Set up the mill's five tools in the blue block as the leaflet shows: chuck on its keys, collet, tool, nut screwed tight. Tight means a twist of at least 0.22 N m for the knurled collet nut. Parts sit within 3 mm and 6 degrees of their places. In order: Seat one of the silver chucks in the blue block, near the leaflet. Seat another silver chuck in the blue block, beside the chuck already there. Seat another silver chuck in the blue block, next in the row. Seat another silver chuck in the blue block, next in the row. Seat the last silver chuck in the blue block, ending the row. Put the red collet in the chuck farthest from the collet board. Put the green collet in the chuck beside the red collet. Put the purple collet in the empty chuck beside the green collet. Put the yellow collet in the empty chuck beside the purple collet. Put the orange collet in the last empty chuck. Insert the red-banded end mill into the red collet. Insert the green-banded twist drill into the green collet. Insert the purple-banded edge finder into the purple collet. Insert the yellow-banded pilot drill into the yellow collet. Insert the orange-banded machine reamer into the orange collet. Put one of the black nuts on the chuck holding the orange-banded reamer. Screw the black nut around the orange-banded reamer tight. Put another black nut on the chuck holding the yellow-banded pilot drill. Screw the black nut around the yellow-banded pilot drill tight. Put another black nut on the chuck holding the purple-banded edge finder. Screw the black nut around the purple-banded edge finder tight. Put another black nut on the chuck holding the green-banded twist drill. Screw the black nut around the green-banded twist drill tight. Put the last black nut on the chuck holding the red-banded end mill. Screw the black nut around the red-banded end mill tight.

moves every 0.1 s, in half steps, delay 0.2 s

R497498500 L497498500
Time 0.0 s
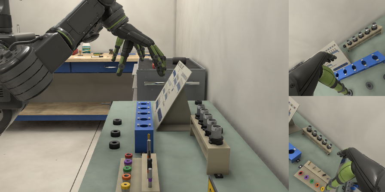C514 R497535457500600500599500511096t515488623i521606624m504606625r487607622l472604602e438526400 L484536558501600500401501489096t515512623i521394624m504394625r487393622l472396602e431511624

hold
Ri501500500r500489501l500498501
Ri502500500m501500500r500458494l502476507
Rm502500500r502436467l506446496
Rm502500500r503448447l507438468
Ri501500500r502475456l504462454
Rl502488462
Rl500500484
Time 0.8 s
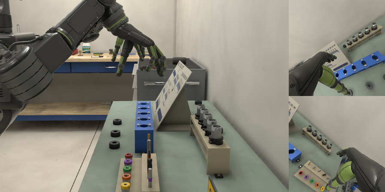C514 R497535457500600500599500511096t515488623i523606624m506606625r489543592l477551598e438526400 L484536558501600500401501489096t515512623i521394624m504394625r487393622l472396602e431511624

Rt500501500i500499500m500499500r500501495l501500494 L497498503t500499500i500501500m500501500r500501500l500501500
Rt500512501i500485501m500488500 L496490507t500489501i500512501m500512500r500512500l500509505
Ri500485501 L493476516i500513501l500508504
Rt500514501i500487500m500488500 L488474541500498500500t500485501i500513501m500512500r500512500
R497496503t500512500i500489500m500488500 L479484571500496500500t500487500i500511500m500512500r500512500l501510504
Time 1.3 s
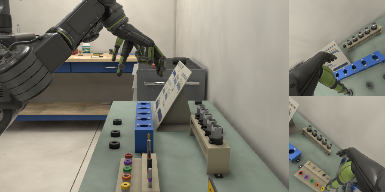C514 R497535457500600500599500511096t515491624i524601625m506603625r490540567l479539560e438526400 L484536559501600500401501489096t515509624i521398625m504397625r488396622l472398603e431511624

Rt500513500i500488500m500488500 L474492591500496500500t500495501i500502500m500501500r500507500l500505502
Rt500513500i500489500m500488500 L471496600500496500500t500484500i500509500m500505500r500507500l500506501
Rt500505500i500495500m500495500 L471496600t500496500i500501500m500501500r500503500l500503500
Rt500503500i500497500m500495500 L473494598500496500500t501483498i500509499m500507499e423516546
Rt500498500i500499500m500499500 L472496595t500505500i500499500m500504500
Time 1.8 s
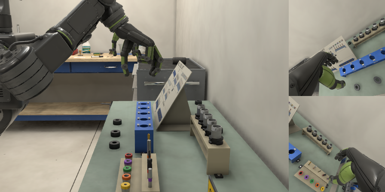C514 R497535457500600500599500511054t515512624i524579625m506583625r490540566l479539559e438526400 L478532578501600500401501486066t515492625i521413626m504410625r488413622l473412609e417514635

Rt500508499i500495499m500495499r500500499 L474496594500496500500t500506500i500499500m500502500
Rt500503500i500499500m500498500 L474496597
Rt500510499i500496500m500495499r500501498l500500499 L474494597500496500500
Rt500499500i500502500m501500500r500501500l500500501 L474494594
Rt500498500i500502500l500500501 L474494591503496500500
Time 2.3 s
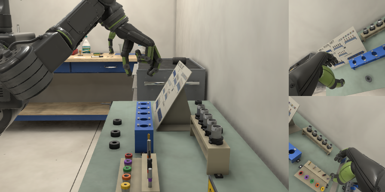C514 R497535457500600500599500511042t515518624i524574625m506577625r490540566l479539559e438526400 L471531605501600500401501483059t515490625i521416626m504416625r488415622l473413609e396520646

Rr500500501l500500501 L479496574
L486496553500498500500
L491496530
Rm499500500
hold
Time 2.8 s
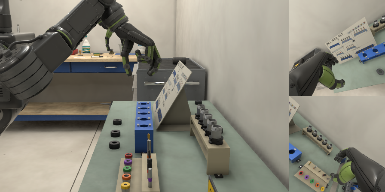C514 R497535457500600500599500511044t515517624i524577625m507577625r490540566l479539560e438526400 L465530627500600500402500480060t515491625i521416626m504416625r488415622l473413609e382523649

hold
hold
hold
R496498499 L496496499
R494496497
L497496497
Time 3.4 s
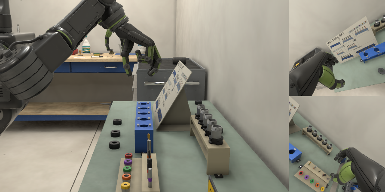C514 R497535457500600500599500511045t515517624i524577625m506577625r490540566l478539560e438526400 L465530629500600500402500480060t515491625i521416626m504416625r488415622l473413609e382523649

hold
hold
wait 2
R497500503503500500500
R496502510509498503500
R493504519513498504500
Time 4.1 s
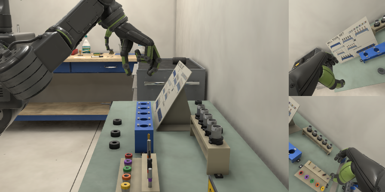C514 R496535457500600500599500511045t515517624i524577625m506577625r490540566l478539560e438526400 L465530628500600500402500480060t515491625i521416626m504416625r488415622l473413609e382523649

R492504526517498505500e499500499 Le500502500
R488504533521496509500e496500496
R484504540527498512500e494502494
R481502549534498513500e496504496
R479498551539498518500e494502494 Le496496499
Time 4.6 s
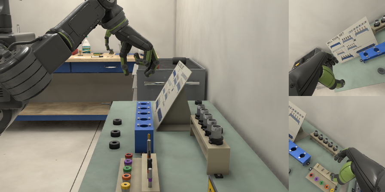C514 R494536465494599515599504514045t515517624i524577625m506577625r490540566l478539560e438527399 L465530628500600500402500480060t515491625i521416626m504416625r488415622l473413609e382523649

R474492556544500523500e494504494
R470486560549502527500e494504494 Le499498499
R469476562553504531500e491500495
R470468560559508537500e490506493
R474456556562512542500e493506493
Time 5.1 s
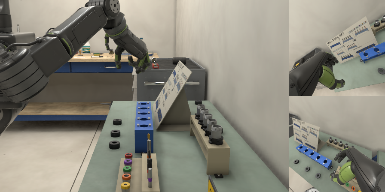C514 R487534483475581553597519518045t515517624i524577625m506577625r490540566l478539560e436527398 L465530628500600500402500480060t515491625i521416626m504416625r488415622l473413609e381522649

R478444549565514548500e490504493 Le501506501
R487434540566516555500e491506492
R496426530571518562500e493504493
R512420517571520568500e490502490
R530420501571524573500e490502490
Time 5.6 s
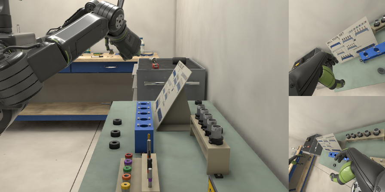C514 R481517498461520590584548526045t515517624i524577625m506577625r490540566l478539560e434529396 L465530628500600500402500480060t515491625i521416626m504416625r488415622l473413609e381523649

R548424482571526579500e488506492
R566434466573528583500e490510493
R582444451576528589500e493506493
R599456440581528597500e500504500
R612466438587526606500
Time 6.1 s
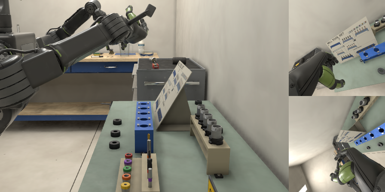C514 R496494495500440580546571553045t515517624i524577625m506577625r490540566l478539560e431530395 L465530628500600500402500480060t515491625i521416626m504416625r488415622l473413609e381523649

R612474447590518605500
R604486461590512600500
R589494477590506594500 L497498500
R576504490590504591500e546496539
R564514503587502586500e543492539 Le499496499
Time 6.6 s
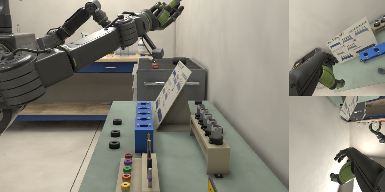C514 R529488478578440515504529596045t515517624i524577625m506577625r490540566l478539560e436530398 L465530628500600500402500480060t515491625i521416626m504416625r488415622l473413609e381523649

R550522514587502583500e541490544
R539532523585502582500e539492543
R528536532582506582500e539488546 Le501496499
R522542538580510582500e539490551
R514544538571516579500e537488552
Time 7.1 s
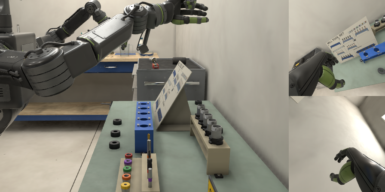C514 R546498480598518492515452587045t515517624i524577625m506577625r490540566l478539560e448527409 L465530629500600500402500480060t515491625i521416626m504416625r488415622l473413609e381522649

R506544531555520572500
R501542523540522563500
R497546514525524557500
R493538507514522549500e525490549
R487536507507518545500e521496545 Le506504500
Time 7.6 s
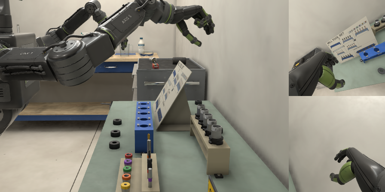C514 R547513489563578504567443547045t515517624i524577625m506577625r490540566l478539560e457524422 L465530629500600500402500480060t515491625i521416626m504416625r488415622l473413609e381522649

R483536506502516541500e516494541
R479532505501514537500e514494535
R476528505501512534500e512496534
R475524506501510531500e511496532
R475518506501508528500e511496532
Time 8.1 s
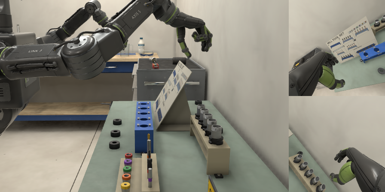C514 R542524492528596502591473531045t515517624i524577625m506577625r490540566l478539560e462522434 L465530629500600500402500480060t515491625i521416626m504416625r488415622l473413609e381523649

R476512505499506524500e508496527
R479512505498504520500
R482510505499502516500
R486506500500502511500
R490502499499502507500
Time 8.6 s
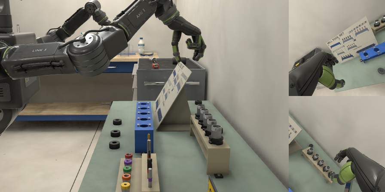C514 R535530494504600500597496525045t515517624i524577625m506577625r490540566l478539560e464521441 L465530629500600500402500480060t515491625i521416626m504416625r488415622l473413609e381523649

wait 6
R498498496
hold
hold
hold
B501504499
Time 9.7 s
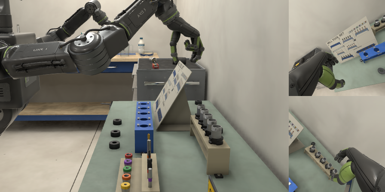C514 R534531494500600500597500524045t515517624i524577625m506577625r490540566l478539560e464521442 L465530629500600500402500480060t515491625i521416626m504416625r488415622l473413609e381523649

B504513496
B508525491
R500500508500500500500 B512536488
B515545485
B516550484
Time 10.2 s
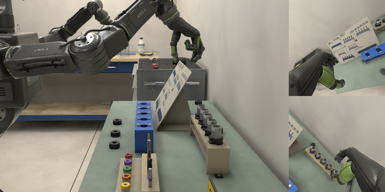C514 R535531497500600500597500522045t515517624i524577625m506577625r490540566l478539560e464521446 L468529633501600501402501482060t515491625i521416626m504416625r488415622l473413609e384523654

B517552482
R496496496 B517551482
B517550483
B515544486
B512535488
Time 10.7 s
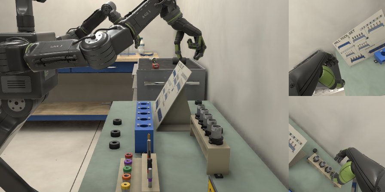C514 R540531517500600500599500516045t515517624i524577625m506577625r490540566l478539560e466521468 L482530657500600500401500488060t515491625i521416626m504416625r488415622l473413609e399523681

B508525492
B504513496
hold
hold
hold
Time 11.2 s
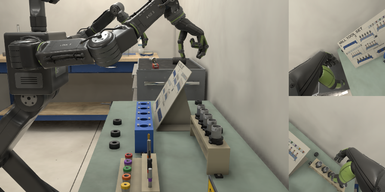C514 R544531527500600500599500513045t515517624i524577625m506577625r490540566l478539560e468521481 L491530668500600500400500491060t515491625i521416626m504416625r488415622l473413609e410522697

hold
hold
hold
hold
hold
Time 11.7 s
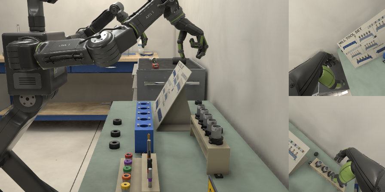C514 R544531526500600500599500513045t515517624i524577625m506577625r490540566l478539560e468521482 L490530668500600500400500491060t515491625i521416626m504416625r488415622l473413609e409523697

hold
hold
R504518504
R513542510
R521570512500498500500
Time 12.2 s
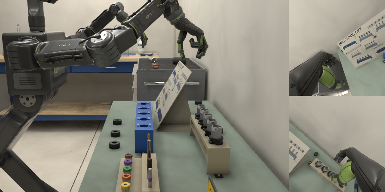C514 R544531526500600500599500513045t515517624i524577625m506577625r490540566l478539560e468521482 L490530667501600500400501491060t515491625i521416626m504416625r488415622l473413609e409523697

R527590515
R530598518500498500500
R530600521500496500500
R530598521
R527594518501498499500
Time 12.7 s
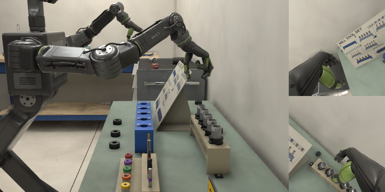C514 R551554531499600500599501515045t515517624i524577625m506577625r490540566l478539560e470531485 L490530667500600500400500491060t515491625i521416626m504416625r488415622l473413609e409523697

R517572511e502526516
R506548503
R500522497
hold
hold
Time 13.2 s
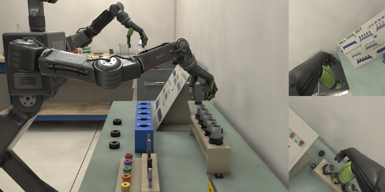C514 R557574534499600500599501516045t515517624i524577625m506577625r490540566l478539560e470540490 L490530667500600500400500491060t515491625i521416626m504416625r488415622l473413609e409523697

R499496499
R499498499
R499508501
R499520501
R500530500
R499532499
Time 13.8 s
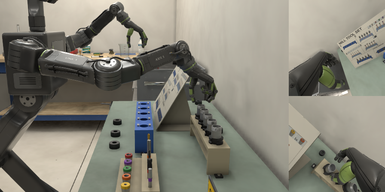C514 R557576535500600500599500516045t515517624i524577625m506577625r490540566l478539560e470542490 L490530667500600500400500491060t515491625i521416626m504416625r488415622l473413609e409523697

R499528499
R497522497
R496514499
hold
hold
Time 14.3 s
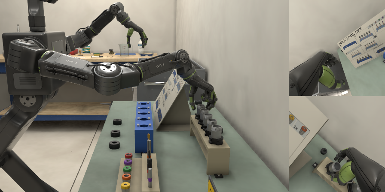C514 R557584535499600500599501516045t515517624i524577625m506577625r490540566l478539560e469546490 L490530667500600500400500491060t515491625i521416626m504416625r488415622l473413609e409523697

Rt500506500i500494500m500495500
Rt500512500i500488500m500489500
Rm500489500
Rt500501500i500499500m500499500
Rt501508498i499497499m500497499r500500499l500500499
Rt502522493i499491497m500491496r500500497l501500497
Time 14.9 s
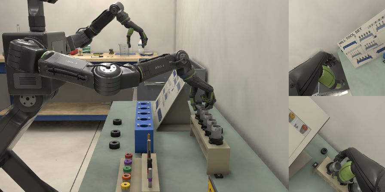C514 R557584535500600500599500516027t515526624i524567625m506568625r490540566l478539560e469546490 L490530667500600500400500491060t515491625i521416626m504416625r488415622l473413609e409523697

Rt503533487i498484495m500485494
Rr500500497l501501497
R500494497t503531487i498484495m500484494r500500497l501501497
R500478497
R499458499r500500497l500500498
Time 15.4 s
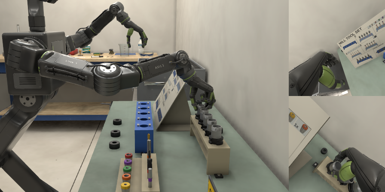C514 R557584535500600500599500516023t516529623i524566625m506567624r490540563l479539556e469546490 L490530667500600500400500491060t515491625i521416626m504416625r488415622l473413609e409523697

R497426500r500500497l500500498
R496402499
R496412499t503529489r500501497l500501498
R496440499
R499470499t503527490i497485496m499485494
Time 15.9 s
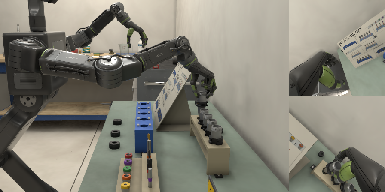C514 R557568535500600500599500516022t515529623i524566625m507568625r490540559l479540553e470540491 L490530667500600500400500491060t515491625i521416626m504416625r488415622l473413609e409523697

R499486499i497486496m499486494r500501499l500501499
Rt503527490
Rt503526491i498487496m499487495r499501499
R497490497499498499500t503525491r499501499
R497472497499496499500t503524492m500488495
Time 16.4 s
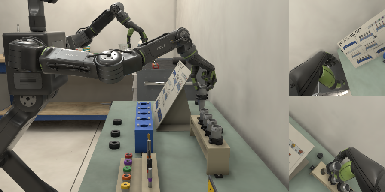C514 R557564535500600500599500516023t515529624i523566625m506567625r490542557l478542551e471536492 L490530667500600500400500491060t515491625i521416626m504416625r488415622l473413609e409523697

R497450497500494500500i499488496
R496422499500488500500
R493400502500484500500
R481398515500480500500e502438518
R464410532501478499500e499452510
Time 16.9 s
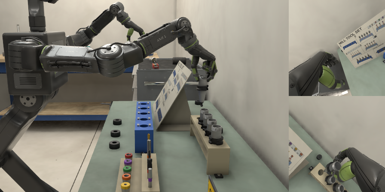C514 R557551535500600499597500523023t516528624i524565625m506567625r490542556l478542551e472531493 L490530667500600500400500491060t515491625i521416626m504416625r488415622l473413609e409523697

R445446549501478499500e500484500
R431486564500480500500e500512494
R425510570500482500500e501524496
R422518572501482501500e500528497
R424518571501482501500
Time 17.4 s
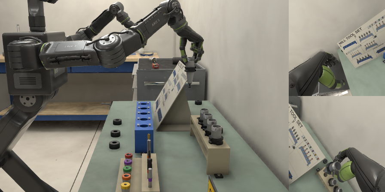C514 R544538548501600500591500542023t516528624i524565625m506567625r490542556l478542551e472523493 L490530667500600500400500491060t515491625i521416626m504416625r488415622l473413609e409523697

R424518571500484500500
R422522572500484500500
R424520574501482501500
R425518572501482501500
R424518571501482501500
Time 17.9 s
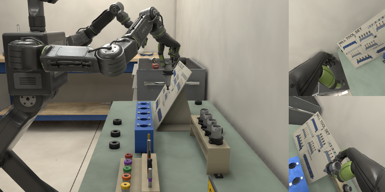C514 R524545569501600500583499556023t516528624i524565625m506567625r490542556l478542551e472531495 L490530667500600500400500491060t515491625i521416626m504416625r488415622l473413609e409523697

R425518570500484500500
R427522568500484500500
R438536557500482500500
R454550542501482501500
R475550520501488501500e496530504
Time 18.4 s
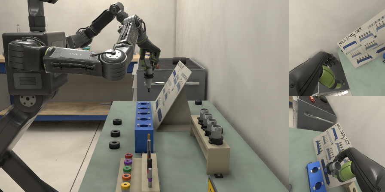C514 R504552589501600500572500569023t516528624i524565625m506567625r490542556l478542551e473536504 L490530668500600500400500491060t515491625i521416626m504416625r488415622l473413609e409523697

R492538503e497518497
R497518497
R497502497
hold
hold
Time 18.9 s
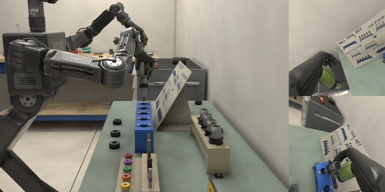C514 R500563593500600500567500574023t516528624i524565625m506567625r490542556l478542551e472543505 L490530667500600500400500491060t515491625i521416626m504416625r488415622l473413609e410523697

R500508497500500497500
R501524499
R500544497499498499500
R499554499
R496554499
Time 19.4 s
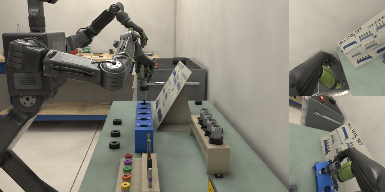C514 R500568593501600500567500574023t516528624i524565625m506567625r490542556l478542551e472545504 L490530667500600500400500491060t515491625i521416626m504416625r488415622l473413609e410523697

R496546499
R497532497
R499520499
R499514499
R497512497
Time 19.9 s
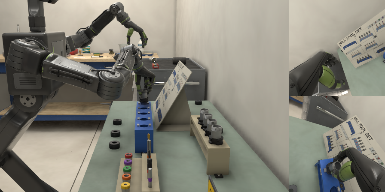C514 R500582593501600499566500575023t516528624i524565625m506567625r490542556l478542551e469553503 L490530667500600500400500491060t515491625i521416626m504416625r488415622l473413609e410523697

hold
Rt503525491i497487496r500501500
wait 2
R500500497t502513496i499493498m500494498
Rt500500501i501500500m500499500r500499500
Rt500498500i501502500m500502500
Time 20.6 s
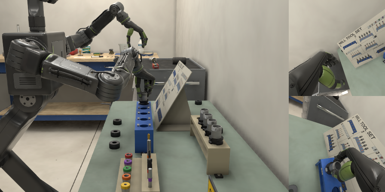C514 R500584593501600499566500575023t516528624i524565625m506567625r490543556l478542551e469555503 L490530667500600500400500491060t515491625i521416626m504416625r488415622l473413609e410523697

Rt500496500i500504500m500504500
Rt499491499i500509500m500509500r500499502l500499501
Rt499491499i499509500r500500504l500500503
Rt499495500i499505500m500504500r500499503l500499503
Rr500499506l501498506
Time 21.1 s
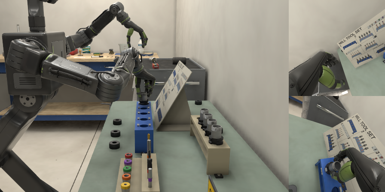C514 R500585593501600499567500575037t516521624i524572625m506573625r490542557l478541552e469555503 L490530667500600500400500491060t515491625i521416626m504416625r488415622l473413609e410523697

R496486499r500499505
R496468499l500500503
R504448490500504500500t500499500i500501500m500501500r500500502l500500502
R514434477500508500500r500500502
R530438457500510500500
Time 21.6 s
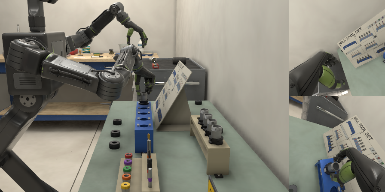C514 R500580593501600499567500574043t515518624i523575625m506576625r490541564l478540558e469554503 L490530667500600500400500491060t515491625i521416626m504416625r488415622l473413609e410523697

R549458434500512500500i500501500e502472460
R558474419500514500500e497478451
R562476415500516500500
R559478418500516500500
R559476418500514500500
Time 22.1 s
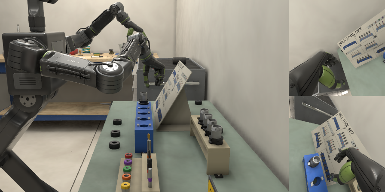C514 R512568577501600499575500566045t515517624i523577625m506577625r490541566l478539559e470546495 L490530667500600500400500491060t515491625i521416626m504416625r488415622l473413609e410523697

R559476418500514500500
R560476419500514500500
R560476417500516500500
R560476417501516499500
R559476418501514499500
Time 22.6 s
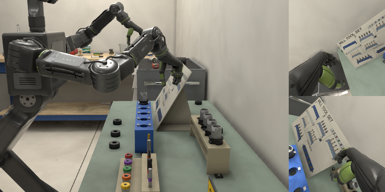C514 R529562555500600499584500555045t515517624i523577625m506577625r490541566l478539559e469542485 L490530667500600500400500491060t515491625i521416626m504416625r488415622l473413609e410523697

R559476418500514500500
R559476418499516499500
R559476418499516499500
R558490419500516500500
R552514428500518500500
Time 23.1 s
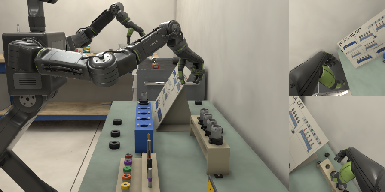C514 R546556532500600499591500542045t515517624i523577625m506577625r490541566l478539559e468537481 L490530667500600500400500491060t515491625i521416626m504416625r488415622l473413609e409523697

R538546448500518497500e501510501
R518576473500516497500e494532492
R501580490499512499500e491542492
R497562497500508500500e493532496
R497534500
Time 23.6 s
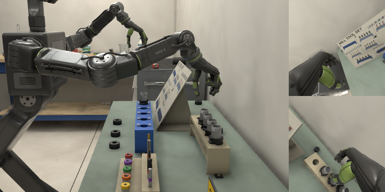C514 R557567519500600500596500528045t515517624i523577625m506577625r490541566l478539559e468537481 L490530667500600500400500491060t515491625i521416626m504416625r488415622l473413609e409523697

R497512500
hold
hold
R497512497
R497524497
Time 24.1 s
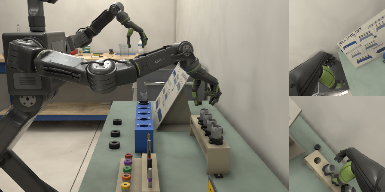C514 R557574519500600499597500525045t515517624i523577625m506577625r490541566l478539559e467542480 L490530667500600500400500491060t515491625i521416626m504416625r488415622l473413609e409523697

R497532497
R499532499
R499530499
R499524499
R497512497
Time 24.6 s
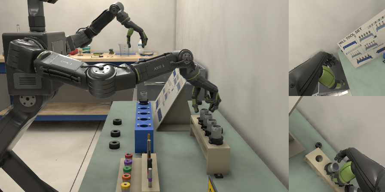C514 R557582519500600499597500525045t515517624i523577625m506577625r490541566l478539559e466545480 L490530667500600500400500491060t515491625i521416626m504416625r488415622l473413609e409523697

hold
hold
Rt500506500i500494500m500494500
Rt500512500i500488500m500488500
Ri500488500m500488500
Rt500501500i500499500m500499500
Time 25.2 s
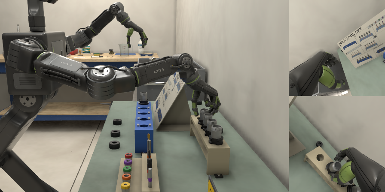C514 R557584519500600499597500525043t515518624i523576625m506576625r490541566l478539559e466547480 L490530667500600500400500491060t515491625i521416626m504416625r488415622l473413609e409523697

Rt501508498i500497499m500497498r500500499l501500499
Rt502522493i499491497m499491496r500500497l501500497
Rt503533487i498484495m499484494
Rm499485494r500500497
R499494499t503532488i498483495m499483494r500500497l501500498
R499480499t502524491i498487496m500487495l501501498
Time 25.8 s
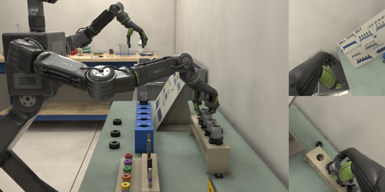C514 R557584519500600499597500525024t516528624i524567625m506567625r490540563l479539557e466547480 L490530667500600500400500491060t515491625i521416626m504416625r488415622l473413609e409523697

R499458499t501521493i498488497m500488496r500500497l501501498
R499424499t501525491i498487496m500487495l500500498
R496402499t502527490i498486496m500486494r500501497l500500498
R497412500t502529489i498485495m500485494l500500498
R497440500t503528489r500501498l500501498
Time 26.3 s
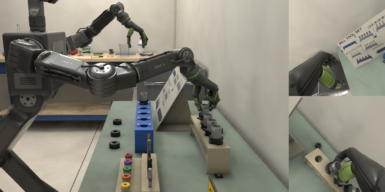C514 R557577518500600499597501525024t515528624i523566625m506567625r490540560l479540554e466544480 L491530667500600500400500491060t515491625i521416626m504416625r488415622l473413609e409523697

R497470497t503528490r500501498
Rt502527490i498486496m499486494l500501499
hold
Rt502526491i498487496r499501499l500501499
R494490500
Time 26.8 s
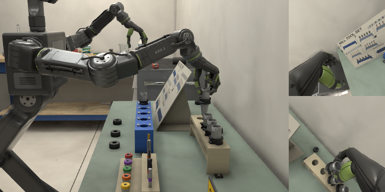C514 R557564519500600500597500525023t515528624i523566625m507567625r490542557l479541551e468537481 L490530667500600500400500491060t515491625i521416626m504416625r488415622l473413609e409523697

R489478506499498499500t503525492i499488496
R481468515499496499500t503524492m499487495
R458472535501494499500r500501500e495496487
R436482555500494500500e491506483
R425490567500492500500e494510489
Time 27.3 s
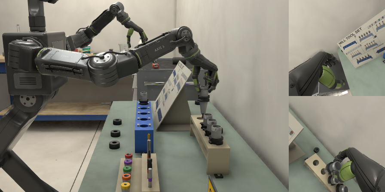C514 R555561520500600499596500527023t515528624i524566625m507567625r490543556l478542550e468536481 L490530667500600500400500491060t515491625i521416626m504416625r488415622l473413609e409523697

R424492568500492500500e496508493
R424492568500492500500
R422490570500492500500
R422490570501492501500
R424490568500492503500
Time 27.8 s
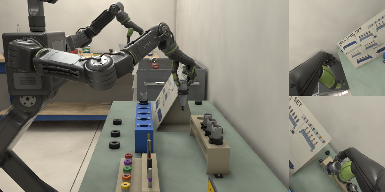C514 R536559538502600499594499534023t515528624i524566625m506567625r490543556l478542550e466539477 L490530667500600500400500491060t515491625i521416626m504416625r488415622l473413609e409523697

R424490568499492501500
R424490568500492500500
R424490568500492500500
R424492568500492500500
R429498562500492500500
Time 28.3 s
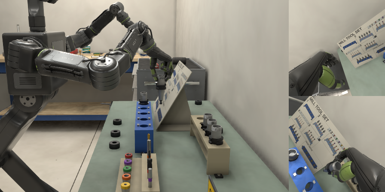C514 R516558558502600499591499540023t515528624i524566625m506567625r490543556l478542550e468540483 L490530667500600500400500491060t515491625i521416626m504416625r488415622l473413609e409523697

R439510552500492500500e509502534
R464522529500494500500e503508517
R487528507
R497516497
R498502496
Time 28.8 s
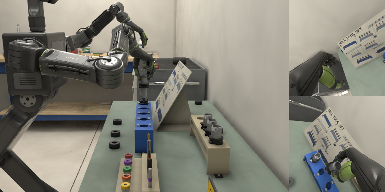C514 R500561573502600498588499547023t515528624i524566625m506566625r490543556l478542550e471541492 L490530668500600500400500491060t515491625i521416626m504416625r488415622l473413609e410523697

hold
hold
hold
hold
R499508499
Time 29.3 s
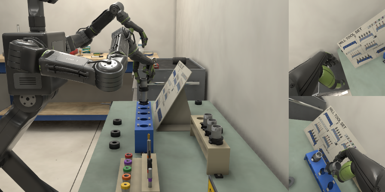C514 R500563573502600498588499547023t515528624i524566625m506566625r490543556l478542550e470543491 L490530667500600500400500491060t515491625i521416626m504416625r488415622l473413609e410523697

R500526500500498503500
R499546499
R499554499
R497556497
R497546497
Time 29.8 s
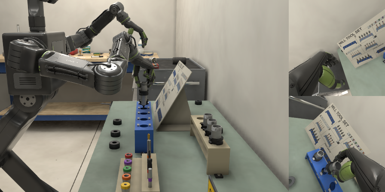C514 R500570573501600498588500548023t515528624i524566625m506567625r490543556l478542550e469547491 L490530667500600500400500491060t515491625i521416626m504416625r488415622l473413609e410523697

R497532497
R497520497501500499500
R499514499
R499512499
hold
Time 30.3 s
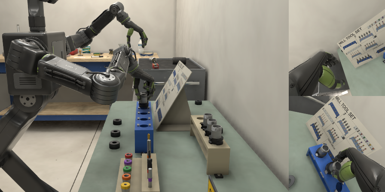C514 R500582573501600498588500548023t515528624i524566625m506566625r490543556l478542550e467554489 L490530667500600500400500491060t515491625i521416626m504416625r488415622l473413609e410523697

R497498497
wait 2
R497500497t502518494i498491497m500490496
Rt500506499i499497500m500497499
Rt500499500i500501500m500501500
Rt500497500i500503500m500503500
Rt500495500i500505500m500505500
Rt500491500i500509500m500509500r500498503l500498504
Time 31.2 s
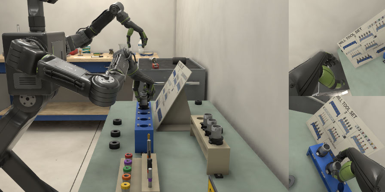C514 R500584573501600499588500548026t515526624i524567626m506567625r490543556l478542550e466555489 L490530667500600500400500491060t515491625i521416626m504416625r488415622l473413609e410523697

Rt500493500i500507500m500506500r500499503l500499503
R499498499t500496500i500504500r500498506l501498506
Rr500499503l501499503
Rr500500502l500500502
R499494499r500500502l500500502
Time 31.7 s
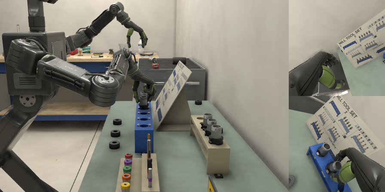C514 R500585573501600498588500548043t515518624i524576625m506576625r490542560l478540554e466555489 L490530667500600500400500491060t515491625i521416626m504416625r488415622l473413609e410523697

R499476499
R500454494t500499500i500501500m500501500r500500502e510472501
R512442479500504500500r500500502l500500502e510462493
R530442460500506500500r500500502
R549460437500506500500l501500501
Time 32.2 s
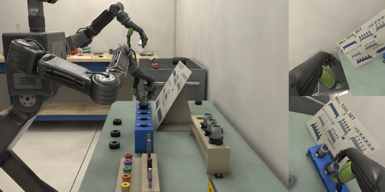C514 R500580573501600499588500548043t515518624i524576625m506576625r490541563l478539558e467553489 L490530667500600500400500491060t515491625i521416626m504416625r488415622l473413609e410523697

R560482419500508500500r500499501l501500501
R567492412500508500500r500499501
R567492412500508500500
R566492414500508500500
R567490412501508499500 L497498500
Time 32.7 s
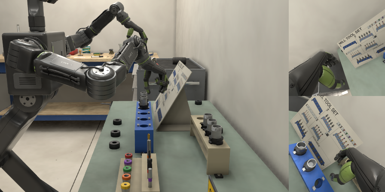C514 R514571556501600498591500542045t515517624i524577625m506577625r490540566l479539560e465547479 L490530667500600500400500491060t515491625i521416626m504416625r488415622l473413609e410523697

R567492412501508499500
R567492412500508500500
R567492412500508500500e495480485
R569492414501508499500
R567492412501508499500
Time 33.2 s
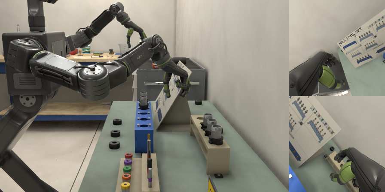C514 R533570532500600499594501535045t515517624i524577625m506577625r490540566l479539560e461545471 L490530667500600500400500491060t515491625i521416626m504416625r488415622l473413609e409523697

R567492412499508499500
R565498415499508499500
R556508427501508499500
R533522457
R508534486499502499500
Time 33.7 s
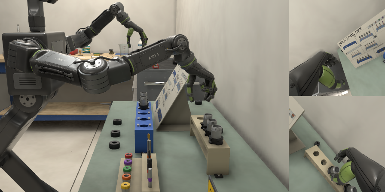C514 R552568508499600499596501528045t515517624i524577625m506577625r490540566l479539560e463540471 L490530667500600500400500491060t515491625i521416626m504416625r488415622l473413609e409523697

R499526499
R497506500
hold
hold
R496512499
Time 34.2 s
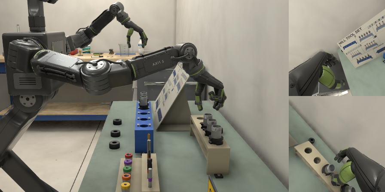C514 R557574503500600499597500526045t515517624i524577625m506577625r490540566l479539560e464541473 L490530667500600500400500491060t515491625i521416626m504416625r488415622l473413609e409523697

R496524499
R497530500
R499532499
R496532499
R499522499
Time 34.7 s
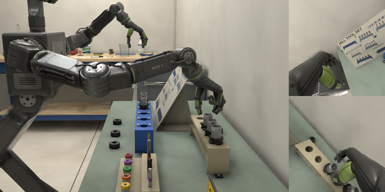C514 R557579503500600499597500526045t515517624i524577625m506577625r490540566l479539560e463544473 L490530667500600500400500491060t515491625i521416626m504416625r488415622l473413609e409523697

R499512499
hold
hold
Rt500506500i500494500m500494500
R497498497t500512500i500488500m500488500
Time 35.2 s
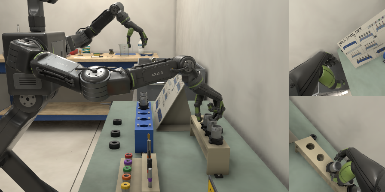C514 R556584503500600499597500526045t515517624i524577625m506577625r490540566l479539560e462546473 L490530667500600500400500491060t515491625i521416626m504416625r488415622l473413609e409523697

Ri500488500m500488500
Rt500509500i500494500m500494500
Rt500499500m500498499
Rt501512497i499493498m500493497r500500499l500500499
Rt503525491i498487495m499487494r500500497l500500497
Rt504533487i497483494m499483493
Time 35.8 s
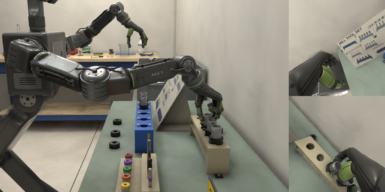C514 R557584503500600499597500526027t515525625i524567626m506568626r490540566l479539560e462547473 L490530667500600500400500491060t515491625i521416626m504416625r488415622l473413609e409523697

R497494497t504532487m499483493r500500497l501500497
R499478499t504532487i497482495m500482493r500500497l501501498
R499456499i497482494l501501498
R497424500t502530488i497483494m500483493r500500497l500500498
R496402499t502527490i498485495m499485494l500500498e509454503
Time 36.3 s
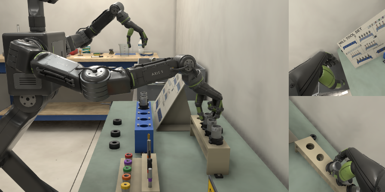C514 R557583503499600499597501526022t516528624i524565626m506566625r490540562l479540556e462546473 L490530667500600500400500491060t515491625i521416626m504416625r488415622l473413609e409523697

R497412500t501524492i498487496m499487495r500501497l500500498e509454505
R497440500t501522492i498488496m500488495r500501497l500501498e507466507
R497470500t501520494i498489497m500489496l500501498
Rt500519494i499490497m500490496r500501498
Rt500518494l500501499
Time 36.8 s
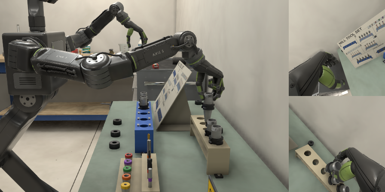C514 R556564503500600499597500526023t516527624i524565626m506566626r490541558l479541553e464537473 L490530667500600500400501491060t515491625i521416626m504416625r488415622l473413609e409523697

Rr500501499l500501499
Ri498490497r499502499
Rt501522493i498489496m500489495
Rt501524492i498488496m500488495
R497492500t501525491i498487496m500487494
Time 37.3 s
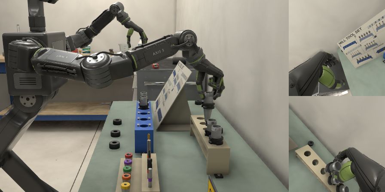C514 R556564503500600499597500526023t515527624i524565625m506566626r490543556l478542551e464536473 L490530667500600500400500491060t515491625i521416626m504416625r488415622l473413609e409523697

Rt502526491
hold
hold
R490480504500502500500t502525492i497488496
R480468512t502523492i497489496m500488495
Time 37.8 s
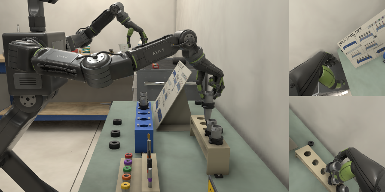C514 R556564503500600499597500526023t515527624i525564625m506566625r490543556l478542551e465536473 L490530667500600500400500491060t515491625i521416626m504416625r488415622l473413609e409523697

R458470532500504497500
R436482552t501522493i498489497m500489496
R424490563500504500500
R424490563500504500500
R425492564500504500500
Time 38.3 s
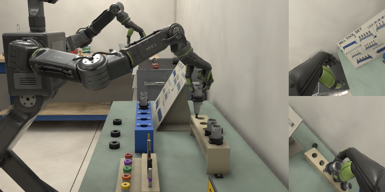C514 R546559512501600499597499523023t515527624i524565625m506566626r490543556l478542551e462537469 L490530667500600500400500491060t515491625i521416626m504416625r488415622l473413609e409523697

R424492565501504501500t502521493
R424492565501504501500t501520494i498490497e504500507
R422490564499504501500e507492510
R422488564499506501500
R425490564
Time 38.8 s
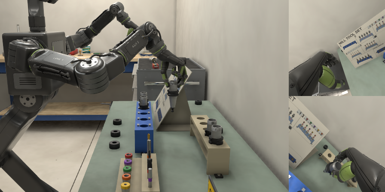C514 R526558530502600499598499519023t515527624i524565626m506566626r490543556l478542551e461539467 L490530667500600500400500491060t515491625i521416626m504416625r488415622l473413609e409523697

R425492564500504500500
R424492563500504500500
R431500558500504500500
R443510548500504500500e516492529
R467522526e507486513
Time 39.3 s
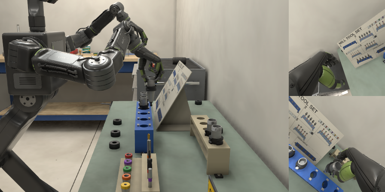C514 R505557548502600499599498514023t515527624i523565626m506566626r490543556l478542551e465538475 L490530668500600500400500491060t515491625i521416626m504416625r488415622l473413609e409523697

R487526505t502521493e498498496
R498518496e497506494
Re500502500
Rt501522493i499489496m500488495
hold
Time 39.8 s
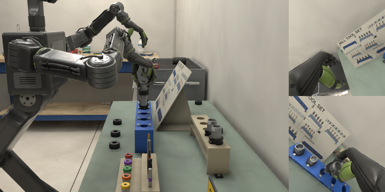C514 R500563553502600499599498513023t515527624i523565626m506566626r490543556l478542551e466538478 L490530667500600500400500491060t515491625i521416626m504416625r488415622l473413609e409522697

hold
Rt501523493i498489497
R497502497t502524492i498488496m500487494
R497516497
R497534500
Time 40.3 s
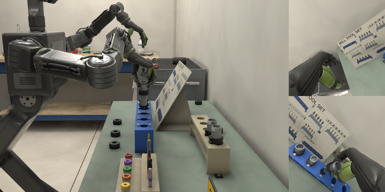C514 R500563554502600499599498513023t514527624i524565625m506566626r490543556l478542551e467538478 L490530668500600500400500491060t515491625i521416626m504416625r488415622l473413609e409523697

R497550500m500488495
R497558497
R497552497
R497540497
R499524499
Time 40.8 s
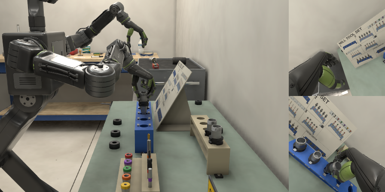C514 R500577554502600498599499513023t515527624i525564625m506566626r490543556l478542551e465545477 L490530667500600500400500491060t515491625i521416626m504416625r488415622l473413609e409523697

R499516499t502523493i497489497
R499512499
R497508497
hold
Rt502521493m500489495
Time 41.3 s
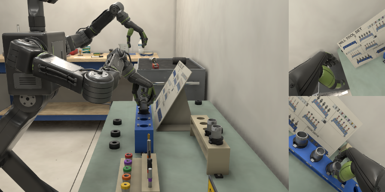C514 R500584554502600498599498513023t515527624i524565625m506566626r490543556l478542551e463550476 L490530667500600500400500491060t515491625i521416626m504416625r488415622l473413609e409523697

Ri498490497
Rt502520494
R499498499t501510498i499495499m500494498
Rt499500500i500499500m499500500
Rt500498500i500502500m500502500
Rt500496500i500504500m500504500
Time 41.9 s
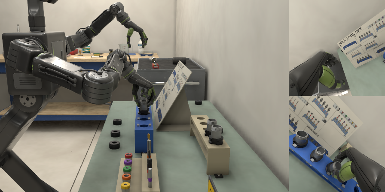C514 R500584554502600498599498513024t515526624i524565626m507566626r490543556l478542551e463550476 L490530667500600500400500491060t515491625i521416626m504416625r488415622l473413609e409523697

Rt500491499i500510499m500509499r500499502l500499501
Rt500492500i500510500r501497503l501498505
Rt500496500i500506500r500499505l500499503
Rm500501500r500499503l501498506
R497488497r500501505e503488497
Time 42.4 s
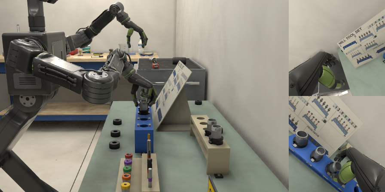C514 R500584554502600498599498513043t514517624i524575625m506575625r490541558l478540554e463550476 L490530667500600500400500491060t515491625i521416626m504416625r488415622l473413609e409523697

R497468497r500499505
R504450490t501499500i500501500m500501500r500499505l500500502
R519438474501498501500r500500502
R539446451r500500501
R555470431
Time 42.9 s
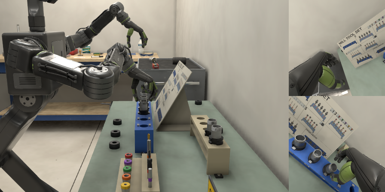C514 R501577552502600499599498513043t515517624i524576626m506576625r490540565l478539559e464546476 L490530668500600500400500491060t515491625i521416626m504416625r488415622l473413609e409523697

R566488419
R570494415
R567492418500498500500e478488465
R567492418e481486471
R567492418e484488476
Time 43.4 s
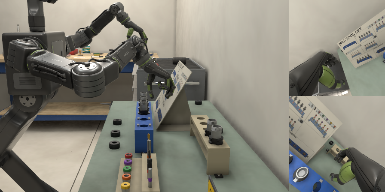C514 R517571532501600499599500514045t515517624i524577626m506577625r490540566l478539559e459542465 L490530667500600500400500491060t515491625i521416626m504416625r488415622l473413609e409523697

R567492415e488490483
R567492415e494494492
R569490416501498499500
R569492416
R569492416
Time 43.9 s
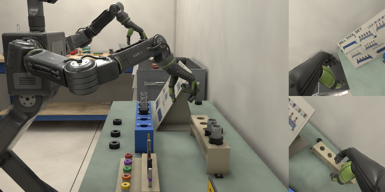C514 R537569510500600499599500515045t515517624i524577626m506577625r490540566l478539559e455539460 L490530667500600500400500491060t515491625i521416626m504416625r488415622l473413609e409523697

R565496421
R561504425
R545516444499498499500
R519530474
R501530496
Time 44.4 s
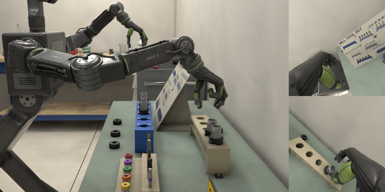C514 R555569488500600500599500516045t515517624i524577626m506577625r490540566l478539559e459536465 L490530667500600500400500491060t515491625i521416626m504416625r488415622l473413609e409523697

R496516502
hold
hold
hold
hold
hold
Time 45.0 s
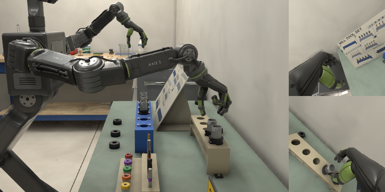C514 R556574487500600499599500517045t515517624i524577626m506577625r490540566l478539559e460538466 L490530667500600500400500491060t515491625i521416626m504416625r488415622l473413609e409523697

R500498500
hold
R499498499
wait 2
R496510499
R496524499
R497532497
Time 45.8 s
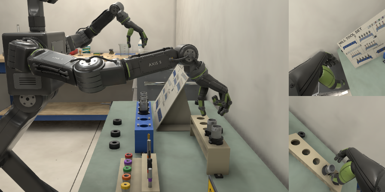C514 R557574487500600499599500517045t515517624i524577626m506577625r490540566l478539559e460538466 L490530667500600500400500491060t515491625i521416626m504416625r488415622l473413609e409523697

R497532497
R499530499
R499522499
R497512500
hold
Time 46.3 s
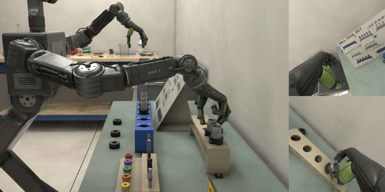C514 R556583487500600499599500517045t515517624i524577626m506577625r490540566l478539559e459542466 L490530667500600500400500491060t515491625i521416626m504416625r488415622l473413609e409523697

hold
Rt500506500i500493500m500494500
Rt500512500i500487500m500488500
Rt500512500i500487500m500488500
Rt500509500i500494500m500495500
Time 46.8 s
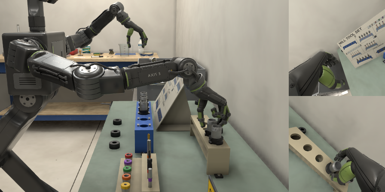C514 R556584487500600499599500517039t515519624i524573626m506574625r490540566l478539559e459543466 L490530667500600500400500491060t515491625i521416626m504416625r488415622l473413609e409523697

Rt500500499
Rt501512496i498492497m500494497r500500499l501500499
Rt502525491i498486495m500488495r500500497l501500497
Rt503532488i497482494m499484493
R497494497t504532488i497482494r500500497
R497478497t505532487i497481494m499483493r500500497l501501498
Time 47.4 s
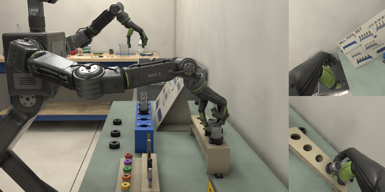C514 R556584487500600499599500517023t515527624i524565625m506566625r490540564l479539557e459543466 L490530667500600500400500491060t515491625i521416626m504416625r488415622l473413609e409523697

R499456499l501501498
R500424500t503531488i497482494m500485494r500500497l500501498e507460501
R497402500t502528489i497484494m500487494r500500497l500500498
R496412499500500500500t501525491i497485495m500488495l500500498
R496440502t501522493i498487496m501490496r500501498l500501498
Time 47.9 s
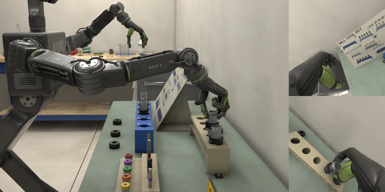C514 R557574486500600499599500517022t516528624i524565626m505565625r490540560l479540554e460539466 L490530667500600500400500491060t515491625i521416626m504416625r488415622l473413609e409523697

R499468501t501521493r500501498l500501498
Rt500520494i498488497m500491497
Rt500519494i498489496r499501499l500501499
Rt500518495i498489497m500492497
Rr499501499
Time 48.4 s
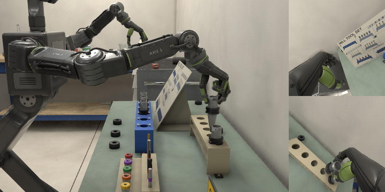C514 R557564487500600499599500517023t516527624i524565626m506566625r490541557l478541551e461533467 L490530667500600500400500491060t515491625i521416626m504416625r488415622l473413609e409523697

Rt501520494m500491496r500502499
Ri499488496m500490496
R496492499
hold
hold
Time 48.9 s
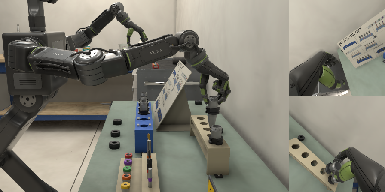C514 R556564487500600499599500517023t515527624i524565626m506566625r490543556l478542551e461533467 L490530667500600500400500491060t515491625i521416626m504416625r488415622l473413609e409523697

R497494500
Rt502521494
R493486504500504500500
R483472512500508500500
R462468528500514500500
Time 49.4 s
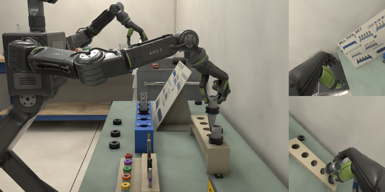C514 R556564487500600499599500516023t515527624i525564626m506566625r490543556l478542551e461533467 L490530667500600500400500491060t515491625i521416626m504416625r488415622l473413609e409523697

R435478548500518500500
R418488563500522500500
R414490567500522500500
R412488568499522501500e490494487
R412490568500524503500
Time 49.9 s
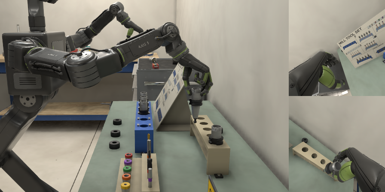C514 R542559499501600499600499500023t515527624i525564626m506566625r490543556l478542551e456533460 L490530667500600500400500491060t515491625i521416626m504416625r488415622l473413609e409523697

R415490568500524503500
R415490568499522501500
R415488568500522500500
R412488568501522501500e526478533
R414494567500522503500e528456538 Le503502500
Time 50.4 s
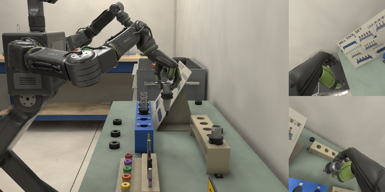C514 R519558518501600498598499479023t515527624i525564625m506566625r490543556l478542551e456533460 L490530667500600500400500491060t515491625i521416626m504416625r488415622l473413609e409523697

R421500563497524503500e528442540
R442512547499520501500e521448533
R472528520499512501500e509470517
R493528502e502488504
Re500498500
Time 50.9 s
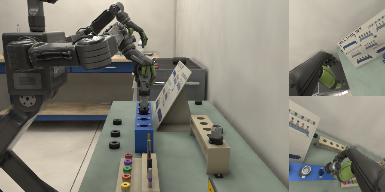C514 R500560534501600498592499460023t515527624i525564625m506566625r490543556l478542551e462523469 L490530668500600500400500491060t515491625i521416626m504416625r488415622l473413609e409523697

hold
Rt503521494i497489497
R497496500
R497504500e500496500
R499516499e499490499
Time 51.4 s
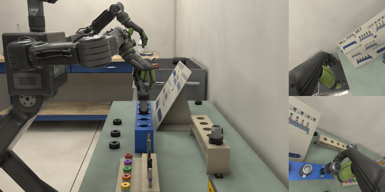C514 R500563533500600498591499459023t516527624i525565626m506566625r490543556l478542551e463522470 L490530667500600500400500491060t515491625i521416626m504416625r488415622l473413609e410523697

R499534499e498496496
R497552497t501519494m500491496e501514501
R497556497e501528496
R497552497e501526499
R499542499
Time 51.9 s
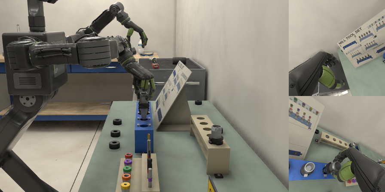C514 R500573533499600498591500459023t516527624i524565626m506566625r490543556l478542551e463522470 L490530667500600500400500491060t515491625i521416626m504416625r488415622l473413609e409523697

R497526500
R497516500
R497512497
R497508497
hold
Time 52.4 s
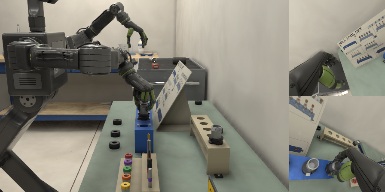C514 R500583534500600498591499459023t516527624i524565626m506566625r490543556l478542551e463528470 L490530667500600500400500491060t515491625i521416626m504416625r488415622l473413609e410523697

hold
R499500499t501515495i498491497m500493497
Rt500505499i499497499m500497499
Rt500499500i500501500m500501500
Rt500497500i500503500m500503500
Rt500495500i500505500m500505500
Rt500491500i500511500m500510500r500498504l501498502
R497500497t500494500i500509500m500508500r500499503l500499503
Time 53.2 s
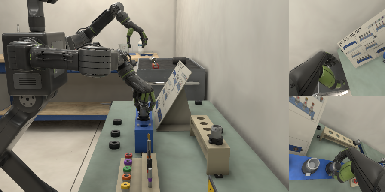C514 R500584534500600498591499459027t515525624i524567626m506567625r490543556l478542551e463529470 L490530667500600500400500491060t515491625i521416626m504416625r488415622l473413609e410523697

Rt500497500i500505500m500504500r500498507l501498506
Rr500500504l500499504
Ri500499500r500499503
R499494499r500500502l500500502
R499478499r500500502
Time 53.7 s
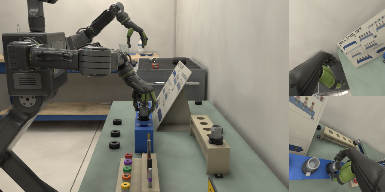C514 R500585533500600498591499459043t515518624i524576626m506576625r490541562l479540556e463529470 L490530667500600500400500491060t515491625i521416626m504416625r488415622l473413609e410523697

R498458496500498500500t500499500i500501500m500501500r500500502
R511442483500496500500r500500502l500500502
R526440467501492501500
R545458447501488501500r500499501e469476457
R562480429501486499500
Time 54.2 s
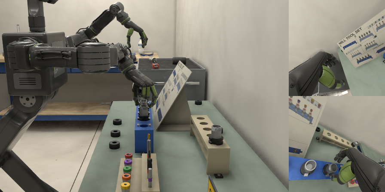C514 R501577532500600498592499461044t515517624i524576626m506576625r490541565l478540558e462525468 L490530668500600500400500491060t515491625i521416626m504416625r488415622l473413609e410523697

R570490421501486499500
R569494419500488500500
R568492421501488499500
R569492422501486499500
R569492419500486497500e483498483
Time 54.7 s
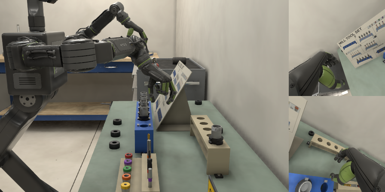C514 R517571514499600498596501472045t515517624i524577626m506577625r490540566l478539560e453523457 L490530667500600500400500491060t515491625i521416626m504416625r488415622l473413609e410523697

R569494419500488497500
R569492422501488499500
R568492424501486499500
R569492422501486499500
R569494422500486497500
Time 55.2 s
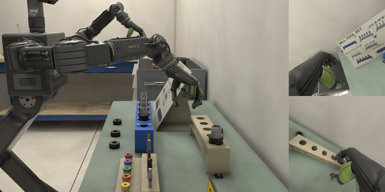C514 R537569492499600499599501484045t515517624i524577626m506577625r490540566l478539560e450524453 L490530667501600500400501491060t515491625i521416626m504416625r488415622l473413609e410524697

R563502428500488497500
R554512438499488499500
R532524464500492500500
R510532490501496499500
R499524501
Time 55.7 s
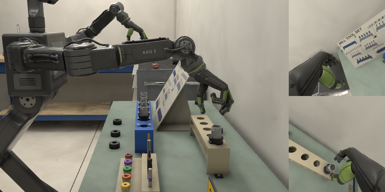C514 R555569472500600500600500497045t515517624i524577626m506577625r490540566l478539560e456527460 L490530667500600500400500491060t515491625i521416626m504416625r488415622l473413609e410524697

R496506502499500499500
hold
hold
hold
hold
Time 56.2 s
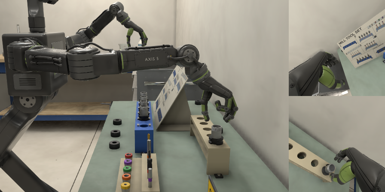C514 R556574471500600500600500499045t515517624i524577626m506577625r490540566l478539560e457529461 L490530667500600500400501491060t515491625i521416626m504416625r488415622l473413609e410524697

R499500499
R500500500
hold
hold
hold
R496510499e499498499
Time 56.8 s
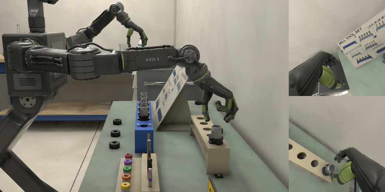C514 R557574471500600500600500499045t515517624i524577626m506577625r490540566l478539560e457529461 L490530667500600500400500491060t515491625i521416626m504416625r488415622l473413609e410524697

R496522499
R499530499
R499534499
R499528499
R497522500
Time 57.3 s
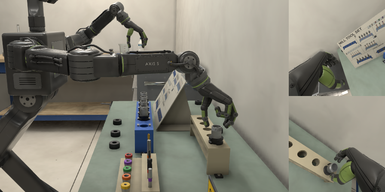C514 R556580471500600500600500499045t515517624i524577626m506577625r490540566l478539560e457530461 L490530667500600500400500491060t515491625i521416626m504416625r488415622l473413609e410523697

R497512500
hold
hold
Rt500506500i500493500m500494500
Rt500512500i500487500m500488500
Rt500512500i500487500m500488500
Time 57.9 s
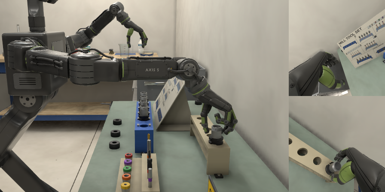C514 R556584471500600499600500499044t515517624i524577626m506576625r490540566l478539560e457533461 L490530667500600500400500491060t515491625i521416626m504416625r488415622l473413609e410523697

Rt500509500m500495500
Rt500504499i499496499m500498499
Rt501518494i498490496m500492496r500500498l501500498
R496496499t503529489i497484494m499486494r500500497
R496480499l501500497
R497456497t503531488i498483494m499485494r500500497
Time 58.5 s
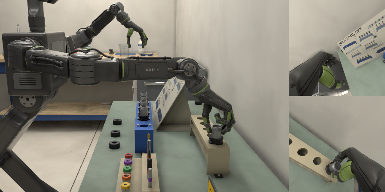C514 R556584471500600499600500499024t515526624i524565626m506566625r490540565l479540559e457533461 L490530667500600500400500491060t515491625i521416626m504416625r488415622l473413609e410523697

R499424499r500500497l501500498
R497406500t503530488l501500498
R497412503t502527490i497485495r500500497l500500498
R497438503t502525491i497487495m500486494l500500498
R499466501t502523492i497488496m500488495r500501497l500500498
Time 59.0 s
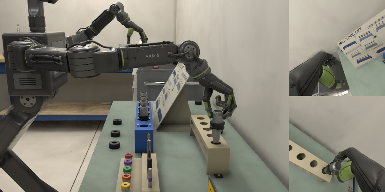C514 R556569470500600500600500499022t515528624i525564625m506566625r490540561l479540555e457528461 L490530667500600500400500491060t515491625i521416626m504416625r488415622l473413609e409523697

Rt502521493i497489496l500501498
Rt502520494i498489497m500489496l500501498
Rt501519494i498490497r499501499
Rm500490496l500501499
Rr500501499l500501499
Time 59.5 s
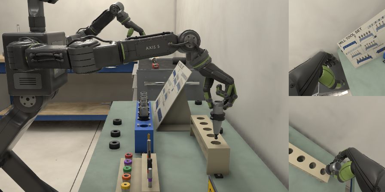C514 R557564471500600500600500499023t515527624i524564625m506566625r490541557l479541552e458525462 L490530667500600500400500491060t515491625i521416626m504416625r488415622l473413609e409523697

R496492499r500501499
Rt502521493i498488496m500488495
Rt502522493r500501499
Rr500501499
Rt502523492
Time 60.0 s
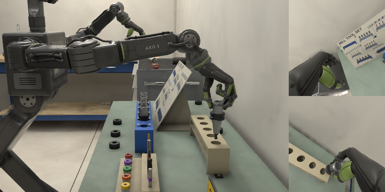C514 R556564471500600500600500499023t515527624i524564625m506566625r490542556l478542551e458525462 L490530667500600500400500491060t515491625i521416626m504416625r488415622l473413609e409523697

hold
R492486503500506500500e499490499
R483470509500514500500e493480493
R464466526500524500500e478484479
R436478547500534500500
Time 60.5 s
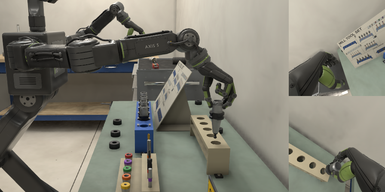C514 R556562471500600500600500496023t515528624i525564625m506566625r490543556l478542551e457524461 L490530667500600500400500491060t515491625i521416626m504416625r488415622l473413609e409523697

R418486560500538500500
R412490563499540501500
R412490563499540501500
R414490564499540501500
R414490564499542501500e509484511
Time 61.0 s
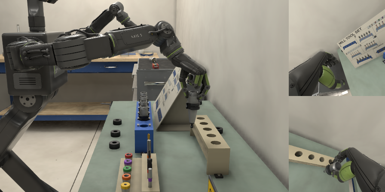C514 R537559485500600499593499463023t515528624i525564625m506566625r490543556l478542551e450520454 L490530667500600500400501491060t515491625i521416626m504416625r488415622l473413609e409523697

R412490566500542503500e519480524
R412490566500542503500e523482528
R411490564499540501500e526464539
R417494561499540501500e524444545
R421502557499542501500e524438553
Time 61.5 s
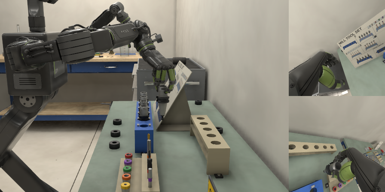C514 R514557503501600499572499431023t515528624i525564625m506566625r490543556l478542551e452517457 L490530667500600500400500491060t515491625i521416626m504416625r488415622l473413609e410523697

R442514541499534501500e519452546
R471528516500520503500e512474531
R492528500500510503500e505486515
R498512496e503494508
Re502498504
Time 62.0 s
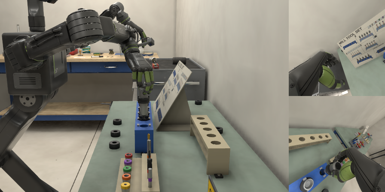C514 R499562514500600498550498413023t515528624i525564625m506566625r490543556l478542551e457505467 L490530668500600500400500491060t515491625i521416626m504416625r488415622l473413609e409523697

hold
hold
R497508500500498503500e500492503
R499526499e502490507
R499544499e507506507
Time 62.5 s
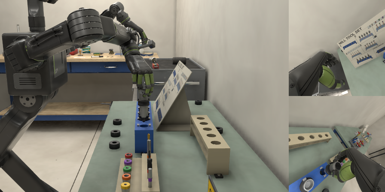C514 R500563514500600498549499413023t515528624i525564625m506566625r490543556l478542551e457504468 L490530667500600500400500491060t515491625i521416626m504416625r488415622l473413609e410523697

R497556497e511522505
R497556497e513530504
R497548497e510524504
R497532500
R497520497
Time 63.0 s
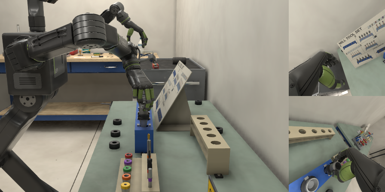C514 R500578514498600498550499413023t515528624i525564625m506566625r490543556l478542551e460507470 L490530667500600500400500491060t515491625i521416626m504416625r488415622l473413609e409523697

R497514497
R496516499
Ri497487496m500487494
R496514496t503524492
Rt503526490i497486495m500486494
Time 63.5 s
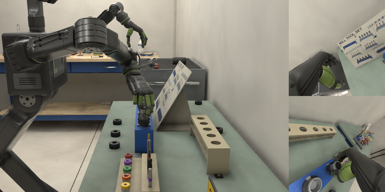C514 R500582514500600498550498413022t515528624i525564625m506566625r490543556l478542551e461510470 L490530668501600500400501491060t515491625i521416626m504416625r488415622l473413609e410523697

Rt503528490i497485495m500485494
R491510497t502529489
R491502497t502530489i497484495
R491494497
R494488497t502529489i497485495
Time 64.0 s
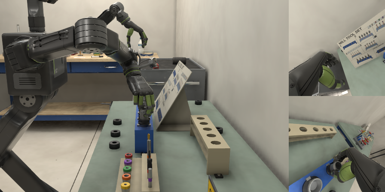C514 R500582514500600498550499413022t516528624i524564625m506566624r490543556l478542551e461510470 L490530667500600500400500491060t515491625i521416626m504416625r488415622l473413609e410523697

R497482497t502527490i497486495m500486494
Rt502525491i497487495m500487494
R496488499t501523492i498488496m500488495
Rt501522493
R499494499t501521493i498489497
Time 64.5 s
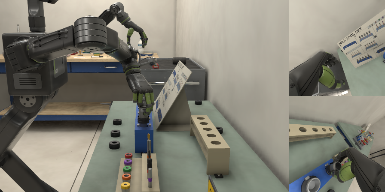C514 R500580514499600498550499413022t516528624i523564625m506566625r490543556l478542551e460509470 L490530667500600500400500491060t515491625i521416626m504416625r488415622l473413609e410523697

Rm500489496
hold
R497496497
R498496496
hold
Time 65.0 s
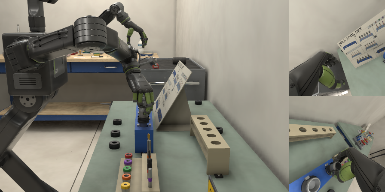C514 R500580514499600498550499413023t515527624i524564626m506567625r490543556l478542551e460509470 L490530667500600500400500491060t515491625i521416626m504416625r488415622l473413609e410523697

R499496499
hold
hold
R499498499498500496500
R499502499498500493500
R499508499
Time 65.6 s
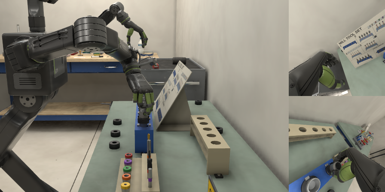C514 R500580514499600498550499413023t515528624i524564626m506567625r490543556l478542551e460509470 L490530667500600500400500491060t515491625i521416626m504416625r488415622l473413609e410523697

R499510499500500497500
R499512499
R497510500
hold
R497498497
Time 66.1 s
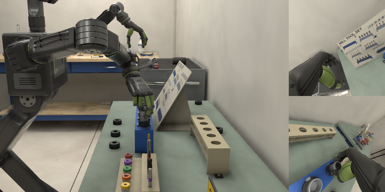C514 R500584514502600497550496413023t515528624i524564626m506567625r490543556l478542551e461511470 L490530667500600500400500491060t515491625i521416626m504416625r488415622l473413609e410523697

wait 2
R497502497t500511497i499494498m500494498
Rt499500500i500499500m500499500
Rt500498500i500502500m500502500
Rt500496500i500504500m500504500
Rt500492500i500512500m500510500r500499502l500499501
Rt500491500i500512499r500498506l501497503
R499498499t500495500i500507500m500505500r500499504l501498505
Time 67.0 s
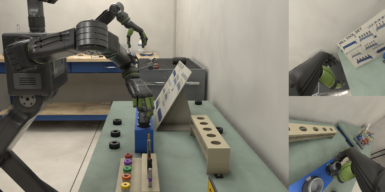C514 R500585514502600497550496413028t515524624i524566626m507568625r490543556l478542551e461512470 L490530667500600500400500491060t515491625i521416626m504416625r488415622l473413609e410523697

Rt500499500i500501500r500499503l500499503
R499488499m500499500r500499505l500500502e499488501
R499470499l500500502e496478502
R497454494500494500500t500504500i500498500m500499500r500500504l501500504
R496444490499482501500t501515498i499493499m500494499r500501500l501500502
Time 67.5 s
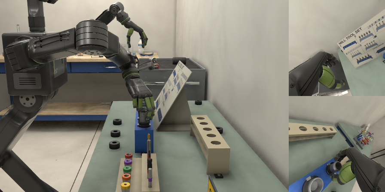C514 R500584514502600497550496413043t515518624i524576626m507576625r490540561l478539555e461511471 L490530667500600500400500491060t515491625i521416626m504416625r488415622l473413609e410523697

R489460473499470501500t500505500i500497500m500497500r500500501l500500502
R479498450501460501500t501515497i499491498m500491498r500500499l500500499
R473528430501456501500t499494501i500501500m500500501r500500501l500500501
R470536424501452501500
R470536427501452501500m500504501e400534413
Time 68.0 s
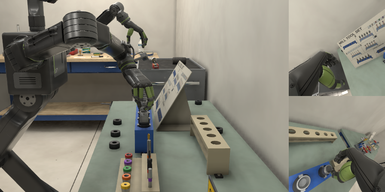C514 R498575508502600497567497426028t515527623i523570625m507571625r490540565l479539558e453507460 L490530668500600500400500491060t515491625i521416626m504416625r488415622l473413609e409523697

R470536430501452501500
R469534431501452501500e375562425
R469534429501452501500e370566442
R475544437500452500500e387558462
R484556459500452500500
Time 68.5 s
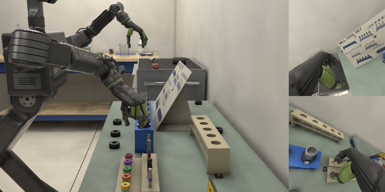C514 R490586489501600499593499463035t514521624i523572625m507572625r490541566l479539559e424519436 L490530667500600500400500491060t515491625i521416626m504416625r488415622l473413609e410523697

R491556478501462501500
R497546492501480501500
R499530499500492500500
R499512501
hold
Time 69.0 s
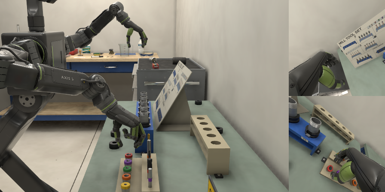C514 R486600478500600500600500499036t514521624i523572625m507572625r490541566l479539559e406528431 L490530667501600500400501491060t515491625i521416626m504416625r488415622l473413609e410523697

hold
R500498500
R500506500
R500518500
R500526500
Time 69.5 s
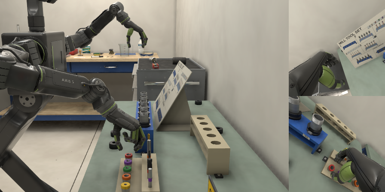C514 R486601479500600500600500500036t514521624i523572625m507572625r490541566l479539559e407529431 L490530667500600500400501491060t515491625i521416626m504416625r488415622l473413609e410523697

R500528500
R499520501
R497508500
hold
hold
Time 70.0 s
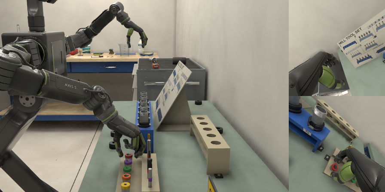C514 R486608479500600500600500500036t514521624i523572625m507572625r490541566l479539559e410529432 L490530667500600500400500491060t515491625i521416626m504416625r488415622l473413609e410523697

Rt501511500i500489500m500488500
hold
Rt501502500i500501500m500499500
Rt500506499i500500499m500499499r500500499l500500499
Rt501512497i499497499m499497498r500500497l500500497
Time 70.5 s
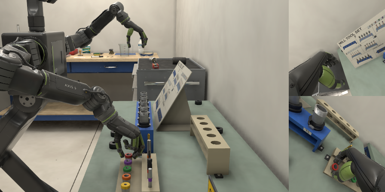C514 R486608479500600500600500500021t515528624i523564625m507564626r490541566l479539559e410529432 L490530667500600500400500491060t515491625i521416626m504416625r488415622l473413609e410523697

Rt501516496i499492499m499492498l501500497
Rr500500497
Ri499493498r500500497l501501498
R500490500m500494497l501501498
R500476500r500500497l500500498
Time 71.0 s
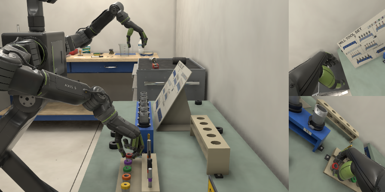C514 R486608479500600500600500500017t515532624i523565625m506564625r490540563l479539556e410529432 L490530667500600500400500491060t515491625i521416626m504416625r488415622l473413609e410523697

R500462500t501513496r500500497l500500498
R499458499
R497468500m500494498r499501497l500501498
R497484500
hold
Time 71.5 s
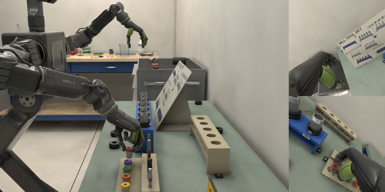C514 R486601479500600500600500500017t515532624i523564625m506563625r491540559l479540553e407529431 L490530667500600500400500491060t515491625i521416626m504416625r488415622l473413609e410523697

Rt500513496r500501499l500501499
hold
hold
R500478500500496500500
R500452500500492500500r500501499
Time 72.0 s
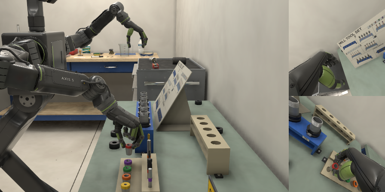C514 R486599479500600500600500500017t515532624i523564625m506564625r490542556l478541551e406529431 L490530667500600500400500491060t515491625i521416626m504416625r488415622l473413609e410523697

R500426506500488500500
R502408518500484500500
R502414547500480500500
R507432573500480500500
R511456590500482500500
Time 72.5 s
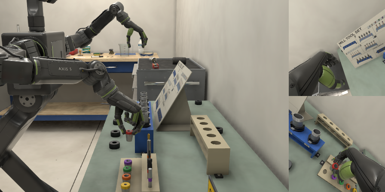C514 R487585480500600500600500509017t515532624i523564625m506564625r490543556l478541551e403528431 L490530667500600500400500491060t515491625i521416626m504416625r488415622l473413609e410523697

R512474600501482501500
R511484604501482501500e590460533
R511486604500484500500e593460542
R511484604500484500500
R511484604501482501500
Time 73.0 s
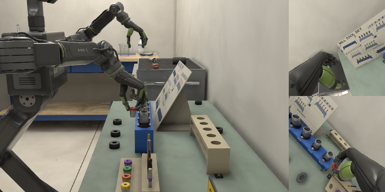C514 R490574505500600500596500527017t515532624i523564625m506564625r490543556l478541551e423519436 L490530667500600500400500491060t515491625i521416626m504416625r488415622l473413609e410523697

R509484603501482499500
R509486603501484499500e576474568
R509486603501484499500e571472573
R509482603501484499500e565478576
R511482604501482499500e561484581
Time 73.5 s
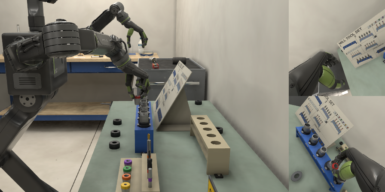C514 R493570535499600500591501542017t515532624i523564625m506564625r490543556l478541551e447511452 L490530667500600500400500491060t515491625i521416626m504416625r488415622l473413609e410523697

R511486602500482500500e554488585
R511484604503484500500e547490587
R511484602503484500500e540492588
R509484600501482499500e535494588
R508486602501482499500
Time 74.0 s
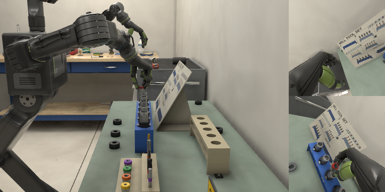C514 R497566564499600500583501556017t515532624i523564625m506564625r490543556l478541551e463507476 L490530668500600500400500491060t515491625i521416626m504416625r488415622l473413609e410523697

R508492596501484499500
R509502583501484499500
R504520548501490499500
R499530513501496499500
R498520496
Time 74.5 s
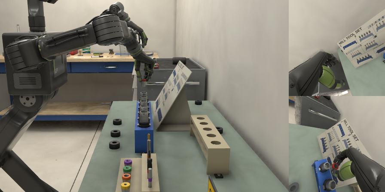C514 R500564591499600500573501569017t515532624i523564625m506564625r490543556l478541551e470508499 L490530668500600500400500491060t515491625i521416626m504416625r488415622l473413609e410523697

hold
hold
hold
R499508499e500500503
R499520499e502506504
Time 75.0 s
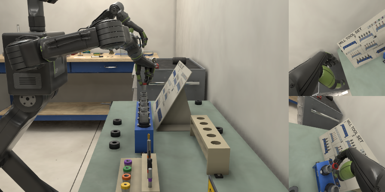C514 R500569593500600500571500570017t515532624i523564625m506564625r490543556l478541551e471511501 L490530667500600500400501491060t515491625i521416626m504416625r488415622l473413609e410523697

R497524497e503512503
R497524497e504516504
R497526497e504516504
R497524497t501512496i499492498m500495498e503514503
R497512500e502508504
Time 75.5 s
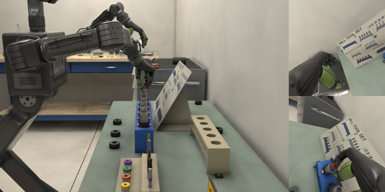C514 R500574593500600500571500570017t515532624i523564625m506564625r490543556l478541551e472513501 L490530667500600500400500491060t515491625i521416626m504416625r488415622l473413609e410523697

R497502500e500500503
R497498497
hold
hold
hold
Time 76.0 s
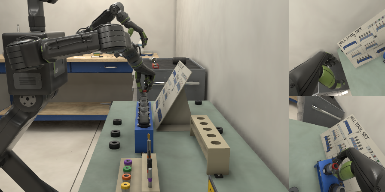C514 R500578593500600500571500570017t515532624i523564625m506564625r490543556l478541551e472514502 L490530668500600500400500491060t515491625i521416626m504416625r488415622l473413609e410523697

Rt501506498i500496499m500497499
Rt499500500i500499500m500499500
Rt500498500i500502500m500502500
Rt500496500i500505500m500505500
Rt500494500i500507500m500507500r500499502l500499501
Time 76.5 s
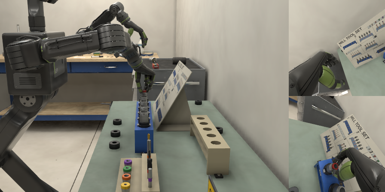C514 R500578593500600500571500570019t514530624i524564625m506564625r490543556l478541551e472514501 L490530667500600500400500491060t515491625i521416626m504416625r488415622l473413609e410523697

Rt501494500m500506500r500497503l501497503
R499498499r500498506l500498505
Rm500501500r500499504
R499486499t500498500i500501500m500501500r500500503l500500502
R499464499r500500502l500501503
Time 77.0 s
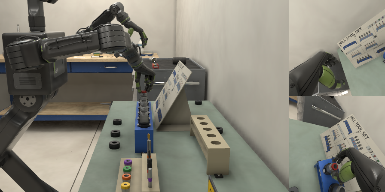C514 R500578593500600500571500570033t515523624i524571625m506571625r490540560l478539555e472514501 L490530667500600500400500491060t515491625i521416626m504416625r488415622l473413609e410523697

R495456476500506500500r500500502
R492466439500516500500r500500502
R491482408500522500500r500500502l501500501
R488494394500522500500r500500502e475488416
R488502389500520500500r500500502e468492412
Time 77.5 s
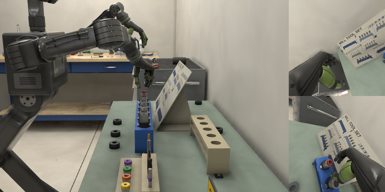C514 R499570585500600500577500564035t515522624i524572625m506572625r490540564l478540558e470510496 L490530668500600500400500491060t515491625i521416626m504416625r488415622l473413609e410523697

R488504391500520500500l500499501e464498416
R486504390499522501500e458502416
R486502390499522501500e451504415
R488504389499522501500e444506416
R489504390500522500500e439510422
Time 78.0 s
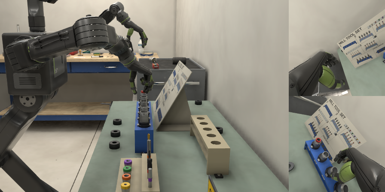C514 R496571555500600501588500547035t515522624i524572625m506572625r490540566l479539559e461509471 L490530667500600500400500491060t515491625i521416626m504416625r488415622l473413609e410523697

R488504391500522500500
R488502389499522501500
R488502389499520501500
R486504390499520501500
R488504391497522500500e417520448
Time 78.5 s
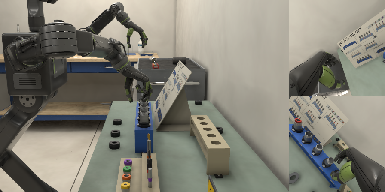C514 R493573525500600501596500527035t515522624i524572625m506572625r490540566l478539560e443513449 L490530667500600500400500491060t515491625i521416626m504416625r488415622l473413609e410523697

R488504389499522499500e410524453
R488502391500522500500e411526462
R488502391499522501500
R489502390499522501500
R488502391499522499500
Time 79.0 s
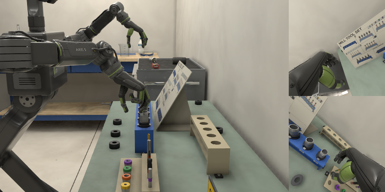C514 R490574494500600501600500507035t515522624i524572625m506572625r490540566l478539560e419520434 L490530667500600500400500491060t515491625i521416626m504416625r488415622l473413609e410523697

R488506391499522499500
R489506393500522500500
R489522401500522500500
R491550417497526500500
R495578445497526500500
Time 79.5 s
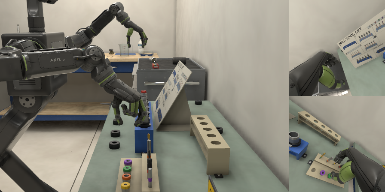C514 R487576464500600501599500486035t515522624i524572625m506572625r490540566l478539560e398529430 L490530667501600500400501491060t515491625i521416626m504416625r488415622l473413609e410523697

R497596477500524500500
R500590497500518500500
R500564503499510499500
R499536501
R499514501
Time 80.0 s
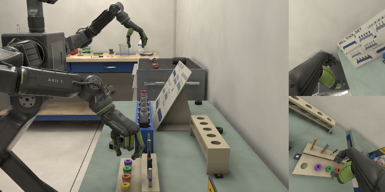C514 R486598455500600500594500466035t515522624i524572625m506572625r490540566l478539560e396531430 L490530667500600500400500491060t515491625i521416626m504416625r488415622l473413609e410523697

hold
hold
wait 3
R501498501
hold
hold
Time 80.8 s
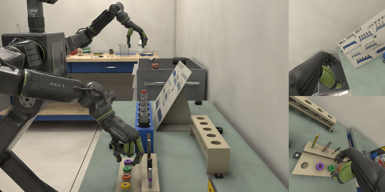C514 R486601455500600499594500465035t515522624i524572625m506572625r490540566l478539560e397531430 L490530667500600500400500491060t515491625i521416626m504416625r488415622l473413609e410523697

hold
R497512500
R497526500
R497528500
R497526500
R499516501
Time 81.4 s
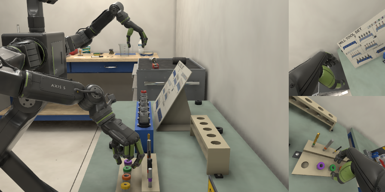C514 R486604455500600499594500465035t515522624i524572625m506572625r490540566l478539560e399531430 L490530667500600500400501491060t515491625i521416626m504416625r488415622l473413609e410523697

R500504500
hold
Rt500505500i500494500m500495500
Rt500501500i500499500m501500500
Rt500506500i500498500m500498500r500500499l500500499
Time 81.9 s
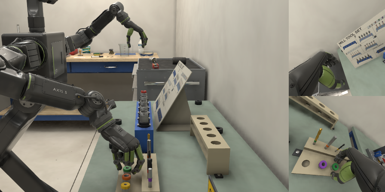C514 R486608455500600499594500465035t515522624i524572625m506572625r490540566l478539560e400531430 L490530667500600500400500491060t515491625i521416626m504416625r488415622l473413609e410523697

Rt500508500i500495500m500496500r499500500l501500500
Rt500506500i500495500m500491500
Ri500495500m500496500r500500501
Rt500497500i500495500m500496500
Rt500504499i500498499m500499499
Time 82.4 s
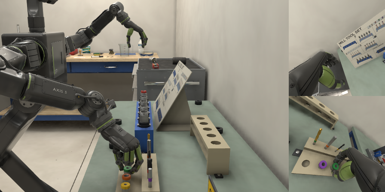C514 R486608455500600499594500465021t515529624i524565625m506565625r490540566l479539559e400531430 L490530667500600500400500491060t515491625i521416626m504416625r488415622l473413609e410523697

Rt501510498i499497499m500497499r500500497l500500498
Rt502517495i499496498m500496498
R499496501t501510497i499497499m500497499r500500497l501500497
R499482501i500495499m500496499r500500497l501501497
R499466499t500507498m500495498r500500497
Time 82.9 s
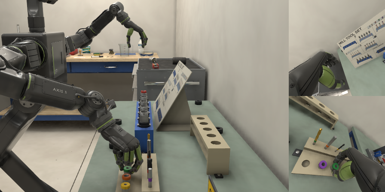C514 R486608455500600499594500465018t515531624i524564625m506565625r490540564l479539558e400531430 L490530667500600500400500491060t515491625i521416626m504416625r488415622l473413609e410523697

R499460499r500500497l500500498
R499460501t501509498m500494498r500500497l500500498
R499474501t501511497l500500498
Rt501513497i499494498m499494498r500501497l500501498
R500498500m499493497l500501498
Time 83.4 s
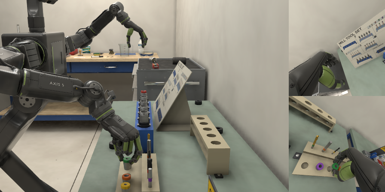C514 R486600455500600499594499465018t515531624i524563625m507564625r490540560l479540554e397531430 L490530667500600500400500491060t515491625i521416626m504416625r488415622l473413609e410523697

hold
R500494500t502513496r499501499l500501499
R500476500500496500500m500493498l500501499
R499452501500492500500
R500424508500488500500i498494498r500502499
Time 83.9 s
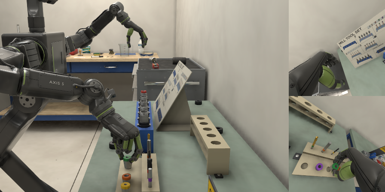C514 R486599455500600499594500466017t515531624i524563625m506564625r490541557l478541552e397531430 L490530667500600500400500491060t515491625i521416626m504416625r488415622l473413609e410523697

R501406523500484500500
R504412551500480500500
R507434576500480500500
R512458595500480500500
R512476606500482500500e568472507
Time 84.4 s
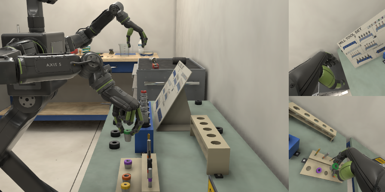C514 R487578463501600500598499480018t515531624i523563625m506564625r490543556l478542551e395530430 L490530667501600500400501491060t515491625i521416626m504416625r488415622l473413609e410523697

R512484609501484501500e579468512
R512484609501482501500e582462518
R510486609500482500500
R511484607501484499500
R511486607501484499500
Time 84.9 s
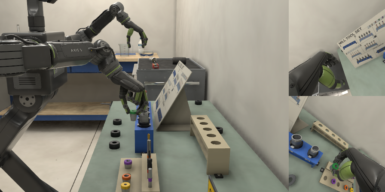C514 R490572492500600500600500497018t515531624i523563625m506564625r490543556l478542551e414523433 L490530667500600500400500491060t515491625i521416626m504416625r488415622l473413609e410523697

R511486607500482500500
R509484606500482500500
R509484606503484500500e581468566
R510484609503484500500
R509484606501484499500
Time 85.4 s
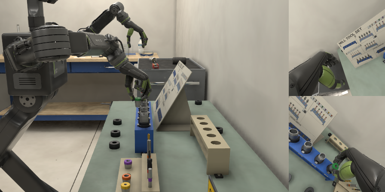C514 R494569522500600500599500513018t515531624i523563625m506564625r490543556l478542551e439515446 L490530667500600500400500491060t515491625i521416626m504416625r488415622l473413609e410523697

R509484606501482499500
R509484606501482499500e557480582
R509484606500482500500e551478588
R511486604500484500500e546488588
R509492600501484499500e539498584
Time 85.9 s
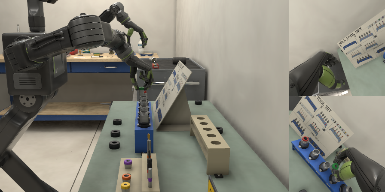C514 R497565552500600500596500529018t515531624i523563625m506564625r490543556l478542551e458508467 L490530667500600500400500491060t515491625i521416626m504416625r488415622l473413609e410523697

R508500588501484499500t500513496m500493497e530502573
R504518551501488499500
R500532514
R498524496
hold
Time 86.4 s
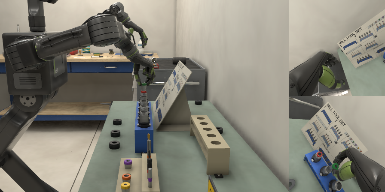C514 R500567574500600500591500541018t515531624i523563625m506564625r490543556l478542551e468507488 L490530668500600500400500491060t515491625i521416626m504416625r488415622l473413609e410523697

hold
hold
hold
hold
R498498496
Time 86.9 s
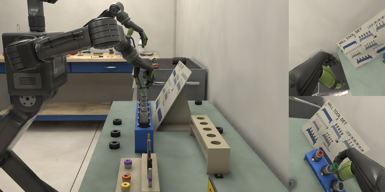C514 R500569574501600500591499541018t515531624i523563625m506564625r490543556l478542551e468509488 L490530667500600500400500491060t515491625i521416626m504416625r488415622l473413609e410523697

R497498494
hold
hold
hold
R499508499
R496518499
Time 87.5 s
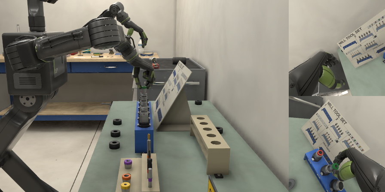C514 R500569573501600500591499541018t515531624i523563625m506564625r490543556l478542551e468509487 L490530667500600500400500491060t515491625i521416626m504416625r488415622l473413609e410523697

R496524499
R497524497
R499524499
R499522499
R497512497
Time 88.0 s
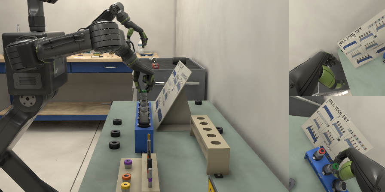C514 R500574573501600500591499541018t515531624i523563625m506564625r490543556l478542551e469513488 L490530667500600500400500491060t515491625i521416626m504416625r488415622l473413609e410523697

R497502497
hold
hold
Rt501507498i500497499m500496498
Rt500501500i500499500m500499500
Rt500498500i500502500m500502500
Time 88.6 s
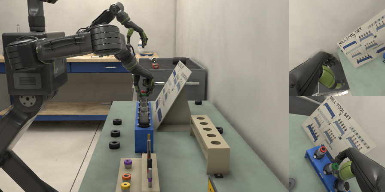C514 R500578573501600500591499541018t515531624i523563625m506564625r490543556l478542551e469515488 L490530667500600500400500491060t515491625i521416626m504416625r488415622l473413609e410523697

Rt500496500i500504500m500504500
Rt500494500i500507500m500507500r500499502l500499501
Rt500494500i500506500m500505500r500497503l501497503
Ri500503500r500498506l501498505
Rr500499504
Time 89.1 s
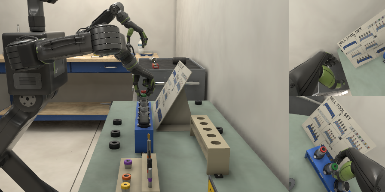C514 R500578573501600500591499541029t514526624i524569625m506570625r490542557l478541551e469515488 L490530667500600500400500491060t515491625i521416626m504416625r488415622l473413609e410523697

R499488499t501498500i500502500m500501500r500500503l500500502
R499468499r500500502l500500502
R495460479500504500500r500500502e490474485
R492466445500514500500r500500502e479470458
R488480417500520500500r500500502l500500502
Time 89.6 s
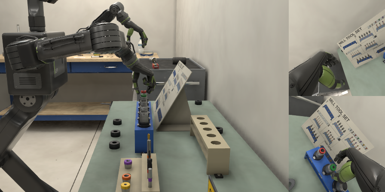C514 R500574573501600500591499541035t515522624i524572625m506572625r490540563l478539557e469513488 L490530668500600500400500491060t515491625i521416626m504416625r488415622l473413609e410523697

R486494401500520500500r500500502
R486502396500520500500r500500502
R486504396500518500500l501500501
R486504396499518501500e447504425
R485506394499520501500e440504426
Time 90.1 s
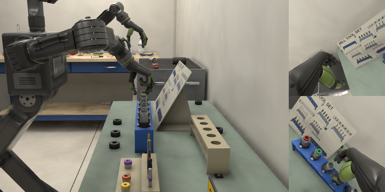C514 R497571549501600501597499524036t515522624i524573625m506572625r490540566l478539559e461510470 L490530667500600500400501491060t515491625i521416626m504416625r488415622l473413609e410523697

R485504397500520500500e435512427
R485504394500520500500e428518428
R485504394499520501500e425522434
R485506397499520501500e424522444
R485504394499520501500e417522448
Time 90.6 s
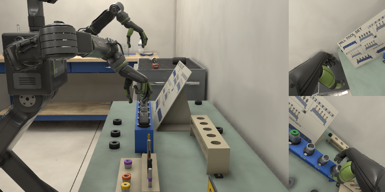C514 R493572520501600501600499506036t515522624i524573625m506572625r490540566l479539559e443514449 L490530667500600500400500491060t515491625i521416626m504416625r488415622l473413609e410523697

R485504394500518500500e411524454
R485504394500520500500
R486504396500520500500
R486506396499520501500
R486508396497520500500
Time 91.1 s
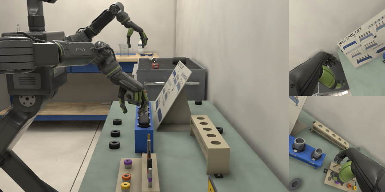C514 R489574491500600501599500487036t515522624i524573625m506572625r490540566l479539559e419521435 L490530667500600500400500491060t515491625i521416626m504416625r488415622l473413609e410523697

R487528410499522499500
R491558431500524500500
R495582456500524500500
R498594482500522500500
R499582499500514500500
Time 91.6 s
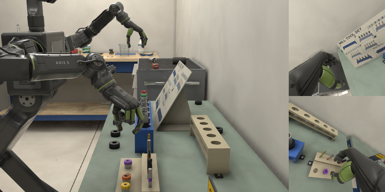C514 R486584468500600500594500466036t515522624i524573625m506572625r490540566l479539559e402528430 L490530667501600500400501491060t515491625i521416626m504416625r488415622l473413609e410523697

R499560501499508499500
R499534501
R499512501
R497502500500500500500
R499498499
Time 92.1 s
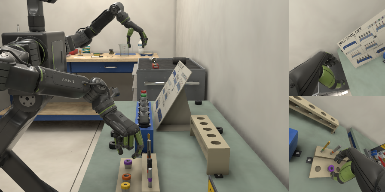C514 R486601466500600500590500457036t515522624i524573625m506572625r490540566l479539559e406529431 L490530667500600500400500491060t515491625i521416626m504416625r488415622l473413609e410523697

hold
R500504500
R499518501
R499528501
R499528499
R499520501
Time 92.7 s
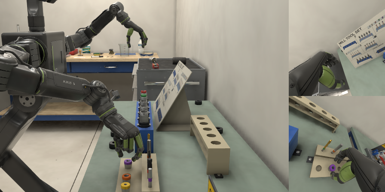C514 R486604467500600500590500457036t515522624i524573625m506572625r490540566l479539559e407530431 L490530667500600500400501491060t515491625i521416626m504416625r488415622l473413609e410523697

hold
R499500499
R499498499
Rt500511500i500489500m500489500
hold
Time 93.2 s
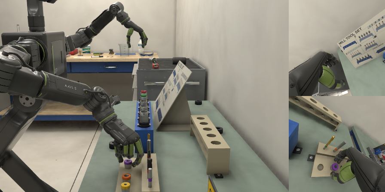C514 R486608466500600500590500457036t515522624i524573625m506572625r490540566l479539559e409530432 L490530667500600500400500491060t515491625i521416626m504416625r488415622l473413609e410523697

Rt500505500i500495500m500496500
Rt500503499i500500499m500499499r500500499
Rt500509497i499499499m500497498r500500497l500500498
Rt501513496i499496498m499494497
R499490499i499495499r500500497l501500497
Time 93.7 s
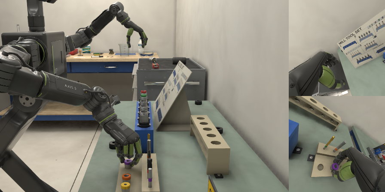C514 R486608467500600500590500457021t515529624i524565625m506565625r490540566l479539559e409530432 L490530667500600500400500491060t515491625i521416626m504416625r488415622l473413609e410523697

R499474499i499494498m500493497r500500497l501501497
R500462500i499494499
R500458500m500494498r500500497l500500498
R497466500r500500497l500500498
hold
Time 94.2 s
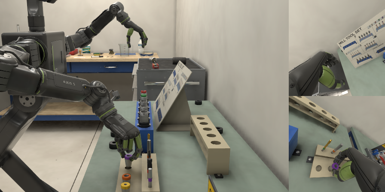C514 R486602467500600500590500457018t515531623i523564625m506564624r490540561l479540555e407530431 L490530667500600500400500491060t515491625i521416626m504416625r488415622l473413609e410523697

Rr500501497l500501498
R500498500
hold
R500486500500498500500t500511497r499501499l500501499
R499468501500494500500
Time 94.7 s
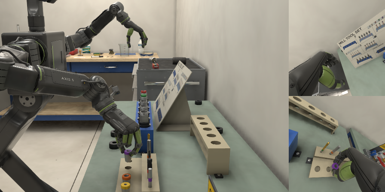C514 R486599466500600500590500457018t515531623i523564625m506564624r490541557l479540552e406529431 L490530667500600500400500491060t515491625i521416626m504416625r488415622l473413609e410523697

R499442504500490500500
R500418508500486500500r500501499l500501499
R503408525500482500500
R505418552500478500500
R510440576500478500500e547474506 Le499500499
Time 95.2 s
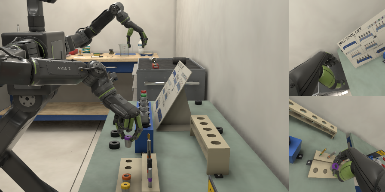C514 R486585468500600500594500466018t515531624i523564625m506564625r490542556l478542551e402529431 L490530667500600500400500491060t515491625i521416626m504416625r488415622l473413609e410523697

R515462592500480500500e567462514
R516474599500480500500e580466521
R515480600501482501500e581470525
R512482603501482501500e586466535
R512482600500482500500e584466542
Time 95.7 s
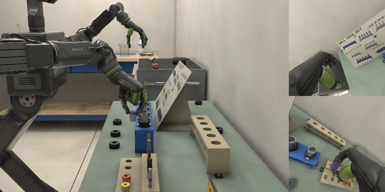C514 R490573491500600500599500485018t515531624i523564625m506564625r490542556l478542551e416522433 L490530667500600500400500491060t515491625i521416626m504416625r488415622l473413609e410523697

R514482599501482499500e579468548
R515482600503482500500e578470555
R514480602503482500500e575472561
R512480600501482499500e569474564
R512480597501482499500e562478568
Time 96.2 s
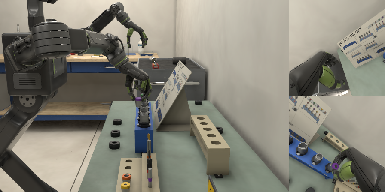C514 R494568520500600501600500502018t515531624i523564625m506564625r490542556l478542551e439512446 L490530667500600500400500491060t515491625i521416626m504416625r488415622l473413609e410523697

R514480599501482499500e558478572
R513486596501482499500
R512494589501482499500
R507510562501484499500
R502526527
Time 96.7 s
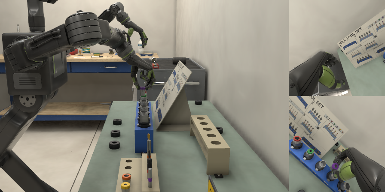C514 R499564547500600501598500519018t515531624i523564625m506564625r490542556l478542551e456506466 L490530668500600500400500491060t515491625i521416626m504416625r488415622l473413609e410523697

R499526501
R497514494501498501500
hold
hold
hold
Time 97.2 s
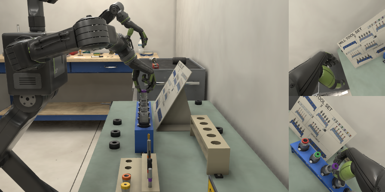C514 R500569553500600501597500526018t515531624i523564625m506564625r490542556l478542551e461509472 L490530667500600500400500491060t515491625i521416626m504416625r488415622l473413609e410523697

hold
R497508500
R496518499
R496524499
R499524499t502510498i499494498m500495499r500501500e504508504
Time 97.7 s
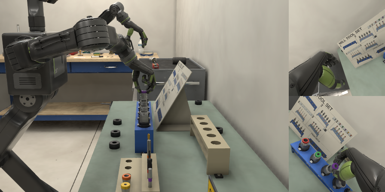C514 R499571554500600501597500526018t515531624i523564625m506564625r490542556l478542551e461510472 L490530667500600500400500491060t515491625i521416626m504416625r488415622l473413609e410523697

R499524499e504506504
R497522497
R497514497
hold
hold
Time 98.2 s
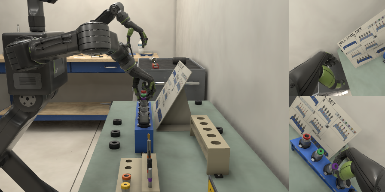C514 R499578554500600501597500526018t515531624i523563625m506564625r490543556l478542551e463513472 L490530667500600500400500491060t515491625i521416626m504416625r488415622l473413609e410523697

Rt500508498i500496499m500497499
Rt500503499i500499499m500499499
Rt500499500i500501500m500501500
Rt500497500i500503500m500503500
Rt500495500i500505500m500505500
Rt500493500i500507501m500506500r500498503l500498503
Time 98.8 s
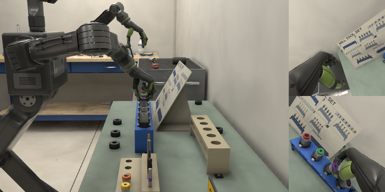C514 R499578554500600501597500526020t515530624i523564624m506564625r490543556l478542551e463513472 L490530667500600500400500491060t515491625i521416626m504416625r488415622l473413609e410523697

Rt500495500i500504501r500497504l500499503
Rr500498507l501498506
R499496499t500498500i500501500m500502500l501499503
R499476499500502500500r500500503l501498503
R498456493500504500500r500500502l501499503
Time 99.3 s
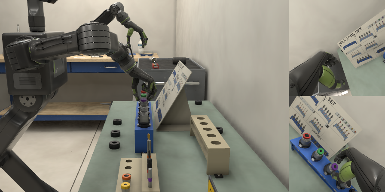C514 R499578554500600501597500526033t515523624i523571626m506571625r490540560l478541554e463513472 L490530667500600500400500491060t515491625i521416626m504416625r488415622l473413609e410523697

R494450469499510499500r500500502
R490458441499516499500r500500502l500500502
R488484414500518500500r500500502e456494439
R488508397500518500500e447510428
R486520390500518500500e440520426
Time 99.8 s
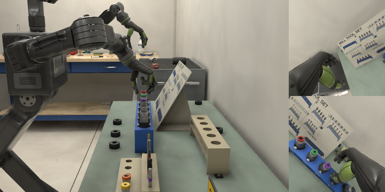C514 R499568547500600501598499518035t515522624i523572625m506572625r490540565l479539559e459509467 L490530668500600500400500491060t515491625i521416626m504416625r488415622l473413609e410523697

R486522387500518500500e432524427
R486520390500518500500e428528434
R486520393499518501500e425528439
R488522391499518501500e421528447
R488520391500518500500
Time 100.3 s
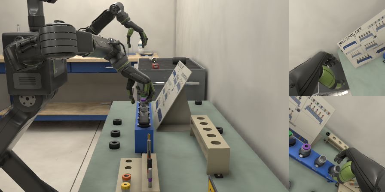C514 R495573518501600501600499501035t515521624i523572625m506572625r490540566l479539559e441514447 L490530667500600500400500491060t515491625i521416626m504416625r488415622l473413609e410523697

R486520390500518500500
R486520390499518501500
R486520393497518500500
R486520393499518499500
R486520390500518500500
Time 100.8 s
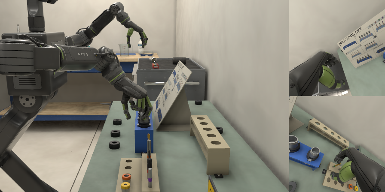C514 R492579488500600501599500484035t515521624i523572625m506572625r490540566l479539559e418523434 L490530667500600500400500491060t515491625i521416626m504416625r488415622l473413609e410523697

R488520391500516500500
R488520391499518499500
R488520391499518499500
R486520393499518501500
R488522397499518501500
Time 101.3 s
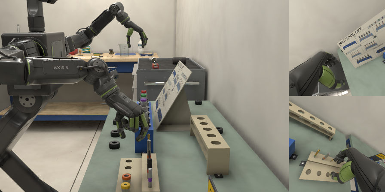C514 R489585458500600501595500467035t515521624i523572625m506572625r490540566l479539559e398530430 L490530667500600500400500491060t515491625i521416626m504416625r488415622l473413609e410523697

R491538411499518499500
R491552431499518499500
R495554462499512499500
R498544490500506500500
R499524501
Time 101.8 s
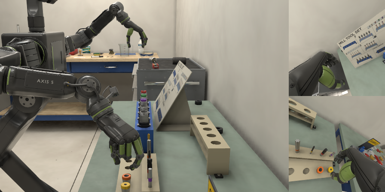C514 R486595432500600500588500452035t515521624i523572625m506572625r490540566l479539559e391531430 L490530667501600500400501491060t515491625i521416626m504416625r488415622l473413609e410523697

hold
hold
hold
R500498500
R500502500
R500512500
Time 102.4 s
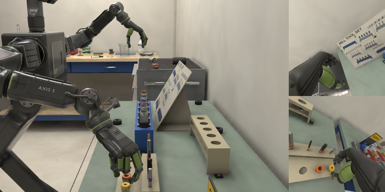C514 R485601431500600500586500450035t515521624i523572625m506572625r490540566l479539559e392531430 L490530667500600500400501491060t515491625i521416626m504416625r488415622l473413609e410523697

R500524500
R500528500
R500524503
R499514501
hold
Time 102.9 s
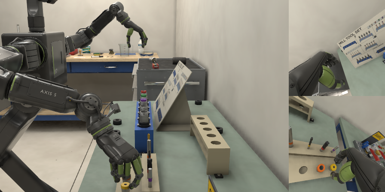C514 R486606430500600500586500450035t515521624i523572625m506572625r490540566l479539559e394531430 L490530667500600500400501491060t515491625i521416626m504416625r488415622l473413609e410523697

hold
Rt500506500i500494500m500494500
R500498500t501502500i500499500m500499500
Rt501507499i500497499m500497499r500500499l500500499
Rt500504500i500495500m500495500r500499500l500500501
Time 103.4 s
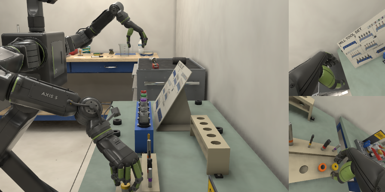C514 R486608431500600500586500450030t515524624i523569625m506570625r490540566l479539559e395531430 L490530667500600500400501491060t515491625i521416626m504416625r488415622l473413609e410523697

Ri500496500m500496500r500499500
Rt500502501i500497501m500496501r500500501
Rt500498500i500496500m500496500
Rt500503499i500499499m500499499r500501500l501500499
Rt501508498i500497499m500498499r500500498l501501498
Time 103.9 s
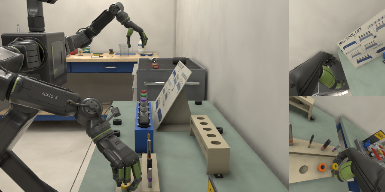C514 R486608431500600500586500450022t515528625i523565626m506565625r490540566l478539560e395531430 L490530667500600500400501491060t515491625i521416626m504416625r488415622l473413609e410523697

Rt501514496i499495498m500496498r500500497l501500497
R499496501i499494498m500495498r500500497
R499482501i499492498m500494498r500500497l500500497
R500466500r500500497
R500460500m500494498r500500497l501500498
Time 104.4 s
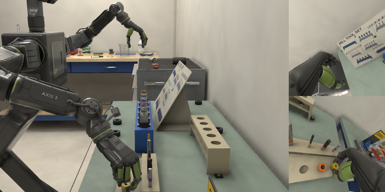C514 R486608431500600500586500450017t515531623i524564625m506563625r490540563l479539557e395531430 L490530667500600500400500491060t515491625i521416626m504416625r488415622l473413609e410523697

R500460500t501511497r500500497l501501498
R499474501r500500497l500501498
hold
Ri499494498r500501498l500500498
hold
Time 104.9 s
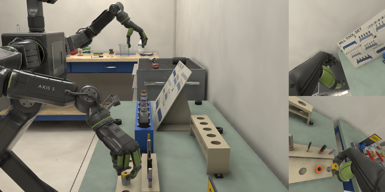C514 R486600431500600500586500450017t515530624i524563625m506562624r490540559l479540554e392531430 L490530667500600500400501491060t515491625i521416626m504416625r488415622l473413609e410523697

hold
Rr499501499l500501499
hold
R500498503
Rr500501499l500501499
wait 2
R499476504499496499500
R500454514499492499500
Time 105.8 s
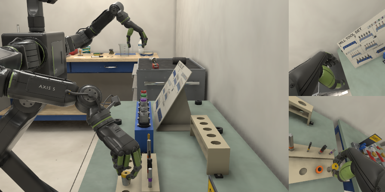C514 R486600431500600500586500450017t515530624i524563625m506562624r490542556l478542551e392531430 L490530667500600500400500491060t515491625i521416626m504416625r488415622l473413609e410523697

R505446547500486500500
R510450579501482501500
R512458597500480500500
R512464603500482500500
R514468604500482500500
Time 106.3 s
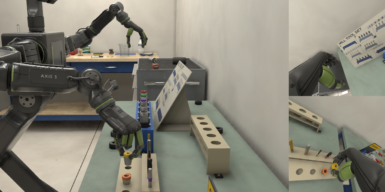C514 R487589443500600500592500460017t515530624i524563625m506562624r490542556l478542551e392530430 L490530667500600500400501491060t515491625i521416626m504416625r488415622l473413609e410523697

R514468604500482500500
R512468606501482501500
R511468604501482501500e565480510 Le499500499
R512468603500480500500
R512468603500480500500
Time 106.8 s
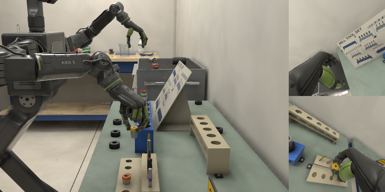C514 R491580472500600500597500476017t515530624i524563625m506562624r490542556l478542551e405528431 L490530667500600500400500491060t515491625i521416626m504416625r488415622l473413609e410523697

R511470604501482501500
R511468604500482500500
R511468604500482500500e582468539
R514468604501480499500e580464549
R512466603501480499500
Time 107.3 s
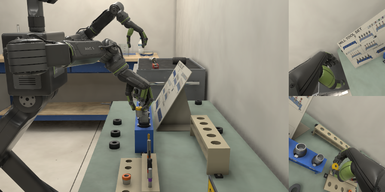C514 R495572501500600499600500494017t515530624i524563625m506562624r490542556l478542551e426522437 L490530667500600500400500491060t515491625i521416626m504416625r488415622l473413609e410523697

R511468602501482501500
R511476596501482501500
R509488586501482499500
R504510554501488499500e535496536
R499528516501494499500
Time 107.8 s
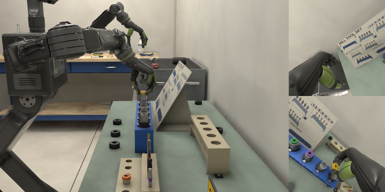C514 R499565529500600500599500512017t515530624i524563625m506562624r490542556l478542551e447514452 L490530667500600500400500491060t515491625i521416626m504416625r488415622l473413609e410524697

R497522497
R497508494
R497500497500500500500
R499498499
R499498499
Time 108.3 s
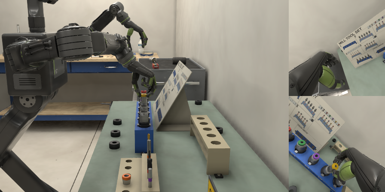C514 R500569534500600500599500516017t515530624i524563625m506562624r490542556l478542551e452515456 L490530667500600500400501491060t515491625i521416626m504416625r488415622l473413609e410524697

R497508497
R497518494
R497524494
R497524497
R497524497
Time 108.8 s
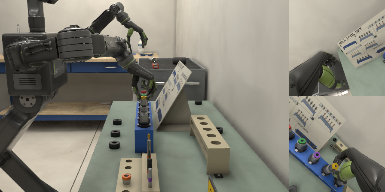C514 R500572533500600500599500517017t515530624i524563625m506562624r490542556l478542551e452516456 L490530667500600500400500491060t515491625i521416626m504416625r488415622l473413609e410524697

R499522499
R497514497
Rt502511497m500494497r500501499
hold
R499498499
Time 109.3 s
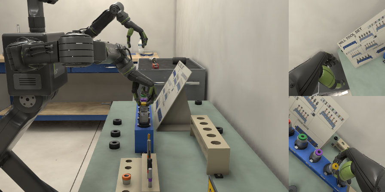C514 R499578533500600500599500517017t515530624i524563625m506562624r490542556l478542551e452520456 L490530667500600500400500491060t515491625i521416626m504416625r488415622l473413609e410524697

hold
hold
hold
R498496496
hold
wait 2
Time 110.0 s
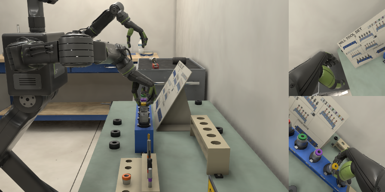C514 R499578533500600500599500517017t516530624i524562625m506562624r490543555l478542551e452520456 L490530667500600500400500491060t515491625i521416626m504416625r488415622l473413609e410524697

Rt501506499i499497499m500497499
Rt499500500i500499500m500499500
Rt500498500i500502500m500502500
Rt500496500i500504500m500504500
Rt500495500i500507500m500507500r500499502l500499501
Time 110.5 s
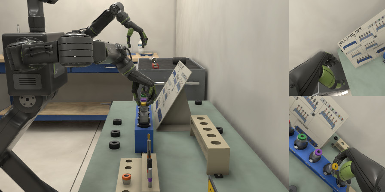C514 R499578533500600500599500516019t516529624i524563625m506562624r490543555l478542551e452520456 L490530667500600500400500491060t515491625i521416626m504416625r488415622l473413609e410524697

Ri500506500m500506501r500498506l501497503
R497500497r500499504l500499504
Rm500502501r500497504l500499503
R497488500t500498500i500502500m500503500r500499505l500499506
R499468499
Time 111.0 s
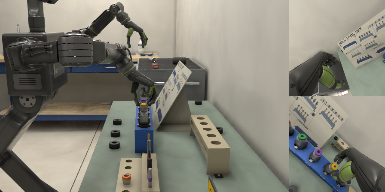C514 R499578533500600500599500516031t515523624i524570625m506570625r490541560l478540554e452520456 L490530667500600500400500491060t515491625i521416626m504416625r488415622l473413609e410524697

R497456486500506500500m500502500e488472492
R494452463500516500500r500500502
R489468439500520500500
R485502417500520500500
R484524401500520500500
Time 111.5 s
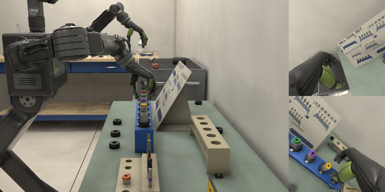C514 R499569528500600500600500509035t515522624i524572625m506572625r490540565l478539559e449515454 L490530668500600500400500491060t515491625i521416626m504416625r488415622l473413609e410523697

R484530399500520500500
R484530401500518500500
R484530404499518501500e425518456
R484530401499520501500
R484528401499520499500
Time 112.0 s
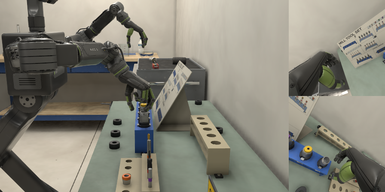C514 R495576502500600500600500490035t515522624i524572625m506572625r490540566l478539559e432522440 L490530667500600500400500491060t515491625i521416626m504416625r488415622l473413609e410524697

R484530401499520499500
R485528403500520500500
R485528403500520500500
R485530403499518499500
R484530401500518500500
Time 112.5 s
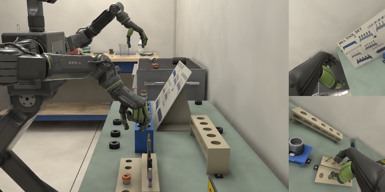C514 R491584475500600500596500472035t515522624i524572625m506572625r490540566l478539559e411527432 L490530667500600500400500491060t515491625i521416626m504416625r488415622l473413609e410523697

R484528401500520500500
R485532406499520499500
R487538415499520499500
R489542439499516501500
R495540473500508500500
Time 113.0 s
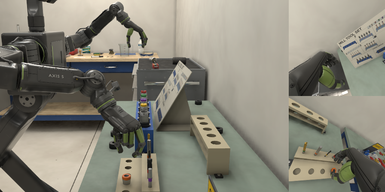C514 R486594448500600499589500455035t515522624i524572625m506572625r490540566l478539559e396530430 L490530667501600500400501491060t515491625i521416626m504416625r488415622l473413609e410523697

R500530494
hold
R500500503
hold
hold
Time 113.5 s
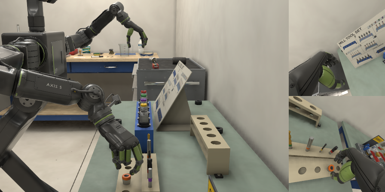C514 R486601442500600500586500450035t515522624i524572625m506572625r490540566l478539559e396530430 L490530667500600500400500491060t515491625i521416626m504416625r488415622l473413609e410523697

hold
hold
R500498503
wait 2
R500498500500502500500
hold
R497500500
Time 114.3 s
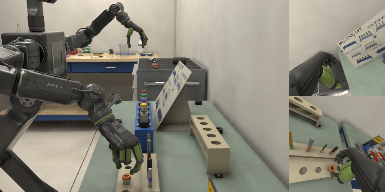C514 R486601443500600499586500450035t515522624i524572625m506572625r490540566l478539559e396530430 L490530667500600500400500491060t515491625i521416626m504416625r488415622l473413609e410523697

R497512500
R499524499
R500528500
R499526501
R497516500
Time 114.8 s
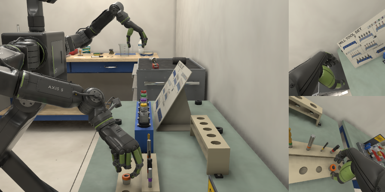C514 R486605442500600499586500449035t515522624i524572625m506572625r490540566l478539559e397530430 L490530667500600500400501491060t515491625i521416626m504416625r488415622l473413609e410523697

hold
hold
Rt500505500i500495500m500494500
R500498500t500511500i500489500m500488500
Rt500503500i500497500m500497500
Rt500505499i499498500m500498499r500501499
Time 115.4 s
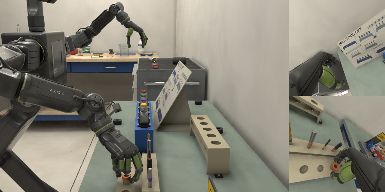C514 R485608443500600499586500449034t515522624i524571625m506571625r490540566l478539559e398531430 L490530667500600500400501491060t515491625i521416626m504416625r488415622l473413609e410523697

Rt501510497i499497499m500497498r500500497l501501498
Rt501515496i499493498m500493497l501501497
Rm500494498r500500497
Rr500500497l501500498
R500494500r500500497l500500498
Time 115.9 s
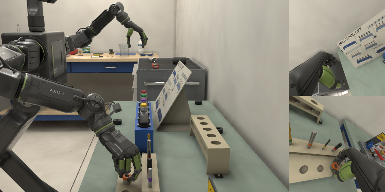C514 R486608442500600499586500449018t516532623i523565625m506564624r490540564l479539558e398531430 L490530667500600500400500491060t515491625i521416626m504416625r488415622l473413609e410523697

R500482500r500500497l500500498
R500466500r500500497l500500498
R499458501
R497460500i499494499r500501498l500501498
R497476500
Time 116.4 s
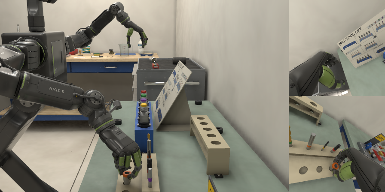C514 R486605442500600499586500449017t515532623i524564625m506564624r490540559l479540554e397530430 L490530667500600500400500491060t515491625i521416626m504416625r488415622l473413609e410523697

hold
Rm500494498r499501499l500501499
R500498500
R501494501500498500500
R502480507500494500500r500501499l500501499
R502464518500492500500
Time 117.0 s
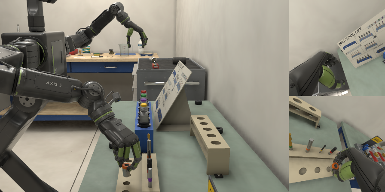C514 R486599442500600499586500449017t515532623i524564625m506564624r490541557l478541552e395530430 L490530667500600500400500491060t515491625i521416626m504416625r488415622l473413609e410523697

R507458548500486500500
R512456575500482500500
R516454590500480500500
R518456592500480500500
R516456590500478500500
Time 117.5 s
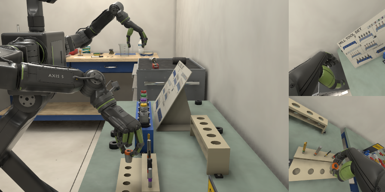C514 R487591452500600499591499459017t515532623i524564625m507564624r490542556l478542551e397529430 L490530667500600500400501491060t515491625i521416626m504416625r488415622l473413609e410523697

R515456592500478500500
R515456592500480500500
R516454590501480501500e565484515
R516454590500478500500e565478518
R516456590501478499500
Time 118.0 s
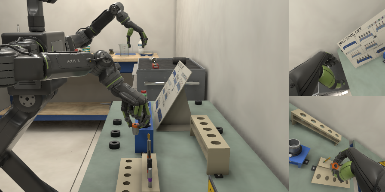C514 R492579478501600499597499477017t515532623i524564625m507564624r490542556l478542551e412528432 L490530667500600500400500491060t515491625i521416626m504416625r488415622l473413609e410523697

R513458590501480499500
R515456589500480500500
R513466585501478501500
R512482572503480500500e550482531
R505506544501486499500
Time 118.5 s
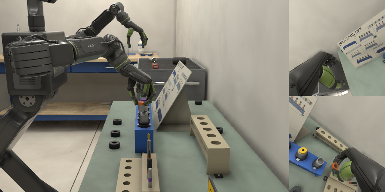C514 R497567503501600499600499497017t515532623i524564625m507564624r490542556l478542551e431523439 L490530667500600500400500491060t515491625i521416626m504416625r488415622l473413609e410523697

R499524513
R497520497
R498506496
hold
hold
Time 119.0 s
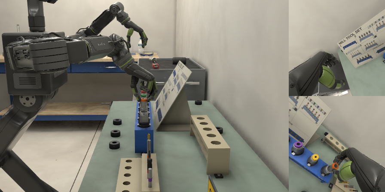C514 R499569513501600500600499508017t515532623i524564625m507564624r490542556l478542551e438522443 L490530667500600500400500491060t515491625i521416626m504416625r488415622l473413609e410523697

hold
hold
R497498497
R496496496
hold
hold
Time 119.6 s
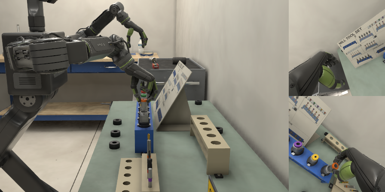C514 R499569513501600500600499508017t515532623i524564625m507564624r490542556l478542551e438522443 L490530667500600500400500491060t515491625i521416626m504416625r488415622l473413609e410523697

R499498499t502512497i499493498m499495499r500501500
hold
R499504499
R499514499
R499522499
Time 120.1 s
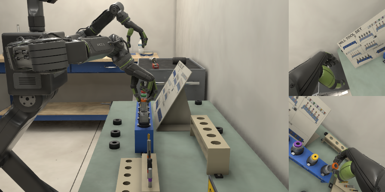C514 R499569513501600500600499508017t516532624i524564625m506564625r490543556l478542551e437522443 L490530667500600500400500491060t515491625i521416626m504416625r488415622l473413609e410523697

R499526499
R497526500
R497526500
R499518499
R499506499
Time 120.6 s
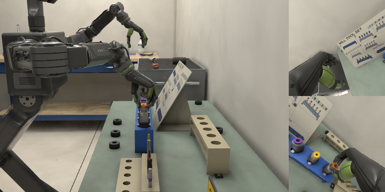C514 R499575513501600500600499508017t516532624i524564625m506564625r490543556l478542551e438525443 L490530667500600500400500491060t515491625i521416626m504416625r488415622l473413609e410523697

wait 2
Rt500506498i499497499m500497499
Rt500501500i500499500m500499500
Rt500498500i500502500m500502500
Rt500496500i500504500m500505500
Rt500494500i500506500m500507500r500499502l500499501
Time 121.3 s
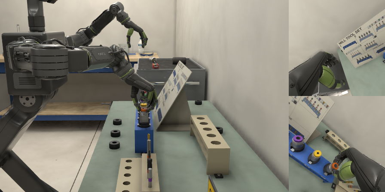C514 R499578513501600500600499508018t516531624i523565625m506564625r490543556l478542551e438526443 L490530667500600500400500491060t515491625i521416626m504416625r488415622l473413609e410523697

Rt500494500r500500504l501498505
Ri500502500r500499504l500498503
R499500499m501501500r500497504l501498505
R499494499r500498504l500499504
R497486497r500498504l501499504
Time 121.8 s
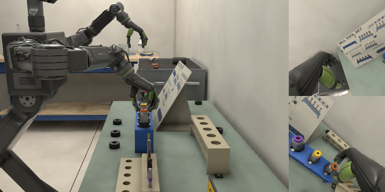C514 R499578513501600500600499508032t515524624i524571625m506571625r490542560l478540554e438526443 L490530667500600500400500491060t515491625i521416626m504416625r488415622l473413609e410523697

R499478499r500500502
R499478499r500500502
R497482500l500500501
Rr500500502
hold
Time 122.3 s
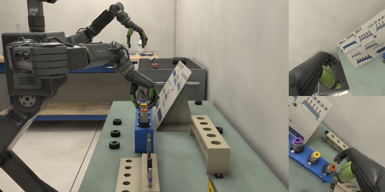C514 R499574513501600500600499508032t515524624i524571625m507571625r490540564l479539559e438525443 L490530667500600500400500491060t515491625i521416626m504416625r488415622l473413609e410523697

hold
Rt499498501i500502501m500499500
Rt499491502i499510502m499492496
Rt499479502i496522502m498476477
Rt500472500i494527499m499475462
Rt501473497i494524496m498484461
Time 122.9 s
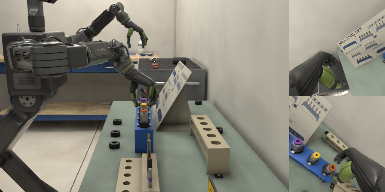C514 R499574513501600500600499508036t515521625i523574626m506569624r490540566l479539560e438524443 L490530667500600500400500491060t515491625i521416626m504416625r488415622l473413609e410523697

Rm500493474
Rm501498490
Ri498502499m501499494
Rm501500495
hold
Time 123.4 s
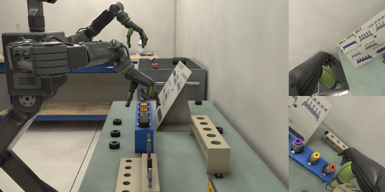C514 R499574513501600500600499508071t515488623i517605624m505543579r490540566l479539560e438524443 L490530667500600500400500491060t515491625i521416626m504416625r488415622l473413609e410523697

hold
hold
hold
R499500477500502500500t500510502i500483502
R502504455500506500500t500512502i500482502
R501506429500512500500t500515501i500485501
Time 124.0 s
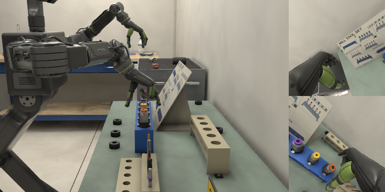C514 R499574513501600500600499508071t515488623i515605624m506543574r490540566l479539560e438524443 L490530667500600500400500491060t515491625i521416626m504416625r488415622l473413609e410523697

R502508408500516500500t500511500i500489500
R503508398500518500500t500509499i500489500e439504472
R503510395500518500500t499510500i500489500e437500476
R503510398500516500500t500511500i500488500
R505510399500516500500t500511500i500495500
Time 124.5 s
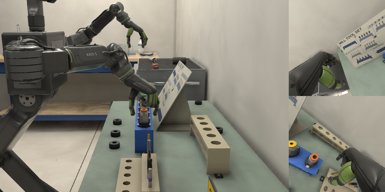C514 R500576490500600500600500494039t516507624i515580626m506543574r490540566l479539560e425526436 L490530667500600500400500491060t515491625i521416626m504416625r488415622l473413609e410523697

R505508397499518499500t500509500i500494500
R503510398499518499500t500509500
R503508398500518500500t500505499i501490498r500501499l500500499
R503510398499518501500t500503500i500498500r500501500l501500500
R503518404497516500500t500507498i500492498r500500499
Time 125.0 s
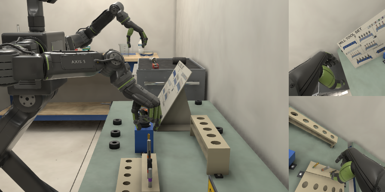C514 R502579462500600500598500478020t515522625i515570626m506543574r490540566l479539560e411528432 L490530667500600500400500491060t515491625i521416626m504416625r488415622l473413609e410523697

R502526419499516499500t501517496i502485496m500500497r500500497l500501498
R500532453500512500500t500501500i500503500m500501500r500500501l500500501
R500532486i499508502m500500501r500500501l500500501
R499520501
R499506504499500499500t500496501
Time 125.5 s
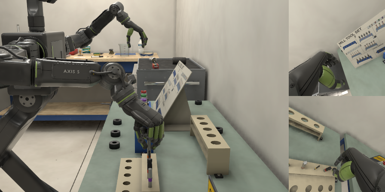C514 R502586442499600500594501466005t516532623i516561624m507544573r490540565l479539559e406529431 L490530667500600500400500491060t515491625i521416626m504416625r488415622l473413609e410523697

hold
R497498500t500499500
R499500499
R499512501
R500524503
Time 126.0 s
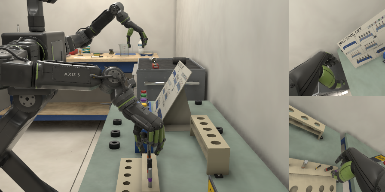C514 R502588442500600499594500466015t515525624i515568626m507543574r490540566l479539560e407529431 L490530667500600500400500491060t515491625i521416626m504416625r488415622l473413609e410523697

R499532501
R497536500
R497532500
R499526501
R499514501
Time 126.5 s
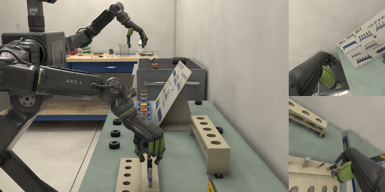C514 R502596442500600499594500466016t515525624i515568626m507543574r490540566l479539560e408530431 L490530667500600500400500491060t515491625i521416626m504416625r488415622l473413609e410523697

hold
hold
Rt500504500i500495500
hold
Rt500504500i500494500
Rt500504500i501494500
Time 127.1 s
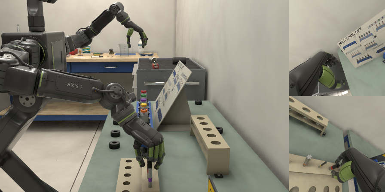C514 R502599442500600499594500466013t515526624i515566626m507543574r490540566l479539560e409531431 L490530667500600500400500491060t515491625i521416626m504416625r488415622l473413609e410523697

Rt500504500i501494500
Ri501494500
Rt499504500i500494500
Rt500501500i500498499
Rt501505499i501494498m500500499r500500499l500500499
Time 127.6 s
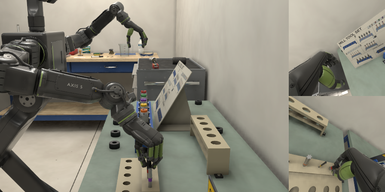C514 R502599442500600499594500466004t515531624i516558626m507543574r490540566l479539560e409531431 L490530667500600500400500491060t515491625i521416626m504416625r488415622l473413609e410523697

Rt501509497i502490496m500500497r500500497l500500497
R499496499t501511497i502489496l501500497
R499482499t501511497m500500497r500500497
R500464500t501512497i502488496m500500497r500500497l501501497
R499440501m500500497
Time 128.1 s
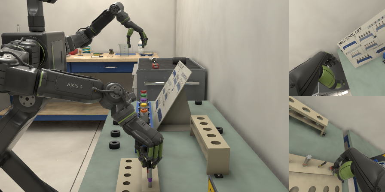C514 R502599442500600499594500465002t515532624i516557625m507543572r490540563l479539557e408531431 L490530667500600500400500491060t515491625i521416626m504416625r488415622l473413609e410523697

R497424500m500500497r500500497
R497432500m500500497r500500497l500500498
R499450501
R500474500m500500497r499501497l500500498
hold
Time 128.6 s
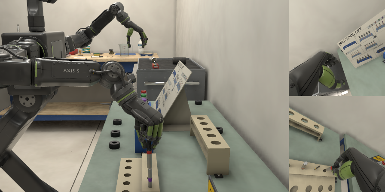C514 R502583442500600499594500465002t515533624i517557626m507543567r491540559l479540554e406529431 L490530667500600500400500491060t515491625i521416626m504416625r488415622l473413609e410523697

hold
Rm500501498r500501499l500501499
hold
hold
R497498503m500501499r500502499l500501499
hold
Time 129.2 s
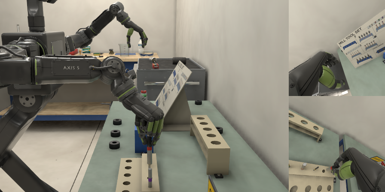C514 R503582442500600499594500466003t515533624i517557626m507544563r490542557l478541552e406529431 L490530667500600500400500491060t515491625i521416626m504416625r488415622l473413609e410523697

hold
hold
R499474504500496500500
R499452510500490500500
R498438537500484500500
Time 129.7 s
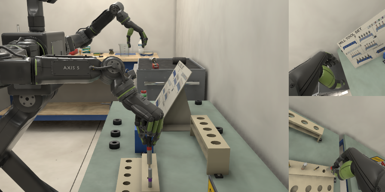C514 R502581443500600499594500466003t515533624i517557626m507545563r490543556l478542551e406529431 L490530667500600500400500491060t515491625i521416626m504416625r488415622l473413609e410523697

R497436567500478500500
R496450591500476500500e521484504 Le499500499
R497470602500478500500
R497476608500478500500
R497480610500478500500
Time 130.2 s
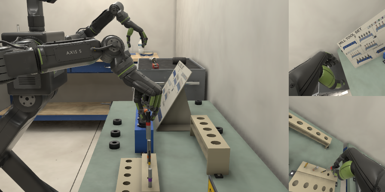C514 R502567459500600499599500483003t515533624i517557626m507545563r490543556l478542551e408527431 L490530667500600500400500491060t515491625i521416626m504416625r488415622l473413609e410523697

R497478608500480500500
R498478606501480501500e554480519
R497478608501478501500t502511497i501488496
R495476606500478500500
R497476608500478500500
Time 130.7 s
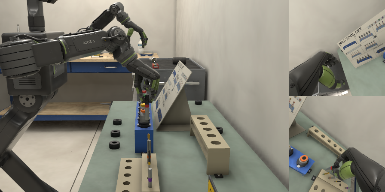C514 R502562489500600499600500503003t515533624i517557626m507545563r490543556l478542551e421523435 L490530667500600500400500491060t515491625i521416626m504416625r488415622l473413609e410523697

R497478608500478500500
R495478606501480501500
R495478606501480501500e566476549
R495478606500478500500e565472557
R495478606500478500500e562474562
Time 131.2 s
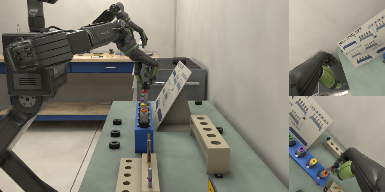C514 R502556518499600499597501523003t516533624i516557626m507545563r490543556l478542551e439518445 L490530667500600500400500491060t515491625i521416626m504416625r488415622l473413609e410524697

R497478605501480499500e558480567
R495478606501480499500e555480572
R495478606501478501500e553482578
R495476606501478501500e547482581
R497478605501478499500e542484584
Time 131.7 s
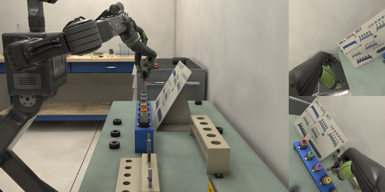C514 R501551548500600498590501543003t516533624i516557626m507545563r490543556l478542551e456511463 L490530667500600500400500491060t515491625i521416626m504416625r488415622l473413609e410524697

R497478605501480499500e536486587
R495478603501480499500e530488590
R495480603501478499500e525492590
R497484599503478500500e520496589
R496496588501480501500e515500580
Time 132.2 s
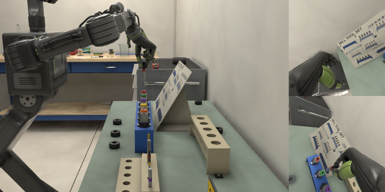C514 R501545578500600498580501560003t516533624i516557626m507545563r490543556l478542551e467507487 L490530668500600500400500491060t515491625i521416626m504416625r488415622l473413609e410523697

R497516550500486500500e510512545
R497532514501494499500t500511496
R498522496
hold
R497498497
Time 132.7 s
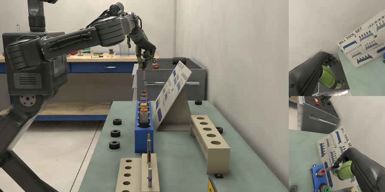C514 R501549594499600498571502570003t516533624i516557626m507545563r490543556l478542551e471508503 L490530668500600500400500491060t515491625i521416626m504416625r488415622l473413609e410523697

hold
R497500500
R499512499
R500528497
R500538497
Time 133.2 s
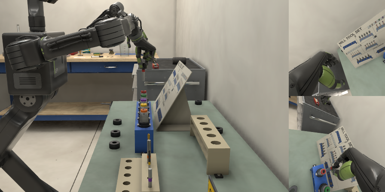C514 R501550594500600499572501570003t516533624i516557626m507545563r490543556l478542551e471509502 L490530668500600500400500491060t515491625i521416626m504416625r488415622l473413609e410523697

R499542499
R497534497
R497522497
R499514499
R499512499
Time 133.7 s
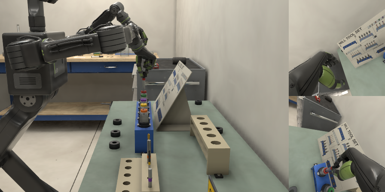C514 R501560594499600499572501570003t516533624i516557626m507545563r490543556l478542551e472515502 L490530667500600500400500491060t515491625i521416626m504416625r488415622l473413609e410523697

R497510497
R497506497
R497502497
hold
hold
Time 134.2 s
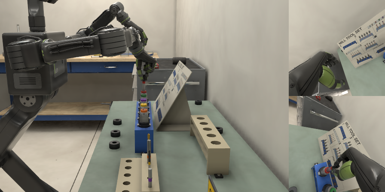C514 R501564594500600499572501570003t516533624i516557626m507545563r490543556l478542551e472517502 L490530667500600500400500491060t515491625i521416626m504416625r488415622l473413609e410523697

hold
hold
R498496496
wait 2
R497496497t499511497
hold
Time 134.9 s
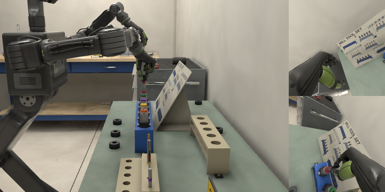C514 R501564594500600499572501570003t516533624i516557626m507545563r490543556l478542551e472517501 L490530667500600500400500491060t515491625i521416626m504416625r488415622l473413609e410523697

hold
R497504497
R496512496
R496516496
R498518496
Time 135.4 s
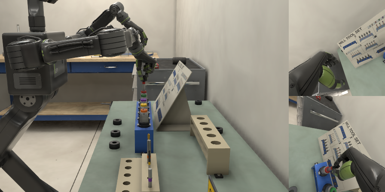C514 R501565594500600499572501570003t515533624i516557626m507545563r490543556l478542551e472517501 L490530667500600500400500491060t515491625i521416626m504416625r488415622l473413609e410523697

R498518496e502506504
R497516497e500502500
R497508497
hold
hold
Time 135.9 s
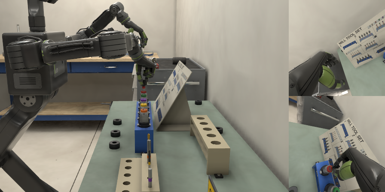C514 R501570593500600499572501570003t515533624i516557626m507545563r490543556l478542551e473519501 L490530667500600500400500491060t515491625i521416626m504416625r488415622l473413609e410523697

hold
Rt501506499i501494498
Rt500499500i500499500
Rt500498500i500502500
R499498499t500496500i500504500
Rt500491500i499512499m500500502r500499502l500499501
Rt500492500m500497504r500496504l501497503
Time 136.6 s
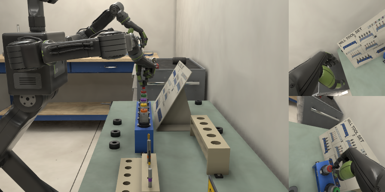C514 R501570593500600499572501570006t515531624i516558626m507545563r490543556l478542551e473519501 L490530667500600500400500491060t515491625i521416626m504416625r488415622l473413609e410523697

Rt500497500i499507500m500499505r500499505l500499504
Rm500498508r500499503l500499503
R497486497m500500506r500501505l500500506
R497468497m500500505
R498450490500502500500t500504499i500495499m499501503r500499505
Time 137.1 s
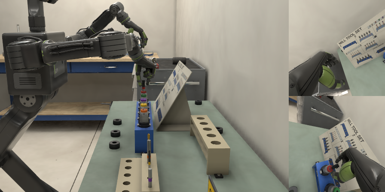C514 R501570593500600499572501570017t515524624i515569626m507543568r490541560l478540554e473519501 L490530667500600500400500491060t515491625i521416626m504416625r488415622l473413609e410523697

R498438476500508500500t501510498i501490498m500501500r500499501l501500500
R499450449500514500500t500504499i500495499m500500501r500499501l501500500
R500484419500518500500t501508498i501491497m500500499r500500498l501500498
R502510400500520500500t499496501i499504501m500500502r500500501l500500501e480498420
R500516395500520500500
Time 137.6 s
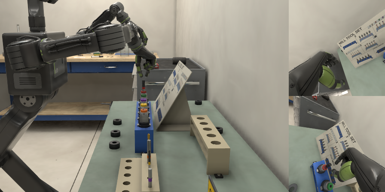C514 R501558588500600499575501566006t515532623i516562624m507544573r490540565l479539559e471513496 L490530668500600500400500491060t515491625i521416626m504416625r488415622l473413609e410523697

R499514397500522500500
R499516397500522500500t500498501
R501516398500520500500
R499516397499520501500e457510429
R499516397499520501500e452504432
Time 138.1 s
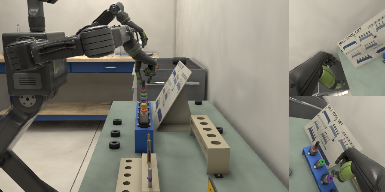C514 R501562560500600500587500549012t515528624i515565625m507544575r490540566l479539560e464515473 L490530667500600500400500491060t515491625i521416626m504416625r488415622l473413609e410524697

R502514397499522499500
R500514395499522499500
R499514397500520500500
R501516398500520500500
R502516397500520500500
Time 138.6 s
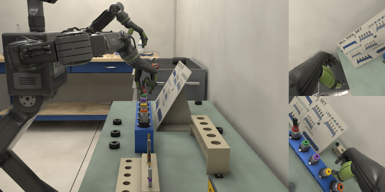C514 R502567532500600499595500530012t515528625i515566625m507544575r490540566l479539560e449519453 L490530667500600500400500491060t515491625i521416626m504416625r488415622l473413609e410523697

R500516395500522500500e434512453
R501514398500522500500e437508462
R499516397499520499500e436510466
R501516398499520499500
R501516401500522500500
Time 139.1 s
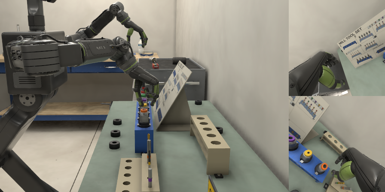C514 R502572503500600500599500511012t515528625i515566625m507544575r490540566l479539560e432523440 L490530667500600500400500491060t515491625i521416626m504416625r488415622l473413609e410523697

R501526409500522500500
R500532436500516500500
R498536470500508500500
R497530494499504499500
R499514501
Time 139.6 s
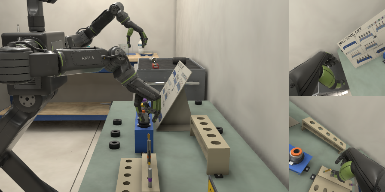C514 R503579479500600500600500492012t515528625i515566625m507544575r490540566l479539560e418527434 L490530667500600500400501491060t515491625i521416626m504416625r488415622l473413609e410523697

hold
hold
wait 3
R499498501
hold
R499498501
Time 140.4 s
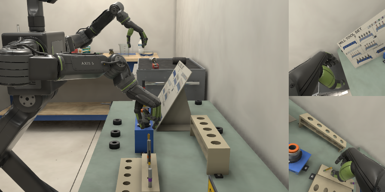C514 R503583478500600499600500490012t515528625i515566625m507544575r490540566l479539560e418528434 L490530667500600500400500491060t515491625i521416626m504416625r488415622l473413609e410523697

hold
hold
R497512500
R497528500
R499536499
R499536499
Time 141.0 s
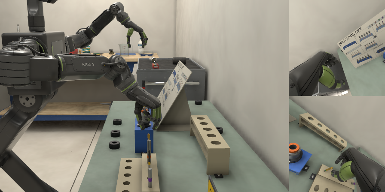C514 R503585479500600499600500491012t515528625i515566625m507544575r490540566l479539560e418528434 L490530667500600500400500491060t515491625i521416626m504416625r488415622l473413609e410523697

R497534500
R499528499
R499516499
hold
hold
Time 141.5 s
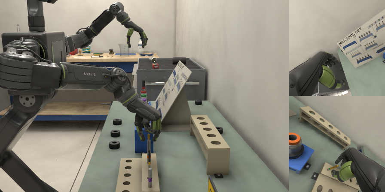C514 R503594478500600499600500491012t515528625i515566625m507544575r490540566l479539560e419531434 L490530667500600500400500491060t515491625i521416626m504416625r488415622l473413609e410523697

Rt500506500i500495500
hold
Rt500506500i501494500
Rt500505500i501494500
Rt500505500i501495500
Rt500505500i500494500
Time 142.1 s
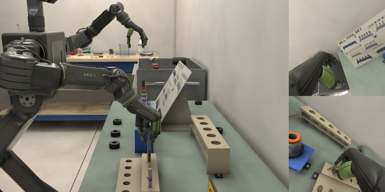C514 R503594478500600499600500491004t515533625i515561626m507544575r490540566l479539560e420531434 L490530667500600500400500491060t515491625i521416626m504416625r488415622l473413609e410523697

Rt500505500
Rt501504498i501495498m500500499
Rt501508496i502491496m500500497r500500498l500500498
Rt501512495i502488495r500500497
R499496499m500500497l501500497
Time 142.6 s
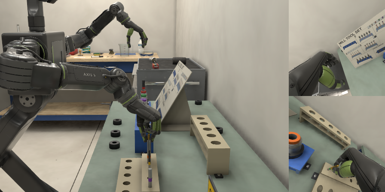C514 R503594478500600499600500491000t515537625i516556626m507544575r490540566l479539560e420531434 L490530667500600500400500491060t515491625i521416626m504416625r488415622l473413609e410523697

R497484500i501490496m500500497r500500497
R497470500i502490496m500500497r500500497l501501498
R497452500m500500497l500500498e496484496
R500438500m500500497r500500497l500500498e496482499
R500444500e496486502
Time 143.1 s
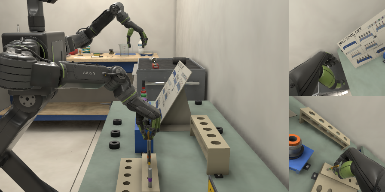C514 R503591478500600499600500491000t514537624i516555625m507544570r491540562l479540556e419530434 L490530667500600500400500491060t515491625i521416626m504416625r488415622l473413609e410523697

R497460500t502511496m500500497r500500497l500501498e496490499
R497480500
Rm500500497r499501498l500501498
hold
hold
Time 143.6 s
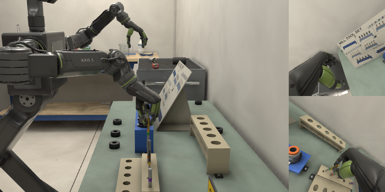C514 R503580478500600499600499490000t515538624i517556625m507544566r491540558l479541553e418527434 L490530667500600500400500491060t515491625i521416626m504416625r488415622l473413609e410523697

R497476500500496500500t502511497m500501499r500501499l500501499
R497452503500492500500
R497426514501488499500
R496412533501484499500r500502499
R497418561500482500500
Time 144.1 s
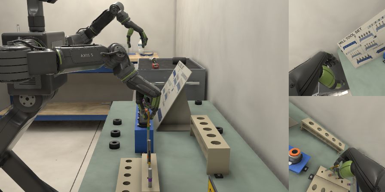C514 R503573479500600499600500494000t515538624i517556625m507545563r490541556l478542551e418526434 L490530667500600500400500491060t515491625i521416626m504416625r488415622l473413609e410523697

R496438585500482500500
R495458598500482500500e556472526
R494470602500484500500e559468531
R494474605501484499500
R495474603503484500500
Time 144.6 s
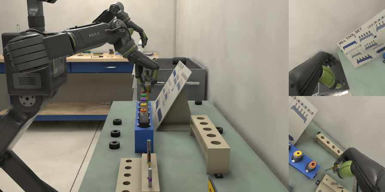C514 R502556500501600500599499511000t515538624i517556625m507545563r490543556l478542551e427520438 L490530667500600500400500491060t515491625i521416626m504416625r488415622l473413609e410523697

R495472603503484500500
R494474605501484499500
R494474602500484500500e561470561
R492474603500484500500e557466565
R494474602501484499500
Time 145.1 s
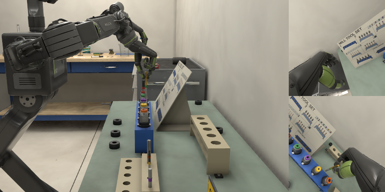C514 R501549529501600501596498526000t515538624i517556625m507545563r490543556l478542551e445513451 L490530667500600500400500491060t515491625i521416626m504416625r488415622l473413609e410524697

R494474602501484499500
R495472603501484499500
R494474602501484499500e539476581
R492482598503484497500e531480577
R495492586503486497500
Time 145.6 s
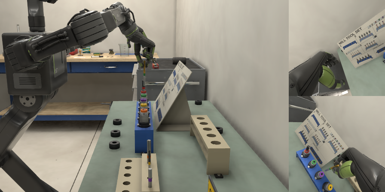C514 R501542558502600501591498541000t515538624i517556625m507545563r490543556l478542551e460505471 L490530667500600500400500491060t515491625i521416626m504416625r488415622l473413609e410523697

R497514550501490499500
R496532513t503511496
R497524497501498499500
hold
hold
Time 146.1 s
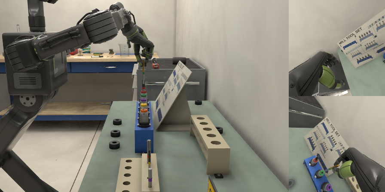C514 R500545574502600502587497549000t515538624i517556625m507545563r490543556l478542551e466504485 L490530668500600500400500491060t515491625i521416626m504416625r488415622l473413609e410523697

hold
R496518499
R496536496
R496542496
R497540497
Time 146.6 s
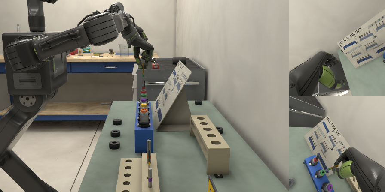C514 R500549574503600502587497549000t516538624i517556625m507545563r490543556l478542551e466506485 L490530668500600500400500491060t515491625i521416626m504416625r488415622l473413609e410523697

R497530497
R497518497
R497510497
R499508499e500498500
R497508497
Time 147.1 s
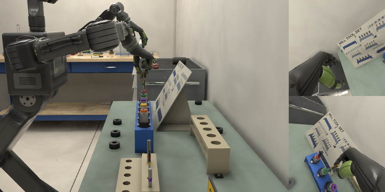C514 R500557573503600502587496549000t516538624i517556625m507545563r490543556l478542551e467511484 L490530667500600500400500491060t515491625i521416626m504416625r488415622l473413609e410523697

R498508496
hold
hold
R497494497
R497482497
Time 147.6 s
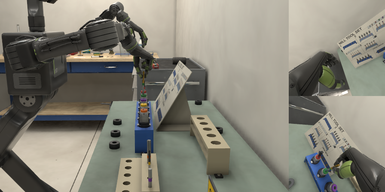C514 R500557573503600502587496549000t516538624i517556625m507545563r490543556l478542551e467511484 L490530667500600500400500491060t515491625i521416626m504416625r488415622l473413609e410523697

R497462497
R497448497t501506498i501493498
R497452497t500503499i500495499m500500501r500500501
R497466497m500499502r500499502l501499501
R499482499t500504499m500499503r500499503l501499502
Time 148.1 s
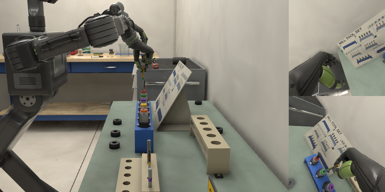C514 R500549573503600502587496549000t516538624i517556625m507545563r490543556l478542551e466508484 L490530667500600500400500491060t515491625i521416626m504416625r488415622l473413609e410523697

hold
hold
hold
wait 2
R497498497
R496498496
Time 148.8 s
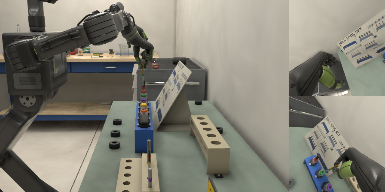C514 R500546573503600502587497549000t516537624i516556626m507544566r490542559l479541553e466506484 L490530667500600500400500491060t515491625i521416626m504416625r488415622l473413609e410523697

hold
hold
hold
R500518500
R503536503
R503542503
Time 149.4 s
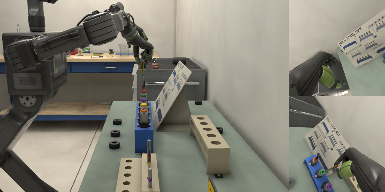C514 R500547573503600502587496549000t516537624i516556626m507544566r490542559l479541553e466506484 L490530667500600500400500491060t515491625i521416626m504416625r488415622l473413609e410523697

R500540500e504514501
R497530497
R497516497
R497512497
R497512497t500505499
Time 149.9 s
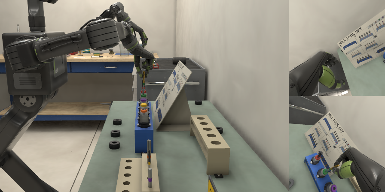C514 R500557574503600502587496549000t516537624i516556626m507544566r490542559l479541553e467510484 L490530667500600500400500491060t515491625i521416626m504416625r488415622l473413609e410523697

R499506499t500506498i501494497
R499500499t500506498i501495498m500500499r500500499l500500499
Rt499502501i500499501m499500508r500498507l500498506
hold
Ri500498501
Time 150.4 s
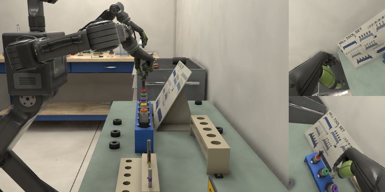C514 R500559574503600502587497549000t516541623i517552624m507544566r490542558l479541553e468511484 L490530667500600500400500491060t515491625i521416626m504416625r488415622l473413609e410523697

Rt500503499i500496499m500500502
Rt501509497i502491497m500500499r500501499l500500499
Rt501511496i502489496m500500497r500500497l501500497
R497492497t500505499i500497499
R497482497t500503499i499501500m500500497r500500498l500501498
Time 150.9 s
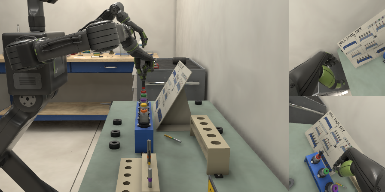C514 R500559574503600502587497549000t515540625i517550625m506544573r490540565l478539559e468511484 L490530667500600500400500491060t515491625i521416626m504416625r488415622l473413609e410523697

R499482499t500503499i500502500m500499500r500500501l500500501
Rm500500502r500500502l500500502
Rm500500503r500500503
Rl500500502
hold
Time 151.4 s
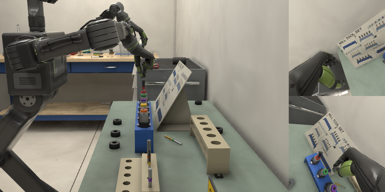C514 R500557574503600502587496549000t514539625i517550625m506543572r490540564l479539558e467510484 L490530667500600500400500491060t515491625i521416626m504416625r488415622l473413609e410523697

Rm500500501
Ri500502500
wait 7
Rt500503499
hold
hold
Rt500504499
Ri500501500
hold
Ri500502500
Rt500503499
hold
hold
hold
Ri500501500
hold
hold
Rt500504499
hold
hold
Rt500502499i499504501
Rt500492501i498514503
Rt499472502i497534503
Rt500461501i498544500
Rt501459498i500541497
Rt501472496i500526496
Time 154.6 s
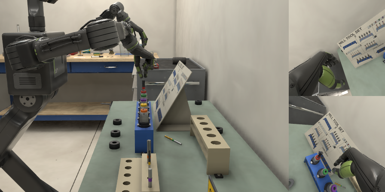C514 R500557574503600502587497549008t514530626i516562628m506544574r490540566l479539559e467510484 L490530667500600500400500491060t515491625i521416626m504416625r488415622l473413609e410523697

Rt501484496i500515496
Rt500494498i500508497
hold
hold
Ri500501500
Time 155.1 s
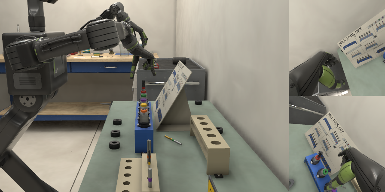C514 R500557574503600502587497549071t515488623i515604624m506544574r490540566l479539559e467510484 L490530667500600500400500491060t515491625i521416626m504416625r488415622l473413609e410523697

R501500493t500514502i500484502
R509512481501500501500t500517500i500481498
R520526464504498504500t500516497
R533542446507496504500t500511491i500487484
R541554431509496505500t501512484i501489485
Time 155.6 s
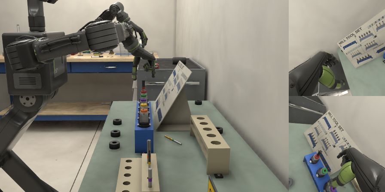C514 R502559572502600502587497550050t515501624i515589624m506544574r490540566l479539559e467512483 L490530668500600500400500491060t515491625i521416626m504416625r488415622l473413609e410523697

R545560424510498507500t501510486i501490488
R545560424510498507500t501512490i501490496
R546560425507496507500t501511497i501488500e476540458
R545560427507496507500t501512499i501490500e478534465
R545558427509498505500i501495500e481538474
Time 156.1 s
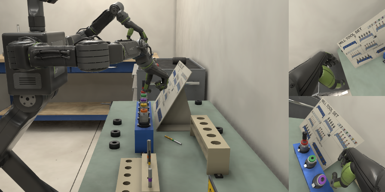C514 R514575553495599510585499552024t517519607i517572608m506544574r490540566l479539559e462525468 L490530667500600500400500491060t515491625i521416626m504416625r488415622l473413609e410523697

R546560425509498505500t499498499i500498498e481538476
R546562425510496507500t499492500i500499500
R540566435510496507500t500499500
R527576457510498504500
R512584476507498504500t501504500
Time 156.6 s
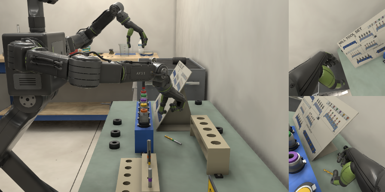C514 R526592533488598518584500555017t516522606i518565607m506544574r490540566l479539559e457535461 L490530667500600500400500491060t515491625i521416626m504416625r488415622l473413609e410524697

R504568490t501504500
R500540497503500500500t500503499i501495498
R497516500t500501500i500499500
R497504497500500500500t500503499i500496499
Rt500501501i499502501
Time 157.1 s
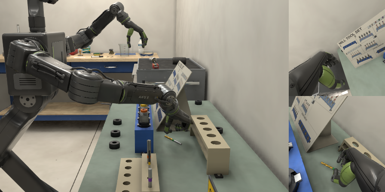C514 R529609529485596523583500556009t517529606i518563607m506544574r490540566l479539559e456547463 L490530667500600500400500491060t515491625i521416626m504416625r488415622l473413609e410524697

Rt500501500
R499500499i500502500
R500512500500502500500
R500524500499504499500e502506507
R499526499499504499500e500506506
R499522499e500510506
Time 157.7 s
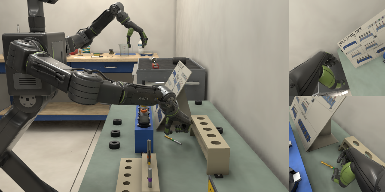C514 R529611529485596523583500556009t517530606i518564608m506544574r490540566l479539559e456548464 L490530667500600500400500491060t515491625i521416626m504416625r488415622l473413609e410524697

R499522499e502510507
R499518499
R499516499
R499514499
hold
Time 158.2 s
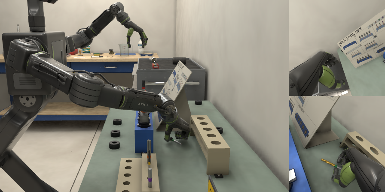C514 R530618529485596522584500554009t517530606i518564608m506544574r490540566l479539559e456550465 L490530667500600500400500491060t515491625i521416626m504416625r488415622l473413609e410523697

hold
Rt500504501i500495501
hold
Ri500495500
Rt500503500i501495500
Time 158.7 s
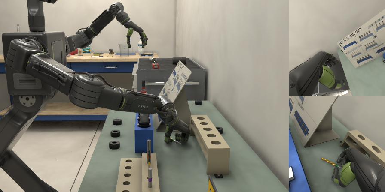C514 R530619529486596522584500554006t518531606i518562608m506544574r490540566l479539559e457551466 L490530667500600500400500491060t515491625i521416626m504416625r488415622l473413609e410523697

Ri501495500
Ri501495500
Rt500502500i500495500
Rt500503500i500497500
Rt500500499i500499499
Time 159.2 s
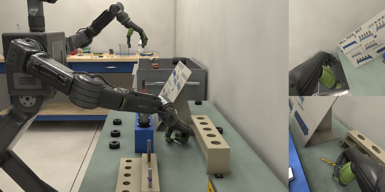C514 R530619529486596522584500554000t518535606i519555608m506544574r490540566l479539559e457551466 L490530667500600500400500491060t515491625i521416626m504416625r488415622l473413609e410523697

Rt500502498i500497497m500500497r500500498l500500498
Rr500500497l501500497
Rt500503499i501496499m500500497
R497498497m500500497r500500497l501501497
R497492497m500500497r500500497
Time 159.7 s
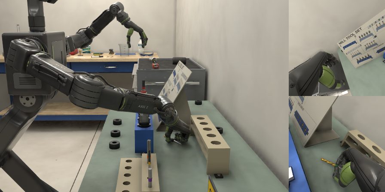C514 R530619529486596522584500554000t518536605i519554607m506544571r490540563l479539557e457551466 L490530667500600500400500491060t515491625i521416626m504416625r488415622l473413609e410523697

R497486497m500500497l500500498
R499480499m500500497r500501497l500500498
R499480499t500502499i500498499r499501498l500501499
R499480499r499501499
R499478499m500500501r499501501l500500501
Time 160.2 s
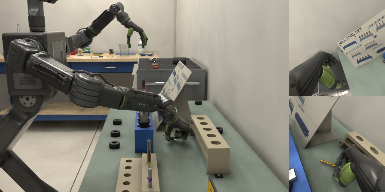C514 R530617529486596522584500554000t517536606i519553608m506544567r491541559l479540554e456550465 L490530667500600500400500491060t515491625i521416626m504416625r488415622l473413609e410523697

R499476499
R499474499
R499472499
R499472499
hold
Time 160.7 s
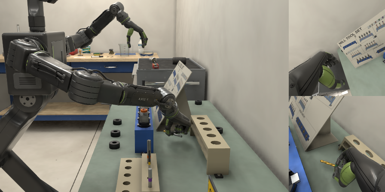C514 R530611529486596522584500554000t517536606i519554608m506544567r490542560l478540554e456548464 L490530667500600500400500491060t515491625i521416626m504416625r488415622l473413609e410523697

R499494499
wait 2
Li500499500
Lt500503500i499495500m500508498r500503499
Lt500510501i497488501m500523487r500521493l501511501
Lt500517499i496484499m501538466r501538476l505535492
Lt500518498i495485498m502532459r502540453l507548468
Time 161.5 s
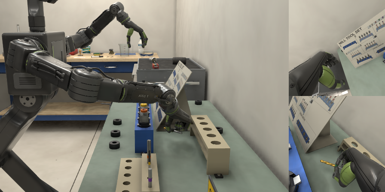C514 R530608529485596522584500554000t517536606i519554608m506544567r490542560l478540554e456546463 L490530667500600500400500491061t515491625i521415626m504417625r488416621l473413609e410523697

Li497490498m502517468r503522456l505534453
Lr502507473l502512463
Lm500502493r500501492l500499481
Lm500500495r500500498l501500496
Lm500499496r500500496l501500496
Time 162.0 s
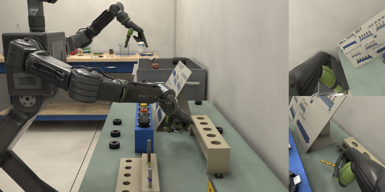C514 R530608529485596522584500554000t517536606i519554608m506544567r490542560l478540554e456546463 L490530667500600500400500491071t515512623i516395624m506457580r490460571l479462566e410523697

Lr500500498l500500498
Lr500500498l500499498
Lr500500499
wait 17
R497476500509502505500 L500482489497506497500t500496501i500502501
R493452504516502512500 L501468473493512496500t500483501i500512501
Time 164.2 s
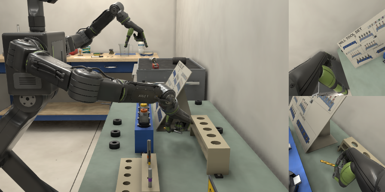C514 R530608529485596522584500554000t517536606i519554608m506544567r490542560l478540554e456546463 L490530667500600500400500491071t515512623i516396624m506456575r490460567l479461560e410523697

R488430516524504518500e501484496 L504468443491516495500t500484501
R481414529532504522500 L511478413491520492500t500487500i500512500
R478404534536504526500 L513482399488522489500t500488500i500511500
R477406536535504528500 L513484399487522490500t500486500i500512500
R475404537535504528500 L515484398486522492500t500486500i500512500
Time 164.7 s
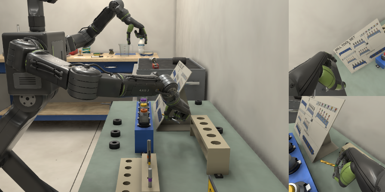C514 R527594534475588539585501552000t517536606i519554608m506544567r490542560l478540554e456543462 L492524656505600494400505503048t515496624i516409625m506456575r490460567l479461560e415522696

R474406539536504526500e503490500 L513484399487522490500t500489500i500512500
R474404539537504527500e503490500 L513484399487522490500t500491500i500512500
R475404537537504527500 L513482399487522490500t500492500i500511500e548490476
R475406537535504528500 L515482398487522488500t500498499i500505499m500500499r500500499
R475408540535504528500 L515482398488520486500t501486497i501516496m500500497r500500497l500500498
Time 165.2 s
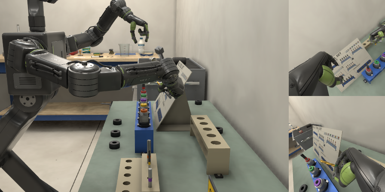C514 R520567546458561567587506550000t517536606i519554608m506544567r490542560l478540554e456541461 L497521628511598481404515523021t515478624i516427626m506456575r490460567l479461560e428520691

R475410540535504528500 L513486402488520486500t500497499i500505499m500500499r500500499l500500499
R475416537533504526500 L512484401488522486500t501487497i502514497m500500498r500499498l500500499
R479432530526502519500 L513484399490522485500t500502501i500497501m500500502r500500501l500500501
R485454519519502512500e501498501 L513484399490520485500t500505502i499493502e551496455
R492476509 L515486403488518486500t499508502e546500458
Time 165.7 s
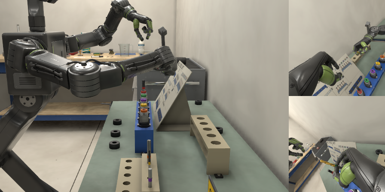C514 R514541557449525583586513549000t517536606i519554608m506544567r490542560l478540554e456541462 L502516599517593468413529540004t516467623i516441624m506456573r490460565l479461558e442519682

L513484408488518486500e546500452
L510488429491514489500
L505492455494510492500
L501496479
hold
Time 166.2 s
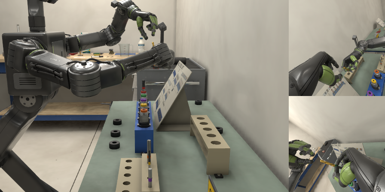C514 R512535560449515585586513549000t517536606i519554608m506544567r490542560l478540554e457541462 L507513573521588457425543551012t515472624i516435626m506456575r490460566l479461559e455518670

hold
hold
hold
hold
R497498503
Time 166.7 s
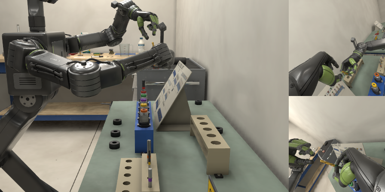C514 R512535560449515585586513549000t517536606i519554608m506544567r490542560l478540554e457541462 L507512571522587455427545552012t515472624i516435626m506456575r490460566l479461559e456519668

hold
hold
hold
L501510493501500501500
L505522486504500501500
L507526481
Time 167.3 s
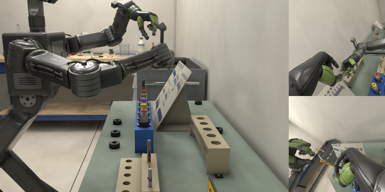C514 R512535560449515585586513549000t517536606i519554608m506544567r490542560l478540554e457541462 L508513571522587455427545552012t515472624i516435626m506456575r490460566l479461559e456519669

L505526483503500500500
L503524486501500501500
L501522487
L501522490
L503520491
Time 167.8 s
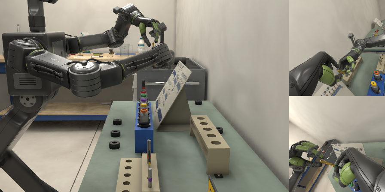C514 R512535560449515585586513549000t517536606i519554608m506544567r490542560l478540554e457541462 L510520566521588457427543553012t515472624i516435626m506456575r490460566l479461559e459521666

L501510496
hold
hold
Lt500495500i500505500
hold
Li500506500
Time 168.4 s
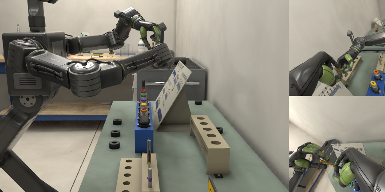C514 R512535560449515585586513549000t517536606i519554608m506544567r490542560l478540554e457541462 L510524565521588457427543553012t515472624i516435626m506456575r490460566l479461559e459523665

Lt500496500i501506500
Li501506500
L497498500t500497500i501506500
Lt500496500i501506499
Lt499500500i500502499
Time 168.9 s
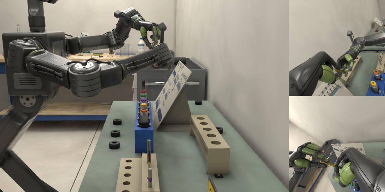C514 R512535560449515585586513549000t517536606i519554608m506544567r490542560l478540554e457541462 L510524565521588457427543553001t515466624i516444626m506456575r490460566l479461559e459523665

Lt500496499i500506498m500500499
Lt501491497i501509497m500500497r500500498l500500498
Lt502488496i502512496r500500497l501500497
Lm500500497
Li502512496m500500497r500500497l501499497
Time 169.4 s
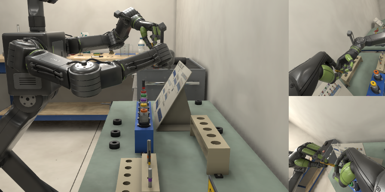C514 R512535560449515585586513549000t517536606i519554608m506544567r490542560l478540554e457541462 L510524565521588457427543553000t515465624i516446626m506456573r490460565l479461558e459523665

Lt501489497m500500497r500500497
Lm500500497l500500498
Lm500500497r500500497l500500498
hold
Rt501501500i500499499 Lm500500497r500499497l500499498
Rt499500500i500499500
Rt500498500i500502500 Lm500500497l500499498
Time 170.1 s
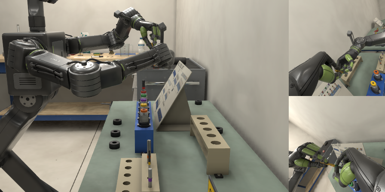C514 R512535560449515585586513549000t517536606i519554608m506544567r490542560l478540554e457541462 L510524565521588457427543553000t515465624i516447626m506456567r491460559l479460553e459523665

Rt500495501i500504500 Lm500499498r499499499
Rt500490501i499512499m500500502r500500502l500500501
Rt500494501m500499503l500499502
Rt500498500m500500505l500499504 Lm500500499r500498499l500499500
Ri499502500m500500504r500500502l501499503
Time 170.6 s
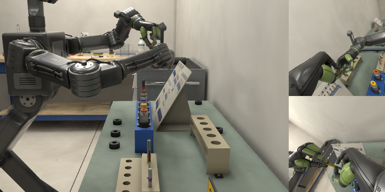C514 R512535560449515585586513549009t517529607i518561608m506544568r490542561l478540555e457541462 L510524565521588457427543553000t515465624i516447626m506455563r490459557l478459551e459523665

Rm500500503r500500502
Rm500500502r500500502l501500502
Rr500500502
hold
Rr500499501
R503496491
R512494476r500499501
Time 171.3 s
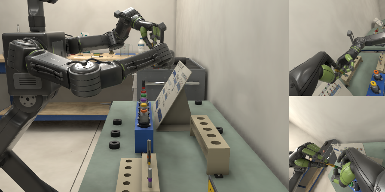C514 R512535560449515585586513549011t517529607i517566608m506543574r490541565l479539560e457541462 L510524565521588457427543553000t515465624i516447626m506455563r490457556l478458551e459523665

R519492460e500512503
R524490449e500510503
R520490444t499489500i499511500 L497496500
R514490442494502497500t497482508i498516507
R501490429481506493500 L494488506
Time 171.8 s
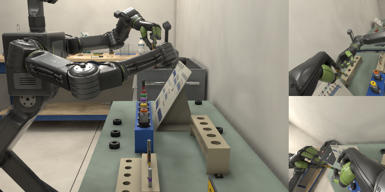C514 R516534552449515585586513549011t517529607i517566608m506543574r490540566l479539560e456542462 L510524565521588457427543553000t515465624i516447626m506455563r490457556l478458551e459523665

R484486413466510489500i499509507 L492476512
R468486403454514487500t500496502 L492470520503500500500
R461488402452514487500 L495474528506498503500t502488496
R461490402452514487500t500499501i500501500e441448452 L500484544512494508500e496492504
R461490405452514484500 L508500561520488514500e487472510
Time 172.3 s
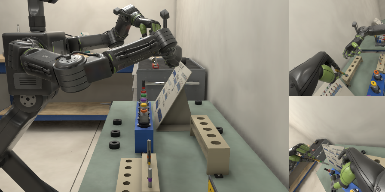C514 R516532531457537582590517539038t514511615i515584616m506543574r490540566l479539560e448534451 L510520567521588458427542553000t515465624i516447626m506455563r490457556l478458551e458521666

R461490405452514484500 L514514572527484518500
R458492405452512487500t501500500 L513514579530484518500
R460492406452512487500 L513514576530486518500
R461492408453514486500 L514516575530484518500
R460492406450514486500 L513514568526486516500
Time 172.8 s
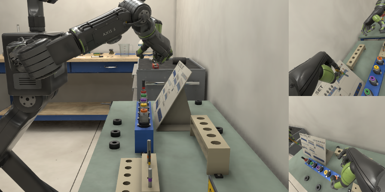C514 R505532502475575561597518517039t515510616i515584616m506543574r490540566l479539560e431523439 L512521584512597478417522551000t515464624i516446626m506455563r490457556l478458551e455515669

R458494408452514487500 L508510552520490511500
R460494409452512487500 L505504532513494507500
R461494410453512486500 L500500514506496503500
R466496423459512488500
R475496445470508491500
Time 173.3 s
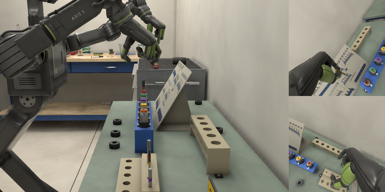C514 R495531474493597523600508497039t515510616i515584616m506543574r490540566l479539560e417521434 L515524601500600499410501543000t515464624i516446626m506455563r490457556l478458551e454511668

R485496472483504495500
R493498490
hold
R500498503499500501500
hold
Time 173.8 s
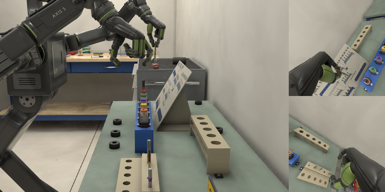C514 R490531460501600500599499489039t515510616i515584616m506543574r490540566l479539560e409523432 L515525601500600500410500543000t515464624i516446626m506455563r490457556l478458551e455511668

hold
hold
hold
R496498504
R497498506 L499498504
hold
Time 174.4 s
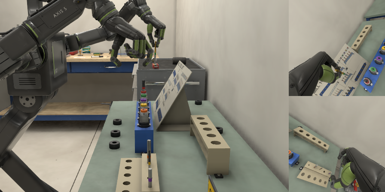C514 R490531460501600500599499489039t515510616i515584616m506543574r490540566l479539560e410523432 L515525601500600500410500543000t515464624i516446626m506455563r490457556l478458551e455511668

R497496503 L497498503
hold
L494500500
L488506489500502500500
L481512474499502499500
L471522453497504497500e508504491
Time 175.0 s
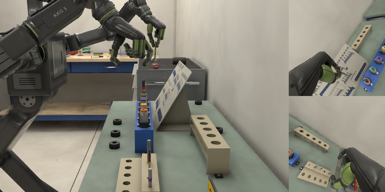C514 R490531460500600500599500489039t515510616i515584616m506543574r490540566l479539560e410523432 L514525601500600500410500543000t515464624i516446626m506455563r490457556l478458551e454511668

L460530434497506497500e512500484
L456534427496506499500
L456538427496506499500
L459544436496506499500
L468546450497506497500
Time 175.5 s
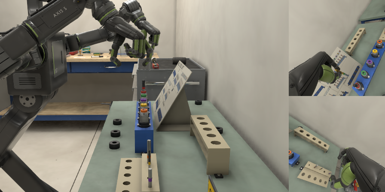C514 R490531460501600500599499489039t515510616i515584616m506543574r490540566l479539560e410522432 L507532586502600498411503546000t515464624i516446626m506455563r490457556l478458551e457512665

L480542472
L491534492
L497518503497500500500
L499504504t503489496
hold
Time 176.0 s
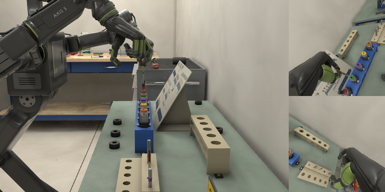C514 R490531460500600500599500489039t515510616i515584616m506543574r490540566l479539560e410522432 L500544574503600496413505550000t515464624i516446626m506455563r490457556l478458551e461517662

hold
L499518501
R499498501 L500536500
L499542501
L500538503
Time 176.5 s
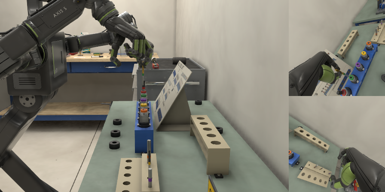C514 R490531460501600500599499489039t515510616i515584616m506543574r490540566l479539560e410522432 L500546574503600495413505550000t516464624i516446626m506455563r490457556l478458551e461519662

L497528503e497508506
L497518503
L497512503
L499510501
hold
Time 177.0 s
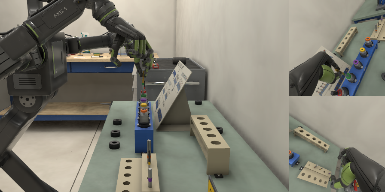C514 R490531460500600500599500489039t515510616i515584616m506543574r490540566l479539560e410523432 L501556574503600495413505550000t516464624i516446626m506455563r490457556l478458551e460523663

Lt501490497
L497506503
hold
L497504503
L497494503
L497482503
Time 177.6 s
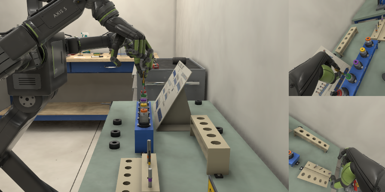C514 R490531460501600500599499489039t515510616i515584616m506543574r490540566l479539560e410523432 L501556574504600495413506550000t516464624i516446626m506455563r490457556l478458551e460524663

L497462503t501491497i502510496
L496448502t500495499i501507498
L496452502i501505498m500500502r500500501l501501501
L499468501m500500503r500501502l501501502
L500482503
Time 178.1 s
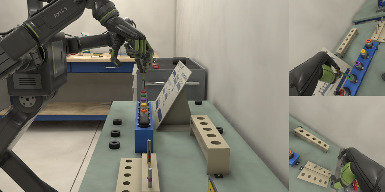C514 R490531460500600500599500489039t515510616i515584616m506543574r490540566l479539560e410523432 L501549574503600495413505550000t516464624i516446626m506455563r490457556l478458551e461520663

Lm500501502r500501502l500501502
hold
hold
L497508503
L496520504
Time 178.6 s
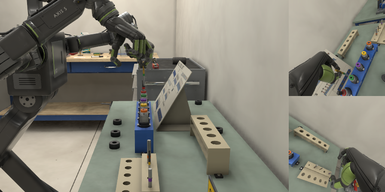C514 R490531460500600500599499489039t515510616i515584616m506543574r490540566l479539560e410523432 L501545574503600495413505550000t515465624i516446626m507456566r490459559l478460554e461518662

L497530506
L497532506
L497528506
L497520503
L499510501
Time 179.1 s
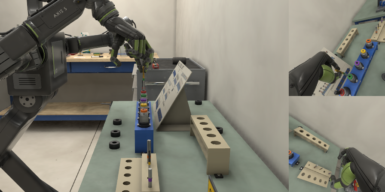C514 R490531460500600500599499489039t515510616i515584616m506543574r490540566l479539560e410523432 L501551575503600495413505550000t515465624i516446626m507456566r490459559l478460554e460522663

hold
hold
hold
L497502503
L497508503
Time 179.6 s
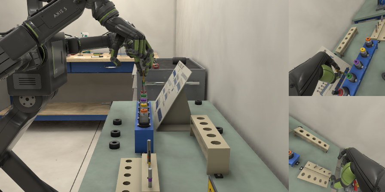C514 R490531460501600500599499489039t515510616i515584616m506543574r490540566l479539560e410523432 L501555575503600495413505550000t515465624i516446626m507456566r490459559l478460554e460523664

L497510503
L499508501
L499508501
L497506503
L497502503
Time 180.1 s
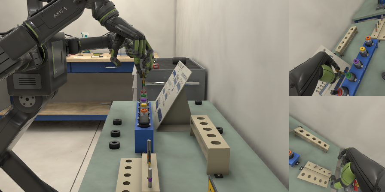C514 R490531460500600500599499489039t515510616i515584616m506543574r490540566l479539560e410523432 L501557575503600495413505550000t515465624i516446626m507456566r490459559l478460554e460525664

hold
hold
L497506500
L499512499
L499516499
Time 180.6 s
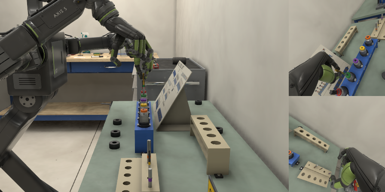C514 R490531460501600500599499489039t515510616i515584616m506543574r490540566l479539560e410523432 L501558575503600495413505550000t515465624i516446626m507456566r490459559l478460554e460525664

L497518500e500502500
L496518502
L497514503
L497510503
hold
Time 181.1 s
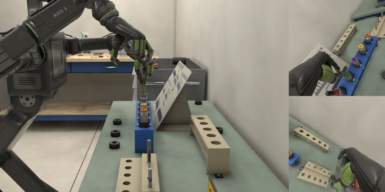C514 R490531460501600500599499489039t515510616i515584616m506543574r490540566l479539560e410522432 L500563574503600495413505550000t515465624i516446626m507456566r490459559l478460554e460527664

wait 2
Rt500499500i500501501
Rt500495504i499506505
Rt502488507i499513508
Rt499482507i500516506
Rt497485504i501513503
Rt501491501i501507500
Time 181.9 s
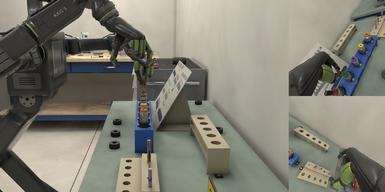C514 R490531460500600500599499489053t516501621i514595623m506543574r490540566l479539560e410522432 L500564574503600495413505550000t515465624i516446626m507456566r490459559l478460554e460528664

Rt500496500
Ri500501500
hold
hold
R501514493500502500500t500511501i500489502 Lt500497499i500503499
R507536481500506500500t500516501 L499494501t500501500i500501500
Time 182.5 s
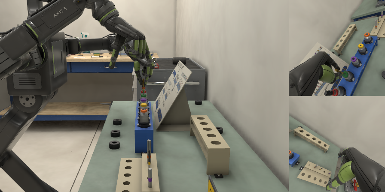C514 R490531460500600500599499489071t515488623i515606624m506543574r490540566l479539560e410522432 L500564574503600495413505550000t515465624i516446626m507456566r490459559l478460554e460528664

R512560467500510500500i500487501 L499476501t500502500i500498500
R516576454500514500500t500511500i500489500 L497454503t500501500i500499500
R517586450500516500500t500513500i500489500 L496436518500494500500t500502500i500497500
R519586451499516499500t500514500i500489500 L494428541501488501500t500506500i499491500m500500501r500500501l500500501
R519586451499516499500t500512500i500489500 L490442574501484501500t500518500i499480499m500499503r500500502l500501502
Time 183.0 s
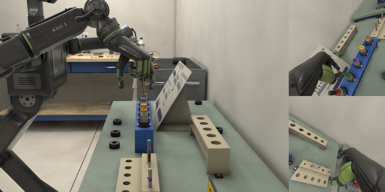C514 R494546451500600500598500481045t515506624i515588626m506543574r490540566l479539560e405525431 L500558575503600495413505549001t515466624i516444626m507456566r490459559l478460554e460525664

R519586451500516497500t500510500i500489500 L488464599501482501500t500524500i499475500m500499504l500501504
R519586451500516497500t500508500i500488500 L488474611501480501500t500518500i499480500m500499504r500500502l501501504e438490565
R519586454500516500500t500507500i500494500 L487476609501482501500i500489500m500501505r500500502l501500503
R517588456500516500500t500502500i500494500 L487474606501482501500r500500502
R516584460499516499500i500498500 L488474605501480501500r500500502l500500501
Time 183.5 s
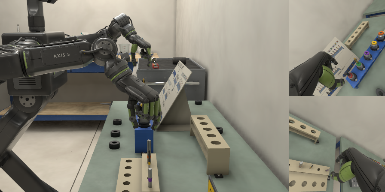C514 R499571437500600500594500466019t515523624i515571626m506543574r490540566l479539560e402528430 L498546598503600497406504534038t515489624i515418626m507455571r490459562l479461558e449520676

R508568477499510499500t501505499i501491498m500500499r500500499l500500499 L488474608501480501500r500500502l500500501
R501546496499504499500t500502500i500498500m500500501r501500500l500500499 L487474609501480501500
R499520501t500506499i500493499m500500499r500500499 L487474609501480501500r500500502
Rt500499500i499503500m500500501r500500501l500500501 L488474611503480503500m500500501r500501501
Rl500500501 L488476605504482501500r500501501
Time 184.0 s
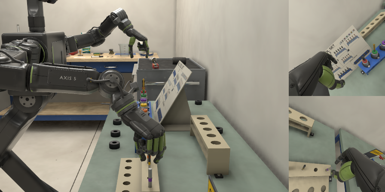C514 R502589430500600499591500458011t515527624i516565625m506543574r490540566l479539559e405531431 L495539628503600498401503516040t515491624i515416626m507457574r490459565l479461559e430521690

L490474606503482500500
L490474606501480501500
L488476599501482501500
L489482578503486500500
R499498501 L493486554503490500500
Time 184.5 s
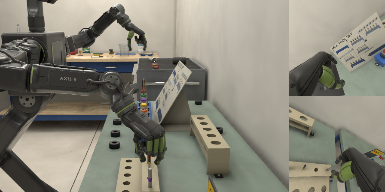C514 R502590430500600499591499458013t515527624i515567625m506543575r490540566l478539560e405531431 L492532657501600499400501498040t515491624i515416626m507457575r490460566l479461559e414523696

L496492527
hold
hold
hold
hold
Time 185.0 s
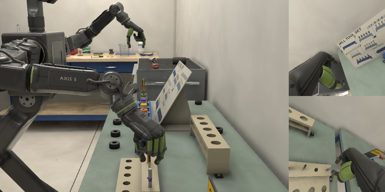C514 R502590431500600499591499458013t515527624i515567625m506543575r490540566l478539560e405531431 L490530667501600501400501492040t515491624i515416626m507457575r490460566l479461559e410524697

R499498499
L500500497
hold
hold
L499498501
hold
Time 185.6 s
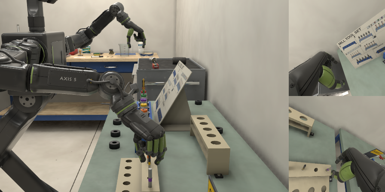C514 R502590430500600499591499458013t515527624i515567625m506543575r490540566l478539560e405531431 L491530666501600501400501492040t515491624i515416626m507457575r490460566l479461559e410524697

R499504501
R499516501
R499526501
R499530501
R499530499
R499524499
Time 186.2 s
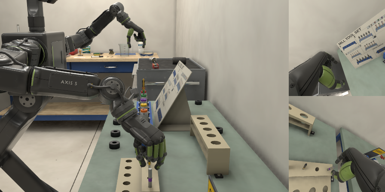C514 R502594430500600499591500458013t515527624i515567625m506543575r490540566l478539560e406531431 L491530666501600501400501492040t515491624i515416626m507457575r490460566l479461559e410524697

R497516500
R499506501
hold
hold
Rt500504500i500497500
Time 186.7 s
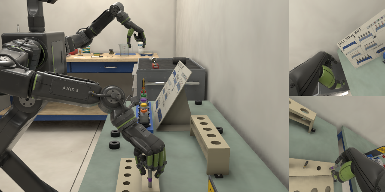C514 R502599430500600499591499458013t515527624i515567625m506543575r490540566l478539560e407533431 L491530666501600501400501492040t515491624i515416626m507457575r490460566l479461559e410524697

hold
Rt500504500
Rt500503500i500497500
Rt500503500i500497500
Ri500497500
Rt499503500i500497500
Rt499503500i500497500
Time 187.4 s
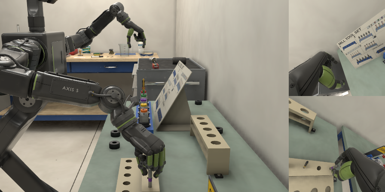C514 R502599430500600499591499458006t515532624i515563625m506543574r490540566l478539560e407533431 L491530666501600501400501492040t515491624i515416626m507457575r490460566l479461559e410524697

Rt500503500i501496500
Rt500503500i500496500
Rt500504500i500496500
Rt500501499i500499499
Rt501506498i501495498m500500498r500500498l501500498
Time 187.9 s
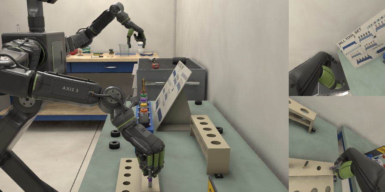C514 R502599430500600499591499458000t515535624i516558625m506543574r490540566l478539560e407533431 L491530666501600501400501492040t515491624i515416626m507457575r490460566l479461559e410524697

Rt501510496i501491496m500500497r500500497l501500497
R497490500
R499476501i502491497m500500497r500500497l501500497
R500456500m500500497r500500497
R500438500m500500497l501500497
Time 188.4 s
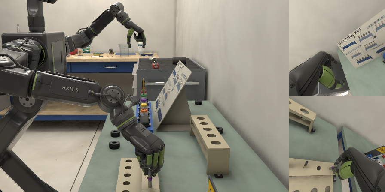C514 R502598430500600499591499458000t515537623i516557625m506543572r490540564l479539557e407532431 L491530666501600501400501492040t515491624i515416626m507457575r490460566l479461559e410524697

R499436501m500500497r500500497
R499448501
R497468500m500500497r500501497l500500498
hold
Rm500500497r500501498l500501498
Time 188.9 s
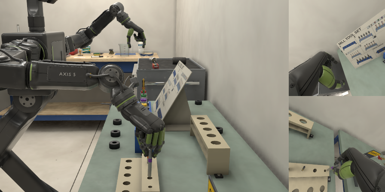C514 R502584430500600499591499458000t515537623i517557625m506544568r490540560l480539554e405531431 L491530667501600501400501492040t515491624i515416626m507457575r490460566l479461559e410524697

hold
Rt502509498m500501498r499501498l500501499
R499488504
R499472513500496500500
R499462538500490500500m500501499r500502499l500501500
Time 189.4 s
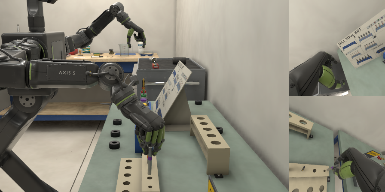C514 R502584430500600499591500458000t515537624i517557625m506544564r490541557l479540552e405530431 L491530666501600501400501492040t515491624i515416626m507457575r490460566l479461559e410524697

R496462571501488499500t501505498i500494498
R495466595501486499500t501502499i500497499m500500501r500501501
R495468601500484500500t501503499i500496499m500499502r500499502l500500501
R497468602500484500500t501505499i501495499
R498468600501484499500t501506498i501494498
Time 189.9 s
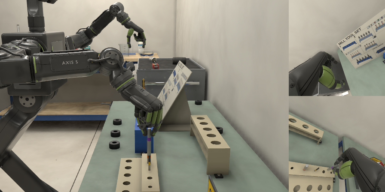C514 R502575447501600499594499467000t516536624i516558625m507545564r490543557l478541551e406530431 L491530666501600501400501492040t515491624i515416626m507457575r490460566l479461559e410524697

R497468599501484499500t501507498i501492498m500500499r500501499e536496506
R495468601501484499500t501508497i501492497l500501499e544494509
R495470601500484500500t501509497i501491497m500501498e551496513
R494470602500484500500r500500499e558496517
R497468599500486500500t501510497i501490497e560494521
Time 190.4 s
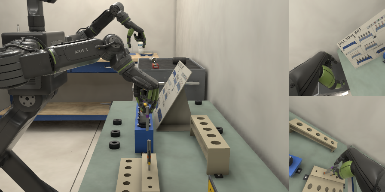C514 R501567475502600500598498482000t516537624i516557625m507544564r490543557l478542552e415529433 L491531667501600501400501492040t515491624i515416626m507457575r490460566l479461559e410523697

R497468599501484499500e563492527
R495468601501484499500t500508497i501492497e566486532
R494468599500484500500t500506498i501494498
R494468599500484500500
R495468601501484499500t501507498i501493498
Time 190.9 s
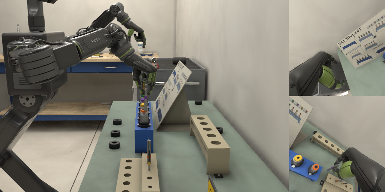C514 R501559503503600500600497496000t515537624i516557625m507545563r490543556l478542551e432527440 L491531667501600501400501492040t515491624i515416626m507457575r490460566l479461559e410523697

R497468599501486499500
R495468598501486499500
R495468598500484500500e559470565
R494468596500484500500
R494474596501484499500
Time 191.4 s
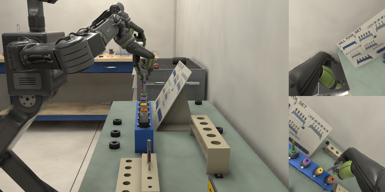C514 R500550531504600501599496511000t515536624i516557625m507545563r490543556l478542551e451523455 L491531667501600501400501492040t515491624i515416626m507457575r490460566l479461559e410523697

R495484589501484499500
R496502562501488499500
R496522527501492499500
R499526501t500508498i501492497
R497514494
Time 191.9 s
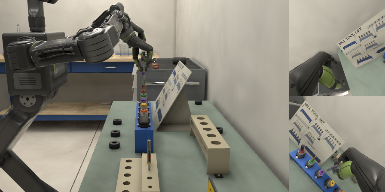C514 R500547554504600501597496524000t515537624i516557625m507545563r490543556l478542551e464518472 L491531667501600501400501492040t515491624i515416626m507457575r490460566l479461559e410524697

hold
Rt501509497
Rt501505499i501496499 L497498500
Rm500499502r500500501l501499501
R498498496t501504499m500499503r500499502l501499502
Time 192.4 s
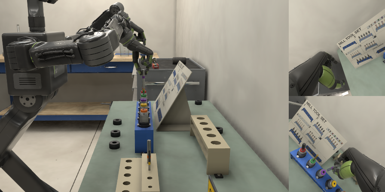C514 R500550553504600502597496525000t515537624i516557625m507545563r490543556l478542551e464520472 L491530667501600501400501492040t515491624i515416626m507457575r490460566l479461559e410524697

R498498493
hold
hold
hold
R496518499
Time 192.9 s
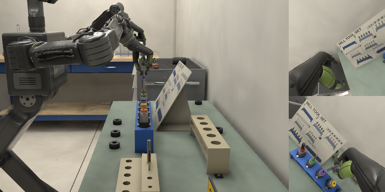C514 R500550553504600502597496525000t515536624i516558625m507544566r490542558l478541553e463520472 L491530667501600501400501492040t515491624i515416626m507457575r490460566l479461559e410524697

R496538499
R497544497
R499540499
R499530499e500512500
R496518499e498504496
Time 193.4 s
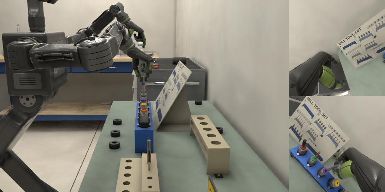C514 R500559553504600501597496525000t515536624i516558625m507544566r490542558l478541553e464524471 L491530667501600501400501492040t515491624i515416626m507457575r490460566l479461559e410524697

R496510499
R499510499
hold
hold
hold
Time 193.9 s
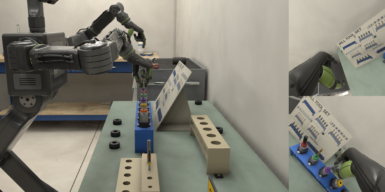C514 R499564553504600502597496525000t515536624i516558625m507544566r490542558l478541553e463527471 L491530667501600501400501492040t515491624i515416626m507457575r490460566l479461559e410524697

hold
R497504497
R497512497
R499518499
R499520499
R497520500
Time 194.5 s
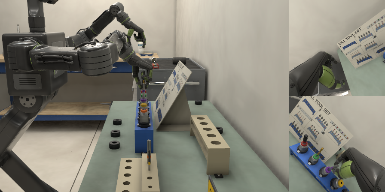C514 R500566553504600502597495525000t515536624i516558625m507544566r490542558l478541553e463528470 L491530667501600501400501492040t515491624i515416626m507457575r490460566l479461559e410524697

R496516499
R497508497
hold
hold
Rt500503499i500497499m500500501r500500501l500500501
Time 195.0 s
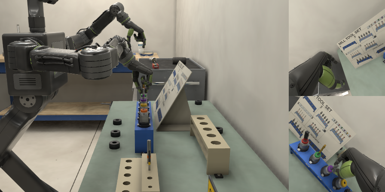C514 R499570553504600502597496525000t515536624i516558625m507544566r490542558l478541553e463531470 L491530667501600501400501492040t515491624i515416626m507457575r490460566l479461559e410524697

Rt500501500i500499500l500500501
Rt500499500i500501500m500500499r500500499l500500499
Rt500497500i500503500m500500499r500500499l500500499
Rt500495500i499505500
Rt500492500i499508500m500500502r500500502l501499502
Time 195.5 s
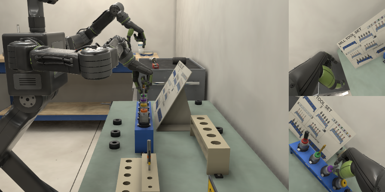C514 R499570553504600502597496525001t515535625i516559626m507544566r490542558l478541553e463531470 L491530667501600501400501492040t515491624i515416626m507457575r490460566l479461559e410524697

Rt500494500i499506500m500501504r500500504l501499504
Rm500501504r500499503
Rm499501504r500500502l500500503
Rr500500502l500500502
R499494499m500500502r500500502
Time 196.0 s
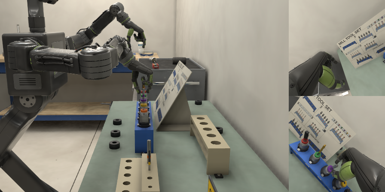C514 R499570553504600502597496525013t515528624i515566626m507545569r490541562l479540556e463531470 L491530667501600501400501492040t515491624i515416626m507457575r490460566l479461559e410524697

R499478499m500500502l500500502
R498460493t500502500i500498500m500498503r500499503l500499502
R498460468500504500500t501506499i501494499m500499502r500499501l501500500
R499472435500510500500t500501500i500499500m500499502r500499502l501500501
R501494409500514500500e455496435
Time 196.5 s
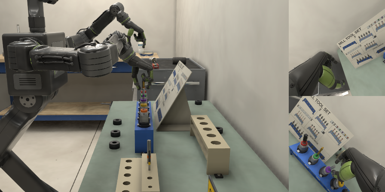C514 R500565552504600502597495525011t515528624i515566626m506544573r490541565l478539559e463529470 L491531667501600501400501492040t515491624i515416626m507457575r490460566l479461559e410524697

R502512397500514500500i499502500e443502429
R502518394500514503500
R502520394500516503500
R503518395499516501500
R503518395499516501500
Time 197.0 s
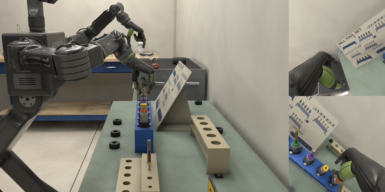C514 R500566526503600501599497512010t515529624i515565625m506544574r490540566l479539560e450528453 L491530667501600501400501492040t515491624i515416626m507457575r490460566l479461559e410524697

R500518395500516500500
R502520394500514500500
R502518394499514501500
R503518395499516501500e434496470
R503518395500516500500e437494476
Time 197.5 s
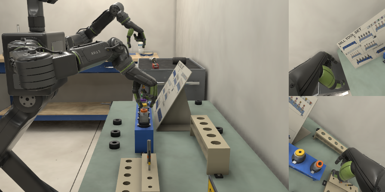C514 R501571497502600500600498497010t515529624i515565625m506544574r490540566l479539560e430531439 L491530667501600501400501492040t515491624i515416626m507457575r490460566l479461559e410524697

R502520394500516500500e443496481
R500520395500516503500
R502518400499516501500
R503524404500516500500
R501530415500514500500
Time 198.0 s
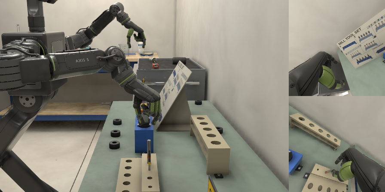C514 R502577468501600500598499482010t515529624i515565625m506544574r490540566l479539560e414531433 L491530667501600501400501492040t515491624i515416626m507457575r490460566l479461559e410524697

R499536449499510501500
R500538486
R500524500
hold
hold
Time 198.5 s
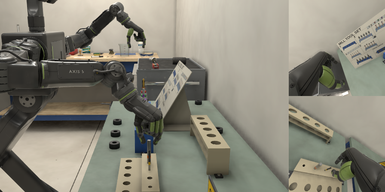C514 R503587454499600500596500474010t515529624i515565625m506544574r490540566l479539560e409531431 L491530666501600501400501492040t515491624i515416626m507457575r490460566l479461559e410523697

hold
hold
hold
R499496504
hold
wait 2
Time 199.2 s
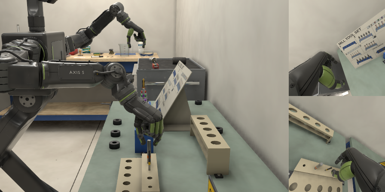C514 R503586454500600499596500474010t515529624i515565625m506544574r490540566l479539560e409532432 L491530667501600501400501492040t515491624i515416626m507457575r490460566l479461559e410523697

R499512501
R499528501
R497536500
R499538499
R499534499
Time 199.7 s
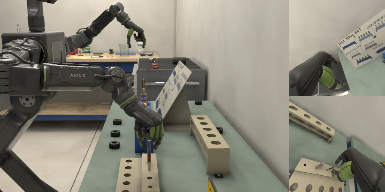C514 R503591454500600499596500474010t515529624i515565625m506544574r490540566l479539560e409532432 L491530667501600501400501492040t515491624i515416626m507457575r490460566l479461559e410523697

R497528500
R499514501
hold
hold
R499498499t500505500i500496500
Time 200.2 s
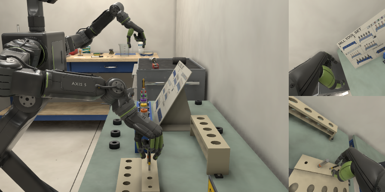C514 R503598454500600499596500474010t515529624i515565625m506544574r490540566l479539560e410534432 L491530667501600501400501492040t515491624i515416626m507457575r490460566l479461559e410523697

hold
Rt500505500i500496500
Rt500505500i501496500
Rt500504500i501496500
Rt500504500i501496500
Rt500504500i500496500
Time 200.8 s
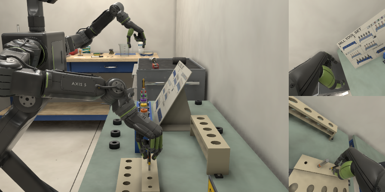C514 R503598454500600499596500474001t515535624i516560625m506544574r490540566l479539560e410534432 L491530667501600501400501492040t515491624i515416626m507457575r490460566l479461559e410523697

Rt500504500i500496500
Rt500501500i500499500
Rt501505498i501495498m500500499r500500499l500500499
Rt501509496i502491496m500500497r500500497l500500497
Rt501512496i502489496
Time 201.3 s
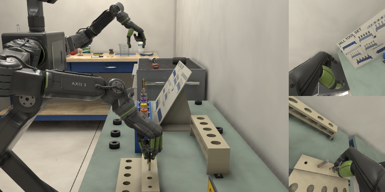C514 R503598454500600499596500474000t515538625i516557626m506544574r490540566l479539560e410534432 L491530667501600501400501492040t515491624i515416626m507457575r490460566l479461559e410523697

R499496501t501511496m500500497r500500497
R499486501m500500497r500500497l501500498
R499472501m500500497l501500498
R497454500m500500497r500500497l501500498
R499442499m500500497r500500497l500500498
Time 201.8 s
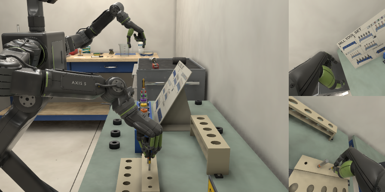C514 R503596454500600499596500474000t515540624i517556625m506544570r491540562l479539556e410534432 L491530667501600501400501492040t515491624i515416626m507457575r490460566l479461559e410523697

R499450499
R497464500m500500497r499501497l500500498
R497480500
Rm500500497l500501498
hold
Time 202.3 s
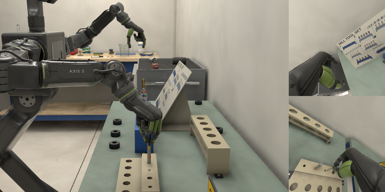C514 R503585454500600499596500473000t515540624i517556625m506544566r490540558l479540553e409532432 L491530667501600501400501492040t515491624i515416626m507457575r490460566l479461559e410523697

hold
Rm500501499r500502499l500501499
hold
R500500500
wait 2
R497498500
hold
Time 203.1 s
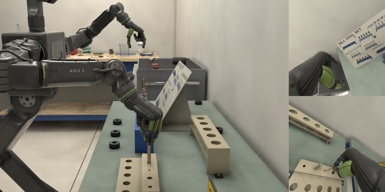C514 R503585454500600499596500474000t515540624i517556625m506545563r490542556l478541551e409532432 L491530667501600501400501492040t515491624i515416626m507457575r490460566l479461559e410523697

R497494500
R499478501500498497500
R499458504500494497500
R498434520501488499500
R495418540501484499500
R494428564500482500500
R495444584499482499500e530488506 Le499500499
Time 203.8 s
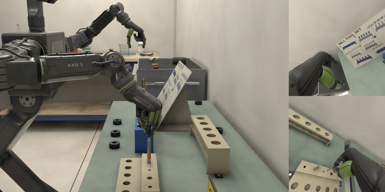C514 R503576456501600500598499478000t515540624i517556625m506545563r490542556l478541551e408530431 L491530666501600501400501492040t515491624i515416626m507457575r490460566l479461559e410523697

R495456592500484497500
R494462596501486499500
R494466599501486499500
R494466599501484499500
R494466596501484499500
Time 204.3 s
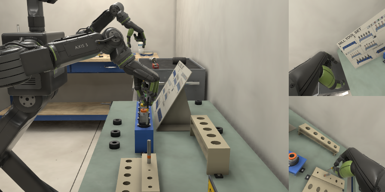C514 R502562478503600500600497494000t515540624i517556625m506545563r490542556l478541551e417528433 L491530667501600501400501492040t515491624i515416626m507457575r490460566l479461559e410523697

R494464596501484499500t502509497i501489496r500501500
R492466598501484499500e563480533
R494466596501484499500
R494466596500486497500
R492466598500486497500
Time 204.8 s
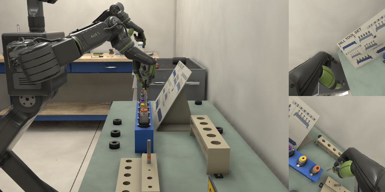C514 R501553506505600501600495509000t516540624i516556625m506545563r490543556l478541551e434525441 L491530667501600501400501492040t515491624i515416626m507457575r490460566l479461559e410523697

R492476589501484499500
R493490577501484499500
R497510544501490499500e523498522
R497526511501496499500
R496522496
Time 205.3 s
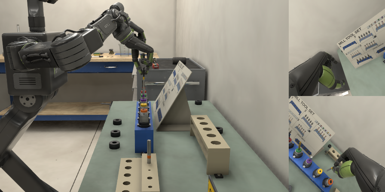C514 R499546531506600502597494523000t516540624i516555625m506545563r490543556l478541551e451521454 L491531667501600501400501492040t515491624i515416626m507457575r490460566l479461559e410523697

hold
hold
hold
R500518500
R501536499
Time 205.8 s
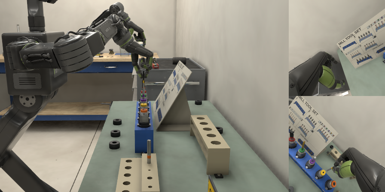C514 R499550533506600502597493525000t516540624i516555625m506545563r490543556l478541551e451522454 L491530667501600501400501492040t515491624i515416626m507457575r490460566l479461559e410523697

R498542496
R498540496
R497530497
R497518497
R499512499
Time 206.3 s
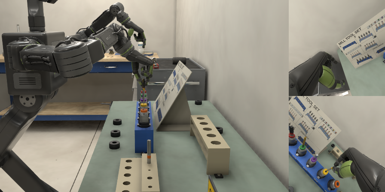C514 R500559533506600502597493525000t516540624i516555625m506545563r490543556l478541551e450527454 L491530667501600501400501492040t515491624i515416626m507457575r490460566l479461559e410523697

R497510500
hold
R499500499
hold
hold
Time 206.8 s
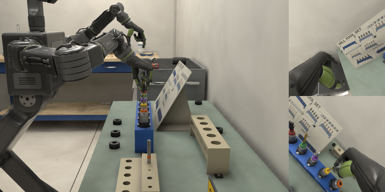C514 R500563533506600502597493525000t516540624i516555625m506545563r490543556l478541551e450529453 L491530667501600501400501492040t515491624i515416626m507457575r490460566l479461559e410523697

hold
hold
R497496497
R497496494t500509497
hold
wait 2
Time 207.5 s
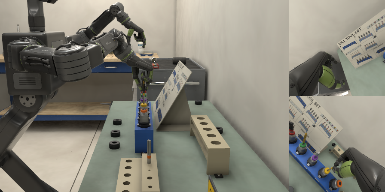C514 R500563533506600502597493525000t515539624i516555625m506545563r490543556l478541551e450528453 L491530667501600501400501492040t515491624i515416626m507457575r490460566l479461559e410523697

R497510500
R497520503
R496526502
R499524499
R497514497
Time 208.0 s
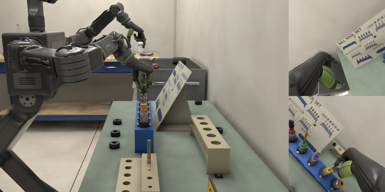C514 R499566533506600502597493525000t515539624i516555625m506545563r490543556l478541551e450530453 L491530667501600501400501492040t515491624i515416626m507457575r490460566l479461559e410523697

R497504497
hold
hold
Rt501505499i501494498
Rt500501500i500499500
Rt500498500i500502500
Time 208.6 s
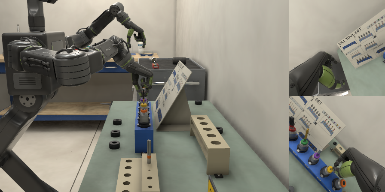C514 R499569533506600502597493525000t515539624i516555625m506545563r490543556l478541551e450532453 L491530667501600501400501492040t515491624i515416626m507457575r490460566l479461559e410523697

Rt500496500i499504500
Rt500492500i499508500m500500502r500499502l500499501
Rt500492500i499508500m500500504r500500504l501497503
Ri499505500m500499504r500499504l501498505
Rm500499507r500497504
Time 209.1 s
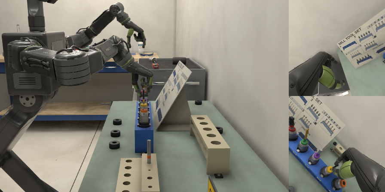C514 R499569533506600502597493525005t515533624i515561625m506545564r490542557l478541552e450532453 L491530667501600501400501492040t515491624i515416626m507457575r490460566l479461559e410523697

Rm500500504r500498504
Rm500501504r500499505l500500502
R499486499m500500502
R499464499m500500502l500500502e503478500
R500458480500502500500t500497500i500503500m500500502e490474493
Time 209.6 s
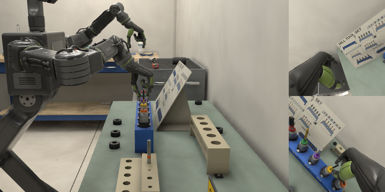C514 R499569533506600502597493525010t515529624i515565625m507544571r490540564l479539557e450532453 L491530667501600501400501492040t515491624i515416626m507457575r490460566l479461559e410523697

R502472446500508500500l500500502e468486472
R502492416500514503500e450498457
R502512397500518503500m500499501e435506449
R505524391500520503500
R503528392500520503500
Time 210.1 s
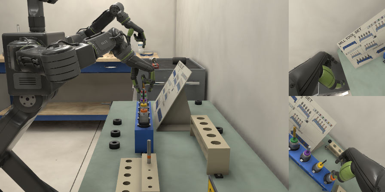C514 R500563520505600502598494517014t515526624i515567625m507544573r490540566l478539559e444528447 L491530667501600501400501492040t515491624i515416626m507457575r490460566l479461559e410523697

R505526394499518501500
R505526394499518501500
R505526391499520504500
R503526392499520504500
R503528395499518501500
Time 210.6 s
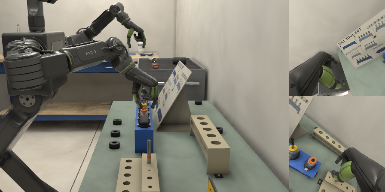C514 R502571490503600501600497499014t515526624i515567625m507543574r490540566l478539559e424531436 L491530667501600501400501492040t515491624i515416626m507457575r490460566l479461559e410523697

R503534401499518501500
R503538425499516501500
R501542467499510501500
R500534494
hold
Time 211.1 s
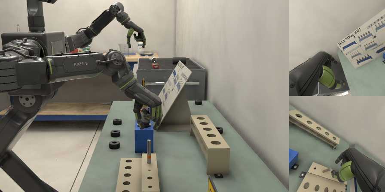C514 R503580466500600500599500483014t515526624i515567625m507543574r490540566l478539559e412531432 L490530666501600501400501492040t515491624i515416626m507457575r490460566l479461559e410523697

hold
R496498502
hold
R497506500
R499518501
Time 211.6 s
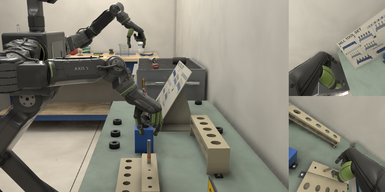C514 R503584466500600499598500482014t515526624i515567625m507543574r490540566l478539559e412532432 L491530667501600501400501492040t515491624i515416626m507457575r490460566l479461559e410523697

R499530501
R499536501
R499536501
R497532500
R499520499
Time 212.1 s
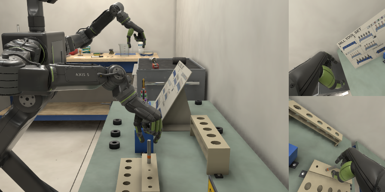C514 R503591466500600499598500482014t515526624i515567625m507543574r490540566l478539559e413533432 L491530667501600501400501492040t515491624i515416626m507457575r490460566l479461559e410523697

R499508499
hold
hold
Rt500505500i500495500
hold
Rt500505500i500495500
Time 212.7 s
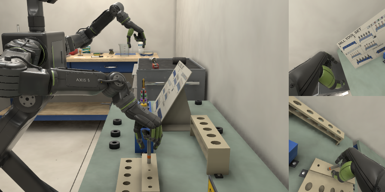C514 R503595466500600499598500482014t515526624i515567625m507543574r490540566l478539559e413535433 L491530667501600501400501492040t515491624i515416626m507457575r490460566l479461559e410523697

Rt500504500i500495500
Rt500504500i500495500
Rt500504500i500495500
Rt500504500i501494500
Rt500501500i500498500
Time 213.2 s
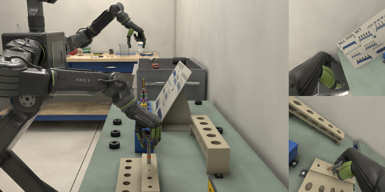C514 R503595466500600499598500482003t515534624i516559626m507543574r490540566l478539559e413535433 L491530667501600501400501492040t515491624i515416626m507457575r490460566l479461559e410523697

Rt501505498i501494498l501500499
Rt501509497i502491496m500500497r500500497l501500497
Rt501512496i502489496
Rm500500497r500500497
R499490501t501512496i501489496m500500497r500500497l501500497
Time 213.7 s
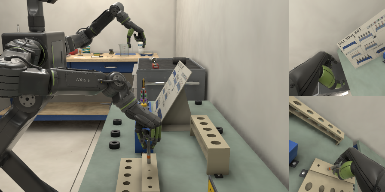C514 R503595466500600499598500482001t515535624i516557625m507543573r490540564l479539558e413535433 L491530667501600501400501492040t515491624i515416626m507457575r490460566l479461559e410523697

R499476501m500500497
R499454499i502489496m500500497r500500497e497484497
R499432499m500500497r500500497l500500498
R497430500
R497446500m500500497r499501497l500501498
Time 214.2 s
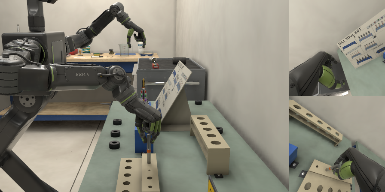C514 R503588466500600499598500482000t515535624i516557625m507544568r491540560l480539554e413533432 L491530667501600501400501492040t515491624i515416626m507457575r490460566l479461559e410523697

R499466499
Rt502511497m500500497
Rm500501498r500501499l500501499
R499498501
hold
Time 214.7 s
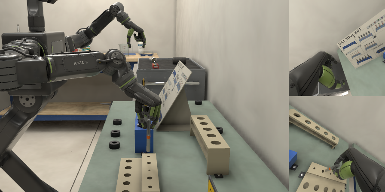C514 R503578466500600499598500482000t515535624i516557625m507544564r490541557l479540552e412531432 L491530667501600501400501492040t515491624i515416626m507457575r490460566l479461559e410523697

R499486504m500501499r500502499l500501500
R497468509500496500500
R495452528499490499500
R494442558500486500500
R493434577500486500500
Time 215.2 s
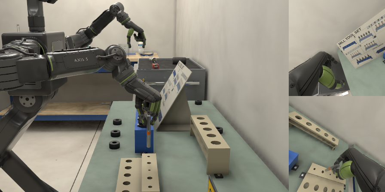C514 R502574468500600499599500484001t515535624i516557625m507545563r490543556l478542551e413530432 L491530666501600501400501492040t515491624i515416626m507457575r490460566l479461559e410523697

R492434584500484500500
R492434584501484499500e550480517 Le501500499
R493434582501484499500e553474523
R492432584500484500500
R491434582500484500500
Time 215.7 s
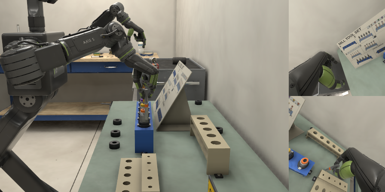C514 R501557489501600500600499499001t515535624i516557625m507546563r490543556l478542551e423527435 L491530667501600501400501492040t515491624i515416626m507457575r490460566l479461559e410523697

R492438581500484500500
R493452577500484500500
R494476558503486500500
R495512526503492500500
R497526503
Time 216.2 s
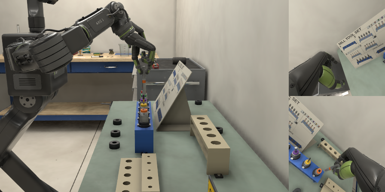C514 R500542512502600500599498514001t515535624i516557625m507546563r490543556l478542551e439520444 L491530667501600501400501492040t515491624i515416626m507457575r490460566l479461559e410524697

hold
hold
hold
hold
R497514497
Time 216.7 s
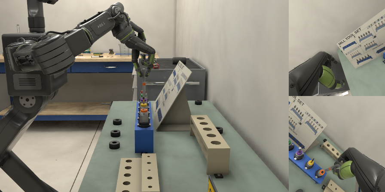C514 R500545513502600501599498516001t515535624i516557625m507546563r490543556l478542551e440522445 L491530667501600501400501492040t515491624i515416626m507457575r490460566l479461559e410524697

R497530497
R497540497
R498540496
R497532497
R497524497
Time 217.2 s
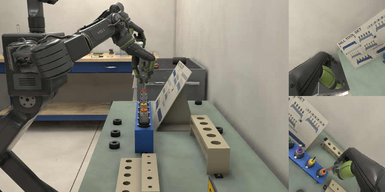C514 R500553513501600501599499516001t515535624i516557625m507546563r490543556l478542551e439524444 L491530667501600501400501492040t515491624i515416626m507457575r490460566l479461559e410524697

R499516499
R497512500
R497508500
R499506499
hold
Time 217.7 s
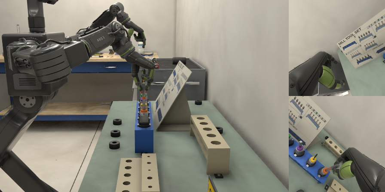C514 R499559513501600501599499516001t515535624i516557625m507546563r490543556l478542551e438527443 L491530667501600501400501492040t515491624i515416626m507457575r490460566l479461559e410524697

hold
hold
R499506499
R499514499
R499518499e496502496
R499518499e497500497
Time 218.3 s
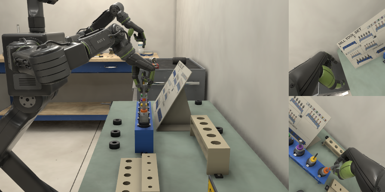C514 R500561513501600501599498516001t515535624i516557625m507546563r490543556l478542551e438528443 L491530667501600501400501492040t515491624i515416626m507457575r490460566l479461559e410524697

R499516499
R497516497
R496510499
R497502500
hold
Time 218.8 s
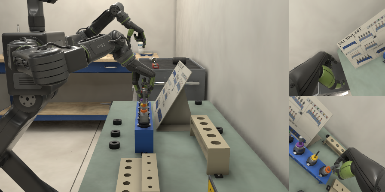C514 R500566513501600500599499516001t515535624i516557625m507546563r490543556l478542551e437529443 L491531667501600501400501492040t515491624i515416626m507457575r490460566l479461559e410523697

Rt503511496
Rt502509497i501492497
Rt500503499i500497499
Rt499499500i500501500
Rt499497500i500503500
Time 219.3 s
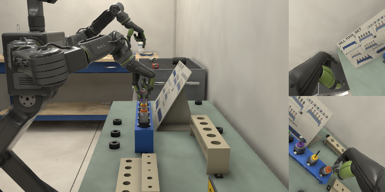C514 R500566513501600500599498516001t516535624i516557625m507546563r490543556l478542551e437529443 L491530667501600501400501492040t515491624i515416626m507457575r490460566l479461559e410523697

Rt500495500i500505500
Rt500491500i499510500m500498504r500498504l501498502
Rt500494500i499507500m500497505r500499503l501497503
Rm500499505r500498507l501498506
Rm499500503r500500504l500499505
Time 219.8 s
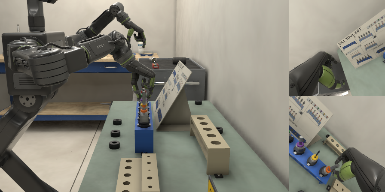C514 R500566513502600500599498516012t515528624i516565626m507544564r490542558l479541552e437529443 L491530667501600501400501492040t515491624i515416626m507457575r490460566l479461559e410523697

Rm499500502r500500504
R499496499m500500502r500500502l500500503
R499480499m500500502r500500502
R499464499m500500502
R496456499m500500502r500499501
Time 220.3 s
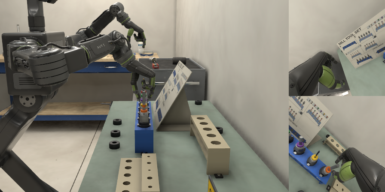C514 R500565513501600500599499516014t515526624i515568626m506543569r490541564l479539559e437529443 L491530667501600501400501492040t515491624i515416626m507457575r490460566l479461559e410523697

R496456499m500500502r500499501
R499472499m500500502
Rm500500502
Rm500500502r500500501
hold
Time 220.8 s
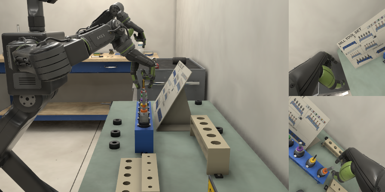C514 R500556513502600501599498516014t515526624i515568626m506543572r490540565l479539560e438526443 L491530667501600501400501492040t515491624i515416626m507457575r490460566l479461559e410523697

hold
Rt500496501i500505501m499501505
Rt500485502i501517502m499505523
Rt500472501i504529501m498527544
Rt501470499i508531498m499551545
Rt500475497i506521497m498557528
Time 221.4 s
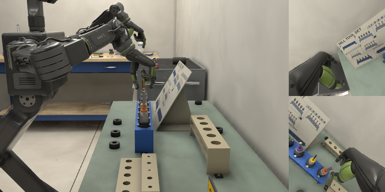C514 R500556513501600501599498516029t515518626i515579627m506544588r490540566l479539560e438526444 L491530667501600501400501492040t515491624i515416626m507457575r490460566l479461559e410523697

Rt500486497i505510497m502534508
Rm502518500
hold
R496496499500498500500t500505501i500493501m501494500
R487486499500490500500t500512501i500484501m500489499
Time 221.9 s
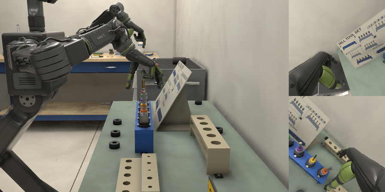C514 R500556513501600501599498516096t515488623i524605624m506603626r490540566l479539560e438526444 L491530667501600501400501492040t515491624i515416626m507457575r490460566l479461559e410523697

R475480501500482500500t500516501i500485501m500489500
R445494503499472499500t500513500i500488500m500488500
R417512506499466499500t500512500i500495500m500488500
R405522506500464500500t500506500i500495500m500495500
R407528508500462500500t500502500i500499500
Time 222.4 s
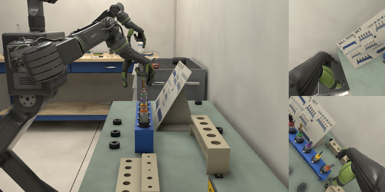C514 R491555514502600500595498533069t515505624i523588625m506589625r490540566l479539560e434526441 L491531667501600501400501492040t515491624i515416626m507457575r490460566l479461559e410523697

R422548506499460501500t500508500i500495500m500497500r500500499l500500499
R445570505500458503500t500502500i500498500m500497500r499500500l501500500
R472588503500460503500t500509500i500495500m500495500r500500499l500500499
R492596500501462501500t500498500i501500500m500499500r500500501l500500501
R500596497500464500500i500501500e493514499
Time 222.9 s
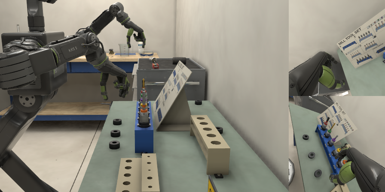C514 R471569516502600499576499565055t515513624i523583625m506583625r490540566l479539559e418530434 L490530667501600501400501492040t515491624i515416626m507457575r490460566l479461559e410523697

R500596497500464500500i500501500m500501500e503518503
R500594500500464500500e513522504
R497592500500468500500e517526508
R499566499499480499500r500500499
R499544499500490500500
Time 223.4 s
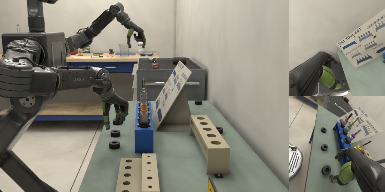C514 R471596516500600499549500587056t515511624i524583625m506582625r490540567l478539560e417536434 L491531667501600501400501492040t515491624i515416626m507457575r490460566l479461559e410524697

R499522499
hold
hold
hold
hold
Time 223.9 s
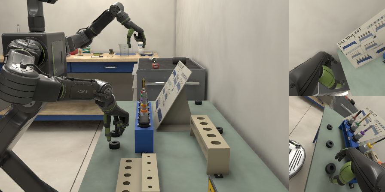C514 R471605516500600499543500590056t515511624i524583625m506583625r490540566l478539560e419539435 L491530667501600501400501492040t515491624i515416626m507457575r490460566l479461559e410524697

hold
R500498500
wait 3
R499516501
R499534501
R499540499
R499536499
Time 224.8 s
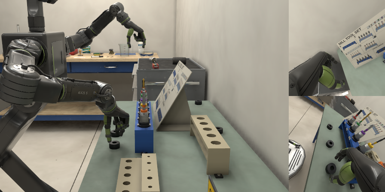C514 R471607516501600499543500590056t515511624i524583625m506583625r490540566l478539560e420540435 L490530667501600501400501492040t515491624i515416626m507457575r490460566l479461559e410524697

R497520500
hold
R499498499
Rt500506500i500494500m500494500
Rt500512500i500488500m500488500
Rt500512500i500488500m500488500
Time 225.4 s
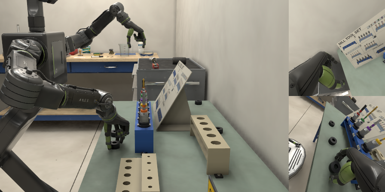C514 R471613516501600499543500590056t515511624i524582625m506582625r490540566l478539560e421542436 L491530667501600501400501492040t515491624i515416626m507457575r490460566l479461559e410524697

Rt500503500i500497500m500497500
Rt501507499i500497500m500498499r500500499l500500499
Rt502520495i499491498m500492497r500500497l501500497
Rt503532489i498484495m500485494
Rt503531489i498484495m500485494r500500497l501501497
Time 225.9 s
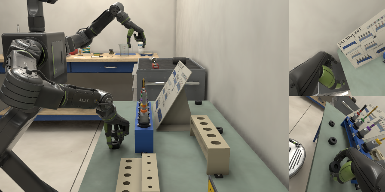C514 R471613516501600499543500590037t515521624i524572626m506573625r490540565l478539560e421542436 L491530667501600501400501492040t515491624i515416626m507457575r490460566l479461559e410524697

R499496499t503533489i498481495m499482494r500500497l501500497
R499484499
R500470500r500500497l500500498
R500464500t502532489i497483495m500484494r500500497l500500498
R497466500t502529491i498485496m501486495l500500498
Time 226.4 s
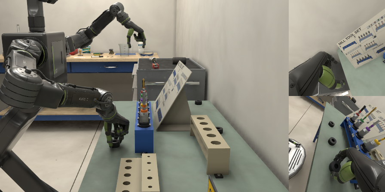C514 R471611516500600499543500590033t515523624i524571625m505571625r490540561l479539555e420542436 L491530667501600501400501492040t515491624i515416626m507457575r490460566l479461559e410524697

R497478500t502526492i498486497m501487496r500501498l500501498
Rt502525493i498487497m501488496
Rt502524493r499501499l500501499
R499498499t501522494i498488497m500488496r499501499l500501499
R499496499500498500500t501521494m500489496
R499480499500492500500r500501499l500501499
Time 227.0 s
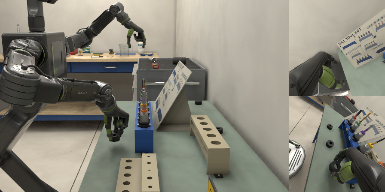C514 R471606516501600499543500590033t515523624i524571625m506571625r490541557l479540552e420540435 L491530667501600501400501492040t515491624i515416626m507457575r490460566l479461559e410524697

R499460499500486500500t502522494r500501499
R499434499500476500500t502524493i498487497m499488496
R500414500500468500500t502525493m499487496r500501499
R500402500500464500500t502526492i498486496
R499400499499462501500
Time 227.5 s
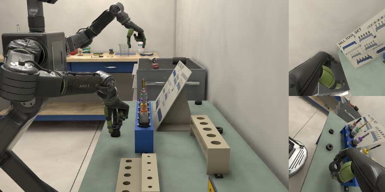C514 R471595516501600499529500596033t515523624i524571625m506571625r490542556l478542551e420538435 L491530667501600501400501492040t515491624i515416626m507457575r490460566l479461559e410524697

R499400499499460501500e530476509
R506402500500460500500e541472515 Le500500500
R528412497500460500500
R552424495499458501500
R572438494500458503500
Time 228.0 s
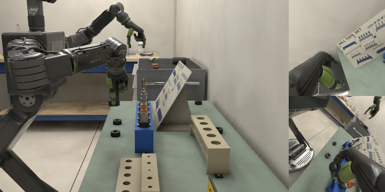C514 R473569516501600499493501600033t515523624i524571625m505571625r490543556l478542551e426531437 L491531667501600501400501492040t515491624i515416626m507457575r490460566l479461559e410523697

R585452492500460503500
R585458492500464500500
R579464493499466499500
R552484495499476499500e549482550
R527506495499488499500
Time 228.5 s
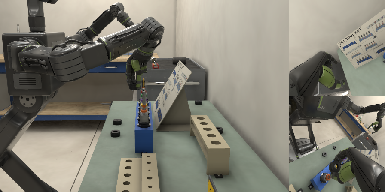C514 R494554514500600500457499590033t515523624i524571625m505571625r490543556l478542551e448528451 L491531667501600501400501492040t515491624i515416626m507457575r490460566l479461559e410524697

R510508496
hold
hold
hold
R499512499
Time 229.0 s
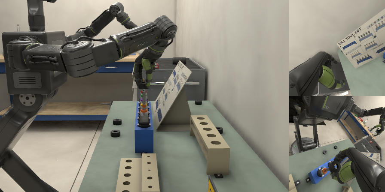C514 R500555513500600500449500586033t515523624i524571625m505571625r490543556l478542551e455526458 L491530667501600501400501492040t515491624i515416626m507457575r490460566l479461559e409523697

R500526497
R498532496
R497532497
R497540497
R497548497
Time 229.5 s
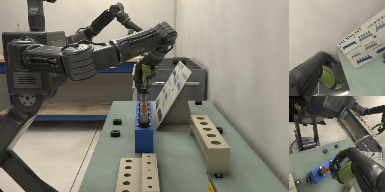C514 R500560513500600500449500586033t515523624i524571625m505571625r490543556l478542551e454528458 L491530667501600501400501492040t515491624i515416626m507457575r490460566l479461559e409523697

R499550499
R499548499
R497536500e499512499
R497524500e497504497
R499514499501498499500
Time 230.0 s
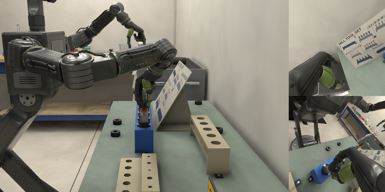C514 R500574513500600500449500586033t515523624i524571625m505571625r490543556l478542551e453534457 L491530667501600501400501492040t515491624i515416626m507457575r490460566l479461559e409523697

R497512497
hold
R499500499
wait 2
R499500499500528500500t501514497i499493498m500493498
R499498499500560500500t500499500i500499500m500499500
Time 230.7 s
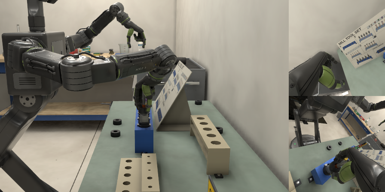C514 R500578513500600500449500586033t515523624i524571625m505571625r490543556l478542551e453536456 L491530667501600501400501492040t515491624i515416626m507457575r490460566l479461559e410523697

R499498499499586499500t500501500
R499500499499602499500i500499500m500499500e431488442
R500498497501602499500i499500500m501499500r500498510l501497509
R500498497501596499500t501509499i499497500m501497499r500498509l501498508
R499498499501590499500t502514498i498493499m500494498r500499505l501499504
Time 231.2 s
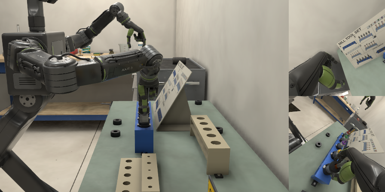C514 R500578513500600499506501600036t514520624i525572625m505571625r490543556l478542551e442535446 L491530667501600501400501492040t515491624i515416626m507457575r490460566l479461559e410523697

R499498499501586499500t502518496i498490498m500491497r500500497l500500498
R497498500501584499500t502516497i499491498m500492498r500500497l501500497
R497498500501584499500t502514497i499492498m500493498r500500497l501500498
R499498499500586500500t502513497m500494498r500500497l501501498
R500498500500590500500t502511498i499494499m500495498l500500498
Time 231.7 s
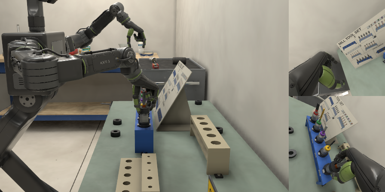C514 R500578513501600499579500561034t514522624i524572625m506571625r490541561l479539556e433532440 L491530667501600501400501492040t515491624i515416626m507457575r490460566l479461559e410523697

R499498501500602500500r500501497l500500498
R500498500500610500500l500500498
R500498500500614500500t503512498e587502574
R499498501500614500500r499501499l500501499e584474583
R499500501499614501500e576440586 Le500500500
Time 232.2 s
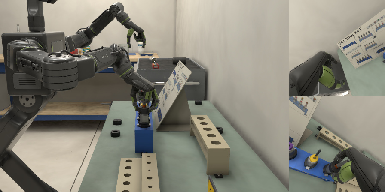C514 R500578513500600500597500475035t514521624i524571625m506571625r490541557l479540553e445534449 L491530667501600501400501492040t515491624i515416626m507457575r490460566l479461559e410523697

R499498499499614501500e561418586
R499498499499614501500e547416584
R499498499499610501500t505512498r500501499l500501499e534424580
R500498497499592501500e520438563
R500498497499570501500t503508499i499496499m500496499e511454546
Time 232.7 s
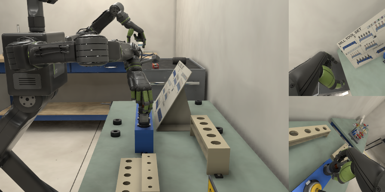C514 R499578513501600500524500403035t513522624i524571625m506571625r490542557l478541552e463519470 L491530667501600501400501492040t515491624i515416626m507457575r490460566l479461559e410524697

R498496496501538501500t500502500i500499500m500499500r500499500l500499501e505472527
R498498496501504501500t499499500i500502500m500502500r500499501
R497498497500468503500t500497500i500504500m500504500
R499498499499436501500t501496500i500505500m500505500e487480485
R497498497500408500500
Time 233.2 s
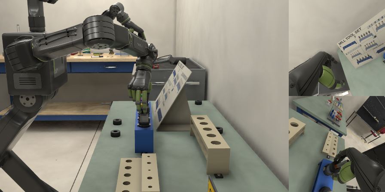C514 R500578513501600500475500403037t512520625i524572626m506572625r490542556l478541552e465508480 L491531667501600501400501492040t515491624i515416626m507457575r490460566l479461559e410524697

R497498497500394500500
R497498497499390501500i500501500e459486439
R497498497499390501500t501500500r500499504l501500502
R497498497501388501500t501500500e434502415
R497500497501390501500l501499505
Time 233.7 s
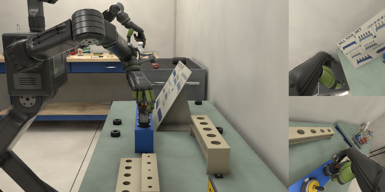C514 R500578513500600499556499417045t513516624i524577626m506577625r490542557l478541552e458504469 L490530667501600501400501492040t515491624i515416626m507457575r490460566l479461559e410524697

R499498499500394500500t501500500r500498503
R499498499500400500500r500498503l500500503e431522434
R500498497501412499500r500499503l500500502
R500498497503424500500m500501500l500500502
R500498497501430501500r500501502
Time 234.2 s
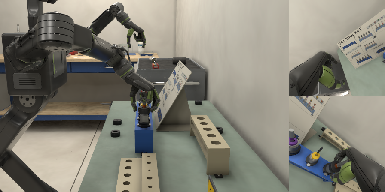C514 R499578513500600498600500506046t514516624i524577626m506577625r490539562l478540557e440508448 L491530667501600501400501492040t515491624i515416626m507457575r490460566l479461559e410524697

R501498496501432501500
R500498497501434499500
R500496500501436499500r500501501e503542491
R499498499500434500500e513558495
R497500497500426500500r500500501e523560505
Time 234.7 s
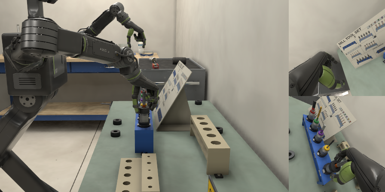C514 R500578513501600499574500568046t515516624i524577626m506578625r490540565l478540559e433511442 L491530667501600501400501492040t515491624i515416626m507457575r490460566l479461559e410524697

R499498499500418500500e537562516
R497498500500406500500
R497500500500396500500t500501500i500498500m500499500
R499500501500402500500t500505500i500495500m500495500
R499496501500420500500i500495500
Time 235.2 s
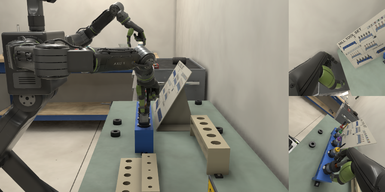C514 R500578513500600499509501600046t515516624i524577626m506578625r490540566l478540559e441526445 L491530667501600501400501492040t515491624i515416626m507457575r490460566l479461559e410523697

R497496500500450500500t500505500i500495500m500495500
R499496499500478500500t501502500i499498500m500499500
R497498497499510499500t501513498i499494499m500495499r500500498l501500499e496492496 Le501502499
R497498497499544499500t501523494i498490497m500491497r500500497l501500497
R498498496499574499500t502525493i499488497m500489496
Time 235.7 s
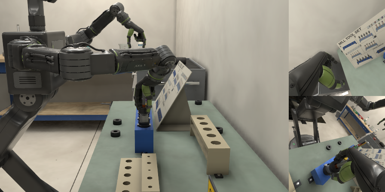C514 R500578513500600501450500587038t515520625i524572626m506573625r490540566l478540559e452529456 L491531667501600501400501492040t515491624i515416626m507457575r490460566l479461559e410523697

R500498497500598500500i499487497m500488496r500500497e435488446
R500498497501602499500t502520495i499488498m500489497r500500497l500500498
R499498499501592499500t502518495i498489498l500500498e444474463
R499498499501582499500t502515496i498491498m499492498r500500497l500501498
R500498497501578499500t502513497i498492498m499493498r500500497l501501498
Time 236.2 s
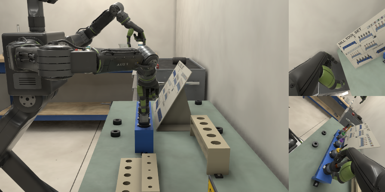C514 R500578513500600499518501598034t514523624i525571625m507572625r490540562l479540556e439526444 L490530667501600501400501492040t515491624i515416626m507457575r490460566l479461559e410523697

R500498497501574499500t502512498i499493499l500501498
R499498499500572500500t501512498r500501498l500501498
R499498499500574500500r500501498l500501498e507480507
R500498497500576500500m500494499
R500498497500580500500t501511498i499494499r500501499
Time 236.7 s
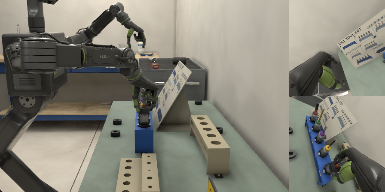C514 R499578513500600500579500561035t515522624i524571626m506572625r490540558l479541553e433521440 L491530667501600501400501492040t515491624i515416626m507457575r490460566l479461559e410524697

R499498499500590500500t501510498m500495499
R499500499499600499500t500509498i498495499m500496499r499501499
R500500497499608499500t500508499r499501499e581482569
R500498497500612500500i499496499m500497499r499502499
R500498497500614500500t501510498i499495499e576490586
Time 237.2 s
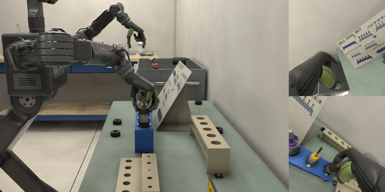C514 R500578513500600499599500484035t515521624i525571626m506572625r490541557l479542551e443518448 L491530667501600501400501492040t515491624i515416626m507457575r490460566l479461559e410523697

R499500499500612500500i499496499e563466591
R497500497500612500500e547434598
R497498497499614501500t503512498m501496499e533430593
R497498497500602500500t503514498i499495499m501495499e524460573
R500498497501582501500t503516497i499494499e514474552
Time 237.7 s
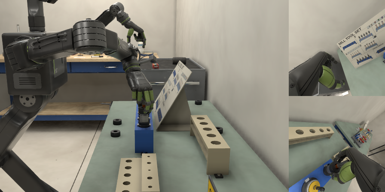C514 R500578513501600500535499406035t513521624i524570625m506571625r490543556l478542551e461509471 L491530667501600501400501492040t515491624i515416626m507457575r490460566l479461559e410523697

R498498496501552501500t503515497m500494498
Rt503513498
Rt503512498i499495499m500495499
Rt503511498
R499498499t503510498i499496499m500496499
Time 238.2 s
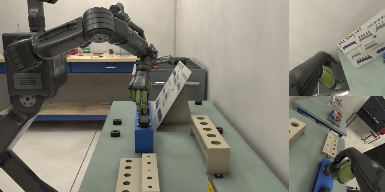C514 R500578513500600499475499403035t513521624i524570625m506572625r490543556l478542551e465503483 L491531667501600501400501492040t515491624i515416626m507457575r490460566l479461559e410523697

R499498499503502500500t501505499i500498499m500498499
R499498499503504500500t500499500i500501500m500501500
R500498497500482500500t500497500i500502500m500503500
R500498497500450500500t500496500i500505500m500505500e490482490
R497498497501422501500t501496500i500506500m500505500r500499502l500498502
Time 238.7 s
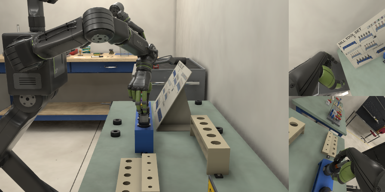C514 R500578513500600500475500403037t513519624i524571625m506572625r490543556l478542551e465503483 L491530667501600501400501492040t515491624i515416626m507457575r490460566l479461559e410523697

R496498499500400500500t501497500m500503500r500499504l500499503
R497500497500390500500t501499500r501497505l501497504e462482444
R497498497499388501500r500499506l501499505
R496498499500388500500t501501500r500500504l500500503e446516412
R497498497501390501500r500501503l500500503
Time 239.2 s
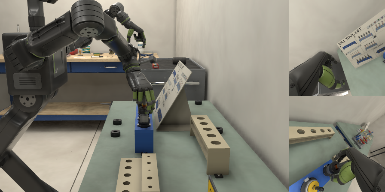C514 R500578513500600499557499418047t514515624i524577625m506577625r490541560l479539555e458498473 L491531667501600501400501492040t515491624i515416626m507457575r490460566l479461559e410523697

R498498496500392500500r500500502
R499498499500394500500
R499498499500404500500r500499501l500500501
R500498497503420500500r500499501e452516460
R500498497503432500500
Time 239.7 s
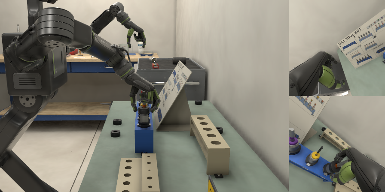C514 R499578513500600498600500507046t515516624i524577625m506577625r490541565l478539558e441504450 L491530667501600501400501492040t515491624i515416626m507457575r490460566l479461559e410523697

R500498497501434501500r500500501
R500498497501436501500e488522486
R501498499501438499500e497544486
R499498499501438499500e501554487
R497498500500430500500e513558495
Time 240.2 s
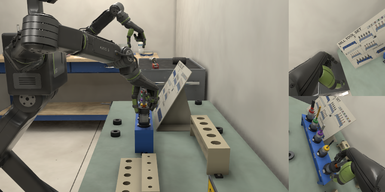C514 R500578513500600499575500566046t515516624i524577625m506577625r490540566l478539559e433508443 L491531667501600501400501492040t515491624i515416626m507457575r490460566l479461559e410523697

R497498500500422500500e526566505
R497498500500416500500e539562518
R499500499500406500500
R500498500500396500500t500505500i500495500m500495500
R499496501500406500500e562506554
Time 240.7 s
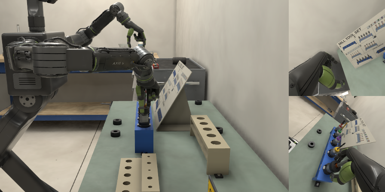C514 R500578513500600499513501599046t515516624i524577625m506577625r490540566l478539559e439525444 L491530667501600501400501492040t515491624i515416626m507457575r490460566l479461559e410523697

R499498501500428500500t500505500i500495500m500495500
R497498500499456499500t500501500i500499500m500499500
Rt500509498i499496499m500496498r500500499
R497498497500522500500t501520495i499491498m500491497r500500497l501501498
R498498496500554500500t502528492i498487497m500488496e464492465
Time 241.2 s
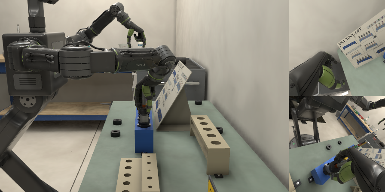C514 R500578513501600500450500587038t515520625i524573625m506573625r490540566l478539559e452528455 L491531667501600501400501492040t515491624i515416626m507457575r490460566l479461559e410524697

R497498497500582500500t503526493r500500497l501501497
R499498499500602500500i498486497m499487496r500500497
R499498499501600499500t503523493i499487497l500500498e440482456
R499498499501588499500t503521495i499488498m500489497r500500497l500500498
R499498499501580499500t503519495i499489498m500491497l500500498
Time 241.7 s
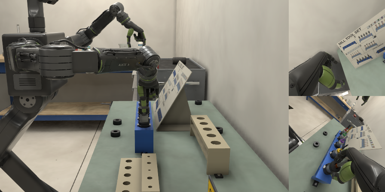C514 R500578513500600499514501599034t515522624i523572625m506571625r490540562l479540556e442526446 L490530667501600501400501492040t515491624i515416626m507457575r490460566l479461559e410524697

R499498499501578499500t502517496i499490498m500491498r500500497l500501498e471476487
R499498499500574500500t502514497i499493498m500494498r500501497l500501498
R499498499500574500500t501513498i499493499m500494499l500501498
R499498499500576500500t501512498l500501498
R499498499500578500500r499501499e523486514
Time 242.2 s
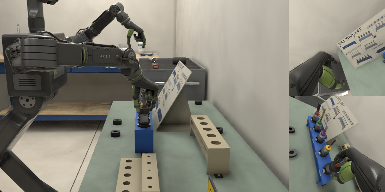C514 R500578513500600499577500563035t515522624i524572625m506571625r490541558l478541553e433520441 L490530667501600501400501492040t515491624i515416626m507457575r490460566l479461559e410524697

R499500499499580499500
R499500499499592499500t501511498i499494499m500495499r500501499
R500500500501604499500t501510498i499495499m500496499r500502499e572484558
R501500499501610499500t501509498
R500498497500612500500i500496499
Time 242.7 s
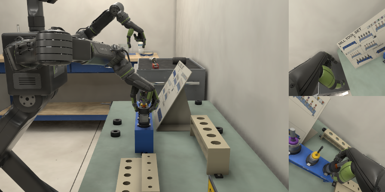C514 R499578513500600499599500488035t515521624i524572626m506571625r490542556l478542551e441518446 L491531667501600501400501492040t515491624i515416626m507457575r490460566l479461559e410523697

R499500499500612500500t502511498e573492586
R499500499499612501500t502514498i499495499m500496499e562466595
R499500499499612501500t503516497m499495498e545440595
R500498497500610500500t503517497i499494499m499494498e530444584
R500498497500596500500t503516497e520462566
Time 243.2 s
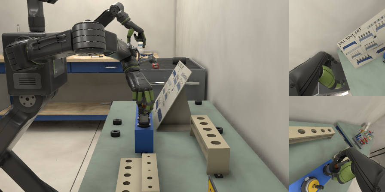C514 R499578513500600499539499408035t514520624i524571625m506571625r490543556l478542551e460513468 L491531667501600501400501492040t515491624i515416626m507457575r490460566l479461559e410523697

R500498497501574501500t503512498i500495499m500496499e514482544
R500498497503544500500t501504500i500498500m500499500
R500498497503514500500t500499500i500501500m500501500
R500498497501476501500t500497500i500504500m500503500
R499498499500440500500t501496500i500505500m500505500
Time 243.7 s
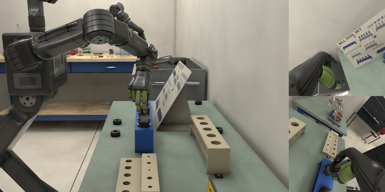C514 R500578513500600499474499403036t514520625i524571625m506571625r490543556l478542551e465504482 L491530667501600501400501492040t515491624i515416626m507457575r490460566l479461559e410523697

R497500497500414500500e477478467
R497500497501398501500i500503500r500499501l500500501
R497498497501388501500r500498503l501498503
R497496497500388500500t501500500m501501500r500499503l500499503e449490426
R497498497500388500500r500498506l501498505
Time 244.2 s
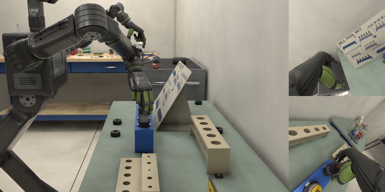C514 R500578513500600500544500410046t514516625i524576625m506576625r490543556l478542551e460501475 L491531667501600501400501492040t515491624i515416626m507457575r490460566l479461559e410523697

R497500500500390500500r500500504e434528410
R499500499500394500500t500501500r500499503l500500503
R500498497501398501500r500500502l500500502
R500496497501410501500r500500502l500500502
R500498497501422499500r500500502
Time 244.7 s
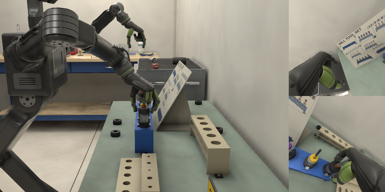C514 R499578513500600498600500493046t515516625i524577625m507577625r490541563l478540557e444504452 L491530667501600501400501492040t515491624i515416626m507457575r490460566l479461559e410523697

R499498499503430500500r500500502
R500498497501434501500l501500501
R501496499501436499500e491524489
R501498499501436499500e498546487
R499498499501436501500e510558493
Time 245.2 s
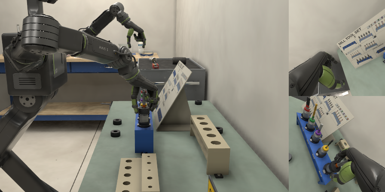C514 R500578513500600499580501561046t515516625i524577625m507577625r490541565l479540559e434509443 L491530667501600501400501492040t515491624i515416626m507457575r490460566l479461559e410523697

R499498499500430500500e517558500
R499500499500422500500e529560511
R497500500500412500500
R497498500500400500500
R497496500500398500500t500505500i500495500m500495500
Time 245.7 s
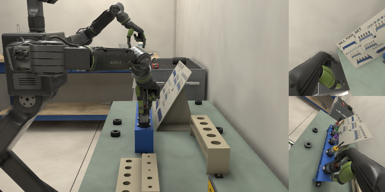C514 R500579513500600499524501597046t515516625i524577625m507577625r490541566l479540560e437524443 L491531667501600501400501492040t515491624i515416626m507457575r490460566l479461559e410523697

R499498501500414500500
R499498501500440500500t500505500i500495500m500495500
R497498497500470500500i500498500m500498500
R497498497t501513497i499494499m500495498r500500498l500500498
Rt502523493i499489497m499490496r500500497
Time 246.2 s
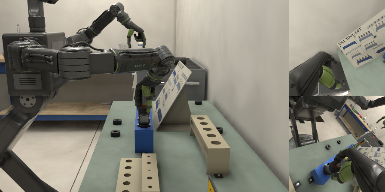C514 R500578513500600501451500587038t515520625i524573626m506572625r490541566l479540560e452528455 L491531667501600501400501492040t515491624i515416626m507457575r490460566l479461559e410523697

Rt502524493i499488497m499489496l500500497
Rt501521494r500500497
R499498499499498499500t501520495m500490497r500500497l501501498
R499498499499506499500t501519496i498489498l501501498
R499498499500534500500t501517496i498490498m501491498r500500497l501501498
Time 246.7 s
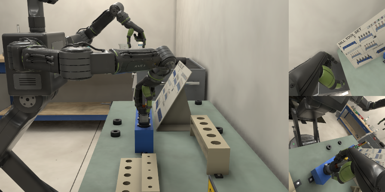C514 R500578513500600500451500587034t515523624i524572625m505571625r490541562l479540556e452529455 L491530667501600501400501492040t515491624i515416626m507457575r490460566l479461559e410523697

R497498497500566500500t501516496i498491498m500492498l500500498e457494459
R498498496500592500500t501515497i499492499m500494499r500501497l500500498
R498500496501602499500t502514497l500500498
R500498497501594499500t502513498i499493499r500501498l500500498e445480462
R499498499500584500500t502511498l500501498 Le506504500
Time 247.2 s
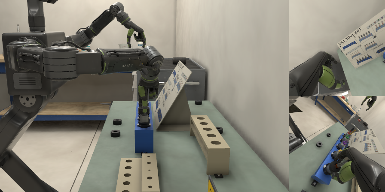C514 R500578513500600499503501600034t514522624i524572625m506572625r490541558l479541553e444528448 L491530667501600501400501492040t515491624i515416626m507457575r490460566l479461559e410523697

R499500499500580500500t501510498m500495498r499501499e466474481
R499500499501576499500t501509498i499495499m500496499l500501499
R497498497500574497500r499501499
R497500497500574500500t501511498i499494499e501486501
R500500497500576500500t501512498i499493499m500494499
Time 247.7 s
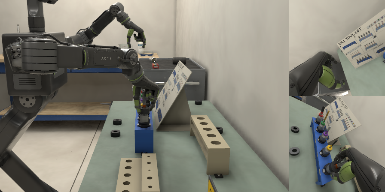C514 R500578513501600500572500570035t515521624i524572625m506571625r490542556l478542551e433522441 L491530667501600501400501492040t515491624i515416626m507457575r490460566l479461559e410524697

R499500499500578500500t501513497m500494498
R499500499500586500500e546486533
R499500499500598500500
R500498497500606500500t501512498m500495499
R501500499500612500500e584490577
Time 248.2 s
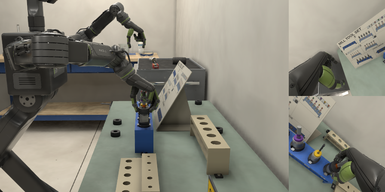C514 R499578513500600500600500500035t515522624i524572626m506571625r489543556l478542551e438519444 L491531667501600501400501492040t515491624i515416626m507457575r490460566l479461559e410524697

R501500499500612500500
R499500499500612500500e567476589
R499500499499612501500t503512498i499496499m500496499e553440595
R497500497499616501500t504511498m500497499e540428600
R498498496500608500500t504510498e527448581
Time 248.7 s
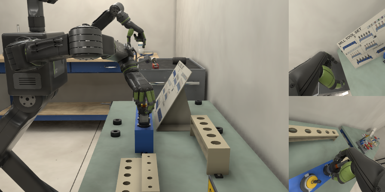C514 R500578513501600500551499414035t513521624i524571626m506571625r489543556l478542551e458515464 L491531667501600501400501492040t515491624i515416626m507457575r490460566l479461559e410524697

R500498497500588500500e517472558
R500500497501560501500t501506499i500498499m500498499e509484537
R500498497503532500500t500501500i500499500m500499500
R500498497503498500500t500498500i500502500m500502500
R499498499501462501500t501496500i500504500m500504500
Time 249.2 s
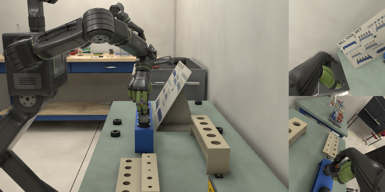C514 R500578513500600499475499403036t514520624i524571625m506571625r489543556l478542551e465504483 L491531667501600501400501492040t515491624i515416626m507457575r490460566l479461559e410524697

R499498499501430501500t501496500i500505500m500505500e484480479
R499500499500404500500i500504500
R497498497500392500500t500499500m500503500r500500503l500499503e465480447
R497498497501390501500t501500500r500499504
R497498497501388501500r500498507l501498506
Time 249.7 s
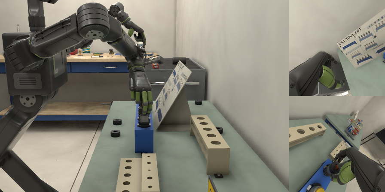C514 R500579513500600499532499405046t514515624i524576625m506576625r489543556l478542551e461500478 L491531667501600501400501492040t515491624i515416626m507457575r490460566l479461559e410524697

R497500497500388500500t501501500l500499504e438526405
R499498499500390500500r500501504l500500503
R499498499500394500500r500500502l500500502
R499498499501402499500r500500502e433524436
R500498497503416500500
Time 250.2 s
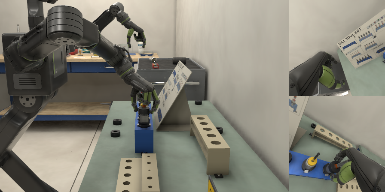C514 R500579513500600499598500482046t515516624i524577625m506577625r490541563l478540557e446503455 L491530667501600501400501492040t515491624i515416626m507457575r490460566l479461559e410524697

R500498497501428501500l501500501
R500498497501432501500r500499501
R500496497503436500500
R501496499501438499500l500499501e494534486
R500498500501440499500e503550489
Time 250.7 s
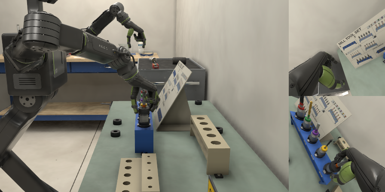C514 R500579513500600499584500554046t515516624i524577625m506577625r490540566l479540559e434507444 L491530667501600501400501492040t515491624i515416626m507457575r490460566l479461559e410524697

R499500499500438500500e511558494
R499498499500428500500e523564502
R497498500500422500500e530558512
R497500500500414500500 Le500504500
R497498500500400500500e563532544
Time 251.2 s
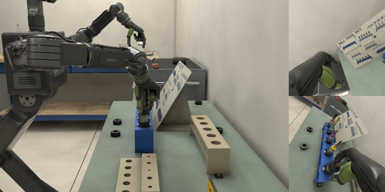C514 R500578513500600499537500593046t515516624i524577625m506577625r490540566l478539560e436520442 L491530667501600501400501492040t515491624i515416626m507457575r490460566l479461559e410523697

R499494501501398499500t500505500i500495500m500495500
R497502500500416500500
R499498499499444501500i500495500m500495500e538496539
R499498499497472500500t500501500i500499500m500499500
R497498497499502499500t500508499i499496499m500496499r500500499l501500499
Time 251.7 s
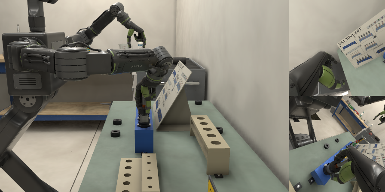C514 R500579513500600501457500590038t515520624i524573625m506573625r490540566l478539560e450528453 L491531667501600501400501492040t515491624i515416626m507457575r490460566l479461559e410524697

R497498497500536500500t501519496i499491498m500491497r500500497l501500497
R498498496500568500500t502527492i499487497m500487496
R498498496499594499500t503525493r500500497e439492448
R499498499500602497500i498487497m499487496r500500497l501501497
R499498499501594499500t503521494e441472460
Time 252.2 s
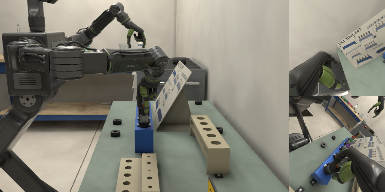C514 R500579513500600499485501599034t514523624i524572625m506572625r490540563l479539557e447528450 L491530667501600501400501492040t515491624i515416626m507457575r490460566l479461559e410524697

R499498499501584499500t503519495i498489498m500489497r500500497
R500498497501578499500t503517496i499491498m500491497r500501497l500500498
R499498499501576499500t502515497m500492498l500500498
R499498499500574500500t501514497i498492499m500493498r500501497l500500498
R499498499500574500500t501513498i498493499l500501498e504480504
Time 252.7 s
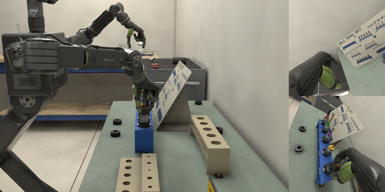C514 R500579513501600499563500578034t515522624i524572625m506572625r490540559l479540554e434522441 L491530667501600501400501492040t515491624i515416626m507457575r490460566l479461559e410524697

R499498499500576500500t501512498m500494499r500501498
R499498499501578499500l500501499
R499500499501586499500t501511498i499494499r500502499l500501499
R500500497500598500500t501510498m500495498e565484548
R500500497500608500500t501509498i499495499
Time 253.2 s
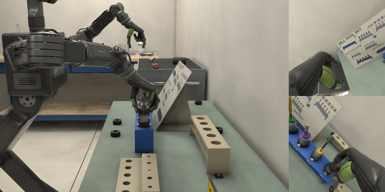C514 R499579513501600500599500517035t515522624i524572625m506572625r490541556l478541551e436519443 L491531667501600501400501492040t515491624i515416626m507457575r490460566l479461559e410524697

R500500497500610500500m500496499e580484576
R500500497500614500500
R499500499499612501500t502514497i499495499m500495499e569486590
R499500499499612501500t502517497i499494499e553450595
R497498497500614500500t503517497m500494498e537434594
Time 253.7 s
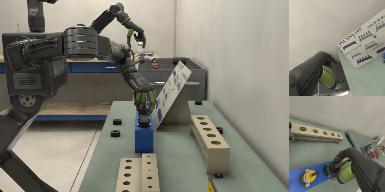C514 R500579513501600500565500424035t514520624i524570625m506571625r490543556l478542551e455516460 L491531667501600501400501492040t515491624i515416626m507457575r490460566l479461559e410524697

R497498497500604500500e524452576
R500498497500586500500t503515497e517476555
R500498497501558501500t503513497m500494498
R498498496501526501500t503512498i499495499m500495499
hold
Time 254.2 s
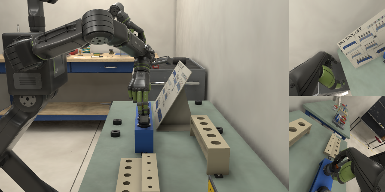C514 R500579514500600499480499402035t514521624i524571625m506571625r490543556l478542551e464505481 L491531667501600501400501492040t515491624i515416626m507457575r490460566l479461559e410523697

hold
Rt504512498
R500498497503502500500t502506499i500498499m500498499
R500498497503504500500t499500500i500499500m500500499
R500498497503488500500t500498500i500502500m500502500
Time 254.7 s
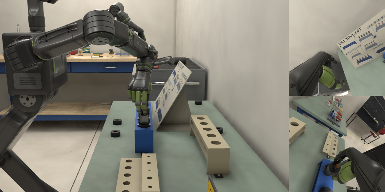C514 R499579513500600499475499403035t514521624i523571625m506571625r490543556l478542551e465505482 L491530667501600501400501492040t515491624i515416626m507457575r490460566l479461559e410523697

R499498499501456501500t500496500i500505500m500504500
R499500499500426500500t501496500i500506500m500505500e483480478
R497500497500404500500t500497500i500504500m500504500
R496498499501394501500t500499500i500502500r500499501l500499501
R497498497500390500500i500501500r500497503e456486433
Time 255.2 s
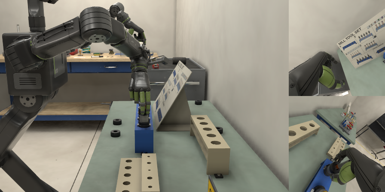C514 R500579513500600499514499401045t514516624i524576625m506576625r490543556l478542551e463503479 L491531667501600501400501492040t515491624i515416626m507457575r490460566l479461559e410524697

R498498496500390500500t501501500r500498506l500499504
R497498500499388501500r500499504l501499504
R497500500500390500500r500500503l501499506e430538408
R497498497501396501500r500500502
R498498496501402501500l500499504
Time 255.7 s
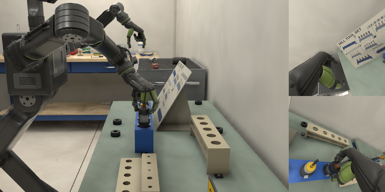C514 R500579513500600499593500464046t515516624i524577625m506577625r490540561l478540555e450501460 L491530667501600501400501492040t515491624i515416626m507457575r490460566l479461559e410523697

R500498497501416499500r500500502l500500502
R500498497503428500500r500500502e464508474
R500498497501430501500r500500502
R501496499501434499500r500500502
R501498499501438499500e495534487
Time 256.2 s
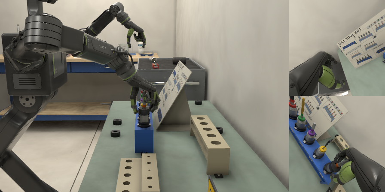C514 R499579513500600499589500545046t515516624i524577625m506577625r490540564l478539559e435508444 L491530667501600501400501492040t515491624i515416626m507457575r490460566l479461559e410524697

R499498499500438500500e504550490
R497500497500432500500e514560497
R499498499501426501500e526566505
R497498500501420501500e533560515
R497500500500410500500 Le500504500
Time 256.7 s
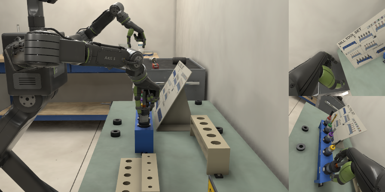C514 R500579513501600499546501589046t515516624i524577625m506577625r490540566l478539559e435518442 L491530667501600501400501492040t515491624i515416626m507457575r490460566l479461559e410524697

R497498500500396500500t500503500i500498500m500498500e568530548
R500494503501404499500t500505500i500495500m500495500
R499502501500424500500t500505500
R499498499499450499500t500505500i500495500m500495500
R497496497499480499500i500499500m500499500
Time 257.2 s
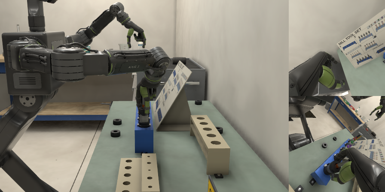C514 R500579513500600500464500593040t515519624i524574625m506574625r490540566l478539559e448529451 L491531667501600501400501492040t515491624i515416626m507457575r490460566l479461559e410523697

R497496497500514500500t501514497i499494499m500495498r500500498l500500498
R497498497500546500500t502524493i499489497m500490496r500500497l501500497e471492470
R497498497500578500500
R499498499499600499500t503522494i499488497m500489497r500500497l501501498
R499496499500600500500t503520495r500500497l501500498e437484453
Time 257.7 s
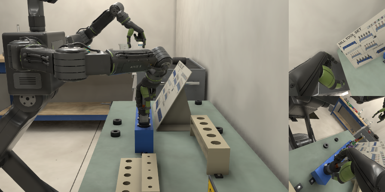C514 R500579513501600500472500596034t514523624i524572625m506572625r490540563l479539557e449529452 L491530667501600501400501492040t515491624i515416626m507457575r490460566l479461559e410523697

R499496499501590499500t503519496i498489498l500500498e451476467
R499498499501584499500t503517496m500490497r500500497l500500498
R499498499501578499500t502516497i499491499m500492498l500500498
R499496499501574499500t501515497i499492499m500493498r500501497l500501498e481484491
R499496499501574499500t501512498i499493499m500494499l500501498e494478500
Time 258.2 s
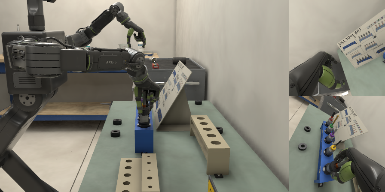C514 R500579513500600499555501583034t515522624i524572625m506571625r491540560l479540554e435524441 L491530667501600501400501492040t515491624i515416626m507457575r490460566l479461559e409523697

R499498499500574500500t501511498i499494499m500495499
R499498499500576500500t501510498i499495499m500496499r499501499l500501499
R499498499500580500500t501509498l500501499
R499498499500590500500t501508499r499501499e553488537
R500498500500600500500m500496499r500502499
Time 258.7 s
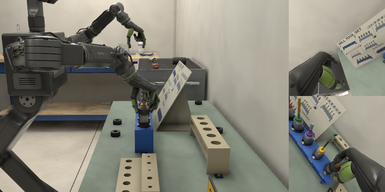C514 R500579513500600499596500527035t515522624i524572626m506571625r490541557l478541552e435521442 L491530667501600501400501492040t515491624i515416626m507457575r490460566l479461559e410524697

R500498500500608497500t501510498e579482568
R500498500499612499500t501511498
R499498499500614500500e576492586
R499498499500612500500e560462588
R499500499499612501500e547430598
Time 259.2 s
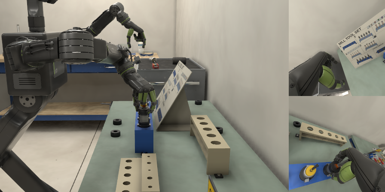C514 R500579513500600500576499435035t514520625i524571625m506571625r490543556l478542551e453518457 L491531667501600501400501492040t515491624i515416626m507457575r490460566l479461559e410523697

R500498497500614500500e533430593
R500496497500600500500e521456570
R498498496501580501500t505509499i500497500e514476549
R497498497501550501500t502504500i500499500m500498500
Rt501499500i500501500m499500500
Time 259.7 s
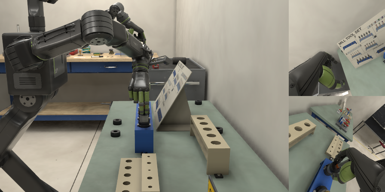C514 R500579514500600499488499401035t512521624i524570625m507572626r490543556l478542551e464505480 L491531667501600501400501492040t515491624i515416626m507457575r490460566l479461559e410523697

R497498497501484501500t501497500i499503500m500502500
R500498497501454501500t501495500i499505500m500505500
R501498499500428500500i500505500e483480478
R499500499500410500500
R497498500500402500500t501500500r500500503l500500503
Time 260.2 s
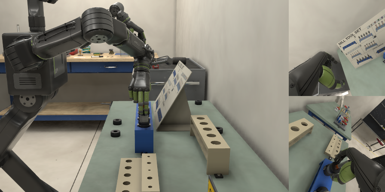C514 R500579513500600499497499400043t513517625i523575626m506575626r490543556l478542551e464503481 L491530667501600501400501492040t515491624i515416626m507457575r490460566l479461559e410523697

R497498500500402500500t502506500i500496500m500495500r500497510l501497509e462486441
R497500497500416500500t502508500i500493500m500493500
R497498497500436500500t502511498i500495499m500495498r500498505l501498504
R497498497500462500500t502519496i499493498m500493497r500500498l500501498
R500498497500484500500t502528492i499490497m499490496l501500497
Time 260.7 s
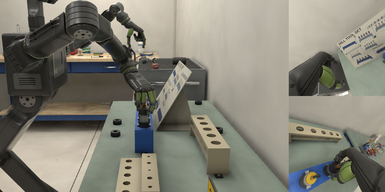C514 R500579514500600499574499432038t515519625i524572626m506572626r490540565l479539559e455499468 L490530667501600501400501492040t515491624i515416626m507457575r490460566l479461559e410524697

Rt501526493r500500497l501500497
R501496499501504499500t500527492i499487497m500488496r500500497l501500498
R500496497501520499500l500500498e510494515
R500498497501538499500r500500497l500500498
R501498496501560499500l500500498
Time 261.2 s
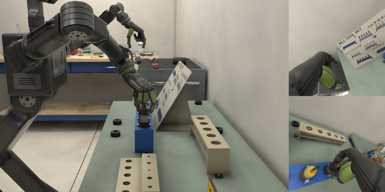C514 R500579514500600499580499440034t516522624i524571625m506571625r490540561l479539555e453500464 L491531667501600501400501492040t515491624i515416626m507457575r490460566l479461559e410524697

R501496496500578500500t504527492r500501497l500501498e535502556
R498496496500578500500
R498496496500568500500t510528492m499487496l500501498
R497496494500554500500
R496496496500542500500t515528492i497490498r499501499l500501499
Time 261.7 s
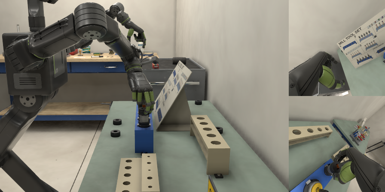C514 R500579514500600500534500406033t507522624i525569625m507572625r490541557l479540552e460500475 L491531667501600501400501492040t515491624i515416626m507457575r490460566l479461559e410523697

R497496497500526500500
R500498497500512500500t518528492r499501499
hold
R497496497t519529491m498486495r500501499
Rt516525493i498491497m498488496
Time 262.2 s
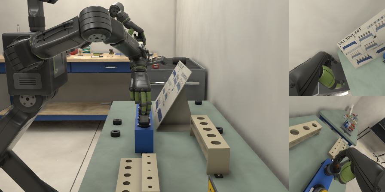C514 R500579514500600499510499400033t506522624i524569625m507572625r490542556l478541551e463502479 L491530667501600501400501492040t515491624i515416626m507457575r490460566l479461559e410523697

Rt506511498i499496499m499495498
Rt494499499i500501500m501500500r500499500
Rt494497499i500503500m501503500
Rt496496499i500505500m501505500
R497498497t501493500i500509500m500508500r500499502l500500502
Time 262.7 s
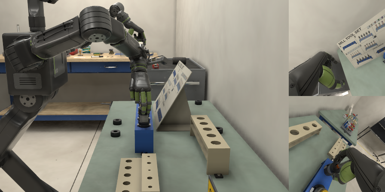C514 R500579514500600500509499400036t510520624i524570625m507573625r490542556l478541551e463502479 L491531667501600501400501492040t515491624i515416626m507457575r490460566l479461559e410523697

Rt505494501i500506501m499504500r500499506l500499503
Rt506497501m499501500r500499505l501498506
Rt505501501
Rr500500502l500500503
Ri499500500r500500502l500500502
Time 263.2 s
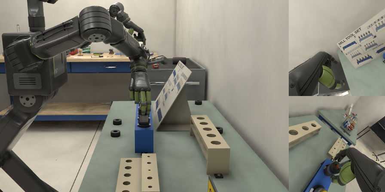C514 R500579513500600499508499400050t512513624i524578626m507579625r490540561l479540556e463502479 L491530667501600501400501492040t515491624i515416626m507457575r490460566l479461559e410523697

Rt501501500r500500502l500500502
Rr500500502
Rr500500502
Rr500500502
hold
R497500497
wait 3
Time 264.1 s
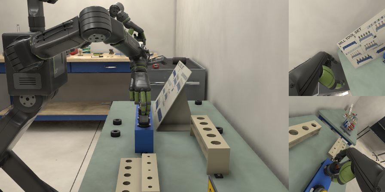C514 R500579513500600499508499400048t515515624i523578626m507579625r490540566l478539559e463502479 L491530667501600501400501492040t515491624i515416626m507457575r490460566l479461559e410523697

R497478497l500500501
R497454497e489472500
R499426499e482458499
R499408499t500495500i500505500m500504500e476452499
R497406497500492500500e468442502
R496420499500482500500e466444501
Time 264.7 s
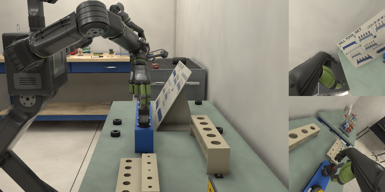C514 R500570513500600500508500400048t515515624i523578626m507579625r490540566l478539560e460497479 L491530667501600501400501492040t515491624i515416626m507457575r490460566l479461559e410523697

R494440503500466500500
R490460507500454500500
R481490517500448500500
R471512528500448500500
R465524533500450500500
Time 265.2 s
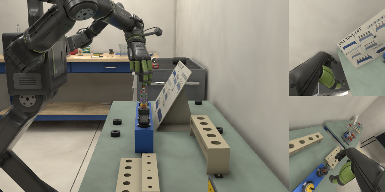C514 R499551514500600500532500405057t515511624i523583626m507582625r490540566l478539560e452486476 L491530667501600501400501492040t515491624i515416626m507457575r490460566l479461559e410523697

R464528535500450500500e496502490
R465528536500448500500e498508487
R464526535500448500500e502518483
R464528535500448500500
R465528533500448500500
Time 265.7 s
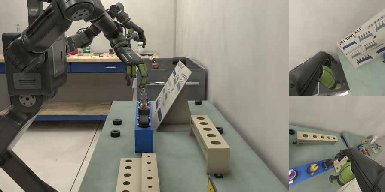C514 R491557524501600499573499432057t515511624i523583626m507582625r490540566l478539560e450487472 L491530667501600501400501492040t515491624i515416626m507457575r490460566l479461559e410523697

R465526533500448500500
R464528535501450501500
R464528535501450501500
R465528533500448500500e503514491
R467528532500448500500e503514491
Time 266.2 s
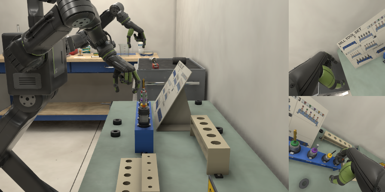C514 R481565534501600499597499475057t515511624i523583626m507582625r490540566l478539560e451492468 L491530667501600501400501492040t515491624i515416626m507457575r490460566l479461559e410523697

R468530530501448501500e504522487
R472532526501450501500e504528484
R476536522501448499500e502532480
R481540517503448500500e500534480
R482544513501450501500
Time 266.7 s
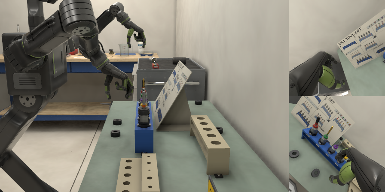C514 R473574543501600499597499525057t515511624i523583626m507582625r490540566l478539560e453497466 L491530667501600501400501492040t515491624i515416626m507457575r490460566l479461559e410523697

R487548507500450500500
R493550504500448500500
R496552502501448501500
R499554499501450501500e498538482
R500554497500448500500e501544484
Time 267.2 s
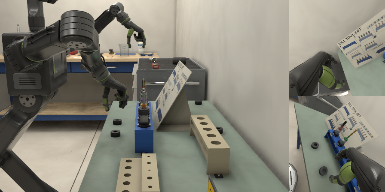C514 R469587547501600499573500568057t515511624i523583626m507582625r490540566l478539560e453507461 L491530667501600501400501492040t515491624i515416626m507457575r490460566l479461559e410523697

R497552497500452500500e507534498
R497548497501466499500e507534498
R499538499501482499500e504540496
R499520499
hold
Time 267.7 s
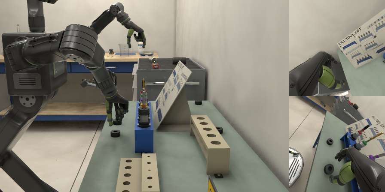C514 R469602547501600500537500593057t515511624i523583626m507582625r490540566l478539560e454517459 L491531667501600501400501492040t515491624i515416626m507457575r490460566l479461559e410523697

hold
hold
R501516499
R501534499
R500538497
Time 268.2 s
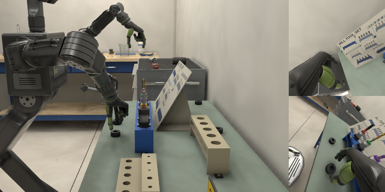C514 R469605547501600500535500594057t515511624i523583626m507582625r490540566l478539560e454520458 L491530667501600501400501492040t515491624i515416626m507457575r490460566l479461559e410524697

R499532499
R499520499
hold
hold
Rt500507500i500495500m500494500
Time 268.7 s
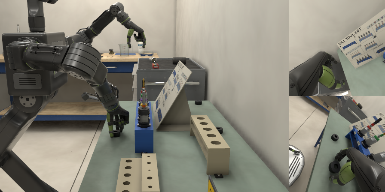C514 R470614547501600500535500594057t515511624i523583626m507582625r490540566l478539560e455528459 L491531667501600501400501492040t515491624i515416626m507457575r490460566l479461559e410524697

Rt500513500i500489500m500488500
Ri500489500m500488500
Rt501503500i500498500m500499500
Rt501512497i500495498m499496498r500500498l501500498
Rt503526493i499489497m499489496r500500497
R499496499t503533489i498483496m499484495l501500497
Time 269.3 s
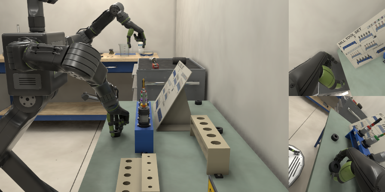C514 R470613547501600500535500594038t515520625i523573626m507573626r490540566l478539560e455528459 L491530667501600501400501492040t515491624i515416626m507457575r490460566l479461559e410524697

R499484499i498484496r500500497
R499470499t503532488i498481495m500482494r500500497l501500498
R497464497l501500498
R497464497r500500497l500500498
R499478499l500500498
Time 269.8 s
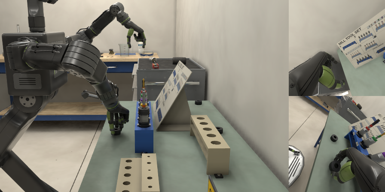C514 R470611547501600500535500594033t515524624i524573625m506572625r490540562l479539556e455525459 L491531667501600501400501492040t515491624i515416626m507457575r490460566l479461559e410524697

Rt503531489i498483495m500484494r500501497l500500498
Rt502529490i498483496m500484495l500501498
Rt502528491i498484496m499485495r500501498l500501498
R499494499500498500500t502527492i497485497m499486496
R499478499500492500500t503525492i497486497r500501499l500501499
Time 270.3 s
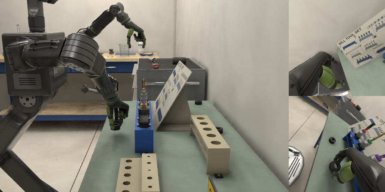C514 R470606547501600500535500594033t515524624i525572625m507572625r490541558l479540553e454522458 L491530667501600501400501492040t515491624i515416626m507457575r490460566l479461559e410524697

R499462499500484500500m500487496l500501499e497454506
R500448494500478500500t503524493i498487497r499501499e492438509
R504438496500474500500r499501499e487442505
R510434496500472500500e483476489
R518428490499466501500e481516474
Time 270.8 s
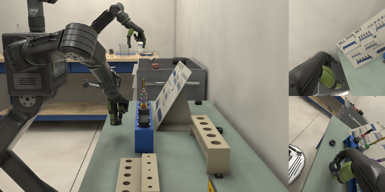C514 R470599547501600500524500597034t515523624i524572625m506572625r490542557l478541551e454512459 L491530667501600501400501492040t515491624i515416626m507457575r490460566l479461559e410523697

R531418482500458500500e487524479
R542418476501454501500e498516493
R552422475501456501500e510510507
R559424473501456501500t502525493i498486497r500501500e522500524
R560424472500456500500
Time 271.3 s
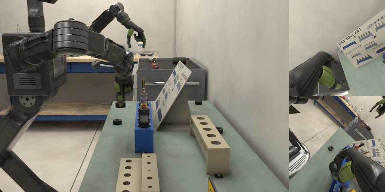C514 R477579543501600500490500599034t515523624i524572625m506572625r490542556l478542551e450512455 L491530667501600501400501492040t515491624i515416626m507457575r490460566l479461559e410523697

R557424472500456500500
R557426472499456501500
R552444475497458500500
R542466479499462499500
R524500487499474499500e521500533
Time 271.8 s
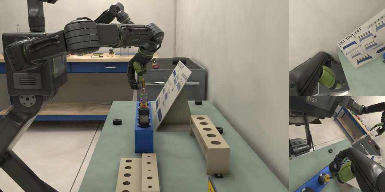C514 R494558536500600502450499587034t515523624i524572625m506571625r490543556l478542551e457511464 L491530667501600501400501492040t515491624i515416626m507457575r490460566l479461559e410523697

R507522493497488500500e510506515
R498520496e503504506
R497508497e500500503
Rt502524493i498488497m500489496e501504501
hold
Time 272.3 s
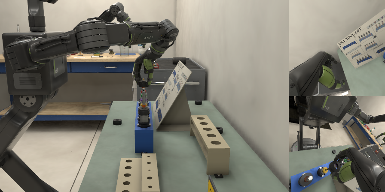C514 R500557533500600501434499575034t515523624i524572625m506571625r490543556l478542551e462511471 L491531667501600501400501492040t515491624i515416626m507457575r490460566l479461559e410523697

hold
Rt502526492i499487497m500488496
hold
R497504497
R496518496
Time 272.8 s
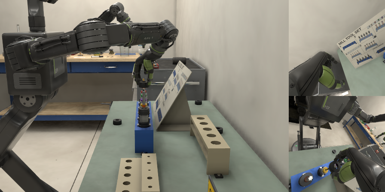C514 R500558533500600501434500575034t515523624i523572625m506571625r490543556l478542551e462512471 L491531667501600501400501492040t515491624i515416626m507457575r490460566l479461559e410523697

R496532496
R497536497
R499540499e503516500
R499552499501500499500e503516500
R499550499
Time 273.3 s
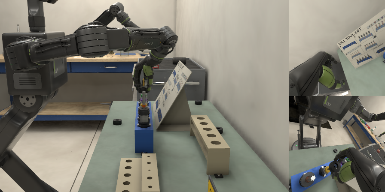C514 R500564533500600501434500575034t514523624i524572625m506571625r490543556l478542551e462515471 L491530667501600501400501492040t515491624i515416626m507457575r490460566l479461559e410523697

R497536497
R497524497
R497520497
R499512499
R499504499
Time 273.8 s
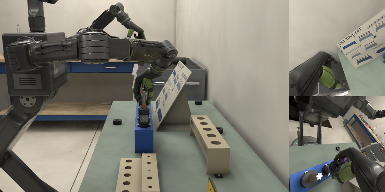C514 R500576533501600501434500575034t514523624i524572625m506571625r490543556l478542551e463520470 L491530667501600501400501492040t515491624i515416626m507457575r490460566l479461559e410524697

hold
hold
R497500497500528500500t501514497i499493498m500493498
R496498499499560501500t500501500i500499500m500499500e471492455
R496498499500586500500t500501500
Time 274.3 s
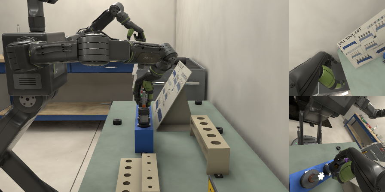C514 R500577533501600501434500575033t514523624i524572625m506572625r490543556l478542551e463521470 L491530667501600501400501492040t515491624i515416626m507457575r490460566l479461559e410524697

R499500499500602500500t501501500m500499500e446472438
R497500497501598499500t502503500m501499500r500497510l501497508
R499498499501588499500t502508499i499496499m500497499r500497509e460454470
R499498499501578499500t502513498i499494499m500495499r500499505l501499504
R499498499501568499500t502515497i499493499m500493498r500500497l501501498
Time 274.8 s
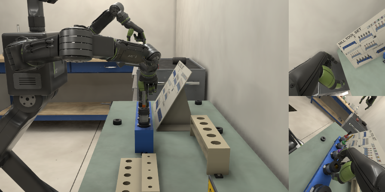C514 R500578533501600500506500600036t513521624i524572626m506573625r490542558l478541553e451515456 L490530667501600501400501492040t515491624i515416626m507457575r490460566l479461559e410523697

R499496499503556500500r500500497
R499498499501552501500t502513497m500494498r500500497l500500498
R497498500499552501500t501511498i499494499m500495499r500500497l500500498e499466516
R497498500499558501500t501510498i499495499m500496499l500500498e506502506
R497498500500564500500r500501497l500501498e513534495
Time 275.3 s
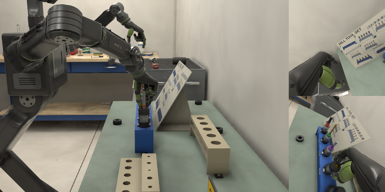C514 R500578533500600501562499579034t514522624i525572626m506572625r490540561l479540555e446501456 L491530667501600501400501492040t515491624i515416626m507457575r490460566l479461559e410523697

R497498500501566499500t503509499i499496499m500497499l500501498e520548497
R499498499501574499500t503508499m500496499e530548509
R499498499500590500500r500501499l500501499
R499498501499604501500
R500498500500612500500
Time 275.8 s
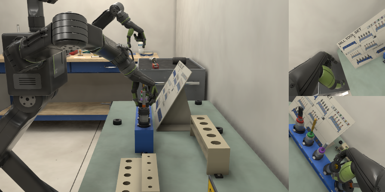C514 R499578533501600501596499529035t513522625i525572626m506572625r490541557l478541552e450508457 L491530667501600501400501492040t515491624i515416626m507457575r490460566l479461559e410524697

R499498499500612500500e555484599
R499498499499612501500
R499498499499614501500e539494595
R497498497499614501500e526480594
R497498497499608501500e515470586
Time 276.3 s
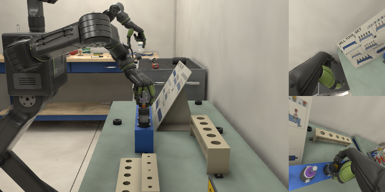C514 R500578534501600501574500433035t513522625i524572625m506572625r490542557l478541552e464507479 L491530667501600501400501492040t515491624i515416626m507457575r490460566l479461559e410523697

R497498497499590501500e507474568
R497498497500566503500t502506499i499498499m500498499
R497498497501536501500t500501500i500499500m500499500
R497498497501502501500t500498500i500502500m500502500
R497496497500464500500t500496500i500504500m500504500
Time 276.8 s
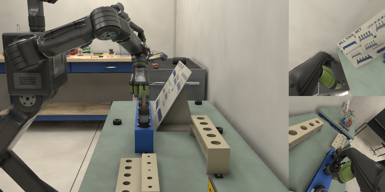C514 R500578534501600500496500400035t513522625i524572625m506572625r490542557l478541552e468502498 L491530667501600501400501492040t515491624i515416626m507457575r490460566l479461559e410523697

R496498499500432500500t501495500i500506500m500506500r500500501l500499501e488480480
R496498499499408501500t501495500i500504500m500504500r500500503l501498503
R497498497499392501500t502498500r500499504l501498505e475476445
R497498497500388500500i499500500r500497504l501499505
R499498499500388500500t501501500r500497504e464490416
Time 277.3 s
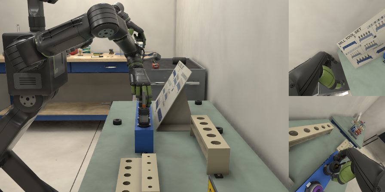C514 R500578534500600500537500407046t513516625i524577625m506577625r490542558l478540553e466499493 L491531667501600501400501492040t515491624i515416626m507457575r490460566l479461559e410523697

R499498499500390500500r500499503l500500503
R497500497501390501500r500500502e451510403
R497500497501390501500
R499498499501400499500r500501502e452516426
R500498497501420499500e464502457
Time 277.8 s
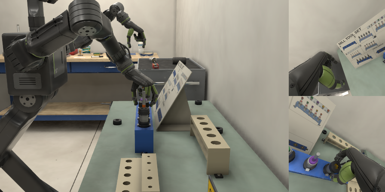C514 R500578534500600499599500488046t515516625i523577625m506578625r490539564l479539559e455497470 L491530667501600501400501492040t515491624i515416626m507457575r490460566l479461559e410523697

R500496497503436500500e473488477
R499498499501442501500
R500498497500444500500e491508486
R500498497501444499500e497540475
R500498497501444499500e502570469
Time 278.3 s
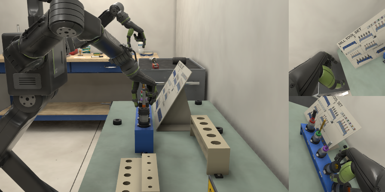C514 R499578534500600500580500560046t515516625i523577625m506578625r490540566l479539559e447497459 L491530667501600501400501492040t515491624i515416626m507457575r490460566l479461559e410523697

R500498497501446499500e505576474
R499498499500442500500e512580487
R497498500500430500500e521592498
R497500497500418500500e533588518
R498500496500406500500
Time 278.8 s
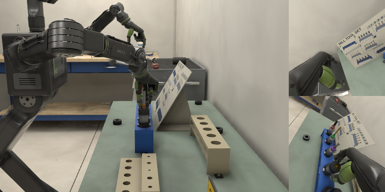C514 R500578534501600500539500592046t515516625i523577625m506578625r490540566l479539559e448514453 L491530667501600501400501492040t515491624i515416626m507457575r490460566l479461559e410524697

R499498499500394500500t500502500i500499500m500499500
R499496501501402499500t500505500i500495500m500495500
R499498501499422499500t500505500
R499498499499448499500t500505500i500495500m500495500
R499498499499476499500t500503499i500499500m500499500
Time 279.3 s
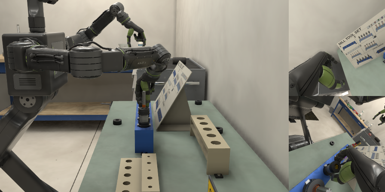C514 R500578533500600501454499589043t515518625i523576625m506576625r490540566l479539559e459529464 L491530667501600501400501492040t515491624i515416626m507457575r490460566l479461559e410524697

R499498499499510499500t500512497i500496499m500496498r500500498l500500499
R499498499500544500500t501521494i499492498m500492497r500500497l501500497e479492467
R497498497500574500500t502526492i499489497m500489496
R497498500499598499500t502525493r500500497
R497496500500600500500t502525493i499488497m500488496r500500497l501500498e446480438
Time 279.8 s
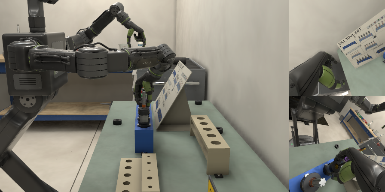C514 R500578533500600500447500585035t515522624i524571625m506572625r490540564l479539558e460529466 L491530667501600501400501492040t515491624i515416626m507457575r490460566l479461559e410524697

R497496500503590500500m499488497l500500498e455464454
R499498501501582499500t503522494i498490498m499489497r500500497l500500498
R499496501501576499500t503520495i498491498m499491497l500500498
R500496500503572500500t503518496i499492499m500492498r500501497l500501498
R500496500501570501500t503517496i499493499m500493498l500501498e494466500
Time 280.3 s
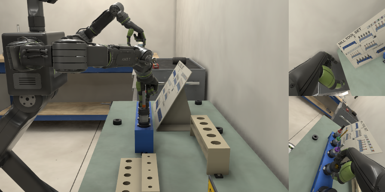C514 R499578533501600500530500595034t514522624i524570625m506572625r491540560l479539555e448522452 L490531667501600501400501492040t515491624i515416626m507457575r490460566l479461559e410524697

R497498500500570500500t502516497
R497498500500574500500t502515497i499494499r499501499l500501499e512476517
R497498500500576500500t502514497m500494498l500501499
R497498500499582501500r499501499
R500498500499596501500t503513498r500501499l500501499
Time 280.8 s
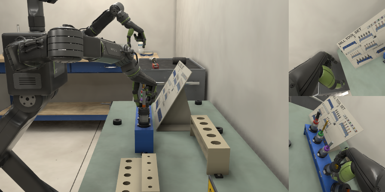C514 R499578534501600501583499556035t515522624i523571625m506572625r490541557l479540552e447515452 L491531667501600501400501492040t515491624i515416626m507457575r490460566l479461559e410523697

R500498500500606500500t503514497m500493498e563486582
R499498499500612500500t503515497i499493498r500502499
R499498499499614501500e560494602
R499498499497614503500t503515497e552496602
R497498500497614503500t504516496m500492498e536468604
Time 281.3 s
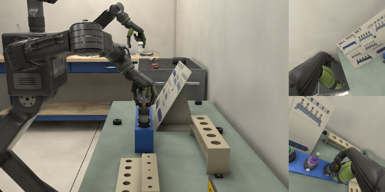C514 R500578534501600502595500468035t515522624i523571625m506572625r490542556l478542551e460513468 L491530667501600501400501492040t515491624i515416626m507457575r490460566l479461559e410523697

R497498497497614503500t504517496e521444606
R497498497499606501500i499492498e510452587
R497496497499588501500t503518496i499491498
R497496497499562501500m500491498
R497498497500528503500
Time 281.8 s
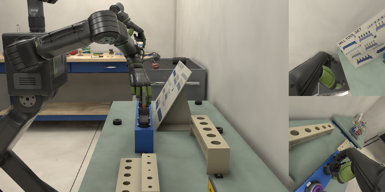C514 R500578534501600501521500402034t516522624i523571625m506572625r490543556l478542551e468504493 L491531667501600501400501492040t515491624i515416626m507457575r490460566l479461559e410523697

hold
R496498499500502500500
Rt501516497i499492499m500493498
hold
Rt500509498i500496499m500496499
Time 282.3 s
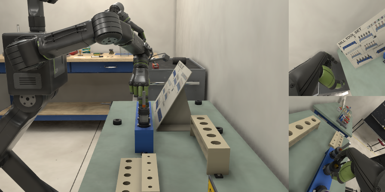C514 R500578534500600500492500400034t517522624i523571625m506572625r490543556l478542551e469505497 L491530667501600501400501492040t515491624i515416626m507457575r490460566l479461559e410523697

R499498499500502500500t500501500i500499500m500499500
R499498499500490500500t500498500i500502500m500502500
R497498497500460500500t500496500i500504500m500504500e493484490
R497498497500428500500t500496500i500504500m500504500
R497498497500404500500
R499498499501394499500r500498502l500499502e475478440
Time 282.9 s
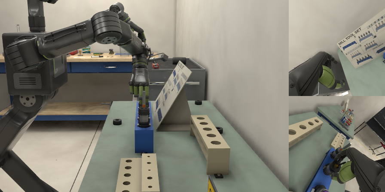C514 R500578534500600500505500400039t517519625i524574625m506574625r490543556l478542551e468504496 L491531667501600501400501492040t515491624i515416626m507457575r490460566l479461559e410523697

R499498499501390499500t499499500m500501500r500499504l500499503
R497496497500388500500r500498507l501498506e461490416
R497498497500388500500i500501500l500499504
R497498497500388500500t499500500r500500504e448510406
R499498499500390500500r500500502l500500502
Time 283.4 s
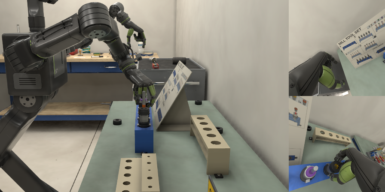C514 R500578534500600500587500450045t516517625i524576625m506577625r490542560l478541554e461499478 L491530667501600501400501492040t515491624i515416626m507457575r490460566l479461559e410524697

R499498499501400499500r500500502e452514432
R500498497503420500500e462500456
R501498496503434500500r500500502l501500501e474490478
R500498497501438501500r500499501
R500496497500440500500r500499501
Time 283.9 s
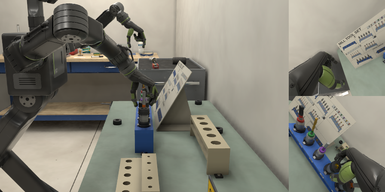C514 R499578534500600500591500542046t515516625i524577625m506577625r490541564l478540558e449501459 L491530667501600501400501492040t515491624i515416626m507457575r490460566l479461559e410523697

R501496499501442499500l500499501e498540479
R500498497501444499500e502576469
R498500496501442499500e508586477
R497498497500434500500e517584494
R497498500500422500500e526590508
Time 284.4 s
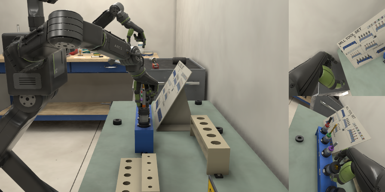C514 R500578534500600500554500584046t515516625i524577625m506577625r490540566l479539559e447508453 L491531667501600501400501492040t515491624i515416626m507457575r490460566l479461559e410523697

R499500499500412500500
R500500497500400500500
R499498499501396499500t500505500i500495500m500495500
R497498500501410499500
R497498500499434499500t500505500i500495500m500495500
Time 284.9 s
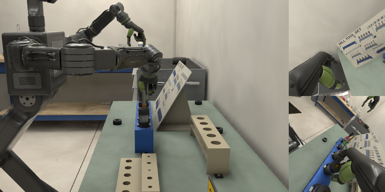C514 R500578533500600500481500598046t515516625i524577625m506577625r490540566l478539559e455527458 L491530667501600501400501492040t515491624i515416626m507457575r490460566l479461559e410523697

R499496499499462499500i500499500m500499500e522494532
R499498499499492499500t500513497i499496499m500496498r500500498l501501499
R499498499499528499500t501523494i499491498m500492497r500500497l501500497
R499498499499560499500t502526492i499489497m500490496
R499498499499588499500t502525493i499487497m500489497r500500497l501500497e455490437
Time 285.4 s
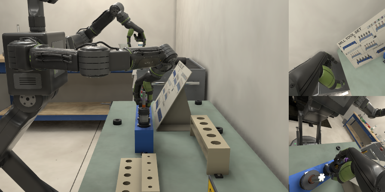C514 R500578533500600501436499577037t516520625i524572625m506572625r490540566l479539559e462529469 L491531667501600501400501492040t515491624i515416626m507457575r490460566l479461559e410523697

R497496500500600500500t502523494r500500497
R497496500503594500500t502522494i498488497l501501498e452466449
R497496500501586499500t503520495i498490498m500491498r500500497l500500498
R497496500500580500500t503516497i499493499m500494499l500500498
R499496501501574501500t503514497i499494499r500501497l500500498
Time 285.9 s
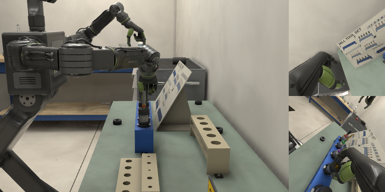C514 R500578533500600500507500600034t514522624i524571625m506571625r490540561l479540555e451525454 L491530667501600501400501492040t515491624i515416626m507457575r490460566l479461559e410523697

R499498501501568499500t503513497m500495498l500501498
R497498500500568500500t503512498i499495499m500496499
R497498500500572500500t503511498r499501498e509500508
R499498501500578500500t504513498i500494499m500495499l500501499
R499498501500584500500t504514497m500494498r500501499
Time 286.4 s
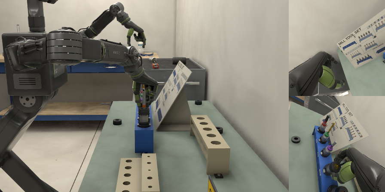C514 R500578534500600501570499572035t514521624i523571625m506571625r490541558l479540552e446517451 L491530667501600501400501492040t515491624i515416626m507457575r490460566l479461559e410524697

R497498500499596501500r500502499
R499498501499606501500e562490574
R499498501497610500500
R499498501497612500500e563494596
R499498501499614501500i498492498e553482601
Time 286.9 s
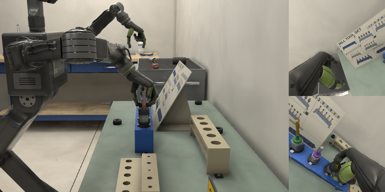C514 R500578534500600502600500495035t515522624i524572625m506572625r490543556l478541551e456517461 L491530667501600501400501492040t515491624i515416626m507457575r490460566l479461559e410523697

R497498500497614503500t504514497e539452607
R497498500497612503500m499493498e524428611
R497498500499608501500t504515497e512436600
R499496499499594501500t504517496i499490498m500492498e507466573
R499496499499572501500t502512498i499493499m500494499
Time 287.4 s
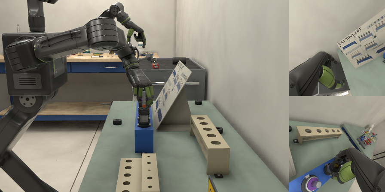C514 R500578534500600501544501410035t516522624i523572625m506572625r490543556l478541551e467507487 L491530667501600501400501492040t515491624i515416626m507457575r490460566l479461559e410523697

R499496499499540501500t500503500i500498500m500498500
R499496499501510501500t499499500i500501500m500501500
R499498499501472501500t500497500i500503500m500504500
R497498500500438500500t500496500i500504500m500504500
R496498499500410500500e482474466
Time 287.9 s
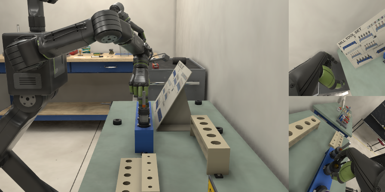C514 R500578534500600500493500400037t516521625i523573625m506572625r490543556l478541551e469504497 L491531667501600501400501492040t515491624i515416626m507457575r490460566l479461559e410523697

R497496497500394500500t500497500i500501500
R497496497500390500500r500499502l501498503
R497498497500390500500t500499500i500501500m501501500r500498506l500498505e466488420
R497500497499388499500r500498504l500499504
R499498499501390499500r500497504l500500502e451506406
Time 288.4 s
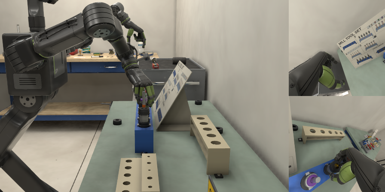C514 R500578534500600500570500428045t516517625i523577625m506576625r490543556l478541551e464499485 L490530667501600501400501492040t515491624i515416626m507457575r490460566l479461559e410524697

R499498499501392499500r500498503l500500502
R498498496500396500500r500499503e449516423
R498498496500412500500r500500502e459506447
R501498496503430500500r500500502l501500502e471492472
R500500497503440500500r500500502
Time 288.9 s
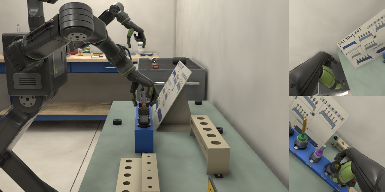C514 R499578534500600499597500524046t515516625i523577625m507577625r490539563l478539557e451501462 L491530667501600501400501492040t515491624i515416626m507457575r490460566l479461559e410524697

R500498497500444500500
R500496497500444500500r500501501l500500501e497532480
R501496499501444499500e501566470
R500500497501444499500e505578474
R498500496500440500500e511582486
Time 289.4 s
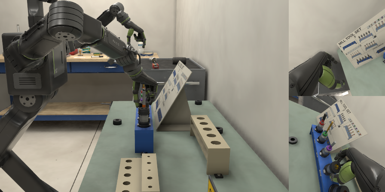C514 R499578534500600500566500575046t515516625i523577625m507577625r490539566l479539559e446502456 L491531667501600501400501492040t515491624i515416626m507457575r490460566l479461559e410523697

R497498497500430500500e520588500
R499498499500418500500e532586519
R499500499500406500500 Le500500500
R499500499501394499500t500502500i500499500m500499500e555536561 Le499496501
R500496500501402499500t500505500i500495500m500495500
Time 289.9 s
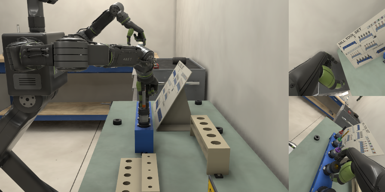C514 R500578533500600500510500600046t515516625i523577625m507577625r490540566l478539559e451525454 L491530667501600501400501492040t515491624i515416626m507457575r490460566l479461559e410524697

R497500500499422499500
R497498500499450499500t499505500i500495500m500495500
R497498497499478499500t500503499i500499500m500499500
Rt500514497i500495499m500496498r500501498l501500499
Rt501524494i499491498m499491497r500500497l501500497
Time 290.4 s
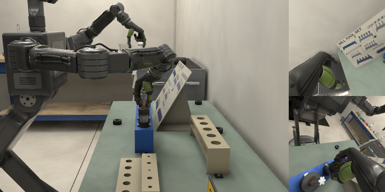C514 R500578534500600501437499578038t516519625i523573625m507572625r490540566l478539559e462530468 L491531667501600501400501492040t515491624i515416626m507457575r490460566l479461559e410524697

Rt501526493i499489497m499489496
Rt501526493i499488497m499487496r500500497
R499498501500498500500t501524493r500500497l500500498
R499498501500514500500t501522494i499490498m500488497l500500498
R497498500500544500500t501521495i499492498m500490497r500500497l500501498e478496465
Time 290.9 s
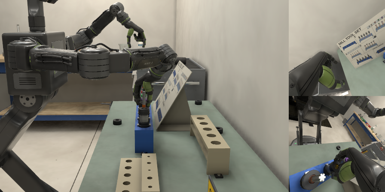C514 R500578533500600501435500576034t516522624i524571625m506572625r490540563l479539556e463530469 L491530667501600501400501492040t515491624i515416626m507457575r490460566l479461559e410524697

R499498499500574500500t500519496i499493499m500491498l500501498
R499498499500598500500t500517496i499494499m500493498r500501497l500501498e449488432
R499498499501602499500t500515497i499495499m500494498l500501498
R499498499501592499500t500513497i499496499m500495498l500501498e455464454
R500498500503584500500t501510498i499497499m500495499r499501499
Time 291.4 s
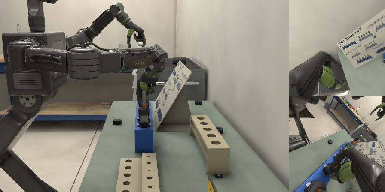C514 R500578533500600500481501598034t516522624i524570625m506571625r490540559l479540553e455529459 L491530667501600501400501492040t515491624i515416626m507457575r490460566l479461559e410524697

R499498501503578500500r499501499
R499498501501574501500t501513497i499495499m500493498
R497498500501572501500t501515497i499494499m500492498r500501499e496486499
R497498500500572500500t502516497e503502500
R497498500500576500500r500501499
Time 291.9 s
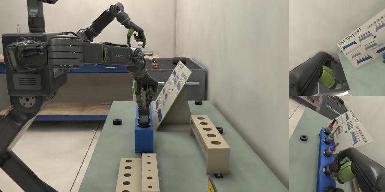C514 R500578534501600500556500583035t515521624i523571625m507572625r490542557l478541551e447520450 L491530667501600501400501492040t515491624i515416626m507457575r490460566l479461559e411524697

R497498500500580500500
R499498499500590500500t503515497
R500500500500600503500t503513498i499495499e555488561
R499500501500608503500t502512498m499493498
R497498500499614501500
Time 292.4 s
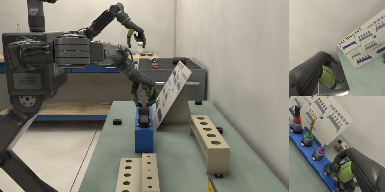C514 R500578534501600501597499523034t515522624i523571625m507572625r490543556l478541551e451520455 L491530667501600501400501492040t515491624i515416626m507457575r490460566l479461559e410524697

R497500500499614501500t502511498i500496499e559492601
R496500499497614503500e546456608
R496500499497614503500e529424611
R496500499497614503500e515422606
R496498499499602504500t502512497i499495499e506444586
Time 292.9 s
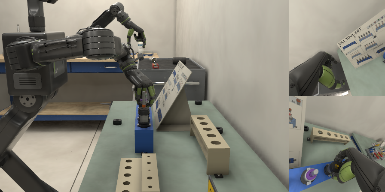C514 R500578534501600501569500428035t515522625i523571625m506572625r490543556l478541551e466515479 L491530667501600501400501492040t515491624i515416626m507457575r490460566l479461559e410524697

R496498499500582503500t502511498e506478558
R496498499500552503500t500505499i500498499m500497499
R496498499499522501500t499499500i501500500m500501500
R496498499500486500500t499497500i500502500m500503500
R496498499500450500500t500495500i500505500m500504500
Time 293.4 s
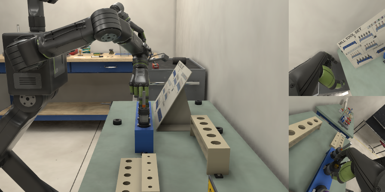C514 R500578534500600500494500400035t517522624i523572625m506572625r490543556l478541551e469503498 L491531667501600501400501492040t515491624i515416626m507457575r490460566l479461559e410524697

R497498497500420500500m500504500e485478469
R499498499500400500500t500497500m500502500r500500501
R499498499500392500500m500501500r500498503l500499504e475478437
R497498497500388500500t499499500r500498506l500499503
R497498497500388500500t499500500i500500501r500499504l501498506e460492412
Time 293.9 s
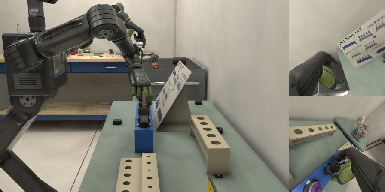C514 R500578534500600500546500411045t516517624i524577625m506577625r490543556l478542551e466500491 L490531667501600501400501492040t515491624i515416626m507457575r490460566l479461559e410524697

R497498497501388499500l501499504
R499498499501390499500r500500502l500500503e448512406
R499498499500394500500l500500502
R500496497500406500500r500500502e456510439
R500498494503426500500r500500502e467496465
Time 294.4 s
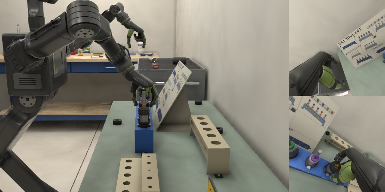C514 R499579534500600500600500497046t515516624i524577626m506577625r490541562l479540557e455499467 L491530667501600501400501492040t515491624i515416626m507457575r490460566l479461559e410524697

R498498496503438500500r500500502l501500501
R500498497500442500500r500500502
R500498497500444500500r500500502e494514486
R501498499501446499500e499548475
R500498497501446499500e504574470
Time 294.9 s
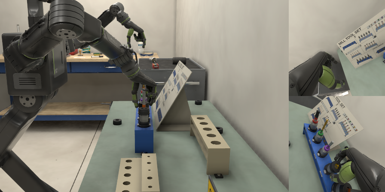C514 R499578534500600500577500564046t515516624i524577626m506577625r490541565l479539559e447499458 L491530667501600501400501492040t515491624i515416626m507457575r490460566l479461559e410524697

R498498496501446499500e507578479
R499498499500438500500e515582493
R497498500500424500500e526596505
R499500499500412500500e534586522
R500500497500402500500
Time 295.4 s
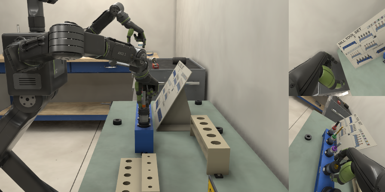C514 R500578534501600500534500594046t515516624i524577626m506577625r490540566l479539559e448516453 L491531667501600501400501492040t515491624i515416626m507457575r490460566l479461559e410524697

R499500499500396500500t500505500i500494500m500495500
R497498500501408499500
R497496500500430497500t500505500m500495500e538496553
R499496499499458499500t500502500m500499500
R499496499497488500500t500512498i499494499m500496499r500500498l500500499
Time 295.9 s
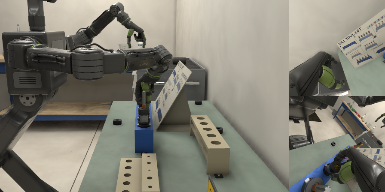C514 R500579533500600501450499587039t515519625i524573626m506574625r490540566l479539559e460530465 L491531667501600501400501492040t515491624i515416626m507457575r490460566l479461559e410523697

R499496499499524499500t501522495i499489497m500492497r500500497l500500497
R499498499499556499500t501518496i499491498m500494498
R499498499500586500500i499491498m500494498r500500497
R499498499500602500500t502514497m500495499r500500497l501501498e446484432
R497498500501598499500l501501498e448468442
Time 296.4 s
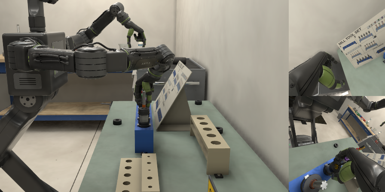C514 R500579533500600500452500588035t515521624i524571625m506571625r490540563l479540557e460529465 L491530667501600501400501492040t515491624i515416626m507457575r490460566l479461559e410524697

R497498500501586499500m500494499r500500497l501501498
R497498500503578500500t503516497l500500498e468466472
R497498500501574501500t503515497i499492498r500501497l500500498
R497498500500570500500t504514498m500496499l500500498
R497498500500568500500t504513498i499493499r500501498l500500498e497490500
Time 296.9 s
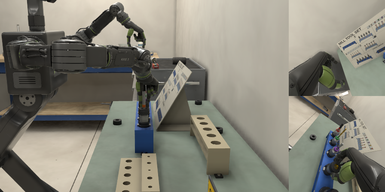C514 R500579534501600501536499593035t514521624i524570625m506570625r490540560l479541554e448522451 L491531667501600501400501492040t515491624i515416626m507457575r490460566l479461559e410523697

R497498500500570500500t504512498i499494499r499501498l500501498
R497498500500576500500t504511498m500497499
R497498500500582500500t504510498i499494499r500501499l500501499
R497498500499592501500t504509499i499495499
R499498501499602501500t504508499r500501500
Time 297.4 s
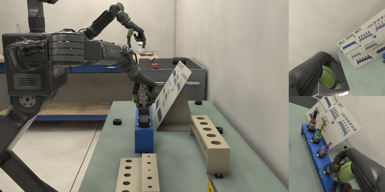C514 R500579534501600501586499551035t514521624i524571626m506571625r490542556l478541551e448519452 L491530667501600501400501492040t515491624i515416626m507457575r490460566l479461559e410524697

R499498501499610501500i499494499l500500501
R499498501499612501500e564496595
R496498502499612501500t504509498e556482603
R496500502497614503500e544450611
R497500500497612503500e527424611
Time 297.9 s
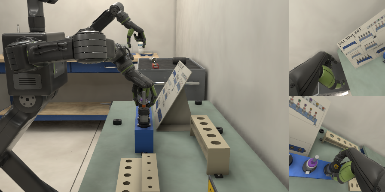C514 R500579533500600502591500458036t515520625i524571626m506571625r490543556l478542551e462518469 L491530667501600501400501492040t515491624i515416626m507457575r490460566l479461559e410524697

R497498500497610503500t504510498i499492498m499495499l501500500e514430604
R497498500499596501500t504513498i499491498m499494499e506452586
R497498500499576501500l500500499e504480556
R497496500500546500500t503514498i499490498
hold
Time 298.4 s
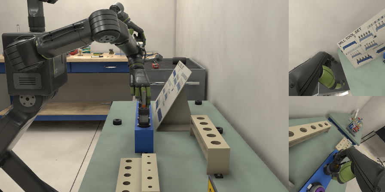C514 R499579534500600500513500401035t516521624i524571626m506571625r490543556l478542552e468503495 L491531667501600501400501492040t515491624i515416626m507457575r490460566l479461559e410524697

Rt502512497i499491498
R499498499500500503500t502510498i499492499m500496499
Rt502506499i499494499m501498499
Rr500500501l501500501
Rt501505500i499495499m500498500
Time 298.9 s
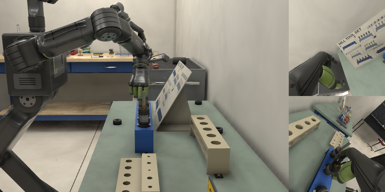C514 R499579534500600500493500400035t516521624i524571626m505571625r490543556l478542551e468503498 L491530667501600501400501492040t515491624i515416626m507457575r490460566l479461559e410524697

R497498500500502500500t500502500i500498500m499499500
R497498500501500499500t500499500i500501500m499500500r500500499l500500499
R499498499501476499500t500497500i500503500m500503500
R499498499500444500500t500495500i500504500m500505500
R499498499500416500500i500506500m501505500r500498503l500499503e485478469
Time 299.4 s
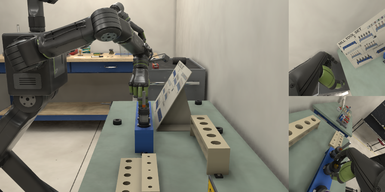C514 R499579534500600500495500400038t516520625i524573626m505572625r490543557l478542551e468503498 L491531667501600501400501492040t515491624i515416626m507457575r490460566l479461559e410524697

R497498497500396500500t499498500i500503500m501504500r500498506
R497498497500390500500m501501500l501498506e473478436
R497498497500390500500l500500504
R497498497501388499500r500500502e460496412
R498498496501388499500r500500502l500500502
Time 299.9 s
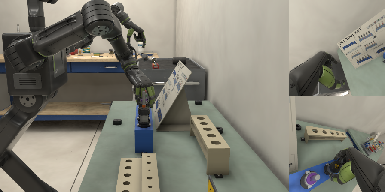C514 R500579534500600500574500433047t516516625i524578626m506578625r490541562l478540555e464497487 L491530667501600501400501492040t515491624i515416626m507457575r490460566l479461559e410524697

R497498497500390500500r500500502e448512406
R499498499500394500500r500500502
R500498497501412499500r500500502l501500501e459510444
R501498496501432499500e471496470
R500498497501440501500e481484488
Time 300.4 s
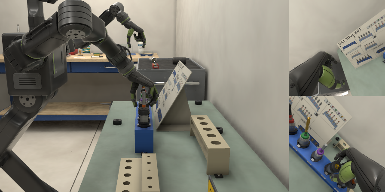C514 R499579534500600499596500529047t515516625i524578626m507577625r490541565l478540558e451499463 L491530667501600501400501492040t515491624i515416626m507457575r490460566l479461559e410524697

R500498497501444501500l500499501
R500498497501446499500e494518483
R500498497501448499500e498554470
R500498497501448499500e504574470
R497498497501446499500e507580476
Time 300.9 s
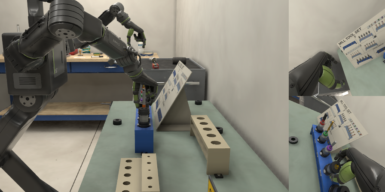C514 R499579534500600500566500575047t515516625i524578626m507577625r490541566l478539560e447499458 L491531667501600501400501492040t515491624i515416626m507457575r490460566l479461559e410524697

R499498499500438500500e515584490
R499500499500426500500e526594505
R499500499500414500500e534586522
R498498496499402499500
R499498499500396497500t500506500i499493500m500495500
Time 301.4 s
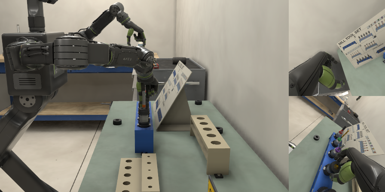C514 R499579534500600500511500599047t515516625i524578626m507577625r490541566l478539560e450521453 L491530667501600501400501492040t515491624i515416626m507457575r490460566l479461559e410524697

R497498500501408499500
R497498500500432500500t500506500m500495500e538498556 Le501500499
R499498499499460499500t500503499i500497499m500499499
R499496499499488499500t500511497i500494498m500496498r500500498l501500498
R499496499499524499500t500518496i499491498m499493498r500500497
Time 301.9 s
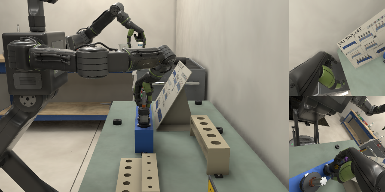C514 R500579534500600502437499578038t516520625i523572626m507573625r490541566l478539560e462529467 L491531667501600501400501492040t515491624i515416626m507457575r490460566l479461559e410523697

R499498499499556499500t500521495i499490498m499492498l501500497
R499496499499584499500t501521495m499492498r500500497l501500497e456492439
R499496499500602500500t501521495i499489498m500491498r500500497
R500496500503598500500t501519496i499490498l501500498e449466446
R499496499503588500500t501517496i499491498m500492498r500500497l500500498 Le503504500
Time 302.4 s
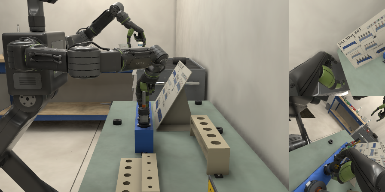C514 R499579533501600500478501598034t515522624i524570625m506572625r490540562l479539556e457529461 L491530667501600501400501492040t515491624i515416626m507457575r490460566l479461559e410523697

R499496499500580500500t501514497i499493498m500495498l500500498
R500498500500574500500t501511498i499495499m500496499r500501497l500500498
R499498499500570500500t502509498i499496499m500497499l500501498e487482490
R497496500500570500500e497500497
R497498500501572501500r499501499
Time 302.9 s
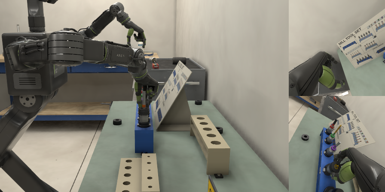C514 R500579534501600500553500585035t515521624i524570625m506572625r490541558l479539553e447518451 L491530667501600501400501492040t515491624i515416626m507457575r490460566l479461559e410523697

R497498500501574501500t502510498i499494499m500495499r499501499l500501499
R499496499500576500500t502513498i499493499m500494499
R497498500499588501500t503514497i499492498m500493498r500501499l500501499
R497498500499602501500
R497498500499608501500t502512498i499493498r500501499l500501500e566492585
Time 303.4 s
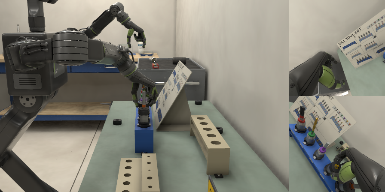C514 R500579534500600501595499530035t515522624i524570626m506572625r490542557l478541551e449518453 L491530667501600501400501492040t515491624i515416626m507457575r490460566l479461559e410524697

R499498501499612501500t502511498m500494499
R497498500499614501500e557494599
R496498499499614501500i499494499e543462605
R496498499497614503500e528428610
R496498499497614503500e514422610
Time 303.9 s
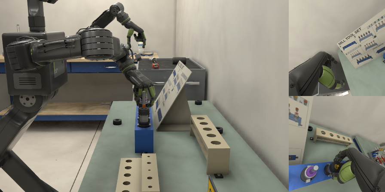C514 R500579534501600501575500434035t514521624i524570625m507572625r490543556l478542551e464517474 L491531667501600501400501492040t515491624i515416626m507457575r490460566l479461559e410523697

R496496499500600503500t505510498m499494498e508454582
R494496497501580501500t506508499i498495499m499495498
R493498496500550503500t502503500i499499500m500497499
R491500497500520503500t497498500i500502500m501500500
R494498500499484501500t497497500i501504500m500503500
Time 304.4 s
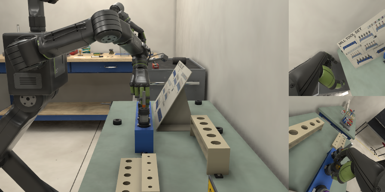C514 R500579534501600500496500400034t515522624i524569625m506573625r490543556l478542551e469504496 L491531667501600501400501492040t515491624i515416626m507457575r490460566l479461559e410523697

R499498501500452500500t498495500i500505500m500505500
R500498500500426500500t500495500i500507500m499505500r500499504l501498502e488480475
R499500499500410500500t501497500i499505500m500502500l500499503
R497498497500402500500t502499500i499502500r500498507l501498506
R496498499500402500500t502505500i499496500m500496500r500498507l501499507e473482441
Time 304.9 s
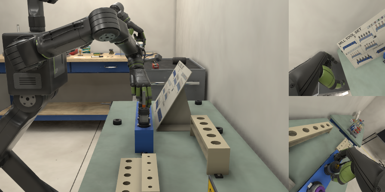C514 R500579534500600500533500406046t513516624i525576626m507578625r490542558l478541552e468503494 L490530667501600501400501492040t515491624i515416626m507457575r490460566l479461559e410523697

R497498500500416500500t501513500i500488500m500488500
R497498500500436500500i500488500m500488500
R497498500500462500500t500505499i500498499m500498499
R497498497500482500500t500515496i499496498m499495497r500501498l500500498
R499498499501496499500t500525492i498491497m499490495r500500497
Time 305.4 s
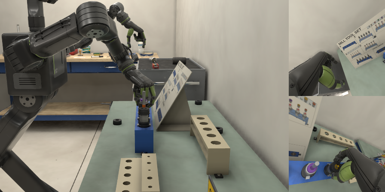C514 R500579534500600500589500455035t516521625i524570626m507572627r490540566l479539560e461499479 L491530667501600501400501492040t515491624i515416626m507457575r490460566l479461559e410524697

R499498499501504499500t500526492i498489497m500488496l501500497
R497498497500520500500t500527492i499487497m500486496r500500497l501500497
R498496496500538500500m500485495r500500497e514494535
R500498497500558500500l500500498
R498498496500574500500t503527492r500500497l500500498
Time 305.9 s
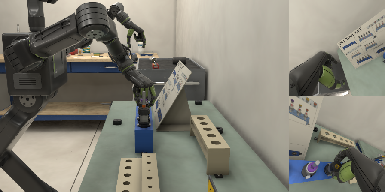C514 R500579534500600500586500449033t515524624i524570625m506573625r490540562l479539556e461500478 L491531667501600501400501492040t515491624i515416626m507457575r490460566l479461559e410524697

R497498494500574500500
R497498494500566500500t510527492m498483495r500501497l500501498e517510543
R494498494500554500500t513527492l500501498
R494498494500542500500t516527492
R494498494500526503500
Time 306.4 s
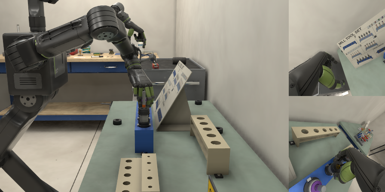C514 R500579535501600500541500409031t506524623i526567625m507574625r490540558l479540553e466501491 L491531667501600501400501492040t515491624i515416626m507457575r490460566l479461559e410524697

Rt518527492m499482494r500501499l500501499
Rt519527491i496490497
R493498496500504500500
Rt521528491i495490497r499501499
hold
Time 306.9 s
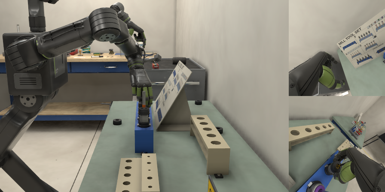C514 R500579534500600500529500404031t506524623i526567625m507574626r490541557l478541551e467503494 L491531667501600501400501492040t515491624i515416626m507457575r490460566l479461559e410524697

Rt517524493i496490497m499485495
Rt508510498i498496499m500494498
Rt491499499i501501500m500501500r501499500
Rt491496499i501503500m500503500
Rt492495499i501505500m500505500
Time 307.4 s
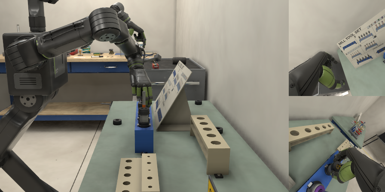C514 R500579534501600500528500404032t516524624i525568625m506574626r490542556l478542551e467503494 L491531667501600501400501492040t515491624i515416626m507457575r490460566l479461559e410524697

Rt498491500i500510500m500508500r500499502l501498502
Rt503492501i499509501m500504500r500499506l501497503
Rt505496501i498506501m500499500r499499505l500498505
Rt505500501i498501501
Ri498499500r499501504l500500503
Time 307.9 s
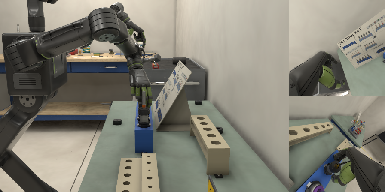C514 R500579534500600500527500404051t510514624i526579625m506582626r491540560l479539554e467503494 L490530667501600501400501492040t515491624i515416626m507457575r490460566l479461559e410524697

Rt502501500
Rr500501503l501500502
Rr500500502
R499496499t501500500l500500502
R500480497
R500456497
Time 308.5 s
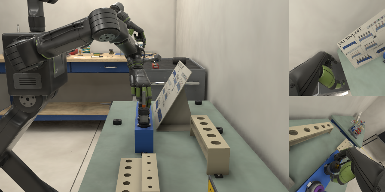C514 R500579534500600500527500404048t514515624i524579626m506579626r490541565l479539558e468503494 L491530667501600501400501492040t515491624i515416626m507457575r490460566l479461559e410524697

R497428497e480452500
R496406499t500496500i500503500m500503500e469428506
R490416507500486500500i500504500m500504500e470438505
R483440520500468500500t500496500
R473478540500454500500
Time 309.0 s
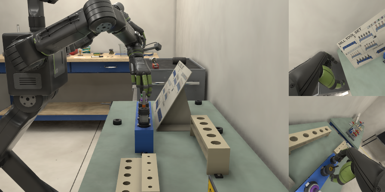C514 R500564534500600500527500404049t515515624i524579626m506579626r490541566l478539559e463493493 L491530667501600501400501492040t515491624i515416626m507457575r490460566l479461559e410523697

R463506559500448500500
R456520569500446500500
R454522572500446500500
R455520570500446500500e505498535
R455520570500446500500e504500537
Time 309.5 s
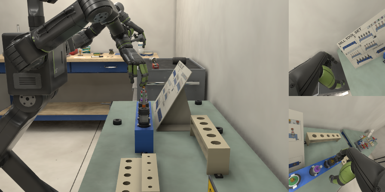C514 R492559547500600500564500423056t515511624i524582626m506583626r490541566l478539559e461488496 L491530667501600501400501492040t515491624i515416626m507457575r490460566l479461559e410523697

R454520572501446499500e506504537
R453522569501446501500e508508538
R455522568501446501500
R458524567501446499500
R462528560501446499500
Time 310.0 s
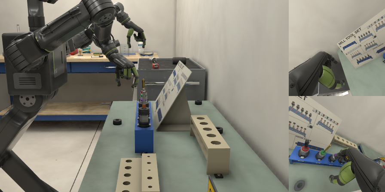C514 R480566567500600499594499465056t515511624i524582626m506583626r490541566l478539559e462488506 L491530667501600501400501492040t515491624i515416626m507457575r490460566l479461559e410523697

R464536552500446500500
R471546539500448500500
R479556527501448501500e516534504
R488566516501446501500e517538491
R493574507501446501500
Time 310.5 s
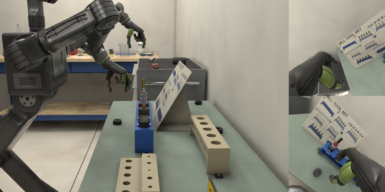C514 R470575583501600499599499516056t515511624i524583626m506583626r490541566l478539559e466494514 L491531667501600501400501492040t515491624i515416626m507457575r490460566l479461559e410523697

R496580502501446501500e528582465
R499584499501448499500e530610448
R500572494501462499500e520602453
R500552494503480500500e509580467
R500530497501492499500e504548484
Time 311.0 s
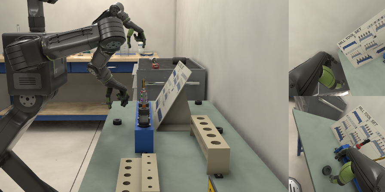C514 R468597587501600499578500563056t515511624i524583626m506583626r490541566l478539559e472513507 L491531667501600501400501492040t515491624i515416626m507457575r490460566l479461559e410524697

R499510499500498500500e501520496
hold
R500498497
hold
hold
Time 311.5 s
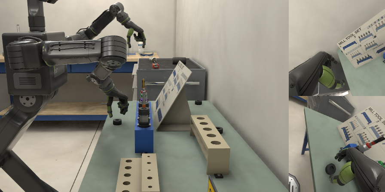C514 R469604586501600500571500571056t515511624i524583626m506583626r490541566l478539559e473524503 L491530667501600501400501492040t515491624i515416626m507457575r490460566l479461559e410523697

R500516497e501530496
R500534497e500556489
R498540496
R498534496
R499518499
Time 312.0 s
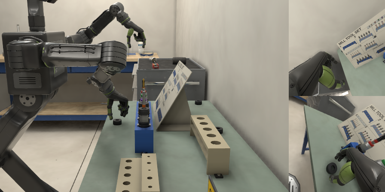C514 R469608586501600500571500570056t515511624i524583626m506583626r490541566l478539559e473530501 L491530667501600501400501492040t515491624i515416626m507457575r490460566l479461559e410523697

hold
hold
Rt500507500i500494500m500494500
Rt500513500i500488500m500488500
Ri500488500m500487500
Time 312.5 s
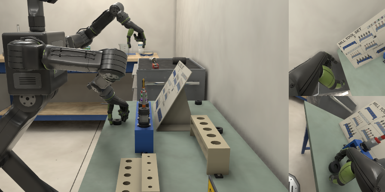C514 R469613586501600500571500570056t515511624i524582626m506583626r490541566l478539559e473535501 L491530667501600501400501492040t515491624i515416626m507457575r490460566l479461559e410523697

Rt500503499i500498499m500498499
Rt501512498i499495499m500496498r500500498l501501499
Rt502525493i499489497m500490496r500500497l501500497
R499496499t503533489i498483496m499484494l501501497
R499484499t503530490r500500497
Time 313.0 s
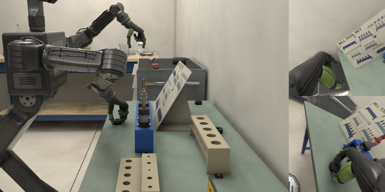C514 R469614586501600500571500570036t515522624i523573625m506573625r490541565l479539559e473535501 L491530667501600501400501492040t515491624i515416626m507457575r490460566l479461559e410523697

R499470499t503532489i498480495m499482494r500500497l501501498
R499464499l500500498
R499466499r500500497l500500498
R497478497t503532489i498482496m500485495l500500498
Rt503530490i498484496m500486495r500501497l500501498
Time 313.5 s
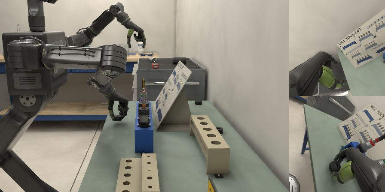C514 R469608586501600500571500570033t515523624i524572625m505571625r490540561l479540555e473532500 L491530667501600501400501492040t515491624i515416626m507457575r490460566l479461559e410523697

R499496499t502528491i498485496m500487496l500501498
Rt502525492i498486496m500488496r500501498l500501498
Rt502524493m500489496r500501498
Rt502523494i499487497l500501499
R499488499500494500500r500501499e501484499
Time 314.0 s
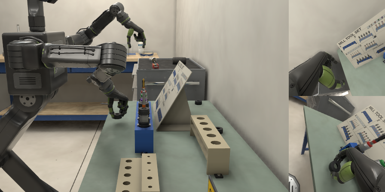C514 R469606586501600500571500570033t515523624i523572625m506571625r490541557l478541552e473530500 L491531667501600501400501492040t515491624i515416626m507457575r490460566l479461559e410523697

R499468499500482500500r500501499e498462490
R501450493500468500500i499488497m500490497e494440478
R503434491500458500500t502525493e488418469
R508426486500452500500t502526492i498487497m500489496e480402469
R515430478499448501500
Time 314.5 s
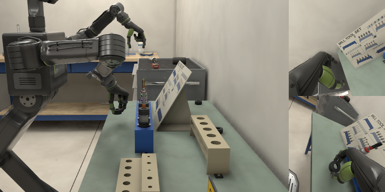C514 R469598585501600500558500582034t515522624i524572625m506571625r490543556l478542551e472523497 L491530667501600501400501492040t515491624i515416626m507457575r490460566l479461559e410524697

R521440475499454501500t502527492i498486497m500488496
R526448475501462499500t502528491i499485496
R526456475503466500500m500487496e486494462
R528458471501464501500e501556441
R532456461500458500500e506586436
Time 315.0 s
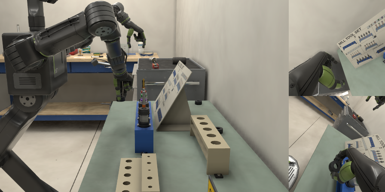C514 R475582580501600500519500598033t515523624i524572625m506571625r490543556l478542551e465498491 L491531667501600501400501492040t515491624i515416626m507457575r490460566l479461559e410523697

R540454452500452500500t502526492i498486497m500488496
R541452451500450500500
R543448452500448500500t503525493i498487497
R541450454499448501500
R543450452499448501500t503524493m499489496e512506525
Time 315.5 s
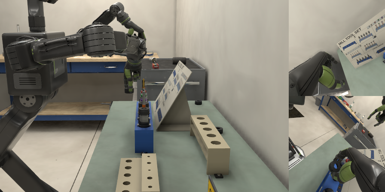C514 R485570569501600501478500598033t514523624i524572626m507571625r490543556l478542551e465514477 L491530667501600501400501492040t515491624i515416626m507457575r490460566l479461559e410523697

R544450454499448499500t502523493e512494534
R541454454499448499500i498487497e514492541
R536470460499448499500e515494548
R526490470499456499500t503525493m500489496
R512516484497474500500
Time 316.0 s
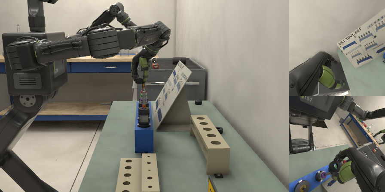C514 R498557556500600502435499576034t515523624i524572626m506571625r490543556l478542551e468516483 L491530667501600501400501492040t515491624i515416626m507457575r490460566l479461559e410524697

R501526496497488500500t503526492i498486496m500488496
R497516497t502526492
hold
R497498497499500499500t502527492
hold
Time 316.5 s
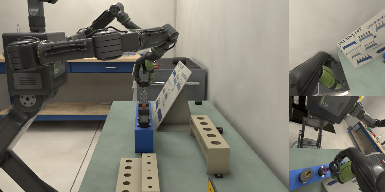C514 R500561553500600501422499563034t515523624i523572625m506571625r490543556l478542551e470519489 L491531667501600501400501492040t515491624i515416626m507457575r490460566l479461559e410523697

R497502500
R496516502
R494528500
R497532497
R497534497
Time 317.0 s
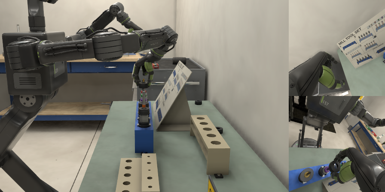C514 R500563554500600500422500563034t515523624i523572625m506571625r490543556l478542551e470519489 L491530667501600501400501492040t515491624i515416626m507457575r490460566l479461559e410523697

R497540497e503514503
R499540499
R499528499
R499518499
R497516497
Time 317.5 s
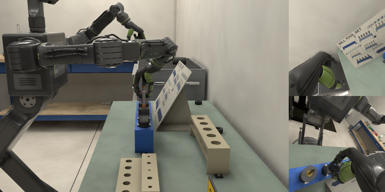C514 R500574554500600500422500563034t515523624i523572625m506571625r490543556l478542551e471524488 L491531667501600501400501492040t515491624i515416626m507457575r490460566l479461559e410524697

R497512497
hold
hold
R496498499500528500500t502524493i499488497m500489496
R496498499500560500500t501510498i500495499m500495499e482494447
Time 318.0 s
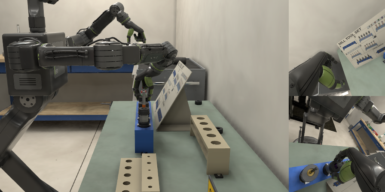C514 R500577554500600500422500563034t515523624i523572625m506571625r490543556l478542551e471527488 L491530667501600501400501492040t515491624i515416626m507457575r490460566l479461559e410524697

R496498496501586499500t500501500i500499500m500499500 Le500498500
R496498496501600499500
R497500497501598499500t501502500i499499500m500499500
R499500499501590499500t502506500i500499500r500498510l501497508e469456457
R499498499503580500500t503511498i500496499m500496499r500498508l501497507e474438475
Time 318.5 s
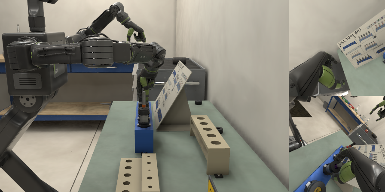C514 R500577553501600500480501598037t513520624i524572625m506572625r490543556l478542551e464523473 L491530667501600501400501492040t515491624i515416626m507457575r490460566l479461559e410523697

R499498499503570500500t503517497i500494499m500493498r500499504l501499503
R497500500500560500500i499493499r500500497l501501498
R497498500500558500500r500500497
R496498499500560500500t503515497i499494499r500500497l500500498e496468513
R494500500500562500500t503513497i499495499m500494498r500500497l500500498e506508506
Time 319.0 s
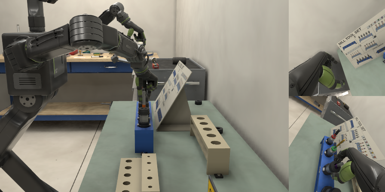C514 R500577553501600500547500588035t513521624i524571625m506571625r490541561l479540555e458508467 L491530667501600501400501492040t515491624i515416626m507457575r490460566l479461559e410523697

R497500500499564499500t503512498i500496499m500495499l500500498
R499498499499566499500t504511498r500501498l500501498
R499500501500578500500l500501498
R499500501500594500500i499495499r499501499
R499498501499606499500r499501499l500501499
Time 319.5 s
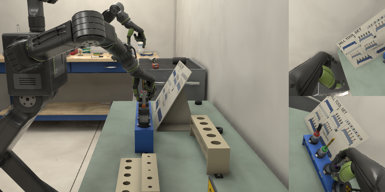C514 R500577553500600500589500545035t513522624i524572625m507572626r490541558l479541552e459505470 L491530667501600501400501492040t515491624i515416626m507457575r490460566l479461559e410524697

R499498501499610499500e538494602
R500500500499614499500r500501499
R500498500499612499500r500501499e526510600
R500498500499614501500t503512498
R500500500499614501500m499494498e515520586
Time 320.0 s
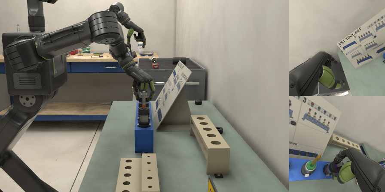C514 R500577553501600501586500449035t513522624i524572625m507572625r490542556l478542551e468505492 L490530667501600501400501492040t515491624i515416626m507457575r490460566l479461559e410523697

R499498499499600501500e504502573
R499498499497582500500t503511498m500495498e499494559
R499498499499552499500t501505500i500498500m500498500
R499498499500522500500t500499500i500501500m501501500
R499498499501486501500t500497500i500503500m500502500
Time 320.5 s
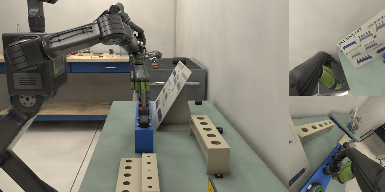C514 R500578554501600500513500401035t513522624i524572625m506572625r490543556l478542551e470507512 L491531667501600501400501492040t515491624i515416626m507457575r490460566l479461559e410523697

R499498499500450500500t500495500i500505500m500504500e494480486
R497498497499420501500m500504500
R497498497499400501500i500502500r500500501
R497496497500392500500t501499500r500499502l500500503e486474431
R497498497500390500500t502500500r500498506l501498505
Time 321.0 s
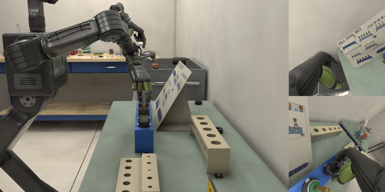C514 R500578554500600500551500414045t513517625i524577625m506576625r490543556l478542551e470504509 L491531667501600501400501492040t515491624i515416626m507457575r490460566l479461559e410524697

R499498499500388500500r500499504l500499503e478488410
R499498499501388499500r500497504l501498505
R497498497501392499500r500498503e470508404
R498500496500394500500r500499503
R500496497500408500500r500500502l500500502e470506436
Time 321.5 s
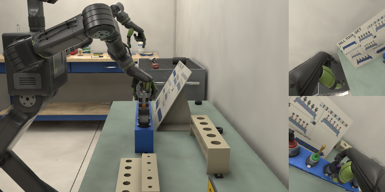C514 R500578554501600500600499503046t515516625i524577625m506577625r490540562l478540557e464500486 L491530667501600501400501492040t515491624i515416626m507457575r490460566l479461559e410523697

R500498497501426501500r500500502e477492464
R500498497501438501500r500500502
R501498499500442500500r500501501
R501498499501442499500r500501501
R500498497503444500500e505556474
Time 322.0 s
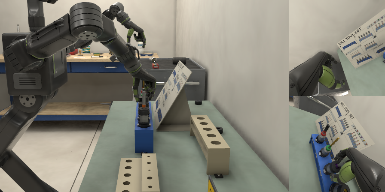C514 R499578554500600499570500571046t515516625i524577625m506577625r490539566l478539559e458500471 L491530667501600501400501492040t515491624i515416626m507457575r490460566l479461559e410523697

R499498499503442500500e509586470
R497498497500440500500e514598483
R499498499499430499500e518604501
R500498497499416499500e529602528
R499500499500404500500
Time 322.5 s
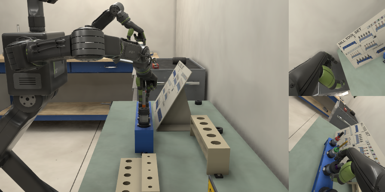C514 R500578554501600500521500598046t515516625i524577625m506577625r490540566l478539559e459516465 L491530667501600501400501492040t515491624i515416626m507457575r490460566l479461559e410523697

R499500499500394500500
R499498499500398500500t500505500i500495500m500495500
R497498500499416499500
R496498499499442499500t500505500i500495500m500495500e521494559
R497496497499472499500i500499500m500499500
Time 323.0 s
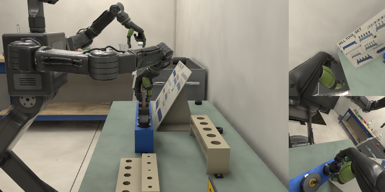C514 R500578554500600501436499577041t515518625i524575625m506575625r490540566l478539559e468533480 L491531667501600501400501492040t515491624i515416626m507457575r490460566l479461559e410524697

R499498499499504499500t501511498i499496499m500497499r500500498l501500499
R499500499499536499500t501521495i499492498m500492497r500500497l501500497
R499498499499568499500t502525493i499490497m500490496e480496442
R499498499499594499500t502522494i499491498m500492497r500500497
R499496499501602499500i499489498m499490498r500500497l501500498e461482419
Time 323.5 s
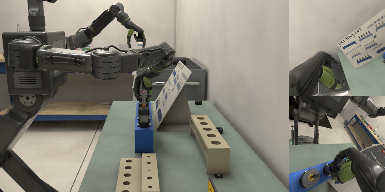C514 R500578553500600500437500577035t515522624i524571625m506571625r490540564l479539558e469533484 L491531667501600501400501492040t515491624i515416626m507457575r490460566l479461559e410523697

R497496500503596500500l501500498e465468433
R497496500503588500500t502519496i499490498m500491498r500500497l500500498
R497498500501582499500t503517496i498491498m500492497l500500498e478452471
R497498500500574500500t503514497i499494499m500494498r500501497l500500498
R497496500501570501500t503512498m500496499l500501498
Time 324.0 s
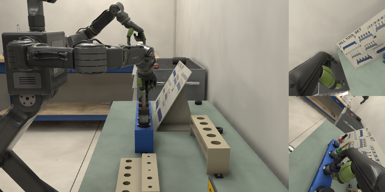C514 R500578553501600500520500598034t514522624i524571625m506571625r490540560l479539555e460527466 L491530667501600501400501492040t515491624i515416626m507457575r490460566l479461559e410523697

R497496500501574501500t503511498i499495499r500501498l500501498e501500501
R497498500500580500500t503510498m500496499
R497498500501582499500t503509499i499496500m500496499r500501499l500501499
R497498500500590500500
R499498501500600500500t503511498i499495499r499501499l500501499
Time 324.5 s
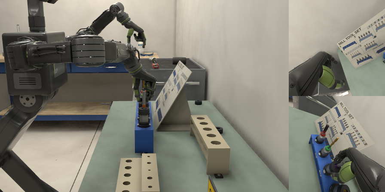C514 R500578553501600500579499561035t514521624i524571625m506571625r490541557l479541552e459521465 L491530667501600501400501492040t515491624i515416626m507457575r490460566l479461559e410523697

R499498501500608500500t503509499r499501499e544494590
R499498501499612501500t503508499i499496499m500497499
R497498500499614501500r500501500e536492607
R497498500499614501500l500500501e524464608
R497500500499614501500i500495499m500496499e511440610
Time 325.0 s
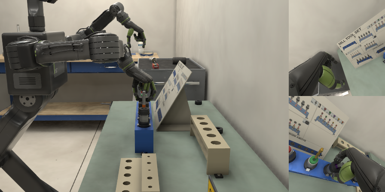C514 R500578554501600501595500468035t514521625i523572625m506572625r490542556l478542551e469520483 L491530667501600501400501492040t515491624i515416626m507457575r490460566l479461559e410523697

R497498497499614501500t504509498e502446602
R497498497499600501500m500495499l501500500e496460585
R497498500499582501500e492466570
R497498500499552501500t503511498i499494499e493478545
Rt503513497i499492498m500494498
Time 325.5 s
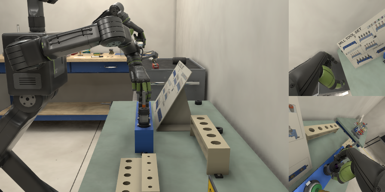C514 R500578554501600500525500403035t515521624i524572625m506572625r490543557l478542552e471509509 L491531667501600501400501492040t515491624i515416626m507457575r490460566l479461559e410524697

R499498499501504501500t503514497m500493498
Rl500500499
Rt503513498
R497496500499502501500t501506499i499497499m500497499l500500499
Rt500499500i500501500m500501500l500500501
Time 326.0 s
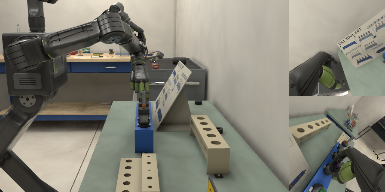C514 R500578554501600500510500400034t515522624i524571625m506571625r490543556l478542551e470506514 L491530667501600501400501492040t515491624i515416626m507457575r490460566l479461559e410523697

R499498499501482501500t500497500i500503500m500503500
R499498499501450501500t500495500i500504500m500504500
R497498497500420500500
R497498497500402500500m500502500e488468449
R497498497500392500500i500501500m500502500r500498504l501498502
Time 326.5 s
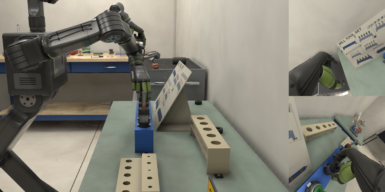C514 R500578554500600500534500406042t515518624i524575625m506575625r490543557l478542552e470505512 L491531667501600501400501492040t515491624i515416626m507457575r490460566l479461559e410523697

R497496497500388500500r500499504l500499502
R497496497500388500500m501501500r500499503l501498505e478488407
R497498497500388500500r500498504
R497498497501390499500r500498504l500500503e468506403
R497500497503392500500l500500503
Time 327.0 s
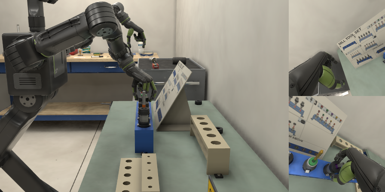C514 R500578554500600499598500482046t515516624i524577625m506577625r490541560l478540555e465499492 L491530667501600501400501492040t515491624i515416626m507457575r490460566l479461559e410523697

R499498499501408501500r500500502l500500502
R501498496500428500500r500500502l501499502e479494467
R500498497500438500500
R501498499501444501500r500501501
R501498499503446500500
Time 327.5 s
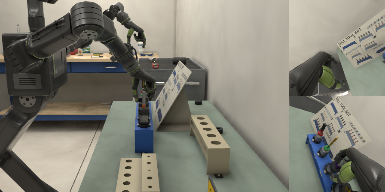C514 R499578554501600499577500564046t515516624i524577625m507577625r490540565l479539559e458500473 L491530667501600501400501492040t515491624i515416626m507457575r490460566l479461559e410524697

R500496497501444499500e506562470
R500498497501442499500e512590470
R498500496500442500500e514594483
R499498499500432500500e520604502
R499498499500418500500e527610523
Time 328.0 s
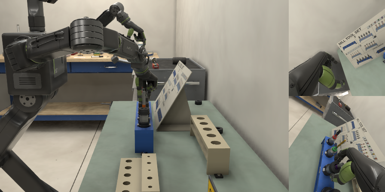C514 R500578554501600500534500594046t515516624i524577625m507577625r490540566l479539559e458511466 L491530667501600501400501492040t515491624i515416626m507457575r490460566l479461559e410523697

R497500497500406500500e534584552
R497500497499396499500
R499496499500396497500t500505500i500496500m500495500
R497498500500412500500
R497496500499438499500t500505500i500495500m500495500
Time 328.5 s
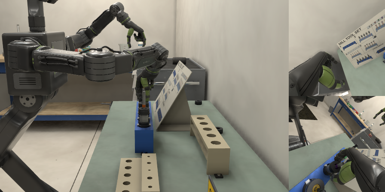C514 R500578553500600500452500588046t515516624i524577625m507577625r490540566l479539559e466533475 L491530667501600501400501492040t515491624i515416626m507457575r490460566l479461559e410523697

R499498499499468499500t500501500i499500500m500499500
R499498499499500499500t500509499i499498500m500497499r500500499l500500499
R499498499499534499500t501519496i499493499m499493498r500500497l500500498e492494473
R499498499499566499500t501520495m499492497l501500497
R499498499499590499500t502519495i500493498m499492497r500500497
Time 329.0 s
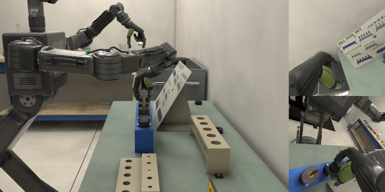C514 R500578554500600501427500568037t515520625i523572625m507572625r490540565l479539559e470534487 L491530667501600501400501492040t515491624i515416626m507457575r490460566l479461559e410523697

R499498499501602499500t501517496r500500497l501501497e461488419
R497496500501598499500e466468434
R497496500503590500500t501519496i499492499m500491498r500500497l500500498e469458448
R497496500503582500500t502521494m500490497r500500497l500500498
R497496500501576501500t503520495l500500498
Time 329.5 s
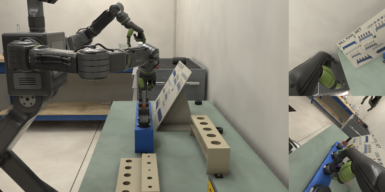C514 R500578553501600499504501600034t515522624i524571625m506572624r490540561l479540555e462531468 L490530667501600501400501492040t515491624i515416626m507457575r490460566l479461559e410524697

R499496501501574501500t503518495i499493498m500491497r500501498l500501498e493480490
R499496501501574499500t503516496i499494498m500492497r500501498e501500501
R497496500500576500500t503515497m500493498l500501499
R499496501500578500500r499501499l500501499
R499496501500588500500t503517496m500492498
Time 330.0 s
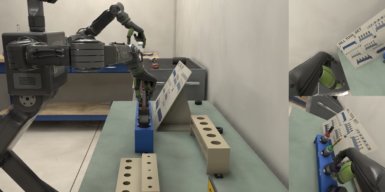C514 R500578554501600500569499573035t514522624i524571625m506572625r490541557l479540552e459524463 L491530667501600501400501492040t515491624i515416626m507457575r490460566l479461559e410523697

R499496501500600500500e538492567
R499498501500608500500t504520495i499491498m500489497r500502499l500501499
R499496499500612500500e543496602
R497496500499614501500e538486608
R497498500497614503500e525448613
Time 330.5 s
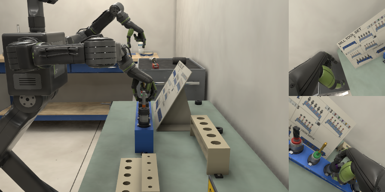C514 R500578554501600501600499491034t514522624i523571625m507572625r490543556l478542551e466523477 L491530667501600501400501492040t515491624i515416626m507457575r490460566l479461559e410524697

R497498500497614503500e511426613
R496498499497614500500e501436606
R496498499497602500500e495452589
R499496499499584501500t503518496i499491499e494474567
R499496499501556501500t501509499i499496500m500495499e495486540
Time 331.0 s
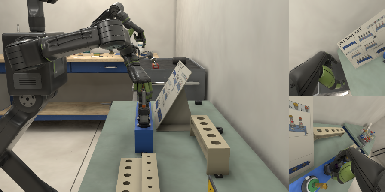C514 R500578554501600500541500409034t516522624i524571625m507572625r490543556l478542551e471511505 L490530667501600501400501492040t515491624i515416626m507457575r490460566l479461559e410524697

R499496499501526501500t500499500i500500499m500501500
R497496500500490503500t500498500i500502500m500502500
R497498500499454501500t501496500i500504500m500504500
R497498497500424500500t500497500
R497498497500402500500e489470448
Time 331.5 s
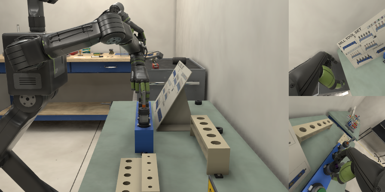C514 R500578554500600500518500402038t515520624i524573625m507574625r490543556l478542551e470506513 L491531667501600501400501492040t515491624i515416626m507457575r490460566l479461559e410523697

R497496497500392500500t500498500i500501500m500501500r500500503l500499501
R497498497500388500500i500501500r500498506l501498505
R497498497500388500500i500502500m500501500r500498504l500498504e478488410
R497498497500388500500r500498506l501498506
R497498497500390500500e470506404
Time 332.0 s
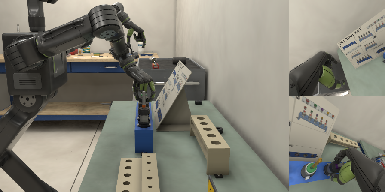C514 R500578554500600500592500460045t515517624i523576625m507577625r490542560l478540553e467500497 L490530667501600501400501492040t515491624i515416626m507457575r490460566l479461559e410523697

R497498497500392500500r500499504l501499504
R499498499501404499500r500500502e470508433
R500498497503426500500r500500502e477494464
R500498497501440501500r500500501
R501498499500444500500
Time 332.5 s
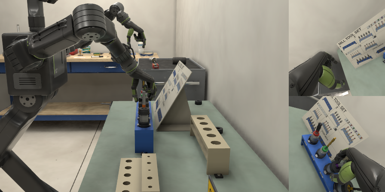C514 R499578554501600499584499554046t515516624i523577625m507577625r490540565l479539559e459501474 L491531667501600501400501492040t515491624i515416626m507457575r490460566l479461559e410523697

R503498497500444500500
R500498497501444499500e504550473
R499496499501444499500e511582471
R498498496500444500500e514596480
R500498497500434500500e518602498
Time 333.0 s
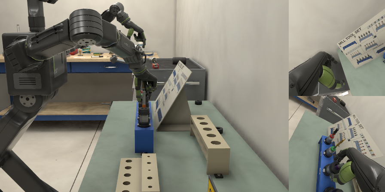C514 R500578554501600500545499589046t515516624i523577625m507577625r490540566l479539559e458505468 L491530667501600501400501492040t515491624i515416626m507457575r490460566l479461559e410524697

R499500499500418500500e526604522
R497500497500406500500
R497500497499398499500
R499498499499396499500t500505500i500496500m500495500
R499498499500412500500
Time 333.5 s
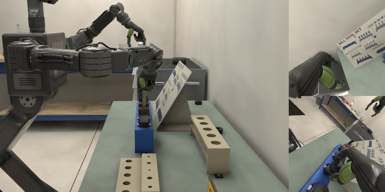C514 R500578553500600500473500596046t515516624i523577625m507577625r490540566l479539559e463530470 L491531667501600501400501492040t515491624i515416626m507457575r490460566l479461559e410524697

R499496499500436500500i500496500m500495500
R499498499499466499500t499499500i500496500m500497500
Rt499505499i500499500
Rt500515497i500495499m499495498r500500497l500501498
Rt501521495i499493498m499493497l501500497
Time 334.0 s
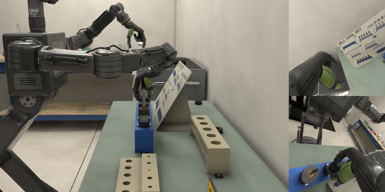C514 R500578554500600501423499564038t516518624i523572625m507572625r490540566l479539559e470533487 L491531667501600501400501492040t515491624i515416626m507457575r490460566l479461559e410524697

Rr500500497
R496498499499498499500t502520495i499491498m500491497r500500497l501501497
R496498499499506499500t502520495r500500497l501500497
R497498500500532500500t502521495i499490498m500490497e489496471
R499498499501562499500t503523494i499490498m500490497r500500497l500500498
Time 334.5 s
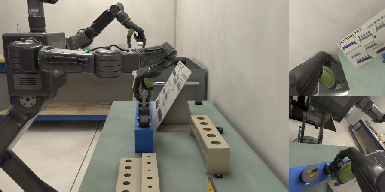C514 R500578553501600500423500564034t515521624i523571625m506571624r490540562l479539555e470533488 L491530667501600501400501492040t515491624i515416626m507457575r490460566l479461559e410524697

R497498497501588499500t503524494i499490498l500501498
R497498497503602500500t502523494r500501497e463488420
R499498499501598501500l500501499e464468430
R497498500500590500500t503521495i499491499m499491498l500501499
R497498500501584499500t503520496r499501499e475452465
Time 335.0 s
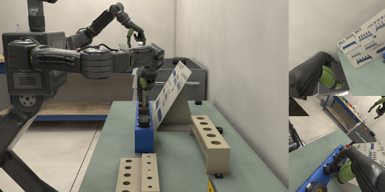C514 R500578553501600500484500599034t515522624i524571625m507571624r490541558l479540552e464531472 L491530667501600501400501492040t515491624i515416626m507457575r490460566l479461559e410523697

R497496500503576500500t503519496i499492499m500492498l500501499
R497498500501570501500t503518496i499493498m500493498
R497498500500572500500t503514498i499495499m500495499r500501499e500494500
R496498502500576500500t504512498i499496499m500496499
R497498500500580500500t504511498i499497499r500501499
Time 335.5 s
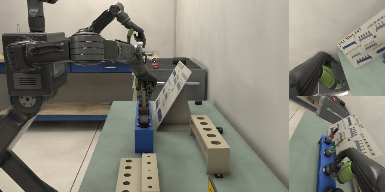C514 R500578554500600500555500583034t514521624i523571625m506570625r490542557l478542551e458519464 L491530667501600501400501492040t515491624i515416626m507457575r490460566l479461559e410524697

R497498500500588500500t504510498
R499498501500600500500i500496499
R499498501499608499500t504513498i500494499m500494498e544494587
R499498501497610500500t504515497i500492499m500492498
R499498501499614501500t504516497e538494605
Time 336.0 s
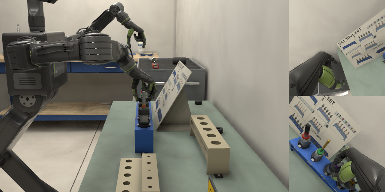C514 R500578554500600501599500514035t515521624i523572625m506571625r490543556l478542551e464520472 L491530667501600501400501492040t515491624i515416626m507457575r490460566l479461559e410523697

R499500501499614501500e527470611
R497500500497614500500t504515497m500493498e515452611
R497500500499612501500t504513497i499493498e504450600
R497498500499604501500e496456591
R499498499499586501500t503511498i499494499m500494498e494472569
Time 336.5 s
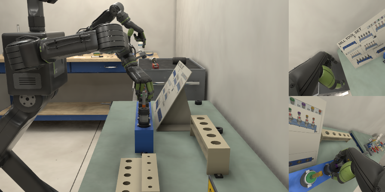C514 R500578554501600501560500420035t515522624i524572625m506571625r490543556l478542551e471514499 L491530667501600501400501492040t515491624i515416626m507457575r490460566l479461559e410523697

R499498499499558501500t501506499i499497500m500497499e495484545
R499498499499528501500t499500500i500499500m500499500
R499498499500494500500t499498500i500502500m500502500
R499498499501456501500t500496500i500504500m500504500
R499498499501426501500t500496500i500504500m500504500
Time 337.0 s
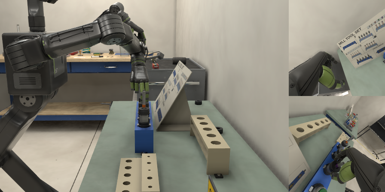C514 R500578554501600500510499400037t515521624i524573625m506572625r490543556l478542551e470507514 L491530667501600501400501492040t515491624i515416626m507457575r490460566l479461559e410523697

R499496499500404500500m500503500e489470454
R497496497499392499500t500498500r500499502l500499501
R497496497499390499500r500497503l501497503e483478423
R497498497500390500500r500498506l500498505
R497498497500388500500r500499504e474496403
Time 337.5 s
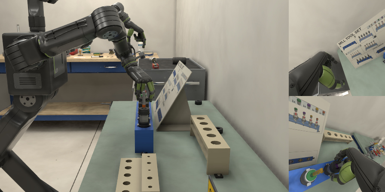C514 R500578554501600500580499440045t515517624i524577625m506577625r490542557l478541551e468501502 L491531667501600501400501492040t515491624i515416626m507457575r490460566l479461559e410523697

R497498497500388500500r500500503l500500502
R499498499500394500500r500500502l501500502e468510412
R500500497500404500500r500500502
R500498497503422500500r500500502e475496457
R500498497501438501500r500500502l500500502
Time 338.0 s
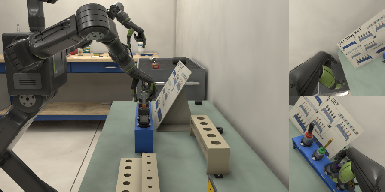C514 R499578554501600499592500539046t515516624i524577625m506577625r490540563l479539556e461501477 L491530667501600501400501492040t515491624i515416626m507457575r490460566l479461559e410523697

R500496497500444500500r500500502
R501496496501446499500r500500502l500500502
R501498496503446500500e502544474
R500498497500444500500e511576474
R500500497500444500500e514590480
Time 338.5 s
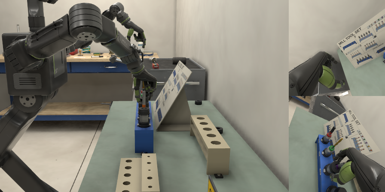C514 R499578554501600500555499583046t515516624i524577625m506577625r490540566l479539559e457501470 L491531667501600501400501492040t515491624i515416626m507457575r490460566l479461559e410524697

R499500499500438500500e518602495
R499498499499422499500e523610514
R498500496500408500500
R498500496500400500500
R497498500499396499500t500505500i500495500m500495500
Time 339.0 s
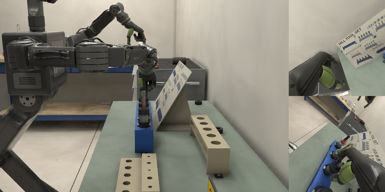C514 R500578554501600500494500600046t515516624i524577625m506577625r490540566l479539559e461526467 L491530667501600501400501492040t515491624i515416626m507457575r490460566l479461559e410523697

R497496500500408500500
R497496500500430500500t500505500i500495500m500495500
R499498499499460499500t500502500i500499500m500499500
R499498499499488499500t500511498i500496499m500496498r500500498l500500499
R499498499499524499500t501521495i499492498m500492497r500500497l501500497
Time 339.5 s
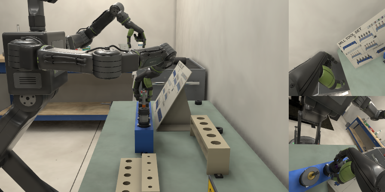C514 R499579554500600501425499566038t516519625i524572625m506572625r490540566l479539559e470533486 L491531667501600501400501492040t515491624i515416626m507457575r490460566l479461559e410523697

R499498499499556499500t502527492i499489497m500489496e482496449
R499498499500584497500r500500497l501501497 Le504502498
R499496499500602497500t502526493i499488498m499487497r500500497l501500498e464484419
R497496500501600499500t502524494m499488497l500500498e464472430
R497496500503592500500t502522494i498489498r500500497l500500498e469456448
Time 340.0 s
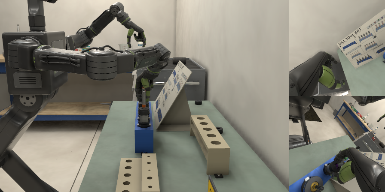C514 R500579553501600500462501593034t516522624i524571625m507571624r490540562l479540556e467532477 L491531667501600501400501492040t515491624i515416626m507457575r490460566l479461559e410523697

R497498500503584500500t502518496i498493498m500492498l500500498
R497498500501576501500t502513498i499495499m500495499r500501497l500501498
R497496500501572501500t502510498i499497499m500496499l500501498
R497498500501572501500t502508499i500498500m500497499r500501498e499482501
R497498500500576500500t503508499r500501499l500501499e507502510
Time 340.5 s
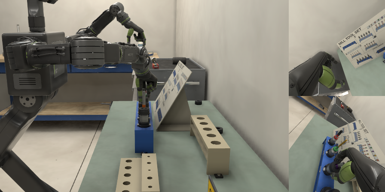C514 R500579554501600500541500591035t514521624i524570625m506571625r490540558l479540553e459522464 L491530667501600501400501492040t515491624i515416626m507457575r490460566l479461559e410524697

R497498500500580500500t503509499
R497498500500586500500t503510498i499496499m500495498r499501499l500501499
R499498501500598500500t503511498i499494499m500493498r499501499
R499498501500606500500e543494582
R499498501500610500500t504512498i499493499r500501499
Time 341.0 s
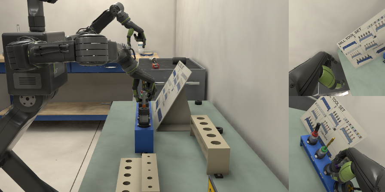C514 R500579554500600501593499537035t514522624i524571625m506572625r490542557l478542551e461521468 L491530667501600501400501492040t515491624i515416626m507457575r490460566l479461559e410523697

R499498501499614501500t504513498e539494607
R497498500497614503500t504512498e529472611
R497498500497614503500i499494499e518456611
R496498499499616501500t504510498m501494499e507450606
R496498499499606501500i499495499e496450593
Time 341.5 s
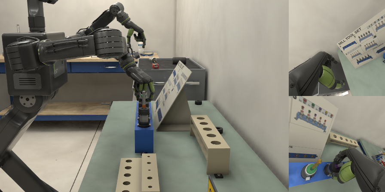C514 R500579554500600501579500438035t515522624i524571626m506572625r490543556l478542551e471518492 L491530667501600501400501492040t515491624i515416626m507457575r490460566l479461559e410524697

R497498500499588501500t503509498m500495499e495466575
R497498500499564501500e495484551
R497498500500532503500m500494499
Rt502510498i499493498m500493498
Rt502512498m500492498
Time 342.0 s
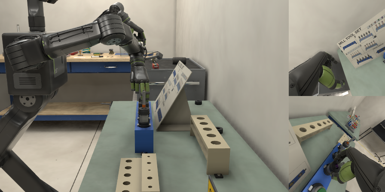C514 R500579554501600500511500401035t516522624i523571626m506572625r490543556l478542551e471507513 L491530667501600501400501492040t515491624i515416626m507457575r490460566l479461559e410523697

hold
R496498502500502500500t501508499i499496499m500496499
R497498500500504500500t500501500i500499500m500499500
R497498500500492500500t500498500i500502500m500502500
R497498500500462500500t500496500i500504500m500504500
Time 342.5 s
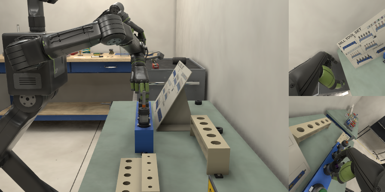C514 R500579554501600500509500400035t516521624i523572625m506572625r490543556l478542551e470507514 L491530667501600501400501492040t515491624i515416626m507457575r490460566l479461559e410523697

R497498500500432500500t500495500i500504500m500504500
R497496497500408500500e490470455
R497498497500392500500t500498500i500502500m500502500r500499502l500499502
R497498497500390500500r500500503l500498504e483474423
R498498496500388500500r500499503l500499503
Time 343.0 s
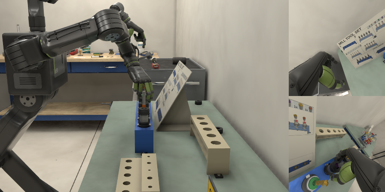C514 R500578554501600500562500421045t516516624i524576625m506577626r490543556l478542551e469503507 L491530667501600501400501492040t515491624i515416626m507457575r490460566l479461559e410523697

R497498497500390500500m501500500r500499506l501499505e475496404
R497498497500390500500
R499498499500390500500l501499504e468510409
R498498496500400500500r500500502
R500498497503420500500r500500502l500500502e475500454
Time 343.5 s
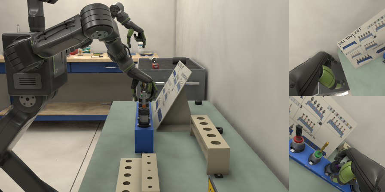C514 R499579554500600499599500516046t516516624i524577625m506577626r490541563l479540557e463500483 L491530667501600501400501492040t515491624i515416626m507457575r490460566l479461559e410524697

R501498496503436500500l500500501e481488476
R500498497500442500500r500500502
R500496497500444500500r500499501
R501498496503446500500e502540477
R500498497503446500500e509576470
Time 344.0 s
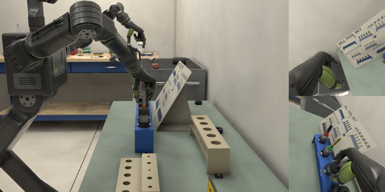C514 R499579554501600499565500576046t516516624i524577625m507577626r490541566l478539559e457499472 L491530667501600501400501492040t515491624i515416626m507457575r490460566l479461559e410523697

R500498497500446500500e514592477
R500498497499440499500e517598491
R499500499499426499500e521606509
R497500497500416500500e528592532 Le499502501
R497500497500404500500
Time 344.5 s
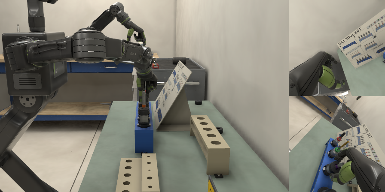C514 R500578554501600500515500599046t516516624i524577625m507577626r490540566l478539559e460518466 L491530667501600501400501492040t515491624i515416626m507457575r490460566l479461559e410523697

R500498497499394499500t499503500i500498500m500497500
R499498499500404500500t499505500i500495500m500495500
R497498500500424500500m500494500
R497498497499452499500t500505500i500495500e518494551
R499496499499478499500t500504499i500499500m500499499
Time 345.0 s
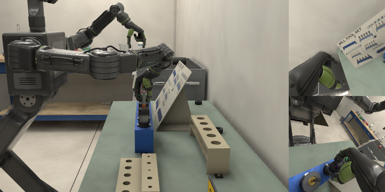C514 R500579554500600501434499575040t515519624i524574625m507574626r490540566l479539559e468533482 L491531667501600501400501492040t515491624i515416626m507457575r490460566l479461559e410524697

R499498499499514499500t501514497i500496499m499495498r500501498l500500498
R499498499499548499500t501523494i499491498m499490496r500500497l501500497
R497496497499576499500t502526493i499489497m499489496e474494431
R497498500501598499500t503526493i498488497m500488496r500500497l501501497
R497496500501602499500t503524494m500488497r500500497e460478420
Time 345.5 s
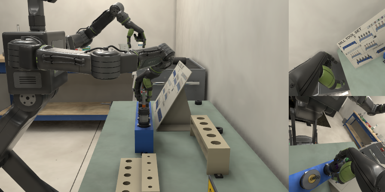C514 R500579553500600500440500580035t515521624i524571625m506571625r490540564l479539557e469533483 L491531667501600501400501492040t515491624i515416626m507457575r490460566l479461559e410523697

R497496500501594499500t503523494i499489498m500489497l500500498e465460439
R497496500503588500500t503522494i499490498m500490497r500500497l500500498
R497496500503580500500t502520495i499492498m500492497l500500498e481454476
R497496500501572501500t502518496i499493499m500493498r500501497l500501498
R496496502500570500500t502515497i499495499m500494498l500501498e497474500
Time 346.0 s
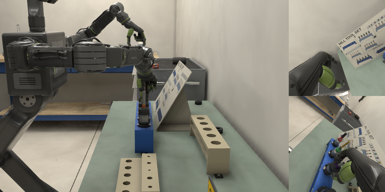C514 R500579553501600500525500597034t514521624i524570625m506570625r490540560l479540554e460526465 L491530667501600501400501492040t515491624i515416626m507457575r490460566l479461559e410524697

R497496503500574500500t503514497r500501498e504496507
R499496501500578500500t504513498l500501499
R500498500499582499500t504512498r499501499l500501499
R499498501499594499500t504513498
R499498501499604499500r500501499
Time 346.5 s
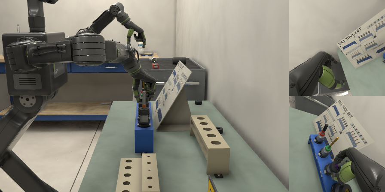C514 R499579554500600501582500558035t514521624i523571625m506571625r490541557l478541551e459520465 L491530667501600501400501492040t515491624i515416626m507457575r490460566l479461559e410524697

R499496501499610499500t504514498r500502499e545496592
R500496500500612500500t504514497
R497498500499614501500e532482608
R497498500497614500500e522466613
R497498500496614502500e510450609
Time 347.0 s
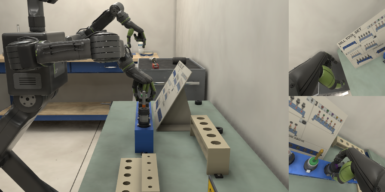C514 R500579554500600502593501462035t514521624i523571625m506572625r490543556l478542551e469520485 L491530667501600501400501492040t515491624i515416626m507457575r490460566l479461559e410524697

R497498497497610503500t504514497i499492498m500491498e499446599
R497496497499596501500t504514497i499491498m499489497e493456582
R496496499499574501500t504511498i499493499m499491498e494478558
R494496497499544501500t502504499i499499500m499497499
R493496499500514500500t502499500i500503500m500501500
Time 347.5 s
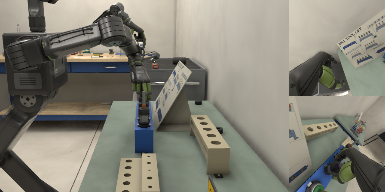C514 R500579554501600501522500402034t513523624i524570625m507573625r490543556l478542551e471508510 L491531667501600501400501492040t515491624i515416626m507457575r490460566l479461559e410524697

R496498499500480500500t502497500i499505500m500503500e497490500
R499496499499448501500t501496500i499505500m500504500
R500496500499422501500
R500498500500408500500t500497500m500501500r500499501l500499501e490474455
R497498497499402499500r500499502
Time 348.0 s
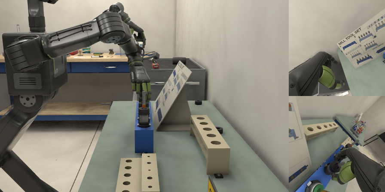C514 R500579554500600500536500407042t514519624i523576625m506577625r490543556l478542551e470505511 L490530667501600501400501492040t515491624i515416626m507457575r490460566l479461559e410524697

R497498497499402499500t501506501i500494500m500494500r500497510l501497509
R496498499500420500500t501511501i500488500m500488500
R496496499500440500500t501508500i500492500m500491500e488492452
R497496500501466499500t500507498i500498499m500497498l500500501
R497498500501488499500t500518495i499495498m500493496r500500498l500501498
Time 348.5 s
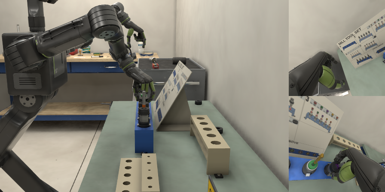C514 R500579554501600500593499465036t515521625i524572626m506573626r490540565l479539559e467500495 L491530667501600501400501492040t515491624i515416626m507457575r490460566l479461559e410524697

Rt500527491i499489497m500489495r500500497l501500497
R500496500500506500500m500487495l501501497
R500496500501522501500t500526492i498486497m500485495r500500497
R500496500503542500500r500500497l501501498
R500496497500564500500i498487497l500500498e511502555
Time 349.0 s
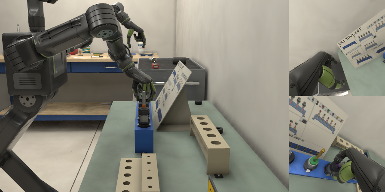C514 R499579554501600500596499471034t515524624i524571625m506573625r490540563l479539556e466500492 L491530667501600501400501492040t515491624i515416626m507457575r490460566l479461559e410524697

R500496497500576500500t504527492r500500497l500500498
R498496496500574500500
R496496493500564500500t511526492i498490497m499483494r500501497l500501498
R494498492499550501500
R493498493499538501500t514526492i498492498m498482494l500501498e503508528
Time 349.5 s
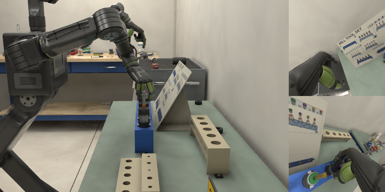C514 R500579555501600501563500422031t507524623i524568625m507574625r490540559l479540554e469502504 L491531667501600501400501492040t515491624i515416626m507457575r490460566l479461559e410523697

R491498495500524500500
Rt516527492i497492498r500501499l500501499
hold
Rt517527492
Rt513521495i498494499m498486496
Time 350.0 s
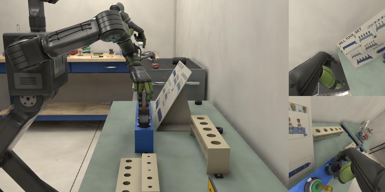C514 R501579555501600500544500410031t508524623i525567625m508574625r490541557l478541551e470504509 L491531667501600501400501492040t515491624i515416626m507457575r490460566l479461559e410523697

Rt504507499i499498500m499495499
Rt498499500i500501500m500501500
Rt498497500i500503500m500503500
Rt499495500i500504500m500505500
Rt503491500i499508500m499507500r500500503l501498503
Rt505493500i499507499m499502499r500499504l500499502
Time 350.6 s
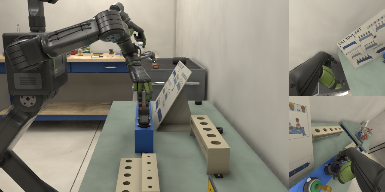C514 R500578554501600500543500410037t509522624i525571625m508576626r490542557l478542551e470504509 L491530667501600501400501492040t515491624i515416626m507457575r490460566l479461559e410523697

Rt505496500i498506499m499499499r500499507l500498505
R500498497t503500500i499502500
Rt502501500i500499501m500498500r500499504
Rr500500502l501500502
Rr500500502
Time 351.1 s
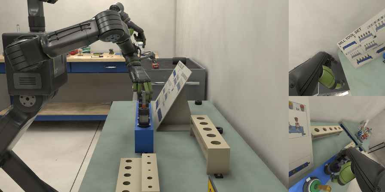C514 R500579554501600500543500410050t513514624i523580625m507580625r490541563l478539556e470504509 L491531667501600501400501492040t515491624i515416626m507457575r490460566l479461559e410523697

Rl500500502
R499494499l500500502
R499478499
R497458497
R497430497
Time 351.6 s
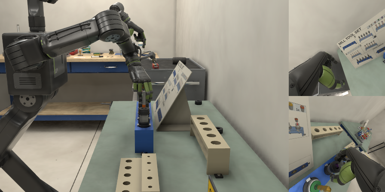C514 R500578554501600500543500410048t514515624i524578626m507578625r490540566l479539559e470504509 L491531667501600501400501492040t515491624i515416626m507457575r490460566l479461559e410523697

R500414494500498500500t501496500i500505500m500504500
R509430481499482501500
R522462466499464501500e483474454
R535494443500456500500e486490428
R549512425501450499500e485506408
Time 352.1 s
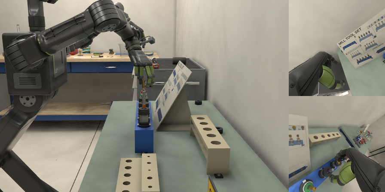C514 R502561552500600500551500414055t515512624i524582626m507582625r490540566l479539559e466495505 L490530667501600501400501492040t515491624i515416626m507457575r490460566l479461559e410523697

R552522420500448500500
R551524421500450500500
R551522421500450500500
R552522422500450497500
R552522422500450497500e466530423
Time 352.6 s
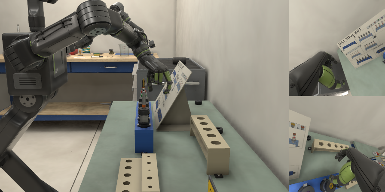C514 R515565532500600500585500447056t515511624i524583626m507582625r490540566l479539559e461498481 L491530667501600501400501492040t515491624i515416626m507457575r490460566l479461559e410524697

R552522420501448499500e464532430
R552522420501448499500e469538440
R552524422500450500500e475536454
R552522422500450500500e484536468
R551522424501452499500
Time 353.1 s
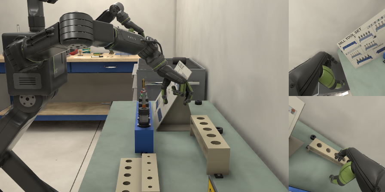C514 R530572511500600500600500493056t515511624i524583626m507582625r490540566l479539559e453507460 L491530667501600501400501492040t515491624i515416626m507457575r490460566l479461559e410524697

R551520427501454499500
R549518431500456497500
R538514443500462497500e514554505
R527512457500472497500e516546510
R515506476500482497500
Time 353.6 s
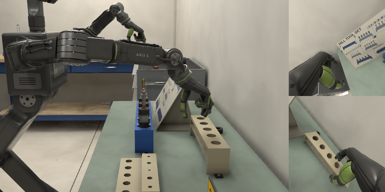C514 R544578491500600500593500536056t515511624i524583626m507582625r490540566l479539559e452518456 L491530667501600501400501492040t515491624i515416626m507457575r490460566l479461559e410524697

hold
R497498500
hold
hold
B500498505
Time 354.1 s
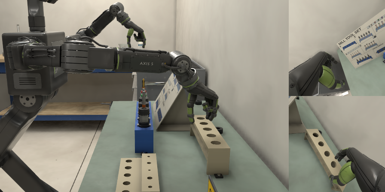C514 R547580486501600500589499546056t515511624i524583626m507582625r490540566l479539559e453524457 L491530667501600501400501492040t515491624i515416626m507457575r490460566l479461559e410524697

B502493516
B503487529
B505481542
B506476553
R498500496 B508473563
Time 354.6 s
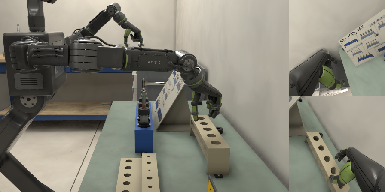C514 R553579493501600500586499552056t515511624i524583626m507582625r490540566l479539559e459524457 L485531670501600501401501486040t515491624i515416626m507457575r490460566l479461559e404523695

B508470569
B509468573
B509468573
B509470571
B508472566
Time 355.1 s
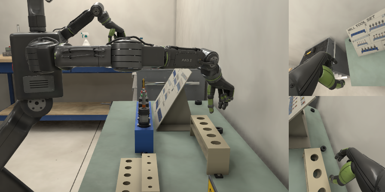C514 R570580522501600500570499571056t515511624i524583626m507582625r490540566l479539559e488525463 L461530676501600501408501461040t515491624i515416626m507457575r490460566l479461559e378524681

B507475557
B505479547
R497496500500500500500 B504484536
B502490523
B501496510
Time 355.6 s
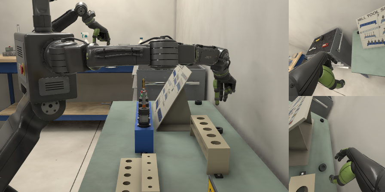C514 R580580550501600500553499585056t515511624i524583626m507582625r490540566l479539559e513525476 L439530676500600501419501442040t515491624i515416626m507457575r490460566l479461559e355524662

hold
hold
hold
hold
hold
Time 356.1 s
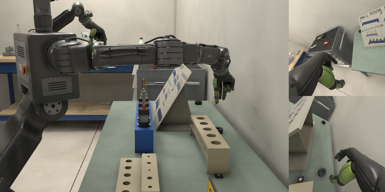C514 R580580554501600500550499587056t515511624i524583626m507582625r490540566l479539559e518524479 L436531676501600501420501440040t515491624i515416626m507457575r490460566l479461559e352524658

R500514497500498500500
R500530497500496500500
R500554497500492500500
R500572497500490500500
R500580497500490500500
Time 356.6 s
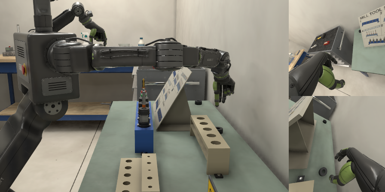C514 R581584554501600500548499588056t515511624i524583626m507582625r490540566l479539559e518526479 L436530676501600501420501440040t515491624i515416626m507457575r490460566l479461559e352524658

R501572496500490500500
R500554497
R497536497e502516513
R497516497
hold
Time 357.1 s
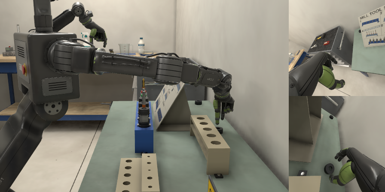C514 R581603554500600500541500591056t515511624i524583626m507582625r490540566l479539559e518538483 L436530676500600501420501440040t515491624i515416626m507457575r490460566l479461559e352524658

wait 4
R497496500
hold
hold
R500498497
hold
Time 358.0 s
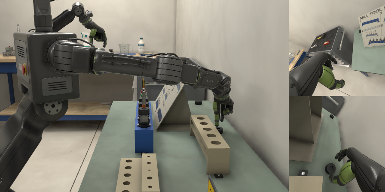C514 R581605554501600500541500591056t515511624i524583626m507582625r490540566l479539559e518538484 L436530676500600501420501440040t515491624i515416626m507457575r490460566l479461559e352523658

R499508499
R499526499
R499536499
R500536500
R499528499
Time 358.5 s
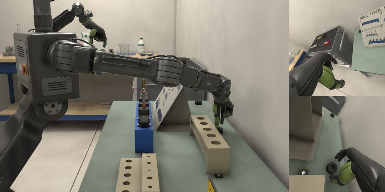C514 R581609554500600500541500591056t515511624i524583626m507582625r490540566l479539559e517540485 L436530676501600501420501440040t515491624i515416626m507457575r490460566l479461559e352523658

R499512499
hold
hold
Rt500513500i500488500m500488500
hold
Rt500512500i500488500m500488500
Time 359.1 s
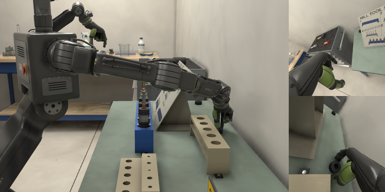C514 R581614554501600500541500591056t515511624i524583626m507582625r490540566l479539559e517544487 L436530676501600501420501440040t515491624i515416626m507457575r490460566l479461559e352523658

Rt500503500i500499500m499500500
Rt501515496i499495498m499495497r500500498l500500498
Rt502528491i498489496m499489495r500500497
Rt503532489i498485496m500485494l501500497
Rt503532489i498482496m500482494r500500497
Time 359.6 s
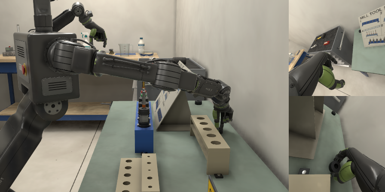C514 R581613554501600500541500591036t515522624i524573626m506573625r490540566l479539559e517544487 L436530676501600501420501440040t515491624i515416626m507457575r490460566l479461559e352523658

R499488499r500500497l501501498
R499474499l500500498
R499466499r500500497l500500498
R497464497
R499470499t502530490i498485496m500485495r499500497l500501498
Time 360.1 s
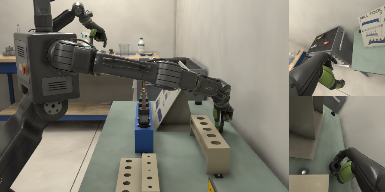C514 R581611554501600500541500591033t515523624i524571625m506572624r491540561l479540555e517542486 L436530676500600501420501440040t515491624i515416626m507457575r490460566l479461559e352523658

R499484499t502529490i498486496l500501498
Rt502528491m500486496r500501498l500501498
Ri498487497l500501498
Rt503527492
R498486496t503526492r499501499l500501499
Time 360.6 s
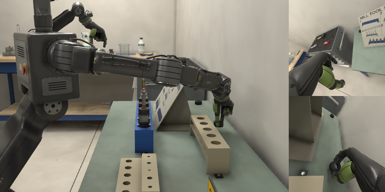C514 R581606554501600500541500591033t515523624i524571625m506572625r490540558l478541552e517540484 L436530676501600501420501440040t515491624i515416626m507457575r490460566l479461559e352523658

R498468493500498500500
R497440489t502525492i498487497m499487496r499501499e504464487
R495416487500496500500r500502499
R491400483500496500500
R484396482500494500500
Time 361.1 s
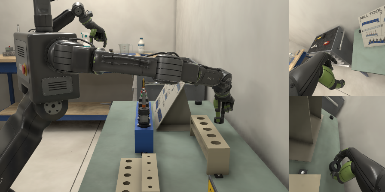C514 R581599553501600500540500591034t515523624i524572625m506572625r490542556l478542551e518536482 L436530676500600501420501440040t515491624i515416626m507457575r490460566l479461559e352523658

R481396479500492500500t502526492m500486496
R475398479499490501500e491452475
R468400478499488501500
R464402477500488500500
R457408478501488501500
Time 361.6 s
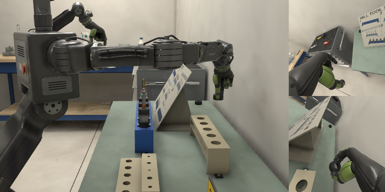C514 R577572548501600500534500594033t515523624i524572625m505572625r490543556l478542551e516523473 L436530676500600501420501440040t515491624i515416626m507457575r490460566l479461559e352523658

R446416484500488503500
R440432493499478501500
R442454500500464500500
R444472507500454500500t502525493m501487495e500490506
R439480511499450501500
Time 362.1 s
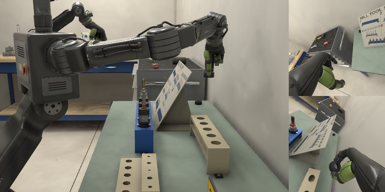C514 R564549544501600500520500598033t515523624i524572625m505572625r490543556l478542551e513515465 L436530676501600501420501440040t515491624i515416626m507457575r490460566l479461559e352523658

R435484516500448503500
R431490517500448503500
R430494519500448500500
R431494523500448500500
R431494526500448503500e508494532
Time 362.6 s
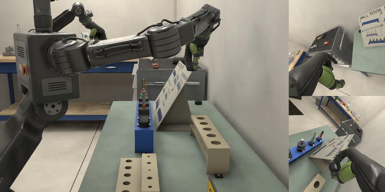C514 R547544547500600500474500596034t515523624i524571625m507572625r490543556l478542551e514514468 L436530676500600501420501440040t515491624i515416626m507457575r490460566l479461559e352524658

R431496528500448503500
R433498530500450500500
R434502534500450500500
R436500535500450500500
R436502538500448500500e506496564
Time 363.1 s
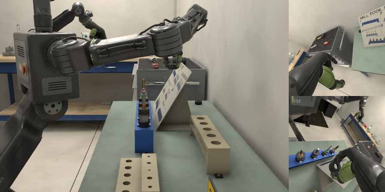C514 R528543555500600500431500572034t515523624i524571625m507572625r490543556l478542551e516514477 L436530676500600501420501440040t515491624i515416626m507457575r490460566l479461559e352523658

R437504540499450501500e503494569
R437504540500450503500e500498569
R439512538501456501500
R439528538500468500500
R453538529500480500500
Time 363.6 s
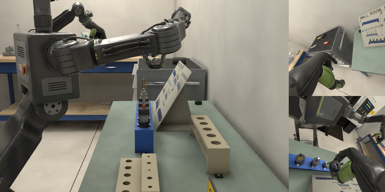C514 R511544567500600500405500531034t515523624i524571625m507572625r490543556l478542551e517513494 L436530676501600501420501440040t515491624i515416626m507457575r490460566l479461559e352524658

R472538515501490501500
R489526503
R496510499
hold
hold
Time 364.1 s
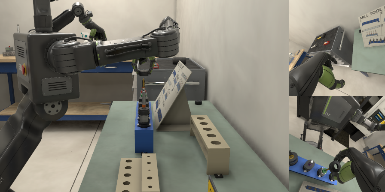C514 R501553574500600500401500514034t515522624i524571625m507572625r490543556l478542551e517518502 L436531676501600501420501440040t515491624i515416626m507457575r490460566l479461559e352524658

hold
R499510499
R499524499e501508501
R500532497e501510499
R501536496e501512499
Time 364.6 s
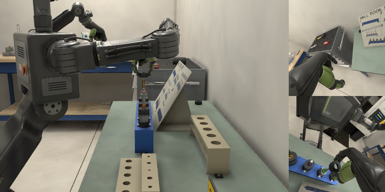C514 R500555574499600500401499514034t515522624i524571625m507572625r490543556l478542551e517519503 L436530676501600501420501440040t515491624i515416626m507457575r490460566l479461559e352524658

R500542497
R498550496
R498554496
R500550497
R499536499
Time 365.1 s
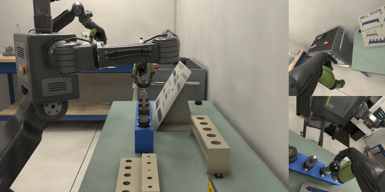C514 R500568574500600500401500514034t515522624i524571625m507572625r490543556l478542551e518524502 L436530676501600501420501440040t515491624i515416626m507457575r490460566l479461559e352524658

R500524497
R500516497
R498514496
R498508496
hold
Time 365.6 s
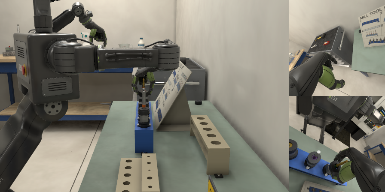C514 R500577574500600500401500514034t515522624i524571625m507572625r490543556l478542551e518529501 L436530676501600501420501440040t515491624i515416626m507457575r490460566l479461559e352524658

Rt503526492i498489497m499488496
hold
R499500499500504500500t502520495i499491498m500491497
R499498499500528500500t501507499i500497500m501497499e504492476
R497498497501556499500t500501500i500499500m501499500
R498498496501584499500t500501500m500499500
R498500496500602500500e498484415
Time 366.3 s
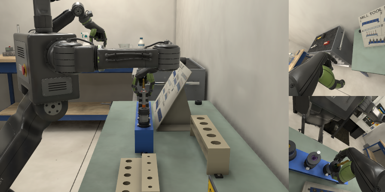C514 R500578574500600500403500523034t515522624i524571625m507572625r490543556l478542551e518529499 L436530676501600501420501440040t515491624i515416626m507457575r490460566l479461559e352524658

R500498497501598501500t501506500i499498500r500497510l501497509e494466425
R500498497503586500500t502511498i499495499m500496499r500497508l501497507
R500498497501580499500t502517497i499492499m499493498r500499504l501499503e491456461
R500498497500574500500r500500497l501501498
R500498497501570501500t502514497r500500497
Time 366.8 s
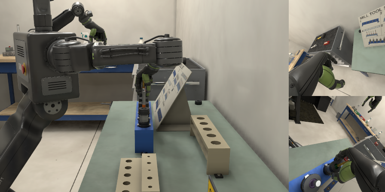C514 R500578574501600500452501588036t514521625i524572626m507573625r490541563l479539557e518523480 L436530676501600501420501440040t515491624i515416626m507457575r490460566l479461559e352523658

R499498499501570501500t502511498i499494499m500495499r500500497l500500498e499494499
R499498499500574500500t502509498i499495499m500496499r500501497l500500498
R500498497500576500500t502507499i499496499m501497499l500500498
R500498497500580500500t502506499i499497499l500501499
R499498499500590500500
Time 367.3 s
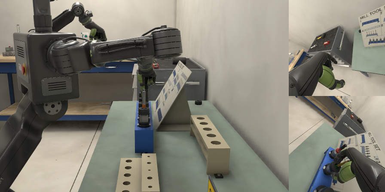C514 R500578574500600500519500598035t514522625i524572626m506573625r490541559l479540554e517517478 L436530676500600501420501440040t515491624i515416626m507457575r490460566l479461559e352523658

R500498500500604500500t501507499i499495499m500496499
R501498499500610500500t501510498i499494499m500495499r500501500
R500498497499612499500t501512498i499493499m500494499r500501499l500501499e489496619
R499500499499612499500i499494499e476464615
R500500497499612499500r500501498e457426608
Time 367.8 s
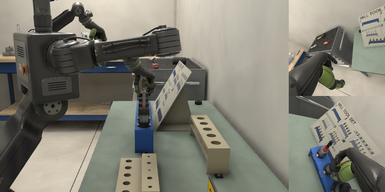C514 R500578574500600501588500547035t514522625i524572625m507573625r490542558l478541553e518517497 L436530676500600501420501440040t515491624i515416626m507457575r490460566l479461559e352523658

R501498496497614500500t503510498i499495499m500496499l500500499e454438594
R500498494499614501500i499496499e458464579
R498498496500598500500t502509498m500497499e462466557
R500498497500576500500t501507499i499497499m500498499r500500501e471480542
R500498497500546500500t500503500i500499500m500499500r500500501
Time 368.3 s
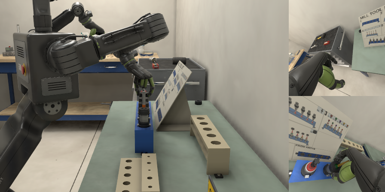C514 R500578574500600500584500446035t514522625i524571625m507572625r490543556l478542551e508505523 L436530676501600501420501440040t515491624i515416626m507457575r490460566l479461559e352523658

Rt500499500i500501500m500501500r500500499
R498498496500478500500t500497500i500503500m500503500r500500499
R498498496499442501500t501496500i500505500m500505500
R500498497499414501500t501495500i500505500m500505500r500499502l500499501
R500498497500396500500m500502500r500498506l501498505e513474452
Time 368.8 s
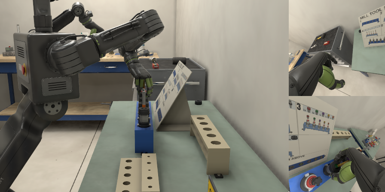C514 R500578574501600500564500423039t514519625i524573625m507574625r490543556l478542551e505502528 L436530676501600501420501440040t515491624i515416626m507457575r490460566l479461559e352524658

R500498497500390500500t500499500r500499505l501499504
R498498496500388500500t500501500r500499503l501499503e522484419
R498500496500388500500r500498504l500500502
R500498497500388500500e522504393
R500498497501390501500l500500502
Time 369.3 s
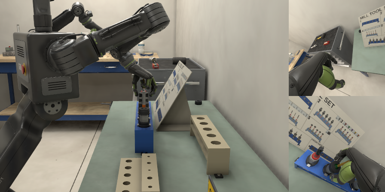C514 R500578574500600499600500508047t515515625i524577625m507578625r490541561l479540555e509497512 L436531676501600501420501440040t515491624i515416626m507457575r490460566l479461559e352523658

R500498497501394501500r500500502l500500502e509512398
R500498497501408501500
R500498497501426501500l500500502e493492455
R501498499499438501500
R501498499499440501500r499501501
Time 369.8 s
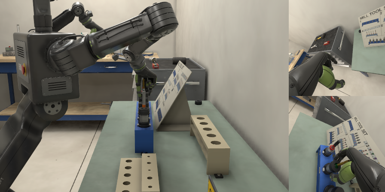C514 R500578574501600499547500588046t515516625i524577625m507578625r491539565l478540558e513499486 L436530676501600501420501440040t515491624i515416626m507457575r490460566l479461559e352523658

R501498499501444501500
R501496499503448500500e515544478
R501496499503448500500e525578474
R500498497501448501500e524586484
R499500499500438500500e521592501
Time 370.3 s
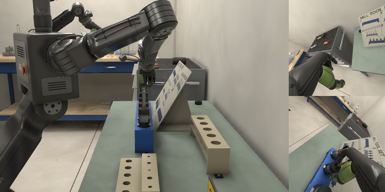C514 R500578574501600500493500600046t515516625i524577625m507578625r490540566l478540559e513500481 L436531676501600501420501440040t515491624i515416626m507457575r490460566l479461559e352523658

R499500499500422500500e519600521
R500498497500412500500
R500498497500400500500
R499498499500396500500t500505500i499495500m500495500
R499498499500412500500
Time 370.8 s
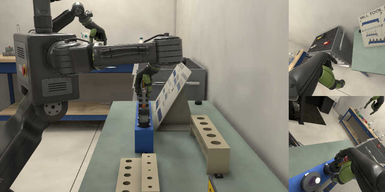C514 R500578574500600500434500575046t515516625i524577625m507578625r490540566l478540559e518524484 L436531676501600501420501440040t515491624i515416626m507457575r490460566l479461559e352524658

R499498499501436499500t500505500i500495500m500495500
R499498499500466497500i500499500m500499500
R498498496499496499500t501514497i500494499m499495498r500500498l501500498e500494511
R498500496499530499500t501524494i499490498m499490497r500500497e502492474
R500500497501562499500t501526492i499488497m499489496l501500497
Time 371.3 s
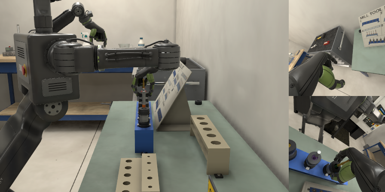C514 R500578574500600500401500515038t516519625i524573625m507573625r490540566l478540559e518529501 L436531676501600501420501440040t515491624i515416626m507457575r490460566l479461559e352524658

R500500497501588499500t502524493m500488496r500500497e501488424
R500498497500602500500t502521494m500489497r500500497l501500498
R500498497500596500500t502520495i498491498m500490497l501500498e493464432
R500498497503586500500t502518496m500491498r500500497l500500498e489450451
R501498499503578500500t502517496i499492499l500500498
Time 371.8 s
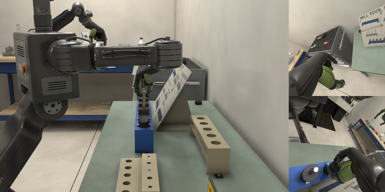C514 R500578574501600499429501570034t515522624i524571625m506572625r490540562l479540556e518525485 L436530676501600501420501440040t515491624i515416626m507457575r490460566l479461559e352523658

R500498497500570500500t501515497i499493499m500492498r500501497l500500498
R500500497500568500500m499493498r500501497l500501498
R500500497500568500500t501513498i499494499m499494499l500501498e500496500
R500500497500570500500t501512498r500501498
R500500497500576500500i499495499l500501499
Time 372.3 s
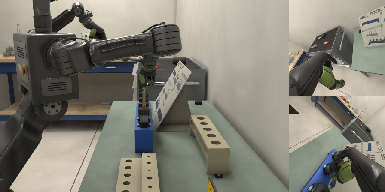C514 R500578574501600500494500600035t515522624i524571625m507572625r490541558l478540553e516514477 L436530676501600501420501440040t515491624i515416626m507457575r490460566l479461559e352524658

R500500497500582500500t501511498r500501499l500501499
R501500499500592500500t501510498i499495499m500495498r500501499
R501500499500604500500t501509498i499496499r500502499e502492596
R500500497500610500500m500496499
R500500497499612499500t501512498i500495499m500495499e488496616
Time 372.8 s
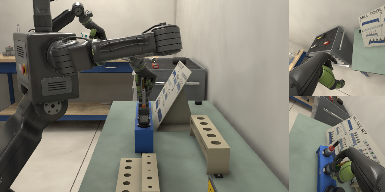C514 R500578574500600500563500577035t515521625i524571625m506572625r490542556l478542551e517515487 L436531676500600501420501440040t515491624i515416626m507457575r490460566l479461559e352523658

R500500497497614500500t501516497i499493499m500493499e476478615
R498500496497614500500t501518496i499492499m500492498e457442611
R500500494499614499500t502518496e451438594
R500498494499612499500t502516497i499493499e461472576
R498498496500592500500t502515497i499494499m500494498e471488553
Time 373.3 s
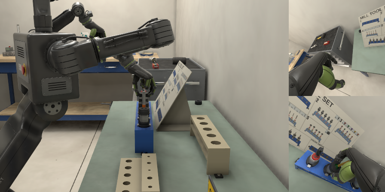C514 R500578574500600501599500484035t514521624i524571625m506572625r490543556l478542551e512508516 L436530676501600501420501440040t515491624i515416626m507457575r490460566l479461559e352523658

R498500496500572500500t501513497i499495498e475484537
R498498496500540500500t501512498i499495499m500495499
Rt501511498i499496499
R500498497t501514497i499495499m500494498
Ri499494499
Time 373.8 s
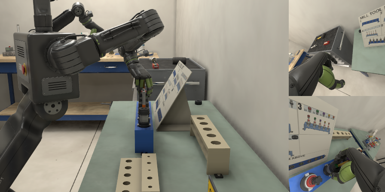C514 R500578574501600500560499420035t515521624i524571625m506571625r490543556l478542551e504502529 L436531676500600501420501440040t515491624i515416626m507457575r490460566l479461559e352523658

Rt501510498i500496499m500495499
R498498496501502501500t500503500i500499500m500499500
R500498497501498501500t500499500i500501500m500501500
R500498497500472500500t500497500i500503500m500503500
R500498497500440500500t500495500i500505500m500505500e500482486
R500500497500414500500
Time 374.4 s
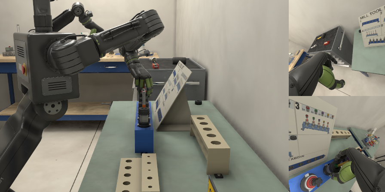C514 R500578574500600500559500420037t515520625i524572625m506572625r490543556l478542551e505503528 L436530676501600501420501440040t515491624i515416626m507457575r490460566l479461559e352523658

R498498496500398500500t500498500r500499502l500499501
R500498494500390500500r500496504l501497503e517478433
R501498496500388500500i500501500r500499505l500499504
R500498497500388500500r500499503l501499503e523494406
R500498497500390500500r500501505l500501504
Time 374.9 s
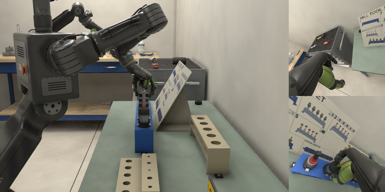C514 R500578574500600500599500489046t515516625i524576625m506577625r490542558l478541552e508497517 L436530676501600501420501440040t515491624i515416626m507457575r490460566l479461559e352524658

R500498497500392500500l501499504e516512394
R498500496501396501500l500499504
R500498497501410501500r500500502e501508426
R501496499501428501500l500500501e492488459
R501498499500438503500r500499501
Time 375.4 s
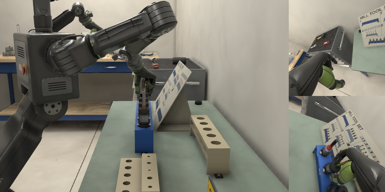C514 R500578574501600499560500580046t515516625i524577625m506577625r490541564l479539558e513499490 L436531676500600501420501440040t515491624i515416626m507457575r490460566l479461559e352524658

R501498499499442501500r500499501e491482492
R501496499501448499500e500502492
R501496499503450500500e515542481
R500498497501450501500e525574477
R500498497501448501500e525586482
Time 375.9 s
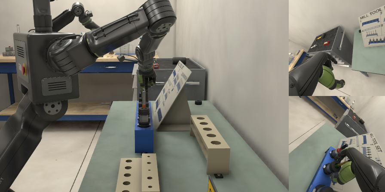C514 R500578574501600499503501600046t515516625i524577625m506577625r490540566l478539559e511496483 L436531676501600501420501440040t515491624i515416626m507457575r490460566l479461559e352523658

R499500499500438500500e523594497
R499500499500424500500e520602517
R499498499500414500500
R500498497500400500500
R499498499500396500500t500505500i500495500m500495500
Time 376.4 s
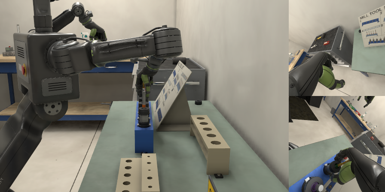C514 R500578574500600500449501586046t515516625i524577625m506577625r490540566l478539559e517520481 L436531676500600501420501440040t515491624i515416626m507457575r490460566l479461559e352524658

R499498499500410500500
R499498499501434499500t500505500i500495500m500495500
R500498497501462499500t500501500i499500500m500499500
R498498496499492499500t500508498i499496499m500497498r500500499
R498498496499528499500t501519495i499491498m500492497r500500497l501500497e502492480
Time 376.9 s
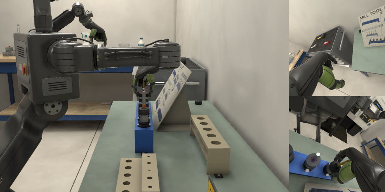C514 R500578574500600501402500520038t516520625i524573625m506573625r490540566l478539559e518528499 L436531676500600501420501440040t515491624i515416626m507457575r490460566l479461559e352524658

R500500497499560499500t502527492i499487497m499488496
R500498497501588499500r500500497e501482426
R498498496501602499500t503526493i499486497m499487497r500500497l501501497
R498498496503596500500t503525493i499487497m500488497e493466429
R500498497501586501500t504523494i499488498m500489497r500500497
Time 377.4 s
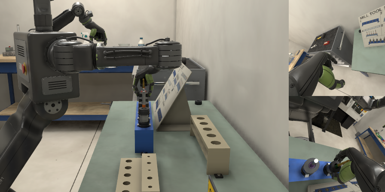C514 R500578574501600499415501553034t514522624i524572625m506571624r491540563l479539557e519526490 L436531676500600501420501440040t515491624i515416626m507457575r490460566l479461559e352523658

R500498497500580500500t504519496i499491499m500492498r499500497l500500498e489452468
R500498497501572499500t504515497i499493499m500493498l500500498
R498498496501568499500t503513498i499494499m500495499r500501497l500500498
R498500496500566500500t503510499i499495499m500496499r500501498l500501498e499494501
R497500497499572501500t502508499e507526507
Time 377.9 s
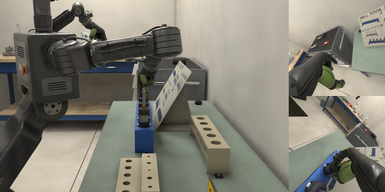C514 R500578574501600500480500598034t515522624i524572626m506571625r490540559l479540553e516515478 L436531676500600501420501440040t515491624i515416626m507457575r490460566l479461559e352524658

R500500497500580500500t503507499i499496499m500497499r499501499
R500500497500586500500t503506499r500502500l500501500
R499500499500596500500
R499500499500606500500t501508498i499494499m500495499r500501500
R499500499499612499500t501511498i500493499e498494615
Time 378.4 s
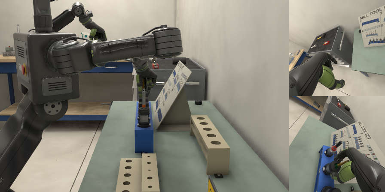C514 R500578574500600500549500587035t516521625i524572625m506572625r490542556l478541551e517517482 L436530676500600501420501440040t515491624i515416626m507457575r490460566l479461559e352524658

R499500499499612499500t502513497m500494498e487492621
R499500499497614500500t502515497i499493498m499494498e472466619
R499500499497612500500t503515497r500501499e454432611
R500498497499614499500e455448593
R500498497499610499500t504516497i499493499e461470573
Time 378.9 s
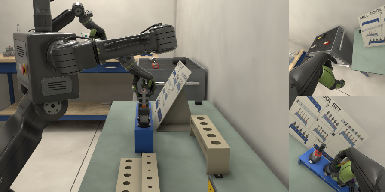C514 R500578574500600501600500502035t514521624i524571625m506571625r490542557l478542551e515513510 L436531676500600501420501440040t515491624i515416626m507457575r490460566l479461559e352523658

R500498497499594501500t504518496i499492499m500493498e466476556
R500498497499572501500t503513498i500494499m500495499e474482539
R500498497500540500500t501504500i500498500m500498500
R500498497500508500500t500499500i500501500m500501500
R500498497499472501500t500497500i500504500m500503500
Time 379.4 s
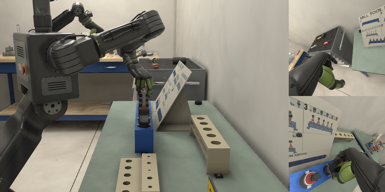C514 R500578574500600500564500423035t514521624i523571625m506571625r490543556l478542551e505503528 L436530676501600501420501440040t515491624i515416626m507457575r490460566l479461559e352523658

R499498499499438501500t501496500i500505500m500504500
R497500497499412501500i500503500e508476466
R498498496500396500500m500503500r500499501l500499501
R498498496500390500500i500501500r500500503l500500503
R498498496500390500500r500499504l500498505e522486416
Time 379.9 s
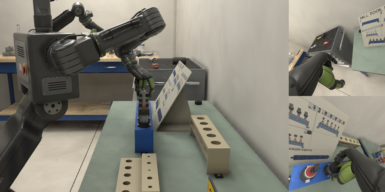C514 R500578574500600500587500451043t514517625i523576625m506575625r490543556l478542551e506500524 L436531676500600501420501440040t515491624i515416626m507457575r490460566l479461559e352523658

R500498497500388500500m501501500r500499503l500499503
R500498497500390500500r500498506l501497504e520504395
R498498496500390500500l501499503
R498498496500396500500r500499505l501499503e508512405
R500498497500414500500
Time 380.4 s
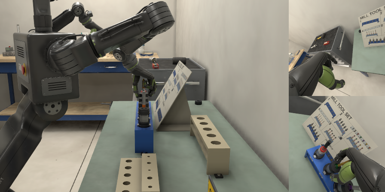C514 R500578574500600500585500552046t515516625i523577625m506577625r490541561l478540556e512498500 L436530676501600501420501440040t515491624i515416626m507457575r490460566l479461559e352523658

R501498499501430501500l500500501e492490462
R503498497500436503500
R503496497499440501500
R503496500500446500500e504510487
R501498501503450500500e518550481
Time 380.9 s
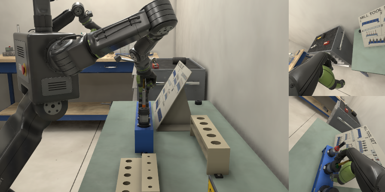C514 R500579573501600499522501598046t515516625i523577625m507577625r490540566l479539559e511497484 L436531676500600501420501440040t515491624i515416626m507457575r490460566l479461559e352524658

R500500497503450500500e524576478
R498498496500448500500e522582485
R499498499500434500500e523598502
R499498499500422500500e520604519
R500500497500412500500
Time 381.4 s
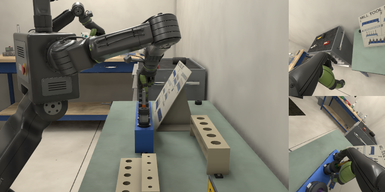C514 R500578574501600500473500596046t515516625i523577625m507577625r490540566l479539559e515510480 L436530676500600501420501440040t515491624i515416626m507457575r490460566l479461559e352524658

R500500497500398500500
R499498499500398500500t500506500i500495500m500495500
R497496500500414500500e499508579 Le501500499
R499498499500440500500i500495500m500495500
R500498497500470500500i500499500m500499500
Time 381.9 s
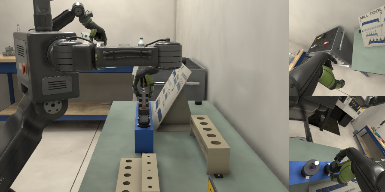C514 R500578574500600500409500542044t515517625i523576625m507576625r490540566l479539559e519528493 L436531676500600501420501440040t515491624i515416626m507457575r490460566l479461559e351523658

Rt501514497i500495499m500495498r500500498l500501499
R500498497t501524494i499490498m499490497r500500497l501500497
Rt501525493i499489497m499489496l501501497
Rt501522495i499489498r500500497
R499498499500498497500t500514497i499493499m500492498r500500497l501501498
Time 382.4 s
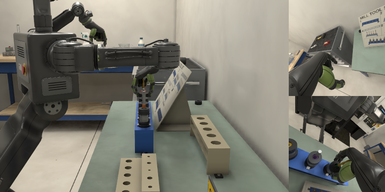C514 R500578574500600500401500515035t515522624i524572625m506572625r490540564l479539558e518528501 L436530676501600501420501440040t515491624i515416626m507457575r490460566l479461559e351523658

R499496499501508499500t500513497l500500498
R499498499500534500500t500512498i499494499m500494499r500500497l500500498
R500498497500564500500t500511498i500495499m500495499l500500498e503490442
R500498497501592499500t500510498i500496499m500496499r500501497l500501498
R500498497501602499500t500509498l500501498
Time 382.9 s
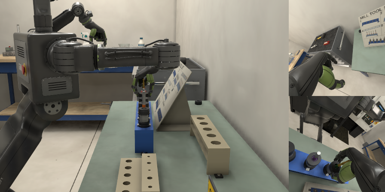C514 R500578574500600500403500526035t515521624i524571625m506572625r490540560l479540554e518528498 L436531676501600501420501440040t515491624i515416626m507457575r490460566l479461559e351523658

R500498497501594501500t500510498r499501498e491460437
R500498497501584501500t500511498m500495499r499501498l500501499
R500498497501578499500t501514497i499495499m500493498l500501499
R500498497501572499500i499494499r500501499
R501498496501568501500t502514497r500502499
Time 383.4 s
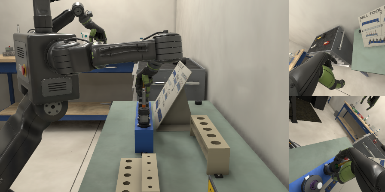C514 R500578574501600500456501590035t514521624i524571625m506572625r490541557l479541552e517520480 L436531676500600501420501440040t515491624i515416626m507457575r490460566l479461559e352523658

R500500497499568501500e502502504
R500498497500574500500e507528513
R500498497501582499500
R500498497500588500500
R500498497500598500500
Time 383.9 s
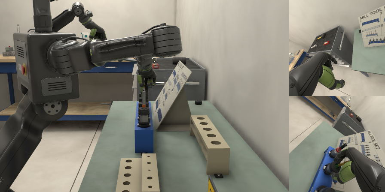C514 R500578574501600500522500598035t515522624i524571625m506572625r490543556l478542551e517516478 L436530676501600501420501440040t515491624i515416626m507457575r490460566l479461559e352523658

R500498497500606500500
R500498497500612500500e494494616
R500498497500614500500e484488618
R500500497499614499500e469456617
R500498497497614500500e454428606
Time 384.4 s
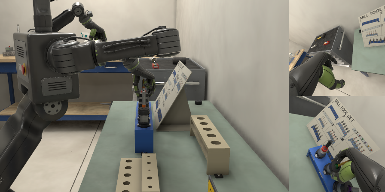C514 R500578574500600500592500540035t515522624i524571625m506572625r490543556l478542551e517517500 L436530676500600501420501440040t515491624i515416626m507457575r490460566l479461559e352523658

R500498497500614500500e457452589
R500498497500606500500e460466567
R501498496500588500500e466468550
R500498497500564500500t501508499i499496499m500496499
R498498496500534500500t500502500i500499500m500499500
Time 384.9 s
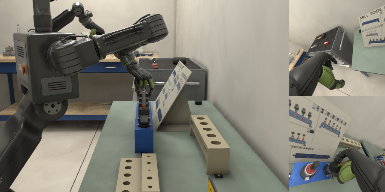C514 R500578574500600500580500440035t515522624i524571625m506572625r490543556l478542551e507505525 L436531676501600501420501440040t515491624i515416626m507457575r490460566l479461559e352523658

R498498496501500501500t500498500i500502500m500502500
R500498497501462501500t500497500i500504500m500504500
R500498497500432500500t500496500i500505500m500505500e502478477
R498498496500408500500m500503500
R500498497500392500500i500503500r500499501l500500501
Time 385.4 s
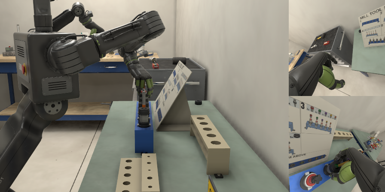C514 R500578574500600500568500427039t515519624i524573625m506574625r490543556l478542551e506503527 L436531676500600501420501440040t515491624i515416626m507457575r490460566l479461559e352523658

R501498496500390500500r500498504l501498503e520480430
R501498496500388500500r500499503l500499503
R500498497500388500500r500498506l501498505e522496402
R497500497500390500500r500499504l500499503
R497498497500392500500r500500504e513512396
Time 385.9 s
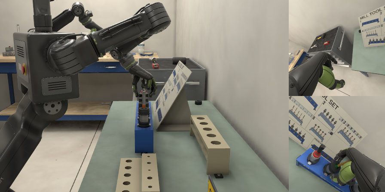C514 R500578574500600499599500517046t515516624i524577625m506577625r490542559l478540553e510498510 L436530676501600501420501440040t515491624i515416626m507457575r490460566l479461559e352523658

R500498497501398501500r500500502l500500502
R501496499501416501500r500500502e500504431
R503498497501430501500r500500502e491484463
R501498499501438501500r500500502l500500502
R501496499501442501500
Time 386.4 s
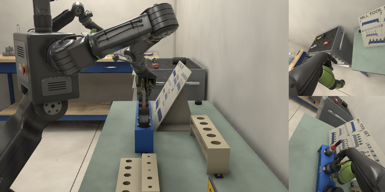C514 R500579574501600499542500591046t515516624i524577625m506577625r490541564l478539558e513500486 L436530676501600501420501440040t515491624i515416626m507457575r490460566l479461559e351523658

R501498499500446500500r500499501l501500501e505518486
R501496499501450499500e519558480
R500498497501448501500e525582480
R500498497501444501500e522588491
R499500499500430500500e521602507
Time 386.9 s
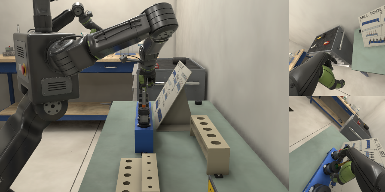C514 R500578574501600500490500599046t515516624i524577625m506577625r490540566l479539559e513502481 L436531676501600501420501440040t515491624i515416626m507457575r490460566l479461559e352523658

R499498499500418500500e518598528
R500500497500406500500 Le503506503
R499498499500396500500t500502500i499499500m500499500
R497498500500404500500t500505500i499495500m500495500
R499498499500420500500t500505500e497506575
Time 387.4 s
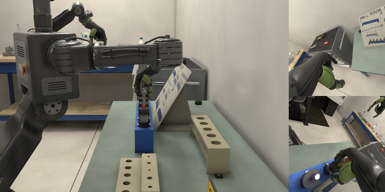C514 R501579574500600500428500569046t515516624i524577625m506577625r490540566l479539559e518525486 L436530676501600501420501440040t515491624i515416626m507457575r490460566l479461559e352523658

R498498496499448499500t500505500i500495500m500495500
R498498496500476497500i500499500m500499500
R500498497501510499500t501514497i500495499m500495498r500501498l500500498
R500498497500544500500t502524494i499491498m500491497r500500497
R500500497500574500500t502526492i499489497m499490496r500500497l500500497e503488436 Le503500500
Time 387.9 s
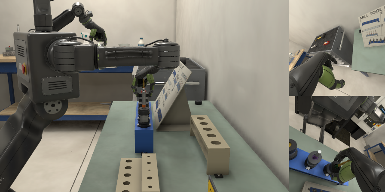C514 R500579574500600500401500515038t515520625i523572625m506572625r490540566l479539559e518528501 L436531676501600501420501440040t515491624i515416626m507457575r490460566l479461559e352523658

R500498497501596499500t502525493i499488497m499488496r500500497
R498498496501600499500t502523494i499489498m499489497r500500497l501500498
R497498497500592500500t502521495r500500497l501501498e492458442
R499498499500582500500t503519495i499490498m500490497r500500497l501501498
R500498497501576499500t503516496i499492498m500492498l500500498
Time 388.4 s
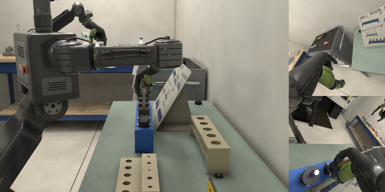C514 R500579574501600500434501575034t514522624i524572625m506572625r490540562l479540556e518525484 L436530676501600501420501440040t515491624i515416626m507457575r490460566l479461559e352523658

R500498497503570500500t502514497i499494499m500494499r500501497l500500498e490456487
R500498497501566501500t502513498l500500498e494474497
R497500497499570501500e504518501
R499500499500578500500r499501498l500501499e509534517
R500500497500582500500t502512498l500501499
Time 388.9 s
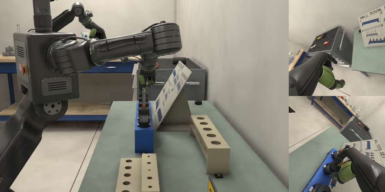C514 R500579574501600500498500600035t515522624i524572625m506572625r490541558l479540553e516514477 L436531676500600501420501440040t515491624i515416626m507457575r490460566l479461559e352523658

R500500497500590500500t502511498i499494499m500494498r499501499
R499500499500602500500i499495499r500502499l500501499
R499500499499610499500t502510498e501490609
R500500497499612499500m500495499
R500500497499614499500t502511498e481484618
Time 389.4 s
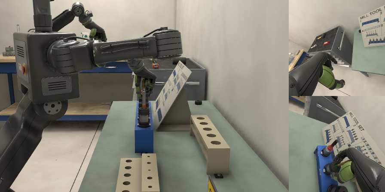C514 R500579574500600500572500569035t515521625i523572625m506572625r490542556l478542551e518518489 L436530676501600501420501440040t515491624i515416626m507457575r490460566l479461559e352523658

R500500497497614500500t502514497i500494499m500494498e466442611
R500498497497614500500t502515497i500493499m500493498e456432601
R500498497499616499500e455454587
R500498497500602500500e460466565
R500498497499584501500e467472546
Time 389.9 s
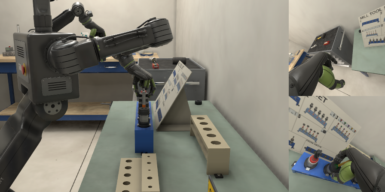C514 R500579574500600500596500471035t515521624i524571625m506571625r490543556l478542551e511509519 L436530676501600501420501440040t515491624i515416626m507457575r490460566l479461559e352523658

R500498497499554501500e478482529
R500498497499524501500
Rt503513498i499495499m500494499
hold
Rt503512498m500495499
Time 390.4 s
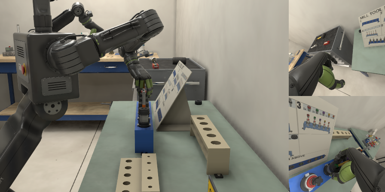C514 R500579574501600500560500420035t514521624i524571625m506571625r490543556l478542551e504503529 L436530676501600501420501440040t515491624i515416626m507457575r490460566l479461559e352523658

R500498497500502500500t501506499i500498499m500498499
Rt499500500i501500500m500501500
R500498497500484500500t500498500i500502500m500502500
R498498496500454500500t500496500i500504500m500504500
R498498496501424501500t500496500i500505500m500505500
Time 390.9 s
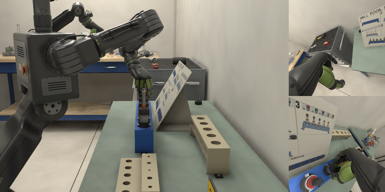C514 R500579574500600500559499419037t514520625i524571625m506572625r490543556l478542551e504503529 L436530676501600501420501440040t515491624i515416626m507457575r490460566l479461559e352523658

R500498497500402500500i500504500r500499501l500500501e512474456
R498498496500390500500t501499500r500498504l500498504
R498498496500390500500l500499503e520482425
R500500497500390500500r500498506l500499504
R500500497500388500500r500500504e522500399
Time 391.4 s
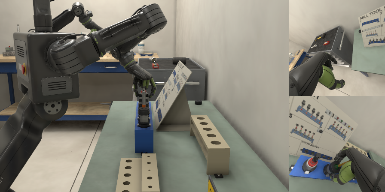C514 R500579574500600500598500481046t514516625i524577625m506577625r490542557l478542552e507498519 L436530676501600501420501440040t515491624i515416626m507457575r490460566l479461559e352523658

R500498494500390500500r500500504l501498504
R498498496499392501500r500500503e513510396
R500498497500404500500r500499503l501499503
R501496499501422501500r500500502e497498445
R501498499500436503500r500500501e489480473
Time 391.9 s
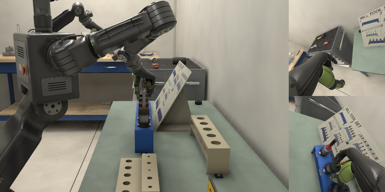C514 R500579574501600499565501576046t515516625i524577625m506577625r490541564l478539558e512498492 L436530676501600501420501440040t515491624i515416626m507457575r490460566l479461559e352523658

R501498499501442501500
R503498497501446501500
R503498497500450500500e507518487
R501496499501452499500e521558478
R500498497501452501500e525580477
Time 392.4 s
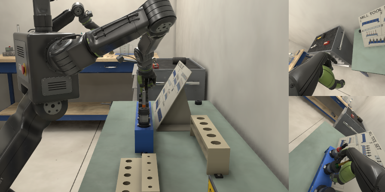C514 R500579574500600499507501600046t515516625i524577625m506577625r490540566l479539559e511495484 L436531676501600501420501440040t515491624i515416626m507457575r490460566l479461559e352523658

R500498497501448501500e524588487
R499500499500432500500e524604504
R499500499500420500500e519596524
R499500499500410500500
R499498499500396500500
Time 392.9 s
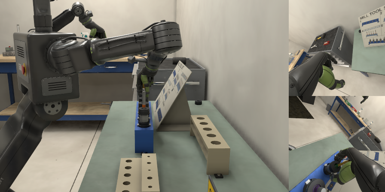C514 R500579574501600500457501590046t515516625i524577625m506577625r490540566l479539559e517516480 L436530676501600501420501440040t515491624i515416626m507457575r490460566l479461559e352523658

R499496499500400500500t500506500i500495500m500495500
R499498499500416500500
R499498499500444500500i500495500m500495500e495500551
R498498496500474497500i500499500m500499500
R500498497500508497500t501513497i499495499m500495498r500500498l500500499
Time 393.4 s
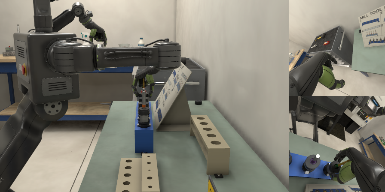C514 R500579574500600500403500526039t515519625i524573625m506574625r490540566l479539559e518528498 L436531676500600501420501440040t515491624i515416626m507457575r490460566l479461559e352523658

R500498497500540500500t501523494i499490498m500491497r500500497l500500497
R500498497500572500500t502525492i498489497m500489496l501500497
R500498497500596497500t502524493i498487497m499488496r500500497e500480419
R498498496501600499500t503522495i498488498m499489497r500500497l501501498
R500498497503590500500t502520495l500500498e492460439
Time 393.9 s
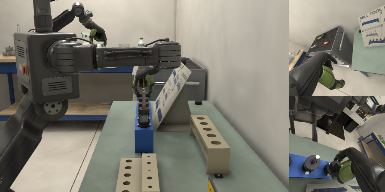C514 R500579574500600500410501543034t515523624i524572625m506572625r490540563l479539557e519527493 L436530676500600501420501440040t515491624i515416626m507457575r490460566l479461559e352523658

R500498497501582501500t503519496i499490498m500491498r500500497l500500498
R500498497500574500500t502516496i499492498m500493498l500500498
R500498497500568500500t502513498i499494499m501494499r500501497l500501498e490452487
R500498497500566500500t502510498i499495499m501496499l500501498
R498500496500566500500t501509498i499495499r500501498e500502503
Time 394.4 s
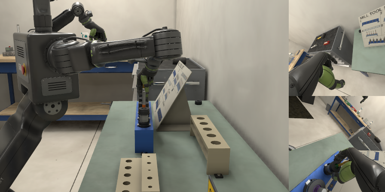C514 R500579574501600500471501596034t515522624i524571625m506571625r490540559l479539554e517517478 L436530676501600501420501440040t515491624i515416626m507457575r490460566l479461559e352523658

R497500497500572500500t501508499i499496499m500496499l500501499e510548507
R500498497500578500500t502507499r499501499e512550522
R500498497500586500500t503510498i499494499m500494498l500501499
R500500497500596500500t503512498i499493499r499501499
R499500499500606500500t502513497m500493498r500501499
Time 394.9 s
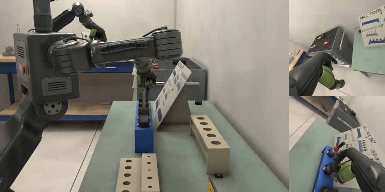C514 R500579574500600500536500593035t514522624i524572625m506572625r490541557l478541552e517519480 L436531676500600501420501440040t515491624i515416626m507457575r490460566l479461559e352523658

R499498499500610500500e496494615
R499498499499614499500e484482623
R499500499497614500500e470448618
R500498497497612500500e453414607
R500498497499614499500e454440592
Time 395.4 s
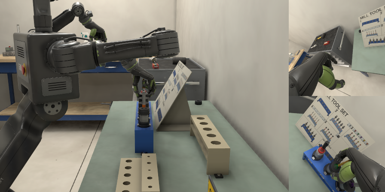C514 R500579574500600501598500521035t515522624i524571625m506571625r490543556l478542551e517518505 L436530676500600501420501440040t515491624i515416626m507457575r490460566l479461559e352523658

R500498497500608500500e462472572
R498498496499590501500e469478550
R498498496499568501500t504508499i499496499m499496499e473478537
R500496497500540500500t504502500i500499500m500499500
R501496499500508500500t504498500i500502500m500502500
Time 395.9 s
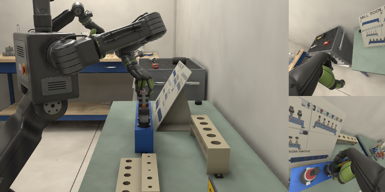C514 R500579574501600500572500430034t510522624i524571625m507572625r490543556l478542551e506504527 L436531676500600501420501440040t515491624i515416626m507457575r490460566l479461559e352523658

R501498499500472503500t504496500i500504500m500504500
R501498501500442503500t503496500i500505500m500505500
R499498499500420500500t501497500i500504500e505478472
R497498497500406500500t501499500i500503500r500500501l500500501
R498498496499400501500t502500500r500500503l500499504e514478445
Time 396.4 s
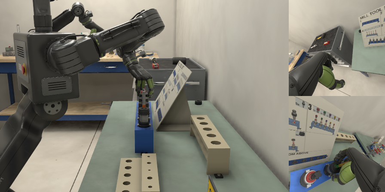C514 R501579574500600500576500435042t512518624i524574625m507575625r490543556l478542551e505502526 L436531676501600501420501440040t515491624i515416626m507457575r490460566l479461559e352523658

R498498496500408500500t502509501i499491500m500491500r500498510l501497509
R498498496500424500500t502505500i499497500m500498500l501498507
R498500496500444500500t501501500m500498500l501499505
R500500497500470500500t500502499i500498499m500498499
Rt500513498i500492499m499492498r500500499l500500499
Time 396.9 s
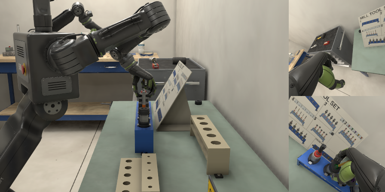C514 R500579574500600500599500514037t515520625i524572626m507573626r490541564l479539558e509497511 L436530676501600501420501440040t515491624i515416626m507457575r490460566l479461559e352523658

Rt501524494i499487497m499488496r500500497l500500497
R500498497500510500500t502529492i498486497m499487496l501500497
R500498497500526500500r500500497l501501497e491496527
R500498497501546499500m500487496r500500497
R501498496501566499500l500500498
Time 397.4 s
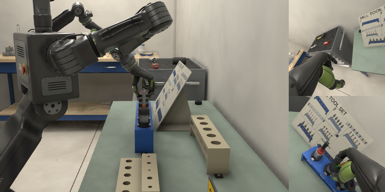C514 R500579574500600500597500525034t515521624i524570625m506571625r490540563l479539557e510497509 L436531676501600501420501440040t515491624i515416626m507457575r490460566l479461559e352523658

R501498496500576500500t507528492r500500497l500500498e483510558
R500498494500572500500t510528492m499486495l500500498
R498496493500562500500t514528492m498485495r500501497l500501498
R498498493500548500500
R498498493500536500500t517528492r500501498l500501498
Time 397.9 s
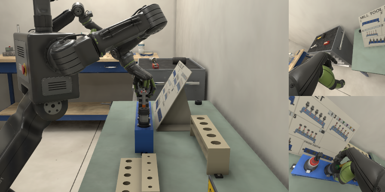C514 R501579575501600500595499469033t507522623i524567625m508572625r490540560l479540554e506499521 L436531676500600501420501440040t515491624i515416626m507457575r490460566l479461559e352523658

R498496493499520501500
Rt519528492r500501498
hold
Rt521528491r499501499l500501499
Rt513519496i498493498m499490497r500501500
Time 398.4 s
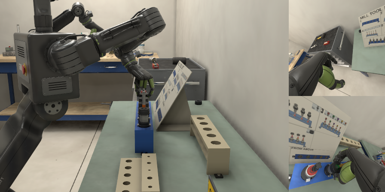C514 R501579575501600500584499446032t506523623i525567625m506572625r490542557l478541551e505501525 L436531676501600501420501440040t515491624i515416626m507457575r490460566l479461559e352523658

Rt503504500i499498500m500497500r500500501l500500501
Rt498499500i500501500m500501500l500499501
Rt498497500i499503500m500504500r500499500
R498498496t500494499i499507499m500507499r500499501
Rt504493500i499510500m500507500r500499502l501498503
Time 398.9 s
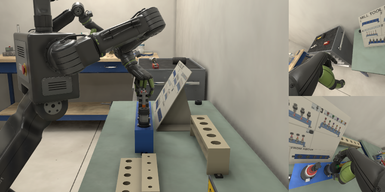C514 R500579574500600499584499446035t508521624i526569625m506572626r490542557l478541552e505501525 L436530676501600501420501440040t515491624i515416626m507457575r490460566l479461559e352523658

Rt506495500i499507500m500503500r500499507
Rt506499501l501499505
Ri499500500
Rt502501501r500500502l500500503
Rt502501500r500500502
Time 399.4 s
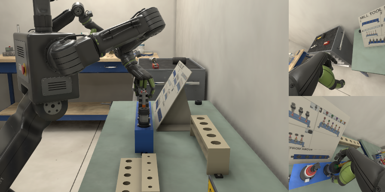C514 R500579574500600499583499445050t512514624i524578625m506579625r490540562l479539555e505501525 L436531676501600501420501440040t515491624i515416626m507457575r490460566l479461559e352523658

Rl500500502
hold
Rr500500501
Lt500503500i501495500m499500506
Lt500510501i504489501m499496525
Lt500517499i506482499m498472544
Lt500518498i506484498m499448542
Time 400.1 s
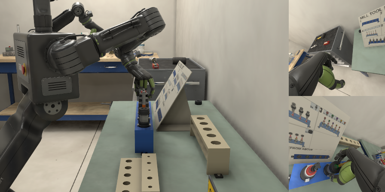C514 R500579574500600499583499445048t515515624i524578625m506579625r490540566l478539559e505501525 L436531676501600501420501440042t515492624i516413626m506457578r490460566l479461559e352523658

Li505490498m500444525
Lm503464507
Lm502482500
hold
hold
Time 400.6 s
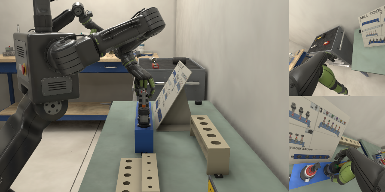C514 R500579574500600499583499445048t515515624i524578625m506579625r490540566l478539559e505501525 L436530676501600501420501440096t515512623i524394624m505398626r490460566l479461559e352523658

R500478497
R500454497
R500426497e488458483
R500406497t500494500i500506500m500506500e483446478
R503398491501494499500e477434469
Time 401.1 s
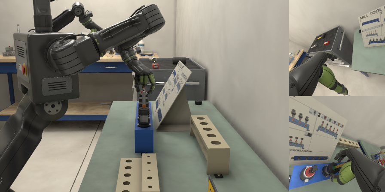C514 R500572574500600499583499445048t515515624i524578625m506579625r490540566l478539559e505498524 L436531676500600501420501440096t515512623i524394624m506393625r490460566l479461559e352523658

R508404483500486500500e472428457
R526430453500476500500m500501500e480434425
R545460424500468500500e502462391
R555472408500466500500e516490374
R556474407500466500500e515508365
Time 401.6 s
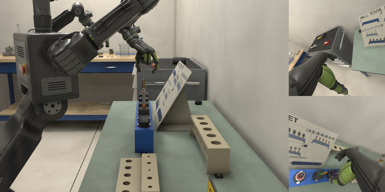C514 R504549568501600500590499457060t515510624i524584625m506584625r490540566l478539559e500481511 L436531676501600501420501440096t515512623i524394624m506393625r490460566l479461559e352523658

R555474411500464500500e508522367
R553474413500464500500e503538364
R552474411499466499500e498556366
R552474411499466499500e487564374
R553472410500464500500e475568382
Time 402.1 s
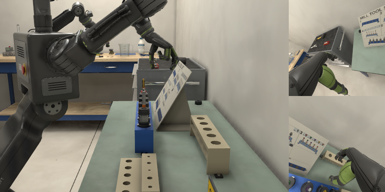C514 R520543543500600501599500489060t515509624i524584625m506584625r490540566l478539559e503484473 L436530676501600501420501440096t515512623i524394624m506393625r490460566l479461559e352523658

R553472410500464500500
R553474410499464499500
R552474411499464499500
R550474413500466500500
R548476418500468500500
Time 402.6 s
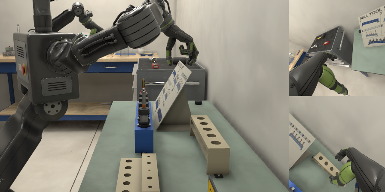C514 R535536519500600501597500523060t515509624i524584625m506584625r490540566l478539559e496504442 L436530676501600501420501440096t515512623i524394624m506393625r490460566l479461559e352523658

R538480437499474499500
R526486458499482499500
R511492480
hold
hold
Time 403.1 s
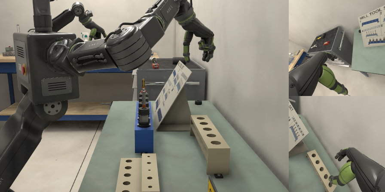C514 R545531502500600501589499545060t515509624i524584625m506584625r490540566l478539559e490517432 L436530675501600501420501440096t515512623i524394624m506393625r490460566l479461559e352523658

hold
hold
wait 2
R499500501
hold
hold
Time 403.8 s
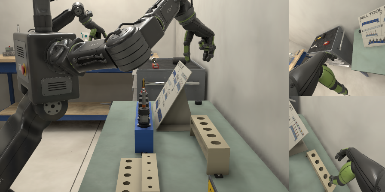C514 R545531502500600501589500545060t515509624i524584625m506584625r490540566l478539559e490517432 L436530676500600501420501440096t515512623i524394624m506393625r490460566l479461559e352523658

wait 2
B500503496
B500507488
B500512478
B500517470
B500522462
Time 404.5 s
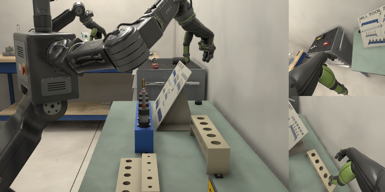C514 R544532500500600501590500544060t515509624i524584625m506584625r490540566l478539559e488517431 L438530676500600501419501441096t515512623i524394624m506393625r490460566l479461559e353523660

B500527455
B501531448
B501534441
B501537435
B501540430
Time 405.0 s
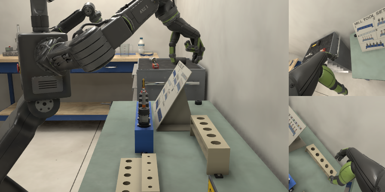C514 R531531490500600501596499529060t515509624i524584625m506584625r490540566l478539559e465517431 L453530680501600501411501454096t515512623i524394624m506393625r490460566l479461559e367523677

B502543426
B502544424
B502546420
B502546420
B502546420
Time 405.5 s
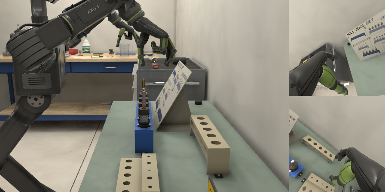C514 R505531477501600501600499502060t515509624i524584625m506584625r490540566l478539559e425517437 L481530681501600501402501480096t515512623i524394624m506393625r490460566l479461559e397523701

B503546420
B503545422
B502544424
B501542428
B501540431
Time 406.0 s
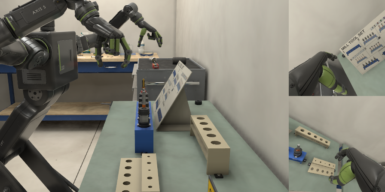C514 R472531471501600501596499472060t515509624i524584625m506584625r490540566l478539559e384517458 L512530673501600501401501511096t515512623i524394624m506393625r490460566l479461559e438523717

R499498499 B501536437
B501533442
B501529449
B501524458
B500520465
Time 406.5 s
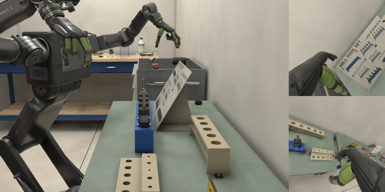C514 R445531475501600500586499448060t515509624i524584625m506584625r490540566l478539559e356517484 L534530659501600500407501536096t515512623i524394624m506393625r490460566l479461559e474523721

B500516473
B500511481
B500506490
hold
hold
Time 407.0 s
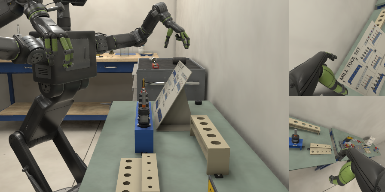C514 R433531478501600500579499438060t515509624i524584625m506584625r490540566l478539559e346517498 L544531651501600500412501547096t515512623i524394624m506393625r490460566l479461559e492523719

hold
hold
hold
hold
hold
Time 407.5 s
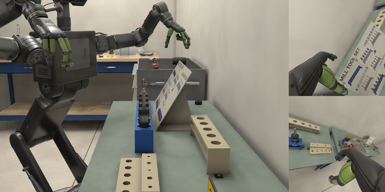C514 R432531478501600500578500438060t515509624i524584625m506584625r490540566l478539559e345517499 L544530650501600500412501547096t515512623i524394624m506393625r490460566l479461559e493523719

hold
hold
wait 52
L516502512500506500500t500486502i500511501m500509500
L537506527500512500500t500483502i500514501m500512500
L560512544500520500500t500485501i500513500m500512500
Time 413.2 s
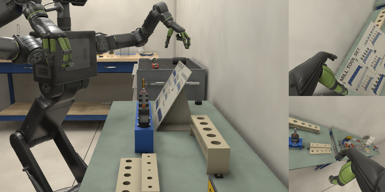C514 R432531478501600500578500438060t515509624i524584625m506584625r490540566l478539559e345517499 L545530650501600500412501548096t515512623i524395624m506394625r490460566l479461559e493523719

L576516553500528500500t500489500i500511500m500512500
L586516560500530500500t500496500i500505500m500512500
L589518560500530500500t500495500i500505500m500506500
L585528556499532499500i500504500m500505500
L576544551500532497500t500496500i500502500m500501500
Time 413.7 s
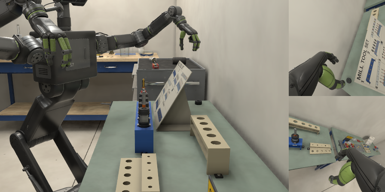C514 R432531478501600500578499438060t515509624i524584625m506584625r490540566l478539559e345517499 L564535664500600500425500567064t515492625i524413625m506414625r490460566l479461559e493524719

L556566540501524499500t501485499i500507500m500507499r500500498l500500498
L537586527501518499500t500496500i500503500m500503500r499500500l501500500
L517600517500514497500t500502500i500501500m500501500r500500501
L506604508500510497500i500497500l500500501
L502606504501506499500t500505500i500498500e490518513
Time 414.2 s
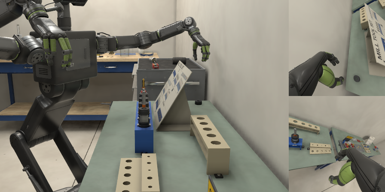C514 R432531478501600500578500438060t515509624i524584625m506584625r490540566l478539559e345517499 L580553675500600500443500582048t515482624i524420625m506419625r490460565l479461559e500527712

L499604501500504500500m500499500
L497604500
L497606500
L497604500
L499598501
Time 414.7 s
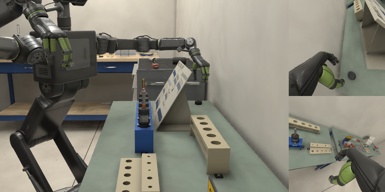C514 R432531478501600500578500438060t515509624i524584625m506584625r490540566l478539559e345517499 L581583675500600500448500585057t515489625i524417625m506417625r490460566l479461559e498533714

L499574501
L497550500
L497524500
hold
hold
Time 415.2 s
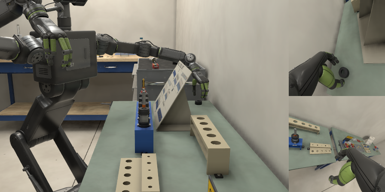C514 R432531478501600500578500438060t515509624i524584625m506584625r490540566l478539559e345517499 L581604676500600500448500585057t515489625i524417625m506417625r490460566l479461559e499540712

hold
hold
L499496499
L499494499
hold
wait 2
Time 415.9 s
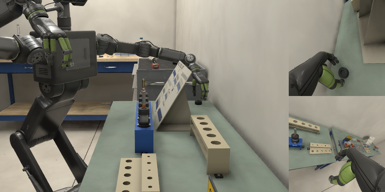C514 R432531478501600500578500438060t515509624i524584625m506584625r490540566l478539559e345517499 L581604675501600500447500585057t515489625i524417625m506417625r490460566l479461559e499540712

L496516502
L496534502
L497540500
L499534501e507508490
L497518500
L497502500
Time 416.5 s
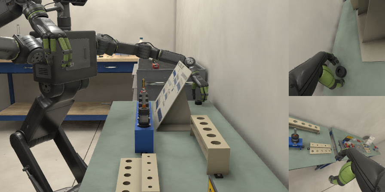C514 R432531478501600500578500438060t515509624i524584625m506584625r490540566l478539559e345517499 L581610675501600500447500585057t515489625i524417625m506417625r490460566l479461559e499542710

hold
Lt500494500i500506500m500506500
Lt500488500i500512500m500512500
Lt500488500i500512500m500512500
Lt500497500i500503500m500504500
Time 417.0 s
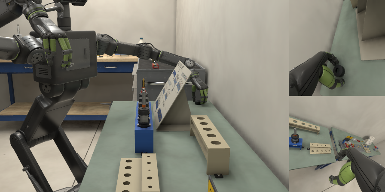C514 R432531478501600500578500438060t515509624i524584625m506584625r490540566l478539559e345517499 L581613675501600500448500585051t515486625i524420625m506420625r490460566l479461559e500543710

Lt500492498i500503499m500503499r500500499l500500499
Lt502479495i499509498m500509497r500500497l500500497
Lt503467489i498516496m499515495l501500497
Lt503468489i498516496m499516494r500500497
Lt503467488i498519495m499518493r500500497l501499498
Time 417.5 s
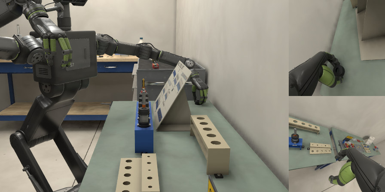C514 R432531478501600500578500438060t515509624i524584625m506584625r490540566l478539559e345517499 L581613675501600500448500585035t515477624i524428625m506427625r490460564l478461558e500543710

L500484500m500519493l501499498
L500468500r500500497l500500498
L497462500t503468489i498517495m500517494r500500497l500500498
L496464499t502470490i498516496m500516495l500500498
L497476500t502472491i498514496m500514495r500499497l500499498
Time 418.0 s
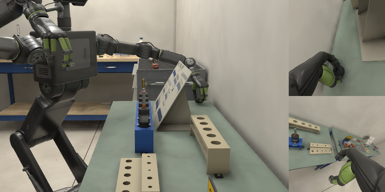C514 R432531478501600500578500438060t515509624i524584625m506584625r490540566l478539559e345517499 L581609675501600500447500585033t515477624i524429625m506428625r491460560l479460554e500541710

L499490501t502474492i498513497m500514496l500499498
Lt502476493m499513496
Lt502477493i498512497r499499499l500499499
Lt502478494m500512496
L497496500i499512497m500512496r499499499
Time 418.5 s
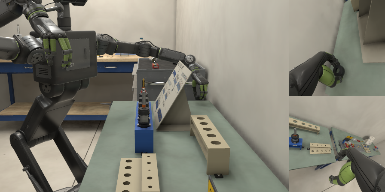C514 R432531478501600500578500438060t515509624i524584625m506584625r490540566l478539559e345517499 L581606675501600500447500585034t515477624i524429625m506428625r491459557l479459552e499540712

L497484500t502477493i499513497m500513496r500499499
L497466500500498500500t502475493r500498499
L497440500
L497412500500496500500t502473492i498514497m500514495
L496394499
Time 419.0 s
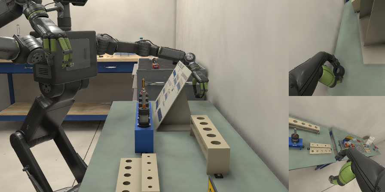C514 R432531478501600500578500438060t515509624i524584625m506584625r490540566l478539559e345517499 L581601675500600500447500585034t515477624i524429625m506428625r490457556l478458551e499539712

L494390497500496500500
L494392497500492500500
L494392497500488500500
L490394496500484500500t502475492
L487392493500480500500
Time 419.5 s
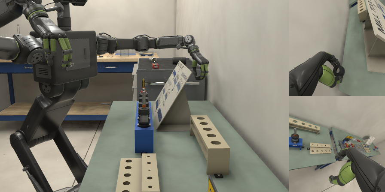C514 R432531478501600500578500438060t515509624i524584625m506584625r490540566l478539559e345517499 L580573675501600500442500581034t515477624i524429626m507428625r490457556l478458551e496532716

L483392492500478500500
L480394486500478500500e501476496
L470410474500472500500
L458430460500464500500
L447456449500456500500
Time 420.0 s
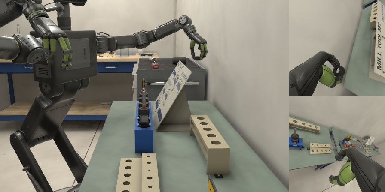C514 R432531478501600500578500438060t515509624i524584625m506584625r490540566l478539559e345517499 L576544672501600500426501568034t515478624i524430625m507428625r490457556l478458551e496526717

L436476436499450501500
L429490427499448501500
L429494424499450501500
L429496421499450501500e529486464
L428500422499448501500
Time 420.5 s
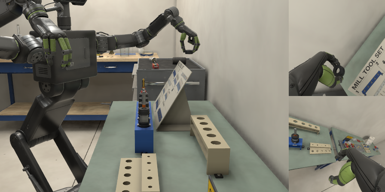C514 R432531478501600500578500438060t515509624i524584625m506584625r490540566l478539559e345517499 L560536655501600500405501530034t515478624i524430625m507428625r490457556l478458551e495525717

L426500424500448500500
L425504422500450503500e550474418
L428510425500452503500e539448418
L428514428500454503500e522416425
L428514434500456503500e508400422
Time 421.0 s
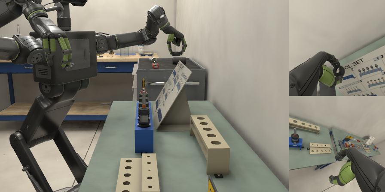C514 R432531478501600500578500438060t515509624i524584625m506584625r490540566l478539559e345517499 L540537634502600499402501482034t515478624i524430625m507428625r490457556l478458551e506520703

L425514434499452501500e501400407
L425514434499452501500e496416394
L425516431499452501500e489426384
L423518430499452501500e476430380
L423518430499452501500e460432379
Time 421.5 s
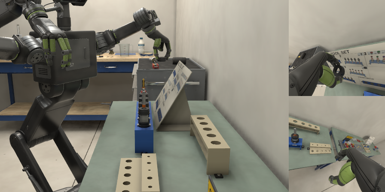C514 R432531478501600500578500438060t515509624i524584625m506584625r490540566l478539559e345517499 L520542614502600500418501442034t515478624i524430625m507428625r490457556l478458551e509496678

L429526435499456501500e452442388
L439548445499464501500e451458398
L457560461499478501500e463478420
L475552479499490501500e485500449
L491534495499496501500t503475493e501510476
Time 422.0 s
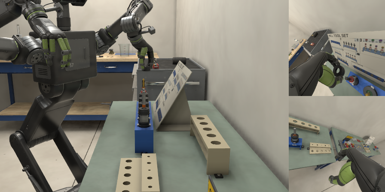C514 R432531478501600500578500438060t515509624i524584625m506584625r490540566l478539559e345517499 L502552596502600500447501415034t515478624i524430625m507428625r490457556l478458551e498479647

L497516503
hold
hold
hold
hold
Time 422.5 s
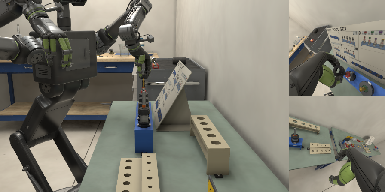C514 R432531478501600500578500438060t515509624i524584625m506584625r490540566l478539559e345517499 L500559594502600500449500414034t515478624i524430625m507429625r490457556l478458551e496480640

hold
L502500504
hold
hold
hold
L500512503
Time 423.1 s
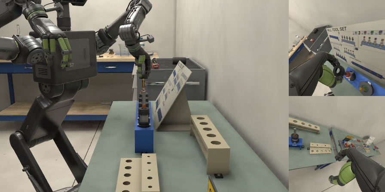C514 R432531478501600500578500438060t515509624i524584625m506584625r490540566l478539559e345517499 L500559594502600499449500414034t515478624i524430625m507429625r490457556l478458551e497480640

L500526503
L502534504
L500536503
L499542504
L499546504
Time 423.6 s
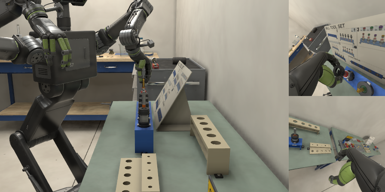C514 R432531478501600500578500438060t515509624i524584625m506584625r490540566l478539559e345517499 L500565594502600500449500414034t515478624i524430625m507429625r490457556l478458551e498482638

L499538501
L500526503
L500518503
L499514504
L500506503i499512496m499512496
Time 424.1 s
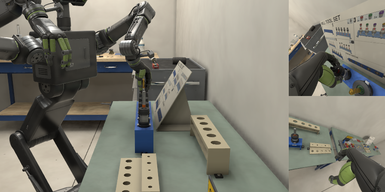C514 R432531478501600500578500438060t515509624i524584625m506584625r490540566l478539559e345517499 L500576594502600500449500414034t515478624i524430625m507429625r490457556l478458551e500488634

hold
hold
Lt503473492i498513497m500513496
L500502503499504501500t502474493i498512497m500512496
L500500503499528501500t502480495i498509498m500509497e506504508
L500500503500558500500t501484497i499508499m500507498e513506521
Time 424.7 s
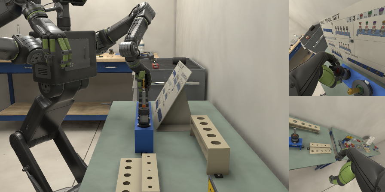C514 R432531478501600500578500438060t515509624i524584625m506584625r490540566l478539559e345517499 L500577594502600499449500414034t515478624i524430625m506429625r490457556l478458551e501489634

L500500503500584500500t501487498i499506499m500506499
L500500503500604500500t500488498i500505499m500505499
L500500503500614500500t500490498i500504499m500504499e511486566
L500500503500614500500t500490498i500503499m500503499
L500500503500614500500t500491498
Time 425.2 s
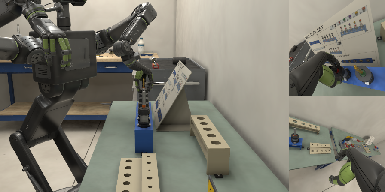C514 R432531478501600500578500438060t515509624i524584625m506584625r490540566l478539559e345517499 L500576594501600499409501458035t516479625i524430625m506429625r490457556l478458551e503488642

L499500504499614501500t500488498i499504499m500504499e525534627
L499500504497612500500t501484497i499506499m500506499
L499500504499608499500t501480496i499508499m500508498
L500498503499594499500e491516585
L499500501499578499500t499483496i499509498
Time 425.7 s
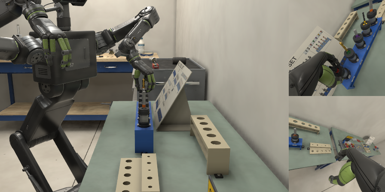C514 R432531478501600500578500438060t515509624i524584625m506584625r490540566l478539559e345517499 L500577594500600500419500559035t516479624i524430625m506429625r490457556l478458551e508493671

L499500501499572501500t499485497i499508498m500507498
L500500503499564501500t499487497i499507498m500506498e483476509
L501500501497554500500t500489498i499505499e493490507
L501498501499548499500m500505499e509528517
L501498501499546499500e520558525
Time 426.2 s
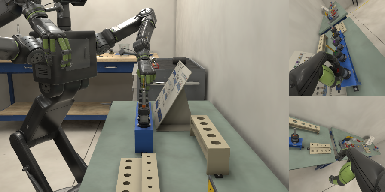C514 R432531478501600500578500438060t515509624i524584625m506584625r490540566l478539559e345517499 L500577594501600500480500598035t515479624i524430625m506429625r490457556l478458551e505492684

L501498501499548501500t500486497i499506499m500505499e523574522
L501498501499556501500e524584515
L501498501499568499500e527594501
L501498501499576499500t499487498e525582482
L503500503500590500500
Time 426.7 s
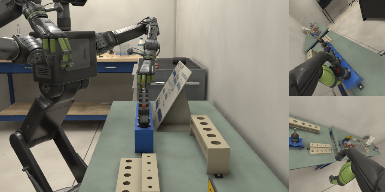C514 R432531478501600500578500438060t515509624i524584625m506584625r490540566l478539559e345517499 L500577594501600500528500596035t516479624i524430625m506429625r490457556l478458551e509507689

L501500501500604500500
L501498501500596500500t498489498e519518419
L501500501501578501500t498491498i500505499m500505499
L501500501500550500500t499496499i500502499m500502499
Lt500501500i500499500m500499500
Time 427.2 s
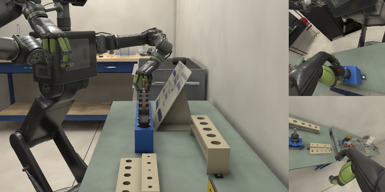C514 R432531478501600500578500438060t515509624i524584625m506584625r490540566l478539559e345517499 L500577594501600499590499544035t516479625i524429625m506428625r490457556l478458551e516521676

L501500501501480499500t500503500i499497500m500497500e497490514
L501498501501446499500t500505500i500495500m500495500
L500498503500418500500t499505500i500495500m500495500r500502503l500502502
L499498504500400500500t499503500i500496500m500497500r500501503l501503503e481484581
L497498506500404500500i500499500r500502506l500502505
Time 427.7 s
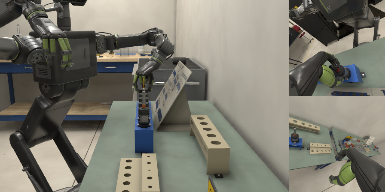C514 R432531478501600500578500438060t515509624i524584625m506584625r490540566l478539559e345517499 L501577594501600500591499541041t516482625i524425625m506425625r490457556l478458551e516520675

L497496503497418500500t499499500r500501503e478464549
L497498500497426500500l500500503
L497498500499430501500r500500502
L499498501500436500500l501500502
L499498504500438500500r500500502e496496504
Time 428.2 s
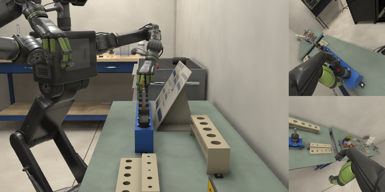C514 R432531478501600500578500438060t515509624i524584625m506584625r490540566l478539559e345517499 L501577594502600499530500595047t515484625i524423625m506422625r490459561l478461556e511513690

L497500503500436500500r500500502l501500502e506528500
L500500503500428500500r500500502e512538487
L501498501500418500500r500500502l500500501
L501498501500412500500
L500498500500404500500r500501501
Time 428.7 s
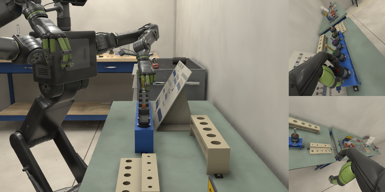C514 R432531478501600500578500438060t515509624i524584625m506584625r490540566l478539559e345517499 L500577594501600500469500595046t515484625i524423625m506422625r490459564l479461559e511515691

L500498500500398500500
L500500500501394499500e513484374
L499500501503388500500e503480370
L499498501503386500500e484454374
L499498504503388500500e465424386
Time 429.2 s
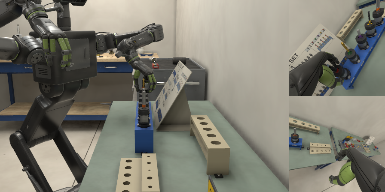C514 R432531478501600500578500438060t515509624i524584625m506584625r490540566l478539559e345517499 L500577594500600499406501533046t515484625i524423625m506422625r490460566l479461559e516513667

L500498506503384500500e455424402
L500498506503392500500t500495500i500505500m500505500e459444425
L499498504503412500500e465458447
L500496503501436501500t500495500i500505500m500505500e462454458
L500498503501464501500t500499500i499500500m500501500e470462474
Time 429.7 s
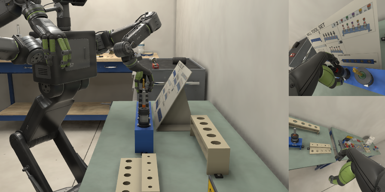C514 R432531478501600500578500438060t515509624i524584625m506584625r490540566l478539559e345517499 L500578594501600499425500434045t515483625i524424625m506423625r490460566l479461559e508499640

L500498503500494500500t501490498i499503499m500504498r500500499l500500499
L500498503500532500500t502480495i499508498m500508497r500500497l501500497
L500498503500564500500t503473492i499513497m499512496
L502498504500588500500r500500497
L502498504499604501500t502475493i499513498m500512497r500500497l501499497
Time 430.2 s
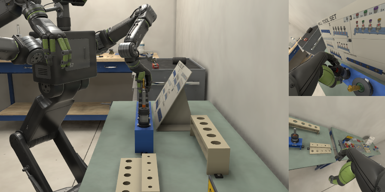C514 R432531478501600500578500438060t515509624i524584625m506584625r490540566l478539559e345517499 L500578594501600500439500420036t515478624i523428625m506428625r490460565l479461558e502491635

L502498504499612501500t501476493i499512498
L502498504499614499500t501478494i499511498m500510497r500500497e516494587
L500498503499612499500t500481495i499508498m500508498r500500497l500500498
L499498501500612500500t499485497i499506499m500506499l500500498e531548629
L499498501499612501500t499488497i499504499m500504499r500499498l500500498
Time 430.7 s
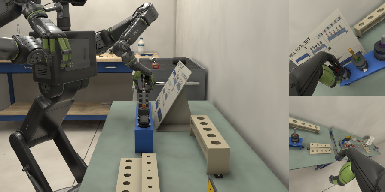C514 R432531478501600500578500438060t515509624i524584625m506584625r490540566l478539559e345517499 L500577594501600500400501504034t516478624i524429625m506429625r490460560l479460554e506488652

L500498503497606500500t499490498i499504499r500499498l500499499e500536619
L500498503497590500500t499491498i499503499m500503499l500499499
L499498501500576500500t499490498i500504499r499499499
L500498503499570501500t499486497i499506499m500506498l500499499e484484526
L500498503499562501500t500484497i499508499m500508498r499499499
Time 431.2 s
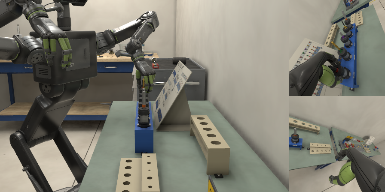C514 R432531478501600500578500438060t515509624i524584625m506584625r490540566l478539559e345517499 L500578594501600500448501586035t515478624i524428625m506428625r491459557l479459552e508497682

L501498501497552500500r500498499e494492503
L501498501499546499500e509528514
L501498501500546500500m501506498e519560521
L501498501500550500500t499486497i500505499m501505499e523576519
L501496501499564499500t499488498i500504499m500504499e524588509
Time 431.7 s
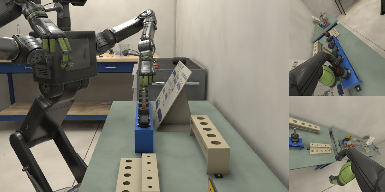C514 R432531478501600500578500438060t515509624i524584625m506584625r490540566l478539559e345517499 L500578594502600500501500600035t515478624i523429625m506429625r490457556l478458551e506497687

L501498501499574499500t499489498e525590491
L501498501500582500500t499491498i499503499m500503499e525578471
L501498501500596500500
L501498501500602500500i499504499
L500498500500590500500t498490498i499506499m500506498
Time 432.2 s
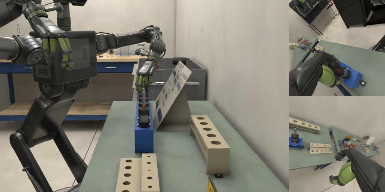C514 R432531478501600500578500438060t515509624i524584625m506584625r490540566l478539559e345517499 L501578594501600499559500581035t515478624i524428625m506428625r490457556l478458551e513518686

L499498501501568499500t499487497i499508499m500507498e510502435
L499496501501536499500t499485497m500508498
hold
Lt498486497m500507498
L500498503t498488497i499506498m500506498
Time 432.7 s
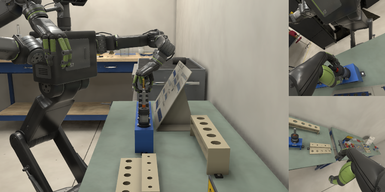C514 R432531478501600500578500438060t515509624i524584625m506584625r490540566l478539559e345517499 L500578594501600499597500525035t515478624i524428625m506428625r490457556l478458551e517522670

Lt499492498i499504499m500504499
L500496503500504500500t500498500i500501500m500501500
L500496503500496500500t500501500i500498500m500499500
L499498501500466500500t500503500i500497500m500497500
L500498503501434499500t500505500i500495500m500495500r500500501l500500501
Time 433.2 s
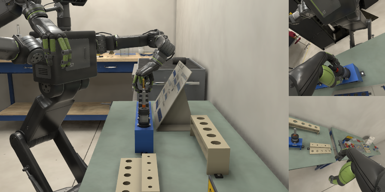C514 R432531478501600500578500438060t515509624i524584625m506584625r490540566l478539559e345517499 L500578594501600499597500523036t515478624i524428625m506428626r490457556l478458551e517523670

L500498506501410499500t500505500r500502504l500501504e485486574
L499498504499398499500t500503500i500498500r500501503l500501503
L497498503497408500500t500501500r500502506l501502505e477466564
L497498503499420501500r500500504l500501503
L499498501500426500500r500500504l500500503
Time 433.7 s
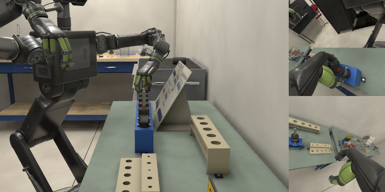C514 R432531478501600500578500438060t515509624i524584625m506584625r490540566l478539559e345517499 L501578594502600500564499577047t515484624i524423625m506422626r490458559l478459554e514520685

L497498500500430500500r500500502l500500502
L497498503499434501500r500500502e493490510
L497498503500436500500l501500501e502516504
L499500504500432500500r500500502l501500501
L501498501499426499500r500501501
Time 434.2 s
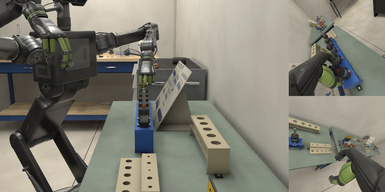C514 R432531478501600500578500438060t515509624i524584625m506584625r490540566l478539559e345517499 L500578594501600500499500600047t515484624i524423625m506422626r490459564l478460558e510513692

L501496499499422499500r500501501l500501501
L500498500500412500500
L499500501501400501500
L500498500500392500500
L501498501501388499500e510490368
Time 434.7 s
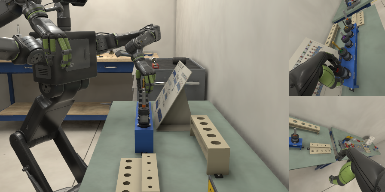C514 R432531478501600500578500438060t515509624i524584625m506584625r490540566l478539559e345517499 L500578594501600499434501575047t515484624i524423625m506422626r490460566l479461559e513515683

L499500501503388500500e494472370
L497500503503386500500e475436379
L497500506503386500500e458418393
L499496504503388500500t500497500i500502500m500503500e454428415
L500496503501400501500t500495500i500505500m500506500e465456439
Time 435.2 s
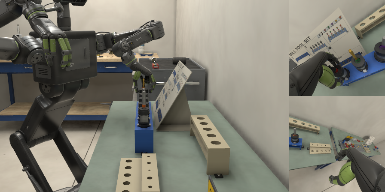C514 R432531478501600500578500438060t515509624i524584625m506584625r490540566l478539559e345517499 L500578593501600498402500480047t515484624i524423625m506422626r490460566l479461559e514507651

L499498504501422501500t500495500e465458456
L500498503501450501500t500495500i500505500m500505500e464454465
L500496503500480500500t500496499i499501500m500502499e475470479
L500498503500514500500t502486497i499505499m500506498r500500498l500499498
L500498503500546500500t503478495i499509498m500510496r500500497l501500497
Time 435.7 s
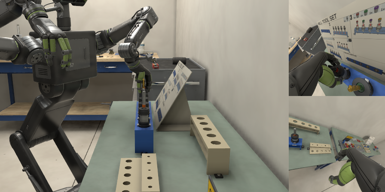C514 R432531478501600500578500438060t515509624i524584625m506584625r490540566l478539559e345517499 L500578594501600500447500415038t514481625i524428625m506428626r490460566l479461559e503493635

L500498503499576501500t502479495i499509498l501499497e498480526
L502498504499598501500t501479495i499510498m500511497r500500497l501499497
L502498504500610500500i499510498r500500497
L500498503500612500500t501480495m500510497l500500498e513488573
L500498503499612499500t501481495i499508498m500508497r500500497l500500498
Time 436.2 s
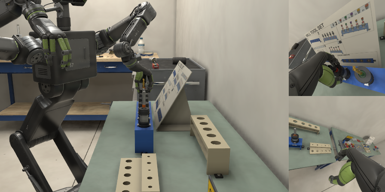C514 R432531478501600500578500438060t515509624i524584625m506584625r490540566l478539559e345517499 L500578594500600499412500453035t515478624i524429625m506429625r490460563l479460556e503488640

L499498501499612499500t500483497i499507499m500507498l500500498e534538621
L499498501499612501500t500485497i499506499m500506498r500499497l500499498
L500498503499606501500t500486497l500499498
L500498503499596499500t500487497
L499498501499582499500t499488498i500506499m500506499r499499498l500499499e487504563
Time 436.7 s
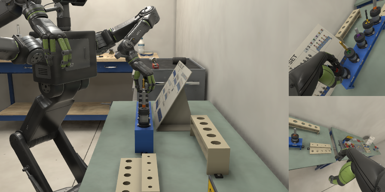C514 R432531478501600500578500438060t515509624i524584625m506584625r490540566l478539559e345517499 L500578594500600500416500555035t515479624i524429625m506429625r490460559l479460553e508493669

L497498503499574501500t499489498i500505499m500505499
L497498503499564501500
L500498503499552501500r500498499
L500498503500544500500t501490498
L500498500499542499500e510526510
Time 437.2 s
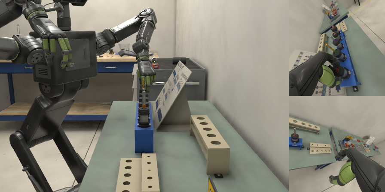C514 R432531478501600500578500438060t515509624i524584625m506584625r490540566l478539559e345517499 L500578594501600500478500598035t514479624i524429625m507429626r490458556l478458551e505493684

L500498500499542499500e525566529
L500496503500544500500e526580528
L500496503500554500500t500487498e526586516
L500498503499568499500e527594504
L500496503499576499500e525586482
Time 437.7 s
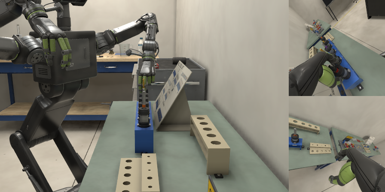C514 R432531478501600500578500438060t515509624i524584625m506584625r490540566l478539559e345517499 L501578594501600500518500598036t515480624i524429625m506429626r490457556l478458551e508501687

L500498503500590500500
L500498503500602500500t499490498
L499498501500594500500t499491498
L499498501500576500500t499493499i499504500m500505499e511504433
L500496503499546499500t500497500i500501500m500502500
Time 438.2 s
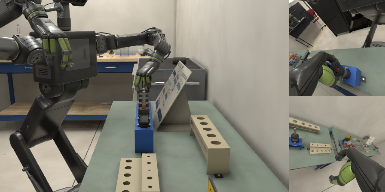C514 R432531478501600500578500438060t515509624i524584625m506584625r490540566l478539559e345517499 L501578594501600500582499557035t515478624i524428625m507428626r490457556l478458551e515520679

Lt500501500i500499500m500499500
L500498503501478499500t500502500i500497500m500497500
L500498503501444499500t500504500i500495500m500495500
L499500504500416500500t500504500i500495500m500495500r500501502l500500502e486488572
L499500504500398500500i500498500r500502506l501502505
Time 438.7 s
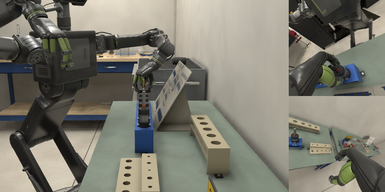C514 R432531478501600500578500438060t515509624i524584625m506584625r490540566l478539559e345517499 L501578594501600499595499531039t515480625i524426626m507427626r490457556l478458551e516521672

L500496503500404500500t500501500m500499499r500502504l500501503
L499496501497418500500r500502506l501502505e480466547
L497498500497426500500r500501505l500501504
L497498500499432501500
L497498503500436500500
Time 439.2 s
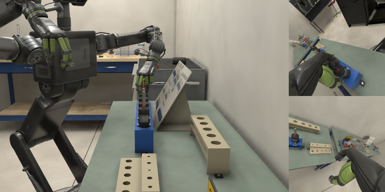C514 R432531478501600500578500438060t515509624i524584625m506584625r490540566l478539559e345517499 L501578594501600500542499591046t515484625i524423626m507423625r490459561l478460555e512516689

L497498503500438500500r500500501l501500501e497498506
L497498503500436500500r500500501e504522498
L500500503500430500500
L501498501500424500500
L500496500500418500500
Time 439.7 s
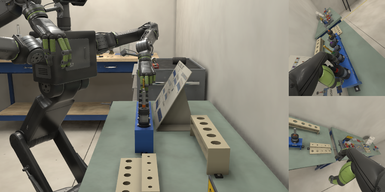C514 R432531478501600500578500438060t515509624i524584625m506584625r490540566l478539559e345517499 L500578594501600500481500598046t515484625i524423626m507423625r490460566l479461559e510513692

L500498500500408500500
L500498500500398500500e519484391
L500500500501394499500
L500500503501388499500e504488371
L500498503503388500500e489476379
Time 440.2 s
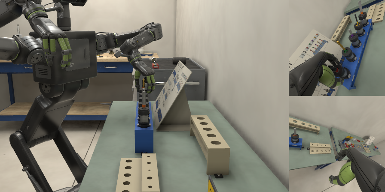C514 R432531478501600500578500438060t515509624i524584625m506584625r490540566l478539559e345517499 L500578594500600499415501553046t515484625i524423626m507423625r490460566l479461559e515512674

L497498503504386501500e472446387
L497500506503386500500e461432405
L499498504503390500500t500495500i500506500m500505500e460442423
L500496503501408501500e465456444
L500498503501434501500t500494500i500506500m500505500e461450457
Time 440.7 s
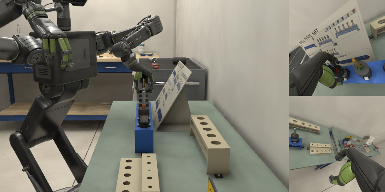C514 R432531478501600500578500438060t515509624i524584625m506584625r490540566l478539559e345517499 L500578594501600499412500452046t515484625i524423626m507423625r490460566l479461559e511502644

L500498503500464500500t500497499i499502499m500501499e468460472
Lt501489498i499505499m500504499r500500498l500500499
Lt502481495i499509497m499508497r500500497l500500497
Lt503477494i499511497m499510497
Lt502478494r500500497
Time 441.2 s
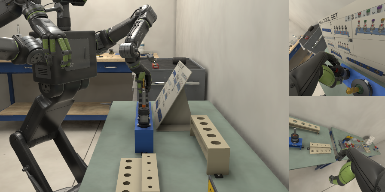C514 R432531478501600500578500438060t515509624i524584625m506584625r490540566l478539559e345517499 L500578594501600499448500415037t514479624i524429625m507427625r490460566l479461559e503492634

Li498511498m500510498r500500497l501499498
Lt502479495i498510498l501499498
L499496504500498500500t502480495r500500497l501499498e496494496
L499498504500514500500t502482496i499509498m500509497l500500498e493488499
L499498504500542500500t501484497i499508499m500507498r500499497l500500498
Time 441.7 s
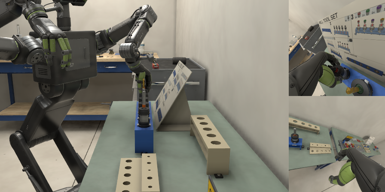C514 R432531478501600500578500438060t515509624i524584625m506584625r490540566l478539559e345517499 L500578594501600500448500415034t515478624i524430625m506428625r490460561l479460555e503492634

L499498504500574500500t500487497i500506499m500505498l500500498
L500498503499598501500t499488498m500504499r500499498l500499498e502480541
L500498503499608501500t499489498i499505499m500503499
L500498503499612499500t499490498i499504499r499499499e513486573
L499498504499612499500t499491498l500499499
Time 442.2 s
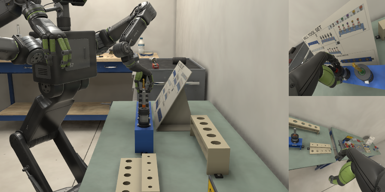C514 R432531478501600500578500438060t515509624i524584625m506584625r490540566l478539559e345517499 L500578594501600500408500461035t516479624i524430625m506429625r490459557l479459552e502488640

L497498503499612501500m500503499r499499499e537542624
L500498503499612501500t499490498r500499499e536568639
L502498504497610500500t499488498i499506499m500505499
L499498504499600499500t499485497i499507498m500506498
L499498501499584499500r500499500e487506565
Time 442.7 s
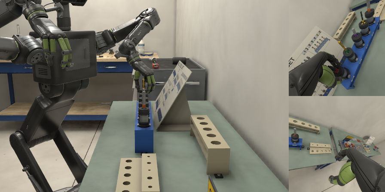C514 R432531478501600500578500438060t515509624i524584625m506584625r490540566l478539559e345517499 L500578594500600500421500561035t516479624i524429625m506428625r490458556l478458551e509494668

L500498503499574501500i499508498
L500498503499566501500
L501498501499556501500m500508498
L501496501497548500500e494492500
L501496501499544499500e509530514
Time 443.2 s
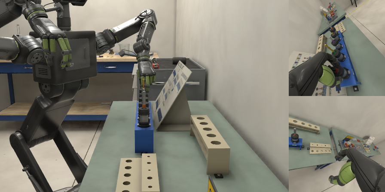C514 R432531478501600500578500438060t515509624i524584625m506584625r490540566l478539559e345517499 L500578594501600500483500598035t514478624i524429625m507428625r490457556l478458551e506495685

L501498501499544499500e520562525
L501496501499548501500t500486497m499506498e523576522
L501496501499560501500e524586512
L501496501500570500500e527594492
L504496501500578500500t499487497i500506499e525580474
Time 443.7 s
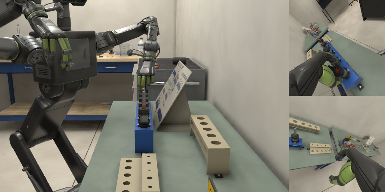C514 R432531478501600500578500438060t515509624i524584625m506584625r490540566l478539559e345517499 L500578594501600500527500596035t515479624i524430625m506428625r490457556l478458551e509504688

L504498501500594500500
L501498501500602500500
L500498500500590500500i499507499e515510426
L500496500500568500500t499492498i499505499m500504499
L500496503500538500500t500498500i500501500m500501500
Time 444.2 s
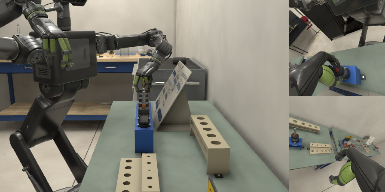C514 R432531478501600500578500438060t515509624i524584625m506584625r490540566l478539559e345517499 L500578594501600499589499545035t515478624i524429625m506428625r490457556l478458551e515521678

L500498503500504500500t500501500i500498500m500498500
L500498503500466500500t500503500i500496500m500496500
L500498503501434499500t499504500i500496500m500495500
L500498503501410499500i500497500m500498500e485484574
L499498504500398500500i500497500r500501501l500501501
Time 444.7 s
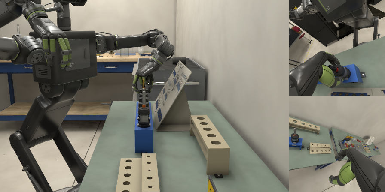C514 R432531478501600500578500438060t515509624i524584625m506584625r490540566l478539559e345517499 L500578594501600499592499540040t515481624i524426625m506425625r490457556l478458551e516522673

L499496504499410501500m501500500r500500503e479470560
L497498503499422501500m500499500r500502506l501502505
L499498501499428499500i499500500r500501503l500501503e484466526
L499498501500430500500r500503504l501501506
L497498503499434501500r500502504l500501504e492484509
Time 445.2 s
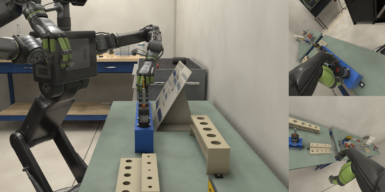C514 R432531478501600500578500438060t515509624i524584625m506584625r490540566l478539559e345517499 L501578594502600500532500595046t515483624i524423625m506423625r490458560l478460554e511516689

L497500503500436500500l501501504e502514507
L497500503500430500500l500500502e510540496
L501498501500422500500r500499501
L503496500500416500500r500499501
L500498500500408500500
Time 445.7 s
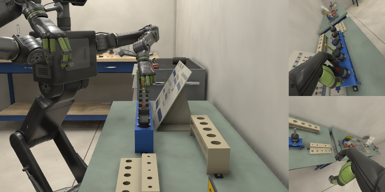C514 R432531478501600500578500438060t515509624i524584625m506584625r490540566l478539559e345517499 L500578594501600500468500595046t515483624i523423625m506423625r490461565l479461559e511516692

L500498500500398500500r500500501
L500498500501392499500
L499500501501390499500e508488370
L499500501503388500500e491456373
L500498503503386500500e470420378
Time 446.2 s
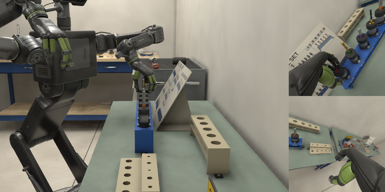C514 R432531478501600500578500438060t515509624i524584625m506584625r490540566l478539559e345517499 L500578594500600499405501531046t515484624i523423625m506422625r490460566l478461560e516516670

L500496506503386500500e458416396
L500496506503386500500t500496500i500504500m500503500e457434415
L499498504503404500500t500495500i500505500m500505500e463454437
L500498503501426501500t500495500i500505500e461450454
L500498503501452501500t500496500i500504500m500505500e461450466
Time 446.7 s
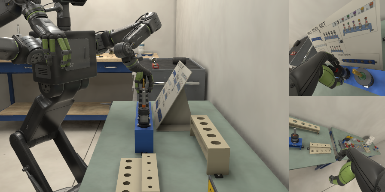C514 R432531478501600500578500438060t515509624i524584625m506584625r490540566l478539559e345517499 L500578594501600499426500433043t515482624i523425625m506424625r490460566l478461560e509500641

Lt501492498i500503499m500502499r500500499
L500496503500518500500t502482496i499508498m500506498r500500497l501500497e490484499
L500498503499550501500t503474493i499512497m500510496e506500517
L502496504500580500500t503476494m500509497r500500497
L502498504500600500500i499514497m500511497r500500497l501500498
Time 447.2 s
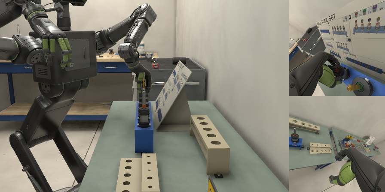C514 R432531478501600500578500438060t515509624i524584625m506584625r490540566l478539559e345517499 L500578594501600500439500421035t514478624i524428625m506428625r490460564l479461558e502491634

L500498503499610499500t502478494i498512497m500509497r500500497l500500498
L500496503499612499500t501479495i498511498m500508498r500500497l500500498
L500498503500614500500t501481495i498509498m500506498r500500497l500500498e516498599
L500498503500614500500t501483496i499508498m500505499l500499498
L500498503499612501500t500485497m500504499r500499498l500499498
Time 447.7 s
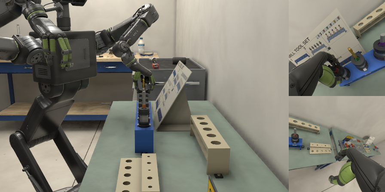C514 R432531478501600500578500438060t515509624i524584625m506584625r490540566l478539559e345517499 L500578594501600500400501506034t515478624i524429625m506430624r490460560l479460555e506490650

L500498503499612501500i499507499l500499498
L500496503497598500500t500486497r500499498e492518595
L499498501497584500500r499499499l500499499
L499498501499574501500t500488498r499499499l500499499e482478524
L499498501499562501500r499499499
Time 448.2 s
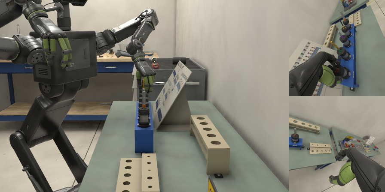C514 R432531478501600500578500438060t515509624i524584625m506584625r490540566l478539559e345517499 L500578594501600500451500587035t515478624i524428626m506429625r491459557l478459552e507495680

L499498501499548499500t500489498r500498499e489478495
L501496501499542499500m501504499e502510507
L501498501500540500500i500506499e518544525
L500498503500542500500t500489498e525568529
L500496503499546499500m500503500e525582526
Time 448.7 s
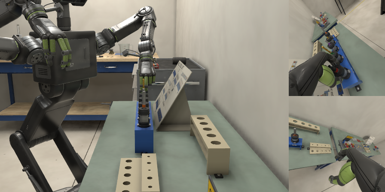C514 R432531478501600500578500438060t515509624i524584625m506584625r490540566l478539559e345517499 L501578594501600500501500600035t515479624i523429626m506429625r490457556l478458551e505491683

L499496501499558499500t500490498e526592516
L499496501500570500500i499505499m500503499e527594498
L500498503500580500500t500491498m500502499e525578474
L501498501500594500500t499492499
L501498501500602500500
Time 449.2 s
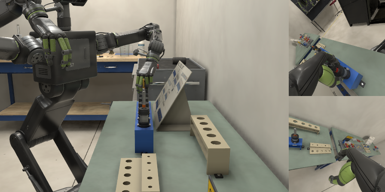C514 R432531478501600500578500438060t515509624i524584625m506584625r490540566l478539559e345517499 L501579594501600500552499585036t515479624i524428626m506428625r490457556l478458551e512513687

L500498503500590500500t500490498i499507498m500505498
L500498503500566500500m500505499e509500442
L500496503500534500500m500504499
L500496503t500489498i499508499m500505499
L500496503500502497500t500487497m500506498
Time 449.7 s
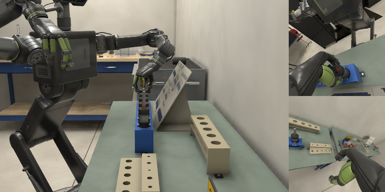C514 R432531478501600500578500438060t515509624i524584625m506584625r490540566l478539559e345517499 L500579594500600499597500526035t515478624i524428625m506428625r490457556l478458551e516522671

Li499509498
L500496503500500500500i499508498m500505498
Lt500492499i499505499m500503499
L500496503500502500500t500498500i500501500m500501500
L500496503500494500500t500502500i500498500m500499500
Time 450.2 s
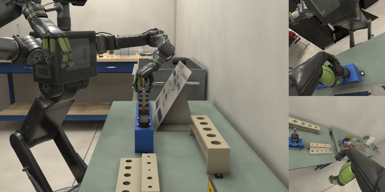C514 R432531478501600500578500438060t515509624i524584625m506584625r490540566l478539559e345517499 L500579594501600500597499524035t515478624i524428625m506428625r490457556l478458551e517521670

L500498503500466500500t500504500i500497500m500496500
L500498503499436499500t500505500i500495500m500495500
L499498504500410500500e485488574
L499498504500398500500r500501502l500500502
L497498503499408501500i499500500r500502506l500501504e479472560
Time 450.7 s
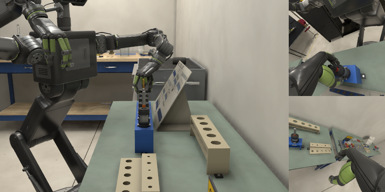C514 R432531478501600500578500438060t515509624i524584625m506584625r490540566l478539559e345517499 L501579594502600500584499555044t515483625i524423626m506424625r490457556l478458551e516521676

L496498502497422500500r500501504l501503504e480460539
L497498500500428500500r500501503l501502505
L499498501500434500500r500502504l500500503
L497498503500436500500l500500503e493484510
L497498503500438500500r500501503e502512507
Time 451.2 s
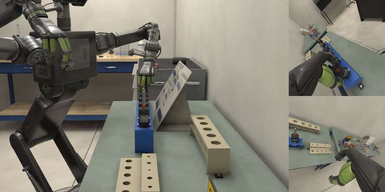C514 R432531478501600500578500438060t515509624i524584625m506584625r490540566l478539559e345517499 L501578594502600500519500598047t515484625i523423626m506423625r490459561l479461556e510512690

L499500501500432500500r500500502e510538498
L501498501500424500500l501500501
L501498501499418499500r500499501
L500498500499408499500r500499501
L500498500500398500500
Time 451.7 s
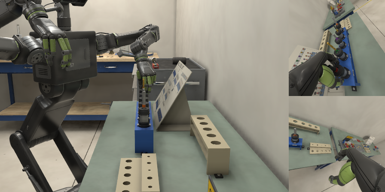C514 R432531478501600500578500438060t515509624i524584625m506584625r490540566l478539559e345517499 L501578594501600500455500589047t515484625i523423626m506423625r490461565l479461559e511515690

L500498500500392500500
L500498503503388500500e510490371
L500500503503386500500e494474370
L497500503503388500500e475436379
L499498504503386500500e459418392
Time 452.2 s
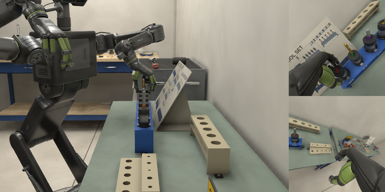C514 R432531478501600500578500438060t515509624i524584625m506584625r490540566l478539559e345517499 L500578594500600499401500512047t515484625i523423626m506423625r490460566l479461559e516514664

L500496506503386500500t500497500i500503500m500502500e456428413
L499496504503402500500t500494500i500506500m500505500e465456439
L499496501501424501500e465458453
L500498503501452501500t500495500i500504500m500505500e460448464
L502496504500476500500t501494499i500503499m500502499r500500499e470462477
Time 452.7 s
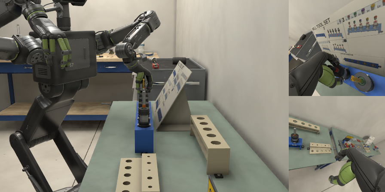C514 R432531478501600500578500438060t515509624i524584625m506584625r490540566l478539559e345517499 L500578594501600500435500424040t515481625i523427626m506426625r490460566l479461559e508499639

L499498504500510500500t502483496i499508498m500506498r500500497l500500498
L500498503500544500500t503474493i499511497m500510496e505498513
L502498504500574500500t502478494i499510498m500509497r500500497l500500497
L502498504500596500500t501478494i499512497m500510497r500500497
L502498504500608500500t501479495i499511498m499509498r500500497l501499498e507480556
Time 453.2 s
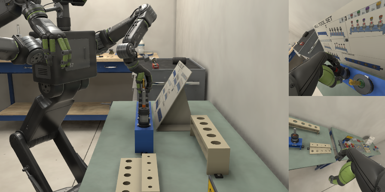C514 R432531478501600500578500438060t515509624i524584625m506584625r490540566l478539559e345517499 L500579594501600500430500428035t516478624i524429625m506428625r490460563l479461557e503491635

L502498504499614501500t501481495i499510498m499508498r500500497l501499498
L500498503499616501500t500481495i499508498m500507498r500500497l500499498
L500498503499612499500t500484496m500506498l500500498e531532618
L500498503499612499500t500485497i499506499m500505499r500499497l500500498
L500498503497610500500t500486497m500504499l500499498
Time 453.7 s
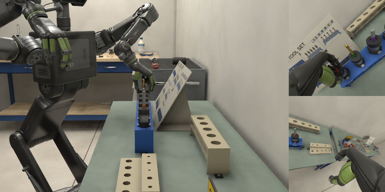C514 R432531478501600500578500438060t515509624i524584625m506584625r490540566l478539559e345517499 L500578594500600500403500523035t516479624i524429625m506429625r490460559l479459554e506489654

L500496503497602500500t499486497
L500498503499586499500t499487497r499499499l500499499e487504568
L499498501500576500500
L499498501499568501500
L500498503497554500500t500486497m500506498r500498499l500500499
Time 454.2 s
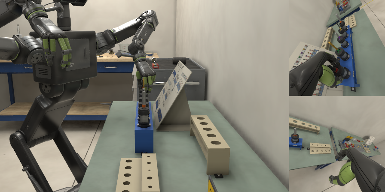C514 R432531478501600500578500438060t515509624i524584625m506584625r490540566l478539559e345517499 L500579594502600501460500592035t515478624i524429625m506428625r490459557l478458552e508496682

L501496501497544500500e493488499
L501496501500542500500i499507498e509524511
L501496501499542499500e520560525
L501496501499546499500t500485497m500506499e525578526
L501496501500556500500t500484497i499508499e526588516
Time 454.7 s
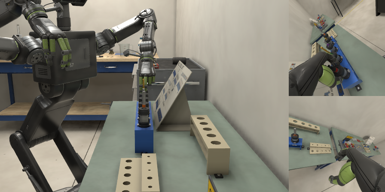C514 R432531478501600500578500438060t515509624i524584625m506584625r490540566l478539559e345517499 L500579594501600500507500600035t515479624i523429625m506428625r490457556l478458551e506494685

L501496501500568500500t500482496m500507498e527594498
L501496501500578500500e526588478
L501498501500592500500t499484496m500506498
L500498503500602500500t498487497i500508498m500505498
L499496501500594500500t496488498i500507499m500505499e517514422
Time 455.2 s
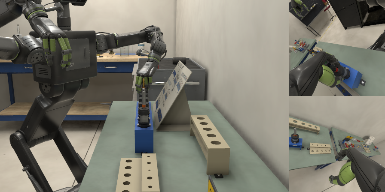C514 R432531478501600500578500438060t515509624i524584625m506584625r490540566l478539559e345517499 L501579594501600500563499578035t517478624i523428626m506428625r490457556l478458551e513517686

L497496503500574500500t496492498i500506499m500503499
L497498506500544500500t499497500i500503500m500501500
L499498504500514500500t500501500i499499500m500498500
L500498503500478500500t500503500i499496500m501496500
L501498501500448500500t500505500i499494500m500495500e494492541
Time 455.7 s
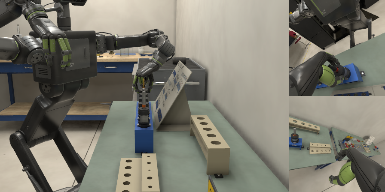C514 R432531478501600500578500438060t515509624i524584625m506584625r490540566l478539559e345517499 L500579594501600499597499524036t518479625i524428626m506428625r490457556l478458551e517522670

L501498501501424499500m500496500
L501498501500408500500t499503500i500497500m500498500r500502502l500501502e482480574
L500498503497408500500t498501500i501500500r500501504l500501503
L499498504499414499500t497497499i501502499m500501500r500502507l501502506e480470553
L499498504500424500500t497487499i501513499m500512500r500502509l501502507e482464533
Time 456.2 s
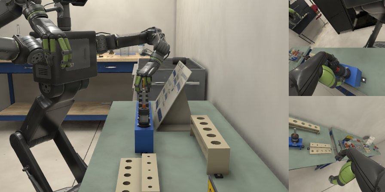C514 R432531478501600500578500438060t515509624i524584625m506584625r490540566l478539559e345517499 L501579594501600500565499576047t518484625i523422626m506423625r490458557l478459552e514519682

L499498501499436501500t498488500
L499498501499456501500t500498500i500501500m500501500r500500503
L497498503500478500500t503487497i498503499m500502498r500499499l500500499
L500500503500494500500t505476493i498507497m500507496r500500497l501500497
L499498501500502500500t506473492i498511497m500510496r500500497
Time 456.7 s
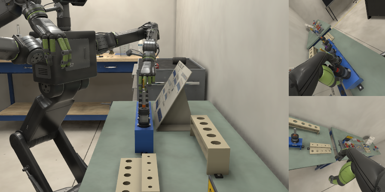C514 R432531478501600500578500438060t515509624i524584625m506584625r490540566l478539559e345517499 L501578594501600500513500599037t513480625i524428626m506428626r490460566l479461559e510512691

L499498501500514500500t506472492i498515497m500513496r500500497l501499497
L499498499500532500500i498515497r500500497
L499498499500554500500r500500497l500499498
L497498500500572500500r500500497l500500498
L497498503499576501500
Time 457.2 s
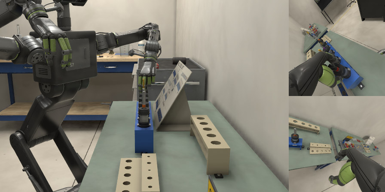C514 R432531478501600500578500438060t515509624i524584625m506584625r490540566l478539559e345517499 L501579594501600500529500596034t517477624i524428625m506430625r490460561l479460555e511513690

L494498503499570501500t496473491m500509496r500499497l500499498
L493498504500556500500
L494498506500544500500t490474491i500517496m500507497l500499498
L494498506500530500500t488474492r499499499l500499499
hold
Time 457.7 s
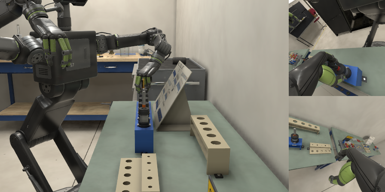C514 R432531478501600500578500438060t515509624i524584625m506584625r490540566l478539559e345517499 L501579593501600499577500563031t525476624i522427625m505433624r490459557l479459552e515520681

Lt486474492m501506498r499499499
hold
Lt486474491r500499499
Lt496481495i500513498m501504499
Lt497493499i500504500m500502500
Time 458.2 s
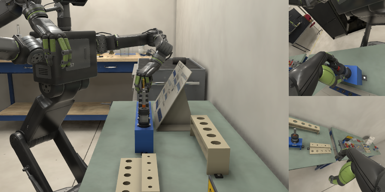C514 R432531478501600500578500438060t515509624i524584625m506584625r490540566l478539559e345517499 L501579593501600499582500557032t522476624i522427626m505433624r490458556l478458551e515521679

Lt501501500i500499500m500499500r500501500
Lt500503500i500497500m500497500
Lt501504500i500495500m500495500
Lt497507500i501493500m501491500r500501504l501502502
Lt494507499i501498499m501491500l501502503
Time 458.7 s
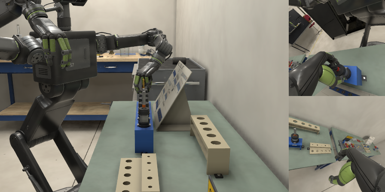C514 R432531478501600500578500438060t515509624i524584625m506584625r490540566l478539559e345517499 L501578593501600499583500556038t522480625i522424626m505430625r490458556l478458551e515521679

Lt494503500m501494501r500499505l501502506
Lt496500500i501502500m501499501r500500505l500501505
Li501501500r500501504
Lm500501500r500501503l500500502
Lr500500502l500500502
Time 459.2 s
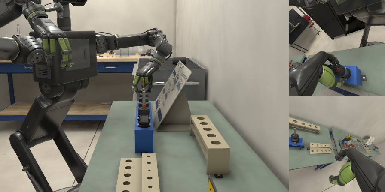C514 R432531478501600500578500438060t515509624i524584625m506584625r490540566l478539559e345517499 L501579594501600499583500556049t516485624i523421625m506421626r490459563l479461557e515521678

hold
L500494503r500500501
L500478503
L500456503
L500428503e496470502
L500410503500498500500t499506500i500494500m500494500e493458502
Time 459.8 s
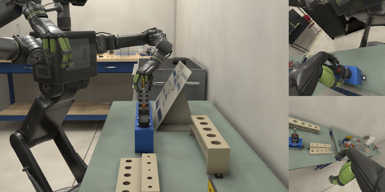C514 R432531478501600500578500438060t515509624i524584625m506584625r490540566l478539559e345517499 L501575594501600500583500556048t516485624i524422625m506422625r490460566l478461560e515520678

L499420504500482500500t499511500i500489500m500489500
L499442510500464500500
L501460525500454500500
L504468540500450500500
L504474545500448500500
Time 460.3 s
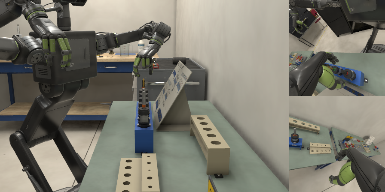C514 R432531478501600500578500438060t515509624i524584625m506584625r490540566l478539559e345517499 L501556595501600499571500570068t515495625i524412625m506412626r490460566l478461560e513512683

L501476545500448500500e466492570
L501476545499446501500e463498567
L502476544499446501500e463504562
L502476544500448500500
L501474545501448501500
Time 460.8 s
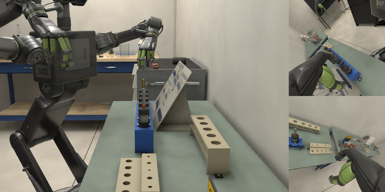C514 R432531478501600500578500438060t515509624i524584625m506584625r490540566l478539559e345517499 L502550607501600499528501596070t515496624i524411625m506411625r490460566l478461560e504511702

L502474547501446501500
L502476544500448500500
L502476544500448500500
L502476544503448500500
L502476544503448500500
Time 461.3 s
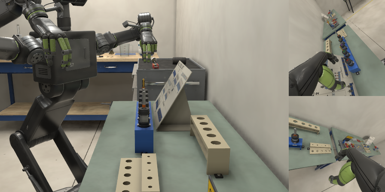C514 R432531478501600500578500438060t515509624i524584625m506584625r490540566l478539559e345517499 L502543619501600499478502598070t515496624i524411625m506411625r490460566l478461560e495514716

L504476542500450500500
L504480537500456500500
L501484528501466501500
L500490514501480501500
L502496504
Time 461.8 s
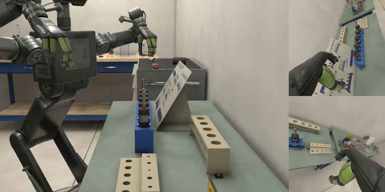C514 R432531478501600500578500438060t515509624i524584625m506584625r490540566l478539559e345517499 L503537630501600499437502578070t515496624i524411625m506411625r490460566l478461560e490517721

hold
hold
hold
hold
hold
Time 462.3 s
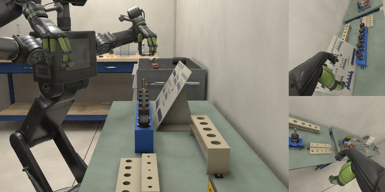C514 R432531478501600500578500438060t515509624i524584625m506584625r490540566l478539559e345517499 L503536631501600499433501574070t515496624i524411625m506411625r490460566l478461560e490517721

hold
hold
hold
hold
hold
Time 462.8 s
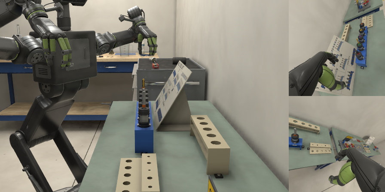C514 R432531478501600500578500438060t515509624i524584625m506584625r490540566l478539559e345517499 L503536631501600499433501574070t515496624i524411625m506411625r490460566l478461560e490517721

done
